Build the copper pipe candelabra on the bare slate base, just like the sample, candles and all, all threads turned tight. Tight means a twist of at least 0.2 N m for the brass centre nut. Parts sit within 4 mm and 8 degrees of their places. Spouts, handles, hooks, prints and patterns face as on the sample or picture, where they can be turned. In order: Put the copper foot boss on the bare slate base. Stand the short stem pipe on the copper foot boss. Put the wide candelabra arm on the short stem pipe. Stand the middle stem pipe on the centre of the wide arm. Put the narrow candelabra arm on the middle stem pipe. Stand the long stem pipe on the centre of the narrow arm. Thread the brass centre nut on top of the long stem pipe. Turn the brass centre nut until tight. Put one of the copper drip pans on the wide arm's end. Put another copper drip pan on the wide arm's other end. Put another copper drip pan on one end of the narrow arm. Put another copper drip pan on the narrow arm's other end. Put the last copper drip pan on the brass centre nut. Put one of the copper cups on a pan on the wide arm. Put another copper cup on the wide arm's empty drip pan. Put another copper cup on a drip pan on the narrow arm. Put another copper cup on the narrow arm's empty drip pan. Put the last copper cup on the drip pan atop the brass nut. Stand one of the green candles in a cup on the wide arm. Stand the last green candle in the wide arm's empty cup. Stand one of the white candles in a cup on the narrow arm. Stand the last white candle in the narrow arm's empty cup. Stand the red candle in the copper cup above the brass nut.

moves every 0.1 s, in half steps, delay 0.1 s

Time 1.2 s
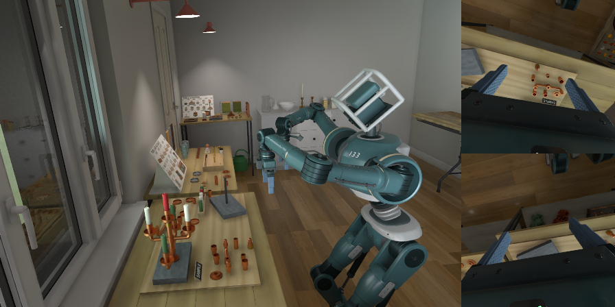C518 R558646642499600500509500400110e610590696 L530641561500600501509501400110e563598494

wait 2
L500498496502494500500
L498498488504486500500
L496496480506478502500
L496494474510468502500e507512462
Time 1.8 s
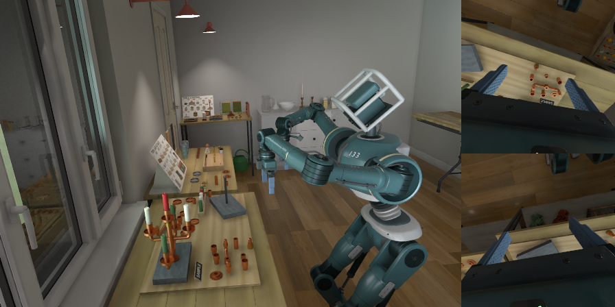C518 R558646642499600500509500400110e610590696 L530641559499600502516503401110e563598493

L496490468512458500500e509518456
L495490458514452500500e513518448
L495488450516444500500e519518440
L495488444518436500500e525520434
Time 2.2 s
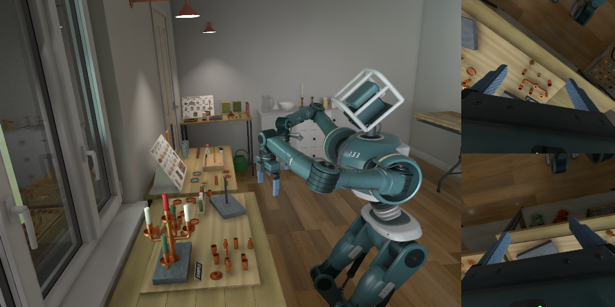C518 R558646642499600500509500400110e610590696 L529638550496599513551513415110e567602480

L497486440520430498500e533522428
L499484436520426498500e537522430
L503486430522422496500e545522427
L505486426524420496500e551526427
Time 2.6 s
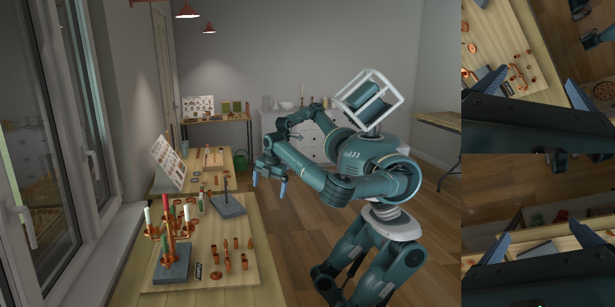C518 R558646642499600500509500400110e610590696 L528636538489597522583521449110e572605469

L509484424524420494500e557524429
L513484424524420494500e561520435
L515486426524420494500e565520439
L517488428526422494500e567520445
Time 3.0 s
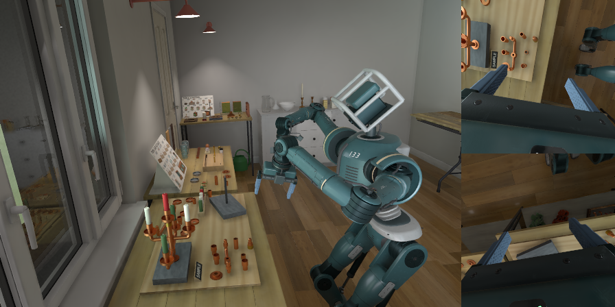C518 R558646642499600500509500400110e610590696 L531632520475592530596521517110e588611451

L521488434524428496500e567518451
L523490438522434496500e565514459
L521490444522438496500e562514465
L521492450520444496500
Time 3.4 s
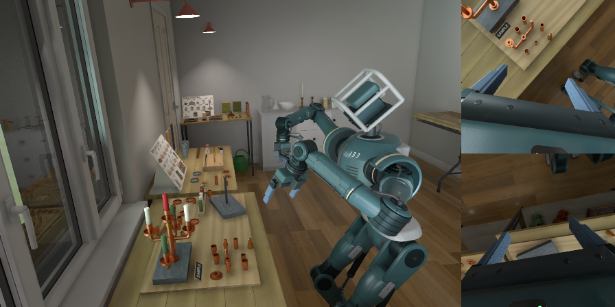C518 R558646642499600500509500400110e610590696 L536629507462588530576511564110e602615441

L519494458516454496500
L518494466514462498500
L514496474510470498500
L510498480508478498500
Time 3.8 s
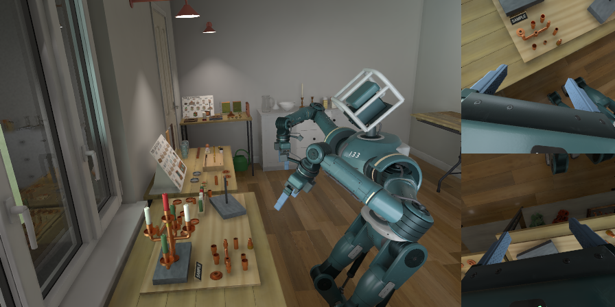C518 R558646642499600500509500400110e610590696 L540628499455585527554502584110e612615437

L506498488504486500500
hold
L502500500500500500500
hold
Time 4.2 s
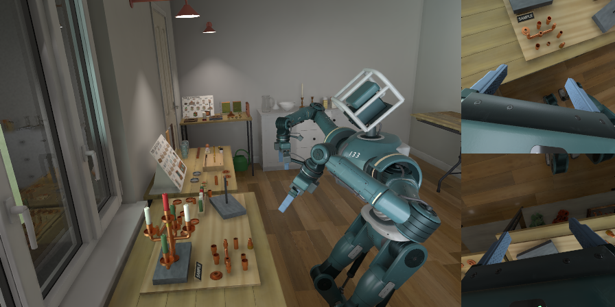C518 R558646642499600500509500400110e610590696 L541628497454585526549500587110e614615437

L500500500
hold
R500500500500502500500
R498500502498506502500
R496498504498514502500
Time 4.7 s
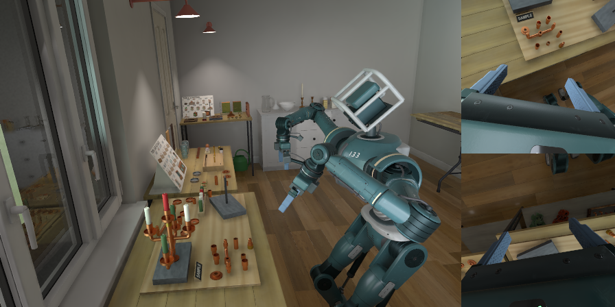C518 R558646642499600499507500400110e611590696 L541628497454585526549500587110e614615437

R496496508496522504500
R494496510494530504500e514512506
R490496510492536506500e516514508
R488496510492542506500e514518508
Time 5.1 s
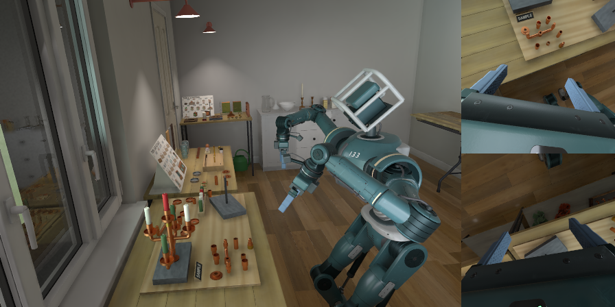C518 R557645644496600497490496401110e613593697 L541628497454585526549500587110e614615437

R488496510488548506500e516528510
R486496510486554506500
R484494508484558504500
R482496506482562504500
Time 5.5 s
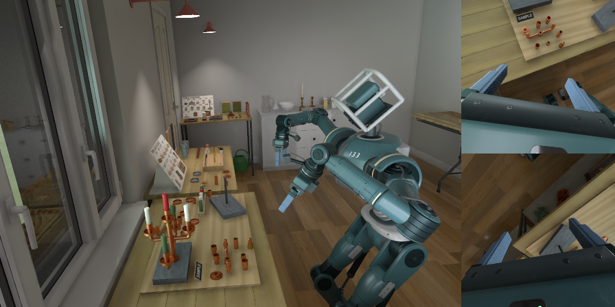C518 R554644646489599490455486412110e616598700 L541628497454585526549500587110e614615437

R480496502478562502500e508542510
R478496496476564500500e500544508
R476494492476564498500e492544506
R474494486474564498500e488542504
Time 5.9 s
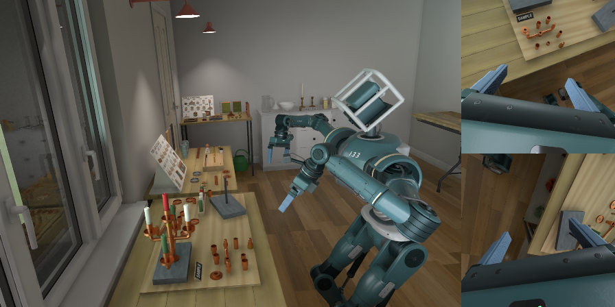C518 R549643646481596480421473444110e617607702 L541628497454585526549500587110e614615437

R472494480472562496500e482540504
R470490476472562494500
R470488472474558492500
R470486468474556490500
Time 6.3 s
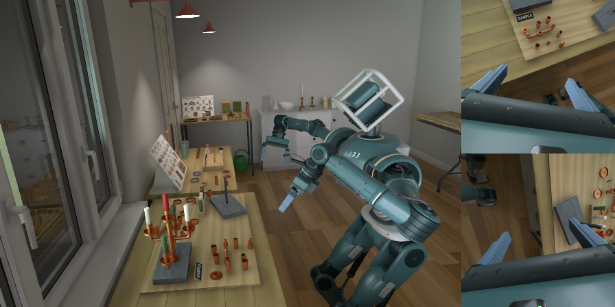C518 R542641641473592471405470496110e611618702 L541628497454585526549500587110e614615437

R470484464474552490500
R470482462476550490500
R472480462478546490500e462498491
R474478464480544490500e482456498 Le500502502
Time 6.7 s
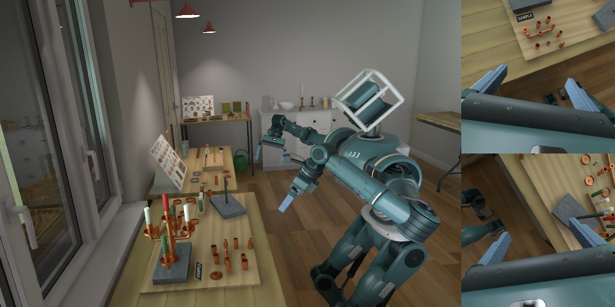C518 R537638634469588466407479531110e602626699 L541628497454585526549500587110e614615437

R476474466480542490500e480460496
R480478466482538492500e470480490
R482480468486534492500e468492490
R484478472488530494500e470488490
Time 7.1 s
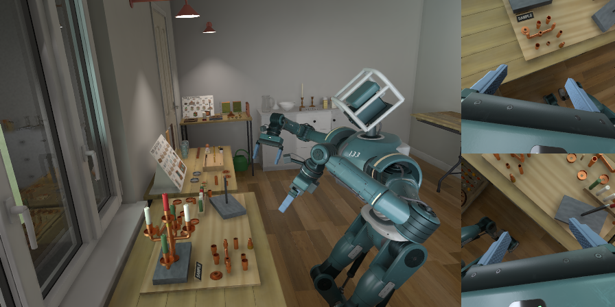C518 R532633626464586464421492561110e595620697 L541628497454585526549500587110e613616437

R488480476490524496500e474488490
R490484480492522496500e482486492 Le502500500
R492486484494518496500e486484492
R494490488496514498500
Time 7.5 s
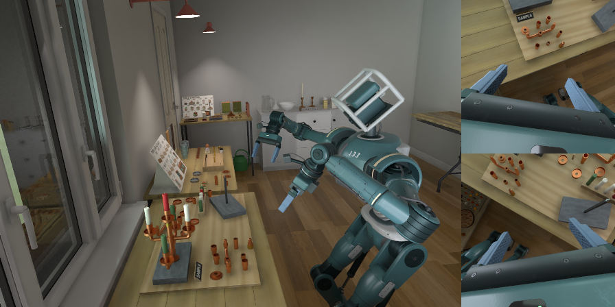C518 R529629621461585465432499573110e591617695 L541628497454585526549500587110e613616437

R496494492498508500500
R498496496498504500500
hold
hold
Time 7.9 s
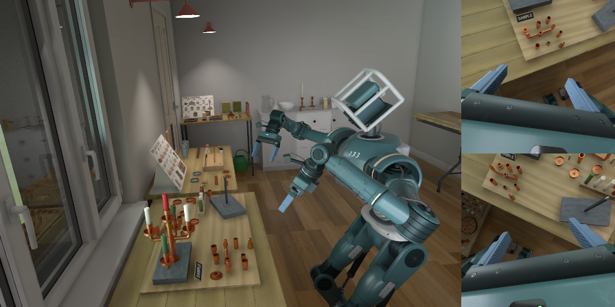C518 R529628620459585466435500576110e589616694 L541628497454585526549500587110e613616437

hold
B500499501
B501497504
B502493510
B503488517
B504483524
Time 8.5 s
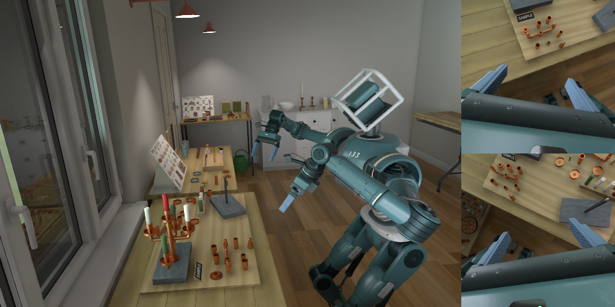C518 R527628620460585465434500575110e585616695 L541628497453585525548500588110e616616439

B506479529
B507475534
B508472539
B509469543
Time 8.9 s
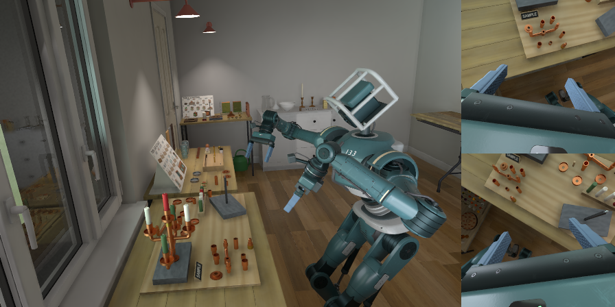C518 R521628619463585462428500570110e574616698 L544628497452585522541500591110e622616444

B510467546
B510464550
B510463552
B511462553
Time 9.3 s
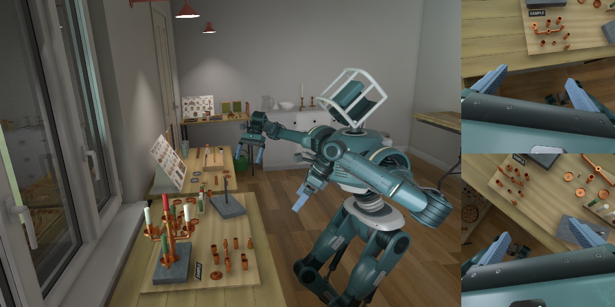C518 R508628614469585457418500558110e545616701 L550628498449585514526500597110e637616460

B511462553
B511463552
B511463552
B511464551
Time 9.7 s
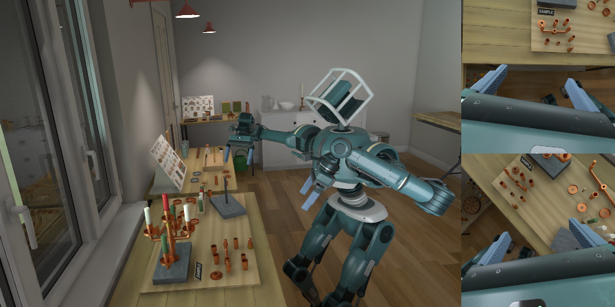C518 R496628608476585452410500544110e519616700 L556628500447585506511500599110e647616475

B510466548
B509468545
B508471540
B507474536
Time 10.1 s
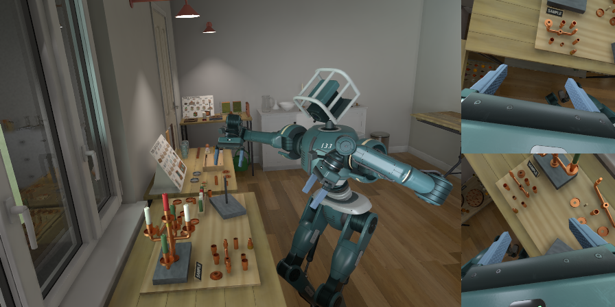C518 R486628601483585450405500531110e497616695 L560628502447585498497500600110e654616490

B506478531
B505482526
B504486520
B503490513
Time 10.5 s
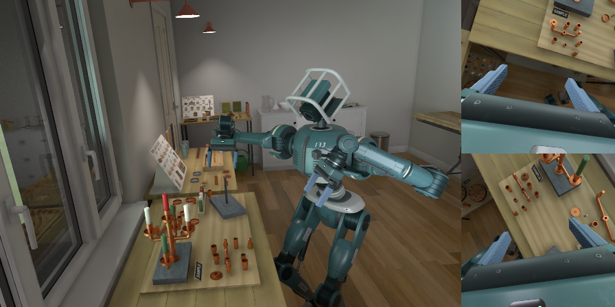C518 R480628596488585448403500523110e484616691 L563628504447585493488500599110e658616499

B501495507
hold
hold
hold
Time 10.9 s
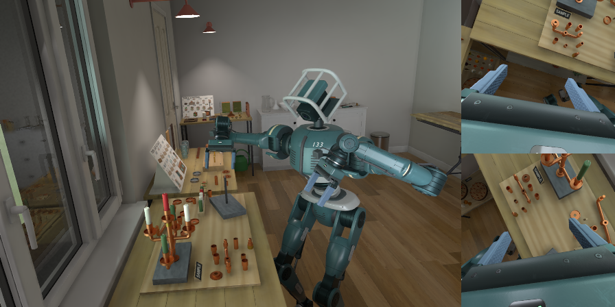C518 R479628594489585448402500521110e482616690 L564628504447585493486500599110e658616501

hold
R500502500
R500510500e500510500 L500510500e500510500
R500526500e500528500 L500528500e500528500
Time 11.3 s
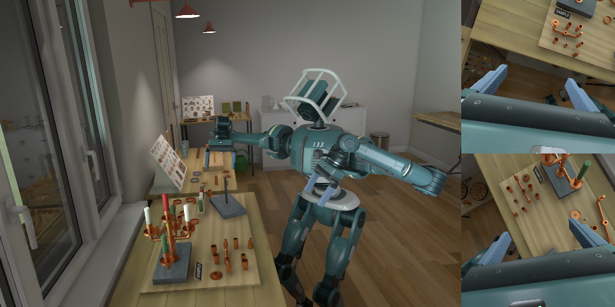C518 R479628594489585448402500521110e482617690 L564628504447585493486500599110e658617501

R500542500e500542500 L500542500e500542500
R500546500e500546500 L500546500e500546500
R500540500e500542498 L500538500e500542500
R500526500e500530498 L500526500e500530498
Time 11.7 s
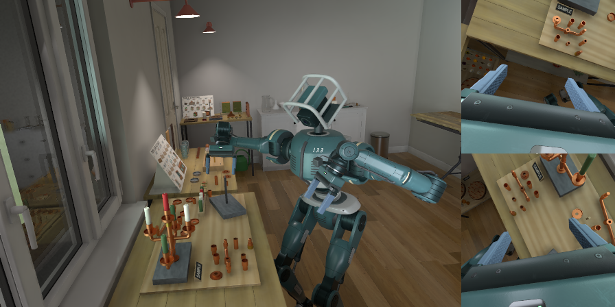C518 R479637594489585448402500521110e482626690 L564637504448585493486500599110e658626501

hold
L500502500
hold
hold
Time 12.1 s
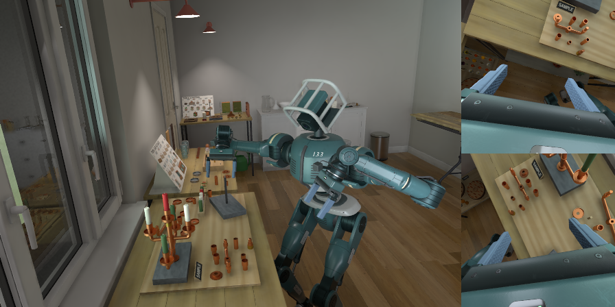C518 R479639594489585448402500521110e482627690 L564639504447585493486500599110e658627501

R500502500
R502502496500500500460
R510500484500498500460
R522500464498496500460
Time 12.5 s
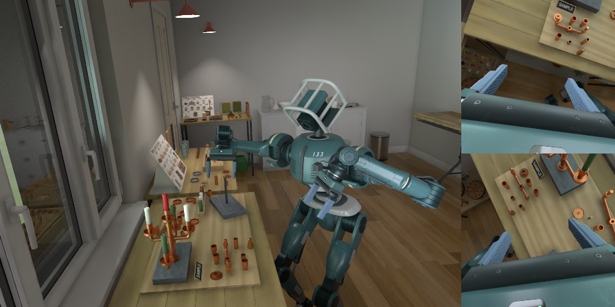C518 R480639593489585448402500520099e482627689 L564639504447585493486500599110e658627501

R535500438498496500460
R547508421498494500460
R549522415496494502460
R543542419496492502467
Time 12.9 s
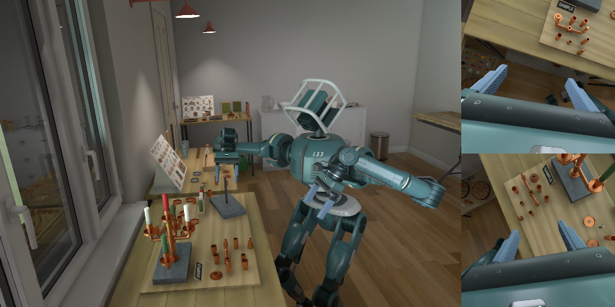C518 R488640580491584446401500517068e478628678 L564639504448585493486500599110e658627501

R535564432496492500500
R523580442496492500500e496528466
R511586444494492500500
R499582436494492500500
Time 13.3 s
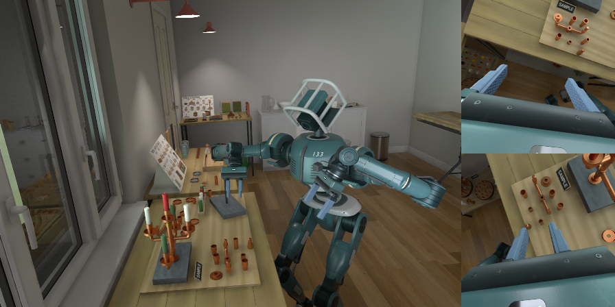C518 R494656564494582443401500511039e475634664 L564639504447585492486500599110e658627501

R485570424496492500500
R471558416496492502500
R465546412496494502500
R461540411496494500500
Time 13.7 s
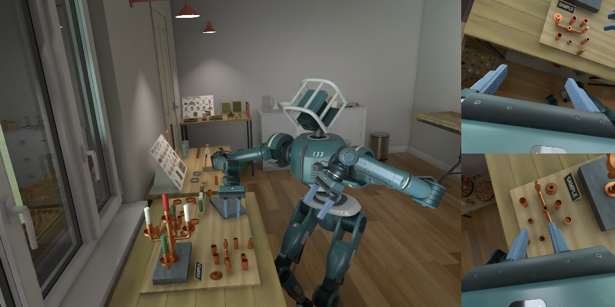C518 R490669547497581441400500505039e476641651 L564639504448585492486500599110e658627501

R459538409496494500500
R457540409496494500500
R459538411496494502500
R459540411496492502500
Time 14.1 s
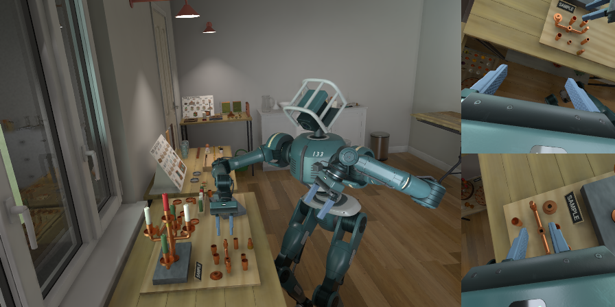C518 R482678527500579439400500500039e480645635 L564639504448585492486500599110e658627501

R461544415494492502500
R465556424494494500500
R473570444494494500500
R482574464496494500500
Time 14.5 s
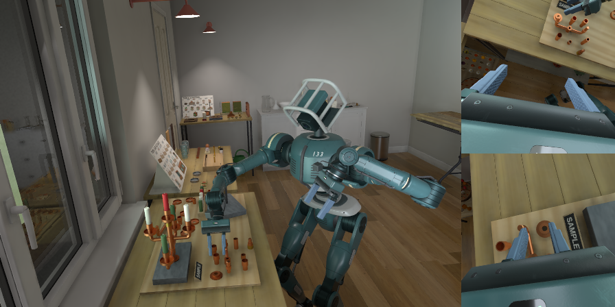C518 R475690511504577437400501494039e487650620 L564639504448585492486500599110e658627501

R488560484
R494538496498498500500
R498516500
hold
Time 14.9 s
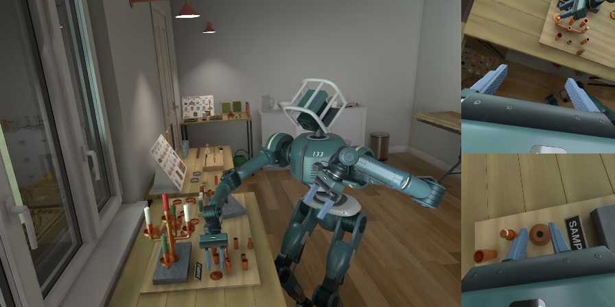C518 R474700509506577436400501492039e490654617 L564639504447585493486500599110e658627501

hold
R500510500
R502520498
R502526498
R500520498
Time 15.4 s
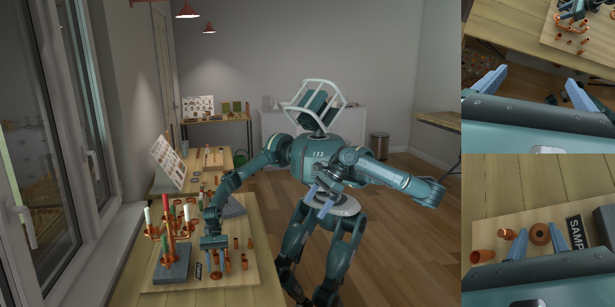C518 R474702509506577436400501492039e491655617 L564639504447585493486500599110e658627501

R500512500
hold
hold
R500502500500500500461
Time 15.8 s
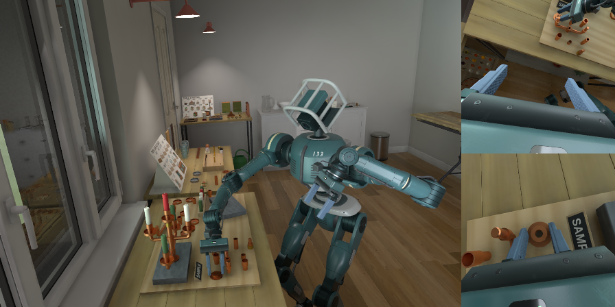C518 R474704509506577436400501492039e492656617 L564639504447585493486500599110e658627501

hold
hold
hold
R502500500
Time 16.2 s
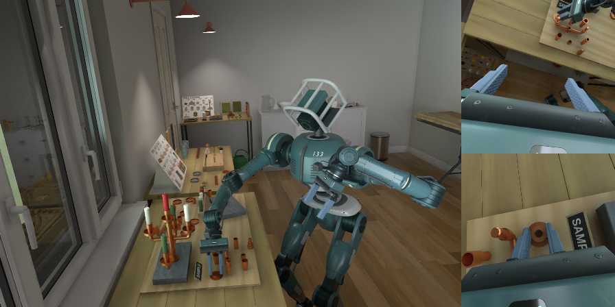C518 R474704509506576436400501492029e492656617 L564639504447585493486500599110e658627501

R502486500
R500466504
R500446520
R503436542500498500500
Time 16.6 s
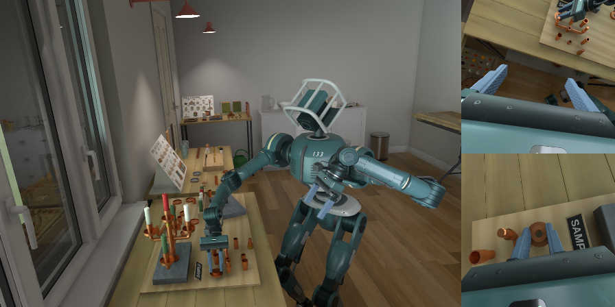C518 R475698511505577436400500492028e489654619 L564639504447585493486500599110e658627501

R503430566500496498500
R505428582500494498500
R505428590500492498500
R507428592500492500500
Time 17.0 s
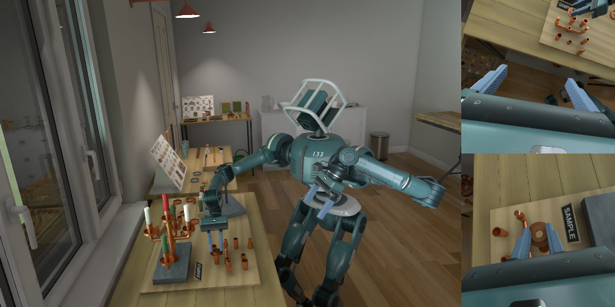C518 R475686524507577436401500489028e482650632 L564639504447585493486500599110e658627501

R505430592500494500500
R507432594500494498500
R505434596500492498500
R505438598500492500500
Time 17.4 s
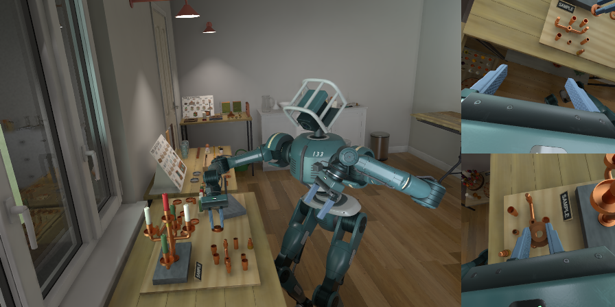C518 R476669547510576436401500484028e476644655 L564639504447585493486500599110e658627501

R507444602500494500500
R507452604500494498500
R505456606500492498500
R505462608500492500500
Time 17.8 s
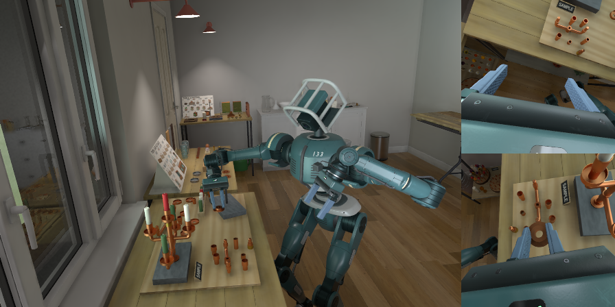C518 R477659569513576437402500480028e478639675 L564639504447585493486500599110e658627501

R507466610500494500500
R507472612500494500500
R507476612500492498500
R508480614500492498500
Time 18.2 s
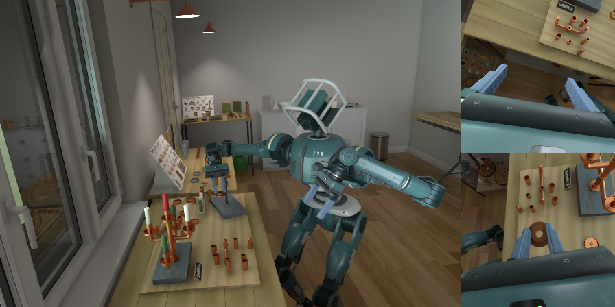C518 R479654589515576437403499476028e483635692 L564639504447585493486500599110e658627501

R508484614500494500500
R506490614500494500500
R506494614500492500500e585462581
R506500616500492498500
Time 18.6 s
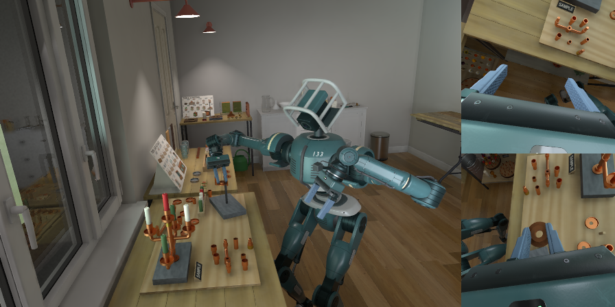C518 R480651616518577439404499471028e503625716 L564639504447585493486500599110e658627501

R505502612500494498500
R505504606500494500500
R505504580
R503504554
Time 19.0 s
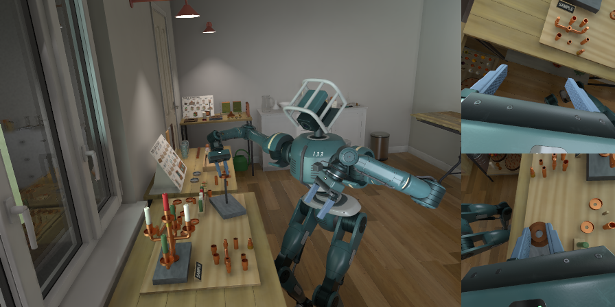C518 R482652638521577439406499467028e520619727 L564639504447585493486500599110e658627501

R500502526500498500500
hold
hold
hold
R500500518
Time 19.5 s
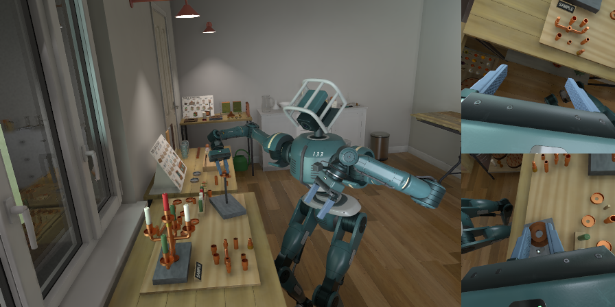C518 R482653641522577439406499466028e522619728 L564639504447585493486500599110e658627501

R500504534
R501506540
R500508534
R500512522502500500500
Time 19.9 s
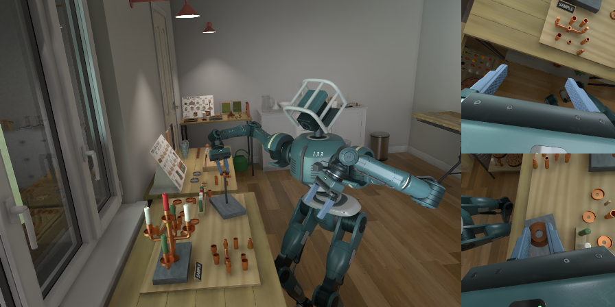C518 R482654647522576439406499466028e528618730 L564639504447585493486500599110e658627501

R500514512
R500516504
R500516502
R500518500
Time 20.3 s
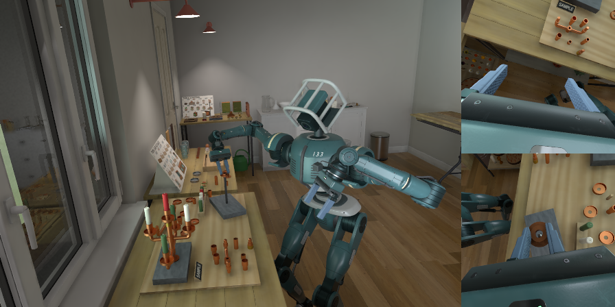C518 R482657650522577440406500466028e529618730 L564639504447585493486500599110e658627501

R500522500
R500530500
R500540500
R500560500
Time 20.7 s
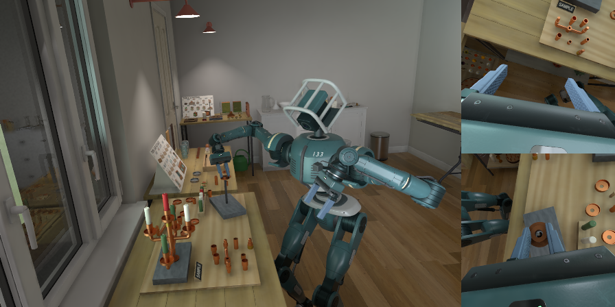C518 R482661650522577440406500466028e529618730 L564639504447585493486500599110e658627501

R500576500
R500584500
R500584500
R500584500e476514492
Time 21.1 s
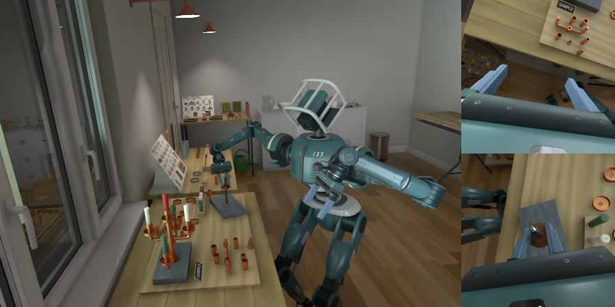C518 R482679650522577440406500466027e526618729 L564639504447585493486500599110e658627501

R500580502e474516490
R500568502e476512490
R500550500e484508494
R500532500
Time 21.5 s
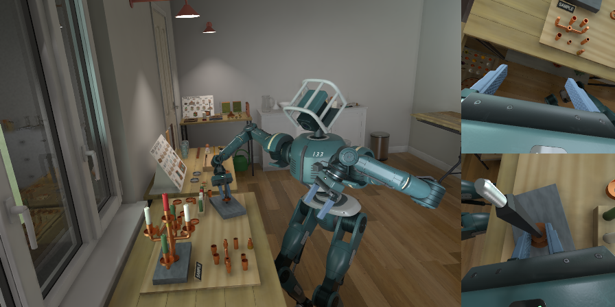C518 R482693650522577440406500466027e522621728 L564639504448585493486500599110e658627501

R500518500
R500508500
hold
hold
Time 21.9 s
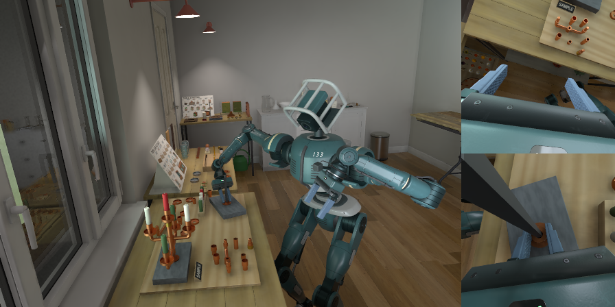C518 R481697649522576439406499466027e520622727 L564639504447585493486500599110e658627501

hold
R500504500500500500510
hold
hold
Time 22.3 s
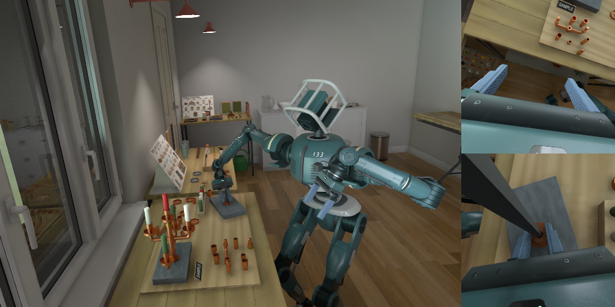C518 R481698649521576439406499466036e521622727 L564639504447585493486500599110e658627501

hold
R502494500
R502478500
R500456500
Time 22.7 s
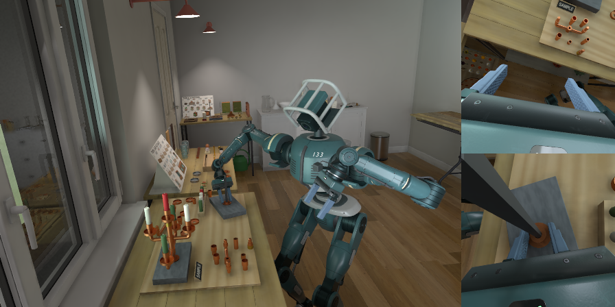C518 R481696649521576439406499466037e521621727 L564639504448585493486500599110e658627501

R502438500
R500420500500500500493
R500406500500502500500
R500400498e526498510
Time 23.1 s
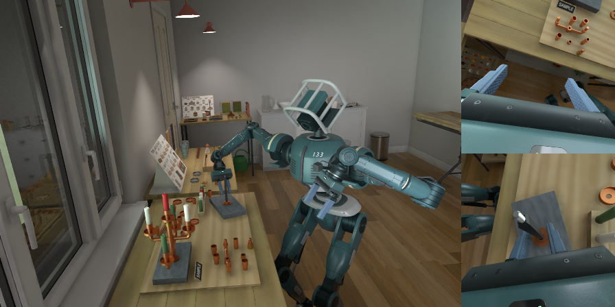C518 R481680650521577439406499467030e527618729 L564639504448585493486500599110e658627501

R500396494500504498500
R498396480500506498500
R497406458500508500500
R495426432500510500500
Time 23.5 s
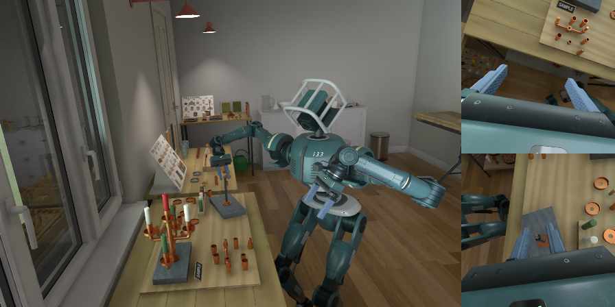C518 R481658646518577439404499471030e527618729 L564639504447585493486500599110e658627501

R491454410498512500500
R489476396498514498500
R489492392498514500500
R489498392500514500500
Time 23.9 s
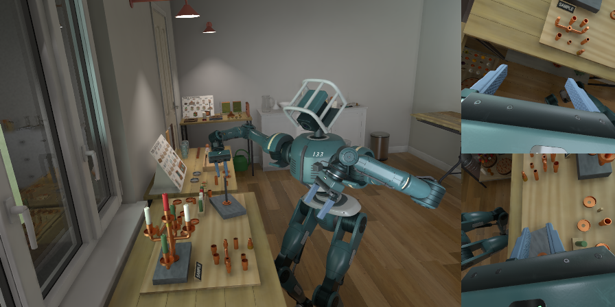C518 R480651628513577438402500479030e517619725 L564639504448585492486500599110e658627501

R491500392500516500500
R493500392498516500500
R497500392498518500500
R503500392498520500500
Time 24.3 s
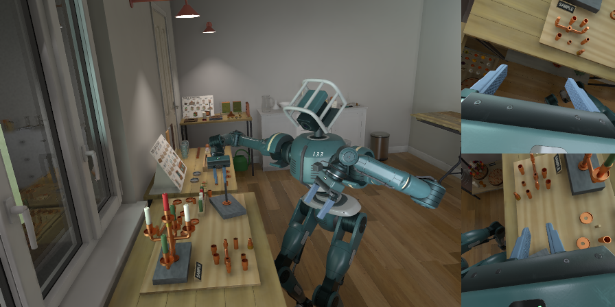C518 R478651602505577436400500492030e494630708 L564639504448585492486500599110e658627501

R509500394500522500500e433536407
R517500396500524500500
R523498398500526500500
R531500402500526500500
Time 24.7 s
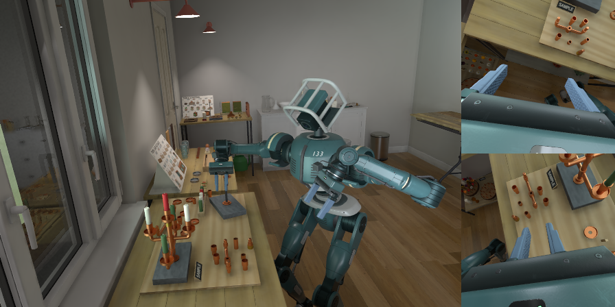C518 R481651580495577436400500509030e481636685 L564639504448585492486500599110e658627501

R535500402498528500500
R539500401498530500500e476502374
R541500403500530500500e486494368
R541504405500532500500e498492366
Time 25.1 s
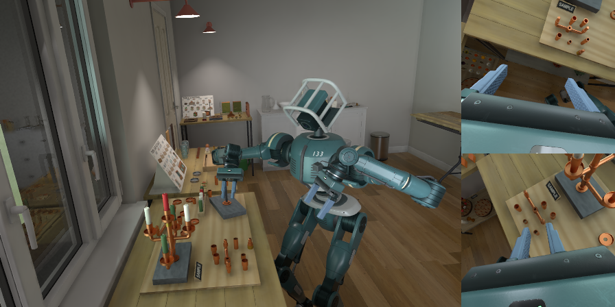C518 R489651559481577438404500529030e475637658 L564639504448585492486500599110e658627501

R539512409500534500500
R535524418498536500500
R529538432498536500500
R521552450500536500500
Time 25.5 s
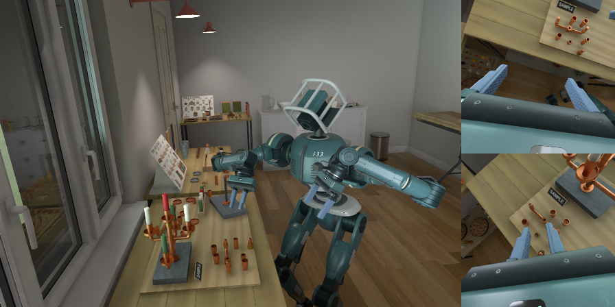C518 R497656541466576445415501553030e479638633 L564639504448585492486500599110e658627501

R516562466500538500500
R510572478500538500500
R506580488500538500500
R502586496500538500500e524534468
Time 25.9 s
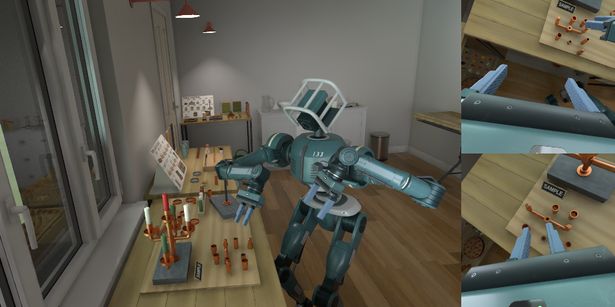C518 R499671536452577457433501575030e485644622 L564639504448585493486500599110e658627501

R500588500500538500500e520514470
R498588502500538500500e518498470
R498588502500538500500e522498466
R498576502500532500500e522504470
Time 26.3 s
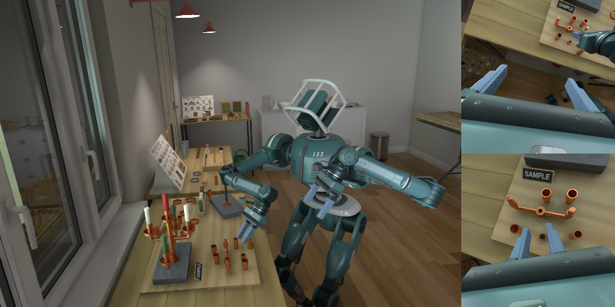C518 R499687536443576470454501589030e488646616 L564639504447585493486500599110e658627501

R500558502500524498500e518514480
R500534502500514498500e512512488
hold
hold
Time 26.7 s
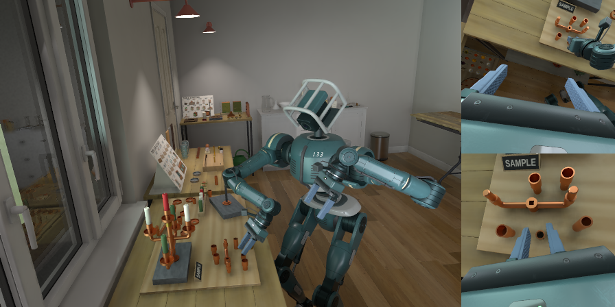C518 R499698536440577479468501595030e492648612 L564639504448585493486500599110e658627501

R500500500
hold
R500504500
R500512500500500502500
R500520500
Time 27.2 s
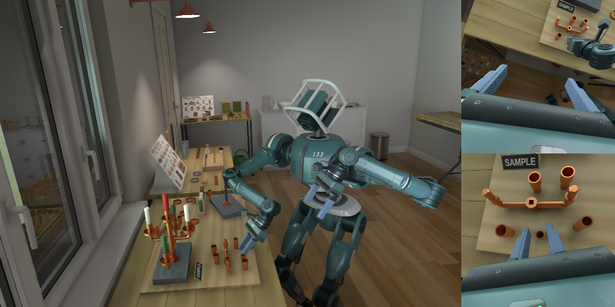C518 R499699536439576479468501595030e492649611 L564639504447585493486500599110e658627501

R502526500
R502524500
R502520500
R500514500
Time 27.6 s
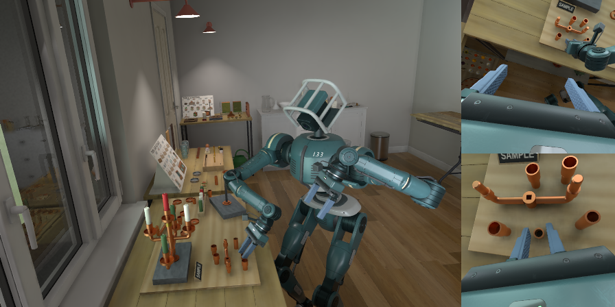C518 R499704536439576479468501595030e493651611 L564639504447585493486500599110e658627501

hold
hold
R500500500500500500470
hold
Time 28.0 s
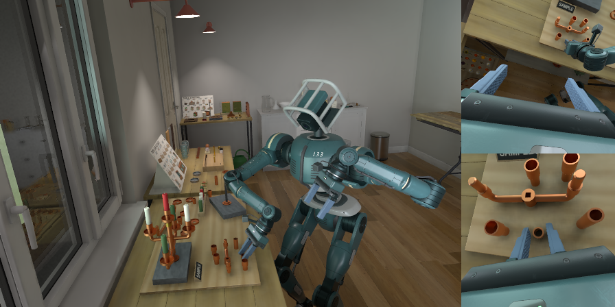C518 R499705536439576479468501595025e493652611 L564639504447585493486500599110e658627501

hold
hold
R500498500
R500484500
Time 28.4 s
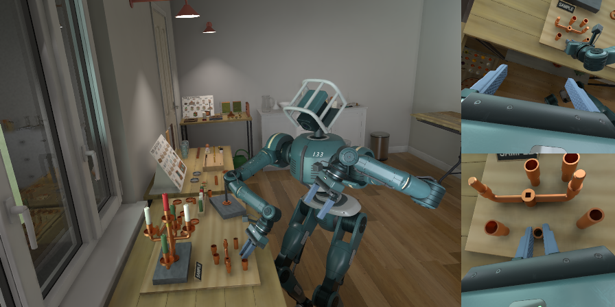C518 R499705536439576479468501595018e493652611 L564639504447585493486500599110e658627501

R500468502500498500500
R494450514500492500500
R486440528500486500500
R475434546500476500500
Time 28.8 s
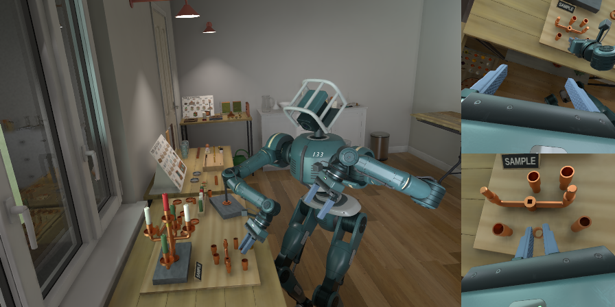C518 R498695539440576475462501593018e489647615 L564639504447585493486500599110e658627501

R469434560500468500500
R467432568500466500500
R467432570502464500500
R467434568502464500500
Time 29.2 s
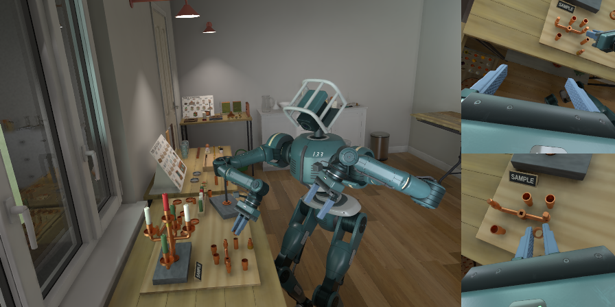C518 R491681553448576461441500580018e478638637 L564639504447585493486500599110e658627501

R467432568500464500500
R467434568500464500500
R467436570500466500500
R465442574500464500500e516470634 Le500502500
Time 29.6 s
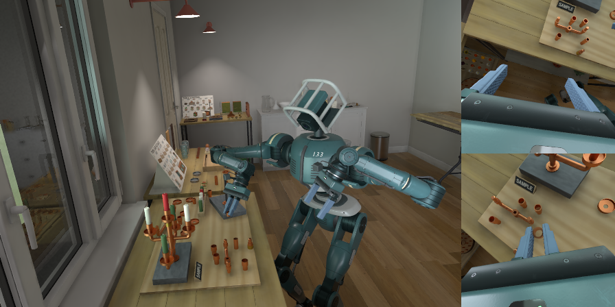C518 R485668566458576450423500564018e475632657 L564639504447585493486500599110e658627501

R465448578500464500500
R467456586500464500500
R471464590502464500500
R479468594502464500500
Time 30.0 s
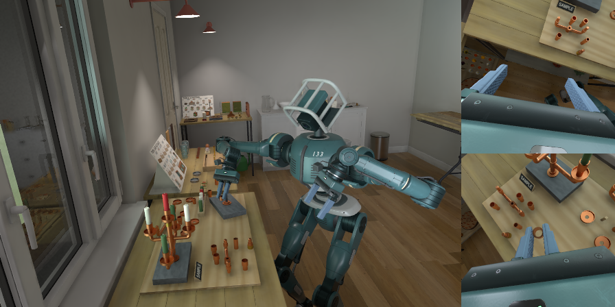C518 R477657586474576441408499539018e483628693 L564639504447585493486500599110e658628501

R489472596500462500500
R499476598500462500500
R503480600500462500500
R509488600502464500500
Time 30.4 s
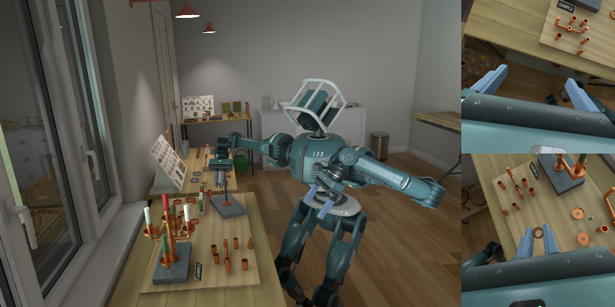C518 R476652607491576436401499513018e499628713 L564639504447585493486500599110e658628501

R511496602502464500500e571510559
R515504602502462500500e569514549
R517508602502462500500e564516537
R519508600502464498500e556514531
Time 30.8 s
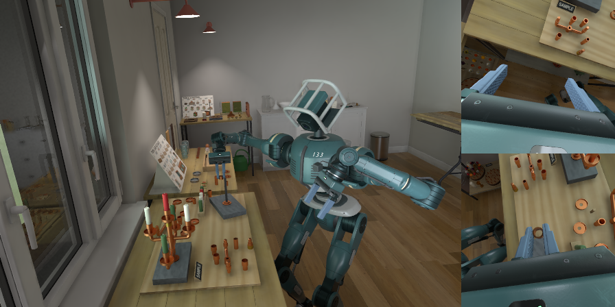C518 R479652628508577436401499486018e514631724 L564639504447585493486500599110e658628500

R517508596502466498500e546512523
R513510574502472500500 Le504494502
R509508548502482500500
R504504522502490500500
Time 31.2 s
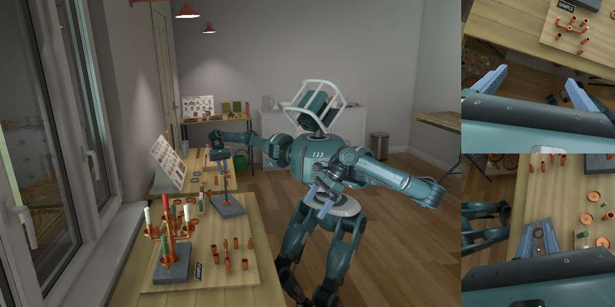C518 R481653643519576438405498469018e522632728 L564639504447585493486500599110e658628501

R502502508
hold
hold
R500502510e500508498
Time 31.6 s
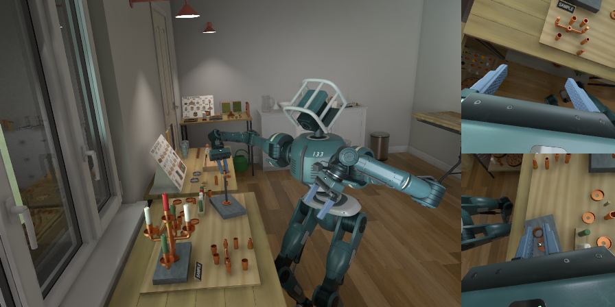C518 R482653645521577440406499466018e523632729 L564639504447585493486500599110e658627501

R500506518
R500508522
R500510520502500498500
R500512514
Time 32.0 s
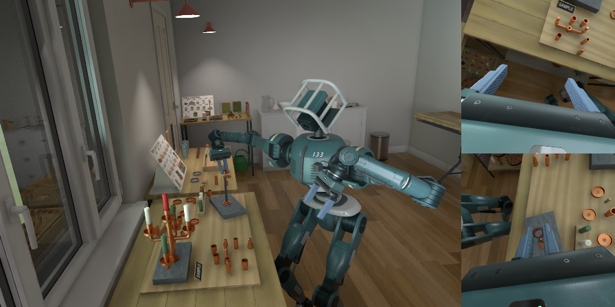C518 R482654649521577440406499466018e525633729 L564639504447585493486500599110e658627501

R500514508
R500516504
R500518500
R500520500
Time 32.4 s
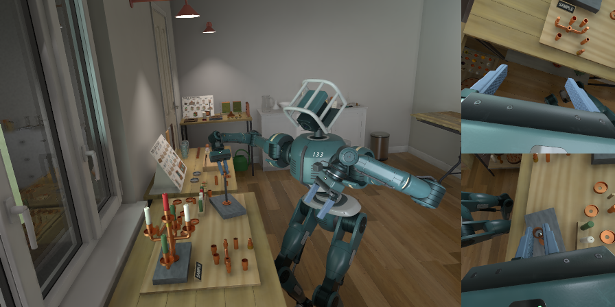C518 R482657650522577440406500466018e526633730 L564639504447585493486500599110e658627501

R500524500
R500530500
R500538500
R498554500
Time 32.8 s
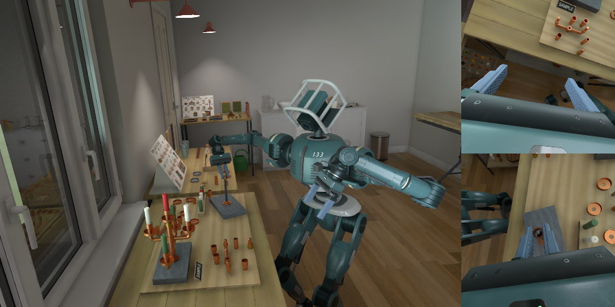C518 R482664650522577440406500466018e528633730 L564639504447585493486500599110e658627501

R500570500
R500576500e506508502
R500576500
R500576500
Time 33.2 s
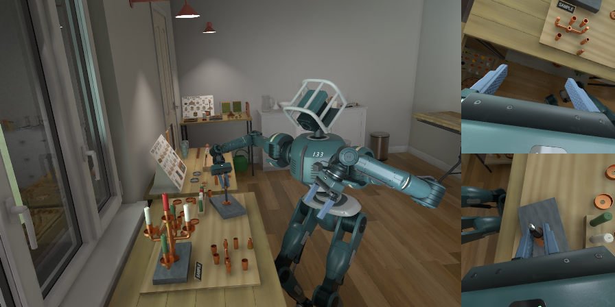C518 R482680650522577440406500466018e528634730 L564639504447585493486500599110e658627501

R500576500
R500562500
R500546500
R500530500
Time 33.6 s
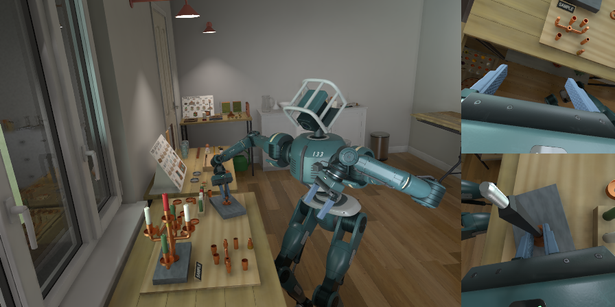C518 R481692650522577440406500466018e526633730 L564639504448585493486500599110e658627501

R500518500
R500508500
hold
R500502500500500500500
hold
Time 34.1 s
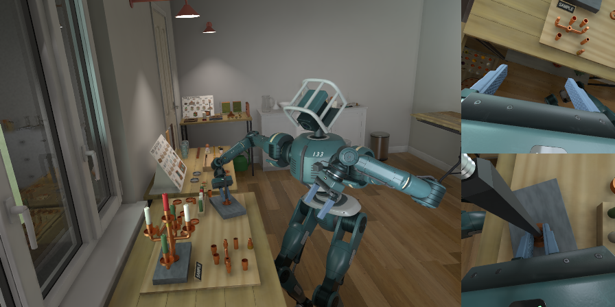C518 R481695650522577440406500465018e525633730 L564639504447585493486500599110e658627501

R500502500500500500510
hold
hold
hold
R500498500
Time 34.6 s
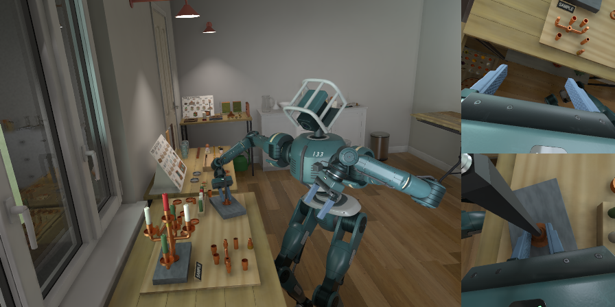C518 R481696650522577440406500465028e525633730 L564639504447585493486500599110e658627501

R500484500
R498468502
R496454512500502500500e518506506
R490450526500504500507
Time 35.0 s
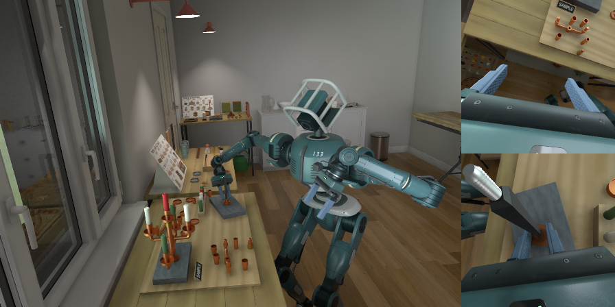C518 R481690651522577440406500466028e527633730 L564639504447585493486500599110e658627501

R481466554500506500500
R471484576500508500500
R471486580500510500500
R475478564500510500500e524508506
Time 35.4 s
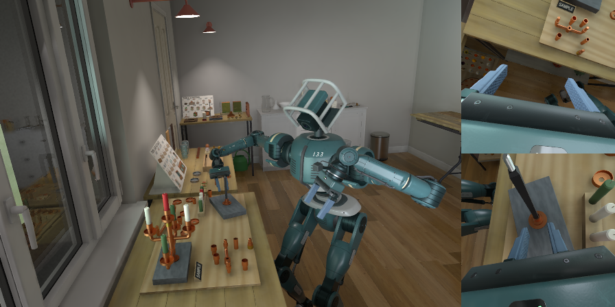C518 R476684665518577439404500472035e533633732 L564639504447585493486500599110e658627501

R478460532500510500500e508502502
R476448500500510500500e492498498
R460462469500510500500
R437484445500512500500
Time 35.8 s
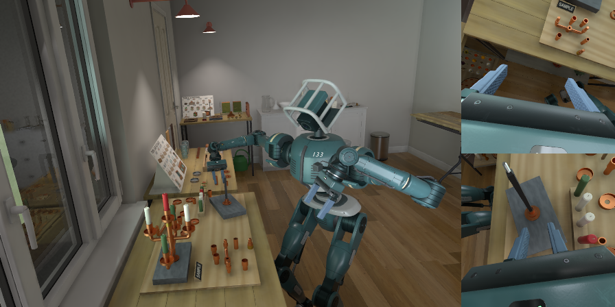C518 R470675667513577437402499479035e532633732 L564639504447585493486500599110e658627501

R423498433500512498500
R419500429500512500500
R419500431500512502500
R419502431500512502500
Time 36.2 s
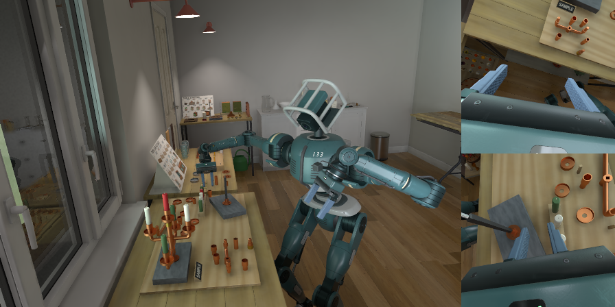C518 R453675652508577436401500487035e514631725 L564639504447585493486500599110e658627501

R417502431500514500500
R417504429500514500500
R419510431500514502500
R419518433500512502500
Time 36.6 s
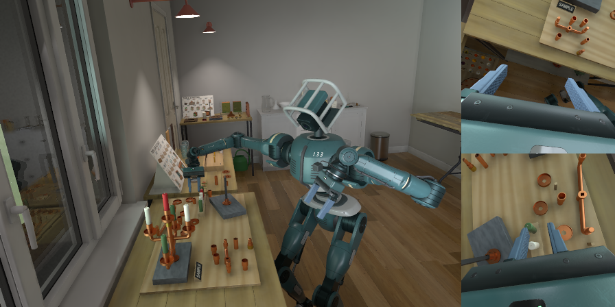C518 R436676637502577436400500497035e498630713 L564639504447585493486500599110e658627501

R421528435500512500500
R423538435500514500500e441502427
R425548439500514502500e447504425
R429554443500514502500e451510419
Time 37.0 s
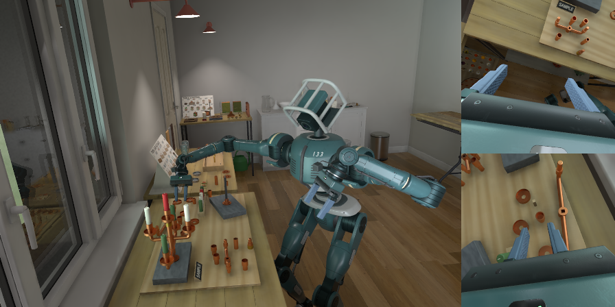C518 R420683622497576435400501506035e486630697 L564639504447585493486500599110e658627501

R433560445500512502500
R439562451500512502500
R454548465500510502500
R472532478
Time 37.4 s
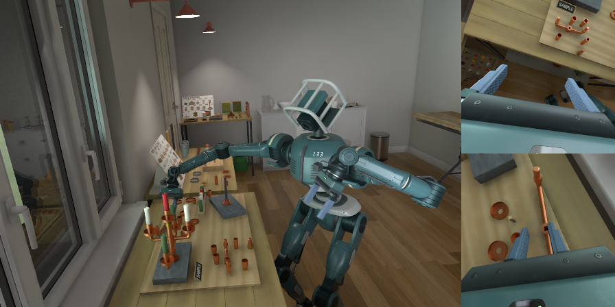C518 R408695612492576435401501513035e478635680 L564639504448585493486500599110e658627501

R486516490
R496506496500502500500
hold
R500500502
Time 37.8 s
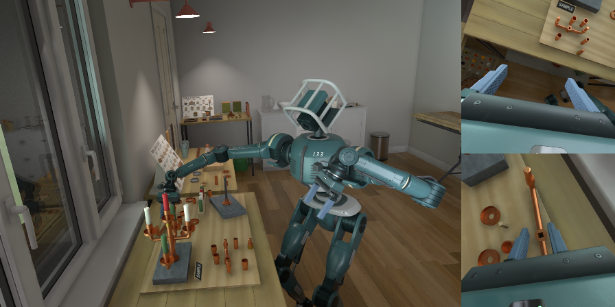C518 R406697610491576436401501515035e478637677 L564639504447585493486500599110e658627501

hold
R500508502
R500520502
R500528500
R500530500
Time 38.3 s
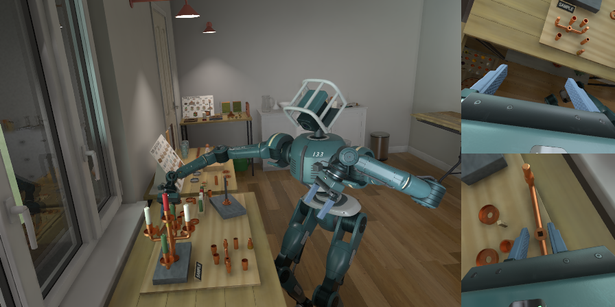C518 R406699611491576436401501515035e478638676 L564639504447585493486500599110e658627501

R500528500
R502522500
R500512500
hold
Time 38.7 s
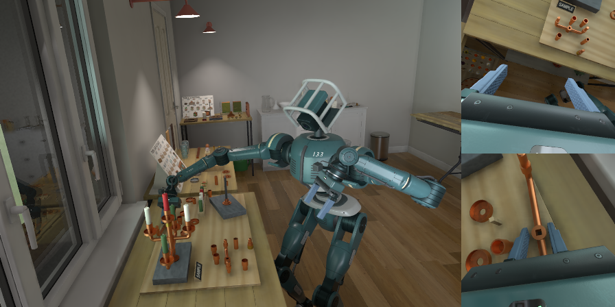C518 R407705610491576435401501515035e478641674 L564639504447585493486500599110e658627501

hold
R502500500500500500465
hold
hold
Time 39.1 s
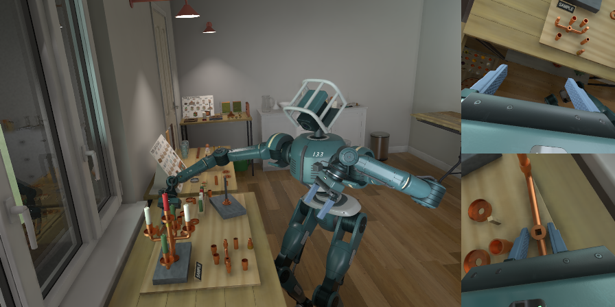C518 R406705610491576435401501515032e478641674 L564639504447585493486500599110e658627501

hold
R500498500
R500484500
R502466502
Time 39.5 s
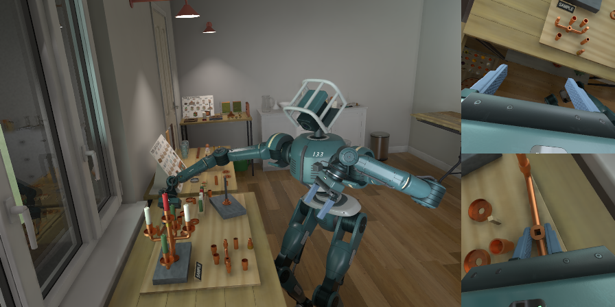C518 R407705610491576435401501515024e478641675 L564639504447585493486500599110e658627501

R516446510500496500500
R532434522500490500500
R552428533500486500500
R567428541500484500500
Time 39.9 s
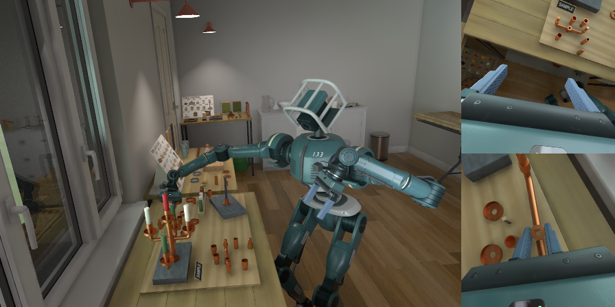C518 R411693614493576436401500511024e481634686 L564639504448585493486500599110e658627501

R575430545498482500500
R577432547498480500500
R579434549500480498500
R581436549500480498500
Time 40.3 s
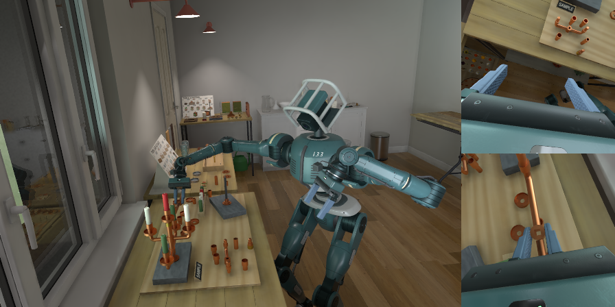C518 R427679624501576435400499498024e490630703 L564639504448585493486500599110e658627501

R581442549500480500500
R581444551500480500500
R583444553500480498500
R585444553500480498500e553512545 Le500500498
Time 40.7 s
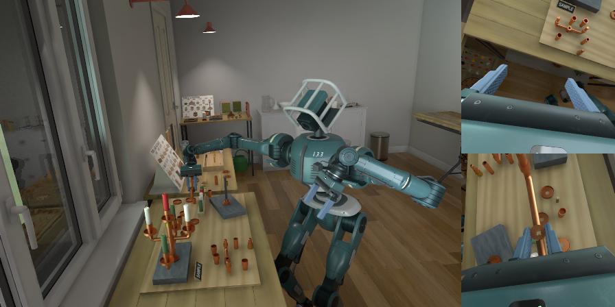C518 R444667635510577437401499484024e501630715 L564639504448585493486500599110e658627501

R585446551500480498500e555518541
R583448551498480500500
R579450549498480498500
R569458543500482498500
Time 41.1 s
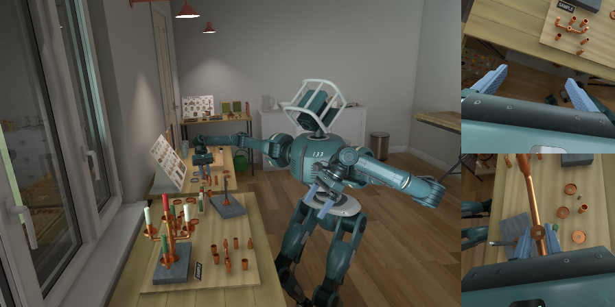C518 R459657645517577438404499472024e510632722 L564639504447585493486500599110e658627501

R546478529500486498500
R526498516500490500500
R510504506
R504502502
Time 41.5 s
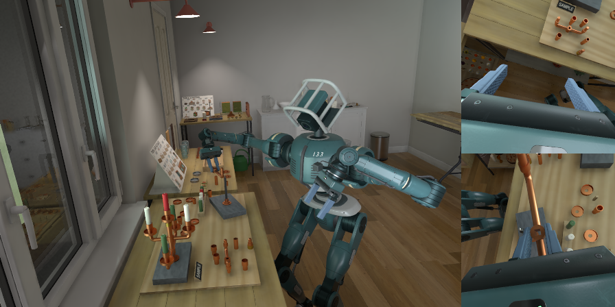C518 R470652652523577441407499463024e516634725 L564639504447585493486500599110e658627501

hold
hold
R512500498
R526502496
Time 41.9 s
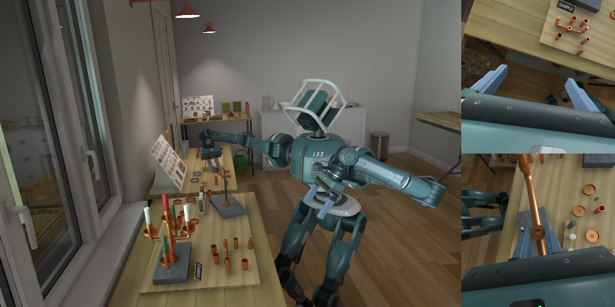C518 R470653652524577441408499462024e516634725 L564639504448585493486500599110e658627501

R538502495
R542502493
R536504496e520512508
R528508496500500498500
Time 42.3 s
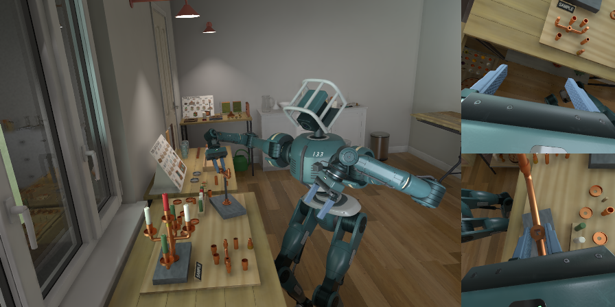C518 R479654651523577441407499462024e522636728 L564639504447585493486500599110e658627501

R518510498
R510512500
R504514500
R500516500
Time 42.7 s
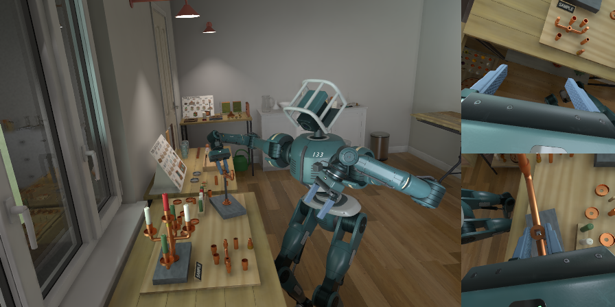C518 R482656650524577441407500462024e524636729 L564639504447585493486500599110e658627501

R500520500
R500524500
R500532500
R500542502
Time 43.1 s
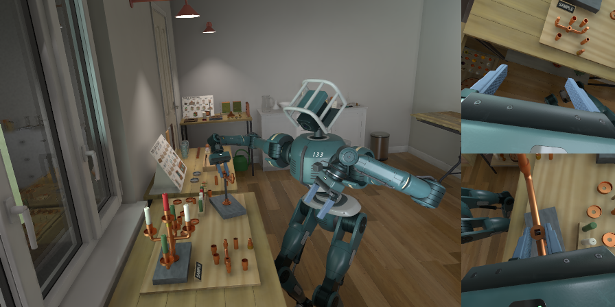C518 R482661650524577441407500462024e525636729 L564639504447585493486500599110e658627501

R500562500
R500578500e508504502
R500588500e504508500
R500586500e502506500
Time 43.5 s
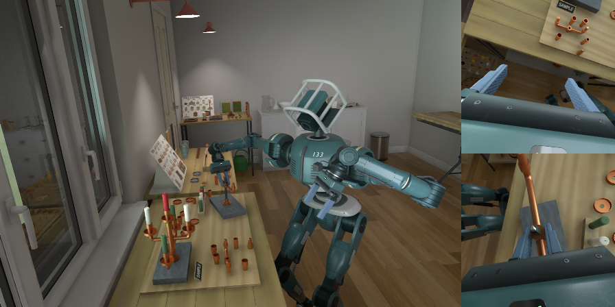C518 R482675650524577441408500462024e527636730 L564639504447585493486500599110e658627501

R500572500
R500554500
R500534500
R500520500
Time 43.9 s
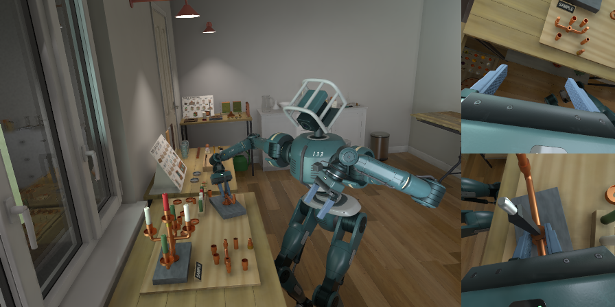C518 R481689650524577441407500462024e527637730 L564639504448585493486500599110e658627501

hold
hold
R500500500500500500510
R500500500500500500509
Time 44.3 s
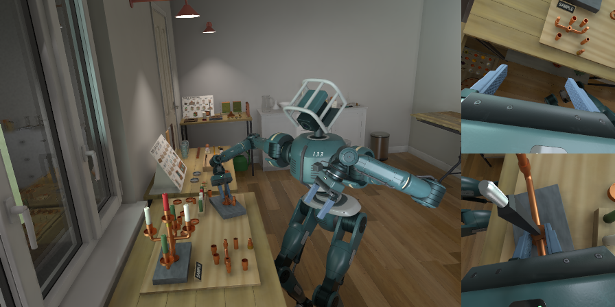C518 R481691650524577441407500462024e526637730 L564639504447585493486500599110e658627501

hold
hold
R500498500
R500484500
R500466502
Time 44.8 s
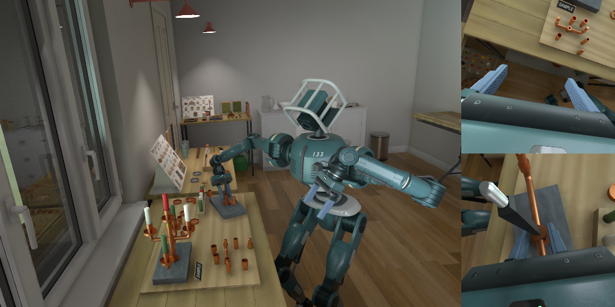C518 R481691650524577441407500462033e526637730 L564639504447585493486500599110e658627501

R496450510
R490444524500500500496e512506504
R479460554500498500500e514508504
R469480578500496500500e512502504
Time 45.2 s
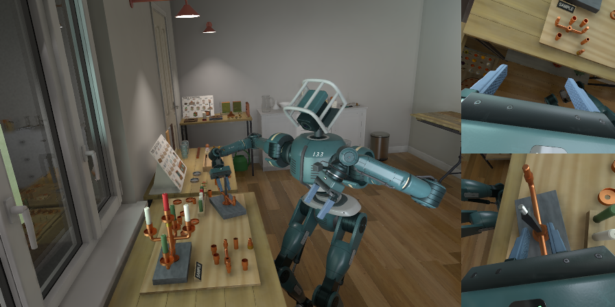C518 R479680656524577441408500462029e529637730 L564639504447585493486500599110e658627501

R467486580502496500500e506500502
R471476566502494500500
R473458538504490502500
R466450514506486502500
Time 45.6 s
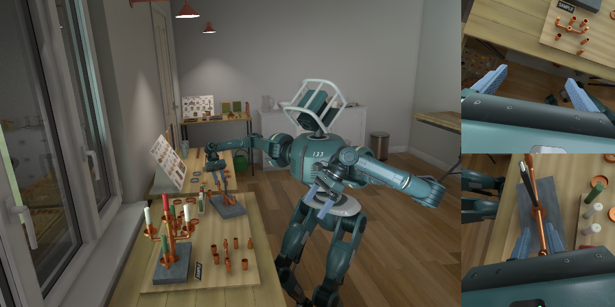C518 R473674670526578443409500457029e528637730 L564639504447585493486500599110e658627501

R440464501506482504500
R412486499506478504500
R398502497508474504500
R394508497508472506500
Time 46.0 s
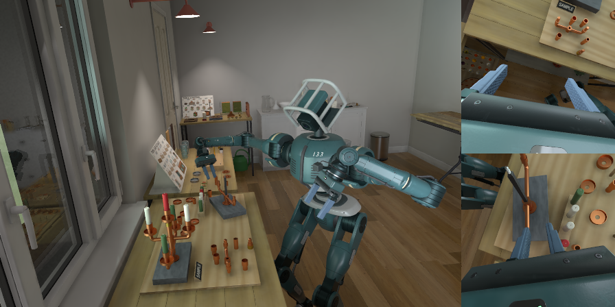C518 R456669670533581451417500444029e509632721 L564639504447585493486500599110e658627501

R404522499510470508500
R418538501510466508500
R438556501510464510500
R456568503510464512500
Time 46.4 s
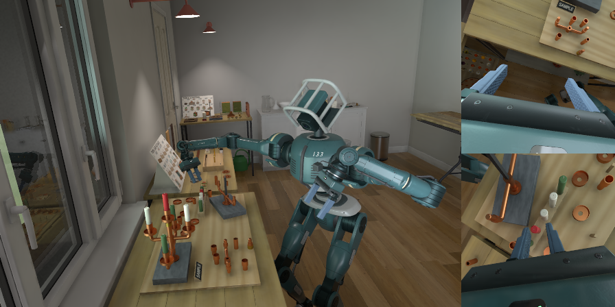C518 R439676669539585465433500426029e491629705 L564639504447585493486500599110e658627501

R474576502508464512500
R488578502508464512500
R494566502506472510500
R498548502504480508500
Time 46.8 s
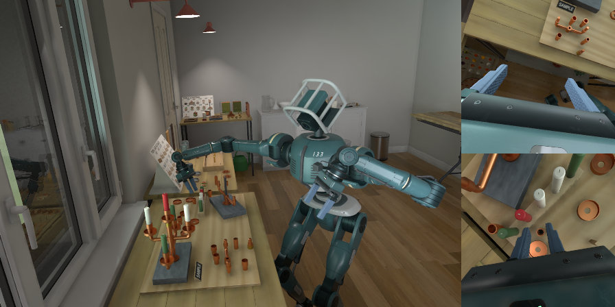C518 R435690669539589478452500412029e487630699 L564639504447585493486500599110e658627501

R500524502502490504500
R500508500
hold
hold
R500508500
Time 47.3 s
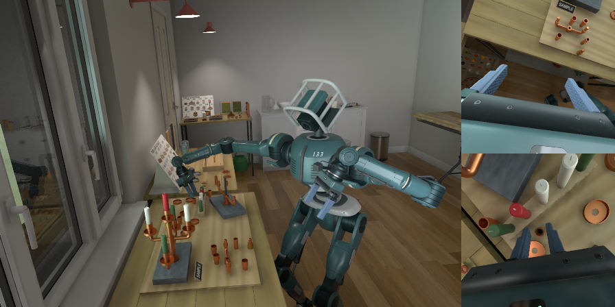C518 R435695669539590482458500409029e486632697 L564639504447585493486500599110e658627501

R498520502
R498528502
R500530500
R500528500
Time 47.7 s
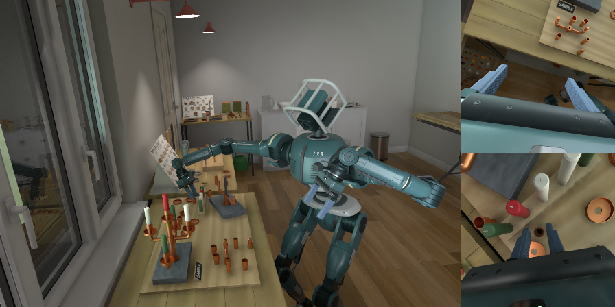C518 R435699670539590481457500410029e485633696 L564639504447585493486500599110e658627501

R500522500
R500512500
R500504500
hold
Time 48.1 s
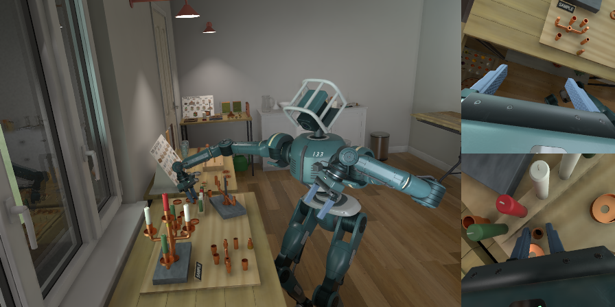C518 R435703669539590481457500410029e485634695 L564639504447585493486500599110e658627501

R500500500500500500470
hold
hold
hold
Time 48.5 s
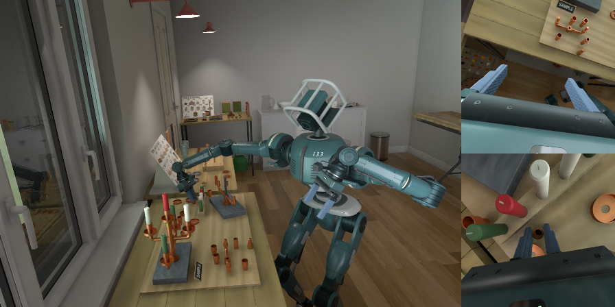C518 R435703669539590481457500410019e485634695 L564639504447585493486500599110e658627501

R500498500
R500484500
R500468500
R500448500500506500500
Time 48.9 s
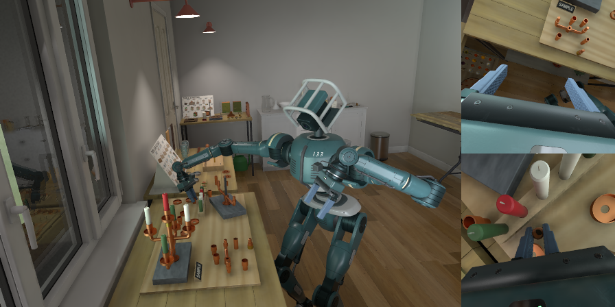C518 R435702669539590481457500410018e485634695 L564639504448585493486500599110e658627501

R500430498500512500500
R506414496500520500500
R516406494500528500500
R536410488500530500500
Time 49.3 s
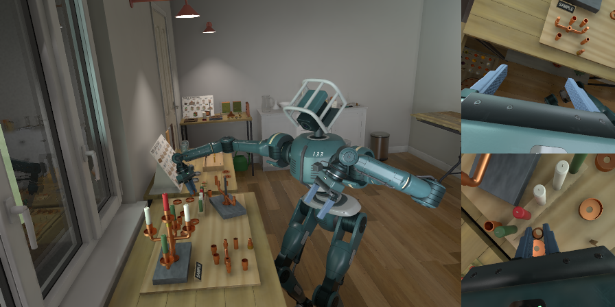C518 R435688669537591479450500413019e488630700 L564639504448585493486500599110e658627501

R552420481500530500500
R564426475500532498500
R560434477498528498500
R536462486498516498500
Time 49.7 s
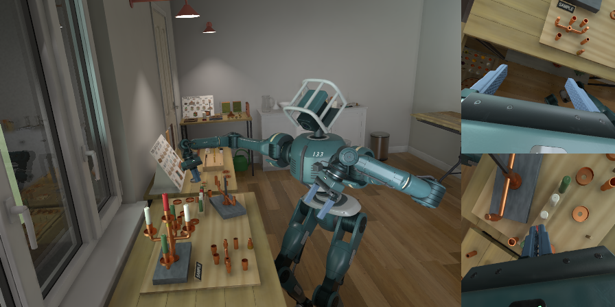C518 R447668666529591471430500429000e500629714 L564639504447585493486500599110e658627501

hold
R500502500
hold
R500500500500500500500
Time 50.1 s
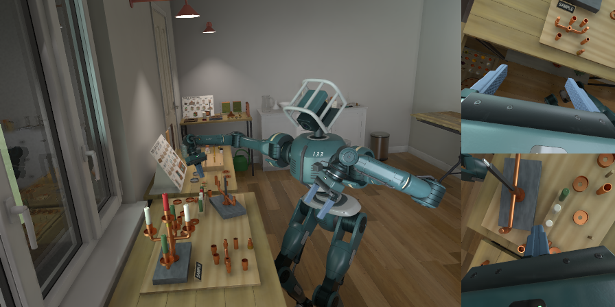C518 R450665665528591469427500432000e501629715 L564639504448585493486500599110e658627501

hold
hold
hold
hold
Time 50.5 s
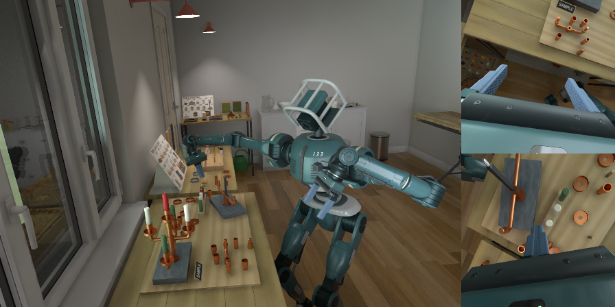C518 R450665665528591469427500432000e501629715 L564639504447585493486500599110e658627501

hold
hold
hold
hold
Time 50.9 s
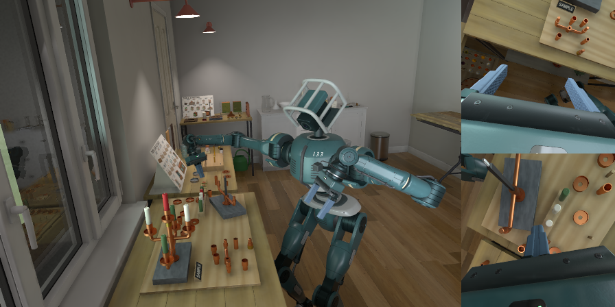C518 R450665665528591469427500432000e501629715 L564639504447585493486500599110e658627501

R494502508502490502540
R486506516504480504540
R478508520506472508540
R476510524506468508533
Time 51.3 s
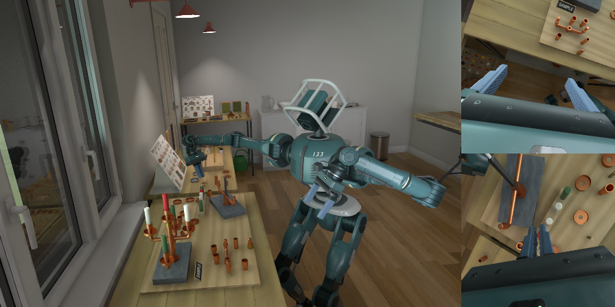C518 R448666667529592473433500425016e498629713 L564639504447585493486500599110e658627501

R474510524506464508500
R474512524506464510500
R476516524506466512500
R478522522506466510500
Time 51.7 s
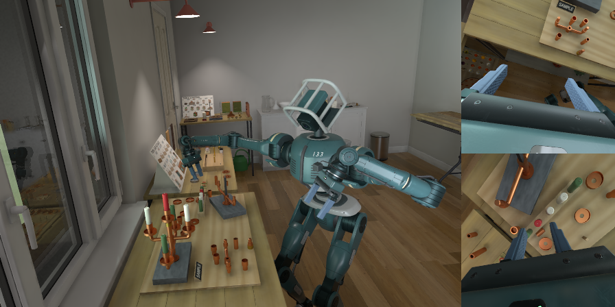C518 R442668672528595485455499411045e495629709 L564639504447585493486500599110e658627501

R478530520504466510500
R482542516502466510500
R488560512502466512500
R492576506502468512500
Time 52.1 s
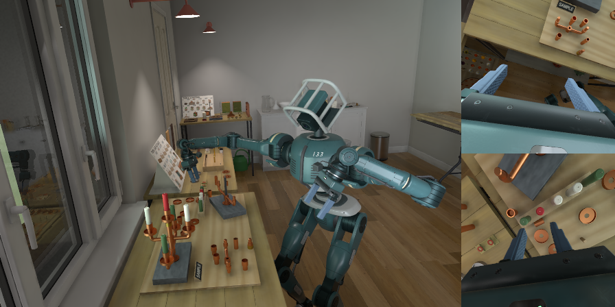C518 R438676676524597494478499402045e495629709 L564639504447585493486500599110e658627501

R496588504502468510500
R498590502500470510500
R500570500500478508500
R500544500500486504500
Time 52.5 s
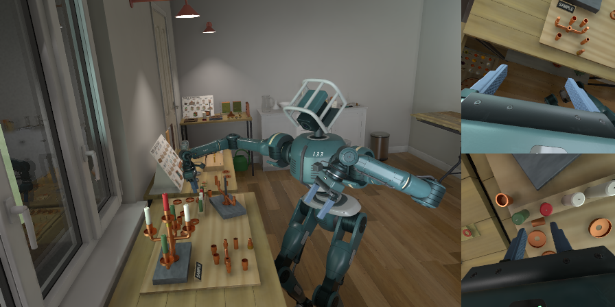C518 R437694676517599500501499400045e495630709 L564639504447585493486500599110e658627501

R500520500500494502500
R500506500
hold
hold
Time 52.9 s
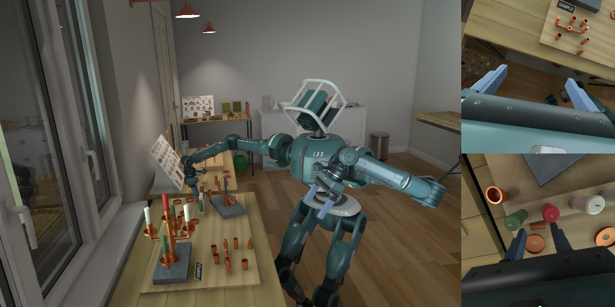C518 R437698676516599500505500400045e495631709 L564639504447585493486500599110e658627501

R500510502500502500500
R500522502500506500500
R500530502
R500530500
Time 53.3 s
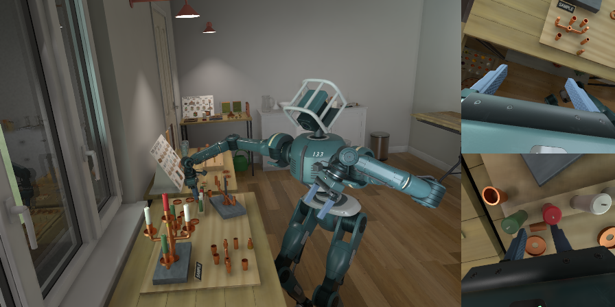C518 R437701676516599500502500400045e495631709 L564639504447585493486500599110e658627501

R500526500
R500522500
R500514500
hold
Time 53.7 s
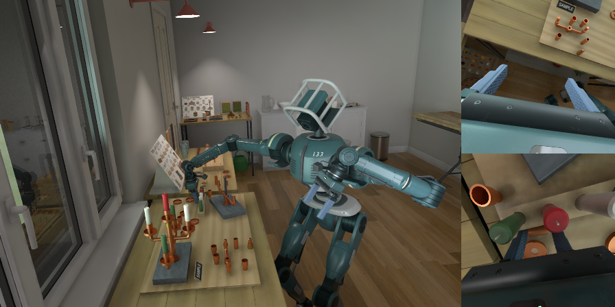C518 R437707676516599500502500400045e494632708 L564639504447585493486500599110e658627501

hold
R500502500500500500460
R500502500500500500460
R500502500500500500461
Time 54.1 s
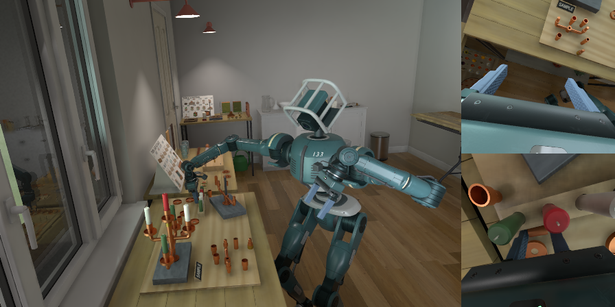C518 R437707676516599500502500400032e494632708 L564639504447585493486500599110e658627501

hold
R500500498
R500484498
R498468496500502500500
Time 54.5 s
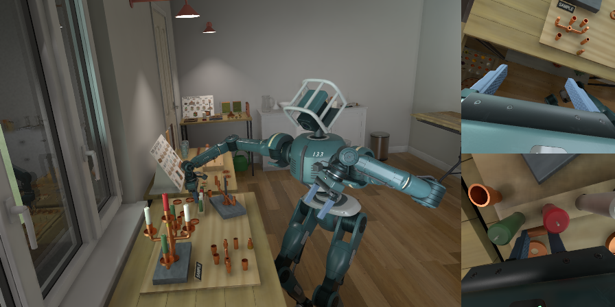C518 R437706676516599500502500400032e494631708 L564639504448585493486500599110e658627501

R488458488500508500500
R474460474500516500500
R455482457500526500500
R443504445500532500500e453506439
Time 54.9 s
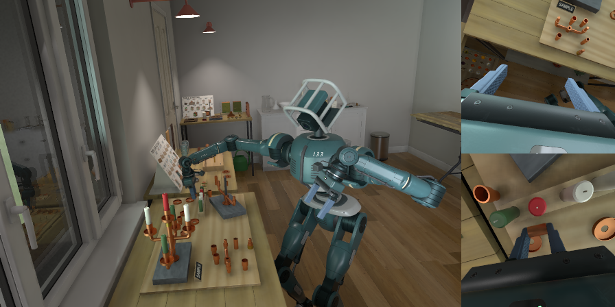C518 R432698671516599498491499400032e491632704 L564639504447585493486500599110e658627501

R451516451500528500500e459504441
R466514466500520502500
R484514484500512502500
R496516496500504500500
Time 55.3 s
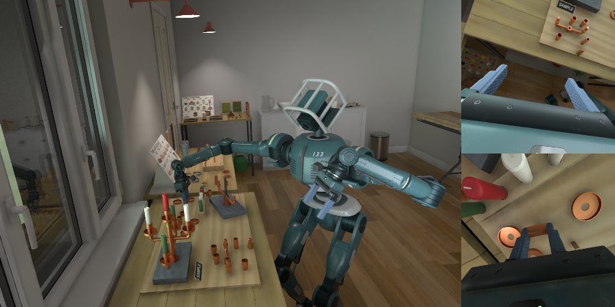C518 R424702663515599495475499403032e484633694 L564639504447585493486500599110e658627501

R500518500
R500520500
R500520500
R500516500500500500518
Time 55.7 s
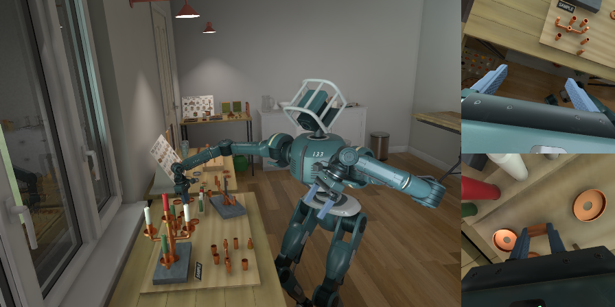C518 R424706663515599495475499403032e484634693 L564639504447585493486500599110e658627501

hold
R500502500
hold
hold
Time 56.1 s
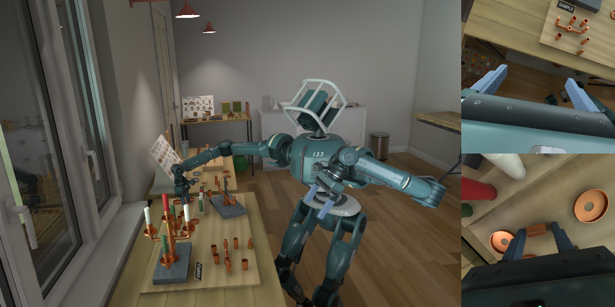C518 R424707663515599495475499403050e484634693 L564639504447585493486500599110e658627501

R500494502
R500484502
R500470500
R502460500
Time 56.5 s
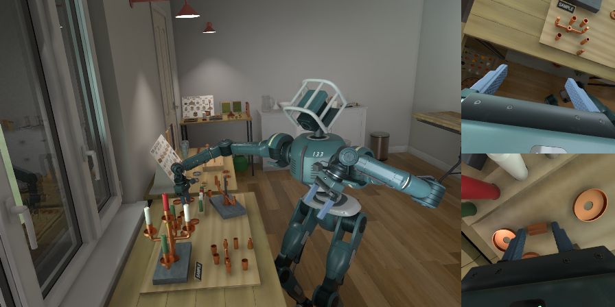C518 R424703663515599495475499403050e484633694 L564639504448585493486500599110e658627501

R500464500
R500476500
hold
hold
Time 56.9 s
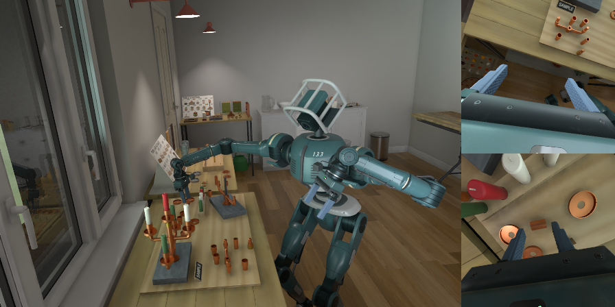C518 R425698663515599495475499403050e485632695 L564639504447585493486500599110e658627501

R500500500
hold
R500500500500502502484
R500500498502510506500
R498500498504520512500
R498500498504528516500
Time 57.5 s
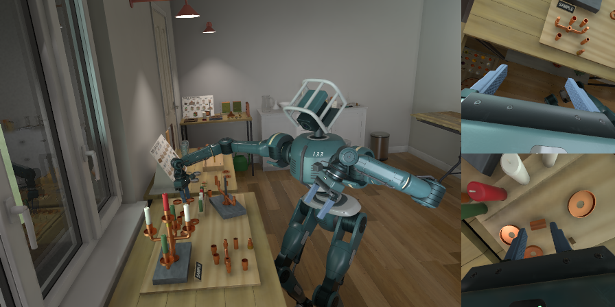C518 R425698663513599496472499404039e485632696 L564639504447585493486500599110e658627501

R498500498506532518500
R498498500508534516500
R498498498510534516500
R500500498510534516500
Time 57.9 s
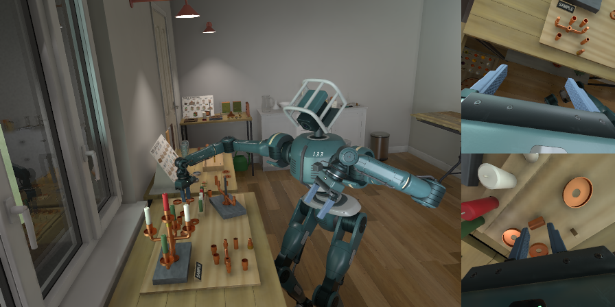C518 R424698663499600500449500414034e489631701 L564639504447585493486500599110e658627501

R500500498512534516500
R500500500512534516500
R500500500514532514500
R500500500514532512500
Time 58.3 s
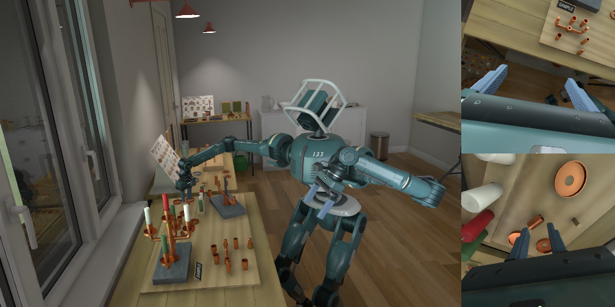C518 R424697663489599510429499430034e489631702 L564639504447585493486500599110e658627501

R500498498514534512500
R500498500516534512500
R500500500518534510500
R500500500518534510500
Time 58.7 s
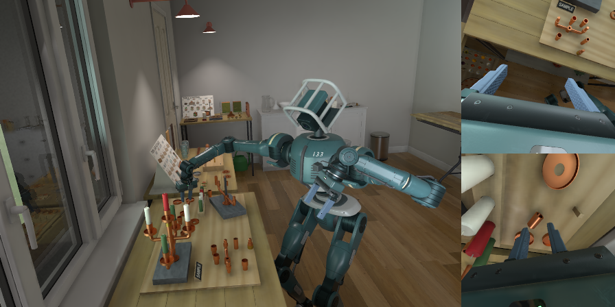C518 R424697663485596525414499449034e487632698 L564639504447585493486500599110e658627501

R500498500518534508500e482498470
R500498500518534508500
R500498498518532506500
R502500500520532504500
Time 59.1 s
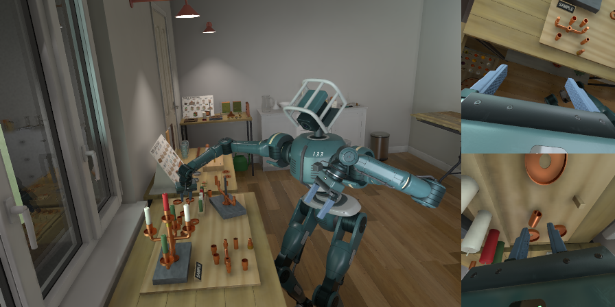C518 R424697662487590541404499472034e483632691 L564639504447585493486500599110e658627501

R502498500520534504500
R502498498520534502500
R502498498518534502500
R502498500520532500500
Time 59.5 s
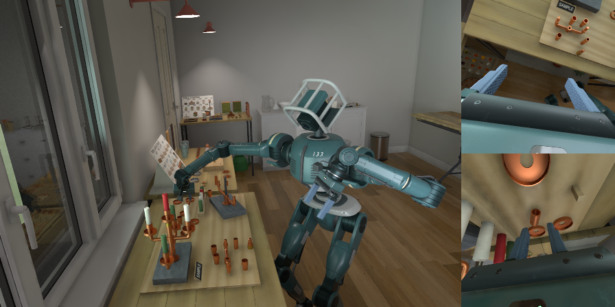C518 R424697662496584554400500493034e480633683 L564639504447585493486500599110e658627501

R502498500520532498500
R502500498518530498500
R502500498514526498500
R502498500508514500500
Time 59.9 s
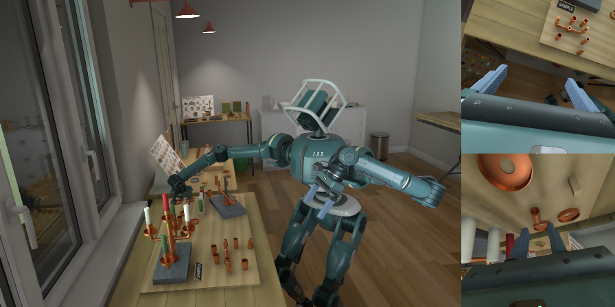C518 R425697662513575565402500520034e476636669 L564639504448585493486500599110e658627501

hold
R500500500500500500500
hold
hold
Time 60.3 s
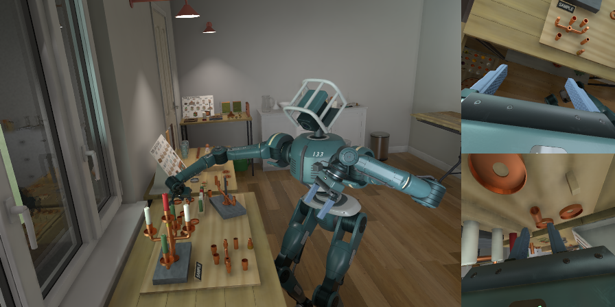C518 R425697662516574566403500524034e476637668 L564639504447585493486500599110e658627501

R500510502
R500522502
R500530500500502500500
R500532500
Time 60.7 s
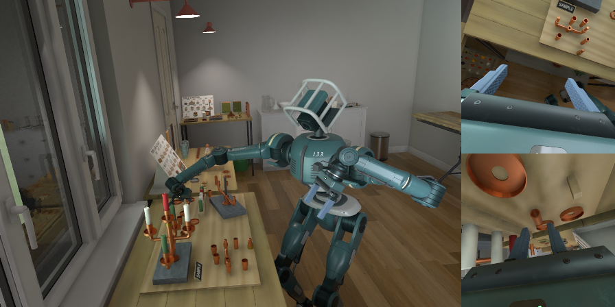C518 R425699662516574566403500524034e476638668 L564639504447585493486500599110e658627501

R500530500
R500524500
R500514500
hold
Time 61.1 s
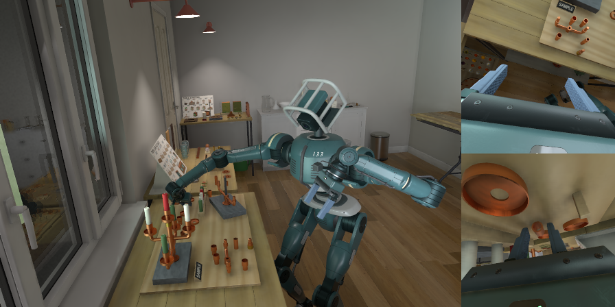C518 R425705662517574565403500525034e476641665 L564639504447585493486500599110e658627501

hold
R500500500500500500466
hold
hold
hold
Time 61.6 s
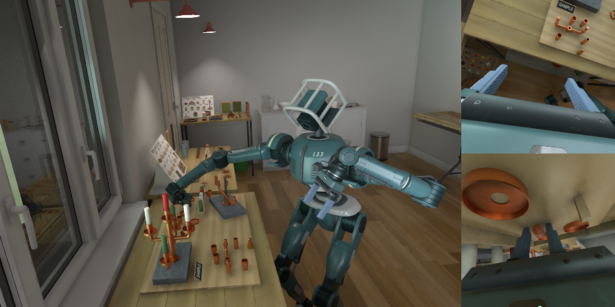C518 R425706662517574565403500525024e476641665 L564639504447585493486500599110e658627501

hold
hold
R500492504
R502480512
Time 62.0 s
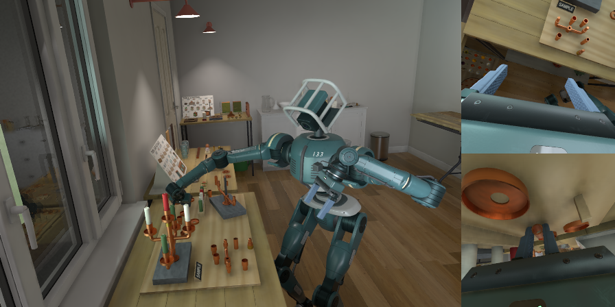C518 R425705662517574565403500524018e476641665 L564639504447585493486500599110e658627501

R506462524
R510446532496498500500
R514442526488496502500
R518446512476492504500
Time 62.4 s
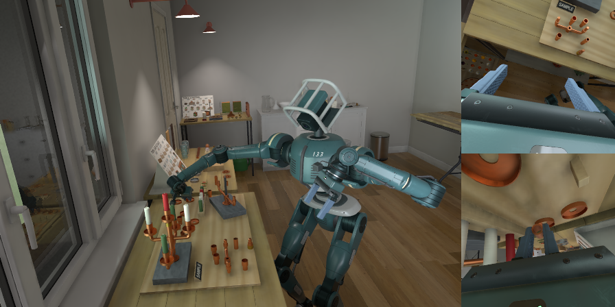C518 R427695668514577563403500523018e478635677 L564639504447585493486500599110e658627501

R522454500470488506500
R522460492466488506500
R520464486464488504500
R520466486464486502500
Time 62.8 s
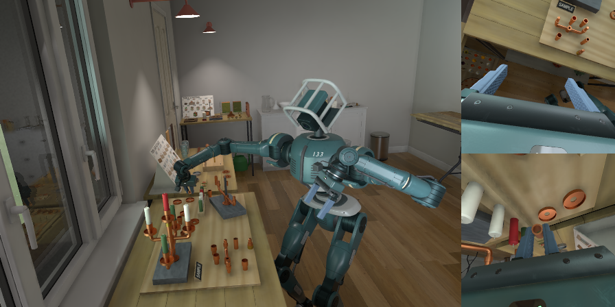C518 R431686667506590543401499514018e484630693 L564639504447585493486500599110e658627501

R520466486464486502500
R520466486464488502500
R520466486464488502500
R520464488464486500500
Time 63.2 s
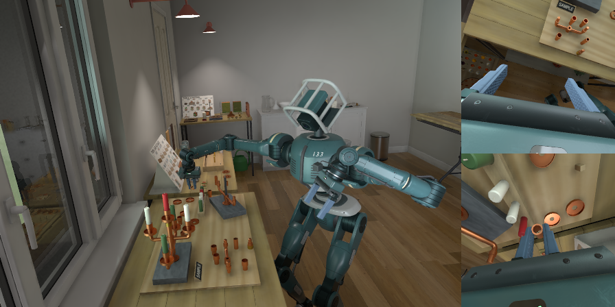C518 R436678664500598519400499504018e491629705 L564639504447585493486500599110e658627501

R522464488464486500500
R522464486464486498500
R522466486464486498500
R520466486464488496500
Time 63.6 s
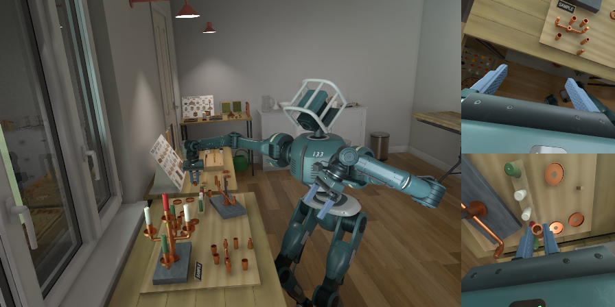C518 R440671661500600492400499493018e498629712 L564639504447585493486500599110e658627501

R520464486464488496500
R522464486464486494500
R522464486464486494500
R522464488466488494500e520508514
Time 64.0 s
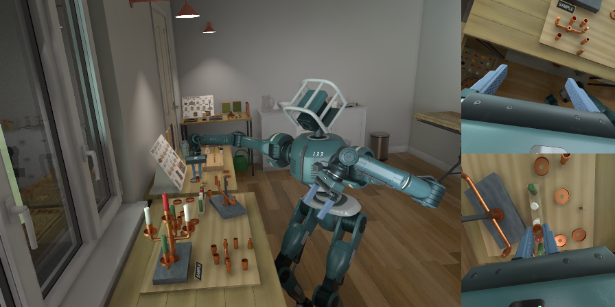C518 R445663658505594467401499483018e503629717 L564639504447585493486500599110e658627501

R524468486466488492500e518510512
R526474486466486490500e514510510
R526480484466486490500e516510508
R530490484466486490500
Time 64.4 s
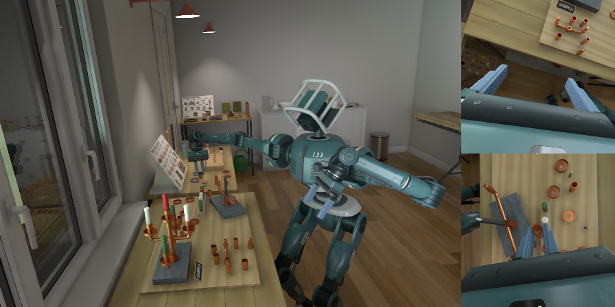C518 R450657655515582445404500473018e507632719 L564639504447585493486500599110e658627501

R530496484468488490500
R526502486472490490500
R518504490480494494500
hold
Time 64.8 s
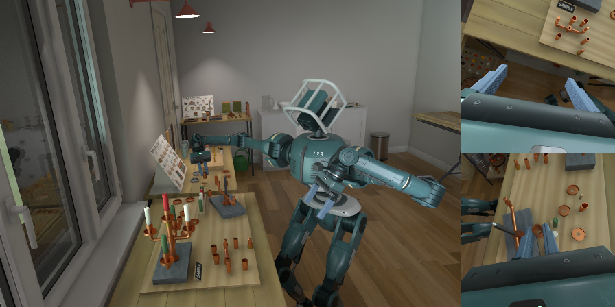C518 R456657652524569431406499466018e510633722 L564639504448585493486500599110e658627501

R504500500
hold
R500500500
R506498498500498498500
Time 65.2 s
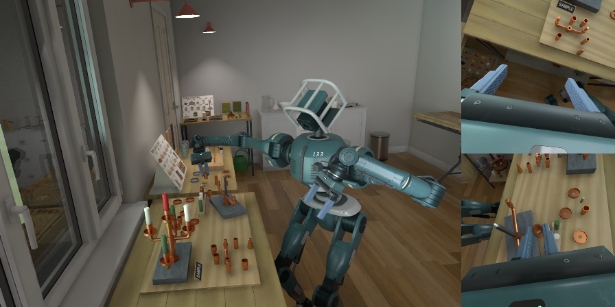C518 R456657652524568431406499466018e510633722 L564639504447585493486500599110e658627501

R520490496
R540478491
R564466489
R582464487
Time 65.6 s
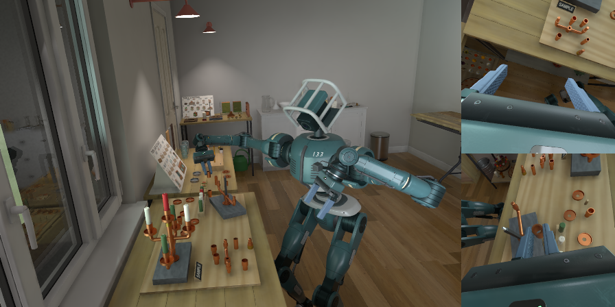C518 R462654651525568431406500466018e512633723 L564639504448585493486500599110e658627501

R588470485500500500500
R578484485e542518517
R556498489
R532506494
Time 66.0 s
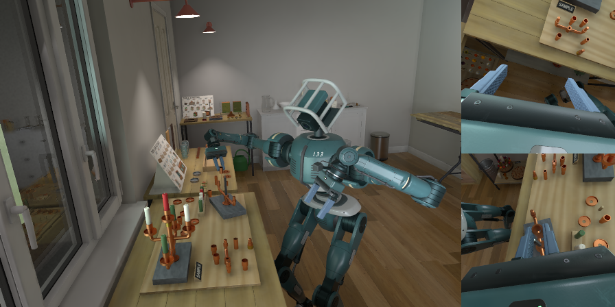C518 R480650648524569431406499466018e524637728 L564639504447585493486500599110e658627501

hold
hold
hold
R502506512
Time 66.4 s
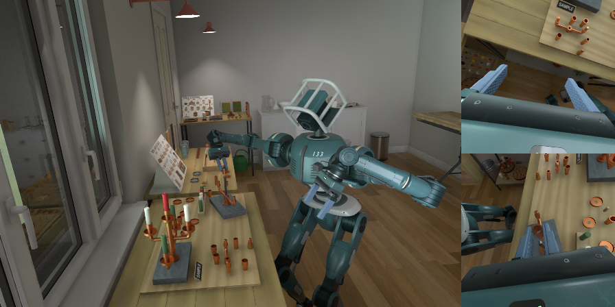C518 R481650648525568431406500466018e525637729 L564639504448585493486500599110e658627501

R502512522
R502514520
R500514510
R500516502
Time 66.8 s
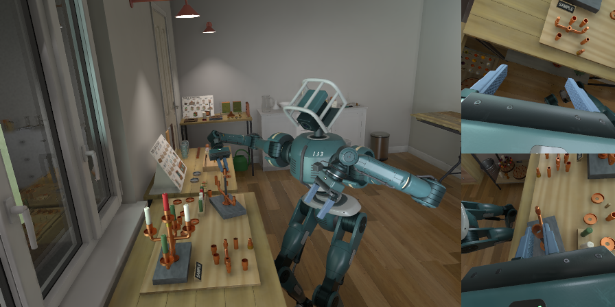C518 R482653651525568431406500466018e528638730 L564639504447585493486500599110e658627501

R500518500
R500520500
R500524500
R500528500
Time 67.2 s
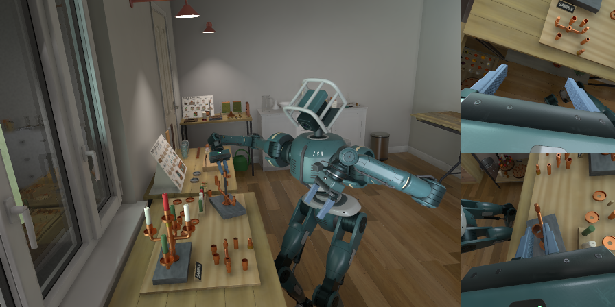C518 R482657651525568431406500466018e529638730 L564639504447585493486500599110e658627501

R500536500
R500552500
R502564500e508506502
R502572500e508508502
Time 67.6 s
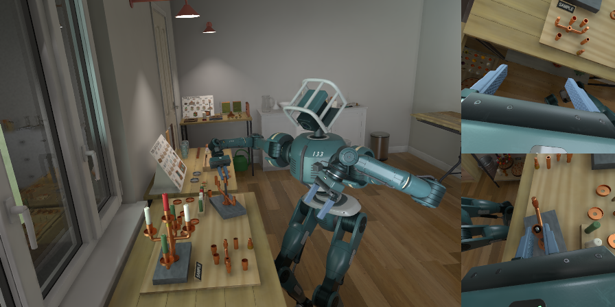C518 R481668651525568431406500466018e530638731 L564639504448585493486500599110e658627501

R502570500e504508500
R502558500
R502546500
R502532500
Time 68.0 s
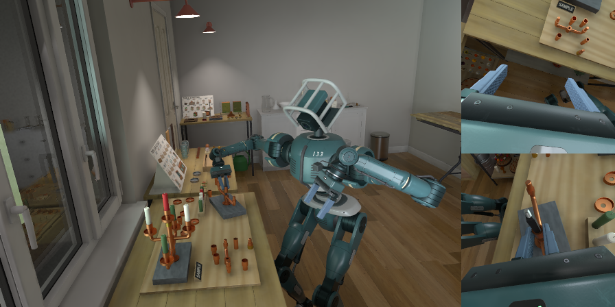C518 R481679651525568431406500466018e531639731 L564639504447585493486500599110e658627501

R502518500
R502508500
hold
hold
R502504500500500500510
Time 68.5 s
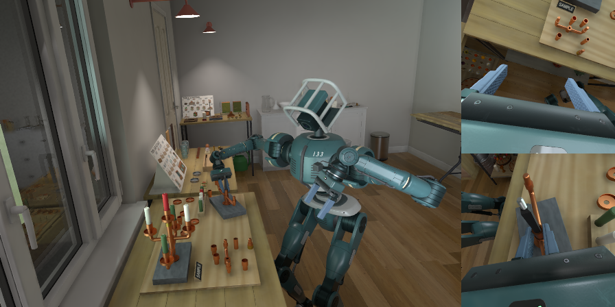C518 R481682651525568431406500466018e530639731 L564639504447585493486500599110e658627501

hold
hold
hold
R498496500
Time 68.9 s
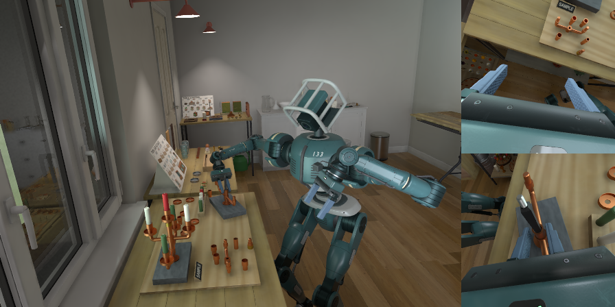C518 R482683651525568431406500466028e531639731 L564639504447585493486500599110e658627501

R496488506
R494474516
R490456524
R486444528502500500500
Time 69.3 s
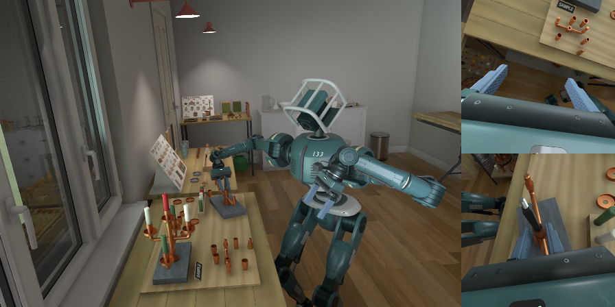C518 R481680653525568431406500466028e531639731 L564639504447585493486500599110e658627501

R482434516504500502500e488498496
R478426498506498502533e472496492
R474418482508498502500e454488487
R470414470510500504500e442482481
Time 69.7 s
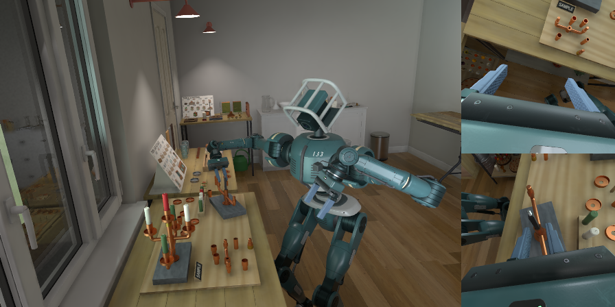C518 R477664655524571434406499465035e526637729 L564639504447585493486500599110e658627501

R461426459510500504500e432482473
R453448449510500504500
R449492445510500504500
R449530445510500504500
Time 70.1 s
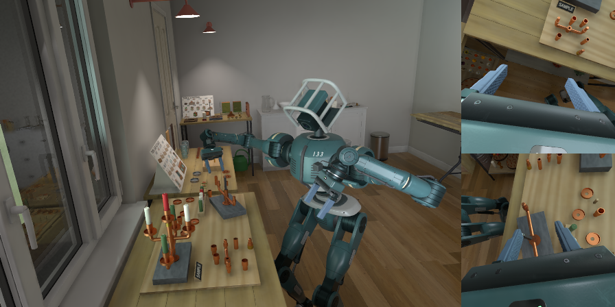C518 R468651646522576439406499465061e511633722 L564639504447585493486500599110e658627501

R457560455510500504500
R468572464510500504500
R478562476508502504500
R486540484
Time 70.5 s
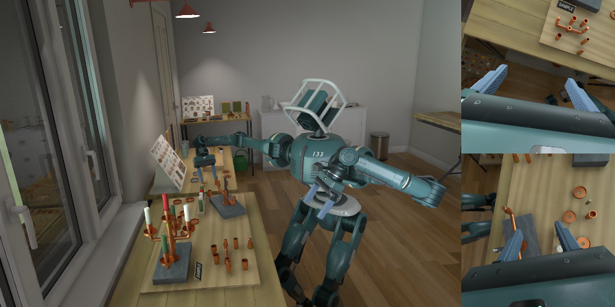C518 R460663637520581445406500465061e503630717 L564639504448585493486500599110e658627501

R494520494
R498508498
hold
hold
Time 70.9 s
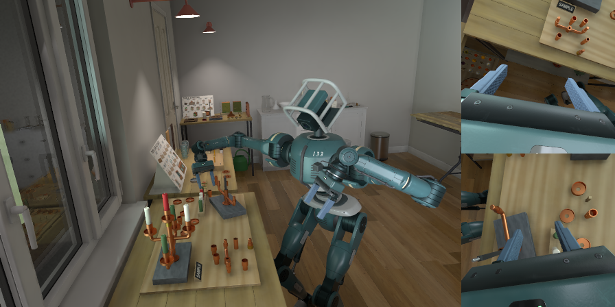C518 R458667635519582446406500466061e503630717 L564639504447585493486500599110e658627501

B498498495
B494492482
B488483465
R498500504500500500500 B482476449
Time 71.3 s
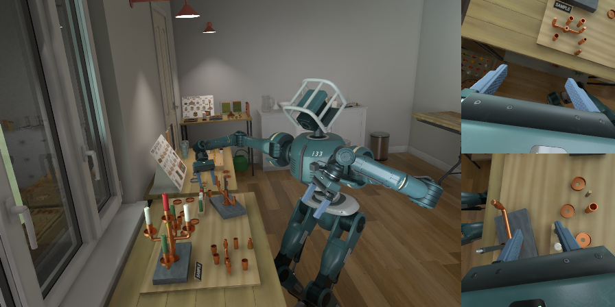C518 R459667642517582445405499469061e505630720 L560639508447585495489500599110e656627501

B478472441
B477472440
B480476447
B486482460
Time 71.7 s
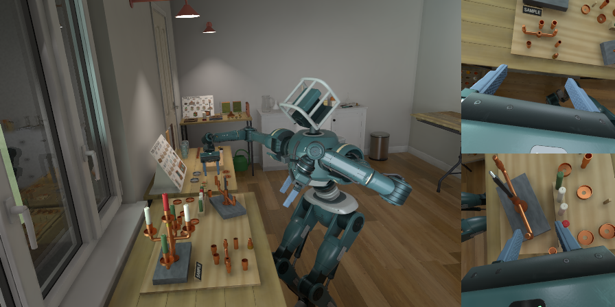C518 R463667681508582443401500486061e520630748 L540639532447585503506500600110e634627508

B493490479
B498495489
B498493485
B496484470
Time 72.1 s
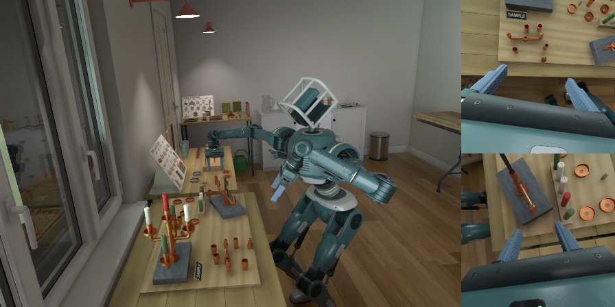C518 R467667696503582443400499493061e532630763 L532639542447585507514500599110e622627513

B494476456
B492471448
B491469445
B491471447
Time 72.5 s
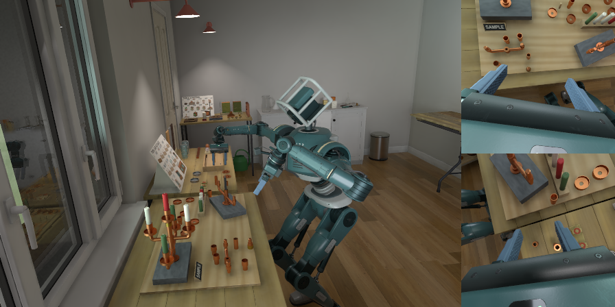C518 R473667727495582443400500507061e547630783 L516639564449585515528500596110e601627522

B493475454
B495482467
B498491483
hold
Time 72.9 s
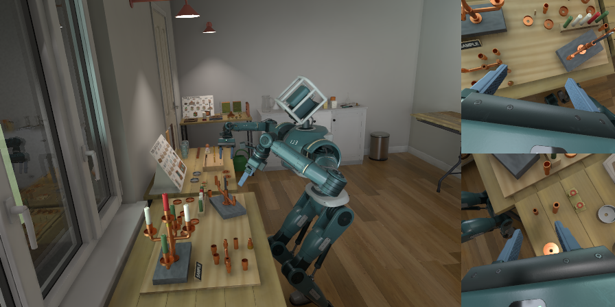C518 R480667748489582443402500518061e558630795 L506639582451585520537500593110e587627531

hold
hold
hold
hold
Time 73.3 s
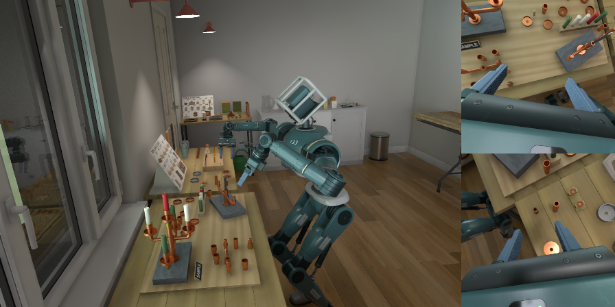C518 R480667747490582443402500518061e559630796 L506639581451585520537500593110e586627531

hold
L496512488500498500460
L490528476498496500460
L479552456498492498460
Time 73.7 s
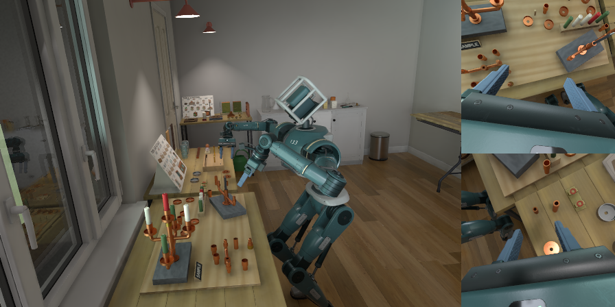C518 R480667748490582443402500518061e559630796 L505642579451585519536501593096e588627531

L471570440498488496460
L469580432500486498460
L469582430500486498460
L469582428498486498467
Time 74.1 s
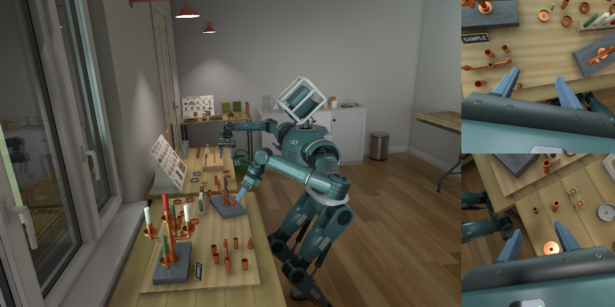C518 R480667748490582443402500518061e559630796 L500656568451586514529500596064e591630530

L467582428498486496500
L467582428498484496500
L467580430500482496500
L467578428500480496500
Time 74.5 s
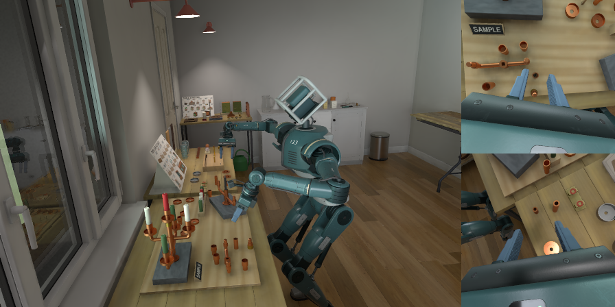C518 R480667748489582443402499518061e559630796 L492675550453588508516500599036e591635531

L467576426498476496500
L467572426498472494500
L469568432500472494500e460516509
L475550448500478494500e466512508
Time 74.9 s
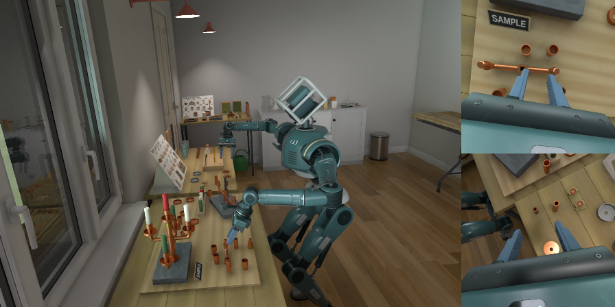C518 R480667748489582444402499518061e559630796 L486691535456590499498500600036e584639532

L484532464500484496500e476508506
L492516482
L496504494498496500500
hold
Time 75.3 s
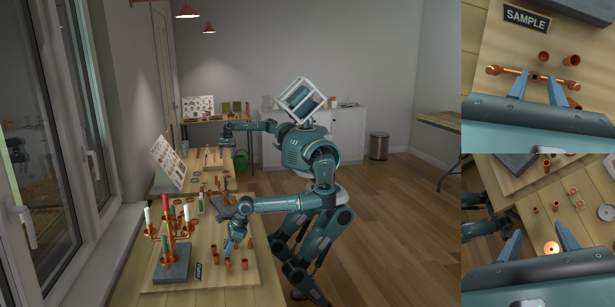C518 R480667748490582444402500518061e559630796 L483696530458591496491500600036e581641533

L500498502
hold
L502508500
L502518498502500502500
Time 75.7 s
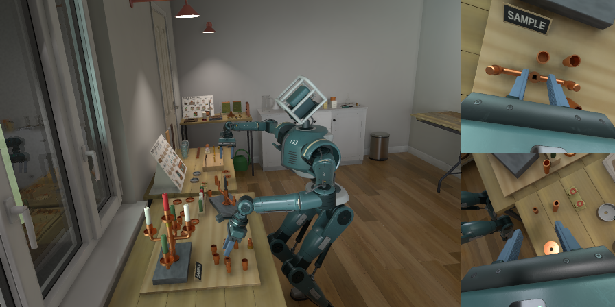C518 R480667748489582443402500518061e559630796 L483696530458591495490501600036e581641533

L502528498
L500530498
L500526500
L500520500
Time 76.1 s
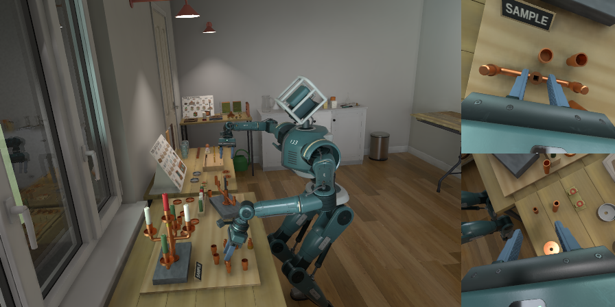C518 R480667748490582443402500518061e559630796 L484702529457590496490500600036e581642533

L500512500
hold
hold
L500504500500500498464
hold
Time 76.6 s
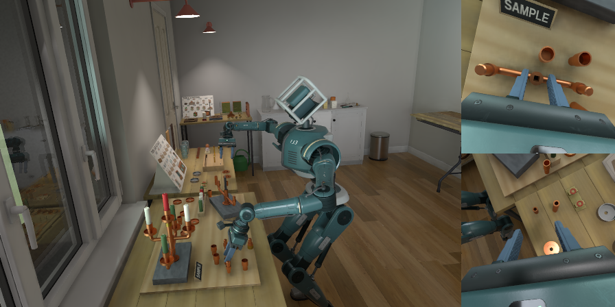C518 R480667748489582443402499518061e559630796 L484703529457590495490501600035e581643533

hold
hold
L500502500
L500488500
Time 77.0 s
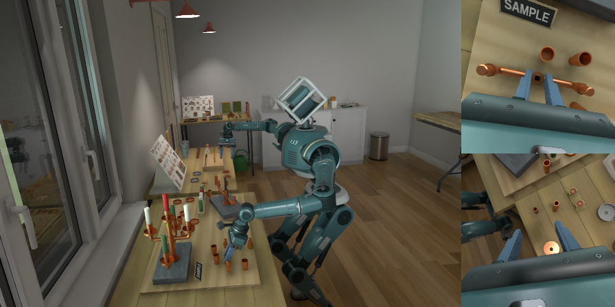C518 R480667748489582443402499518061e559630796 L484703529458590495490501600024e581643533

L500470504
L498450522500506502500
L499444544500514500500
L497444570500522500500
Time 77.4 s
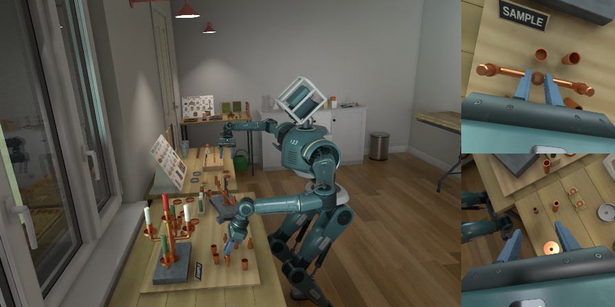C518 R480667748490582444402500518061e559630796 L484696533457590497493501600024e581641533

L497452588500528500500
L499456598500532500500
L499456602500532500500
L497456602500532500500
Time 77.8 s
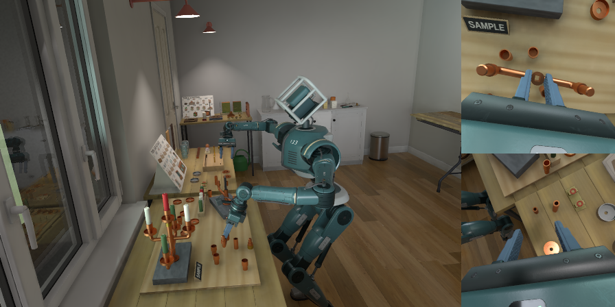C518 R480667748490582444402500518061e559630796 L483685554458590506517501599024e579639533

L497456602500532500500e468490508
L499456600502532500500e464488510
L499456602502534500500e462492513
L499456602500532500500e454490517
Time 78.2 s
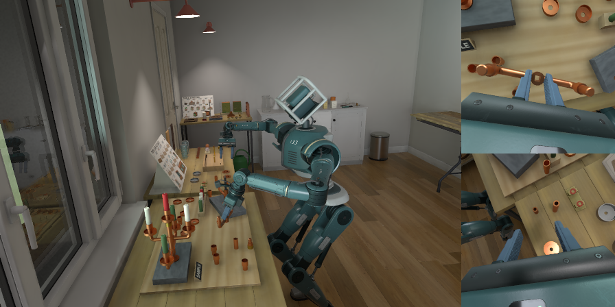C518 R480667748490582444402499518061e559630796 L483676576461590517539500592024e571637536

L497456602500532500500
L499456600500532500500
L499456600500532500500
L499456600500532500500
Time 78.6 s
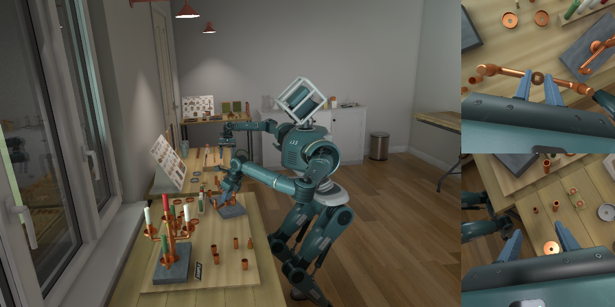C518 R480667748490582444402500518061e559630796 L482666597465591525560501580024e559635541

L497456602502532500500
L497456600502532500500
L499456600500532500500
L499456600500532500500
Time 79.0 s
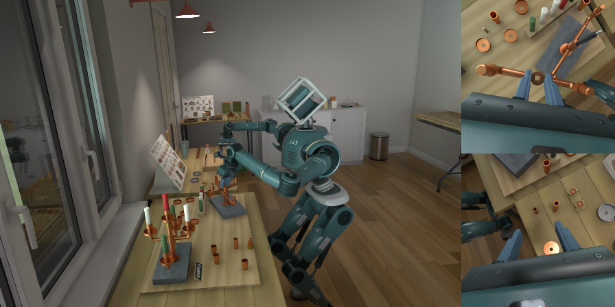C518 R480667748490582444402499518061e559630796 L482657619473591533577500564024e546631551

L499456600500532502500
L499464600500532502500
L499476596500530500500
L499492574500522500500
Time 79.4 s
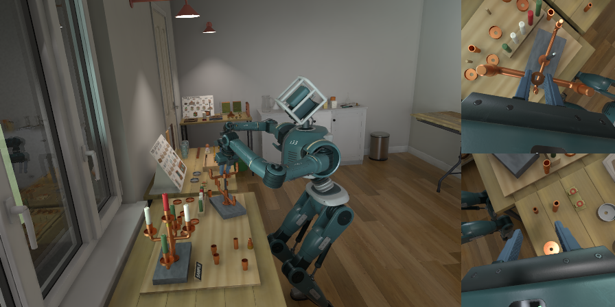C518 R480667748490582444402499518061e559630796 L481650640481591538590501544024e534627564

L499504548502514500500
L500506524502508500500
hold
L500500500
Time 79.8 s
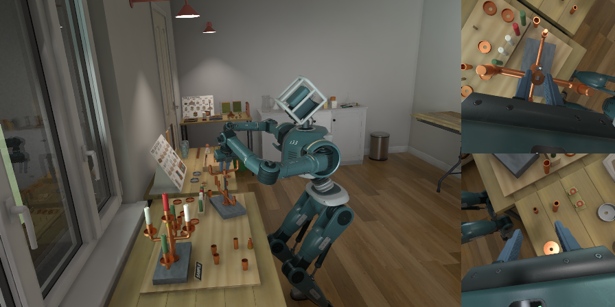C518 R480667748490582444402500518061e559630796 L481650647484590539593501537024e531627569

hold
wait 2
L500500510
L498504522
L498506528
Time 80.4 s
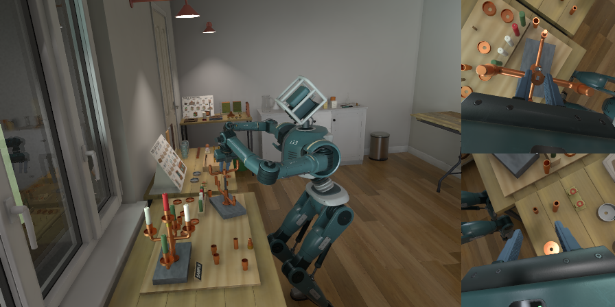C518 R480667748490582444402500518061e559630796 L481651649484590540593500538024e530627571

L498508522
L500510514
L500514508
L500516504
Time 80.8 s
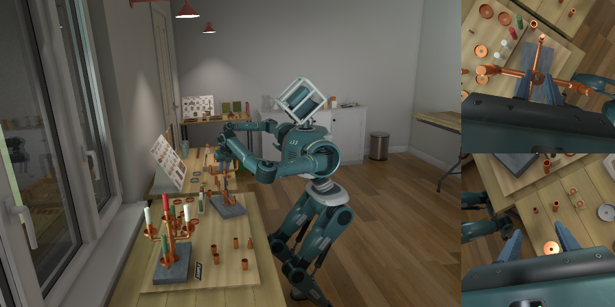C518 R480667748490582444402500518061e559630796 L480653652483590539593501538024e529628573

L500518500
L500518498
L500522498
L500528500500498500500
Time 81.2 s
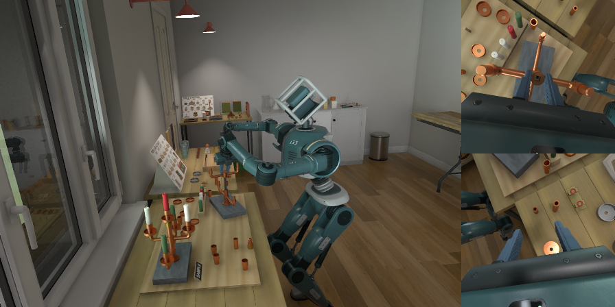C518 R480667748490582444402500518061e559630796 L480657652483590539593501538024e530630572

L500534500
L500550500
L500562500
L500556500
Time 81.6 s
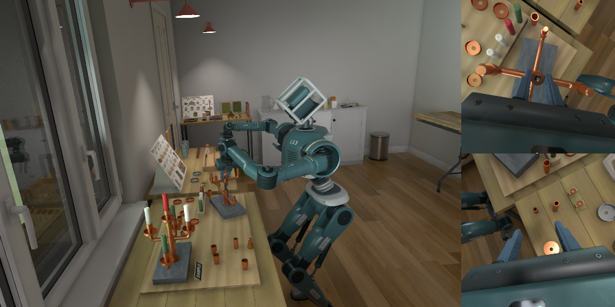C518 R480667748490582444402500518061e559630796 L481668652483590539592500538024e530636571

L500542500
L500528500
L500516500
L500508500
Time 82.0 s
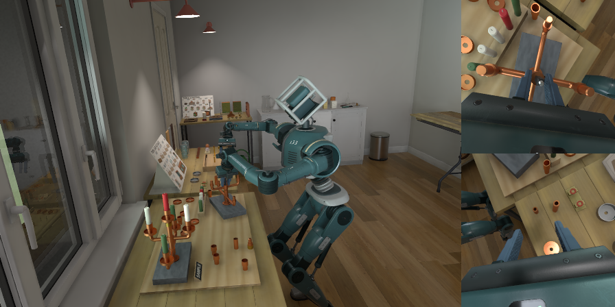C518 R480667748490582444402500518061e559630796 L481675652483590539592500538024e531639571

hold
hold
L500500500500500500510
L500500500500500500509
hold
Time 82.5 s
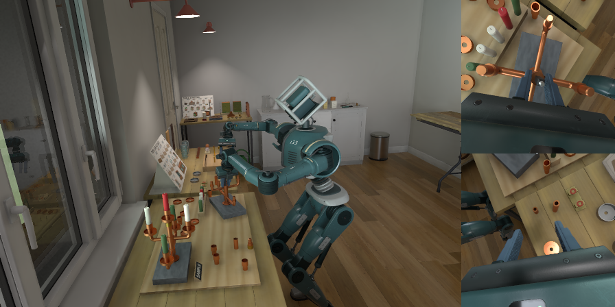C518 R480667748490582443402500518061e559630796 L481675652483590539592500538029e531640571

hold
L500498498
L502488492
L506474484
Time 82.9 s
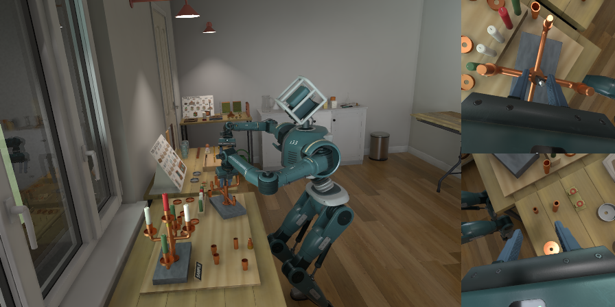C518 R480667748490582443402500518061e559630796 L481674652483590539592501538033e531639570

L512458474
L514450468500500500497
L512462466
L508484464
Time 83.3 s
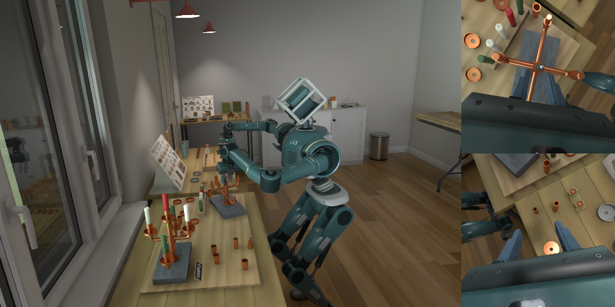C518 R480667748490582443402500518061e559630796 L483666646483590539592501538030e533636566

L507506446500502500500
L509522424
L509532408
L509534404e557510441
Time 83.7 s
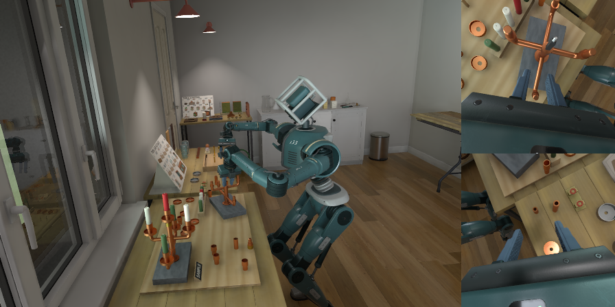C518 R480667748490582443402500518061e559630796 L485669631483590539593501538030e542638555

L511534400500502500500
L511534400
L511534402
L509534402
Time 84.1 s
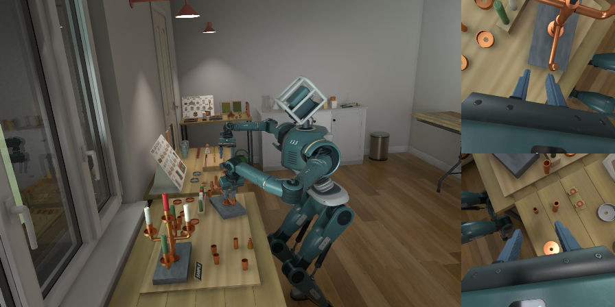C518 R480667748490582443402500518061e559630796 L487676609483590540593501537030e555640544

L509534402
L509534400500502500500
L509532400
L511530400
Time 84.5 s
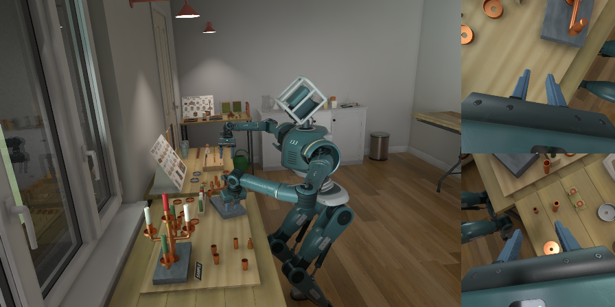C518 R480667748490582443402500518061e559630796 L490683588484590540593501536030e567642538

L511530400
L509530400500502500500
L509528404
L509524410
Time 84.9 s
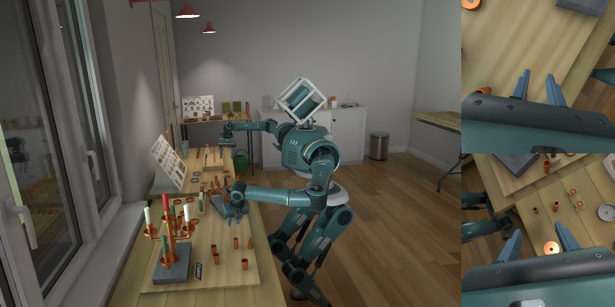C518 R480667748489582443402500518061e559630796 L492689567484590540594501535030e574643535

L507518430
L503512456
L502506480
L502502494
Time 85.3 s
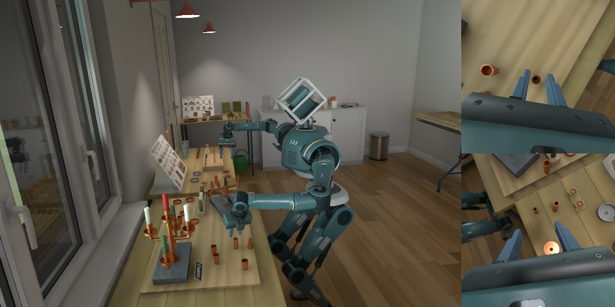C518 R480667748489582443402500518061e559630796 L493692556484590540594501535030e576643535

hold
hold
L500510500498500498500
L500522500
L500530500
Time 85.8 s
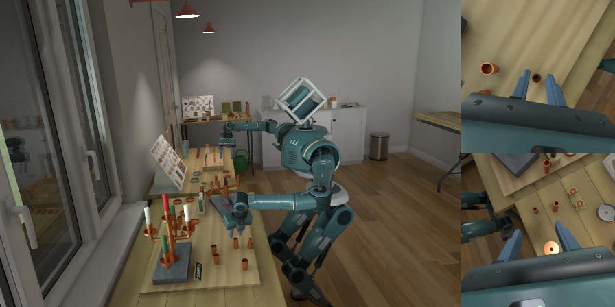C518 R480667748489582443402499518061e559630796 L493694556485591539594501535030e576644535

L500532498
L500530500
L500524500
L500514500
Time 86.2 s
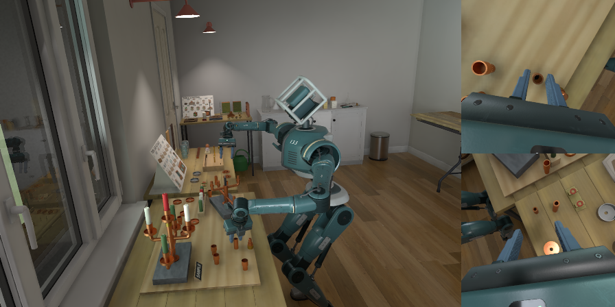C518 R480667748490582444402500518061e559630796 L493699556485591539594501535030e576645535

hold
hold
L500498500500502500470
hold
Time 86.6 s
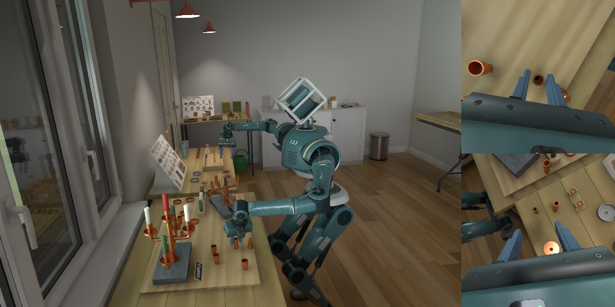C518 R480667748490582443402500518061e559630796 L493701556485591539594501535030e576646535

hold
hold
L500498500
L498484500
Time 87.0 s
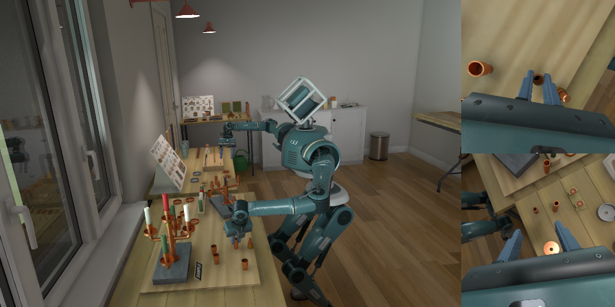C518 R480667748490582443402500518061e559630796 L493701556485591539594501534019e576646535

L498468504
L498452520e500478496
L497446540
L491444566
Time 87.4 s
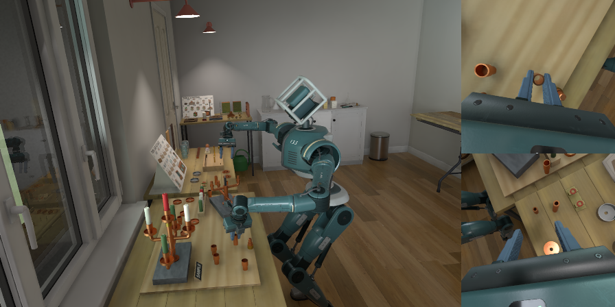C518 R480667748489582444402499518061e559630796 L493694558485591539594501534018e575642535

L487446586
L487446594
L489446596
L489446596
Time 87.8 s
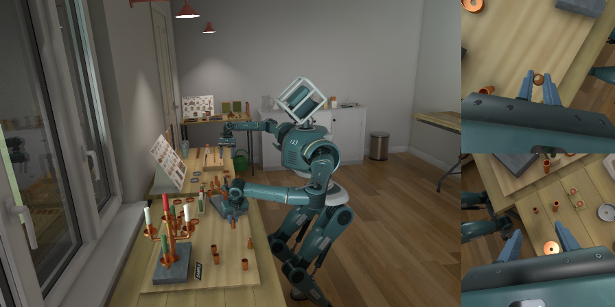C518 R480667748490582444402500518061e559630796 L490682577485591539594501534018e569640537

L487446598
L487446596
L487446598
L487446596
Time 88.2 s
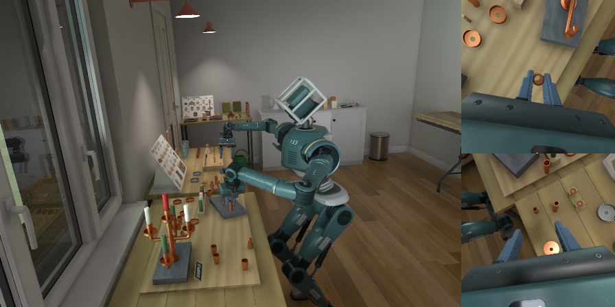C518 R480667748490582444402500518061e559630796 L487671597485591539594501534018e558638542

L487446596
L487446596
L487446596e443468549
Re500500500 L487446596e445462553
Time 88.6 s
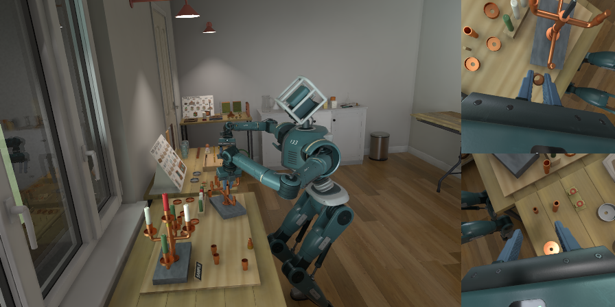C518 R480667748490582444402499518061e559630796 L485659618485591539594501534018e545632552

L487448596
L487458596
L489466592
L491488572
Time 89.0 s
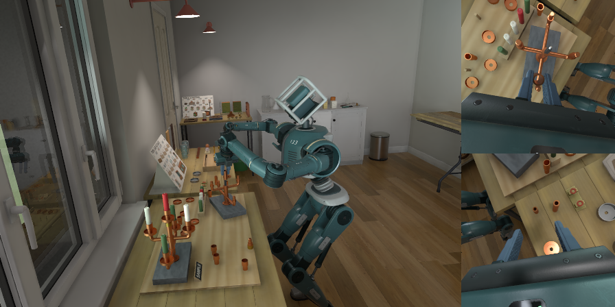C518 R480667748490582444402500518061e559630796 L482649638485591539594500534018e534625565

L493502548
L496506524
hold
hold
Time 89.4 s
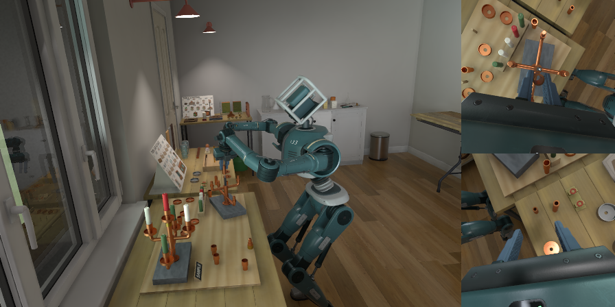C518 R480667748490582444402500518061e559630796 L480649648485591540594501534018e531625570

hold
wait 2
L500502508
L500504518
L500508522
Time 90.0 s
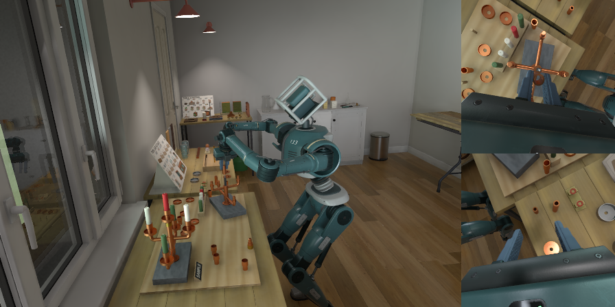C518 R480667748490582444402500518061e559630796 L480649649485590540594500534018e530625571

L500508520500498502500
L500510514
L500512506
L500516502
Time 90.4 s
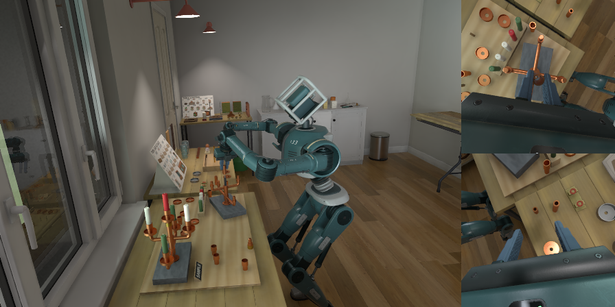C518 R480667748490582444402500518061e559630796 L480651652484590540594501535018e529625573

L500518500
L500520500
L500524500
L500532500
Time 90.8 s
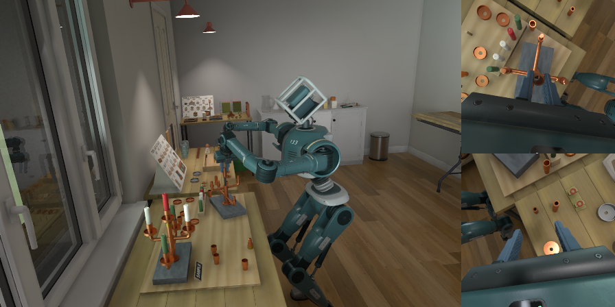C518 R480667748490582443402500518061e559630796 L480655652484590540594501535018e530628572

L500540500
L500544500
L500544500
L500534500
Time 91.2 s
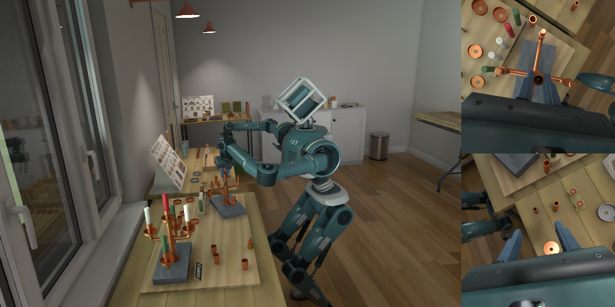C518 R480667748490582444402500518061e559630796 L480664652484590540594501535018e530633571

L500520500
L500508500
hold
hold
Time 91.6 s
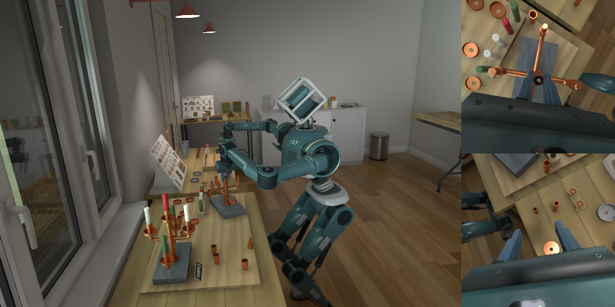C518 R480667748489582443402499518061e559630796 L481667652484590540594501535018e530634571

L500502500500500498510
hold
L500502500500500500500
hold
R492500496502502500500 L502492496
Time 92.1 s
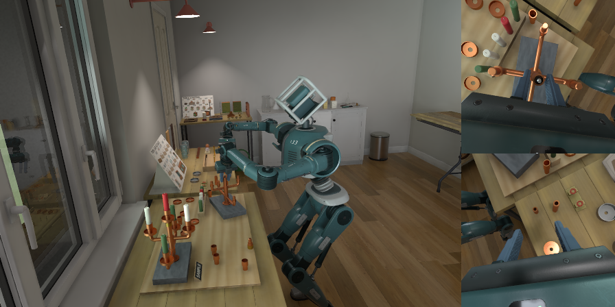C518 R480667748490582444402500518061e559630796 L480668652485590540594501535028e530634571

R480504488502508500500 L504480488
R458508475506518498500 L508464478
R433512459510526496500 L510450470
R417512449512532496500 L512452468500500500507
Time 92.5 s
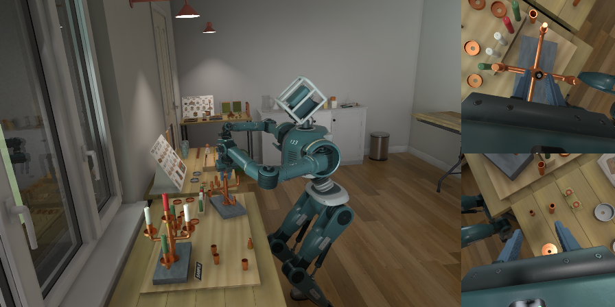C518 R474668744486584447403500526061e552629794 L482662649484590540594501535028e532631568

R411514447512536496500 L510468468498498500500
R409514447514536496500 L511490462496492498500
R407516445514538494500 L515512442494482496500
R411516441512536494500 L521528422492474494500
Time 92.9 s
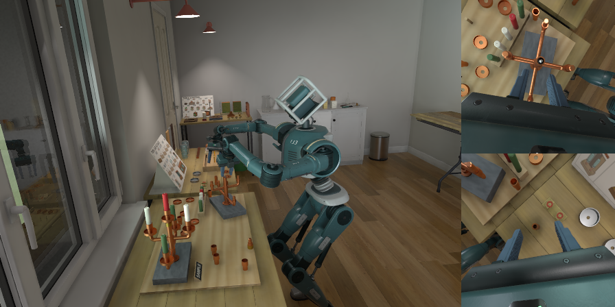C518 R455671732477589460413500550061e533627786 L484657641483591537592501539035e536629562

R417518437510532494500e411486435 L523534410490472494500
R427524429508528494500e415488429 L525536408488470494500
R439530419506524496500e425492427 L525536408488470492500
R451542413506518496500 L525536408490470492500
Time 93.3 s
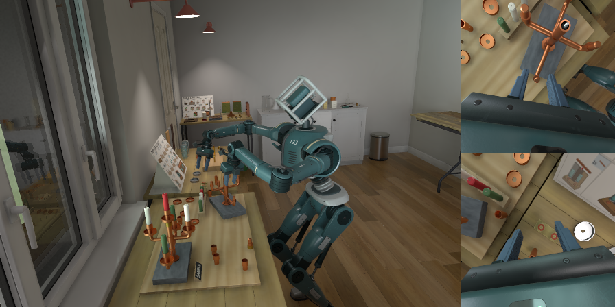C518 R439675717474592471427501568061e515625771 L490664622480594527582501558035e547631550

R459548411506516498500 L525536406490470492500
R467556412504514496500 L525534408490470490500
R473562412502514496500 L525536408492470490500
R475564416502512498500 L525536408492470490500
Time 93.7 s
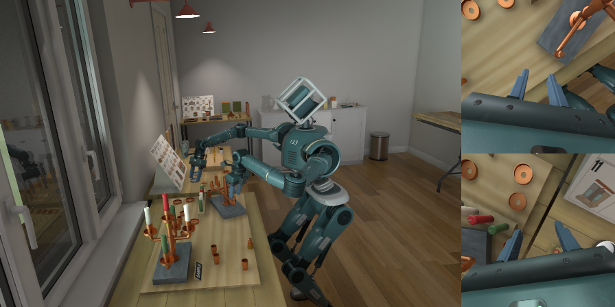C518 R431684701474594477434501575061e506627758 L494671605481597517569501572035e555632543

R477564418504512498500 L527538408492470488500
R481554432504510498500 L525538410492470488500
R487538450502508498500 L523540410494468488500
R492520472 L525540410494470488500
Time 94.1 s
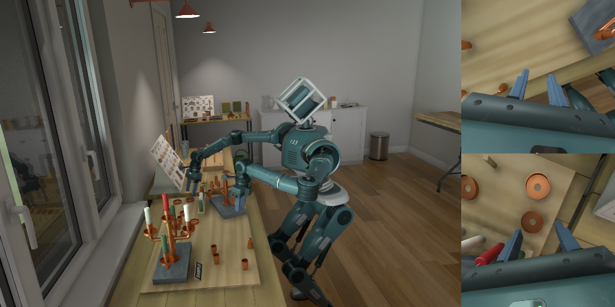C518 R426699682475595482441500581061e497634738 L501680583487599507549500587035e569635536

R496508488 L525542410494470488500e544498483
L525542412494470488500
L523540416496470490500
L521536430498476490500
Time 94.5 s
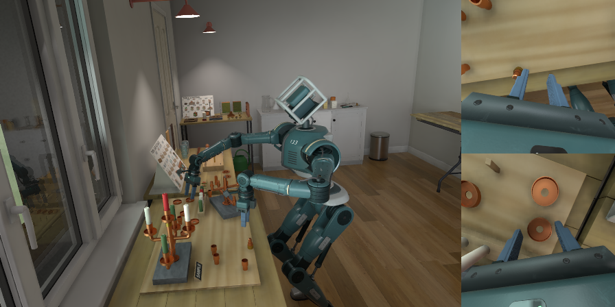C518 R425700680475595482442501582061e497634736 L506689564495600501528500596035e578635533

L513526450498484492500
L508516472498490496500
hold
hold
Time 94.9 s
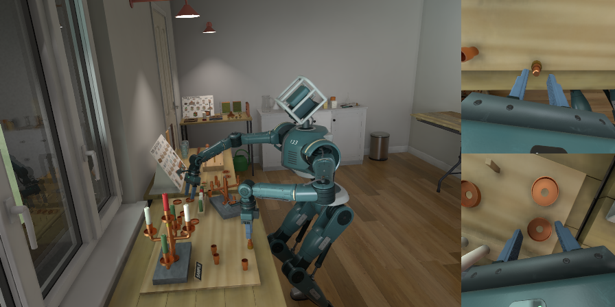C518 R425700680475595482442501582061e497634736 L509694555499600500517500599035e580636533

hold
L500512502
L500526500
L502536500
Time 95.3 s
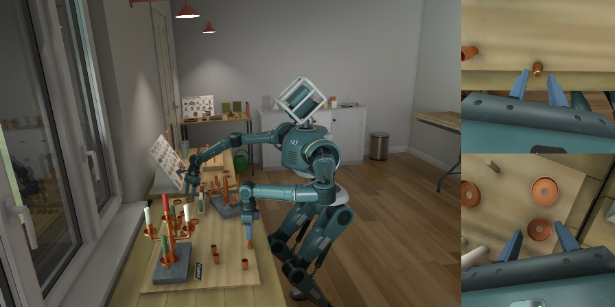C518 R425700680475595482442501582061e497634736 L509696555499600500517500599035e580636533

L500538500
L500538500
L500538500
L500532500
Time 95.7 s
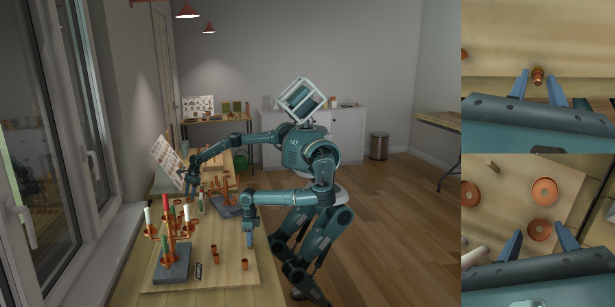C518 R425700680475595482442501582061e497634736 L509704555499600500517500599035e580639533

L500528500
L500516500
hold
hold
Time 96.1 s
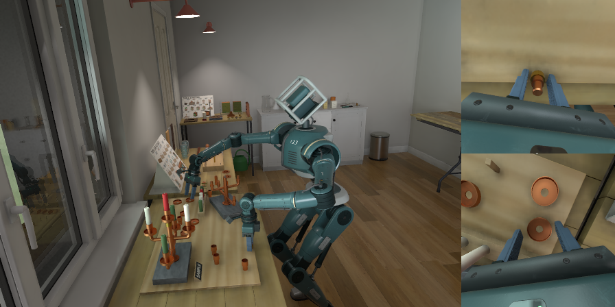C518 R425700680475595482442501582061e497634736 L509708555499600500517500599035e579640533

L500500500500500500465
hold
hold
hold
L500498500
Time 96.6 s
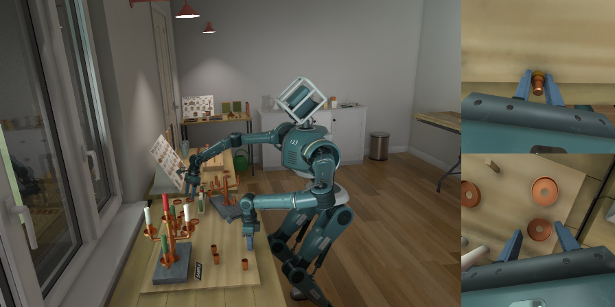C518 R425700680475595482442501582061e497634736 L509708555499600500517500599025e579640533

L500484500
L498468504
L496456516
L490448534
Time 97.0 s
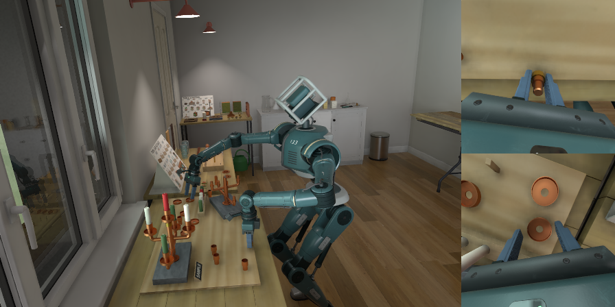C518 R425700680475595482442501582061e497634736 L509703556499600500517500599025e579639533

L485446558
L479450578
L477452586e444488519
L477452590e436484525
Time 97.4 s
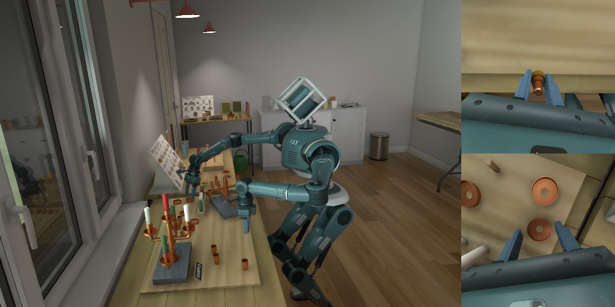C518 R425700680475595482442501582061e497634736 L505692571499600500517500599025e571637536

L477450590
L477450590
L475452590
L475452590
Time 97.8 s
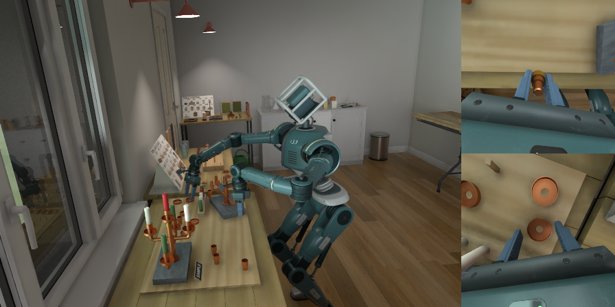C518 R425700680475595482442501582061e497634736 L500683588499600500517500599025e560635540

L477452590
L477450590
L477450590
L477452588
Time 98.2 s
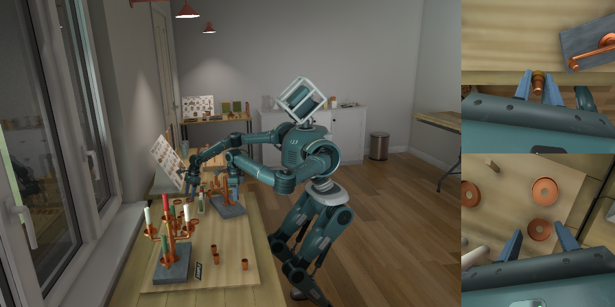C518 R425700680475595482442501582061e497634736 L494671609499600500517500599025e542630554

L477452590e447454567
L475452590e451442573
L475450590e459450573
L477454588
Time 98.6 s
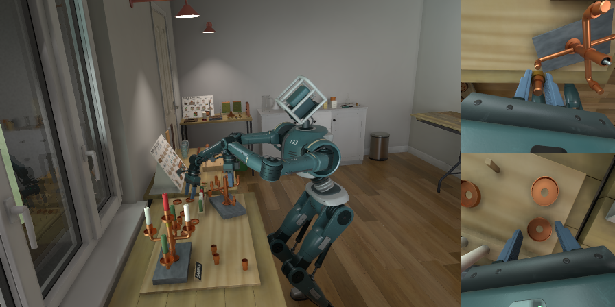C518 R425700680475595482442501582061e497634736 L489661629499600500517500599025e532620569

L477464588
L477476586
L483492566
L489504542
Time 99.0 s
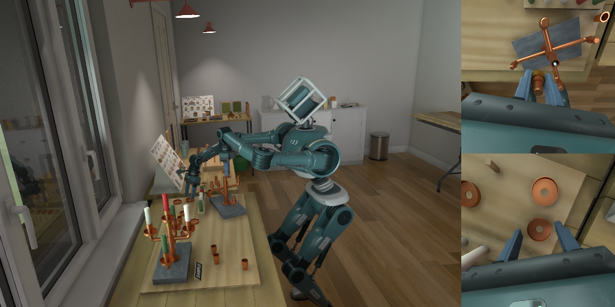C518 R425700680475595482442501582061e497634736 L484655646500600500517500599025e525616586

L494506520
hold
hold
hold
hold
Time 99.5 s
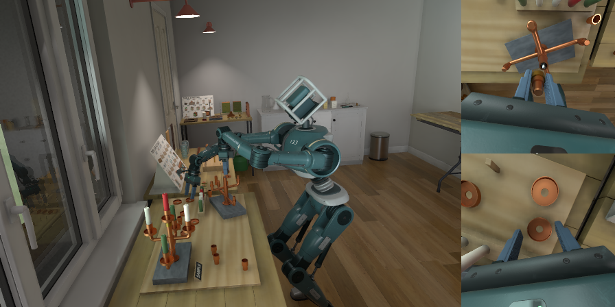C518 R425700680475595482442501582061e497634736 L483656649499600501517500599025e525616588

L496502504
L490504510
L488506514
L490508512
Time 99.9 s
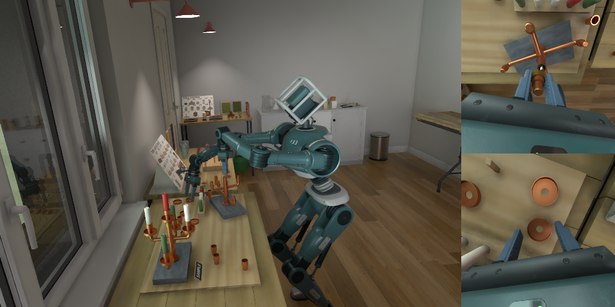C518 R425700680475595482442501582061e497634736 L482657650499600501517500599025e524616589

L492510508
L496512504
L498514500
L500516500
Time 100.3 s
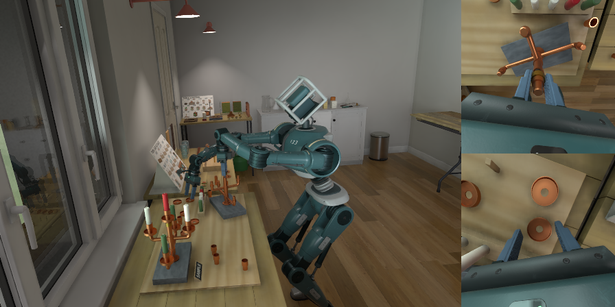C518 R425700680475595482442501582061e497634736 L481659651499600500517500599025e524617591

L500516500
L500514500
L500508500
hold
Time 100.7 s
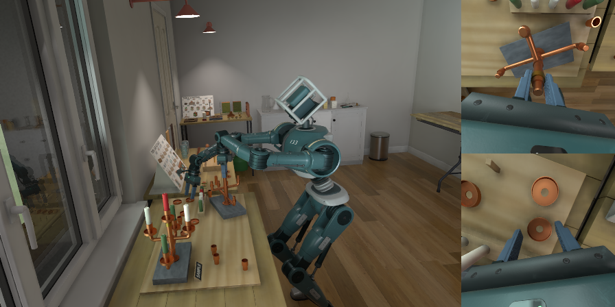C518 R426700680475595482442501582061e497634736 L481662651499600500517500599025e524619591

hold
L500504500500546500500
L500504500500592500500
L500504500500612500500
L500504500500616500500
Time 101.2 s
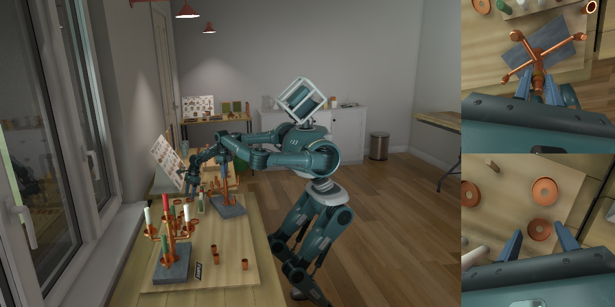C518 R425700680475595482442501582061e497634736 L481662651499600501546500589025e523619591

L500504500500616500500
L500504500500616500500
L498504500500614500500
L498504500500614500500
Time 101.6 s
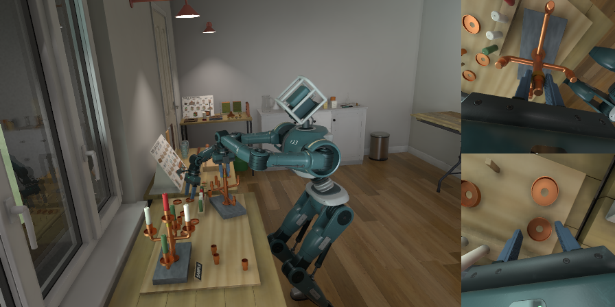C518 R426700680475595482442501582061e497634736 L481662651499600501597501525025e523620591

L498504500500614500500
L498504500500616500500
L498504500500616500500
L498504500500614500500
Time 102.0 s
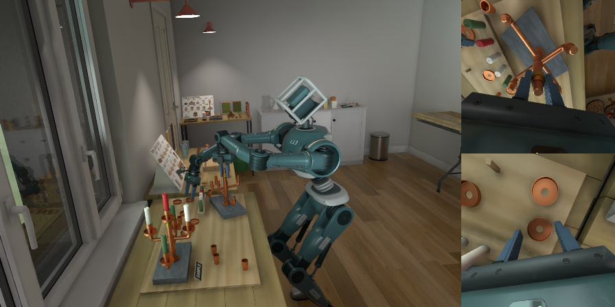C518 R426700680475595482442501582061e497634736 L481662651499600501584501446025e523620591

L498504500500614500500
L498504500500616500500
L498504500500614500500
L498504500500614500500
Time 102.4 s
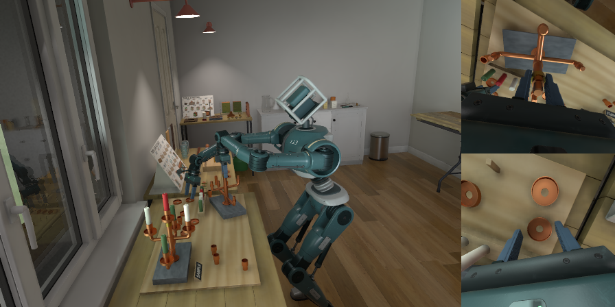C518 R426700680475595482442501582061e497634736 L481662651500600501517501401025e523621591

L498504500500614500500
L498504500500606500500
L498504500500570500500
hold
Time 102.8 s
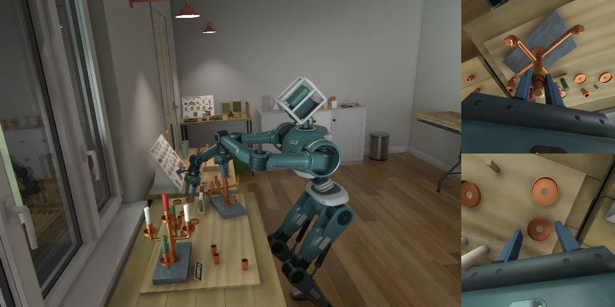C518 R426700680475595482442501582061e497634736 L481662651500600500441500419025e523621591

L498504502500506500500
hold
hold
L498504502500500500511
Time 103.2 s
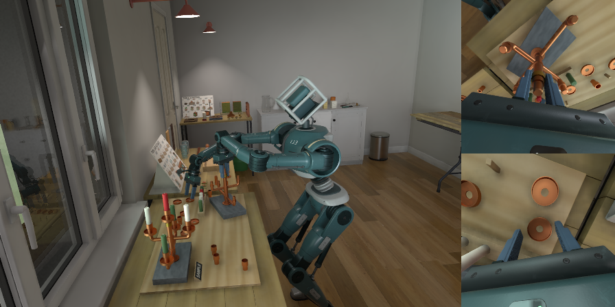C518 R426700680475595482442500582061e497634736 L481662651500600500431500427025e523621591

hold
hold
hold
hold
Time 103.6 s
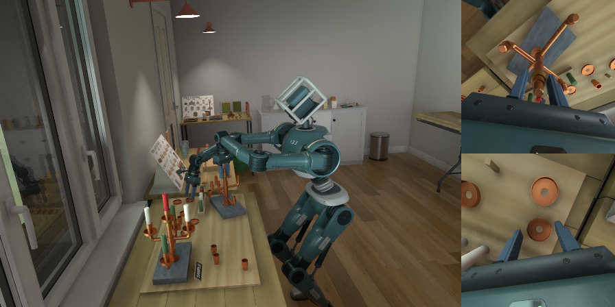C518 R425700680475595482442501582061e497634736 L481663652500600500431500427036e523622592

L502502500
L502504500500492500500
L500504500500454500500
L500502500500414500500
L500500500500394500500
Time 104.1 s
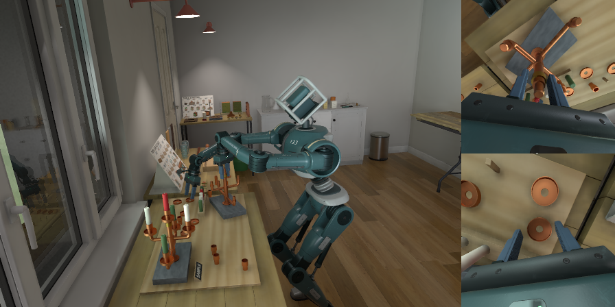C518 R425700680475595482442501582061e497634736 L481663652500600500449500414036e523622591

L500500500500388500500
L500500500500386500500
L500500500500386500500
L500500500500388500500
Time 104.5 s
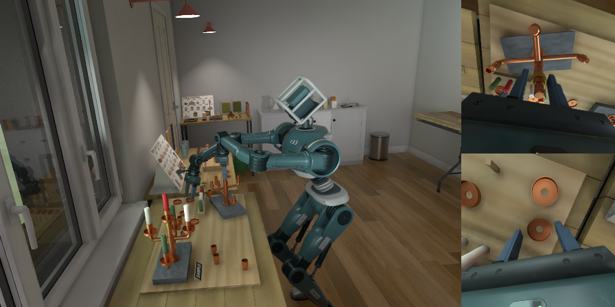C518 R425700680475595482442501582061e497634736 L481663652500600501518501402036e523621591

L500500500500388500500
L500500500500388500500
L500500500500388500500
L500500500500388500500
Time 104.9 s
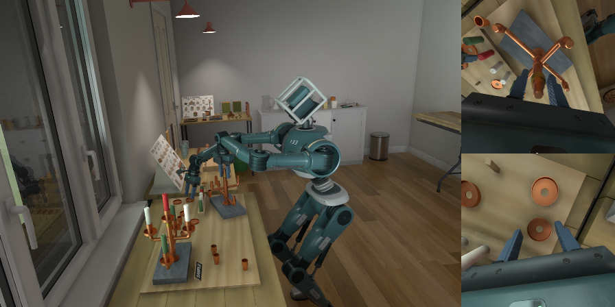C518 R425700680475595482442501582061e497634736 L481663652500600501584501445036e523621591

L500500500500388500500
L500500500500388500500
L500500500500388500500
L500500500500388500500
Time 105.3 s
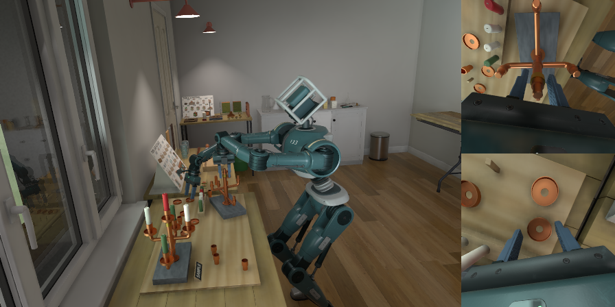C518 R425700680475595482442501582061e497634736 L481663652500600501594500534036e523620591

L500500500500388500500
L500500500500386500500e498504502
L500500500500388500500
L500500500500388500500
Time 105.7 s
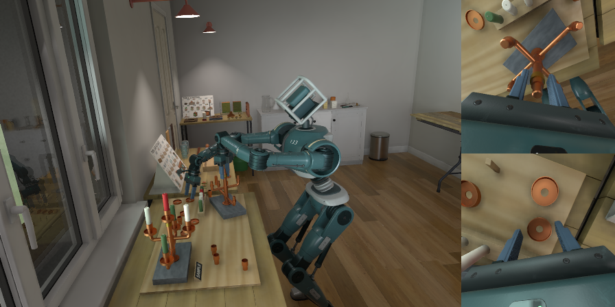C518 R425700680475595482442501582061e497634736 L481663652500600501539499592036e523620591

L500500498500388500500
L500500500500388500500
L500500500500388500500
L500500502500388500500
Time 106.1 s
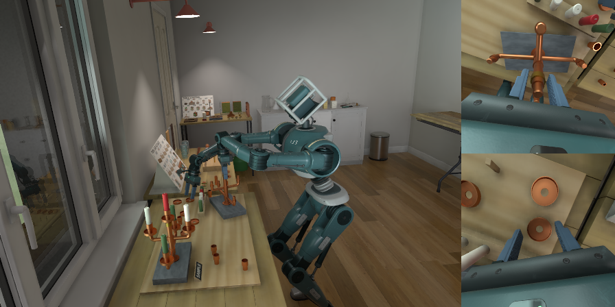C518 R425700680475595482442501582061e497634736 L481663651499600501460499591036e524619591

L500500500500388500500
L500500500500388500500
L500500500500388498500
L500500500500388498500
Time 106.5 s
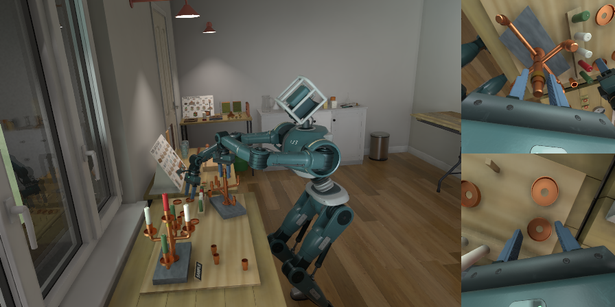C518 R425700680475595482442501582061e497634736 L481663652499600501409499542036e524618591

L500500500500396500500
L500500500500434500500
L500500500500474500500
L500500500
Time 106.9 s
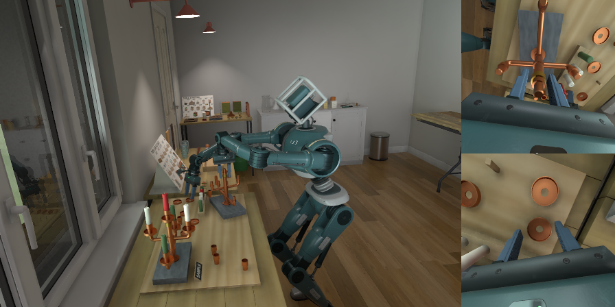C518 R425700680475595482442501582061e497634736 L481663652499600501403500475036e524617591

L500500500500500500464
hold
hold
hold
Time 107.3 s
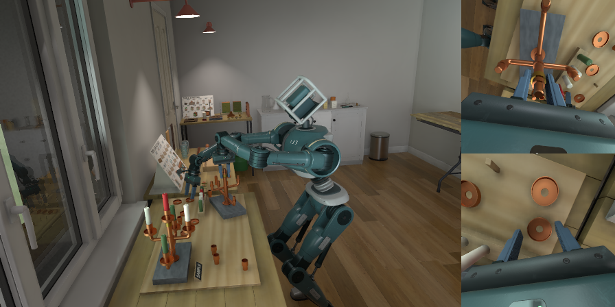C518 R425700680475595482442501582061e497634736 L481663652499600501404500473025e524617591

L502500500500508500500
L502500500500546500500
L500500500500588500500
L500500500500608500500
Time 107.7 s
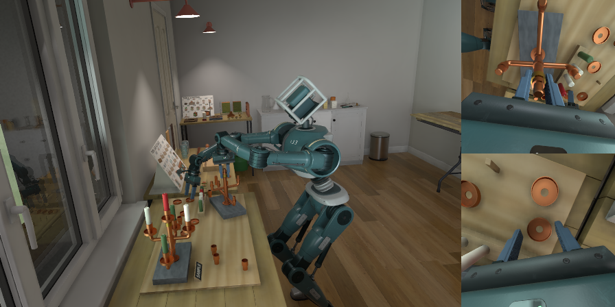C518 R425700680475595482442501582061e497634736 L481663652499600501400499495025e524617591

L500500500500610500500
L500500500500614500500
L500500500500612500500
L500500500500612500500
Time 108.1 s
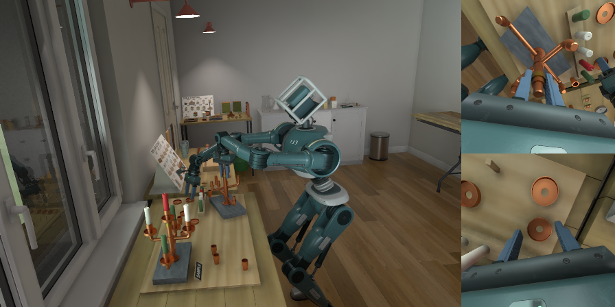C518 R425700680475595482442501582061e497634736 L481663651499600501428499569025e524618591

L500500500500612500500
L500500500500614500500
L498500502500612500500
L498500502500612500500
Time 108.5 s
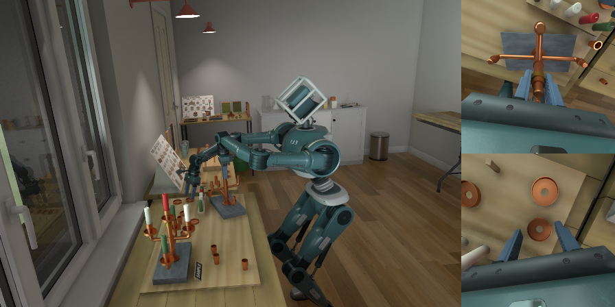C518 R425700680475595482442501582061e497634736 L481663651499600501502499600025e523619591

L498500502500612500500
L498500502500612500500
L500500502500612500500
L500500502500614500500
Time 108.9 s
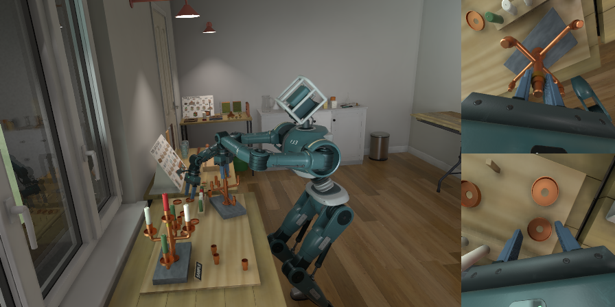C518 R426700680475595482442500582061e497634736 L481663651500600500567500575025e523620591

L500500504500612500500
L500500504500612500500
L500500504500612500500
L500498504500614500500
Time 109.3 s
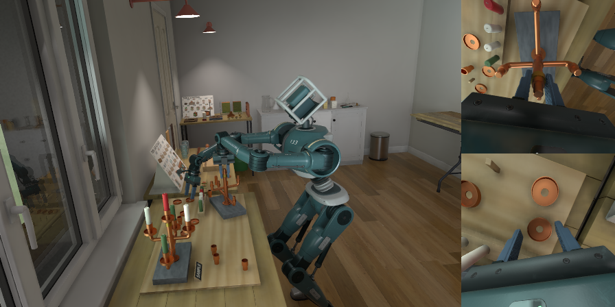C518 R425700680475595482442501582061e497634736 L481663651499600500600501502025e523621591

L500498504500612500500
L502498504500612500500
L502498504500612500500
L502498504500612500500
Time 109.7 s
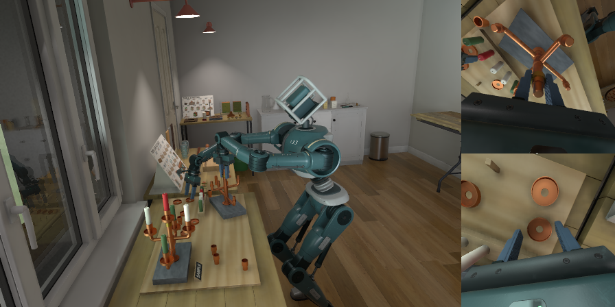C518 R425700680475595482442501582061e497634736 L481663651499600500562501421025e523621591

L502498504500612500500
L502498502500612500500
L502498502500612500500
L502498502500614500500
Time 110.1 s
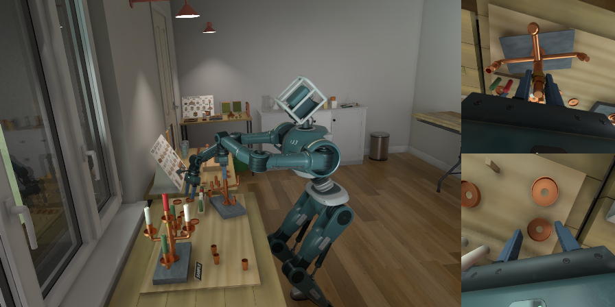C518 R425700680475595482442501582061e497634736 L481663651499600501485500401025e523622591

L502498502500606500500
L502498502500568500500
L502498502500526500500
hold
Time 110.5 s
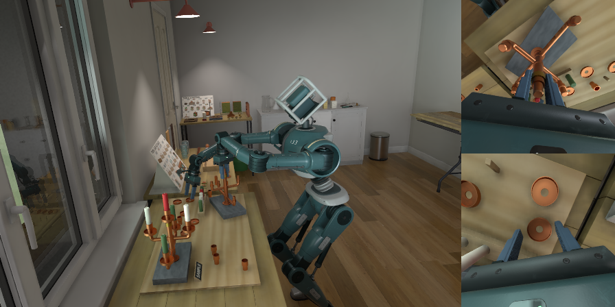C518 R425700680475595482442501582061e497634736 L481663651499600501431500427025e523622591

hold
L502498500500500500511
hold
hold
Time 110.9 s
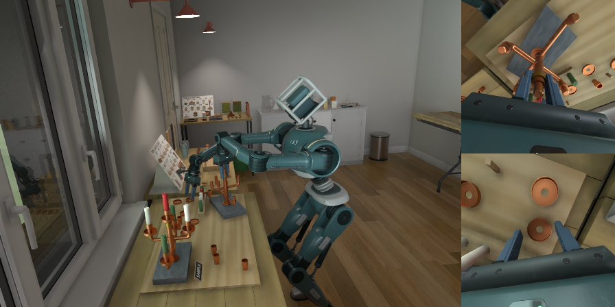C518 R425700680475595482442501582061e497634736 L481663652499600501430500428034e523622591

hold
L500500500500490500500
L500500500500454500500
L500500500500414500500
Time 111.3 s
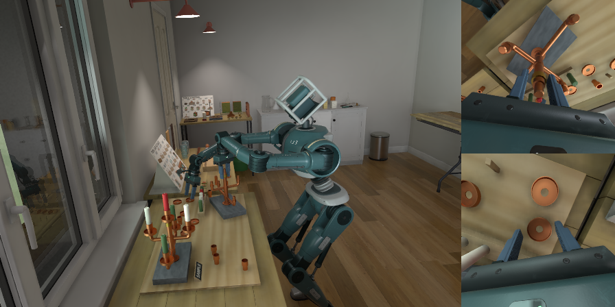C518 R425700680475595482442501582061e497634736 L481663652499600501432500426036e523622591

L500500500500392500500
L500500500500388500500
L500500500500388500500
L500500500500388500500
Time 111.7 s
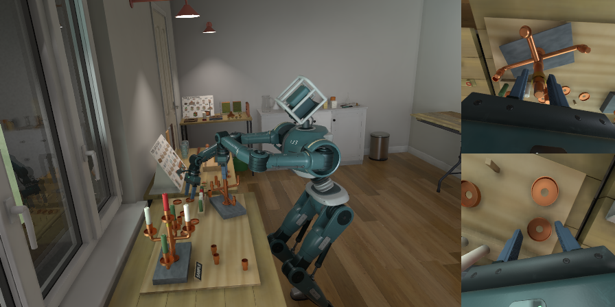C518 R425700680475595482442501582061e497634736 L481663652499600500506500400036e523621591

L500500500500388500500
L500500500500388500500
L500500500500388500500
L500500500502388500500
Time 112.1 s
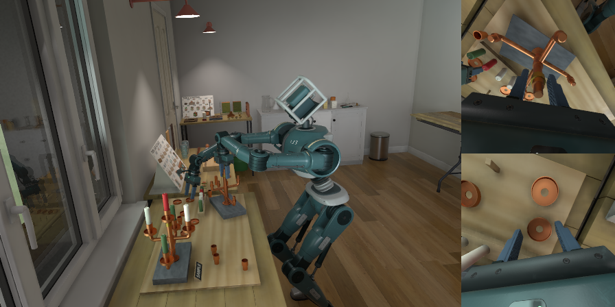C518 R425700680475595482442501582061e497634736 L481663652499600500571501429036e523620591

L500500500502388500500
L500500500500388500500
L500500500500388500500
L500500500500390500500e498506502
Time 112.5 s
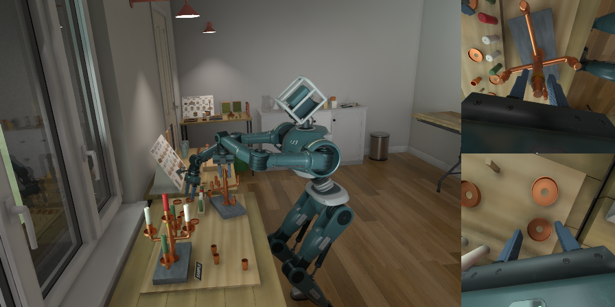C518 R425700680475595482442501582061e497634736 L481663652499600501600501504036e523620591

L500500500500388500500
L500502500500388500500
L500500500500388500500
L500500500500388500500
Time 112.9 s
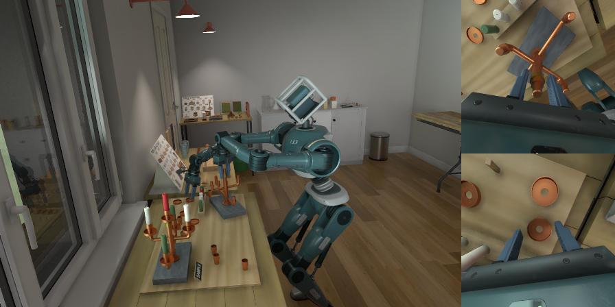C518 R425700680475595482442501582061e497634736 L481663652499600501558500581036e523620591

L500500500500388500500
L500500500500388500500
L500500500500388500500
L500500500500388500500
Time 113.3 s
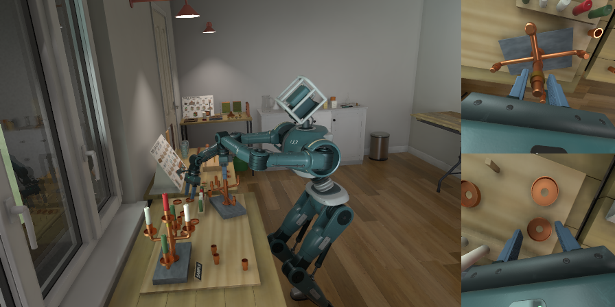C518 R425700680475595482442501582061e497634736 L481663652499600501480499598036e523619591

L500500500500388500500
L500500500500388500500
L500500500500388500500
L500500500500388500500
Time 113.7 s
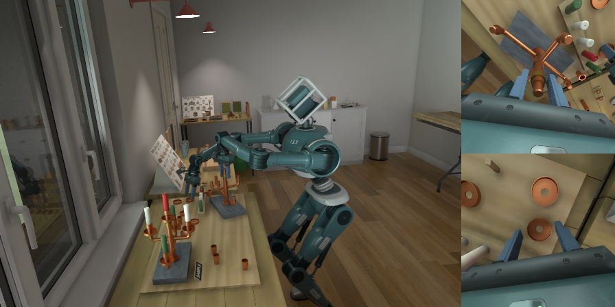C518 R425700680475595482442501582061e497634736 L481663652499600500415499552036e524618591

L500500500500388500500
L500500500500396500500
L500500500500434500500
L500500500500474500500
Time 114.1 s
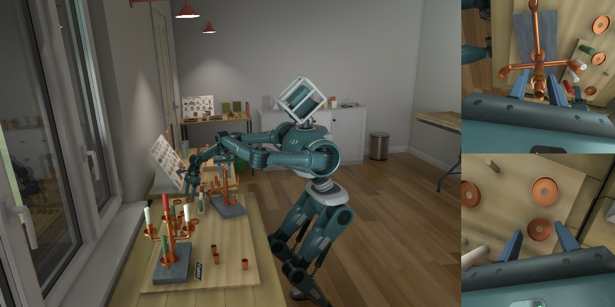C518 R425700680475595482442501582061e497634736 L481663652499600500401499485036e524617591

hold
L500500500500500500464
hold
hold
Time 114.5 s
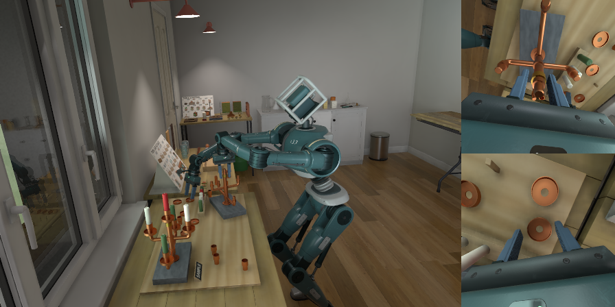C518 R425700680475595482442501582061e497634736 L481663652499600500404499474031e524617591

hold
L502500500500508500500
L502500500500546500500
L502500500500588498500
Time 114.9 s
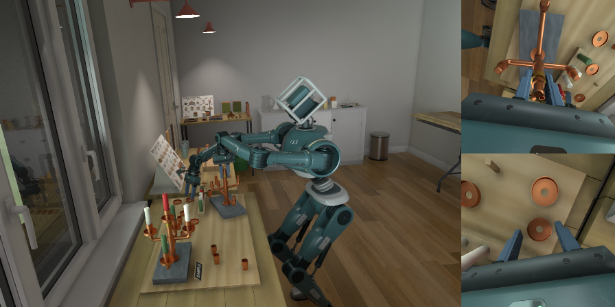C518 R425700680475595482442501582061e497634736 L481663652499600500402499479024e524617591

L500500500500608498500
L500500500500614500500
L500500500500612500500
L500498500500612500500
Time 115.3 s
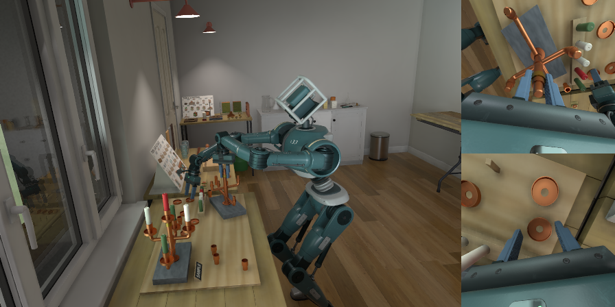C518 R426700680475595482442501582061e497634736 L481663652499600500411499545024e524618591

L500498500500612500500
L500498500500614500500
L500498500500612500500
L500498502500612500500
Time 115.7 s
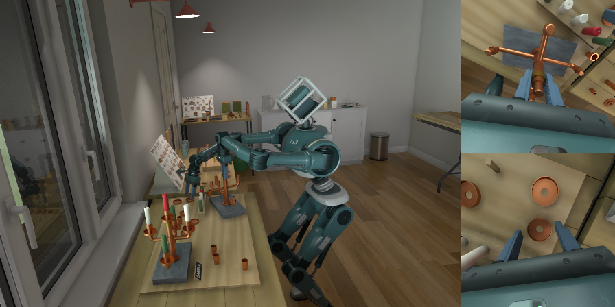C518 R425700680475595482442501582061e497634736 L481663651499600501482499598024e524619590

L498498502498612500500
L498498502498612500500
L498498502500612500500
L500498502500612500500
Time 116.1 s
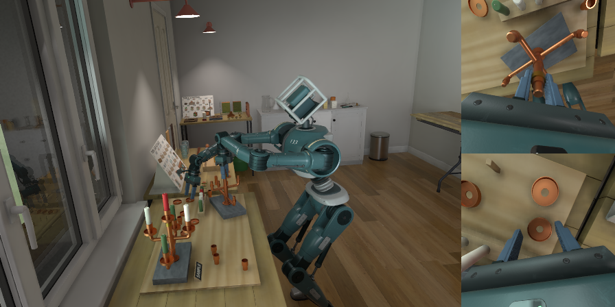C518 R425700680475595482442500582061e497634736 L481663651500600501559500580024e523620591

L500498502500612500500
L500498504500612500500
L500498504500612500500
L500498504500612500500
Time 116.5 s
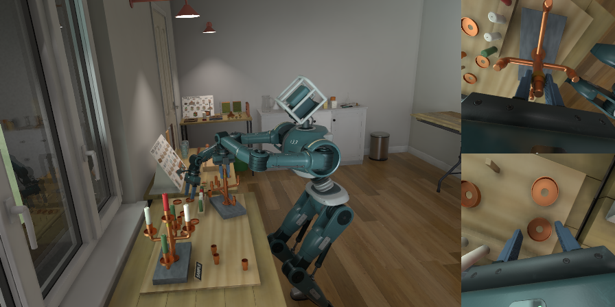C518 R425700680475595482442501582061e497634736 L481663651500600500598500521024e523621591

L500498504500612500500
L500498504500614500500
L502498504502612500500
L502498504500614500500
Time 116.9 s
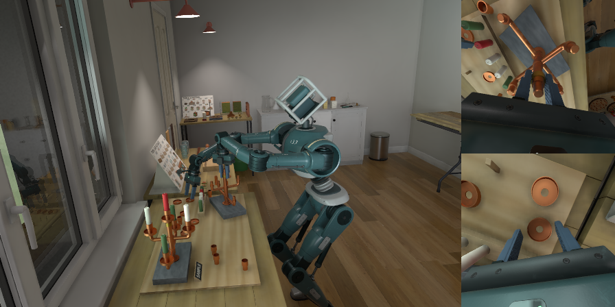C518 R425700680475595482442501582061e497634736 L481663651499600500582501443024e523621591

L502498504500614500500
L502498504500614500500
L502498502500612500500
L502498502500612500500
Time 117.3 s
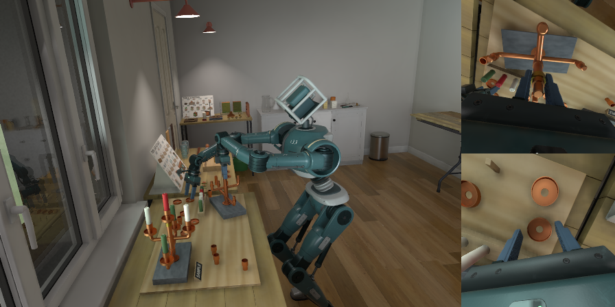C518 R425700680475595482442501582061e497634736 L481664651499600500515500401024e523621591

L502498502500612500500
L502498502500604500500
L502498502500568500500
hold
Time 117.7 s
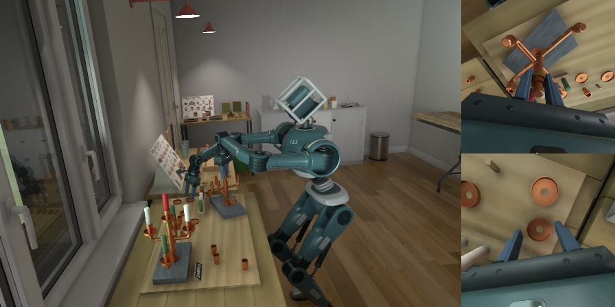C518 R425700680475595482442501582061e497634736 L481664651499600501434500425024e523622591

hold
hold
L502498500500500500511
hold
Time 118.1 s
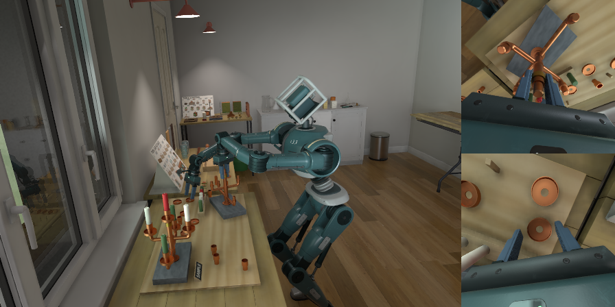C518 R425700680475595482442501582061e497634736 L481663652499600501430500428027e523622591

hold
hold
L500500500500474498500
L500500500500432500500
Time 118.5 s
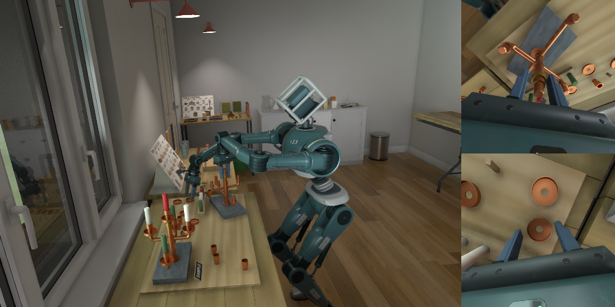C518 R425700680475595482442501582061e497634736 L481663652499600501432500427035e523622591

L500500500500400500500
L500500500500390500500
L500500500500388500500
L500500500500388500500
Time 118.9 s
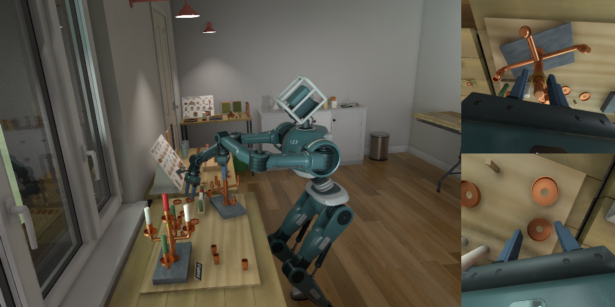C518 R425700680475595482442501582061e497634736 L481663652499600501506501400035e523621591

L500500500500386500500
L498500500500388500500
L500500500500388500500
L500500500500388500500
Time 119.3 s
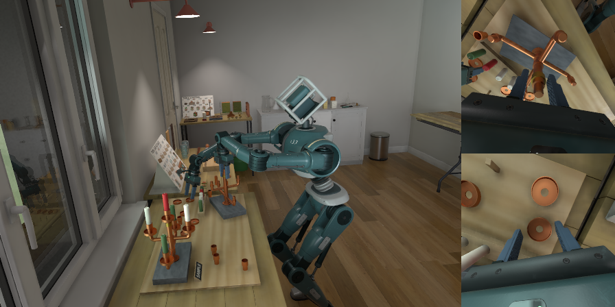C518 R425700680475595482442501582061e497634736 L481663652499600500570501429035e523621591

L500500500500388500500
L500500500502388500500
L500500500500390500500
L500500498500388500500e498504502
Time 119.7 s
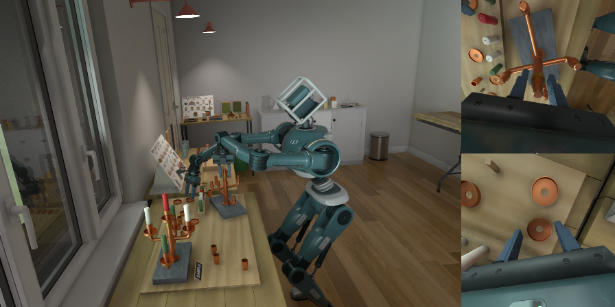C518 R425700680475595482442501582061e497634736 L481663652499600501599500513035e523620591

L500500500500388500500
L500500500500388500500
L500500500500388500500
L500500500500388500500
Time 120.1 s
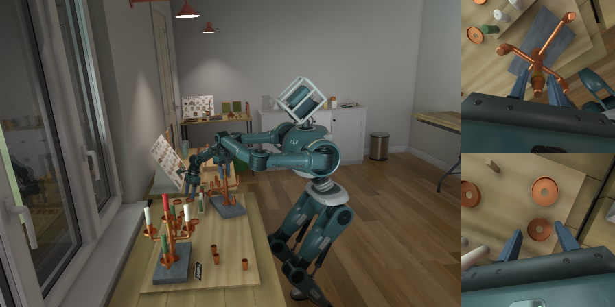C518 R425700680475595482442501582061e497634736 L481663651500600500566500575035e523620591

L500500500500386500500
L500500500500388500500
L500500500500388500500
L500500500500388500500
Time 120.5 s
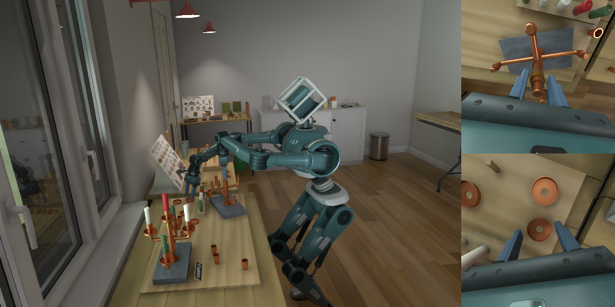C518 R425700680475595482442501582061e497634736 L481663652500600501480499598035e523619591

L500500500500388500500
L500500500500388500500
L500500500500388500500
L500500500500388500500
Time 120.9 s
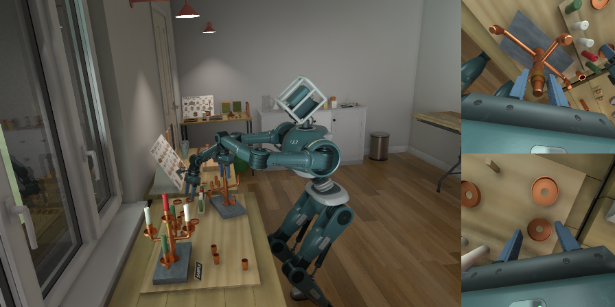C518 R425700680475595482442501582061e497634736 L481663652499600501414499552035e524618591

L500500500500390500500
L500500500500390500500
L500500500500412500500
L500500500500454500500
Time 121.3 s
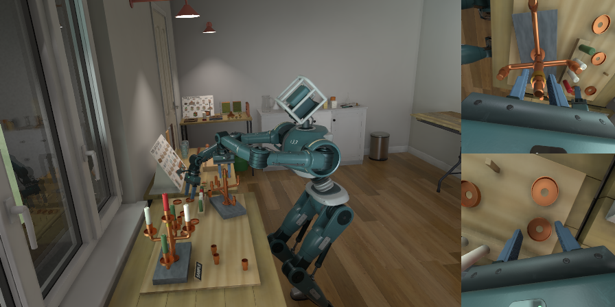C518 R425700680475595482442501582061e497634736 L481663652499600501402499479035e524617591

hold
hold
L500500500500502500465
hold
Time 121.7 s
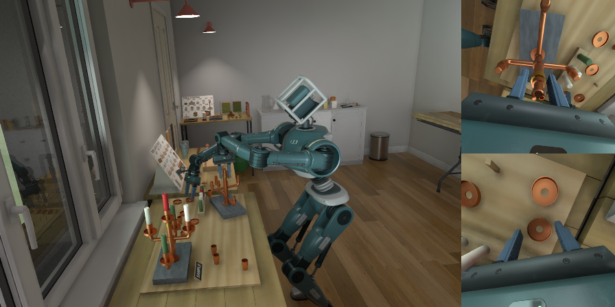C518 R425700680475595482442501582061e497634736 L481663652499600501403499474034e524617591

hold
hold
hold
hold
L500500500500524500500
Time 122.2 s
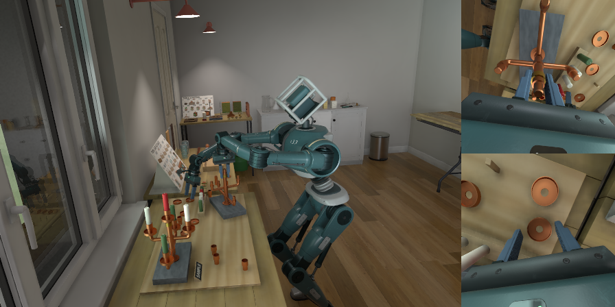C518 R425700680475595482442501582061e497634736 L481663651499600500403499474025e524617591

L500500500500568500500
L500500500500600500500
L500500500500612500500
L500500500500612500500
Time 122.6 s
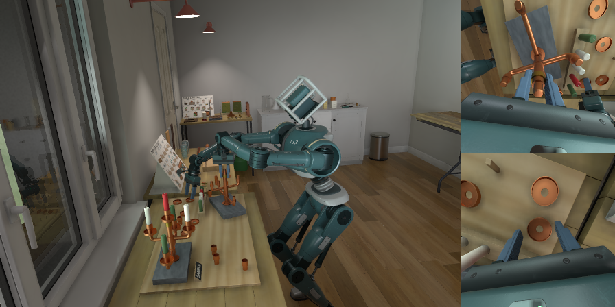C518 R425700680475595482442501582061e497634736 L481663651499600501407499536025e524618590

L500500500500612500500
L500500500500612500500
L500500500498612500500
L500498502498612500500
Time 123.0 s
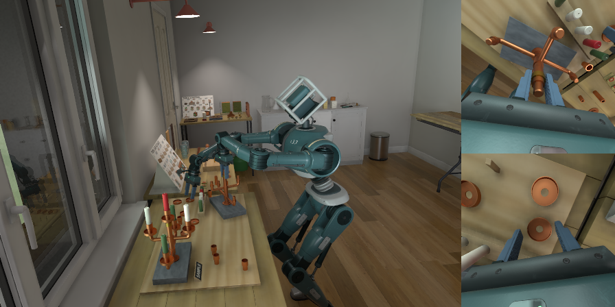C518 R425700680475595482442501582061e497634736 L481663651499600501453499588025e524619590

L500498502500614500500
L500498502500612500500
L500498502500612500500
L500498502500612500500
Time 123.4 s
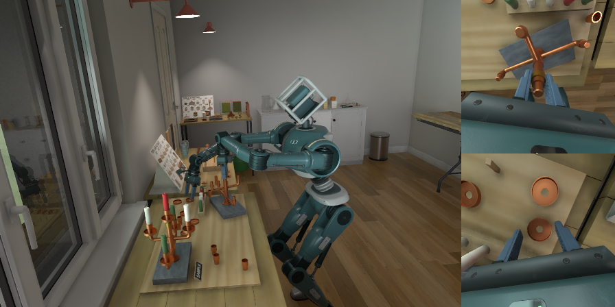C518 R425700680475595482442501582061e497634736 L481663651499600501532500595025e523620591

L500498502500614500500
L500498502500612500500
L500498502500612500500
L500498502500614500500
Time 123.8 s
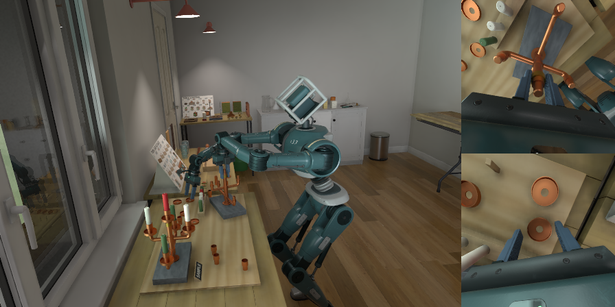C518 R425700680475595482442501582061e497634736 L481663651499600501595500531025e523620591

L500498504500612500500
L500498504500612500500
L500498504500614500500
L500498504500614500500
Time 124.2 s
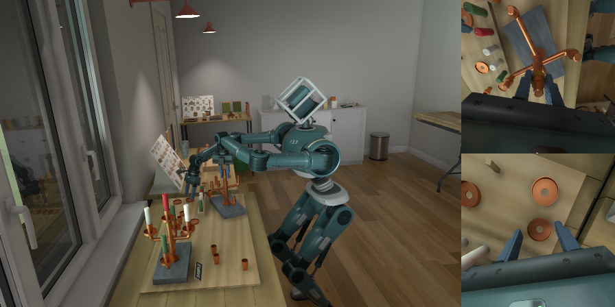C518 R425700680475595482442501582061e497634736 L481663651500600501588501452025e523621591

L502498502500612500500
L502498502500612500500
L502498502500612500500
L502498502500612500500
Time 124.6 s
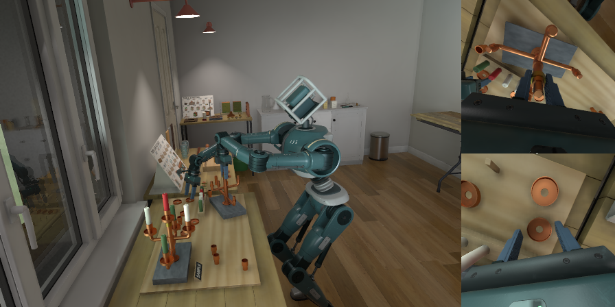C518 R425700680475595482442501582061e497634736 L481663651500600500535501406025e523621591

L502498502500612500500
L502498502500614500500
L502498502500614500500
L502498502500588500500
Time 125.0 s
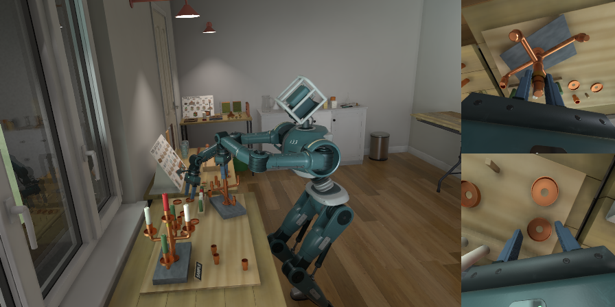C518 R425700680475595482442501582061e497634736 L481664651499600500455500411025e523622591

L502498502500544500500
hold
hold
L502498502500500500511
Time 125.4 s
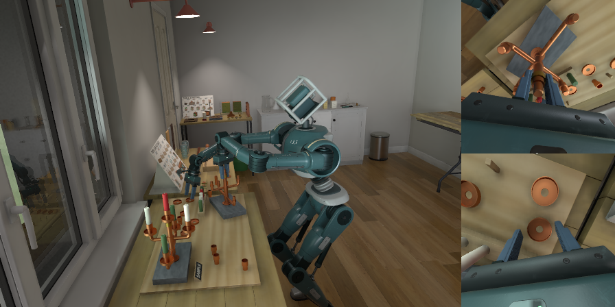C518 R425700680475595482442501582061e497634736 L481664651499600500430500428025e523622591

hold
hold
hold
L500500498500492500500
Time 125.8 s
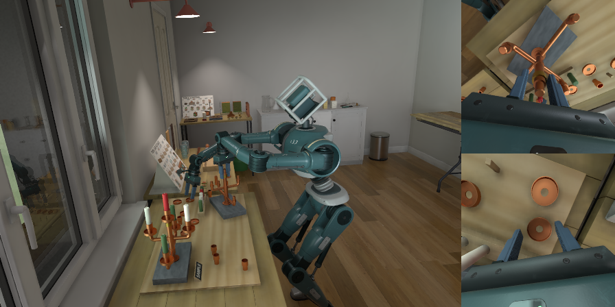C518 R425700680475595482442501582061e497634736 L481663652499600500430500428036e523622591

L500500498500454500500
L500500498500414500500
L500500500500394500500
L500500500500392500500
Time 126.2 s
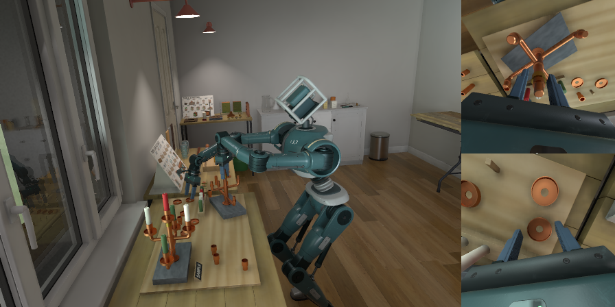C518 R425700680475595482442501582061e497634736 L481663651499600500465500406036e523621591

L498500500500388500500
L498500500500388500500
L500500500500390500500
L500500500500390500500
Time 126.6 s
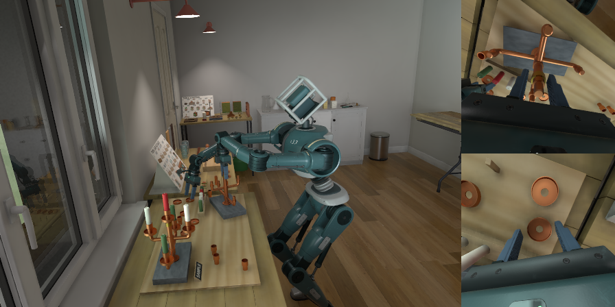C518 R425700680475595482442501582061e497634736 L481663652500600500552500415036e523621591

L500500500500390500500
L500500500500390500500
L500500500500388502500
L500500500500390502500e500506498
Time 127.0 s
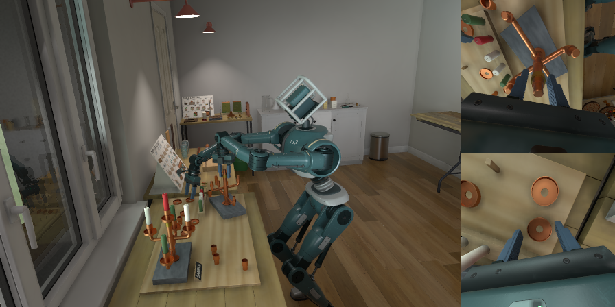C518 R425700680475595482442501582061e497634736 L481663652499600500598501479036e523620591

L500500500500390500500
L500500500502390500500
L500500500500390500500
L500500500500390500500
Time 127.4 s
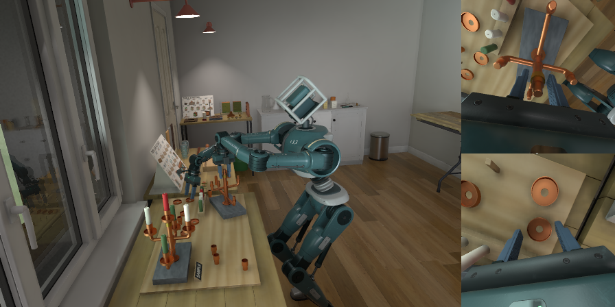C518 R425700680475595482442501582061e497634736 L481663651499600501583500556036e523621591

L500500500500390500500
L500500500500390500500
L500500500500390500500
L500500500500390500500
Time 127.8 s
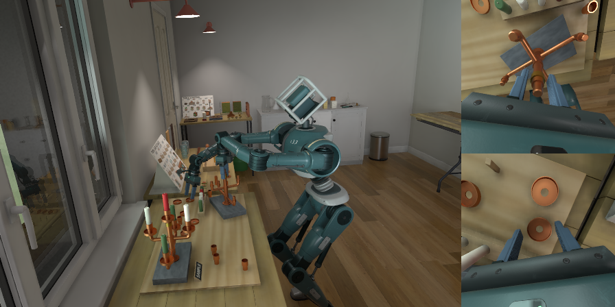C518 R425700680475595482442501582061e497634736 L481663652499600501518500598036e523620591

L500500500500388500500
L500500500500388500500
L500500500500390500500
L500500500500392500500
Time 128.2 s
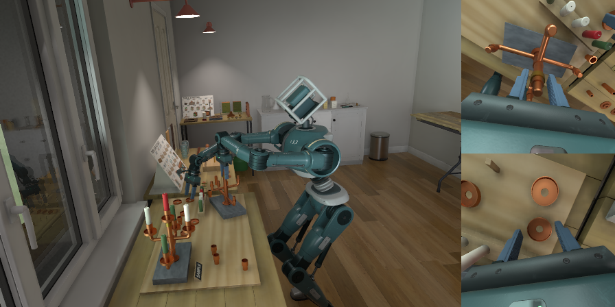C518 R425700680475595482442501582061e497634736 L481663652499600500441499581036e523619591

L500500500500390500500
L500500500500396500500
L500500500500434500500
L500500500500476500500
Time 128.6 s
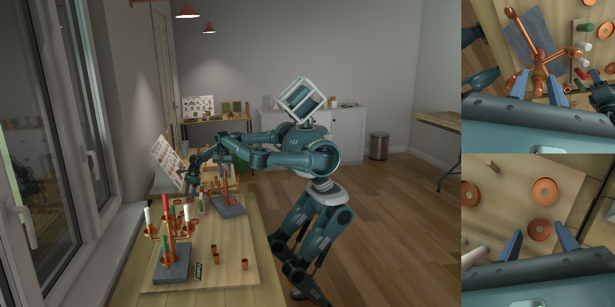C518 R425700680475595482442501582061e497634736 L481663652499600500403499526036e524618591

hold
L500500500500500500464
hold
hold
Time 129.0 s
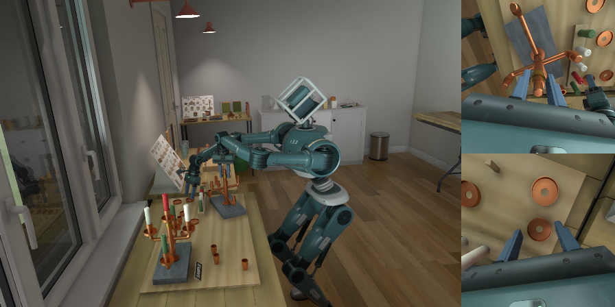C518 R425700680475595482442501582061e497634736 L481663652499600500403499524025e524618591

L500500500
L500500500500508500500
L500500500500544500500
L500500500500582500500
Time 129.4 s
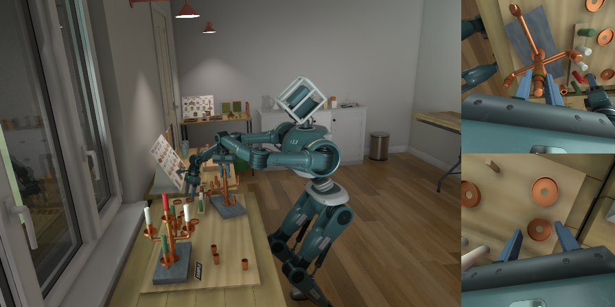C518 R425700680475595482442501582061e497634736 L481663652499600500407499536024e524618591

L500500500500600500500
L500500500500604500500
L500500500500604500500
L500500500500604500500
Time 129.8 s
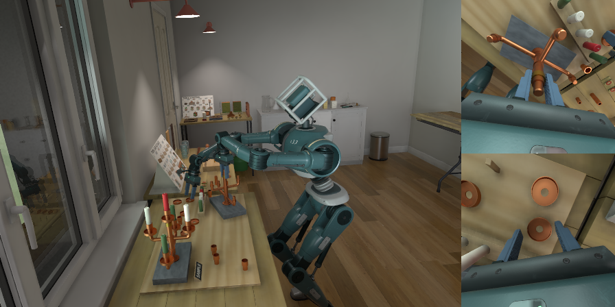C518 R425700680475595482442501582061e497634736 L481663651499600501448499585024e523619591

L500500502500604500500
L498500502500606500500
L498500502500606500500
L498500502500598500500
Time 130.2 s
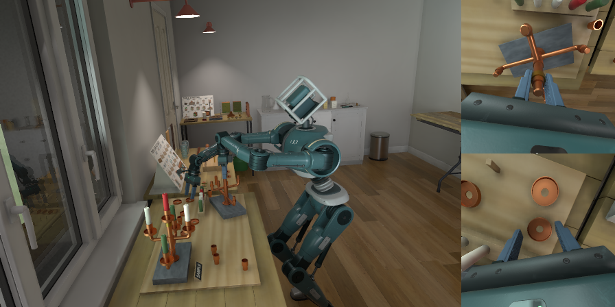C518 R426700680475595482442500582061e497634736 L481663651499600501522499598024e523620591

L500500502500562500500
L500500502500524500500
hold
hold
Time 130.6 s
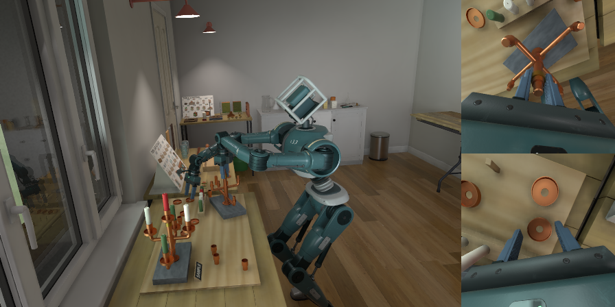C518 R425700680475595482442501582061e497634736 L481663651499600501556500583024e523620591

L500500502500542500500
L500500502500584500500
L500500504500602500500
L500500504500606500500
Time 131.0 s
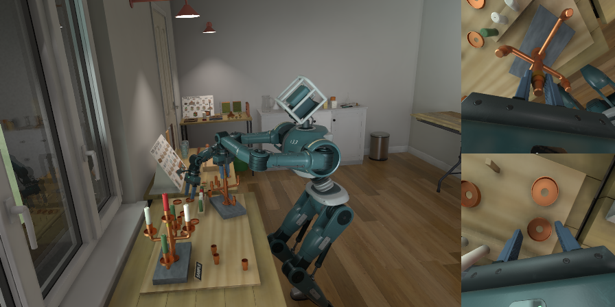C518 R425700680475595482442501582061e497634736 L481663651499600501588500547024e523620591

L500500504500606500500
L500500504500606500500
L500500504500606500500
L500500504500606500500
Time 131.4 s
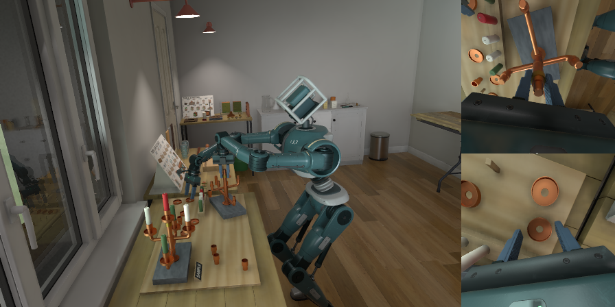C518 R425700680475595482442501582061e497634736 L481663651499600500596501473024e523621591

L502498504500606500500
L502498504500598500500
L502498504500562500500
L502498504500524500500
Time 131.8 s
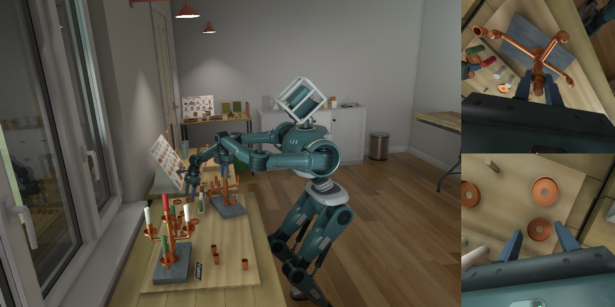C518 R425700680475595482442501582061e497634736 L481663651499600500561501420024e523621591

hold
hold
L502498504500538500500
L502498502500578500500
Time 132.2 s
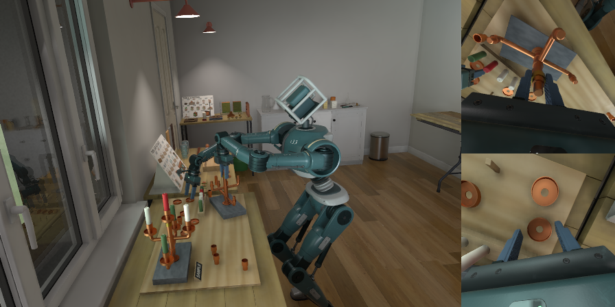C518 R425700680475595482442501582061e497634736 L481663651499600500551501414024e523621591

L502498502500594500500
L502498502500594500500
L502498502500594500500
L502498502500596500500
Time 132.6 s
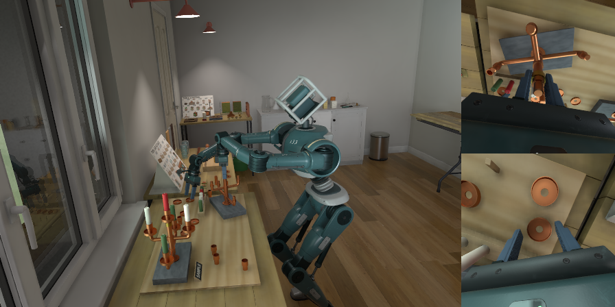C518 R425700680475595482442501582061e497634736 L481663651499600501484500401024e523622591

L502498502500596500500
L502498502500588500500
L502498502500556500500
L502498500500522500500
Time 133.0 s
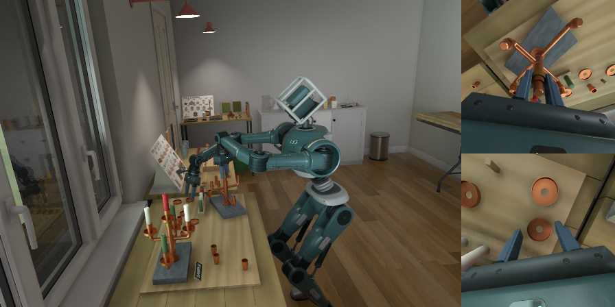C518 R425700680475595482442501582061e497634736 L481663651499600501434500425024e523622591

hold
hold
L502498500500498500511
hold
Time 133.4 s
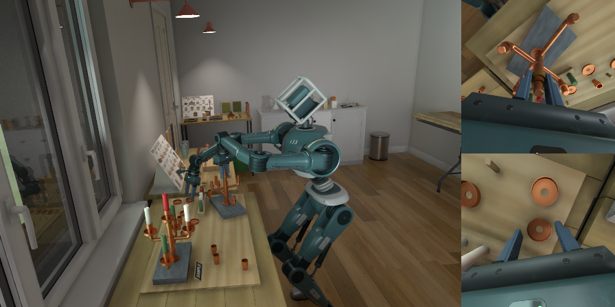C518 R425700680475595482442501582061e497634736 L481663651499600501431500428024e523622591

hold
L500500500
L500500500500492500500
L500500500500456500500
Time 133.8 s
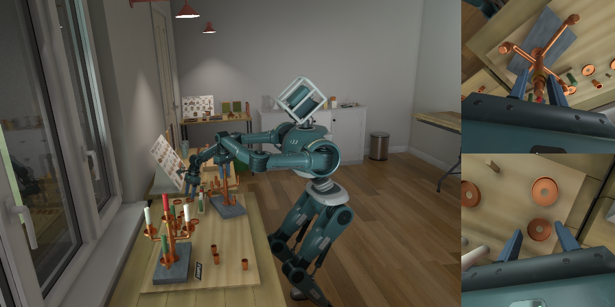C518 R425700680475595482442501582061e497634736 L481663652499600501432500427035e523622591

L500500500500418500500
L500500500500398500500
L500500500500394500500
L500500500500392500500
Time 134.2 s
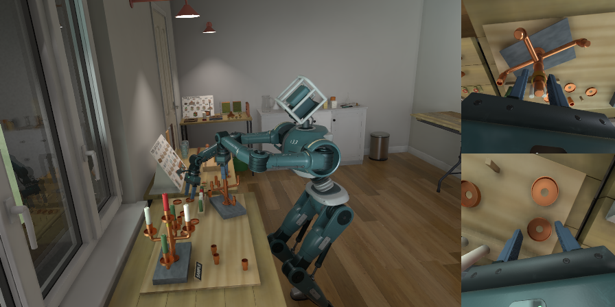C518 R425700680475595482442501582061e497634736 L481663652499600500493500400035e523621591

L500500500500392500500
L500500500500392500500
L500500500500392500500
L500500500502392500500
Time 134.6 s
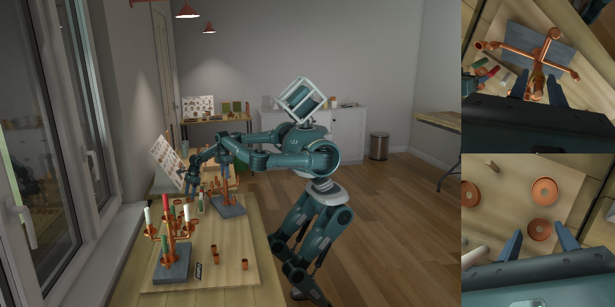C518 R425700680475595482442501582061e497634736 L481663652499600500558501419035e523621591

L498500500502394500500
L500500500500394500500
L500500500500394500500
L500500500500392500500e500504500
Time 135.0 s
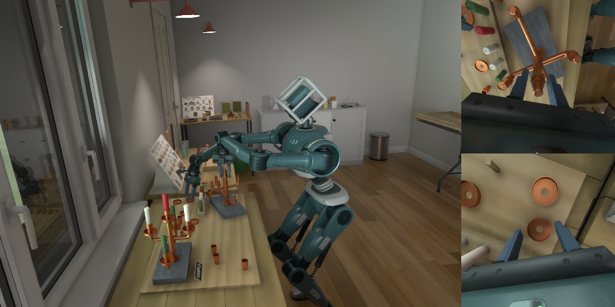C518 R425700680475595482442501582061e497634736 L481663652499600501600501493035e523620591

L500500498500392500500
L500500500500394500500
L500500500500400500500
L500500500500436500500
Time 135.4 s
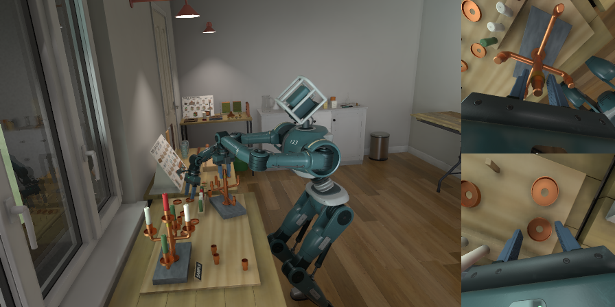C518 R425700680475595482442501582061e497634736 L481663651499600500582500558035e523620591

L500500500500476500500
hold
L500500500500500500465
hold
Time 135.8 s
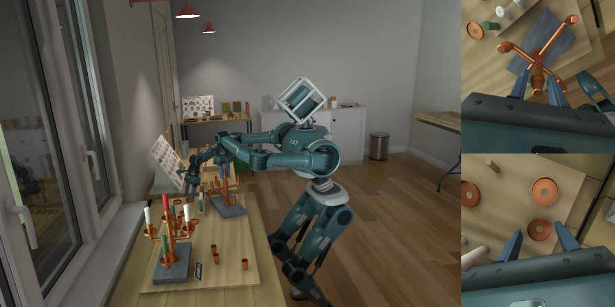C518 R425700680475595482442501582061e497634736 L481663652499600501569500573033e523620591

hold
hold
L502500502500508500500
L502500502500542500500
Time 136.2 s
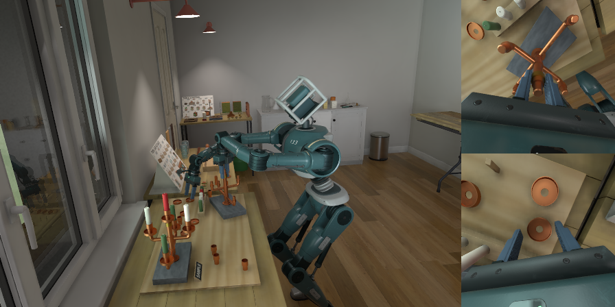C518 R425700680475595482442501582061e497634736 L481663651499600500569500572024e523620591

L502500502500582500500
L502500502500602500500
L502500500500606500500
L500500500500606500500
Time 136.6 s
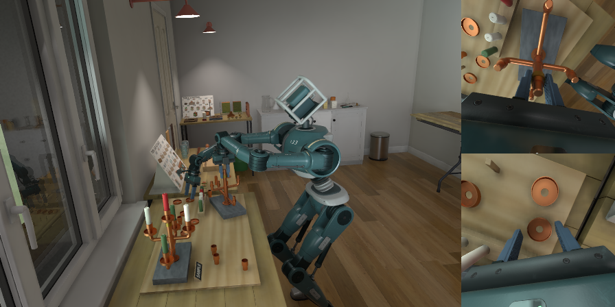C518 R425700680475595482442501582061e497634736 L481663651499600501597501523024e523620591

L500500500500606500500
L500500502500606500500
L500500502500606500500
L500500502500604500500
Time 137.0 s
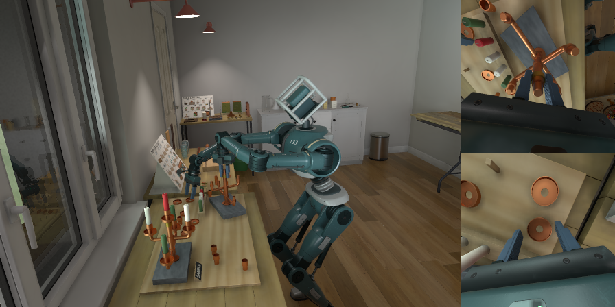C518 R425700680475595482442501582061e497634736 L481663651499600501580501440024e523621591

L500500500500596500500
L500500500500562500500
L500500502500524500500
hold
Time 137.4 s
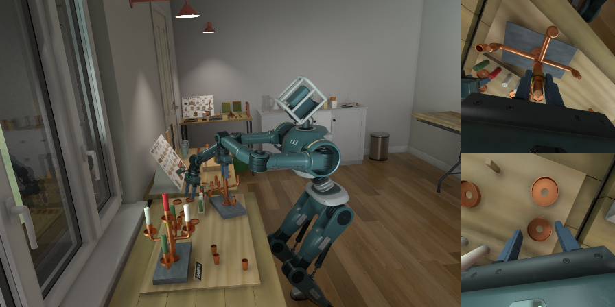C518 R425700680475595482442501582061e497634736 L481663651499600501544501410024e523621591

hold
L500500502500544500500
L500500502500590500500
L500500502500610500500
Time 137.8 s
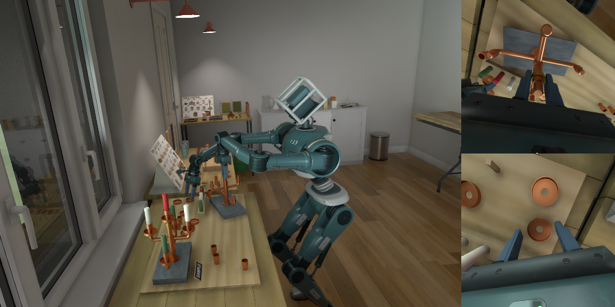C518 R425700680475595482442501582061e497634736 L481663651499600501515501401024e523622591

L500500502500612500500
L500500502500612500500
L500500502500606500500
L500500502500568500500
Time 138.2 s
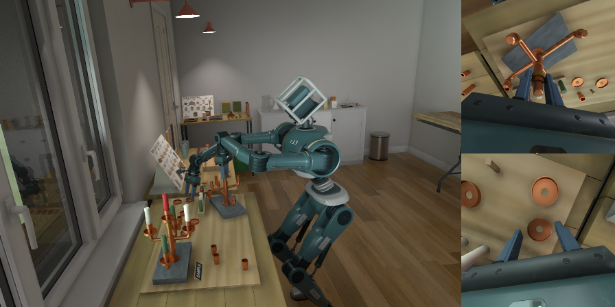C518 R425700680475595482442501582061e497634736 L481663651500600501440500420024e523622591

hold
hold
hold
L500500502500502500511
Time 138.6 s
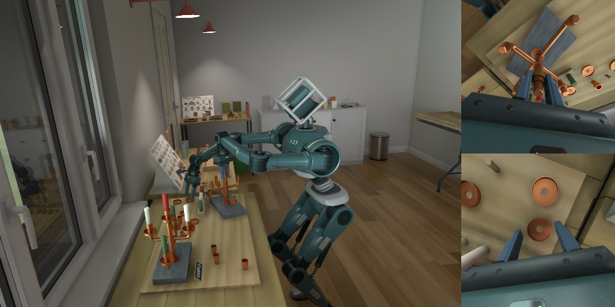C518 R425700680475595482442501582061e497634736 L481663651500600501432500427024e523622591

hold
hold
hold
L500500500500478500500
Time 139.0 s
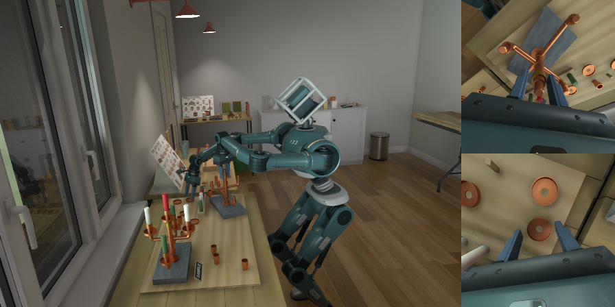C518 R425700680475595482442501582061e497634736 L481663652500600501431500428035e523622591

L500500500500442500500
L500500500500416500500
L500500500500406500500
L500500500500404500500
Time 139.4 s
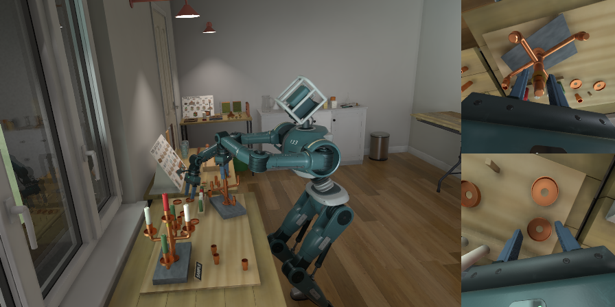C518 R425700680475595482442501582061e497634736 L481663652500600501468501405035e523622591

L500500500500404500500
L500500500500426500500
L500500500500462500500
hold
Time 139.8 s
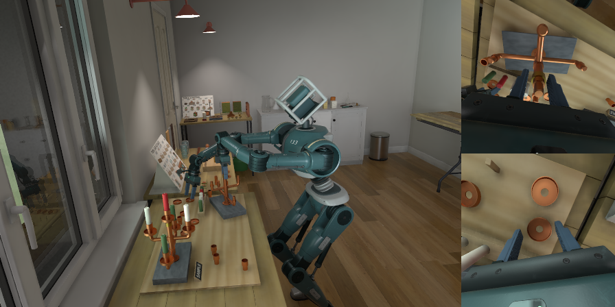C518 R425700680475595482442501582061e497634736 L481663652500600501528501404035e523621591

hold
L500500500500502500465
hold
hold
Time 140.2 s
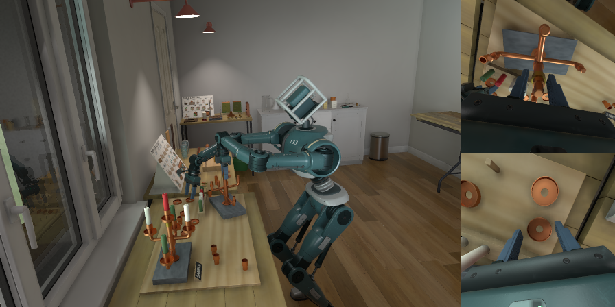C518 R425700680475595482442501582061e497634736 L481663652500600500528501404026e523621591

hold
hold
hold
L498500502500518500500
L498500502500550500500
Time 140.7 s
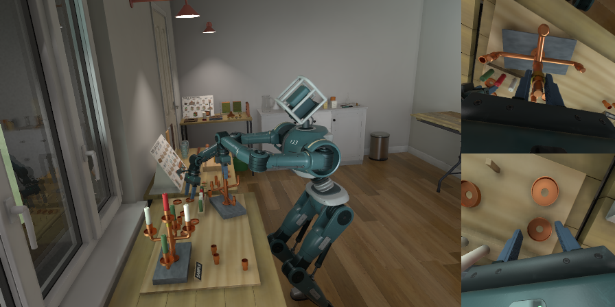C518 R425700680475595482442501582061e497634736 L481663651500600501528501404025e523621591

L500500502500574500500
L500500502500582500500
L500500502500584500500
L500500502500586500500
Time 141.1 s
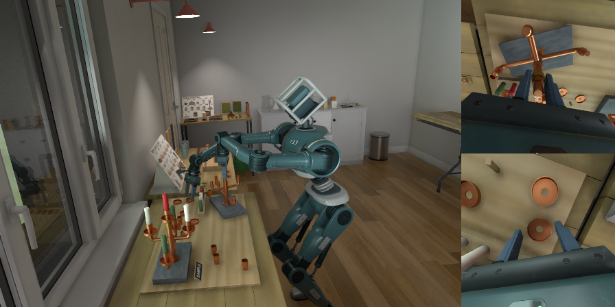C518 R425700680475595482442501582061e497634736 L481663651500600500477500403025e523621591

L500500502500566500500
L500500502502534500500
L500500502502512500500
hold
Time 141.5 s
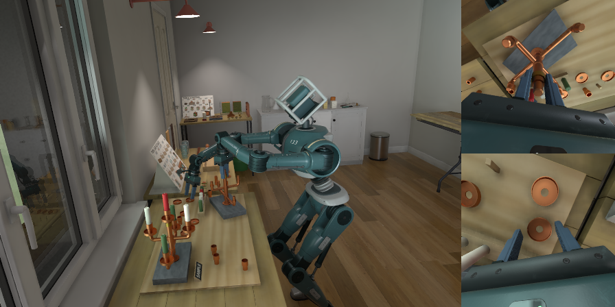C518 R425700680475595482442501582061e497634736 L481663651499600500445500417024e523622591

hold
L502500502500502500510
L502500502500502500509
hold
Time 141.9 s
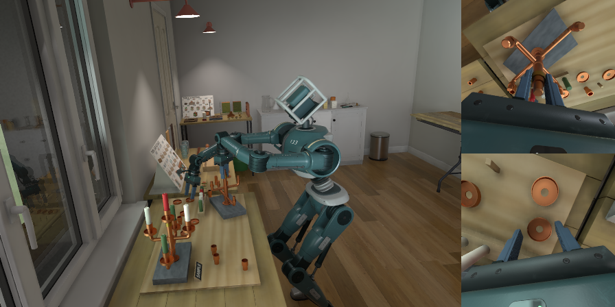C518 R425700680475595482442501582061e497634736 L481663651499600501444500417027e523622591

hold
R500506500 L498500498500476500500
R502518502 L498500498500434500500
R502526502 L500500500500404500500
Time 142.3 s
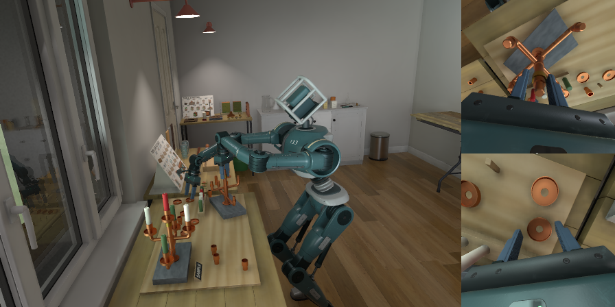C518 R426701680475595482442501582061e497635736 L481663652499600501454500411033e523622591

R500526502 L500500500500394500503
R500518500500500500460 L500500500500392500500
R500510500500500500460 L500500500500392500500
R500502498500500502460 L500500500500392500500
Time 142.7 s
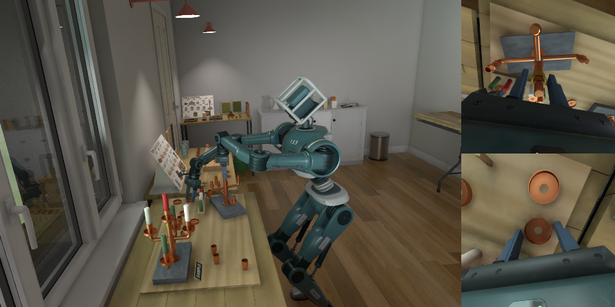C518 R426706680475595482442501582055e497637736 L481663652499600500519501402036e523621591

R500500500500500500490 L500500500500392500500
R500500500500500500490 L500500500500392500500
R500500500500500500490 L500500500500392500500e500504500
L500500500500394500500
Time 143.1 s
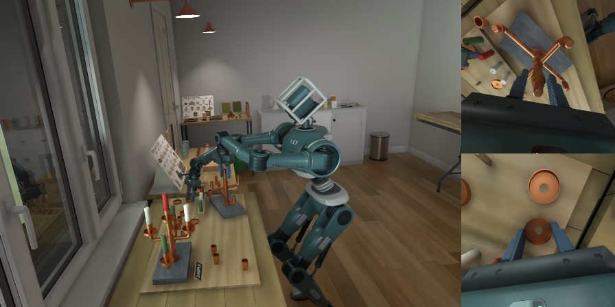C518 R426706680475595482442500582049e497637736 L481663652499600500588501453036e523621591

L500500500500394500500
R500492500 L500492500500416500500
R500480500 L500478500500458500500
R500460500 L500458500
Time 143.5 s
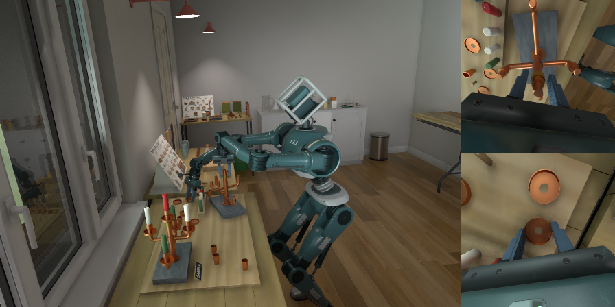C518 R426705680475595482442500582049e497636736 L481662651500600500599500517036e523620591

R500442500 L500440500e508456504
R504426500 L500432500e508446510
R510414500 L500434500e510448510
R528414500 L500460492502496500525e510468496
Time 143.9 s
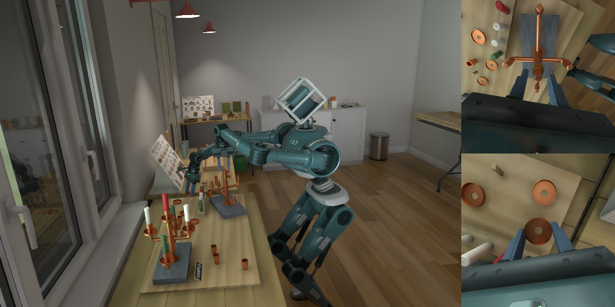C518 R426694680475595482442500582049e497631738 L481651651500600500598500518036e524612593

R554422497 L498494474504490502500
R574434497 L495522452508480502500
R582442497e525460552 L491540432512472504500
R586456497e523466544 L487548422514468506500
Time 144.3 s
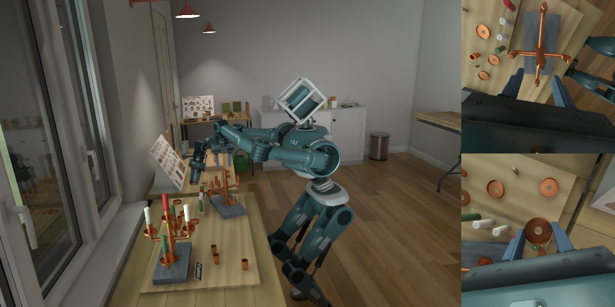C518 R438676680474595482442500582049e502620749 L480649645498600505596501528061e527612583

R588476497 L485550422514468506500
R576492497 L477550426514468506500
R554502497 L467552432514466508500
R532504498 L457554437514466508500
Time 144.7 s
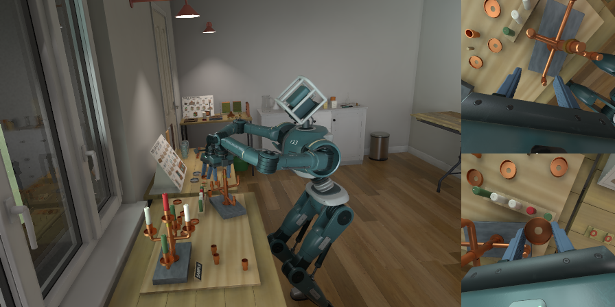C518 R455671680474595482442499582049e505618756 L476660628491599514586501550061e533620567

R512504500 L449554443512468508500
L443554447510466510500
L441554449510466512500
L439556449510466512500
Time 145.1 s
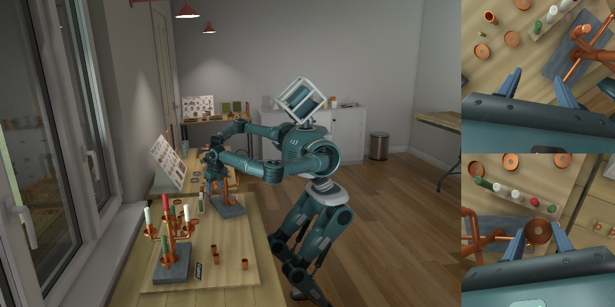C518 R457672680474595482442500582049e506618757 L465672616480596519571501570061e536627561

L437556449510466512500
L437556451508468514500
L437556453508468514500
L437554453508466514500
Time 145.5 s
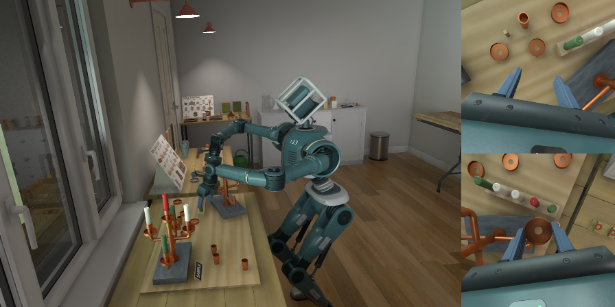C518 R457672680474595482442500582049e506618757 L454682606469593519554501584061e537633561

L435554453506466516500
L435554453504466516500
L437554455504468514500
L447546461504472512500
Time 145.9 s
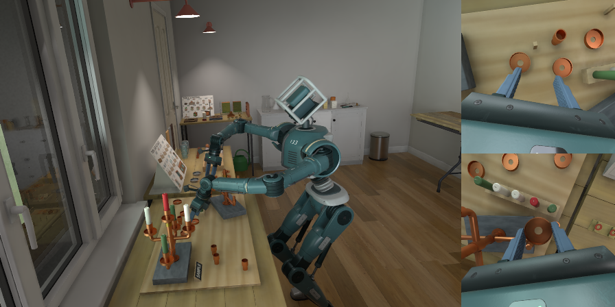C518 R457672680474595482442500582049e506618757 L441694596455588515532501595061e536640564

L462532473502480510500
L478516484500488508500
hold
hold
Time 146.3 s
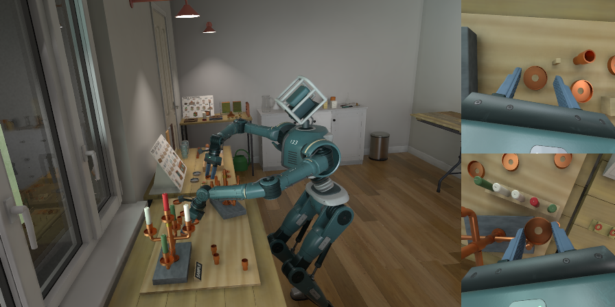C518 R457672680474595482442500582049e506618757 L432702589447584508517501599061e533644568

hold
hold
R514500498
R530502496
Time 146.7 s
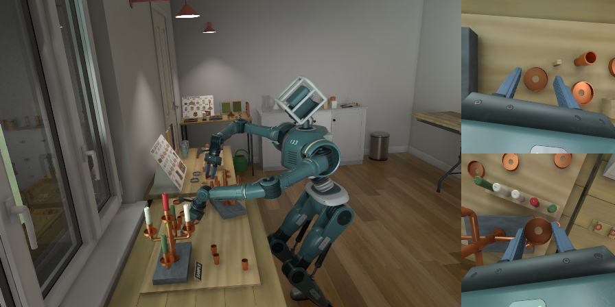C518 R458672679474595482442500582049e506618757 L432702589447584508517501599061e533644568

R540502495
R542504497
R538506497
R532508496 L500502500
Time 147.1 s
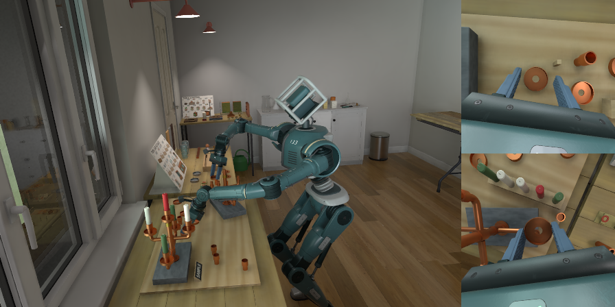C518 R466672679474595482442499582049e507618759 L432701589447584508517501599061e533644568

R520512498 L500512500
R510514500 L500522500
R504516500 L500528502
R502516500 L500524500500500500460
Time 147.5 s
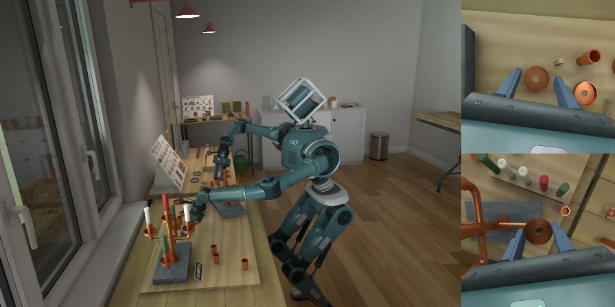C518 R469675678474595482442499582049e507619760 L432705589447584508517501599061e533646569

R500518500 L500514500500500500460
R500520500 L500504500500500500460
R500522500e498500496 L500500502500500500460
R500520500e500502502 L500500500500500500490
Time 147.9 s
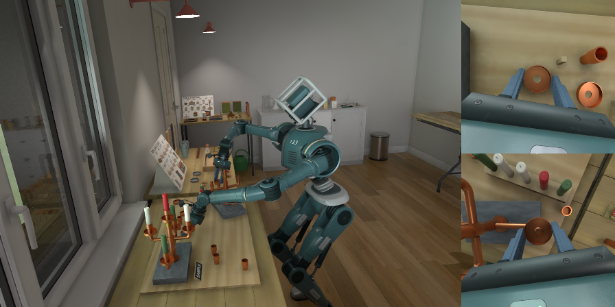C518 R469680678474595482442499582049e507620760 L432707589447584508517501599050e533647570

R500512500e500504502 L500500500500500500490
L500500500500500500490
hold
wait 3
R500502500500500500510
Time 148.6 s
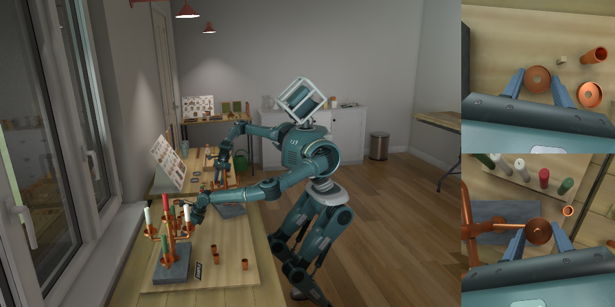C518 R469681678474595482442499582049e507620760 L432707589447584508517501599049e533647570

hold
hold
hold
R500492500 L500492500
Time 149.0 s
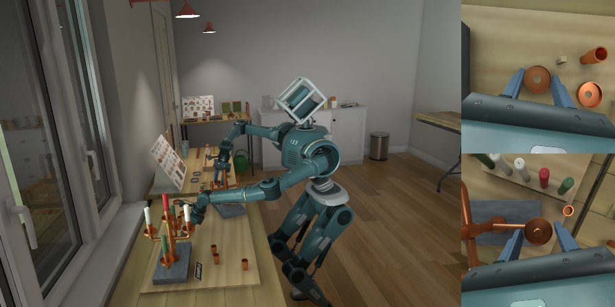C518 R469681678474595482442499582059e507621760 L432707589447584508517501599049e533647570

R500476500 L500478500
R494464494498498500500 L508460504
R482460482498494502500 L522448514
R460466467496490506503 L542444525
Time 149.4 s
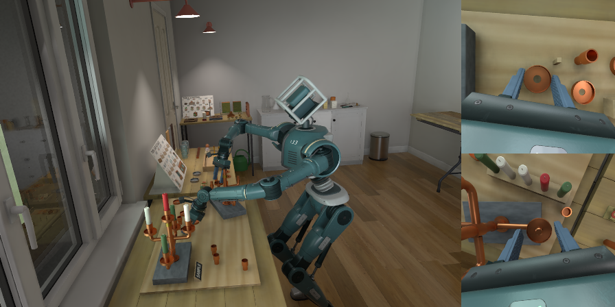C518 R469676678474595481442500581059e507619760 L433701590447584508517501599049e534645568

R439484449492484510500 L562446535
R425500437490482510500 L575446543
R423510433490480512500 L579448547
R421518433490480512500e473518442 L581448547e526464464
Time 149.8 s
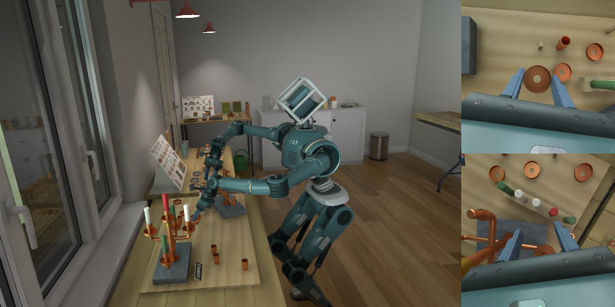C518 R454673664471591472431500572062e501620749 L449688599447584508517501599049e541637556

R423526435488480512500e477524440 L581446547e524466474
R423530435488480510500 L581446547
R423534435488478510500 L581446547
R425538435486478512500 L581454547
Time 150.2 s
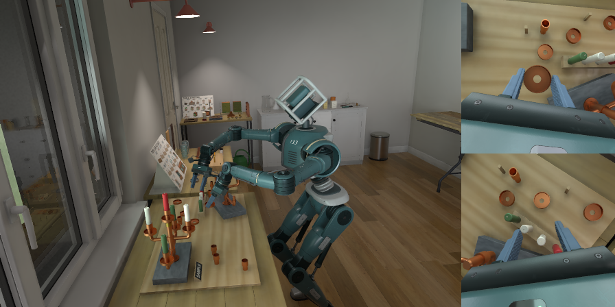C518 R438679650470587460421501561062e497627735 L466677610447584509517500599049e546631550

R429546439484478512500 L581464547
R439558449484478510500 L571480541
R456574463486478510500 L550496529
R474574478488482508500 L528506520
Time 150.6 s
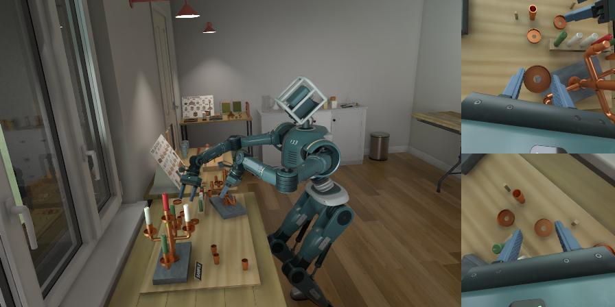C518 R425691639472579446412501547062e496640720 L480672618447584509517500599049e548629549

R490558490490488506500
R498534498494494504500
R500514500
hold
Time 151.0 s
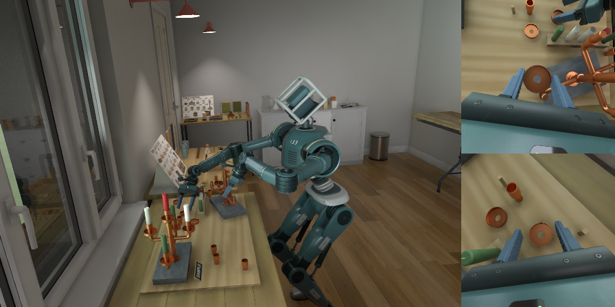C518 R424700638474576441409501542062e497646717 L482673619447584509517500599049e547629549

hold
hold
L518502510
L536504520e498496500
L544506523e498494502
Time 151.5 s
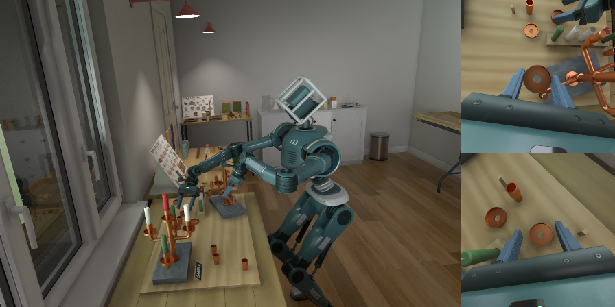C518 R424699638474576441409501542062e497646717 L484673620447584509517500599049e547629549

R500502500 L538508521
R500512500 L524512516
R500522500 L512514508
R500528500 L506516502
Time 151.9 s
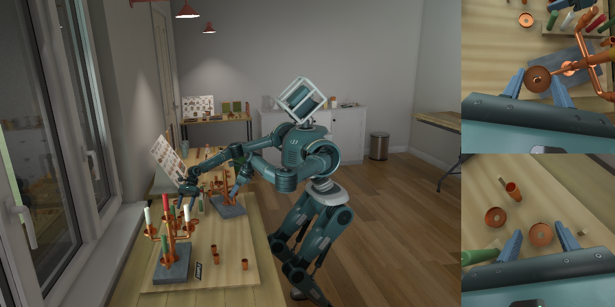C518 R424701638473576441409501542062e497647717 L491675624447584509517500599049e547630550

R500524500500498500460 L502518500
R500514500500498500460 L500520500
R500506500500500500460 L500520500
R500502500500500500460 L500520500
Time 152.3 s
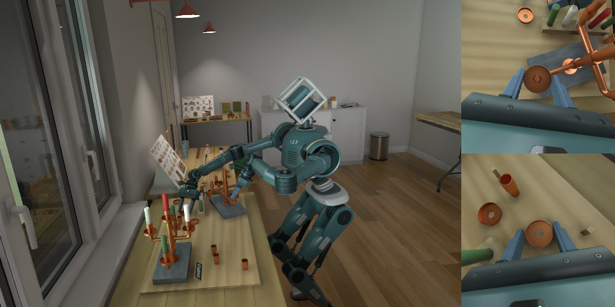C518 R424705638474576440409501541050e498649715 L491679624447584509517500599049e547632550

R500502500500500500490 L500520500
R500502500500500500490 L500514500
R500502500500500500490
hold
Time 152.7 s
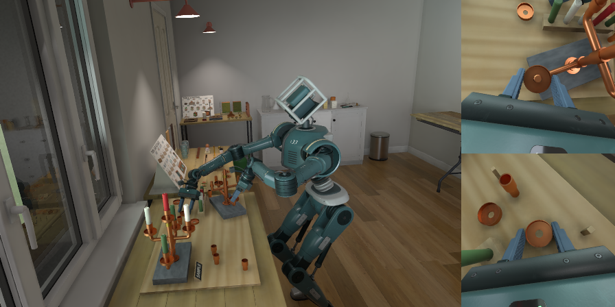C518 R424705638474576440409501541049e498649715 L491682624447584509517500599049e547634550

hold
hold
hold
L500502500500500498510
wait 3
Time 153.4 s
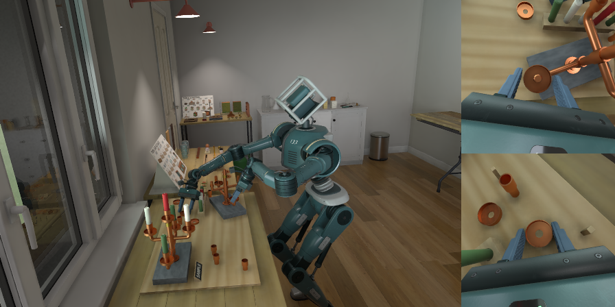C518 R424705638474576440409501541049e498649715 L491682625448585509517500599059e547634550

L500490500
L500476500
R500494500 L498464500
R500480500 L496462500500502500500
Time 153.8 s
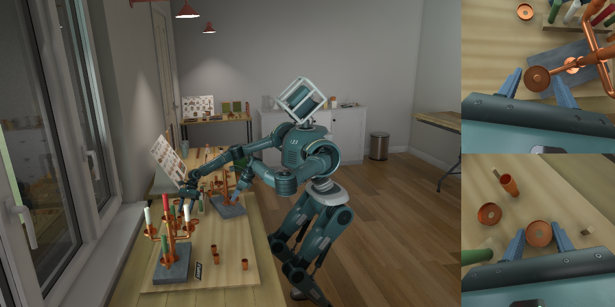C518 R424705638474576440409501541049e498649715 L491679624448585509517500599059e547632550

R502458500500498500500 L480480496500504500500
R508440500500494500500 L456510493500506498500
R520428496500488500500 L432538491498510494500e486512512
R530416496500482500500 L416550489498512494500e480514518
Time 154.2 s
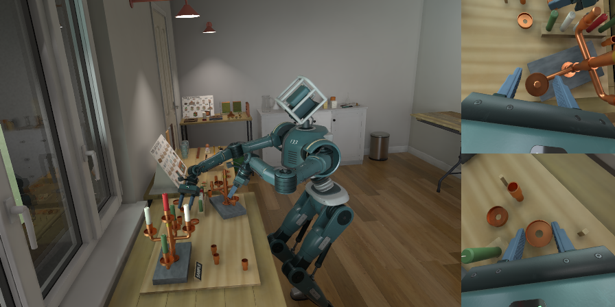C518 R425695638476576440408501538049e496643720 L485677623449585511521500598059e545632551

R538410495500476500500 L408552487498514494500e476518524
R544408495500474498500 L406554485498514494500e470524534
R550412493500474498500 L404554485498514494500e467524542
R558420491500474500500 L406552487498514496500e465526548
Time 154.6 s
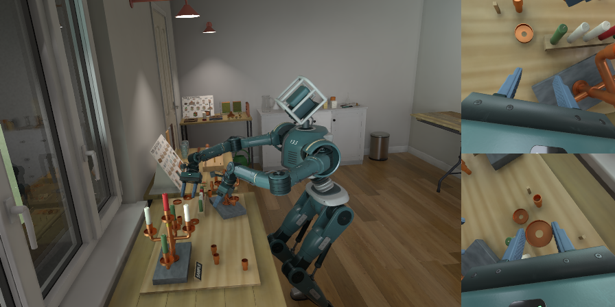C518 R434676637486576437403501522049e495635725 L465689620455588514530500595059e539636559

R568426491500474500500 L404550487498514496500e463526556
R576432491500474500500 L406548487498514496500e457522569
R576442491500474500500 L418540487498512496500e461520571
R570452493500476498500 L442526491498508498500
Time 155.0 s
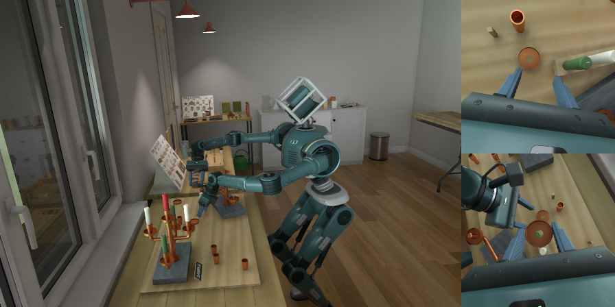C518 R449661636497576436400500504049e496629731 L445699617460590517540501592059e530641572

R556470493500482498500 L468514496500504500500
R534492496500486500500
R514506498 L496502500
R504506498500496498500
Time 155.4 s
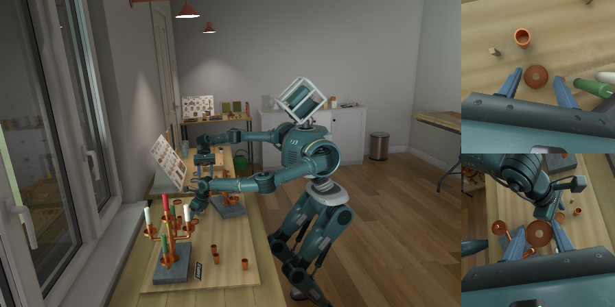C518 R458656635505577436400500492049e496628732 L440702616461590518542500591059e529642577

L500500500
R500500500
hold
hold
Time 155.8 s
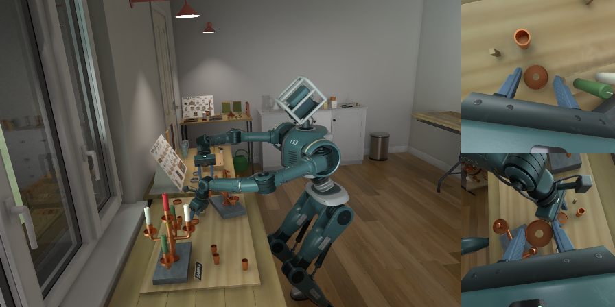C518 R459657635507576436401501490049e496629732 L439702616461590518542501591059e529642577

R510502516
R520504532
R524508538
R522510532 L500502500
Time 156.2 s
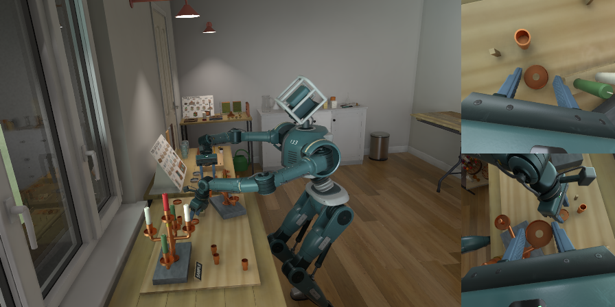C518 R462658640506576436400500490049e497629738 L439702616461590518542501591059e529642577

R516512522500500500500 L498512500
R508514512 L498522500
R502516504 L500526500
R500518500 L500524498500500500460
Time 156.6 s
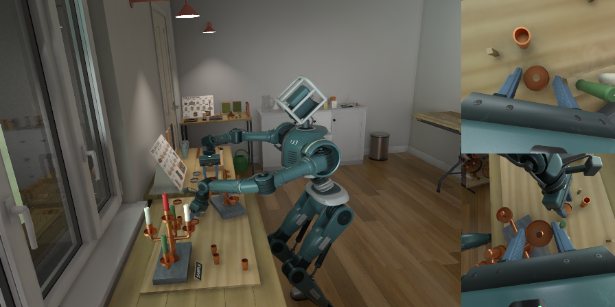C518 R464660643506576436400500491049e498631742 L439705616461590518542501591059e529643577

R500518500 L498514498500500500460
R500520500 L500504500500500500460
R500520500 L500500502500500500460
R500520500 L500502500500500500490
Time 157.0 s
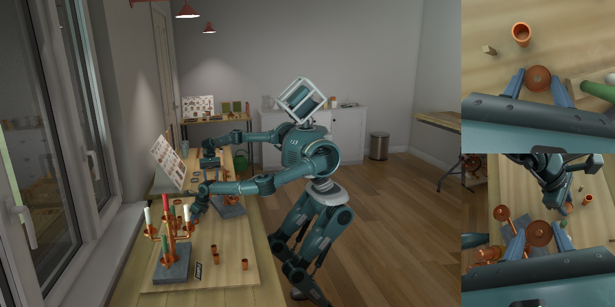C518 R464664643506577436400500490049e499632743 L439707616461590518542501591049e529645578

R500512500 L500502500500500500490
L500502500500500500490
hold
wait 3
R500504500500500500510
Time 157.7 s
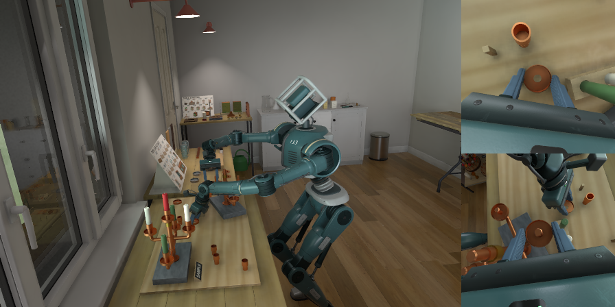C518 R464666643506576436400500490049e499634743 L439707616461590517542501591049e529645578

hold
hold
hold
R500490500 L500492500
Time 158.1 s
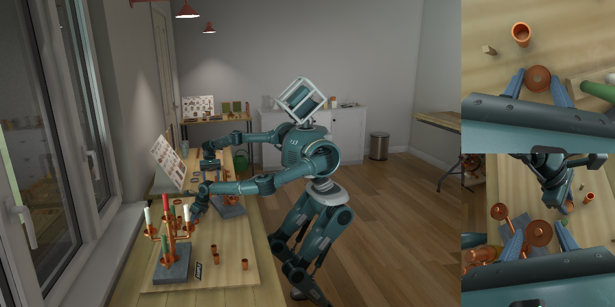C518 R464666643506576436400500490059e499634743 L439707616461590517542501591049e529645578

R500474500 L500476500
R490462504500504500500 L510456504
R472460514502514500500 L528442510
R452470527504524500500 L550436519
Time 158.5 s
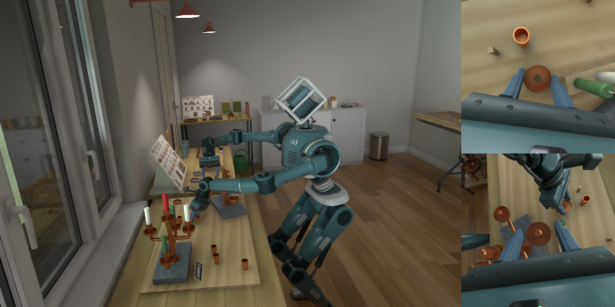C518 R462660644503577436400500495059e499631743 L442699617461590518542501591049e530641574

R436486537504534500500 L568434529
R431502541504538500500e506484514 L582436535
R429512541504538500500e504486510 L586436535
R433524539504538500500 L588436535500500498500
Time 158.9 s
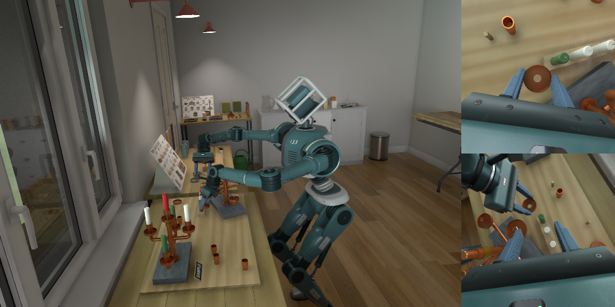C518 R447659652487578439402500521059e499627745 L458685624460590518542501591049e535633564

R438536537504540500500 L586436535
R440544535504540498500 L586436537
R444550533504538498500 L588440537
R444556531504540498500 L591442539
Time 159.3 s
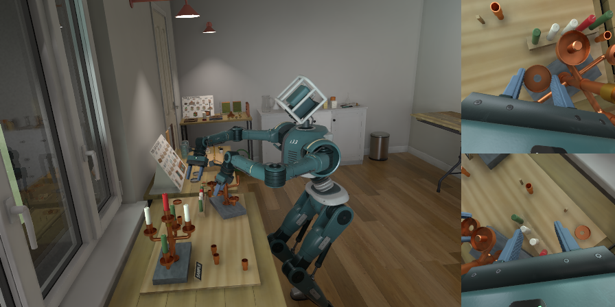C518 R436666659474580446411501545059e500628746 L474673631461590518542500591049e537628560

R446560531504540498500 L591444541
R446560531504540498500 L585446543
R448558531502538498500 L575448549
R448560531502538498500 L555462549e484464530
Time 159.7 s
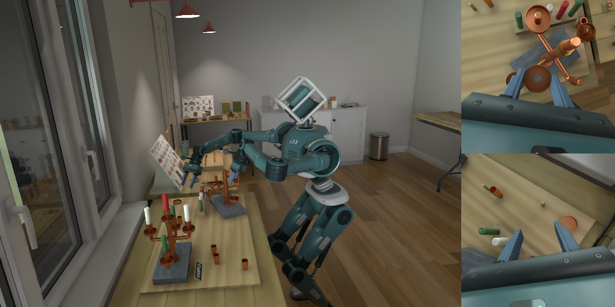C518 R423680666460582459430501571059e498632742 L494661641461590518542500591049e538619560

R448562533504540498500 L535486544
R450562531504540498500 L516504530
R450560529502538498500
R456554527502534498500
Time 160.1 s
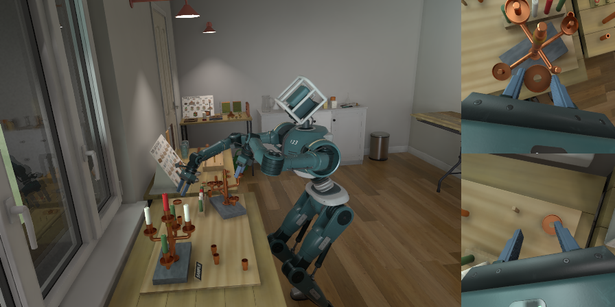C518 R413692672453584472450501587059e497635736 L499659647461590518542500591049e535616564

R468540520502526498500
R480524512502516498500
hold
R498502500500502500500
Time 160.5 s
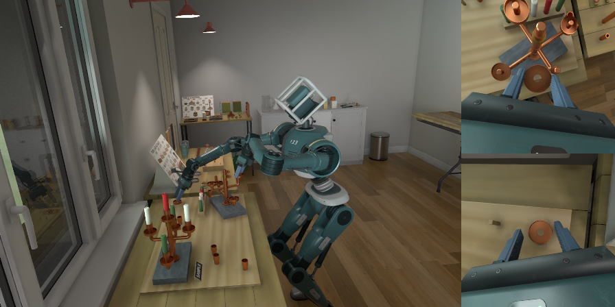C518 R407700675451585481465501594059e496640728 L499659647461590518542500591049e535616565

hold
hold
L498500514
L498502530
L497502540
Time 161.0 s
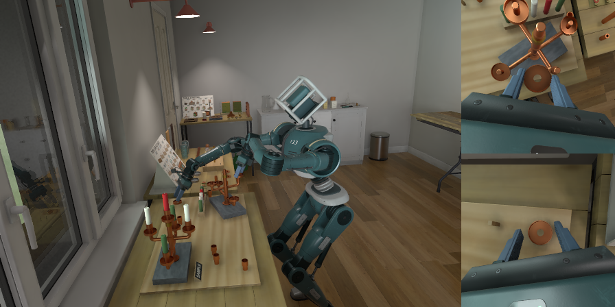C518 R407700675451585481466501594059e496640727 L499659648461590518542500591049e535616566

L497504542
L497506538
R500502500 L498508530
R500510500 L498510518
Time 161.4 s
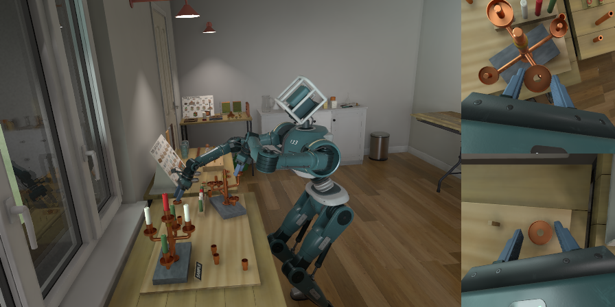C518 R407700675451585481466501594059e496640727 L498660657461591518542500591049e530616573

R500522500 L498514510
R500526500 L500516504
R500524500500500500460 L500518500
R500514500500500502460 L500518500
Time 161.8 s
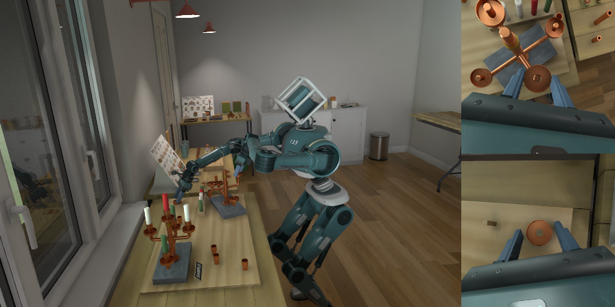C518 R407704675451585481466501594059e496642726 L498663659461590518542500591049e529618576

R500506500500500502460 L500520500
R500502500500500500460 L500520500
R500502500500500498490 L500520500
R500502500500500500490 L500512500
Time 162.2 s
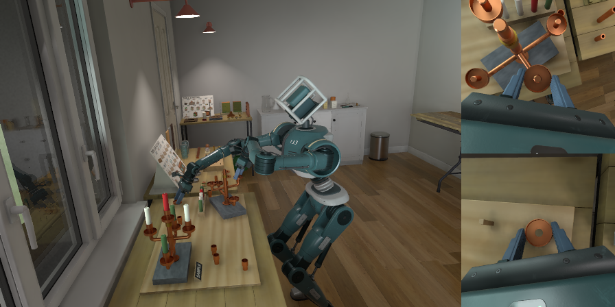C518 R407705675450585481466501594048e496643726 L498668659461590518542500591049e528620576

R500502500500500500490
hold
hold
hold
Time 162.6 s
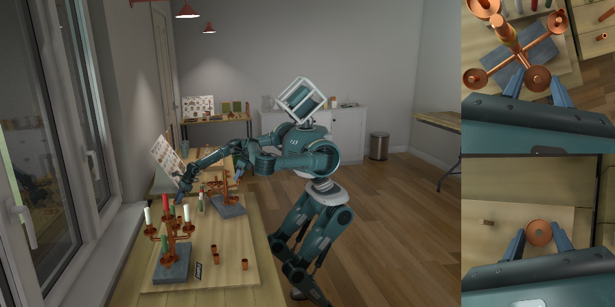C518 R407705675450585481466501594048e496643726 L498668659461590518542500591049e528620576

hold
L500502500500500500511
hold
L500502500
hold
R500492500 L500492500
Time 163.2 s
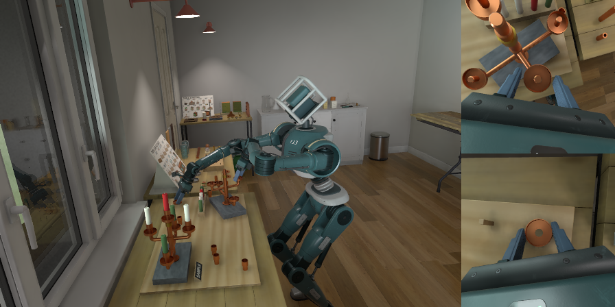C518 R407705675450585481466501594048e496643726 L498669659461590518542500591060e528620576

R500478500 L500476500
R508458498500498500500 L500464498500500500476
R520442492 L500460496
R538434485500496500500e501450540 L500474478
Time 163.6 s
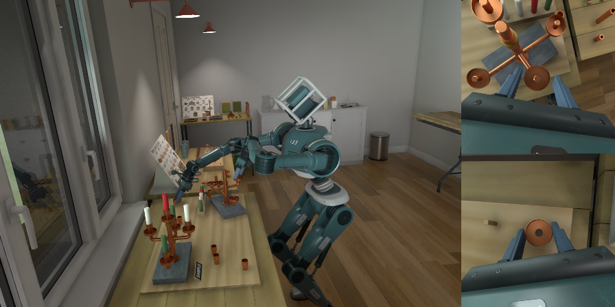C518 R408699675450585481465501594048e496638730 L498663659461590518542500591050e529617575

R556428477500492500500e505446548 L499498448
R570428473500490500500 L503518420
R574428471500492498500 L503528404
R574426471500492498500 L503530394
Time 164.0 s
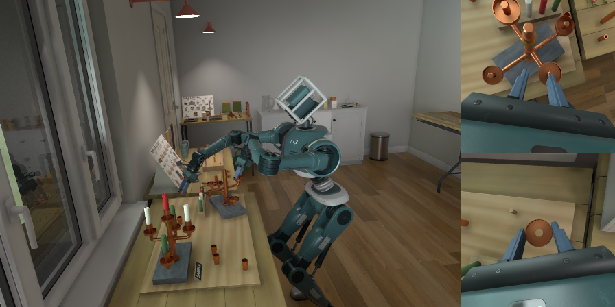C518 R420684670451584478460500592048e498628739 L498663647461590518542500591036e537620562

R574426471500490500500 L503530392
R574426471500490500500 L503530392e581518421
R574426471500490498500 L503530394
R574426471500490498500 L503528392
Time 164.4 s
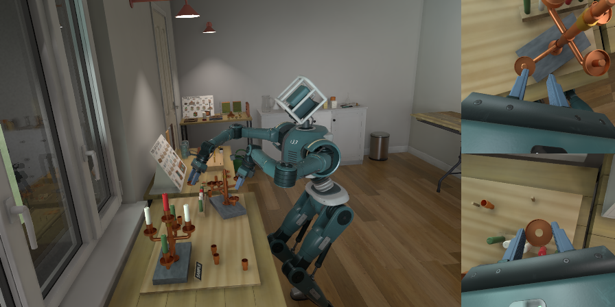C518 R436669665452584475454500589048e500620744 L499670624461590518542500591036e554625545

R574426469500490500500 L501528392
R572426469500490500500 L501528392
R574426471500492498500e510452498 L503530392
R574432471500492498500e508458494 L503530392
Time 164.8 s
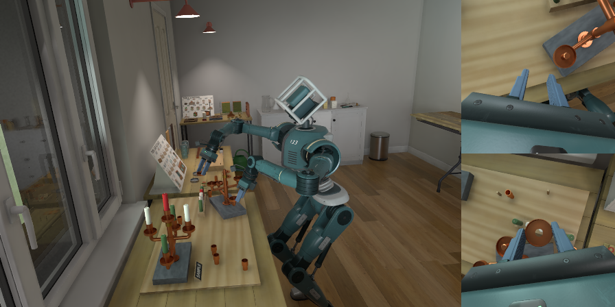C518 R450655659454584472449500586048e501614745 L499675604461590518542500591036e568628536

R578446469500490500500e506468492 L503530392
R568468471500492500500e504476490 L501530392
R552490479500494500500 L501528392
R530504488 L503526392
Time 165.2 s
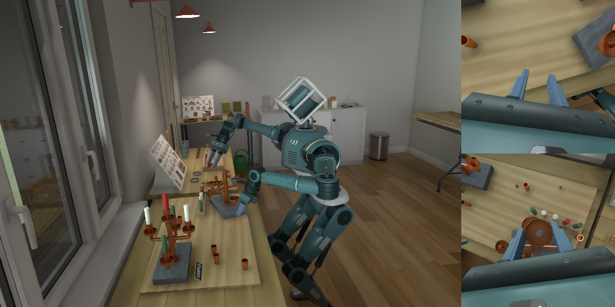C518 R467643653455584470443500582048e503606744 L500682578461590518542500591036e588631531

R512506496 L503526392
L503526390
L501522390
L501520392
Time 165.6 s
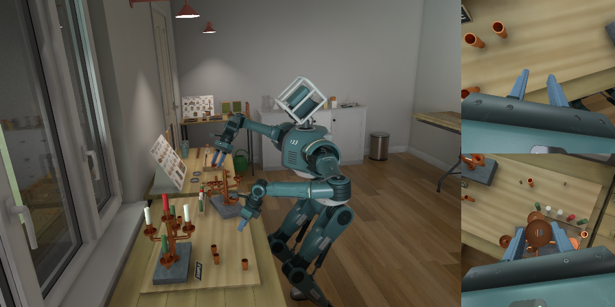C518 R470644652456584469442500582048e503606744 L501687557461590517542501591036e594632530

L501518392
L503520392
L503518394e490496498
L501516412
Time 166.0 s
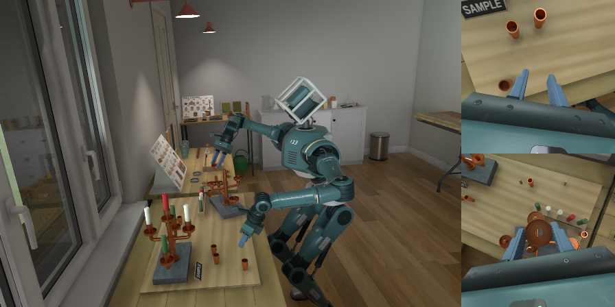C518 R470644652456584469442500582048e502606744 L501691534461590517542501591036e596633530

L499508436
L502506466
L500502486
hold
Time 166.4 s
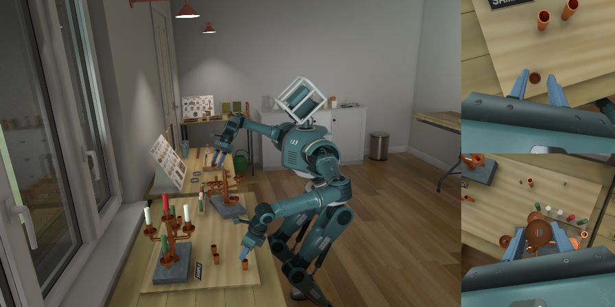C518 R470644652456584469442500582048e502606744 L502694519461591517542501591036e594632530

L500500500
hold
R512500498
R532502496
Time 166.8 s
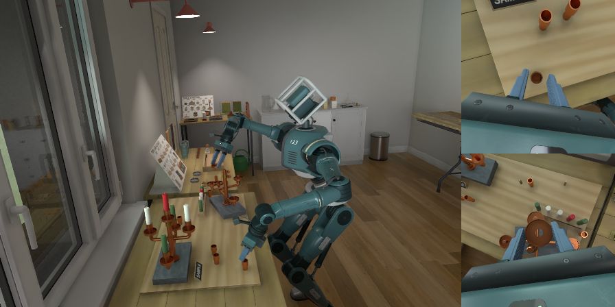C518 R470644652456584469442500582048e502606744 L502694519461591517542501591036e594632530

R544504495 L500506500
R546508495 L500514500
R536510496 L500524500
R522512496 L500530500
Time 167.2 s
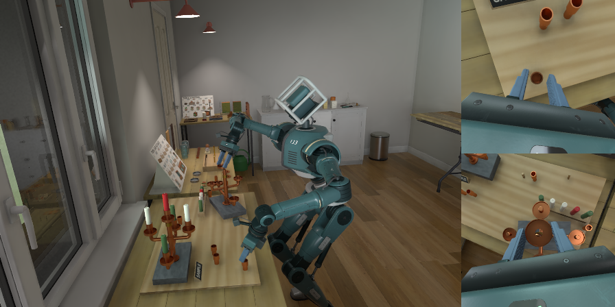C518 R479646651456584469442500582048e503606743 L502697519461591517542501591036e593633530

R510514498 L500530500
R504516500 L500526500
R502518500 L500518500500500500465
R500520500
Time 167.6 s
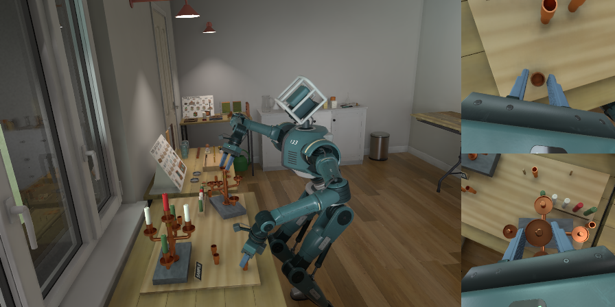C518 R480649651455584469443500582048e502607743 L502702519461591517542501591036e592634531

R500524500
R500522500
R500516500
hold
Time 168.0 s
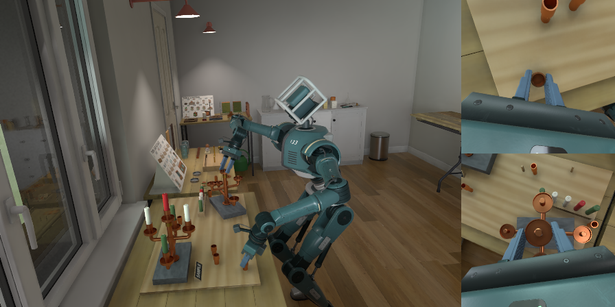C518 R480653651456584469442500582048e502608743 L502702519461591517542501591024e592634531

hold
R500504500500500498511
hold
hold
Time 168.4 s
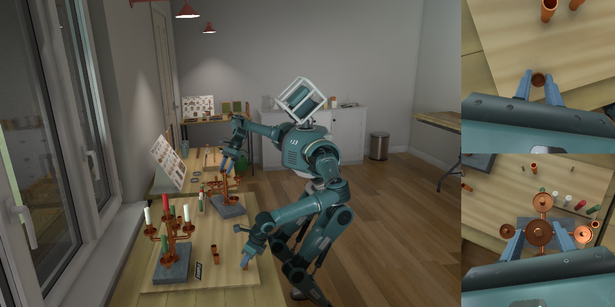C518 R480654651456584469442500582059e502609743 L502702519461591517542501591024e592634531

hold
R500496500 L500496500
R500484500 L500482500
R498470502 L498468504
R490460514500496500500 L498456524
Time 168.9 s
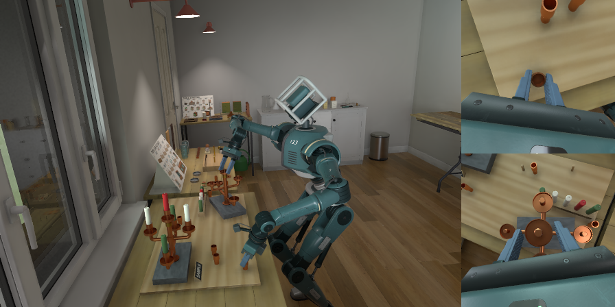C518 R480652651456584469442500582059e502608743 L502700519461591517542501591024e593634530

R480462532502492500476 L497452548
R463478558500486500500e525504560 L497458576
R451502575500482500500 L495464596
R447530579500480500500 L495466604
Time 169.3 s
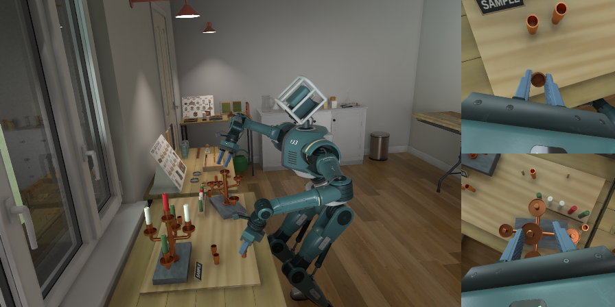C518 R476645657458585467438500578049e505608750 L501692529461591517542501591024e595632530

R449548577500478500500 L495466608
R455560571500480500500 L495468606
R457566567500480502500 L495466608
R459572563500480502500 L493466606
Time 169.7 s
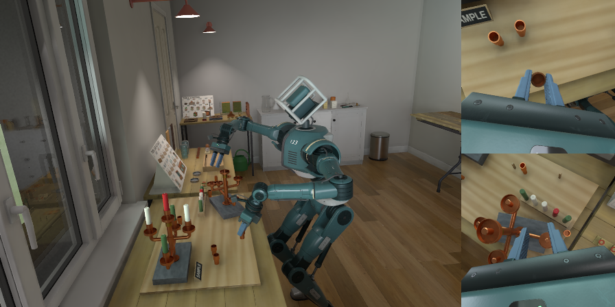C518 R464656675464585460425500567035e513620768 L500684554461590517542501591024e593631530

R463576558500478500500 L493468606e456490503
R469584548500478500500 L495468608e450486507
R473592540500478500500 L495466608
R482594526500478500500 L495466606
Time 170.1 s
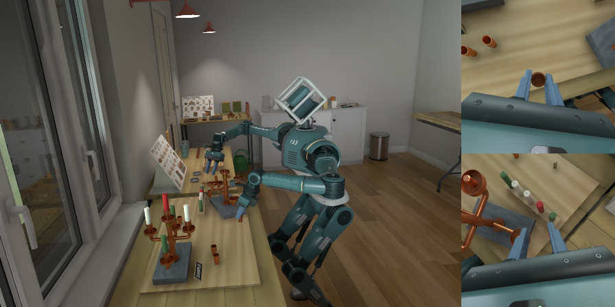C518 R456673686471585455416500554035e516628773 L498677577461590517542501591024e583629532

R490592516500480500500 L495468606
R496572508500486502500 L495466608
R498546502500490502500 L495468608e416478535
R500522500 L495474606e417476541
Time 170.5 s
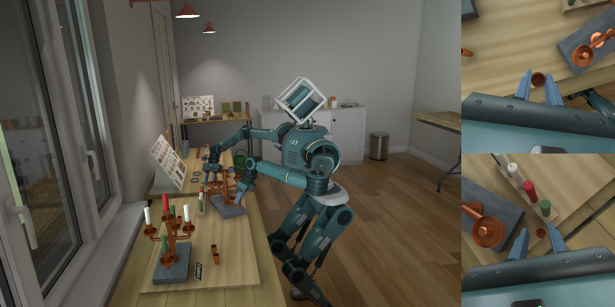C518 R454690690477584452410500543035e516634772 L497670600461590518542500591024e567625537

Re498496498 L495484598e421480547
L497498576
L497506550
L498506524
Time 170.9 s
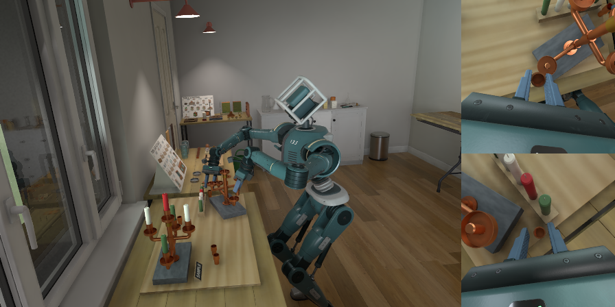C518 R454692690477584451409500541035e516633772 L496667619461590518542500591024e553623545

hold
hold
hold
hold
L492502508
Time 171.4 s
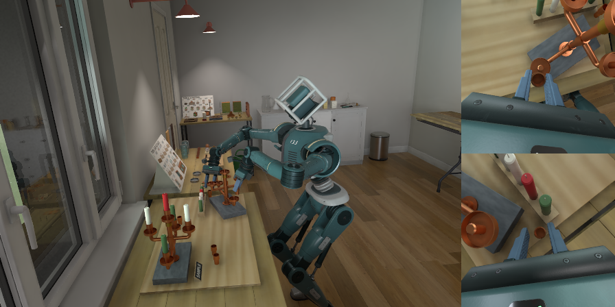C518 R454692690478584451409500541035e516633772 L496668621461590518542500591024e553623545

L482504516
R500510500 L480508518
R500520500 L482510514
R500528500 L488512510
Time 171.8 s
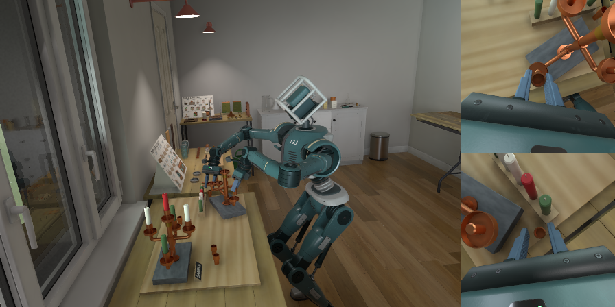C518 R454693690477584451409500541035e516634772 L493669623461590518542500591024e550623548

R500530500 L494512506
R500528500 L498514502
R500522500500500500465 L500516500
R500512500 L500518500
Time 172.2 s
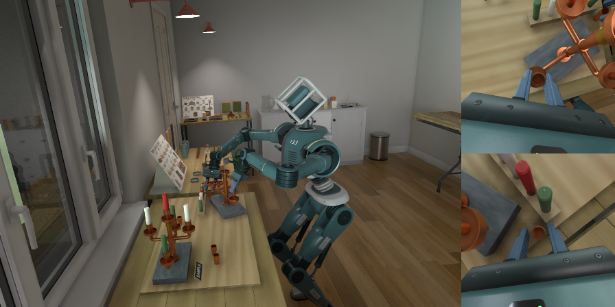C518 R454699689478584451409500541035e515636771 L491671625461590518542500591024e548625549

R500504500 L500520500
L500518500
L500516500
L500510500
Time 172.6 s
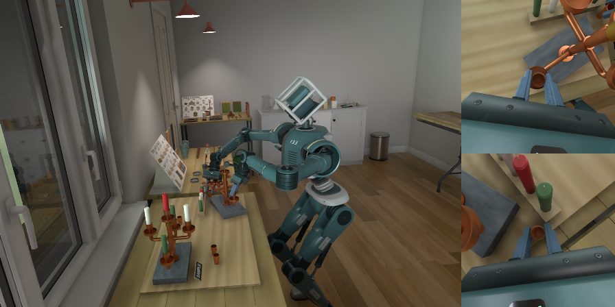C518 R454700689477584451409500541024e515636771 L491676625461590518542500591024e548627549

hold
hold
L500500500500500500510
L500500500500500500509
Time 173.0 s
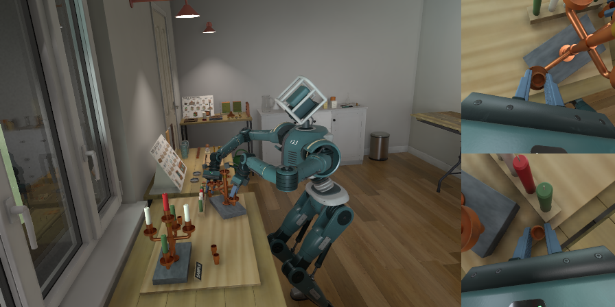C518 R454700689477584451409500541024e515636771 L491677625461590518542500591026e548628549

hold
hold
R500500500 L500498500
R500488500 L500486500
R500472500 L500468500
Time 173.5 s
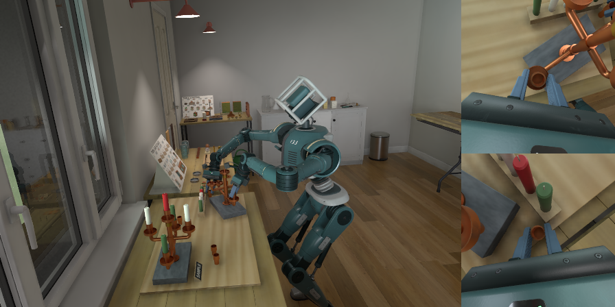C518 R454700689477584451409500541024e515636771 L491677625461590518542500591033e548628549

R500450500 L500450500
R500434500 L500444498500500500503
R504418498 L498464484
R510410496 L494494466e522496482
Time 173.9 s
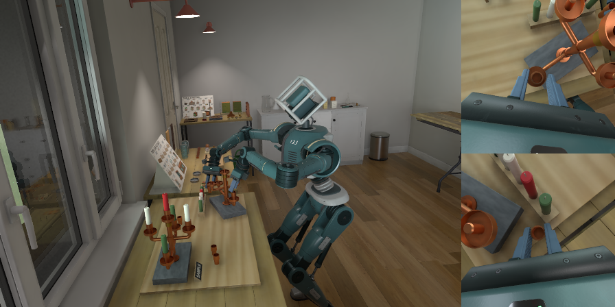C518 R454691690477584451409500542024e516633772 L491667624461590518542500591036e548624549

R526408492 L487516436e538504472
R542416487e514466514 L483528414
R554432485 L481534402
R556448485 L479534398
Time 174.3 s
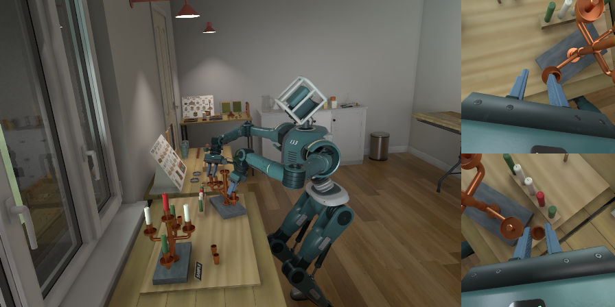C518 R461670688477584451409499542024e519625776 L488670610461590518542500591036e559625541

R548476487 L479536398
R534496492 L479532398
R518504496 L479534398
L479534398
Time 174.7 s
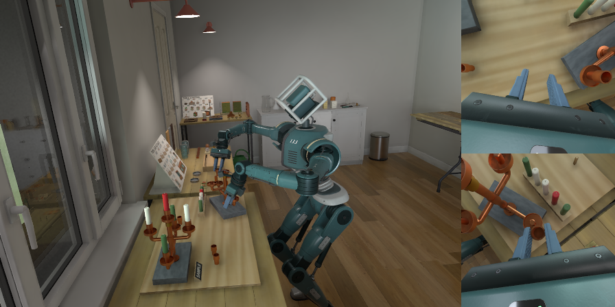C518 R470666686477584452409499542024e521625777 L484677588461590518542500591036e568629536

L479534398
L481532400
L481530398
L479528396
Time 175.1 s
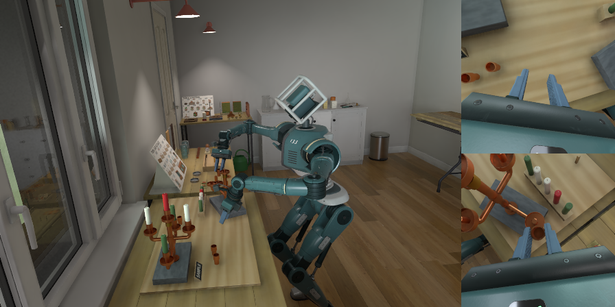C518 R470666686477584451409499542024e521625777 L480684566461590518542500591036e573632535

L479530398
L479530400
L479526402
L481522406
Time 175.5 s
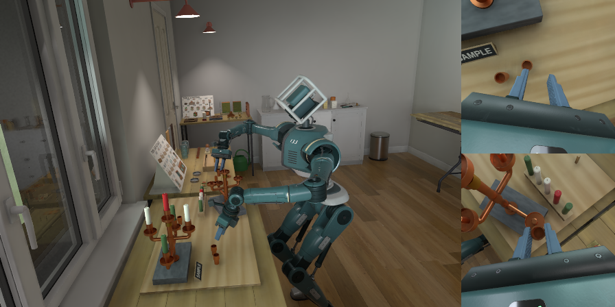C518 R470666686477584451409499542024e521625777 L476691544461590517542501591036e571635536

L485518430
L491512454
L496506478
L498500492
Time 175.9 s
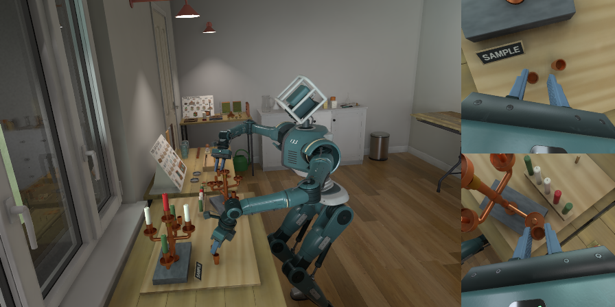C518 R470666686477584451409499542024e521625777 L473694530461591517542501591036e567637537

hold
hold
R498502484
R498504468 L500502500
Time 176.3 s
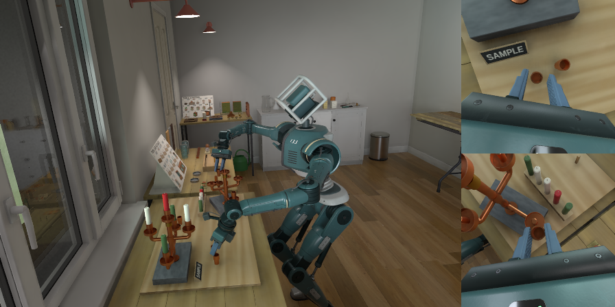C518 R470666686477584451409499542024e520625777 L473694530461591517542501591036e567637537

R497508462 L500512500
R498510468 L500520500
R498510480 L500526500
R498512490 L500530500
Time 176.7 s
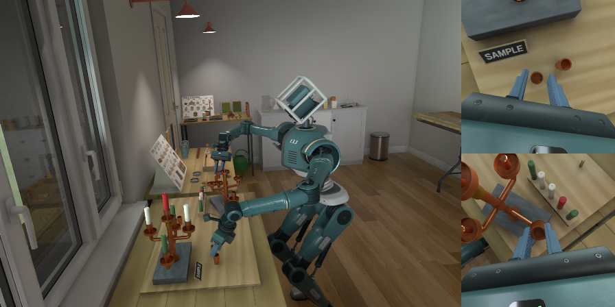C518 R470668678477584451409500541024e516625772 L473697530461591517542501591036e566638538

R500514496 L500528500
R500518498 L500522500500500500464
R502518500 L500512500
R502520500
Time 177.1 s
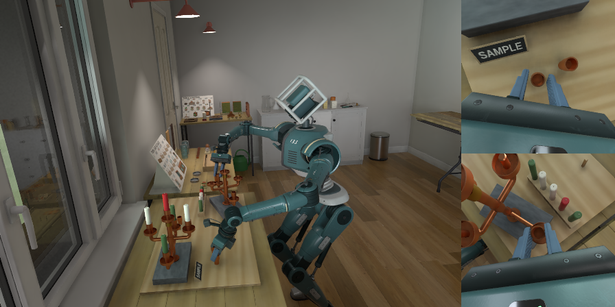C518 R469671677477584451409499542024e515626772 L473702530461591517542501591026e566640538

R500520500
R500518498
hold
hold
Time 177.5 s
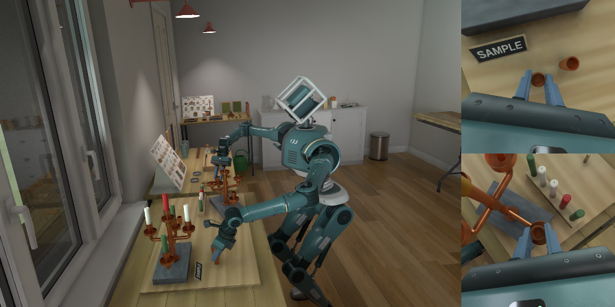C518 R469675677477584451409499542024e515627772 L473702530461591517542501591024e566640538

hold
R502504500502500500510
R502504500502500500509
R500502500
hold
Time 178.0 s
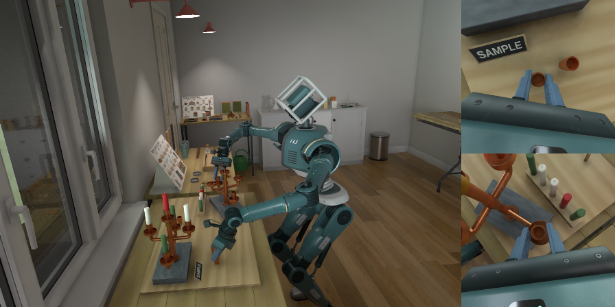C518 R469675677477585452409499542033e515627772 L473702530461591517542501591024e566640538

R500492500 L500492500
R500478500 L500478500
R498462500 L500458508
R494448502e500478498 L500444522
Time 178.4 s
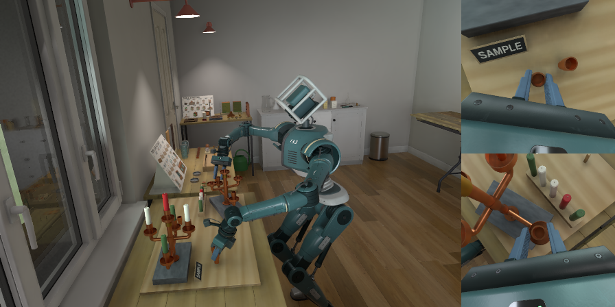C518 R469673677477585452409499542033e515627772 L473700530461591517542501591024e566639538

R478452504502500498497e494476490 L499434542e508466492
R454472509504500496500 L497430562
R436504511506500496500 L495428576
R430540511508500496500 L497430580
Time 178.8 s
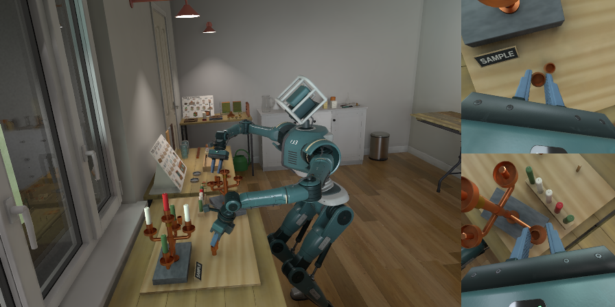C518 R465664678478586453409500542030e514623770 L472687539461590517542501591024e568633536

R432560513510500496500 L497428580
R434566513510500498500 L495428582
R446554511508500498500 L495432584
R460540507506500498500 L495436590
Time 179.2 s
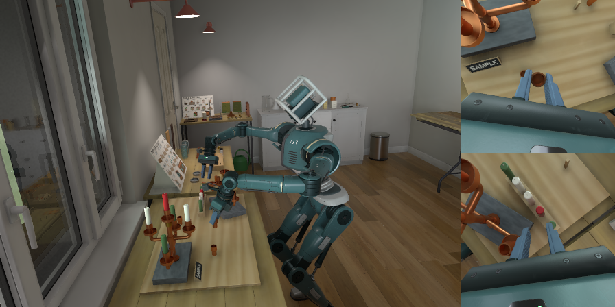C518 R450674681481589459409500541030e508626762 L471672556461590517542501591024e567628537

R478520504 L497444594
R492508502 L495452596
L495462600
L495470602e458476529
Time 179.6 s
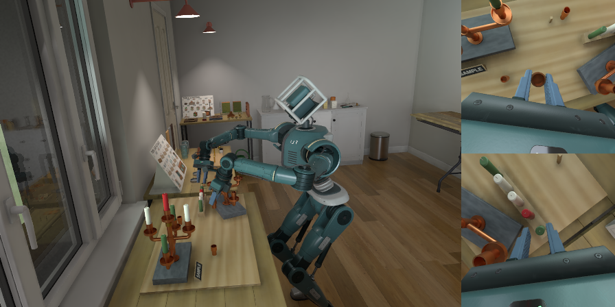C518 R445680681483590461409500541030e506628758 L470659578461590517542501591024e558622542

R500500500 L495476604e456476533
L495480606e453476539
L495486608
L495490608
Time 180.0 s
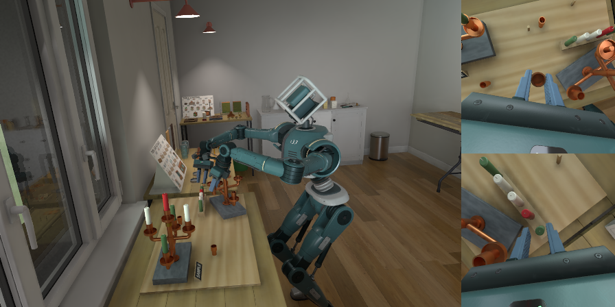C518 R445680681482590461409500541030e506628759 L469654601461590517542501591024e548617550

L495494608
L495498606
L495504606
L495506602
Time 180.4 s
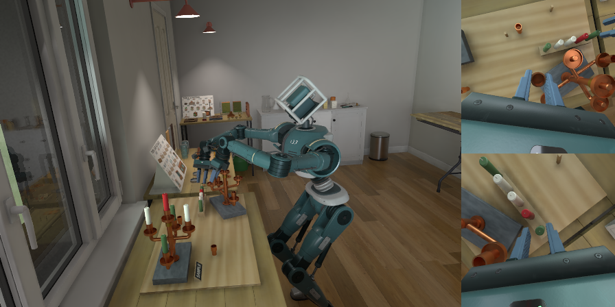C518 R445680681482590461409500541030e506628759 L468653621461590518542500591024e540615558

L497506588
L497504560
L498502534
hold
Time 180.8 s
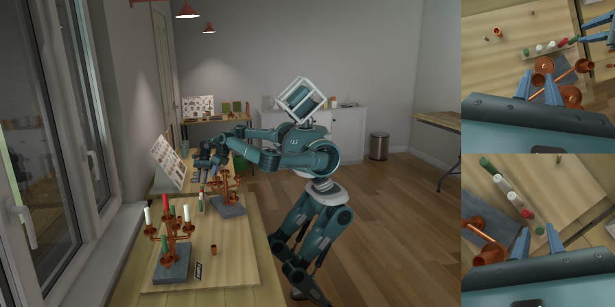C518 R445680682482590461409500541030e506628759 L467654639461590518542500591024e532614570

L500500502
hold
hold
L492502506
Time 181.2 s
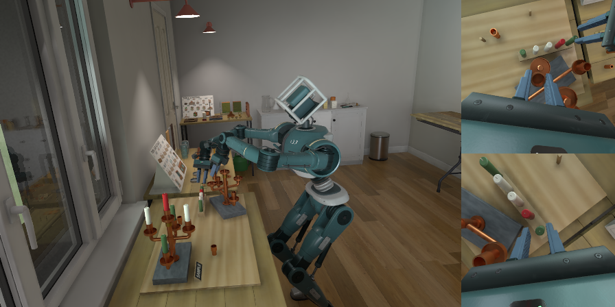C518 R445680681482590461409500541030e506628759 L467654641461590518542500591024e532614571

L482504514
L480508520
L482510518
L488512510
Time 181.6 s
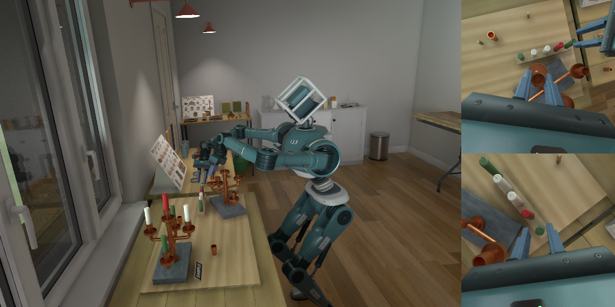C518 R445680682482590461409500541030e506628759 L463655644461590518542500591024e530615574

L494512504
L498514502
L500516502
L500518500
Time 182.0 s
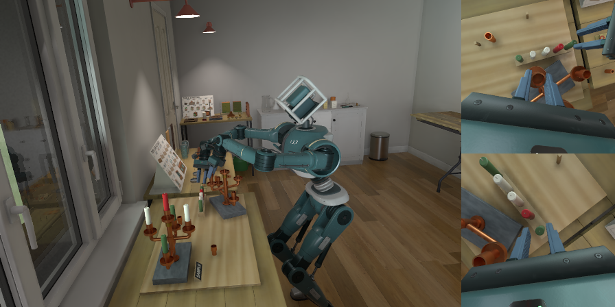C518 R445680681482590461409500541030e506628759 L462658645461590518542500591024e529616576

L500520500
L500520500
L500516500
L500510500
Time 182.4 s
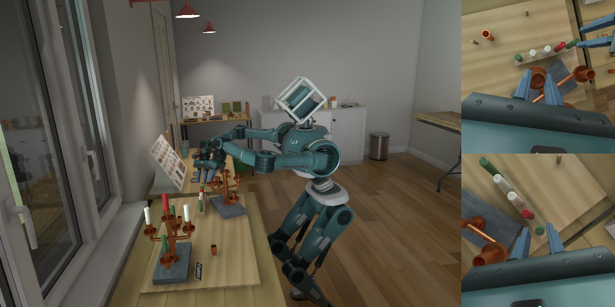C518 R445680681482590461409500541030e506628759 L462663645461590518542500591024e529618576

hold
hold
L500502500500500498510
L500502500500500498509
L500502500500500500500
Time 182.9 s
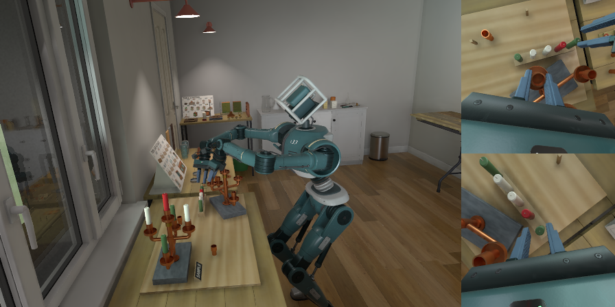C518 R445680681482590461409500541030e506628759 L462663645461590518542500591031e529619576

hold
L500490500
L500474500
L500456500
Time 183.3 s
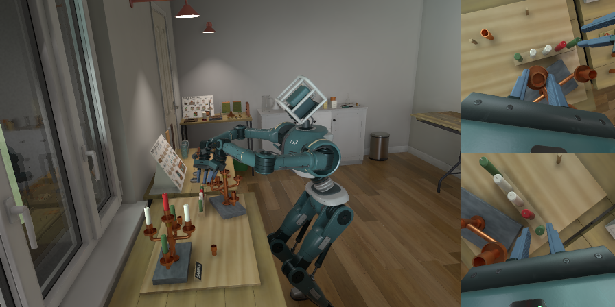C518 R445680681482590461409500541030e506628759 L462663645461590518542500591033e529618576

L500444500e504468506
L490454494500498502503e504470506
L474484482500496504500
L454514465502494506500
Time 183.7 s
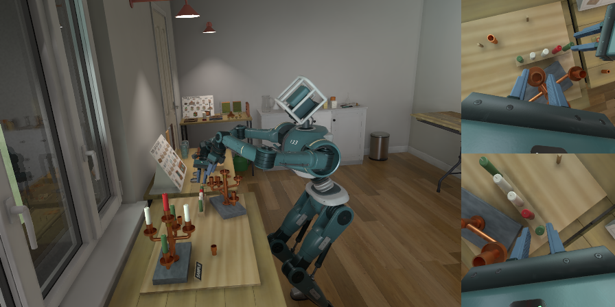C518 R445680682482590461409500541030e506628759 L462653644460590518542500591037e529613577

L433534449504490508500
L419542441504488510500
L417546439504488512500
L421552441504488512500
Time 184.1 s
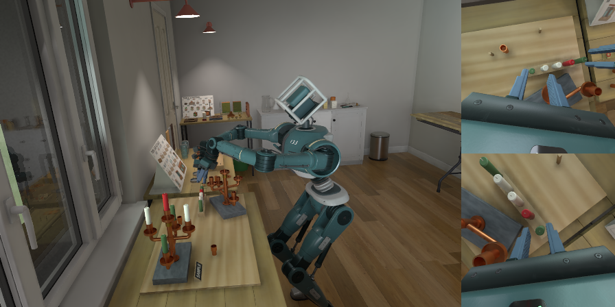C518 R445680681482590461409500541030e506628759 L447659633454587517535500594036e528619576

L425562443504488512500
L431572451504488514500
L437580455504488514500
L445586461502488514500
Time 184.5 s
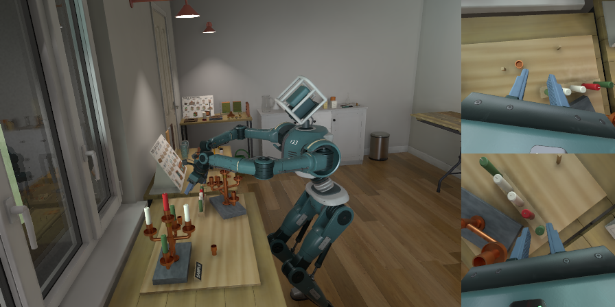C518 R445680681482590461409500541030e506628759 L433671623446583515527500596036e527627577

L452590467502488512500
L462580475502490510500
L474560480502492508500
L486534490500494506500
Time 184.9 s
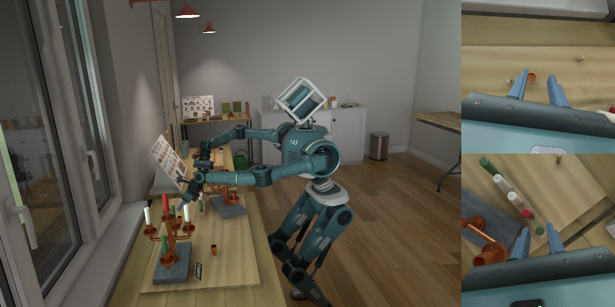C518 R445680681482590461409500541030e506628759 L422691614438578511519500598036e526639583

L494514496
hold
hold
hold
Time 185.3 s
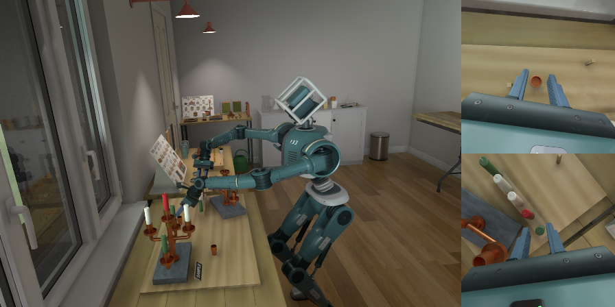C518 R445680681482590461409500541030e506628759 L421694613436576510517501599036e526640583

L500510500
L500520500
L500528500
L500530500
L500528500
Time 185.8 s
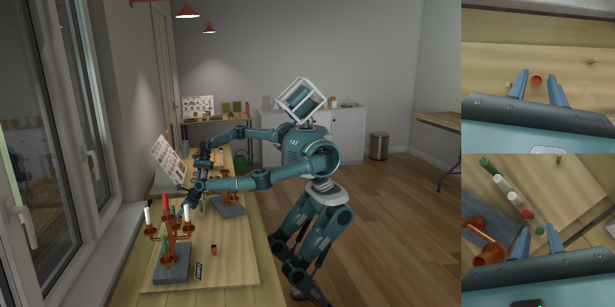C518 R445680681482590461409500541030e506628759 L421698613436576510517501599036e526643585

L500522500
L500512500
hold
hold
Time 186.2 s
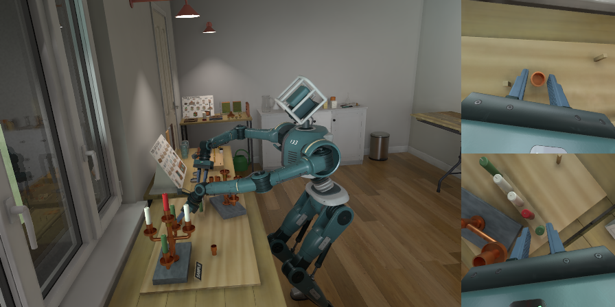C518 R445680681482590461409500541030e506628759 L421702613436576510517501599036e526644586

L500500500500500500464
hold
hold
hold
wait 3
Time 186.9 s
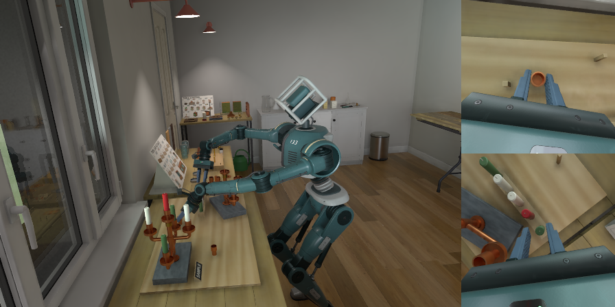C518 R445680681482590461409500541030e506628759 L421702613436576510517501599025e526644586

hold
L500498500
L500484500
L502466502
L516448506500502500500
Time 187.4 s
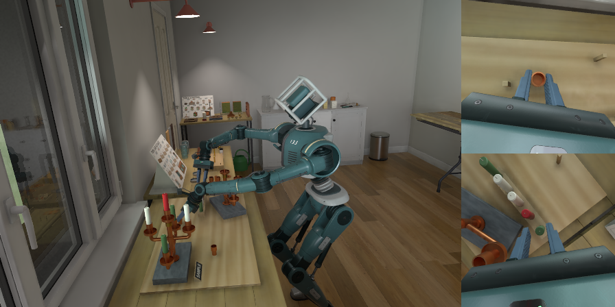C518 R445680681482590461409500541030e506628759 L421700614436576510517501599025e526643585

L534440512500504500500
L556434517500508500500
L572432525500510500500
L580432527502510500500
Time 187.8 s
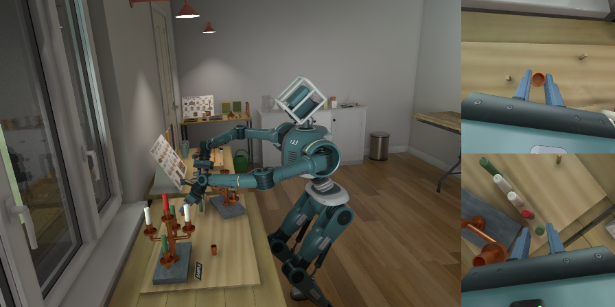C518 R445680681482590461409500541030e506628759 L430687617436576513521501598025e530635572

L582432529502508498500
L582434529500508498500
L582432529500510498500e527458462
L582432529500510500500e528456466
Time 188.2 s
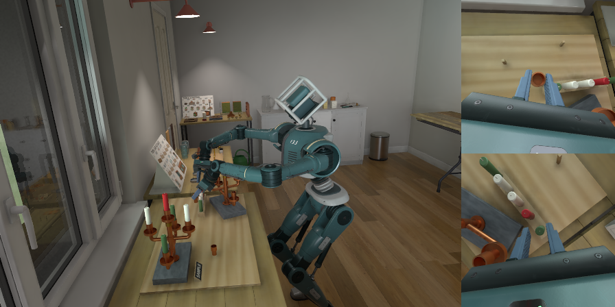C518 R445680681482590461409500541030e506628759 L445674622437576516526501597025e535629564

L584434529500510500500e528458470
L588446533500510498500
L592454535500508498500
L596464537500508498500
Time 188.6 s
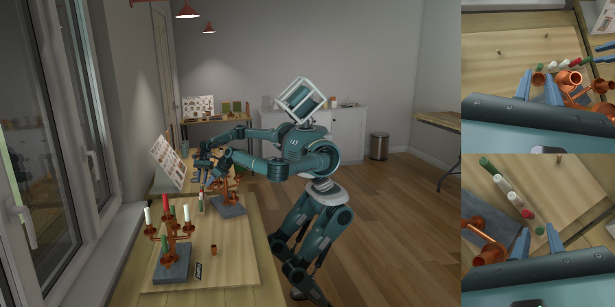C518 R445680681482590461409500541030e506628759 L465659630439576521534500594025e542619556

L597470539500510498500
L595476543500510498500e510476494
L587482545500510500500e504476502
L565494539
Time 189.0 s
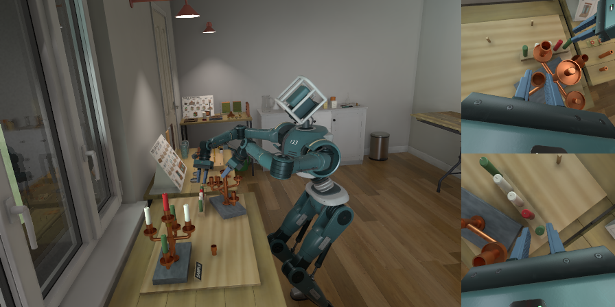C518 R445680681482590461409500541030e506628759 L485653638440576525539500592025e544614555

L540506527500504498500
L518506514
hold
hold
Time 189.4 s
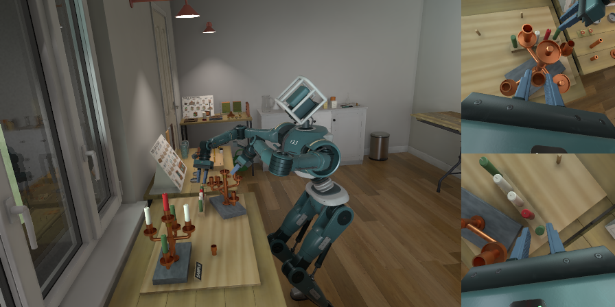C518 R445680681482590461409500541030e506628759 L493653643441577527542500591025e543614556

hold
L504502520
L509502540
L513502556
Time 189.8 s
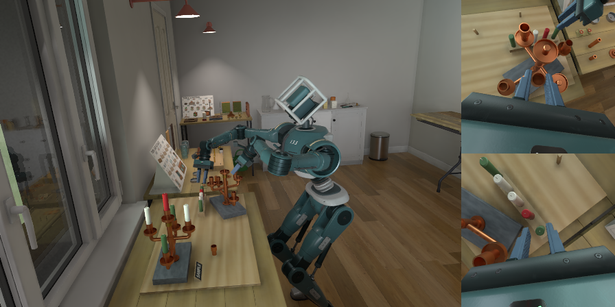C518 R445680681482590461409500541030e506628759 L494654647442577527542500591025e540613559

L515502558
L515506552
L511508542
L506512526
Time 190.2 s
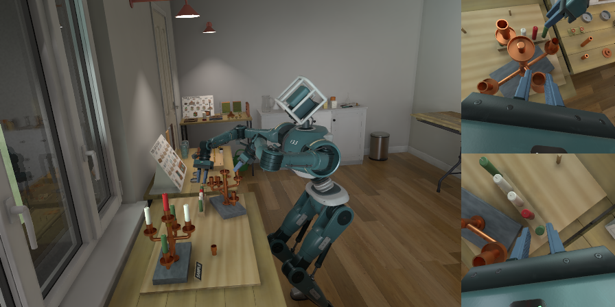C518 R445680682482590461409500541030e506628759 L496655657442577527542500591025e535612567

L504514514
L502514504
L500516500
L500518500e500502496
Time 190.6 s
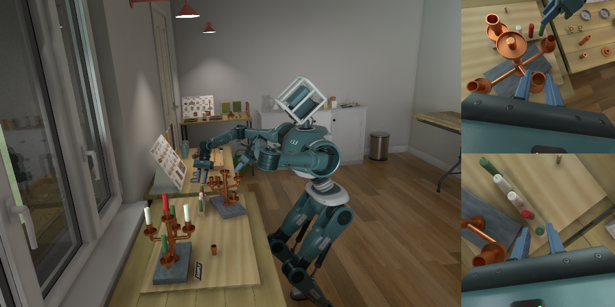C518 R445680681482590461409500541030e506628759 L497658660442577527542500591025e532614570

L500520500
L500518500
L500518500
hold
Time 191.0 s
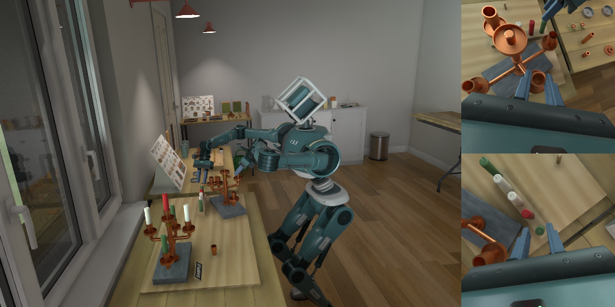C518 R445680681482590461409500541030e506628759 L497662660442577527542500591025e532615571

hold
L500502500
hold
L500502500500500500510
L500502500500500500509
hold
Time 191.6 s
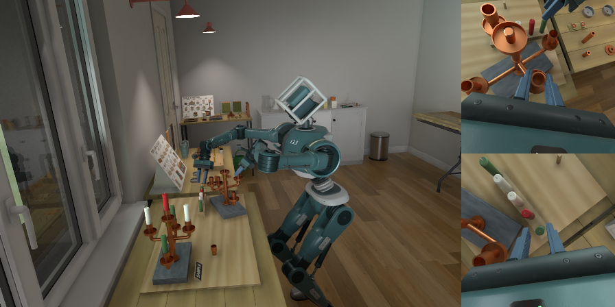C518 R445680681482590461409500541030e506629759 L497662660442577527542500591030e532616570

hold
L500496500
L500484500
L500468500
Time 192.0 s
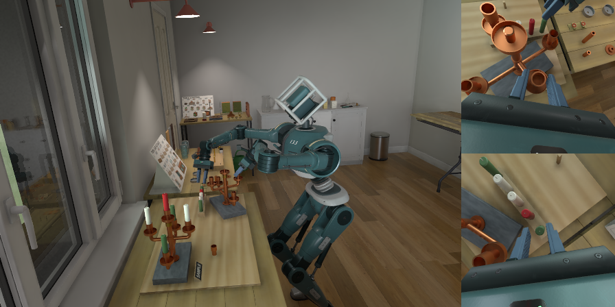C518 R445680681482590461409500541030e506629759 L497662660442577527542500591034e532616570

L500450500
L498444498500500500503
L496464484
L492496466500500498500
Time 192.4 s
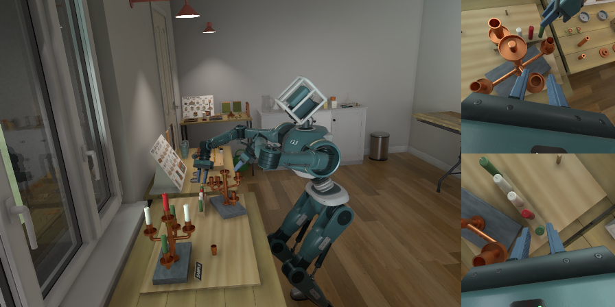C518 R445680682482590461409500541030e506628759 L497652659441576527542500591037e534611569

L483520438498500496500
L477530414498500494500e545522429
L475536400498500494500
L477536400498500494500
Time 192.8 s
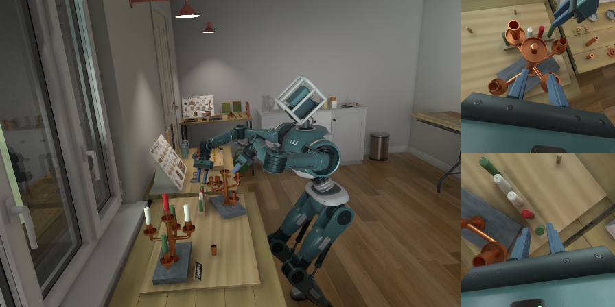C518 R445680681482590461409500541030e506628759 L493656645444578526542500591037e543615556

L477538400496500494500
L475536400496500494500
L473538400496500494500
L473538398498500494500e555516461
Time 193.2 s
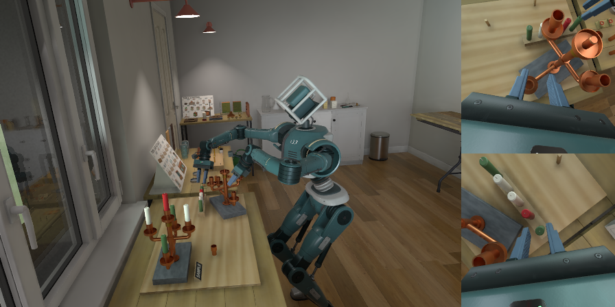C518 R445680681482590461409500541030e506628759 L489663626447581525542500591037e552621546

L475536400498500494500
L475534400496500494500
L475538400496500494500
L475538400496500494500
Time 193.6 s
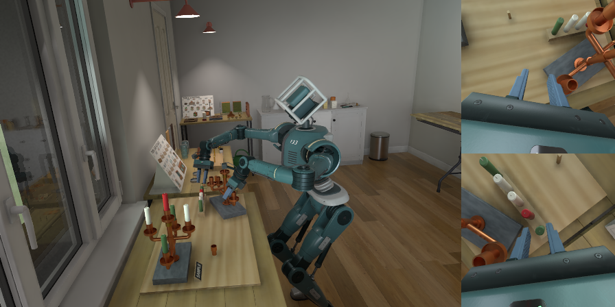C518 R445680682482590461409500541030e506628759 L483671605451584523542500591037e563624539

L475538400496500494500
L475538400498500494500
L475538400498500494500
L475538400496500494500
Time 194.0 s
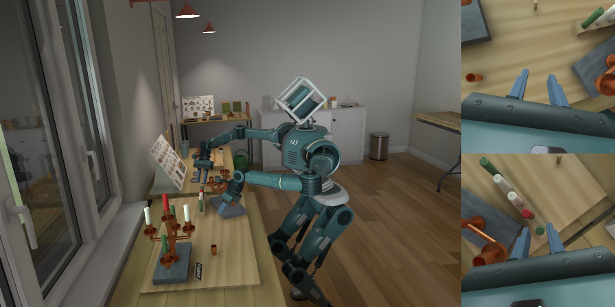C518 R445680681482590461409500541030e506628759 L478680581455587521542500591037e569629536

L475540400496500494500e500508500
L475540402496500494500e492508504
L475538404496500494500e482512508
L477536410e482514508
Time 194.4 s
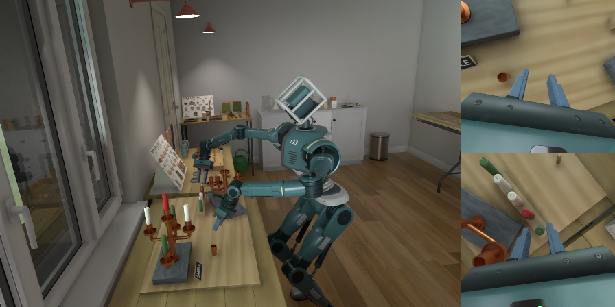C518 R445680681482590461409500541030e506628759 L473689559459589519542500591037e567632537

Re500498500 L483528430498498498500
L489518456498500498500
L494508480498500498500
hold
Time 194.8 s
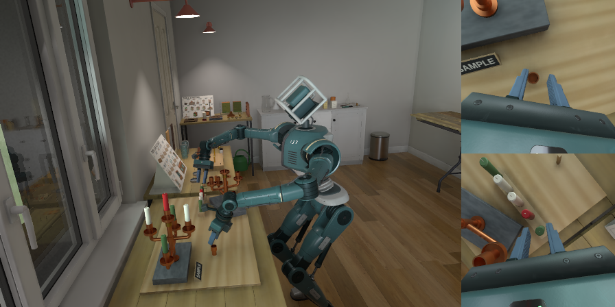C518 R445680681482590461409500541030e506628759 L470694547461590518542500591037e565633538

hold
L500498500
hold
hold
L500508500
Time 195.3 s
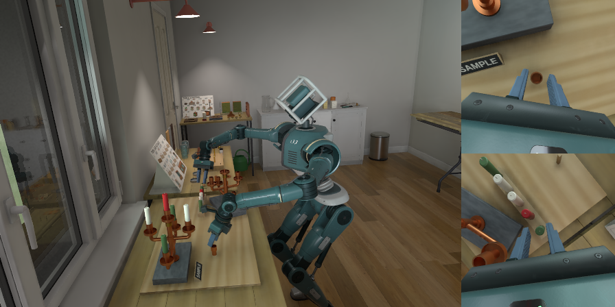C518 R445680681482590461409500541030e506628759 L469694546461591517542501591037e564633538

L500520500
L500530500
L500532500
L500526500
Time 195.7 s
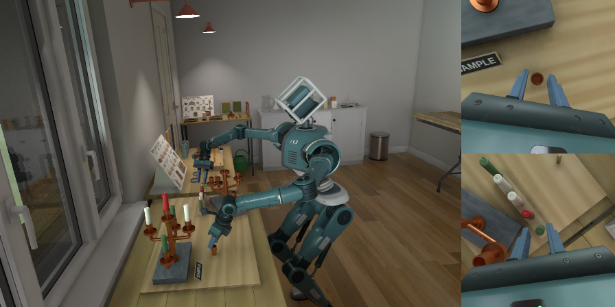C518 R445680681482590461409500541030e506628759 L469699546461591517542501591037e563635539

L500522500
hold
L500504500
hold
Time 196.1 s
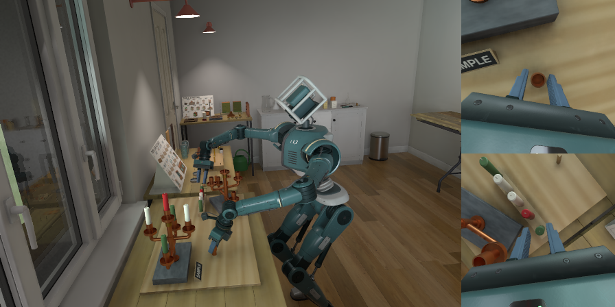C518 R445680681482590461409500541030e506628759 L469703546461591517542501591037e563636539

L500500500500500500464
hold
hold
hold
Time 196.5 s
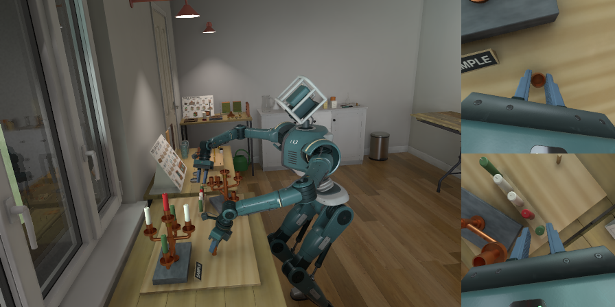C518 R445680681482590461409500541030e506628759 L469702546461591517542501591025e563636539

hold
hold
L500490500
L500476500
L502458510
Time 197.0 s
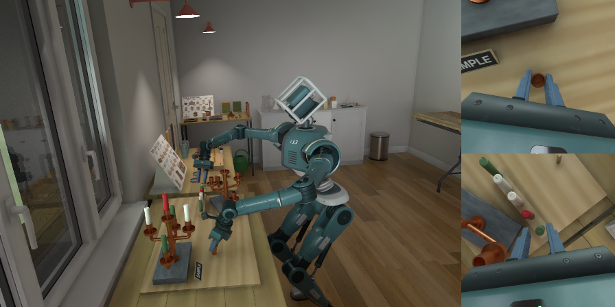C518 R445680681482590461409500541030e506628759 L469700546461591517542501591025e563635539

L504448530
L507442552
L511442574
L513444588
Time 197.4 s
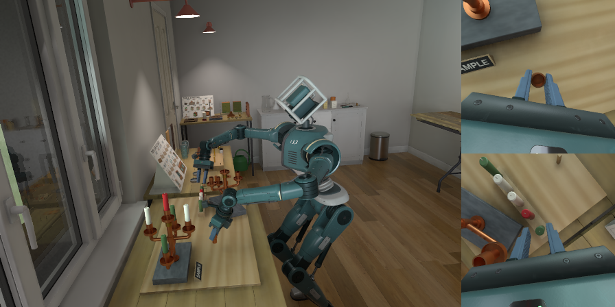C518 R445680681482590461409500541030e506628759 L471689556461591517542501591025e565630538

L515444594
L513442596
L513442596
L513444594
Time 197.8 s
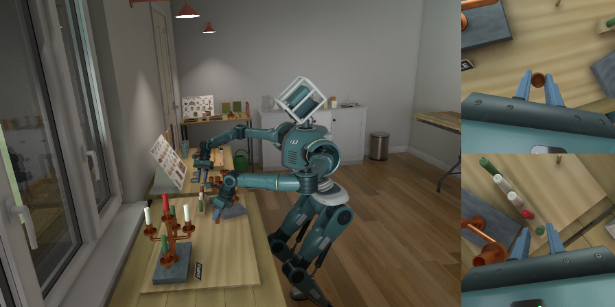C518 R445680681482590461409500541030e506628759 L473676576461590517542501591025e564626539

L515444596
L515442594
L515442596
L513442594e462462530
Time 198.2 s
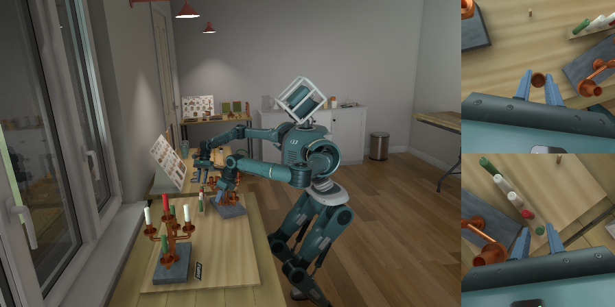C518 R445680681482590461409500541030e506628759 L476664597461590518542500591025e557620543

L513444594e462458534
L513444594
L515444594
L513442594
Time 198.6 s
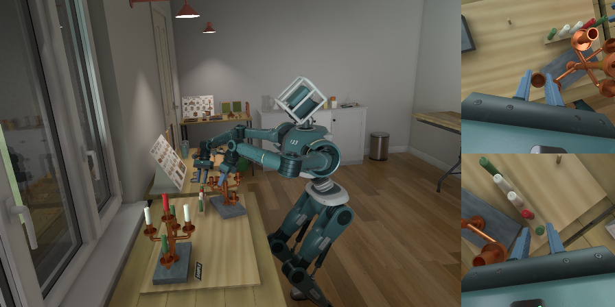C518 R445680681482590461409500541030e506628759 L479654614461590518542500591025e551613549

L513440594
L513448594
L515460596
L513476584
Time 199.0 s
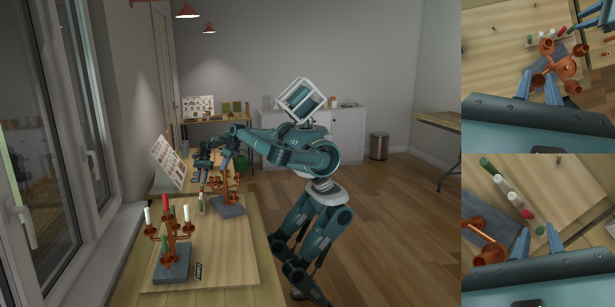C518 R445680681482590461409500541030e506628759 L482641637461591518542500591024e540603564

L509494560
L504504534
hold
L500502502
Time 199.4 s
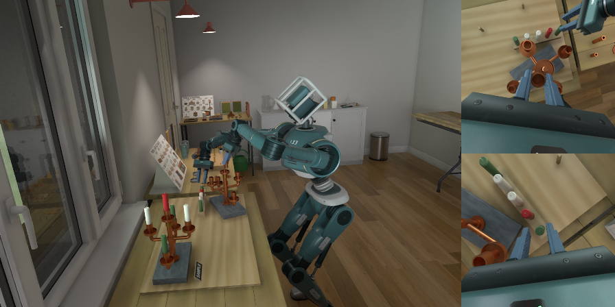C518 R445680681482590461409500541030e506628759 L483641646461590518542500591024e537602570

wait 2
L500500500
L498500502
L494502512
R500502500 L488504524
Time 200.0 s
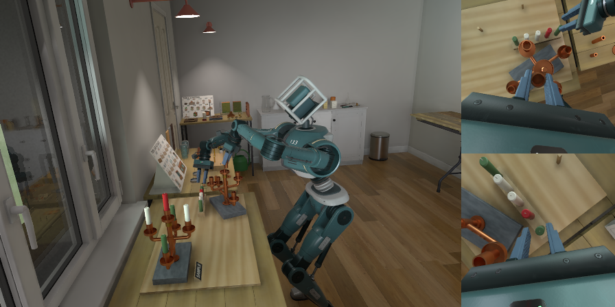C518 R445680681482590461409500541030e506628759 L482641647461590518542499591024e536602571

R500514500 L486508528
R500528500 L486508524
R500538500 L492510516500500502500
R500538500 L496512508
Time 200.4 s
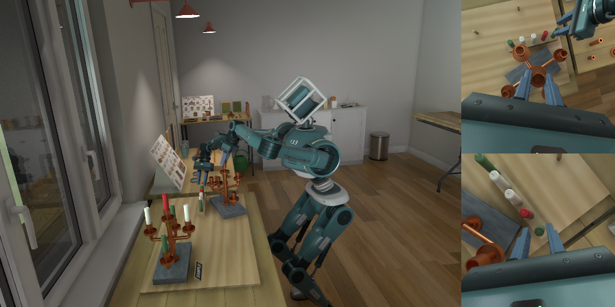C518 R445684681482590461409500541030e506629758 L480643651461590518542500591024e534602575

R500534500 L500516504
R500528500500500500470 L500518502e500500500
R500518500 L500520500
L500518500
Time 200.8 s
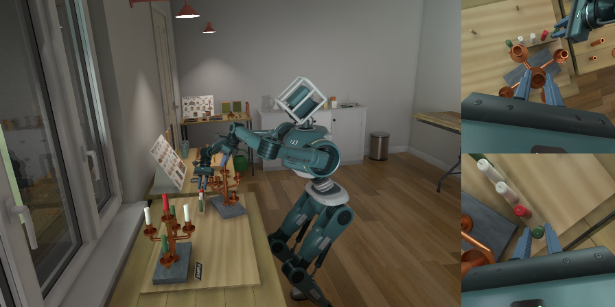C518 R445691681482590461409500541019e505633758 L480646652461590518542500591024e533602575

L498522500
L500518500
L500510500
hold
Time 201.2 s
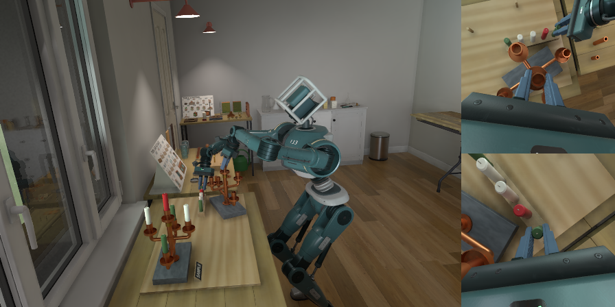C518 R445691681483590461409500541018e505633758 L480650652461590518542500591024e533604575

hold
hold
L500502500500500500510
L500502500500500500509
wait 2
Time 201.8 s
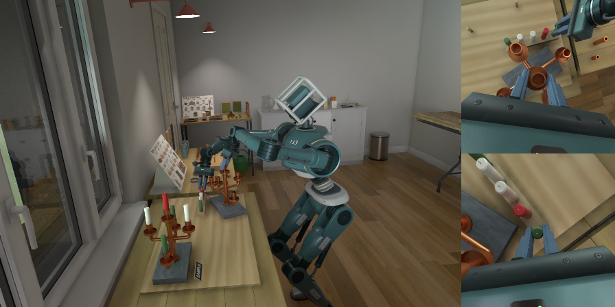C518 R445691681483590461409500541018e505633758 L480650652461590518542500591033e533604575

R500500500 L498496500
R500488500 L498482500
R500472500 L500466500
R500448500 L502448500
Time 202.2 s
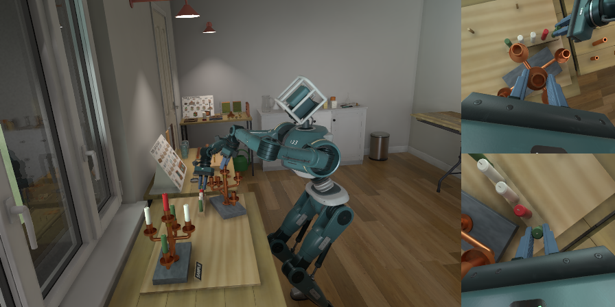C518 R445688682482590461409500541018e505632758 L480646652461590518542500591033e533603575

R504434500 L498444500500502500497
R514430500e506462508 L482468492500508502500
R526432504e512466518 L462502483502514504500
R544428505e518470526 L438526471504524506500
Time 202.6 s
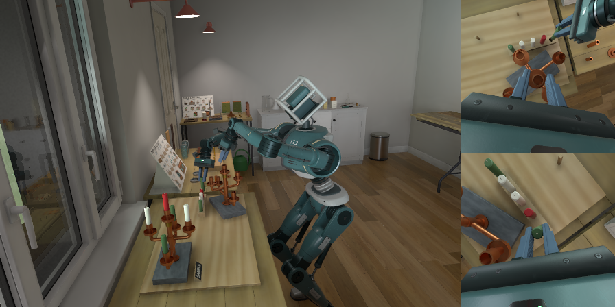C518 R448674682482590461409500541018e507625761 L476640650461590521547500588030e534602575

R558424507 L422536463506532508500
R566422507 L413546459506534510500
R564422507 L415546461508536512500
R558432507 L426556467508538510500
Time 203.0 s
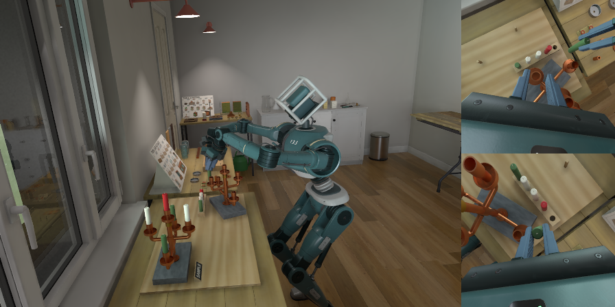C518 R459660683482590461409499541018e511621766 L461647643461586532564500577030e532611572

R548446505 L436566471510538510500
R530474504 L452576479510538510500
R514498502 L466584486510536508500
R506506500 L480592494510536508500
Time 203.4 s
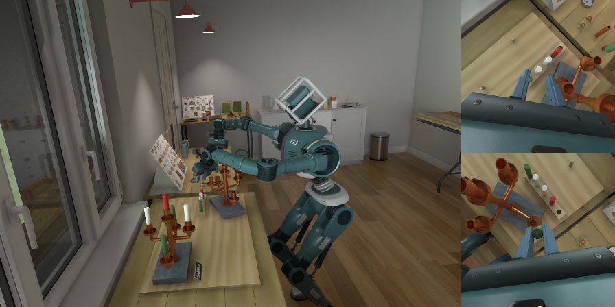C518 R468651685482590461409499541018e515617770 L449662637467581548583500556030e530625572

L490594498510534508500
L498574498506526506500
L500550500504518504500
L500524500
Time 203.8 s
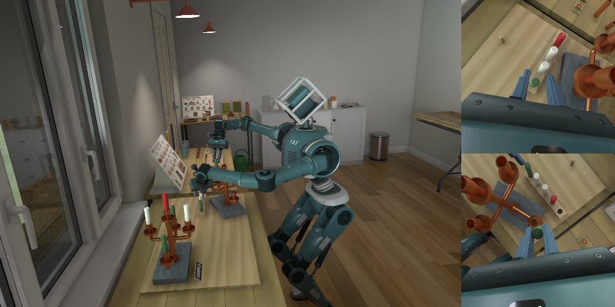C518 R468651685482590461409500541018e515617770 L447680636475577559593501537030e529639575

hold
L500498500500500500500
hold
R500500498
R504502488
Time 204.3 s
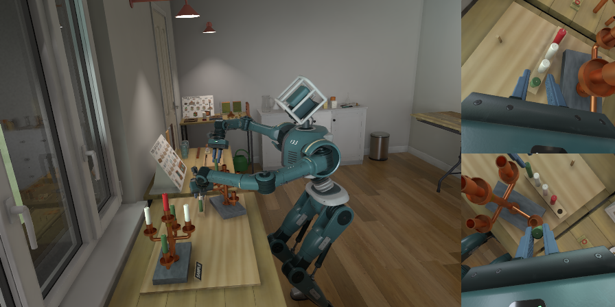C518 R468651685482590461409500541018e515617770 L447682636476577560594501535030e529641576

R506504476
R508508470
R508510474 L500502500
R506512482 L500514500
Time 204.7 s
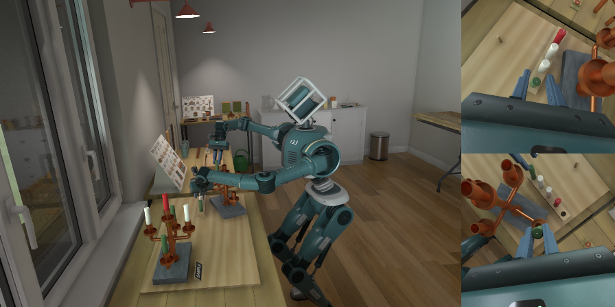C518 R469653680482591461409500541018e513617768 L447682636476577560594501535030e529641576

R502512492 L500528500
R500514496 L500538500
R500516498 L500540500
R500518500 L502536500
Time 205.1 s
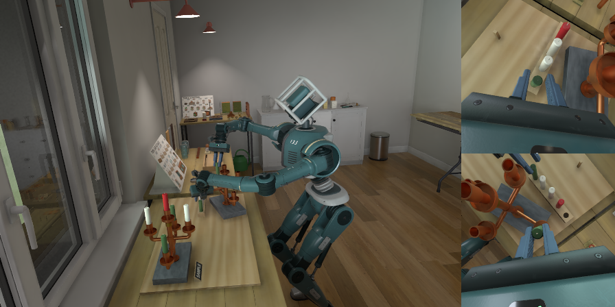C518 R470656678482590461409500541018e512618766 L447689636476577560594501535030e529644577

R500520502 L500530502500500500470
R500524500e500502500 L500518500
R500526500
R500528500
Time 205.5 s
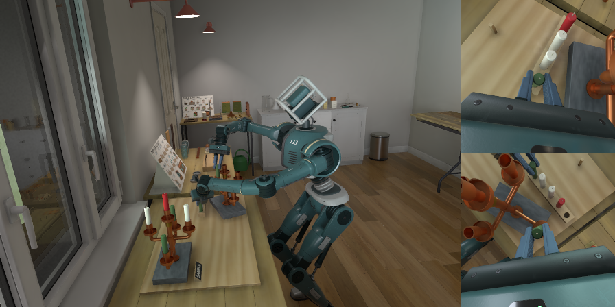C518 R470659678482590461409499541018e512619767 L447693637476577560594501535019e529646577

R500528500
R500520500
R500520500
hold
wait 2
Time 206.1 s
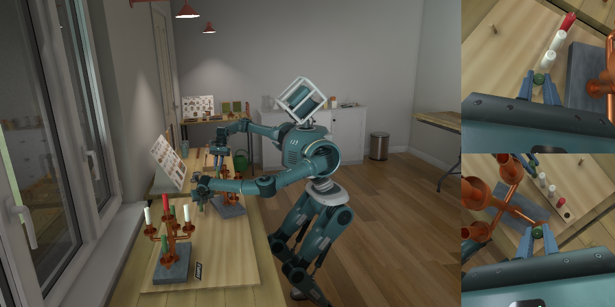C518 R470660678481590461409499541018e512619767 L447693636476577560594501535018e529646577

hold
L496502498
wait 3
R500512500502500498510
R500504500
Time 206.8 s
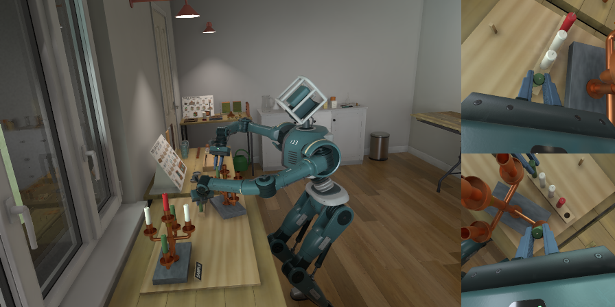C518 R470660678481590461409499541018e512619767 L447693636477577560594501535018e529646577

hold
R500494500 L498500498
L498486498
R500498500 L500468498
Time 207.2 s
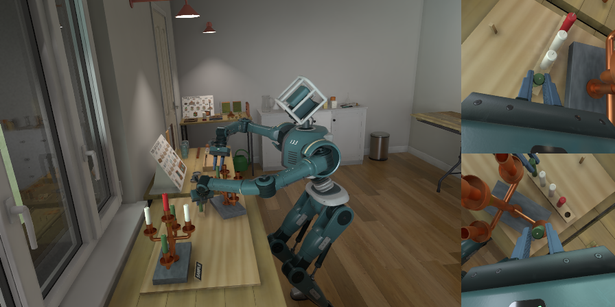C518 R470661678482591462409499541028e512619767 L447693636477577560594501535018e529646577

R500486500 L500444498
R500470500 L502434494
R500452500 L510444476
R502440500500500500503 L522462464
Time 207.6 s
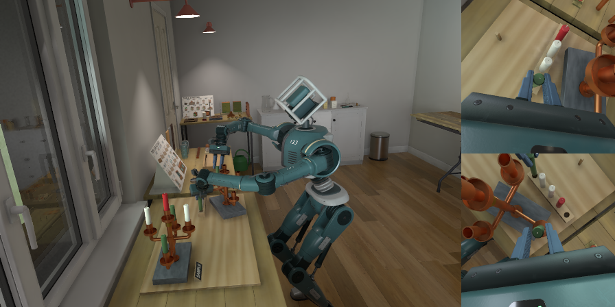C518 R470656678482591462409499541028e512617766 L447681635476577560594502535018e530640574

R512438504 L540460463
R524450508 L556452477
R530472512 L570440489
R526492510 L578430495e543464439
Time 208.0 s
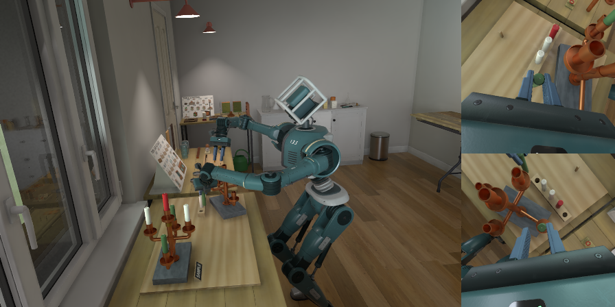C518 R473645679482590462409499541031e514614768 L456672629476577560593502536018e537637561

R516502506 L580426497
R506502502 L582428499
L584440499
L582452497
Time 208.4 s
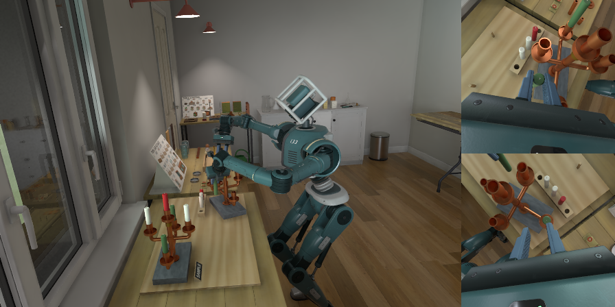C518 R476644680482590462409499541031e515614769 L473657629476576560593502536018e546629551

L566476497
L544498499
L522506500
hold
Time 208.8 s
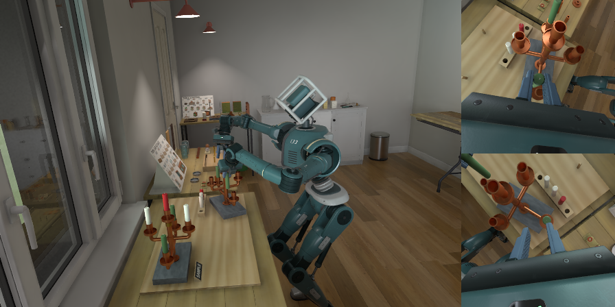C518 R476644680482591462409499541031e515614769 L486653628476576560594501535018e552629546

hold
hold
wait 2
L500500502
hold
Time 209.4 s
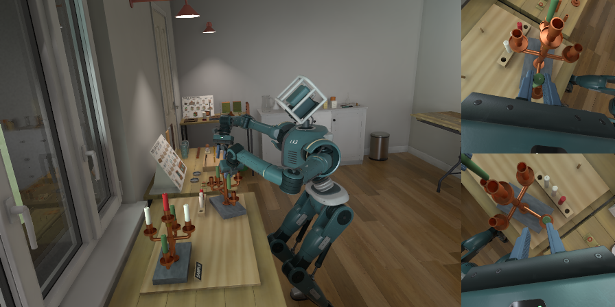C518 R476644680482591462409499541031e515614769 L486653628477576560594501535018e552629546

hold
hold
L510500496
L520504490
L524506488
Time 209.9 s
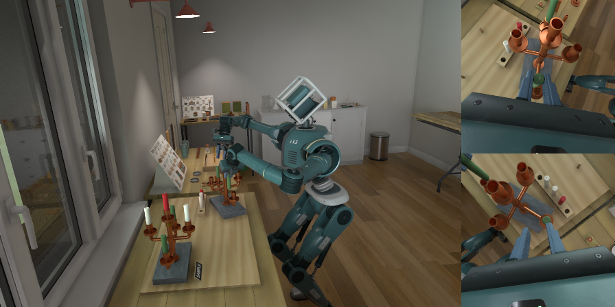C518 R476645680482591462409499541031e515614769 L487653628477576560594501535018e552629545

L520510490
L514512494
L506514496
L502514498
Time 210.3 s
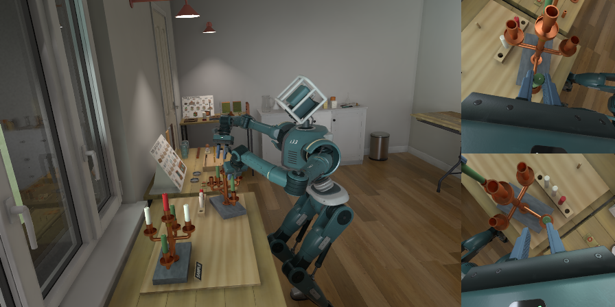C518 R476644680482591462409499541031e515614769 L491655626476576560594501535018e556630543

L500516500
L500520500
L500520500
L500522500
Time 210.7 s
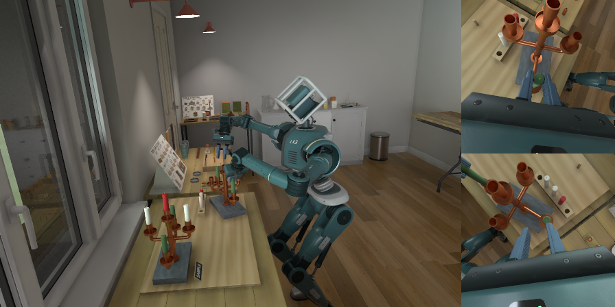C518 R476644680482590462409499541031e515614769 L491658626476576560594501535018e557632542

L500526500
L500528500
L500526500
L500520500
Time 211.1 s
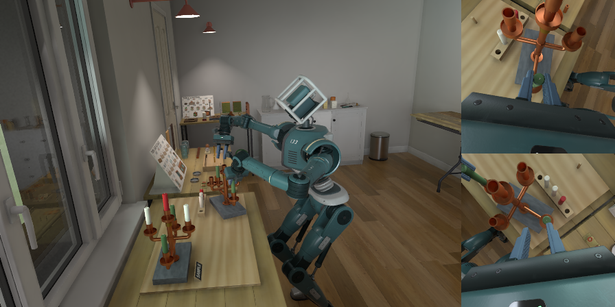C518 R476644680482590462409499541031e515614769 L492661626476576560594501535018e557633542

hold
hold
L498512502498500498510
L498504502
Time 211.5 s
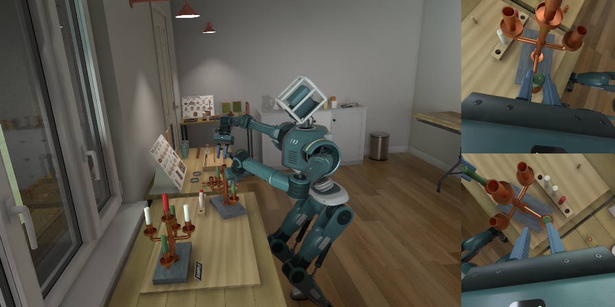C518 R476644680482590462409499541031e515614769 L492661626476576561594502535018e558633542

hold
L500496500
hold
R498500498
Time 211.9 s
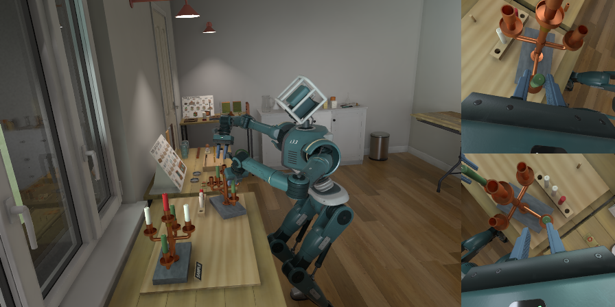C518 R476644680482591462409499541031e515614769 L492662626477577560594501535028e557633542

R492500488500496500500
R480502476498490500500 L500496500
R461504457498482500500 L500486500
R447506439496476502500 L498472500e498482500
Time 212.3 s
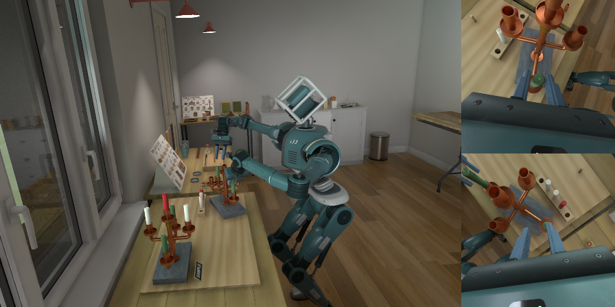C518 R472645675485590460406500535031e511614764 L492660626476577560594501535028e557632542

R439510427496470502500 L498454500
R435514425496470502500 L500436498500500500540
R437522425494470502500 L500426494498496498540
R439528427494468502500 L498420486496490498537
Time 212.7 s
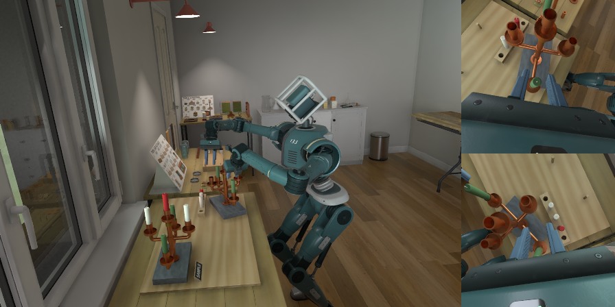C518 R460647661493589455401500516031e503615751 L491650626476577560593501536038e556628543

R443540435494466500500 L496414480494484498500
R451556445494466500500 L496410476494480496500
R465576460494466502500 L496416478494478496500
R478588474494466502500 L498426482494480496500
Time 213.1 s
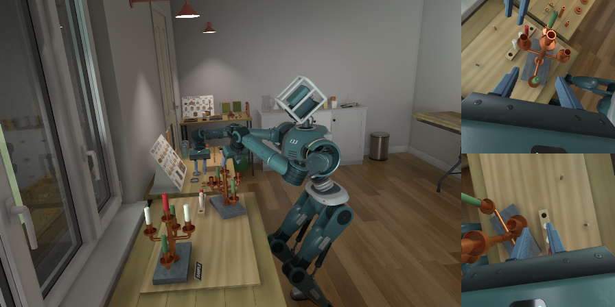C518 R450657648505587451400501491031e496621733 L490632621471579553588501547070e555619544

R490594488494468500500 L498454488494486498500
R498590498494472500500 L498480494496492498500e504478504
R502570502496478500500e498532482
R500542500498486500500 L500498498
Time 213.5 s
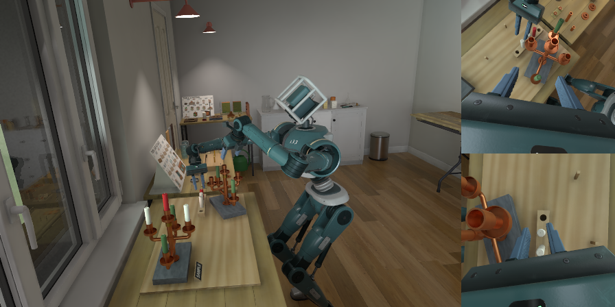C518 R448676646517585450405500469031e495632724 L490623619468582548584501555070e555612546

R500518500
hold
hold
R498500500
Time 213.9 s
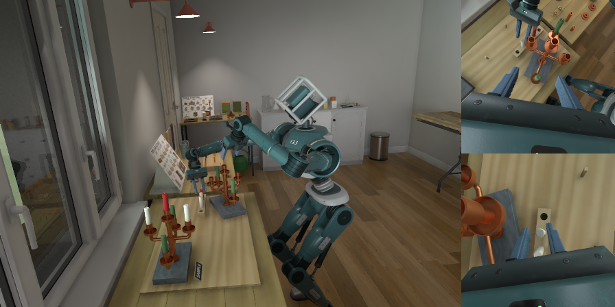C518 R448680646519584450406500465031e495634722 L490623619468582548584501555070e555611546

hold
hold
R502514500
R502530500
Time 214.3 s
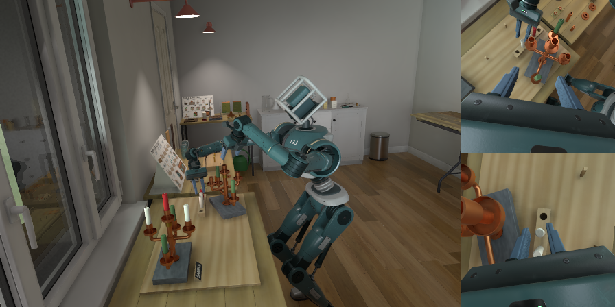C518 R448681646519585450406500465031e495635722 L490623619468582548584501555070e555611546

R500540502
R500538500
R500534500
R500530500
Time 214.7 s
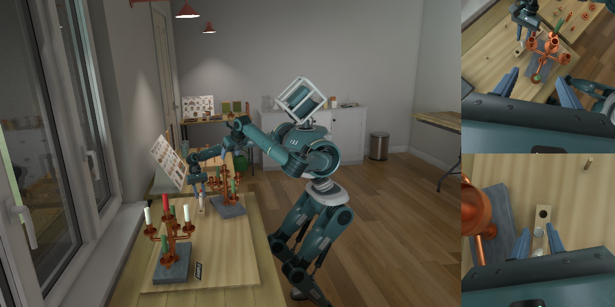C518 R448688646519585450406500465031e495638722 L490623619468582548584501555070e555611546

R500518500
hold
hold
R500500500500500500469
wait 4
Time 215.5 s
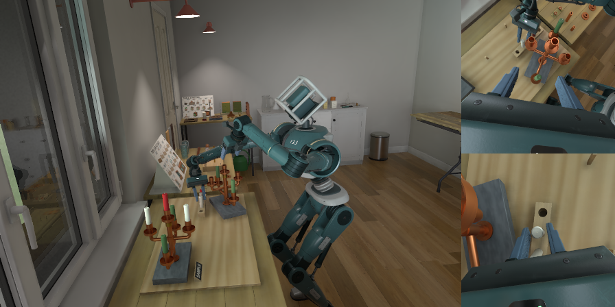C518 R448691646519585450406500465031e496640721 L490623619468582548584501555070e555611546

hold
hold
hold
R500492500
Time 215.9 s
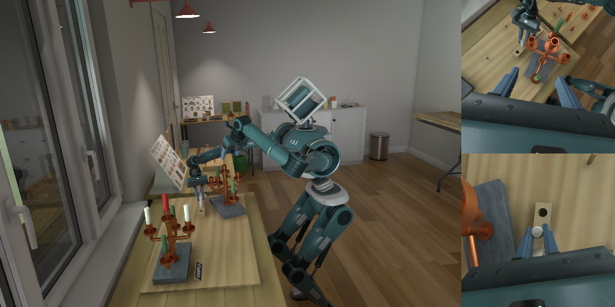C518 R448691646519585450406500465018e496640721 L490623619468582548584501555070e555611546

R500476500
R500454500
R500434500
R502424500
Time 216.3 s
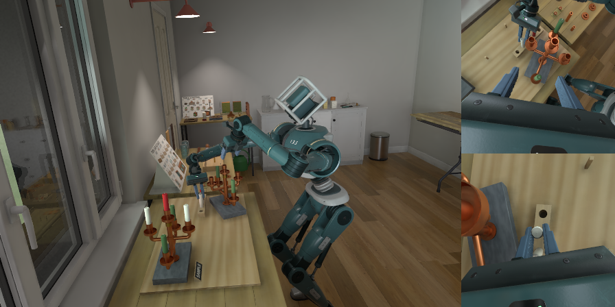C518 R448686646519585450406500465018e495637722 L490623619468582548584501555070e555611546

R506416502
R510408504
R514396506
R518390506
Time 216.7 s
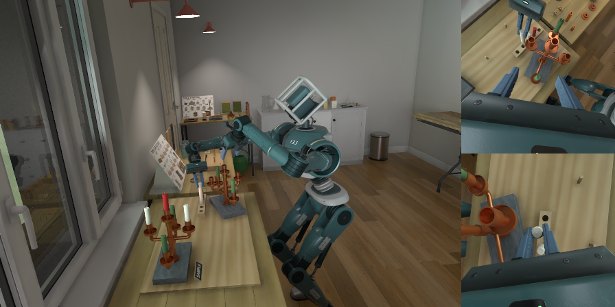C518 R449669646518585450406500465018e495629724 L490623619468582548584501555070e555611546

R522392508
R528400512
R536412514
R534436512
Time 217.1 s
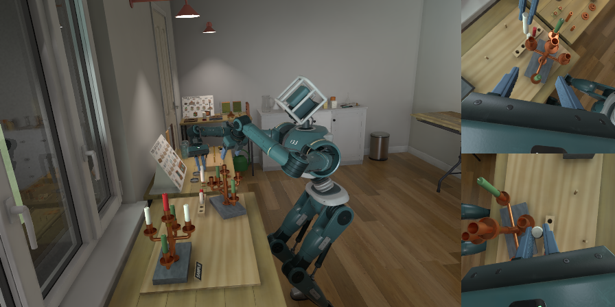C518 R455644649518585450406500465018e496617728 L490623619468582548584501555070e555611546

R522468508
R510492504
hold
hold
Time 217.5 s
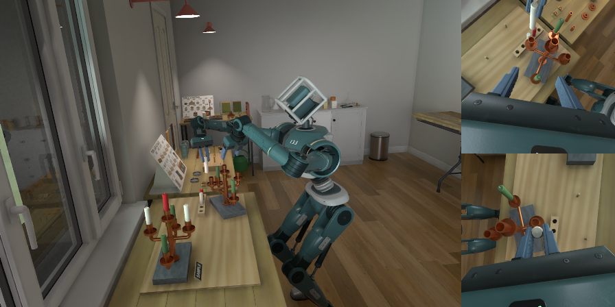C518 R459637650518585450406500465018e497615730 L490623619468582548584501555070e555612546

hold
R500502500
R506502492
R516504480
R524506472
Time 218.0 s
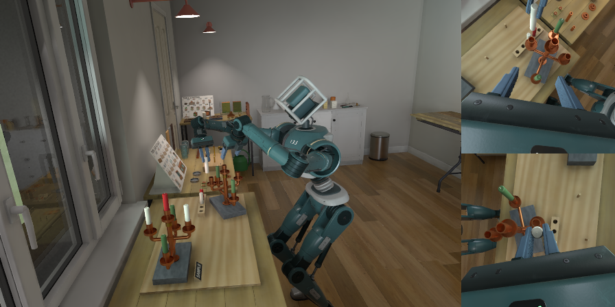C518 R461638648519585450406500465018e497615730 L490623619468582548584501555070e555611546

R524508472
R520510478
R512512488e498498498
R504514494
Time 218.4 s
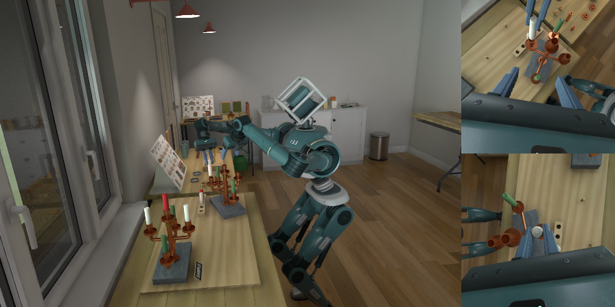C518 R465640643518585450406500465018e497616729 L490623619468582548584501555070e555611546

R502516498
R500518500
R498520502
R500520500
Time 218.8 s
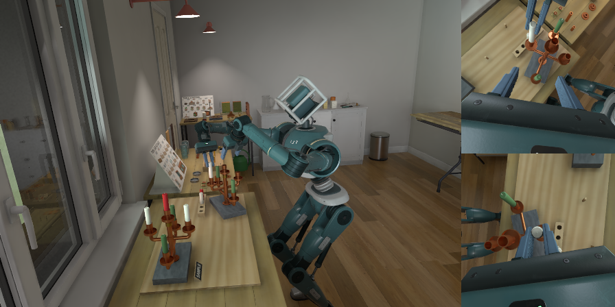C518 R465643643518585450406500465018e497617730 L490623619468582548584501555070e555611546

R500524500
R500528500
R500530500
R500524500
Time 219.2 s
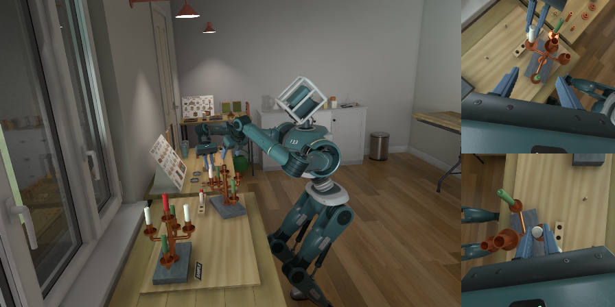C518 R465646643518584450406499465018e496619731 L490623619468582548584501555070e555611546

R500518500
hold
hold
R500512498502498498510
R500506498
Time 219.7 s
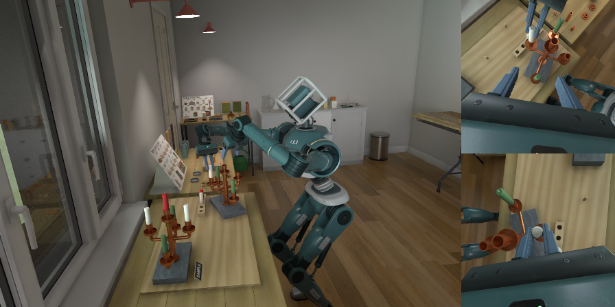C518 R465647644519585450406500465023e496619731 L490623619468582548584501555070e555611546

R500496498
hold
hold
R498498500
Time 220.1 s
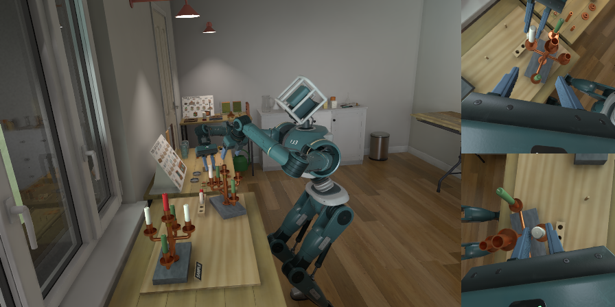C518 R465647643519585450407500464028e496619730 L490623619468582548584501555070e555611546

R498484506
R496468514
R490450526
R488440530
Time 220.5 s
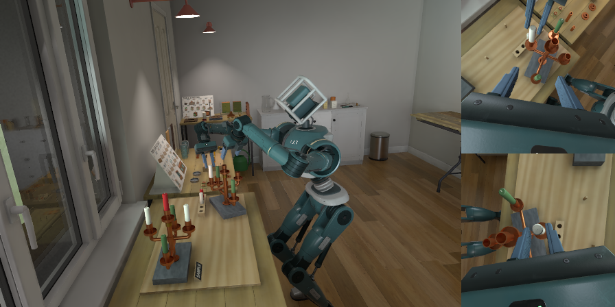C518 R464641646519585450407500464028e497617731 L490623619468582548584501555070e555611546

R488450526
R490476518
R484522514
R478562514
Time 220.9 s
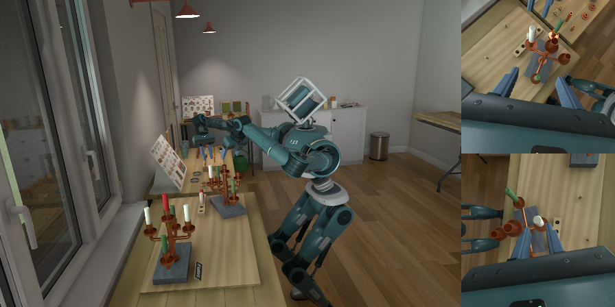C518 R462634650519585450407500464028e497614731 L490623619468582548584501555070e555611546

R472594516
R468604516
R466608516
R466608516
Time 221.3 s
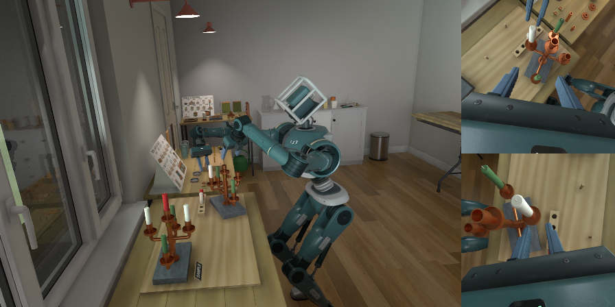C518 R454657654519584450407500464028e496625734 L490623619468582548584501555070e555611546

R468606516e498544496
R472598516e498536492
R478574512
R484548508
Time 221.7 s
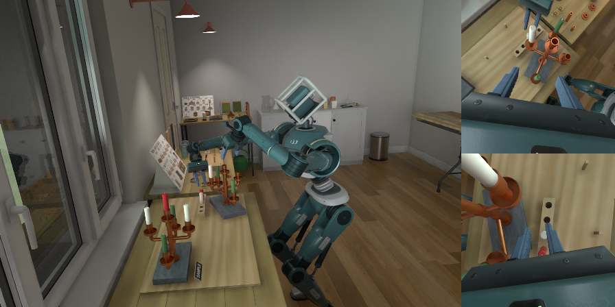C518 R448677657520584450407501464028e496633732 L490623619468582548584501555070e555611546

R492524504
hold
hold
hold
hold
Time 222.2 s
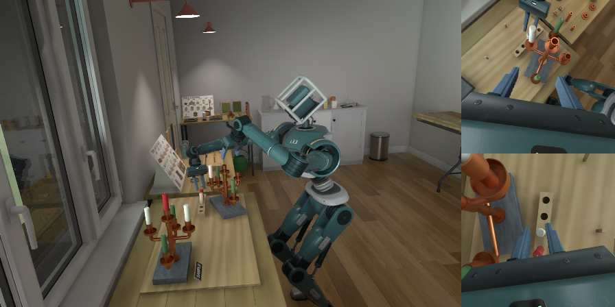C518 R447680658519584450407500464028e496635732 L490623619468582548584501555070e555611546

R500514500
R500528500
R500538500
R500538500
R500536500
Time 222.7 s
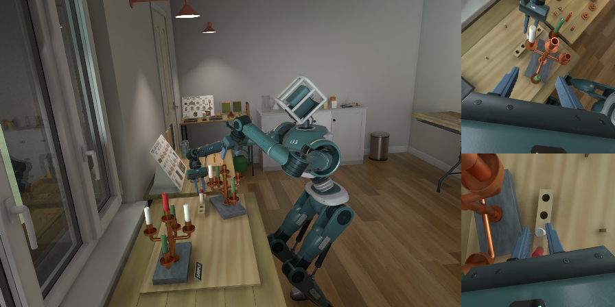C518 R447685658519584450407500464028e496637731 L490623619468582548584501555070e555611546

R500530500
R500518500
hold
hold
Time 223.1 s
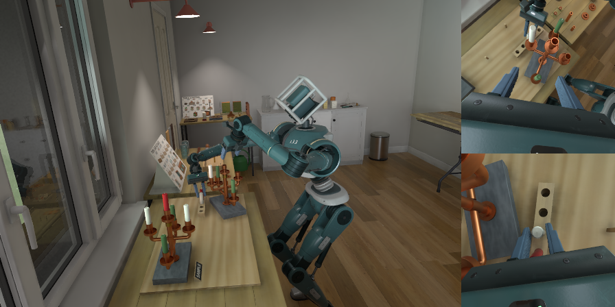C518 R447691658519584450407500464028e497640731 L490623619468582548584501555070e555611546

R500498498500500500472
hold
hold
hold
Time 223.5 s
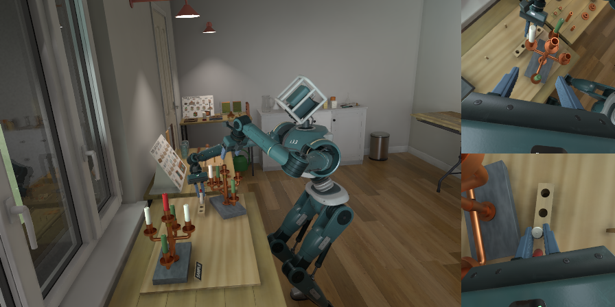C518 R447691657519584450407500464019e497640730 L490623619468582548584501555070e555611546

R500498500
R500486500
R500470500
R502448500
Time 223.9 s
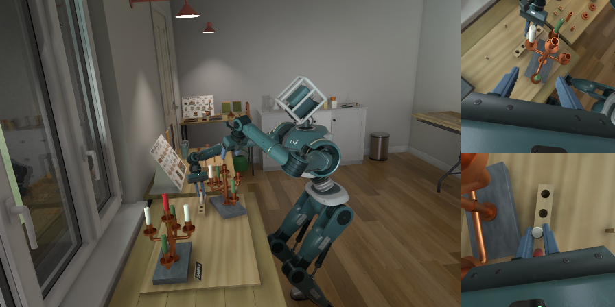C518 R447688657519584450407500464018e496639731 L490623619468582548584501555070e555611546

R504436502
R514430504
R530432506
R550430507
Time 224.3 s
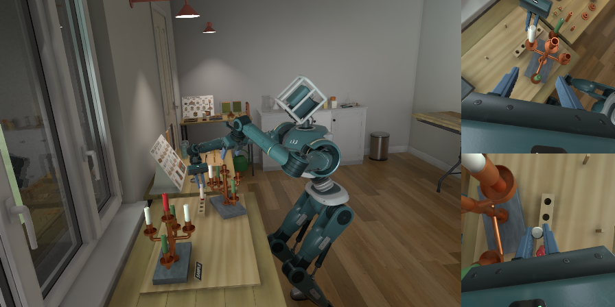C518 R449676658519585450407500464018e496634733 L490623619468582548584501555070e555611546

R564428509500500500500
R570426509
R572424509
R572424509
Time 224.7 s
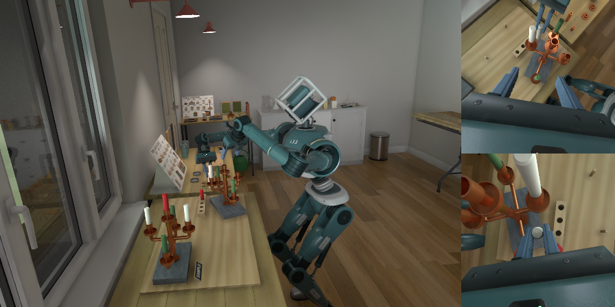C518 R465658660518585450406499465018e500626746 L490623619468582548584501555070e555611546

R574424511e519462538
R572426511
R572428509
R576438509
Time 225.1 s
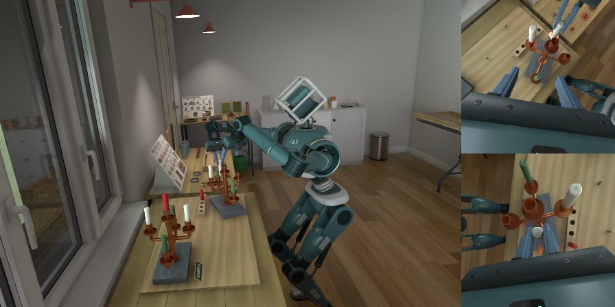C518 R480642663518585450406499465018e504619754 L490623619468582548584501555070e555611546

R574456511
R560480509
R540500505
R520506502
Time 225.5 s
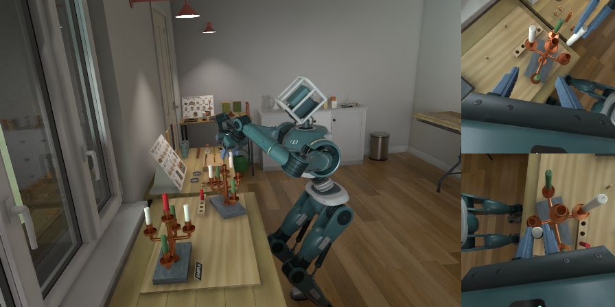C518 R493637665518585450406499465018e507617759 L490623619468582548584501555070e555611546

hold
R500500500
hold
R502500498
R512502486
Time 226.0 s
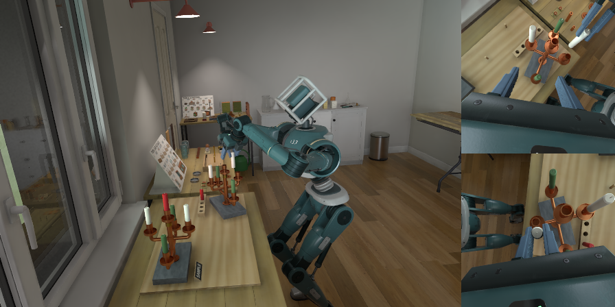C518 R494638665518585450406500465018e507617759 L490623619468582548584501555070e555611546

R522504474
R524506468 L500500500
R522510472
R516512482
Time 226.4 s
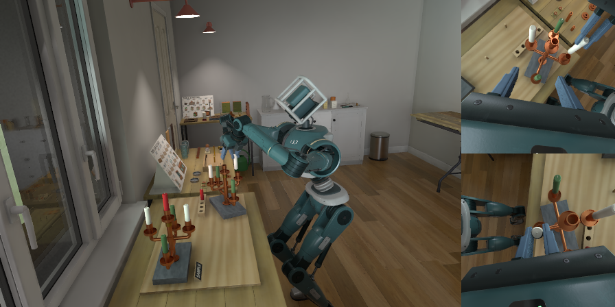C518 R498639659518585451406499465018e506617757 L490623619468582548584501555070e555611546

R508514492
R502514496
R500516498e502500504
R500518500
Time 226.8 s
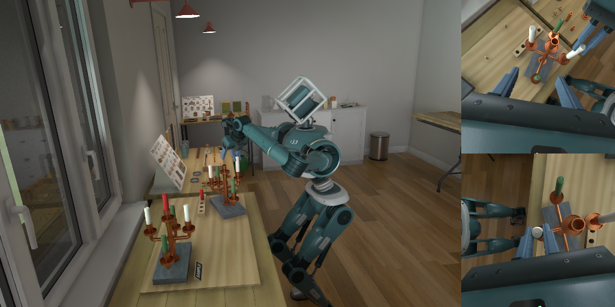C518 R500642657518585450407500465018e505617755 L490623619468582548584501555070e555611546

R500520502
R500524502
R500526500
R500528500
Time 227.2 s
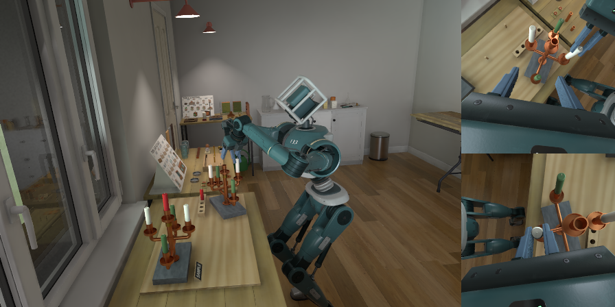C518 R499645658518585450406499465018e505619756 L490623619468582548584501555070e555611546

R500526500
R500520500
hold
hold
R500512500502500500510
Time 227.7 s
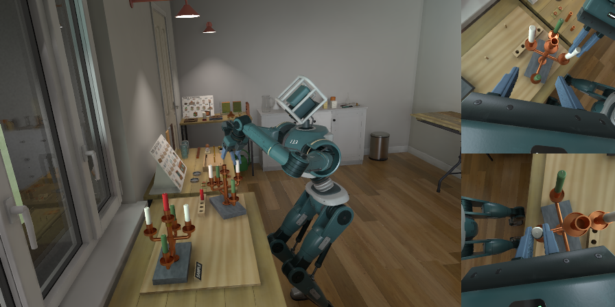C518 R499647658518585450406499465018e505619757 L490623619468582548584501555070e555611546

R500504500
hold
hold
hold
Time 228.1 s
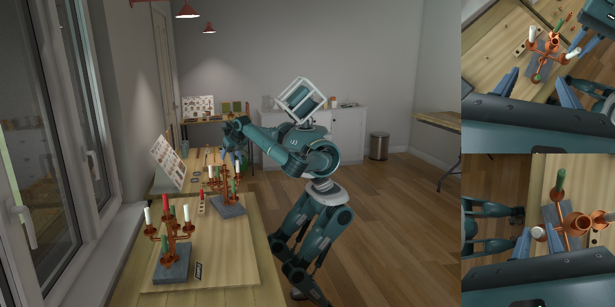C518 R499647658518585450406499465028e505619756 L490623619468582548584501555070e555611546

R500496500
R498484506
R494470514
R490452524
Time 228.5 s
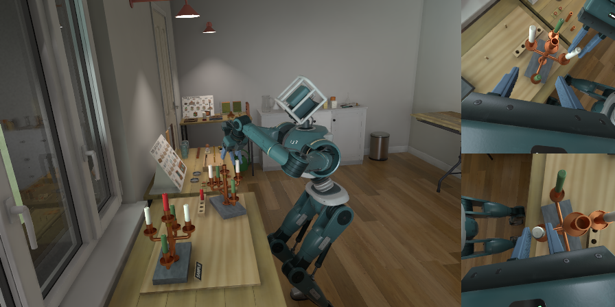C518 R499645658518585450406499465028e506618757 L490623619468582548584501555070e555611546

R488442528
R486448526
R482468520502502500500
R464498514504504500500
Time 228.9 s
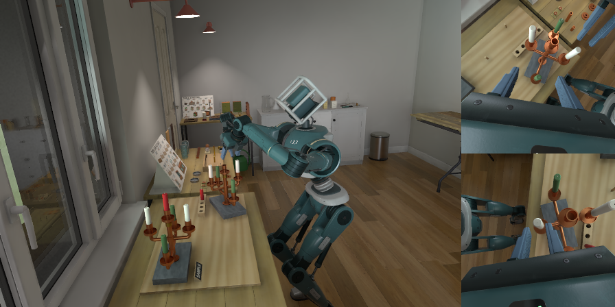C518 R497634664518585450406499465028e507615759 L490623619468582548584501555070e555611546

R440526509504506500500
R420546507504510500500e492512490
R410554509504512502500
R406558511504512504500
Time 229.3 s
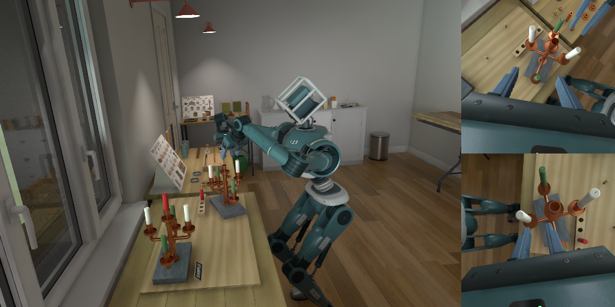C518 R483640666515586452405500470028e505617757 L490623619468582548584501555070e555611546

R410564511506512502500
R414568509506512502500
R418576509506512502500
R426582507506512502500
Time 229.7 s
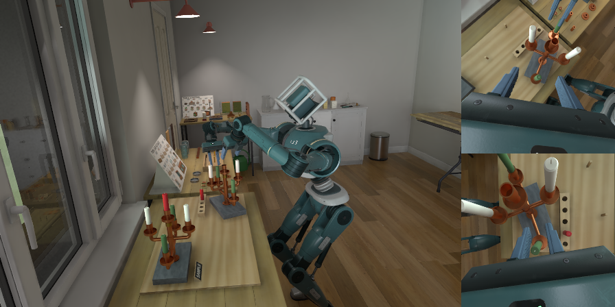C518 R466652668511588454403500477028e503621753 L490623619468582548584501555070e555611546

R434586507506512502500
R442590507504512502500
R450586505504510502500
R462568505504508502500
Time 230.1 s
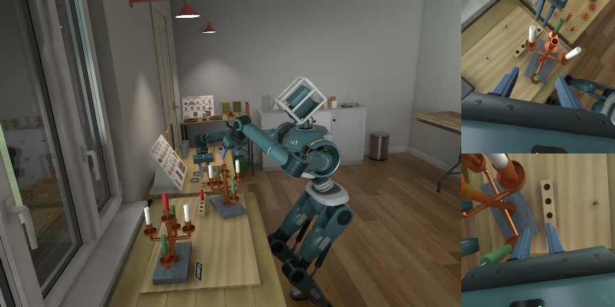C518 R452670669507590456401501486028e500628747 L490623619468582548584501555070e555611546

R476542502502506502500
R488520502
hold
hold
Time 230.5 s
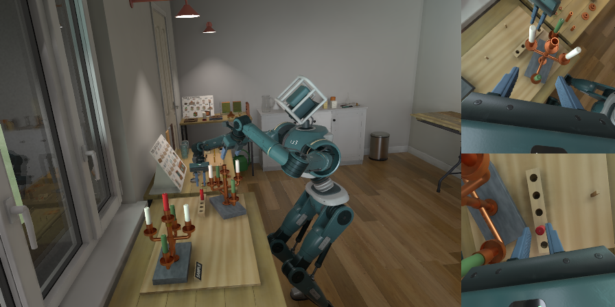C518 R446680670504590458400500490028e499632744 L490623619468582548584501555070e555611546

hold
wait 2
R500498498
hold
hold
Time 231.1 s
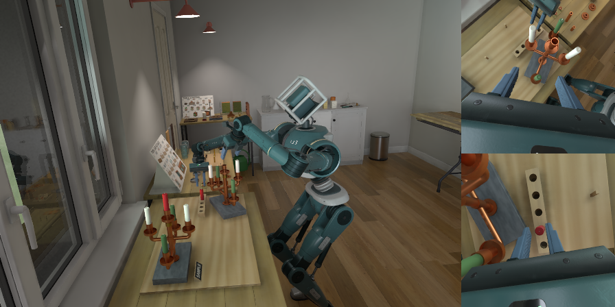C518 R446680670504590458400500490028e499632744 L490623619468582548584501555070e555611546

hold
R502514500
R502530500e498504498
R500540500
R498538500
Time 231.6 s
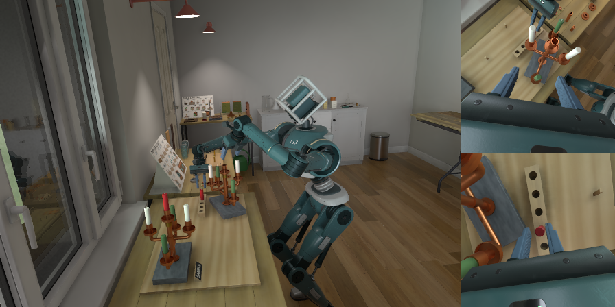C518 R446685669504590457400500490028e499633744 L490623619468582548584501555070e555611546

R500536500
R500528500
R500516500
R500506502
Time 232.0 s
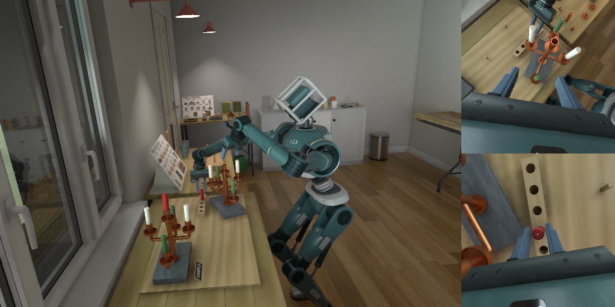C518 R446691669504590458400500490028e499636744 L490623619468582548584501555070e555611546

hold
R500500500500500500472
hold
hold
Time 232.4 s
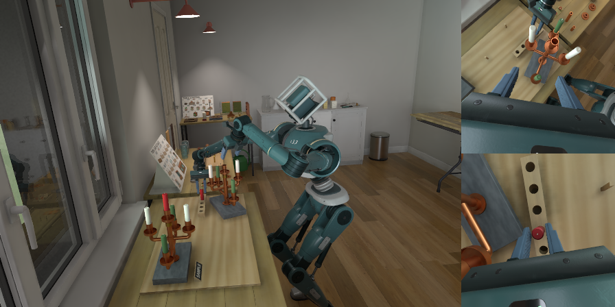C518 R446691669504590458400500490020e499636744 L490623619468582548584501555070e555611546

hold
R500496500
R500484500
R500466500
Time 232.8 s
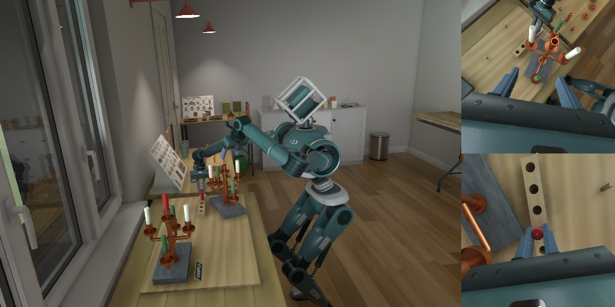C518 R446690669504590458400500490018e499636744 L490623619468582548584501555070e555611546

R502444500
R504428498
R514424494
R528422488
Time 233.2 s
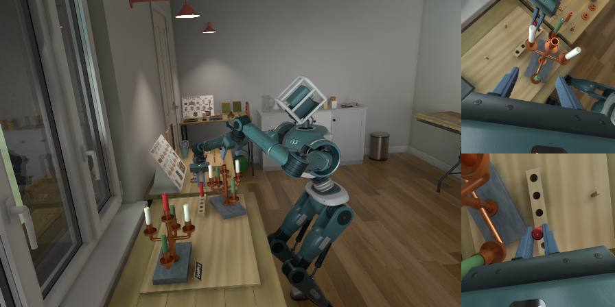C518 R447678669504590458400500490018e499632745 L490623619468582548584501555070e555611546

R542416481
R552410479
R556408477
R556408475
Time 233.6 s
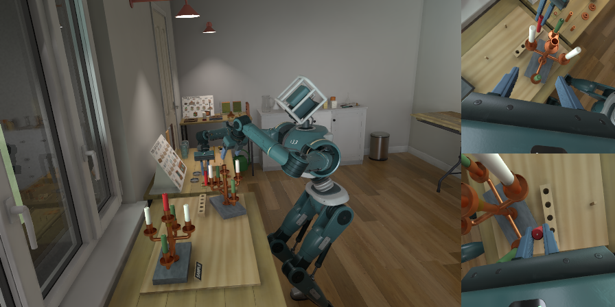C518 R458657665504591458400500490018e501622747 L490623619468582548584501555070e555611546

R556408475
R558406475e508450496
R558406475
R556408475
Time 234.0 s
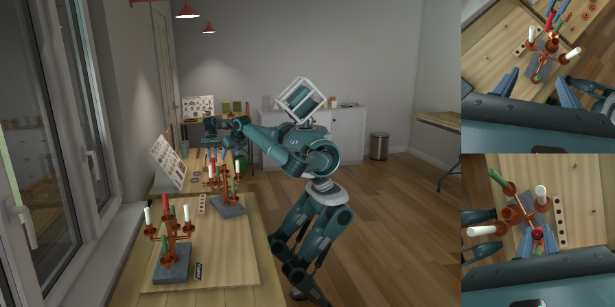C518 R469640661504591458400499490018e502614747 L490623619468582548584501555070e555611546

R550418479
R542434481
R526464488
R514492494500500500500
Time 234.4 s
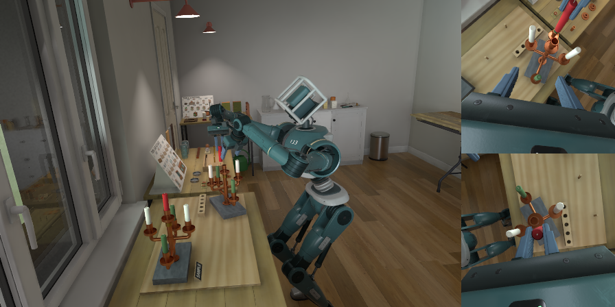C518 R479624656504591458401499490018e503606744 L490623619468582548584501555070e555611546

hold
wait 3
R500500500
R504502494
R508502482
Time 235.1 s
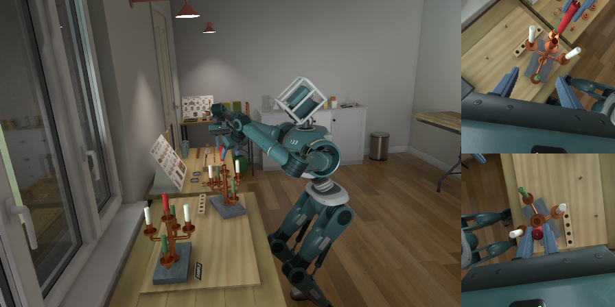C518 R480624656504591458400500490018e503605743 L490623619468582548584501555070e555611546

R510506476
R510508476
R508512482
R506512488
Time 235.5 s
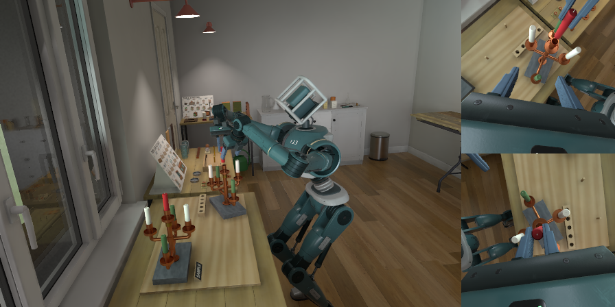C518 R482626651504591458400500490018e502605740 L490623619468582548584501555070e555611546

R502514496
R500516500
R500518500
R500518500
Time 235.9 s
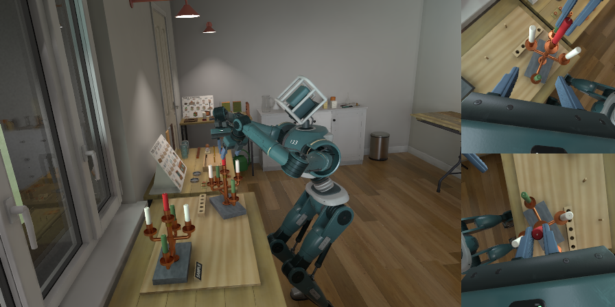C518 R482629650504591458400500490018e502606741 L490623619468582548584501555070e555611546

R500520500
R500524500
R500526500
R500528498
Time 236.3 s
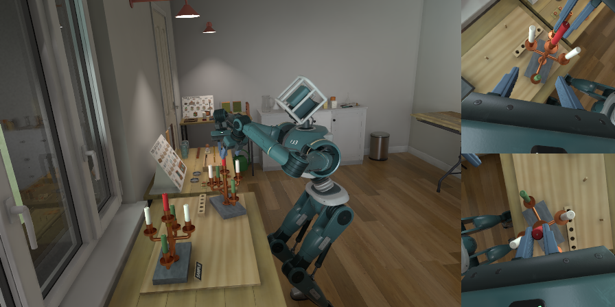C518 R482632651503591458400499490018e501608742 L490623619468582548584501555070e555611546

R500526498
hold
hold
hold
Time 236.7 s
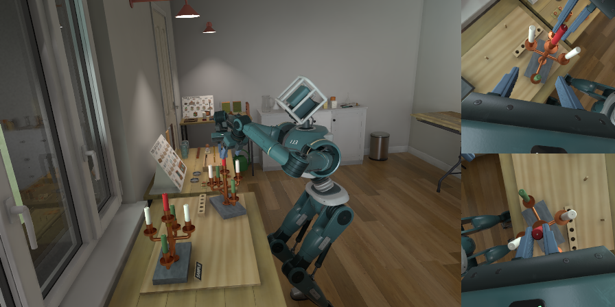C518 R482633650503590457400499490018e501609742 L490623619468582548584501555070e555611546

R500510498502500498510
R500504498
R498500498
hold
hold
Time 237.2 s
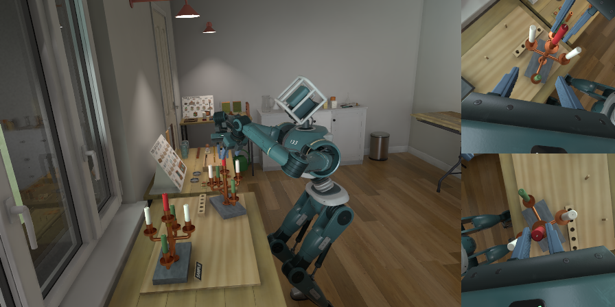C518 R482634650504591458400500490028e501609742 L490623619468582548584501555070e555611546

R500496500
R500486500e504486500
R500470500
R500450500
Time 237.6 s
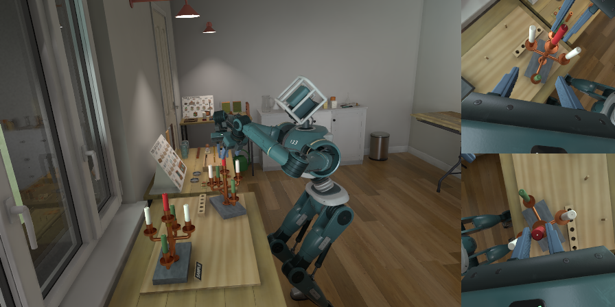C518 R482633650504591458400500490028e501607741 L490623619468582548584501555070e555611546

R500438506
R496446524500506500500
R493464548500510500540
R487482574500516500540
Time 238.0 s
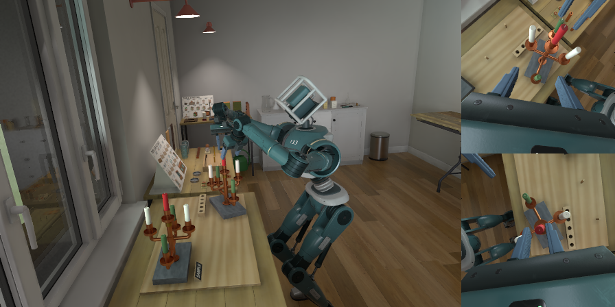C518 R482621654503591458400500493028e504602743 L490623619468582548584501555070e555611546

R483494590500518500540
R483506594500518500532
R485512588500518500500
R489514568502514500500
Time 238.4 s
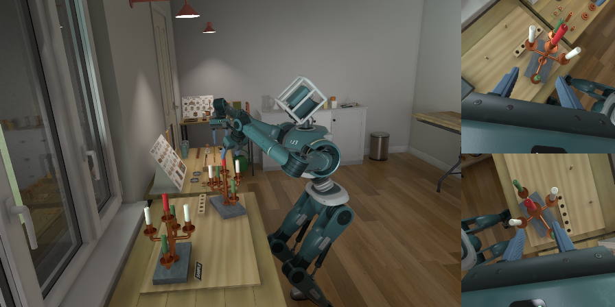C518 R478620672497591458400499506060e509606758 L490623619468582548584501555070e555611546

R493510542502508500500
R496506518500504500500
hold
hold
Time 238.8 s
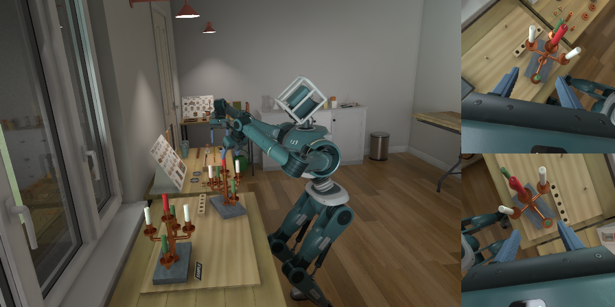C518 R477622680494591458401499511070e512608762 L490623619468582548584501555070e555611546

hold
hold
hold
hold
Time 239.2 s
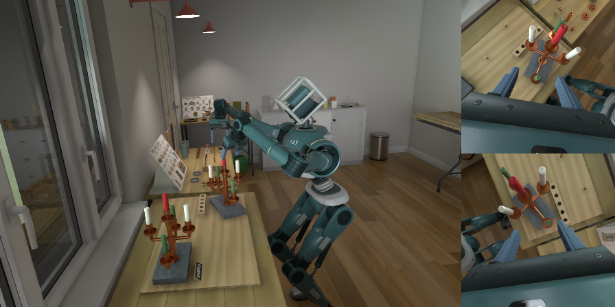C518 R477622680494591458401499511070e511607762 L490623619468582548584501555070e555611546

hold
hold
hold
hold
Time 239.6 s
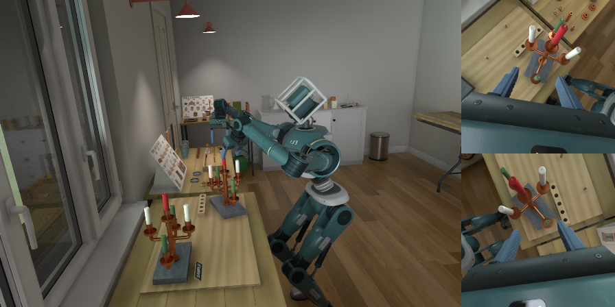C518 R477622680494591458401499511070e511607762 L490623619468582548584501555070e555611546

done
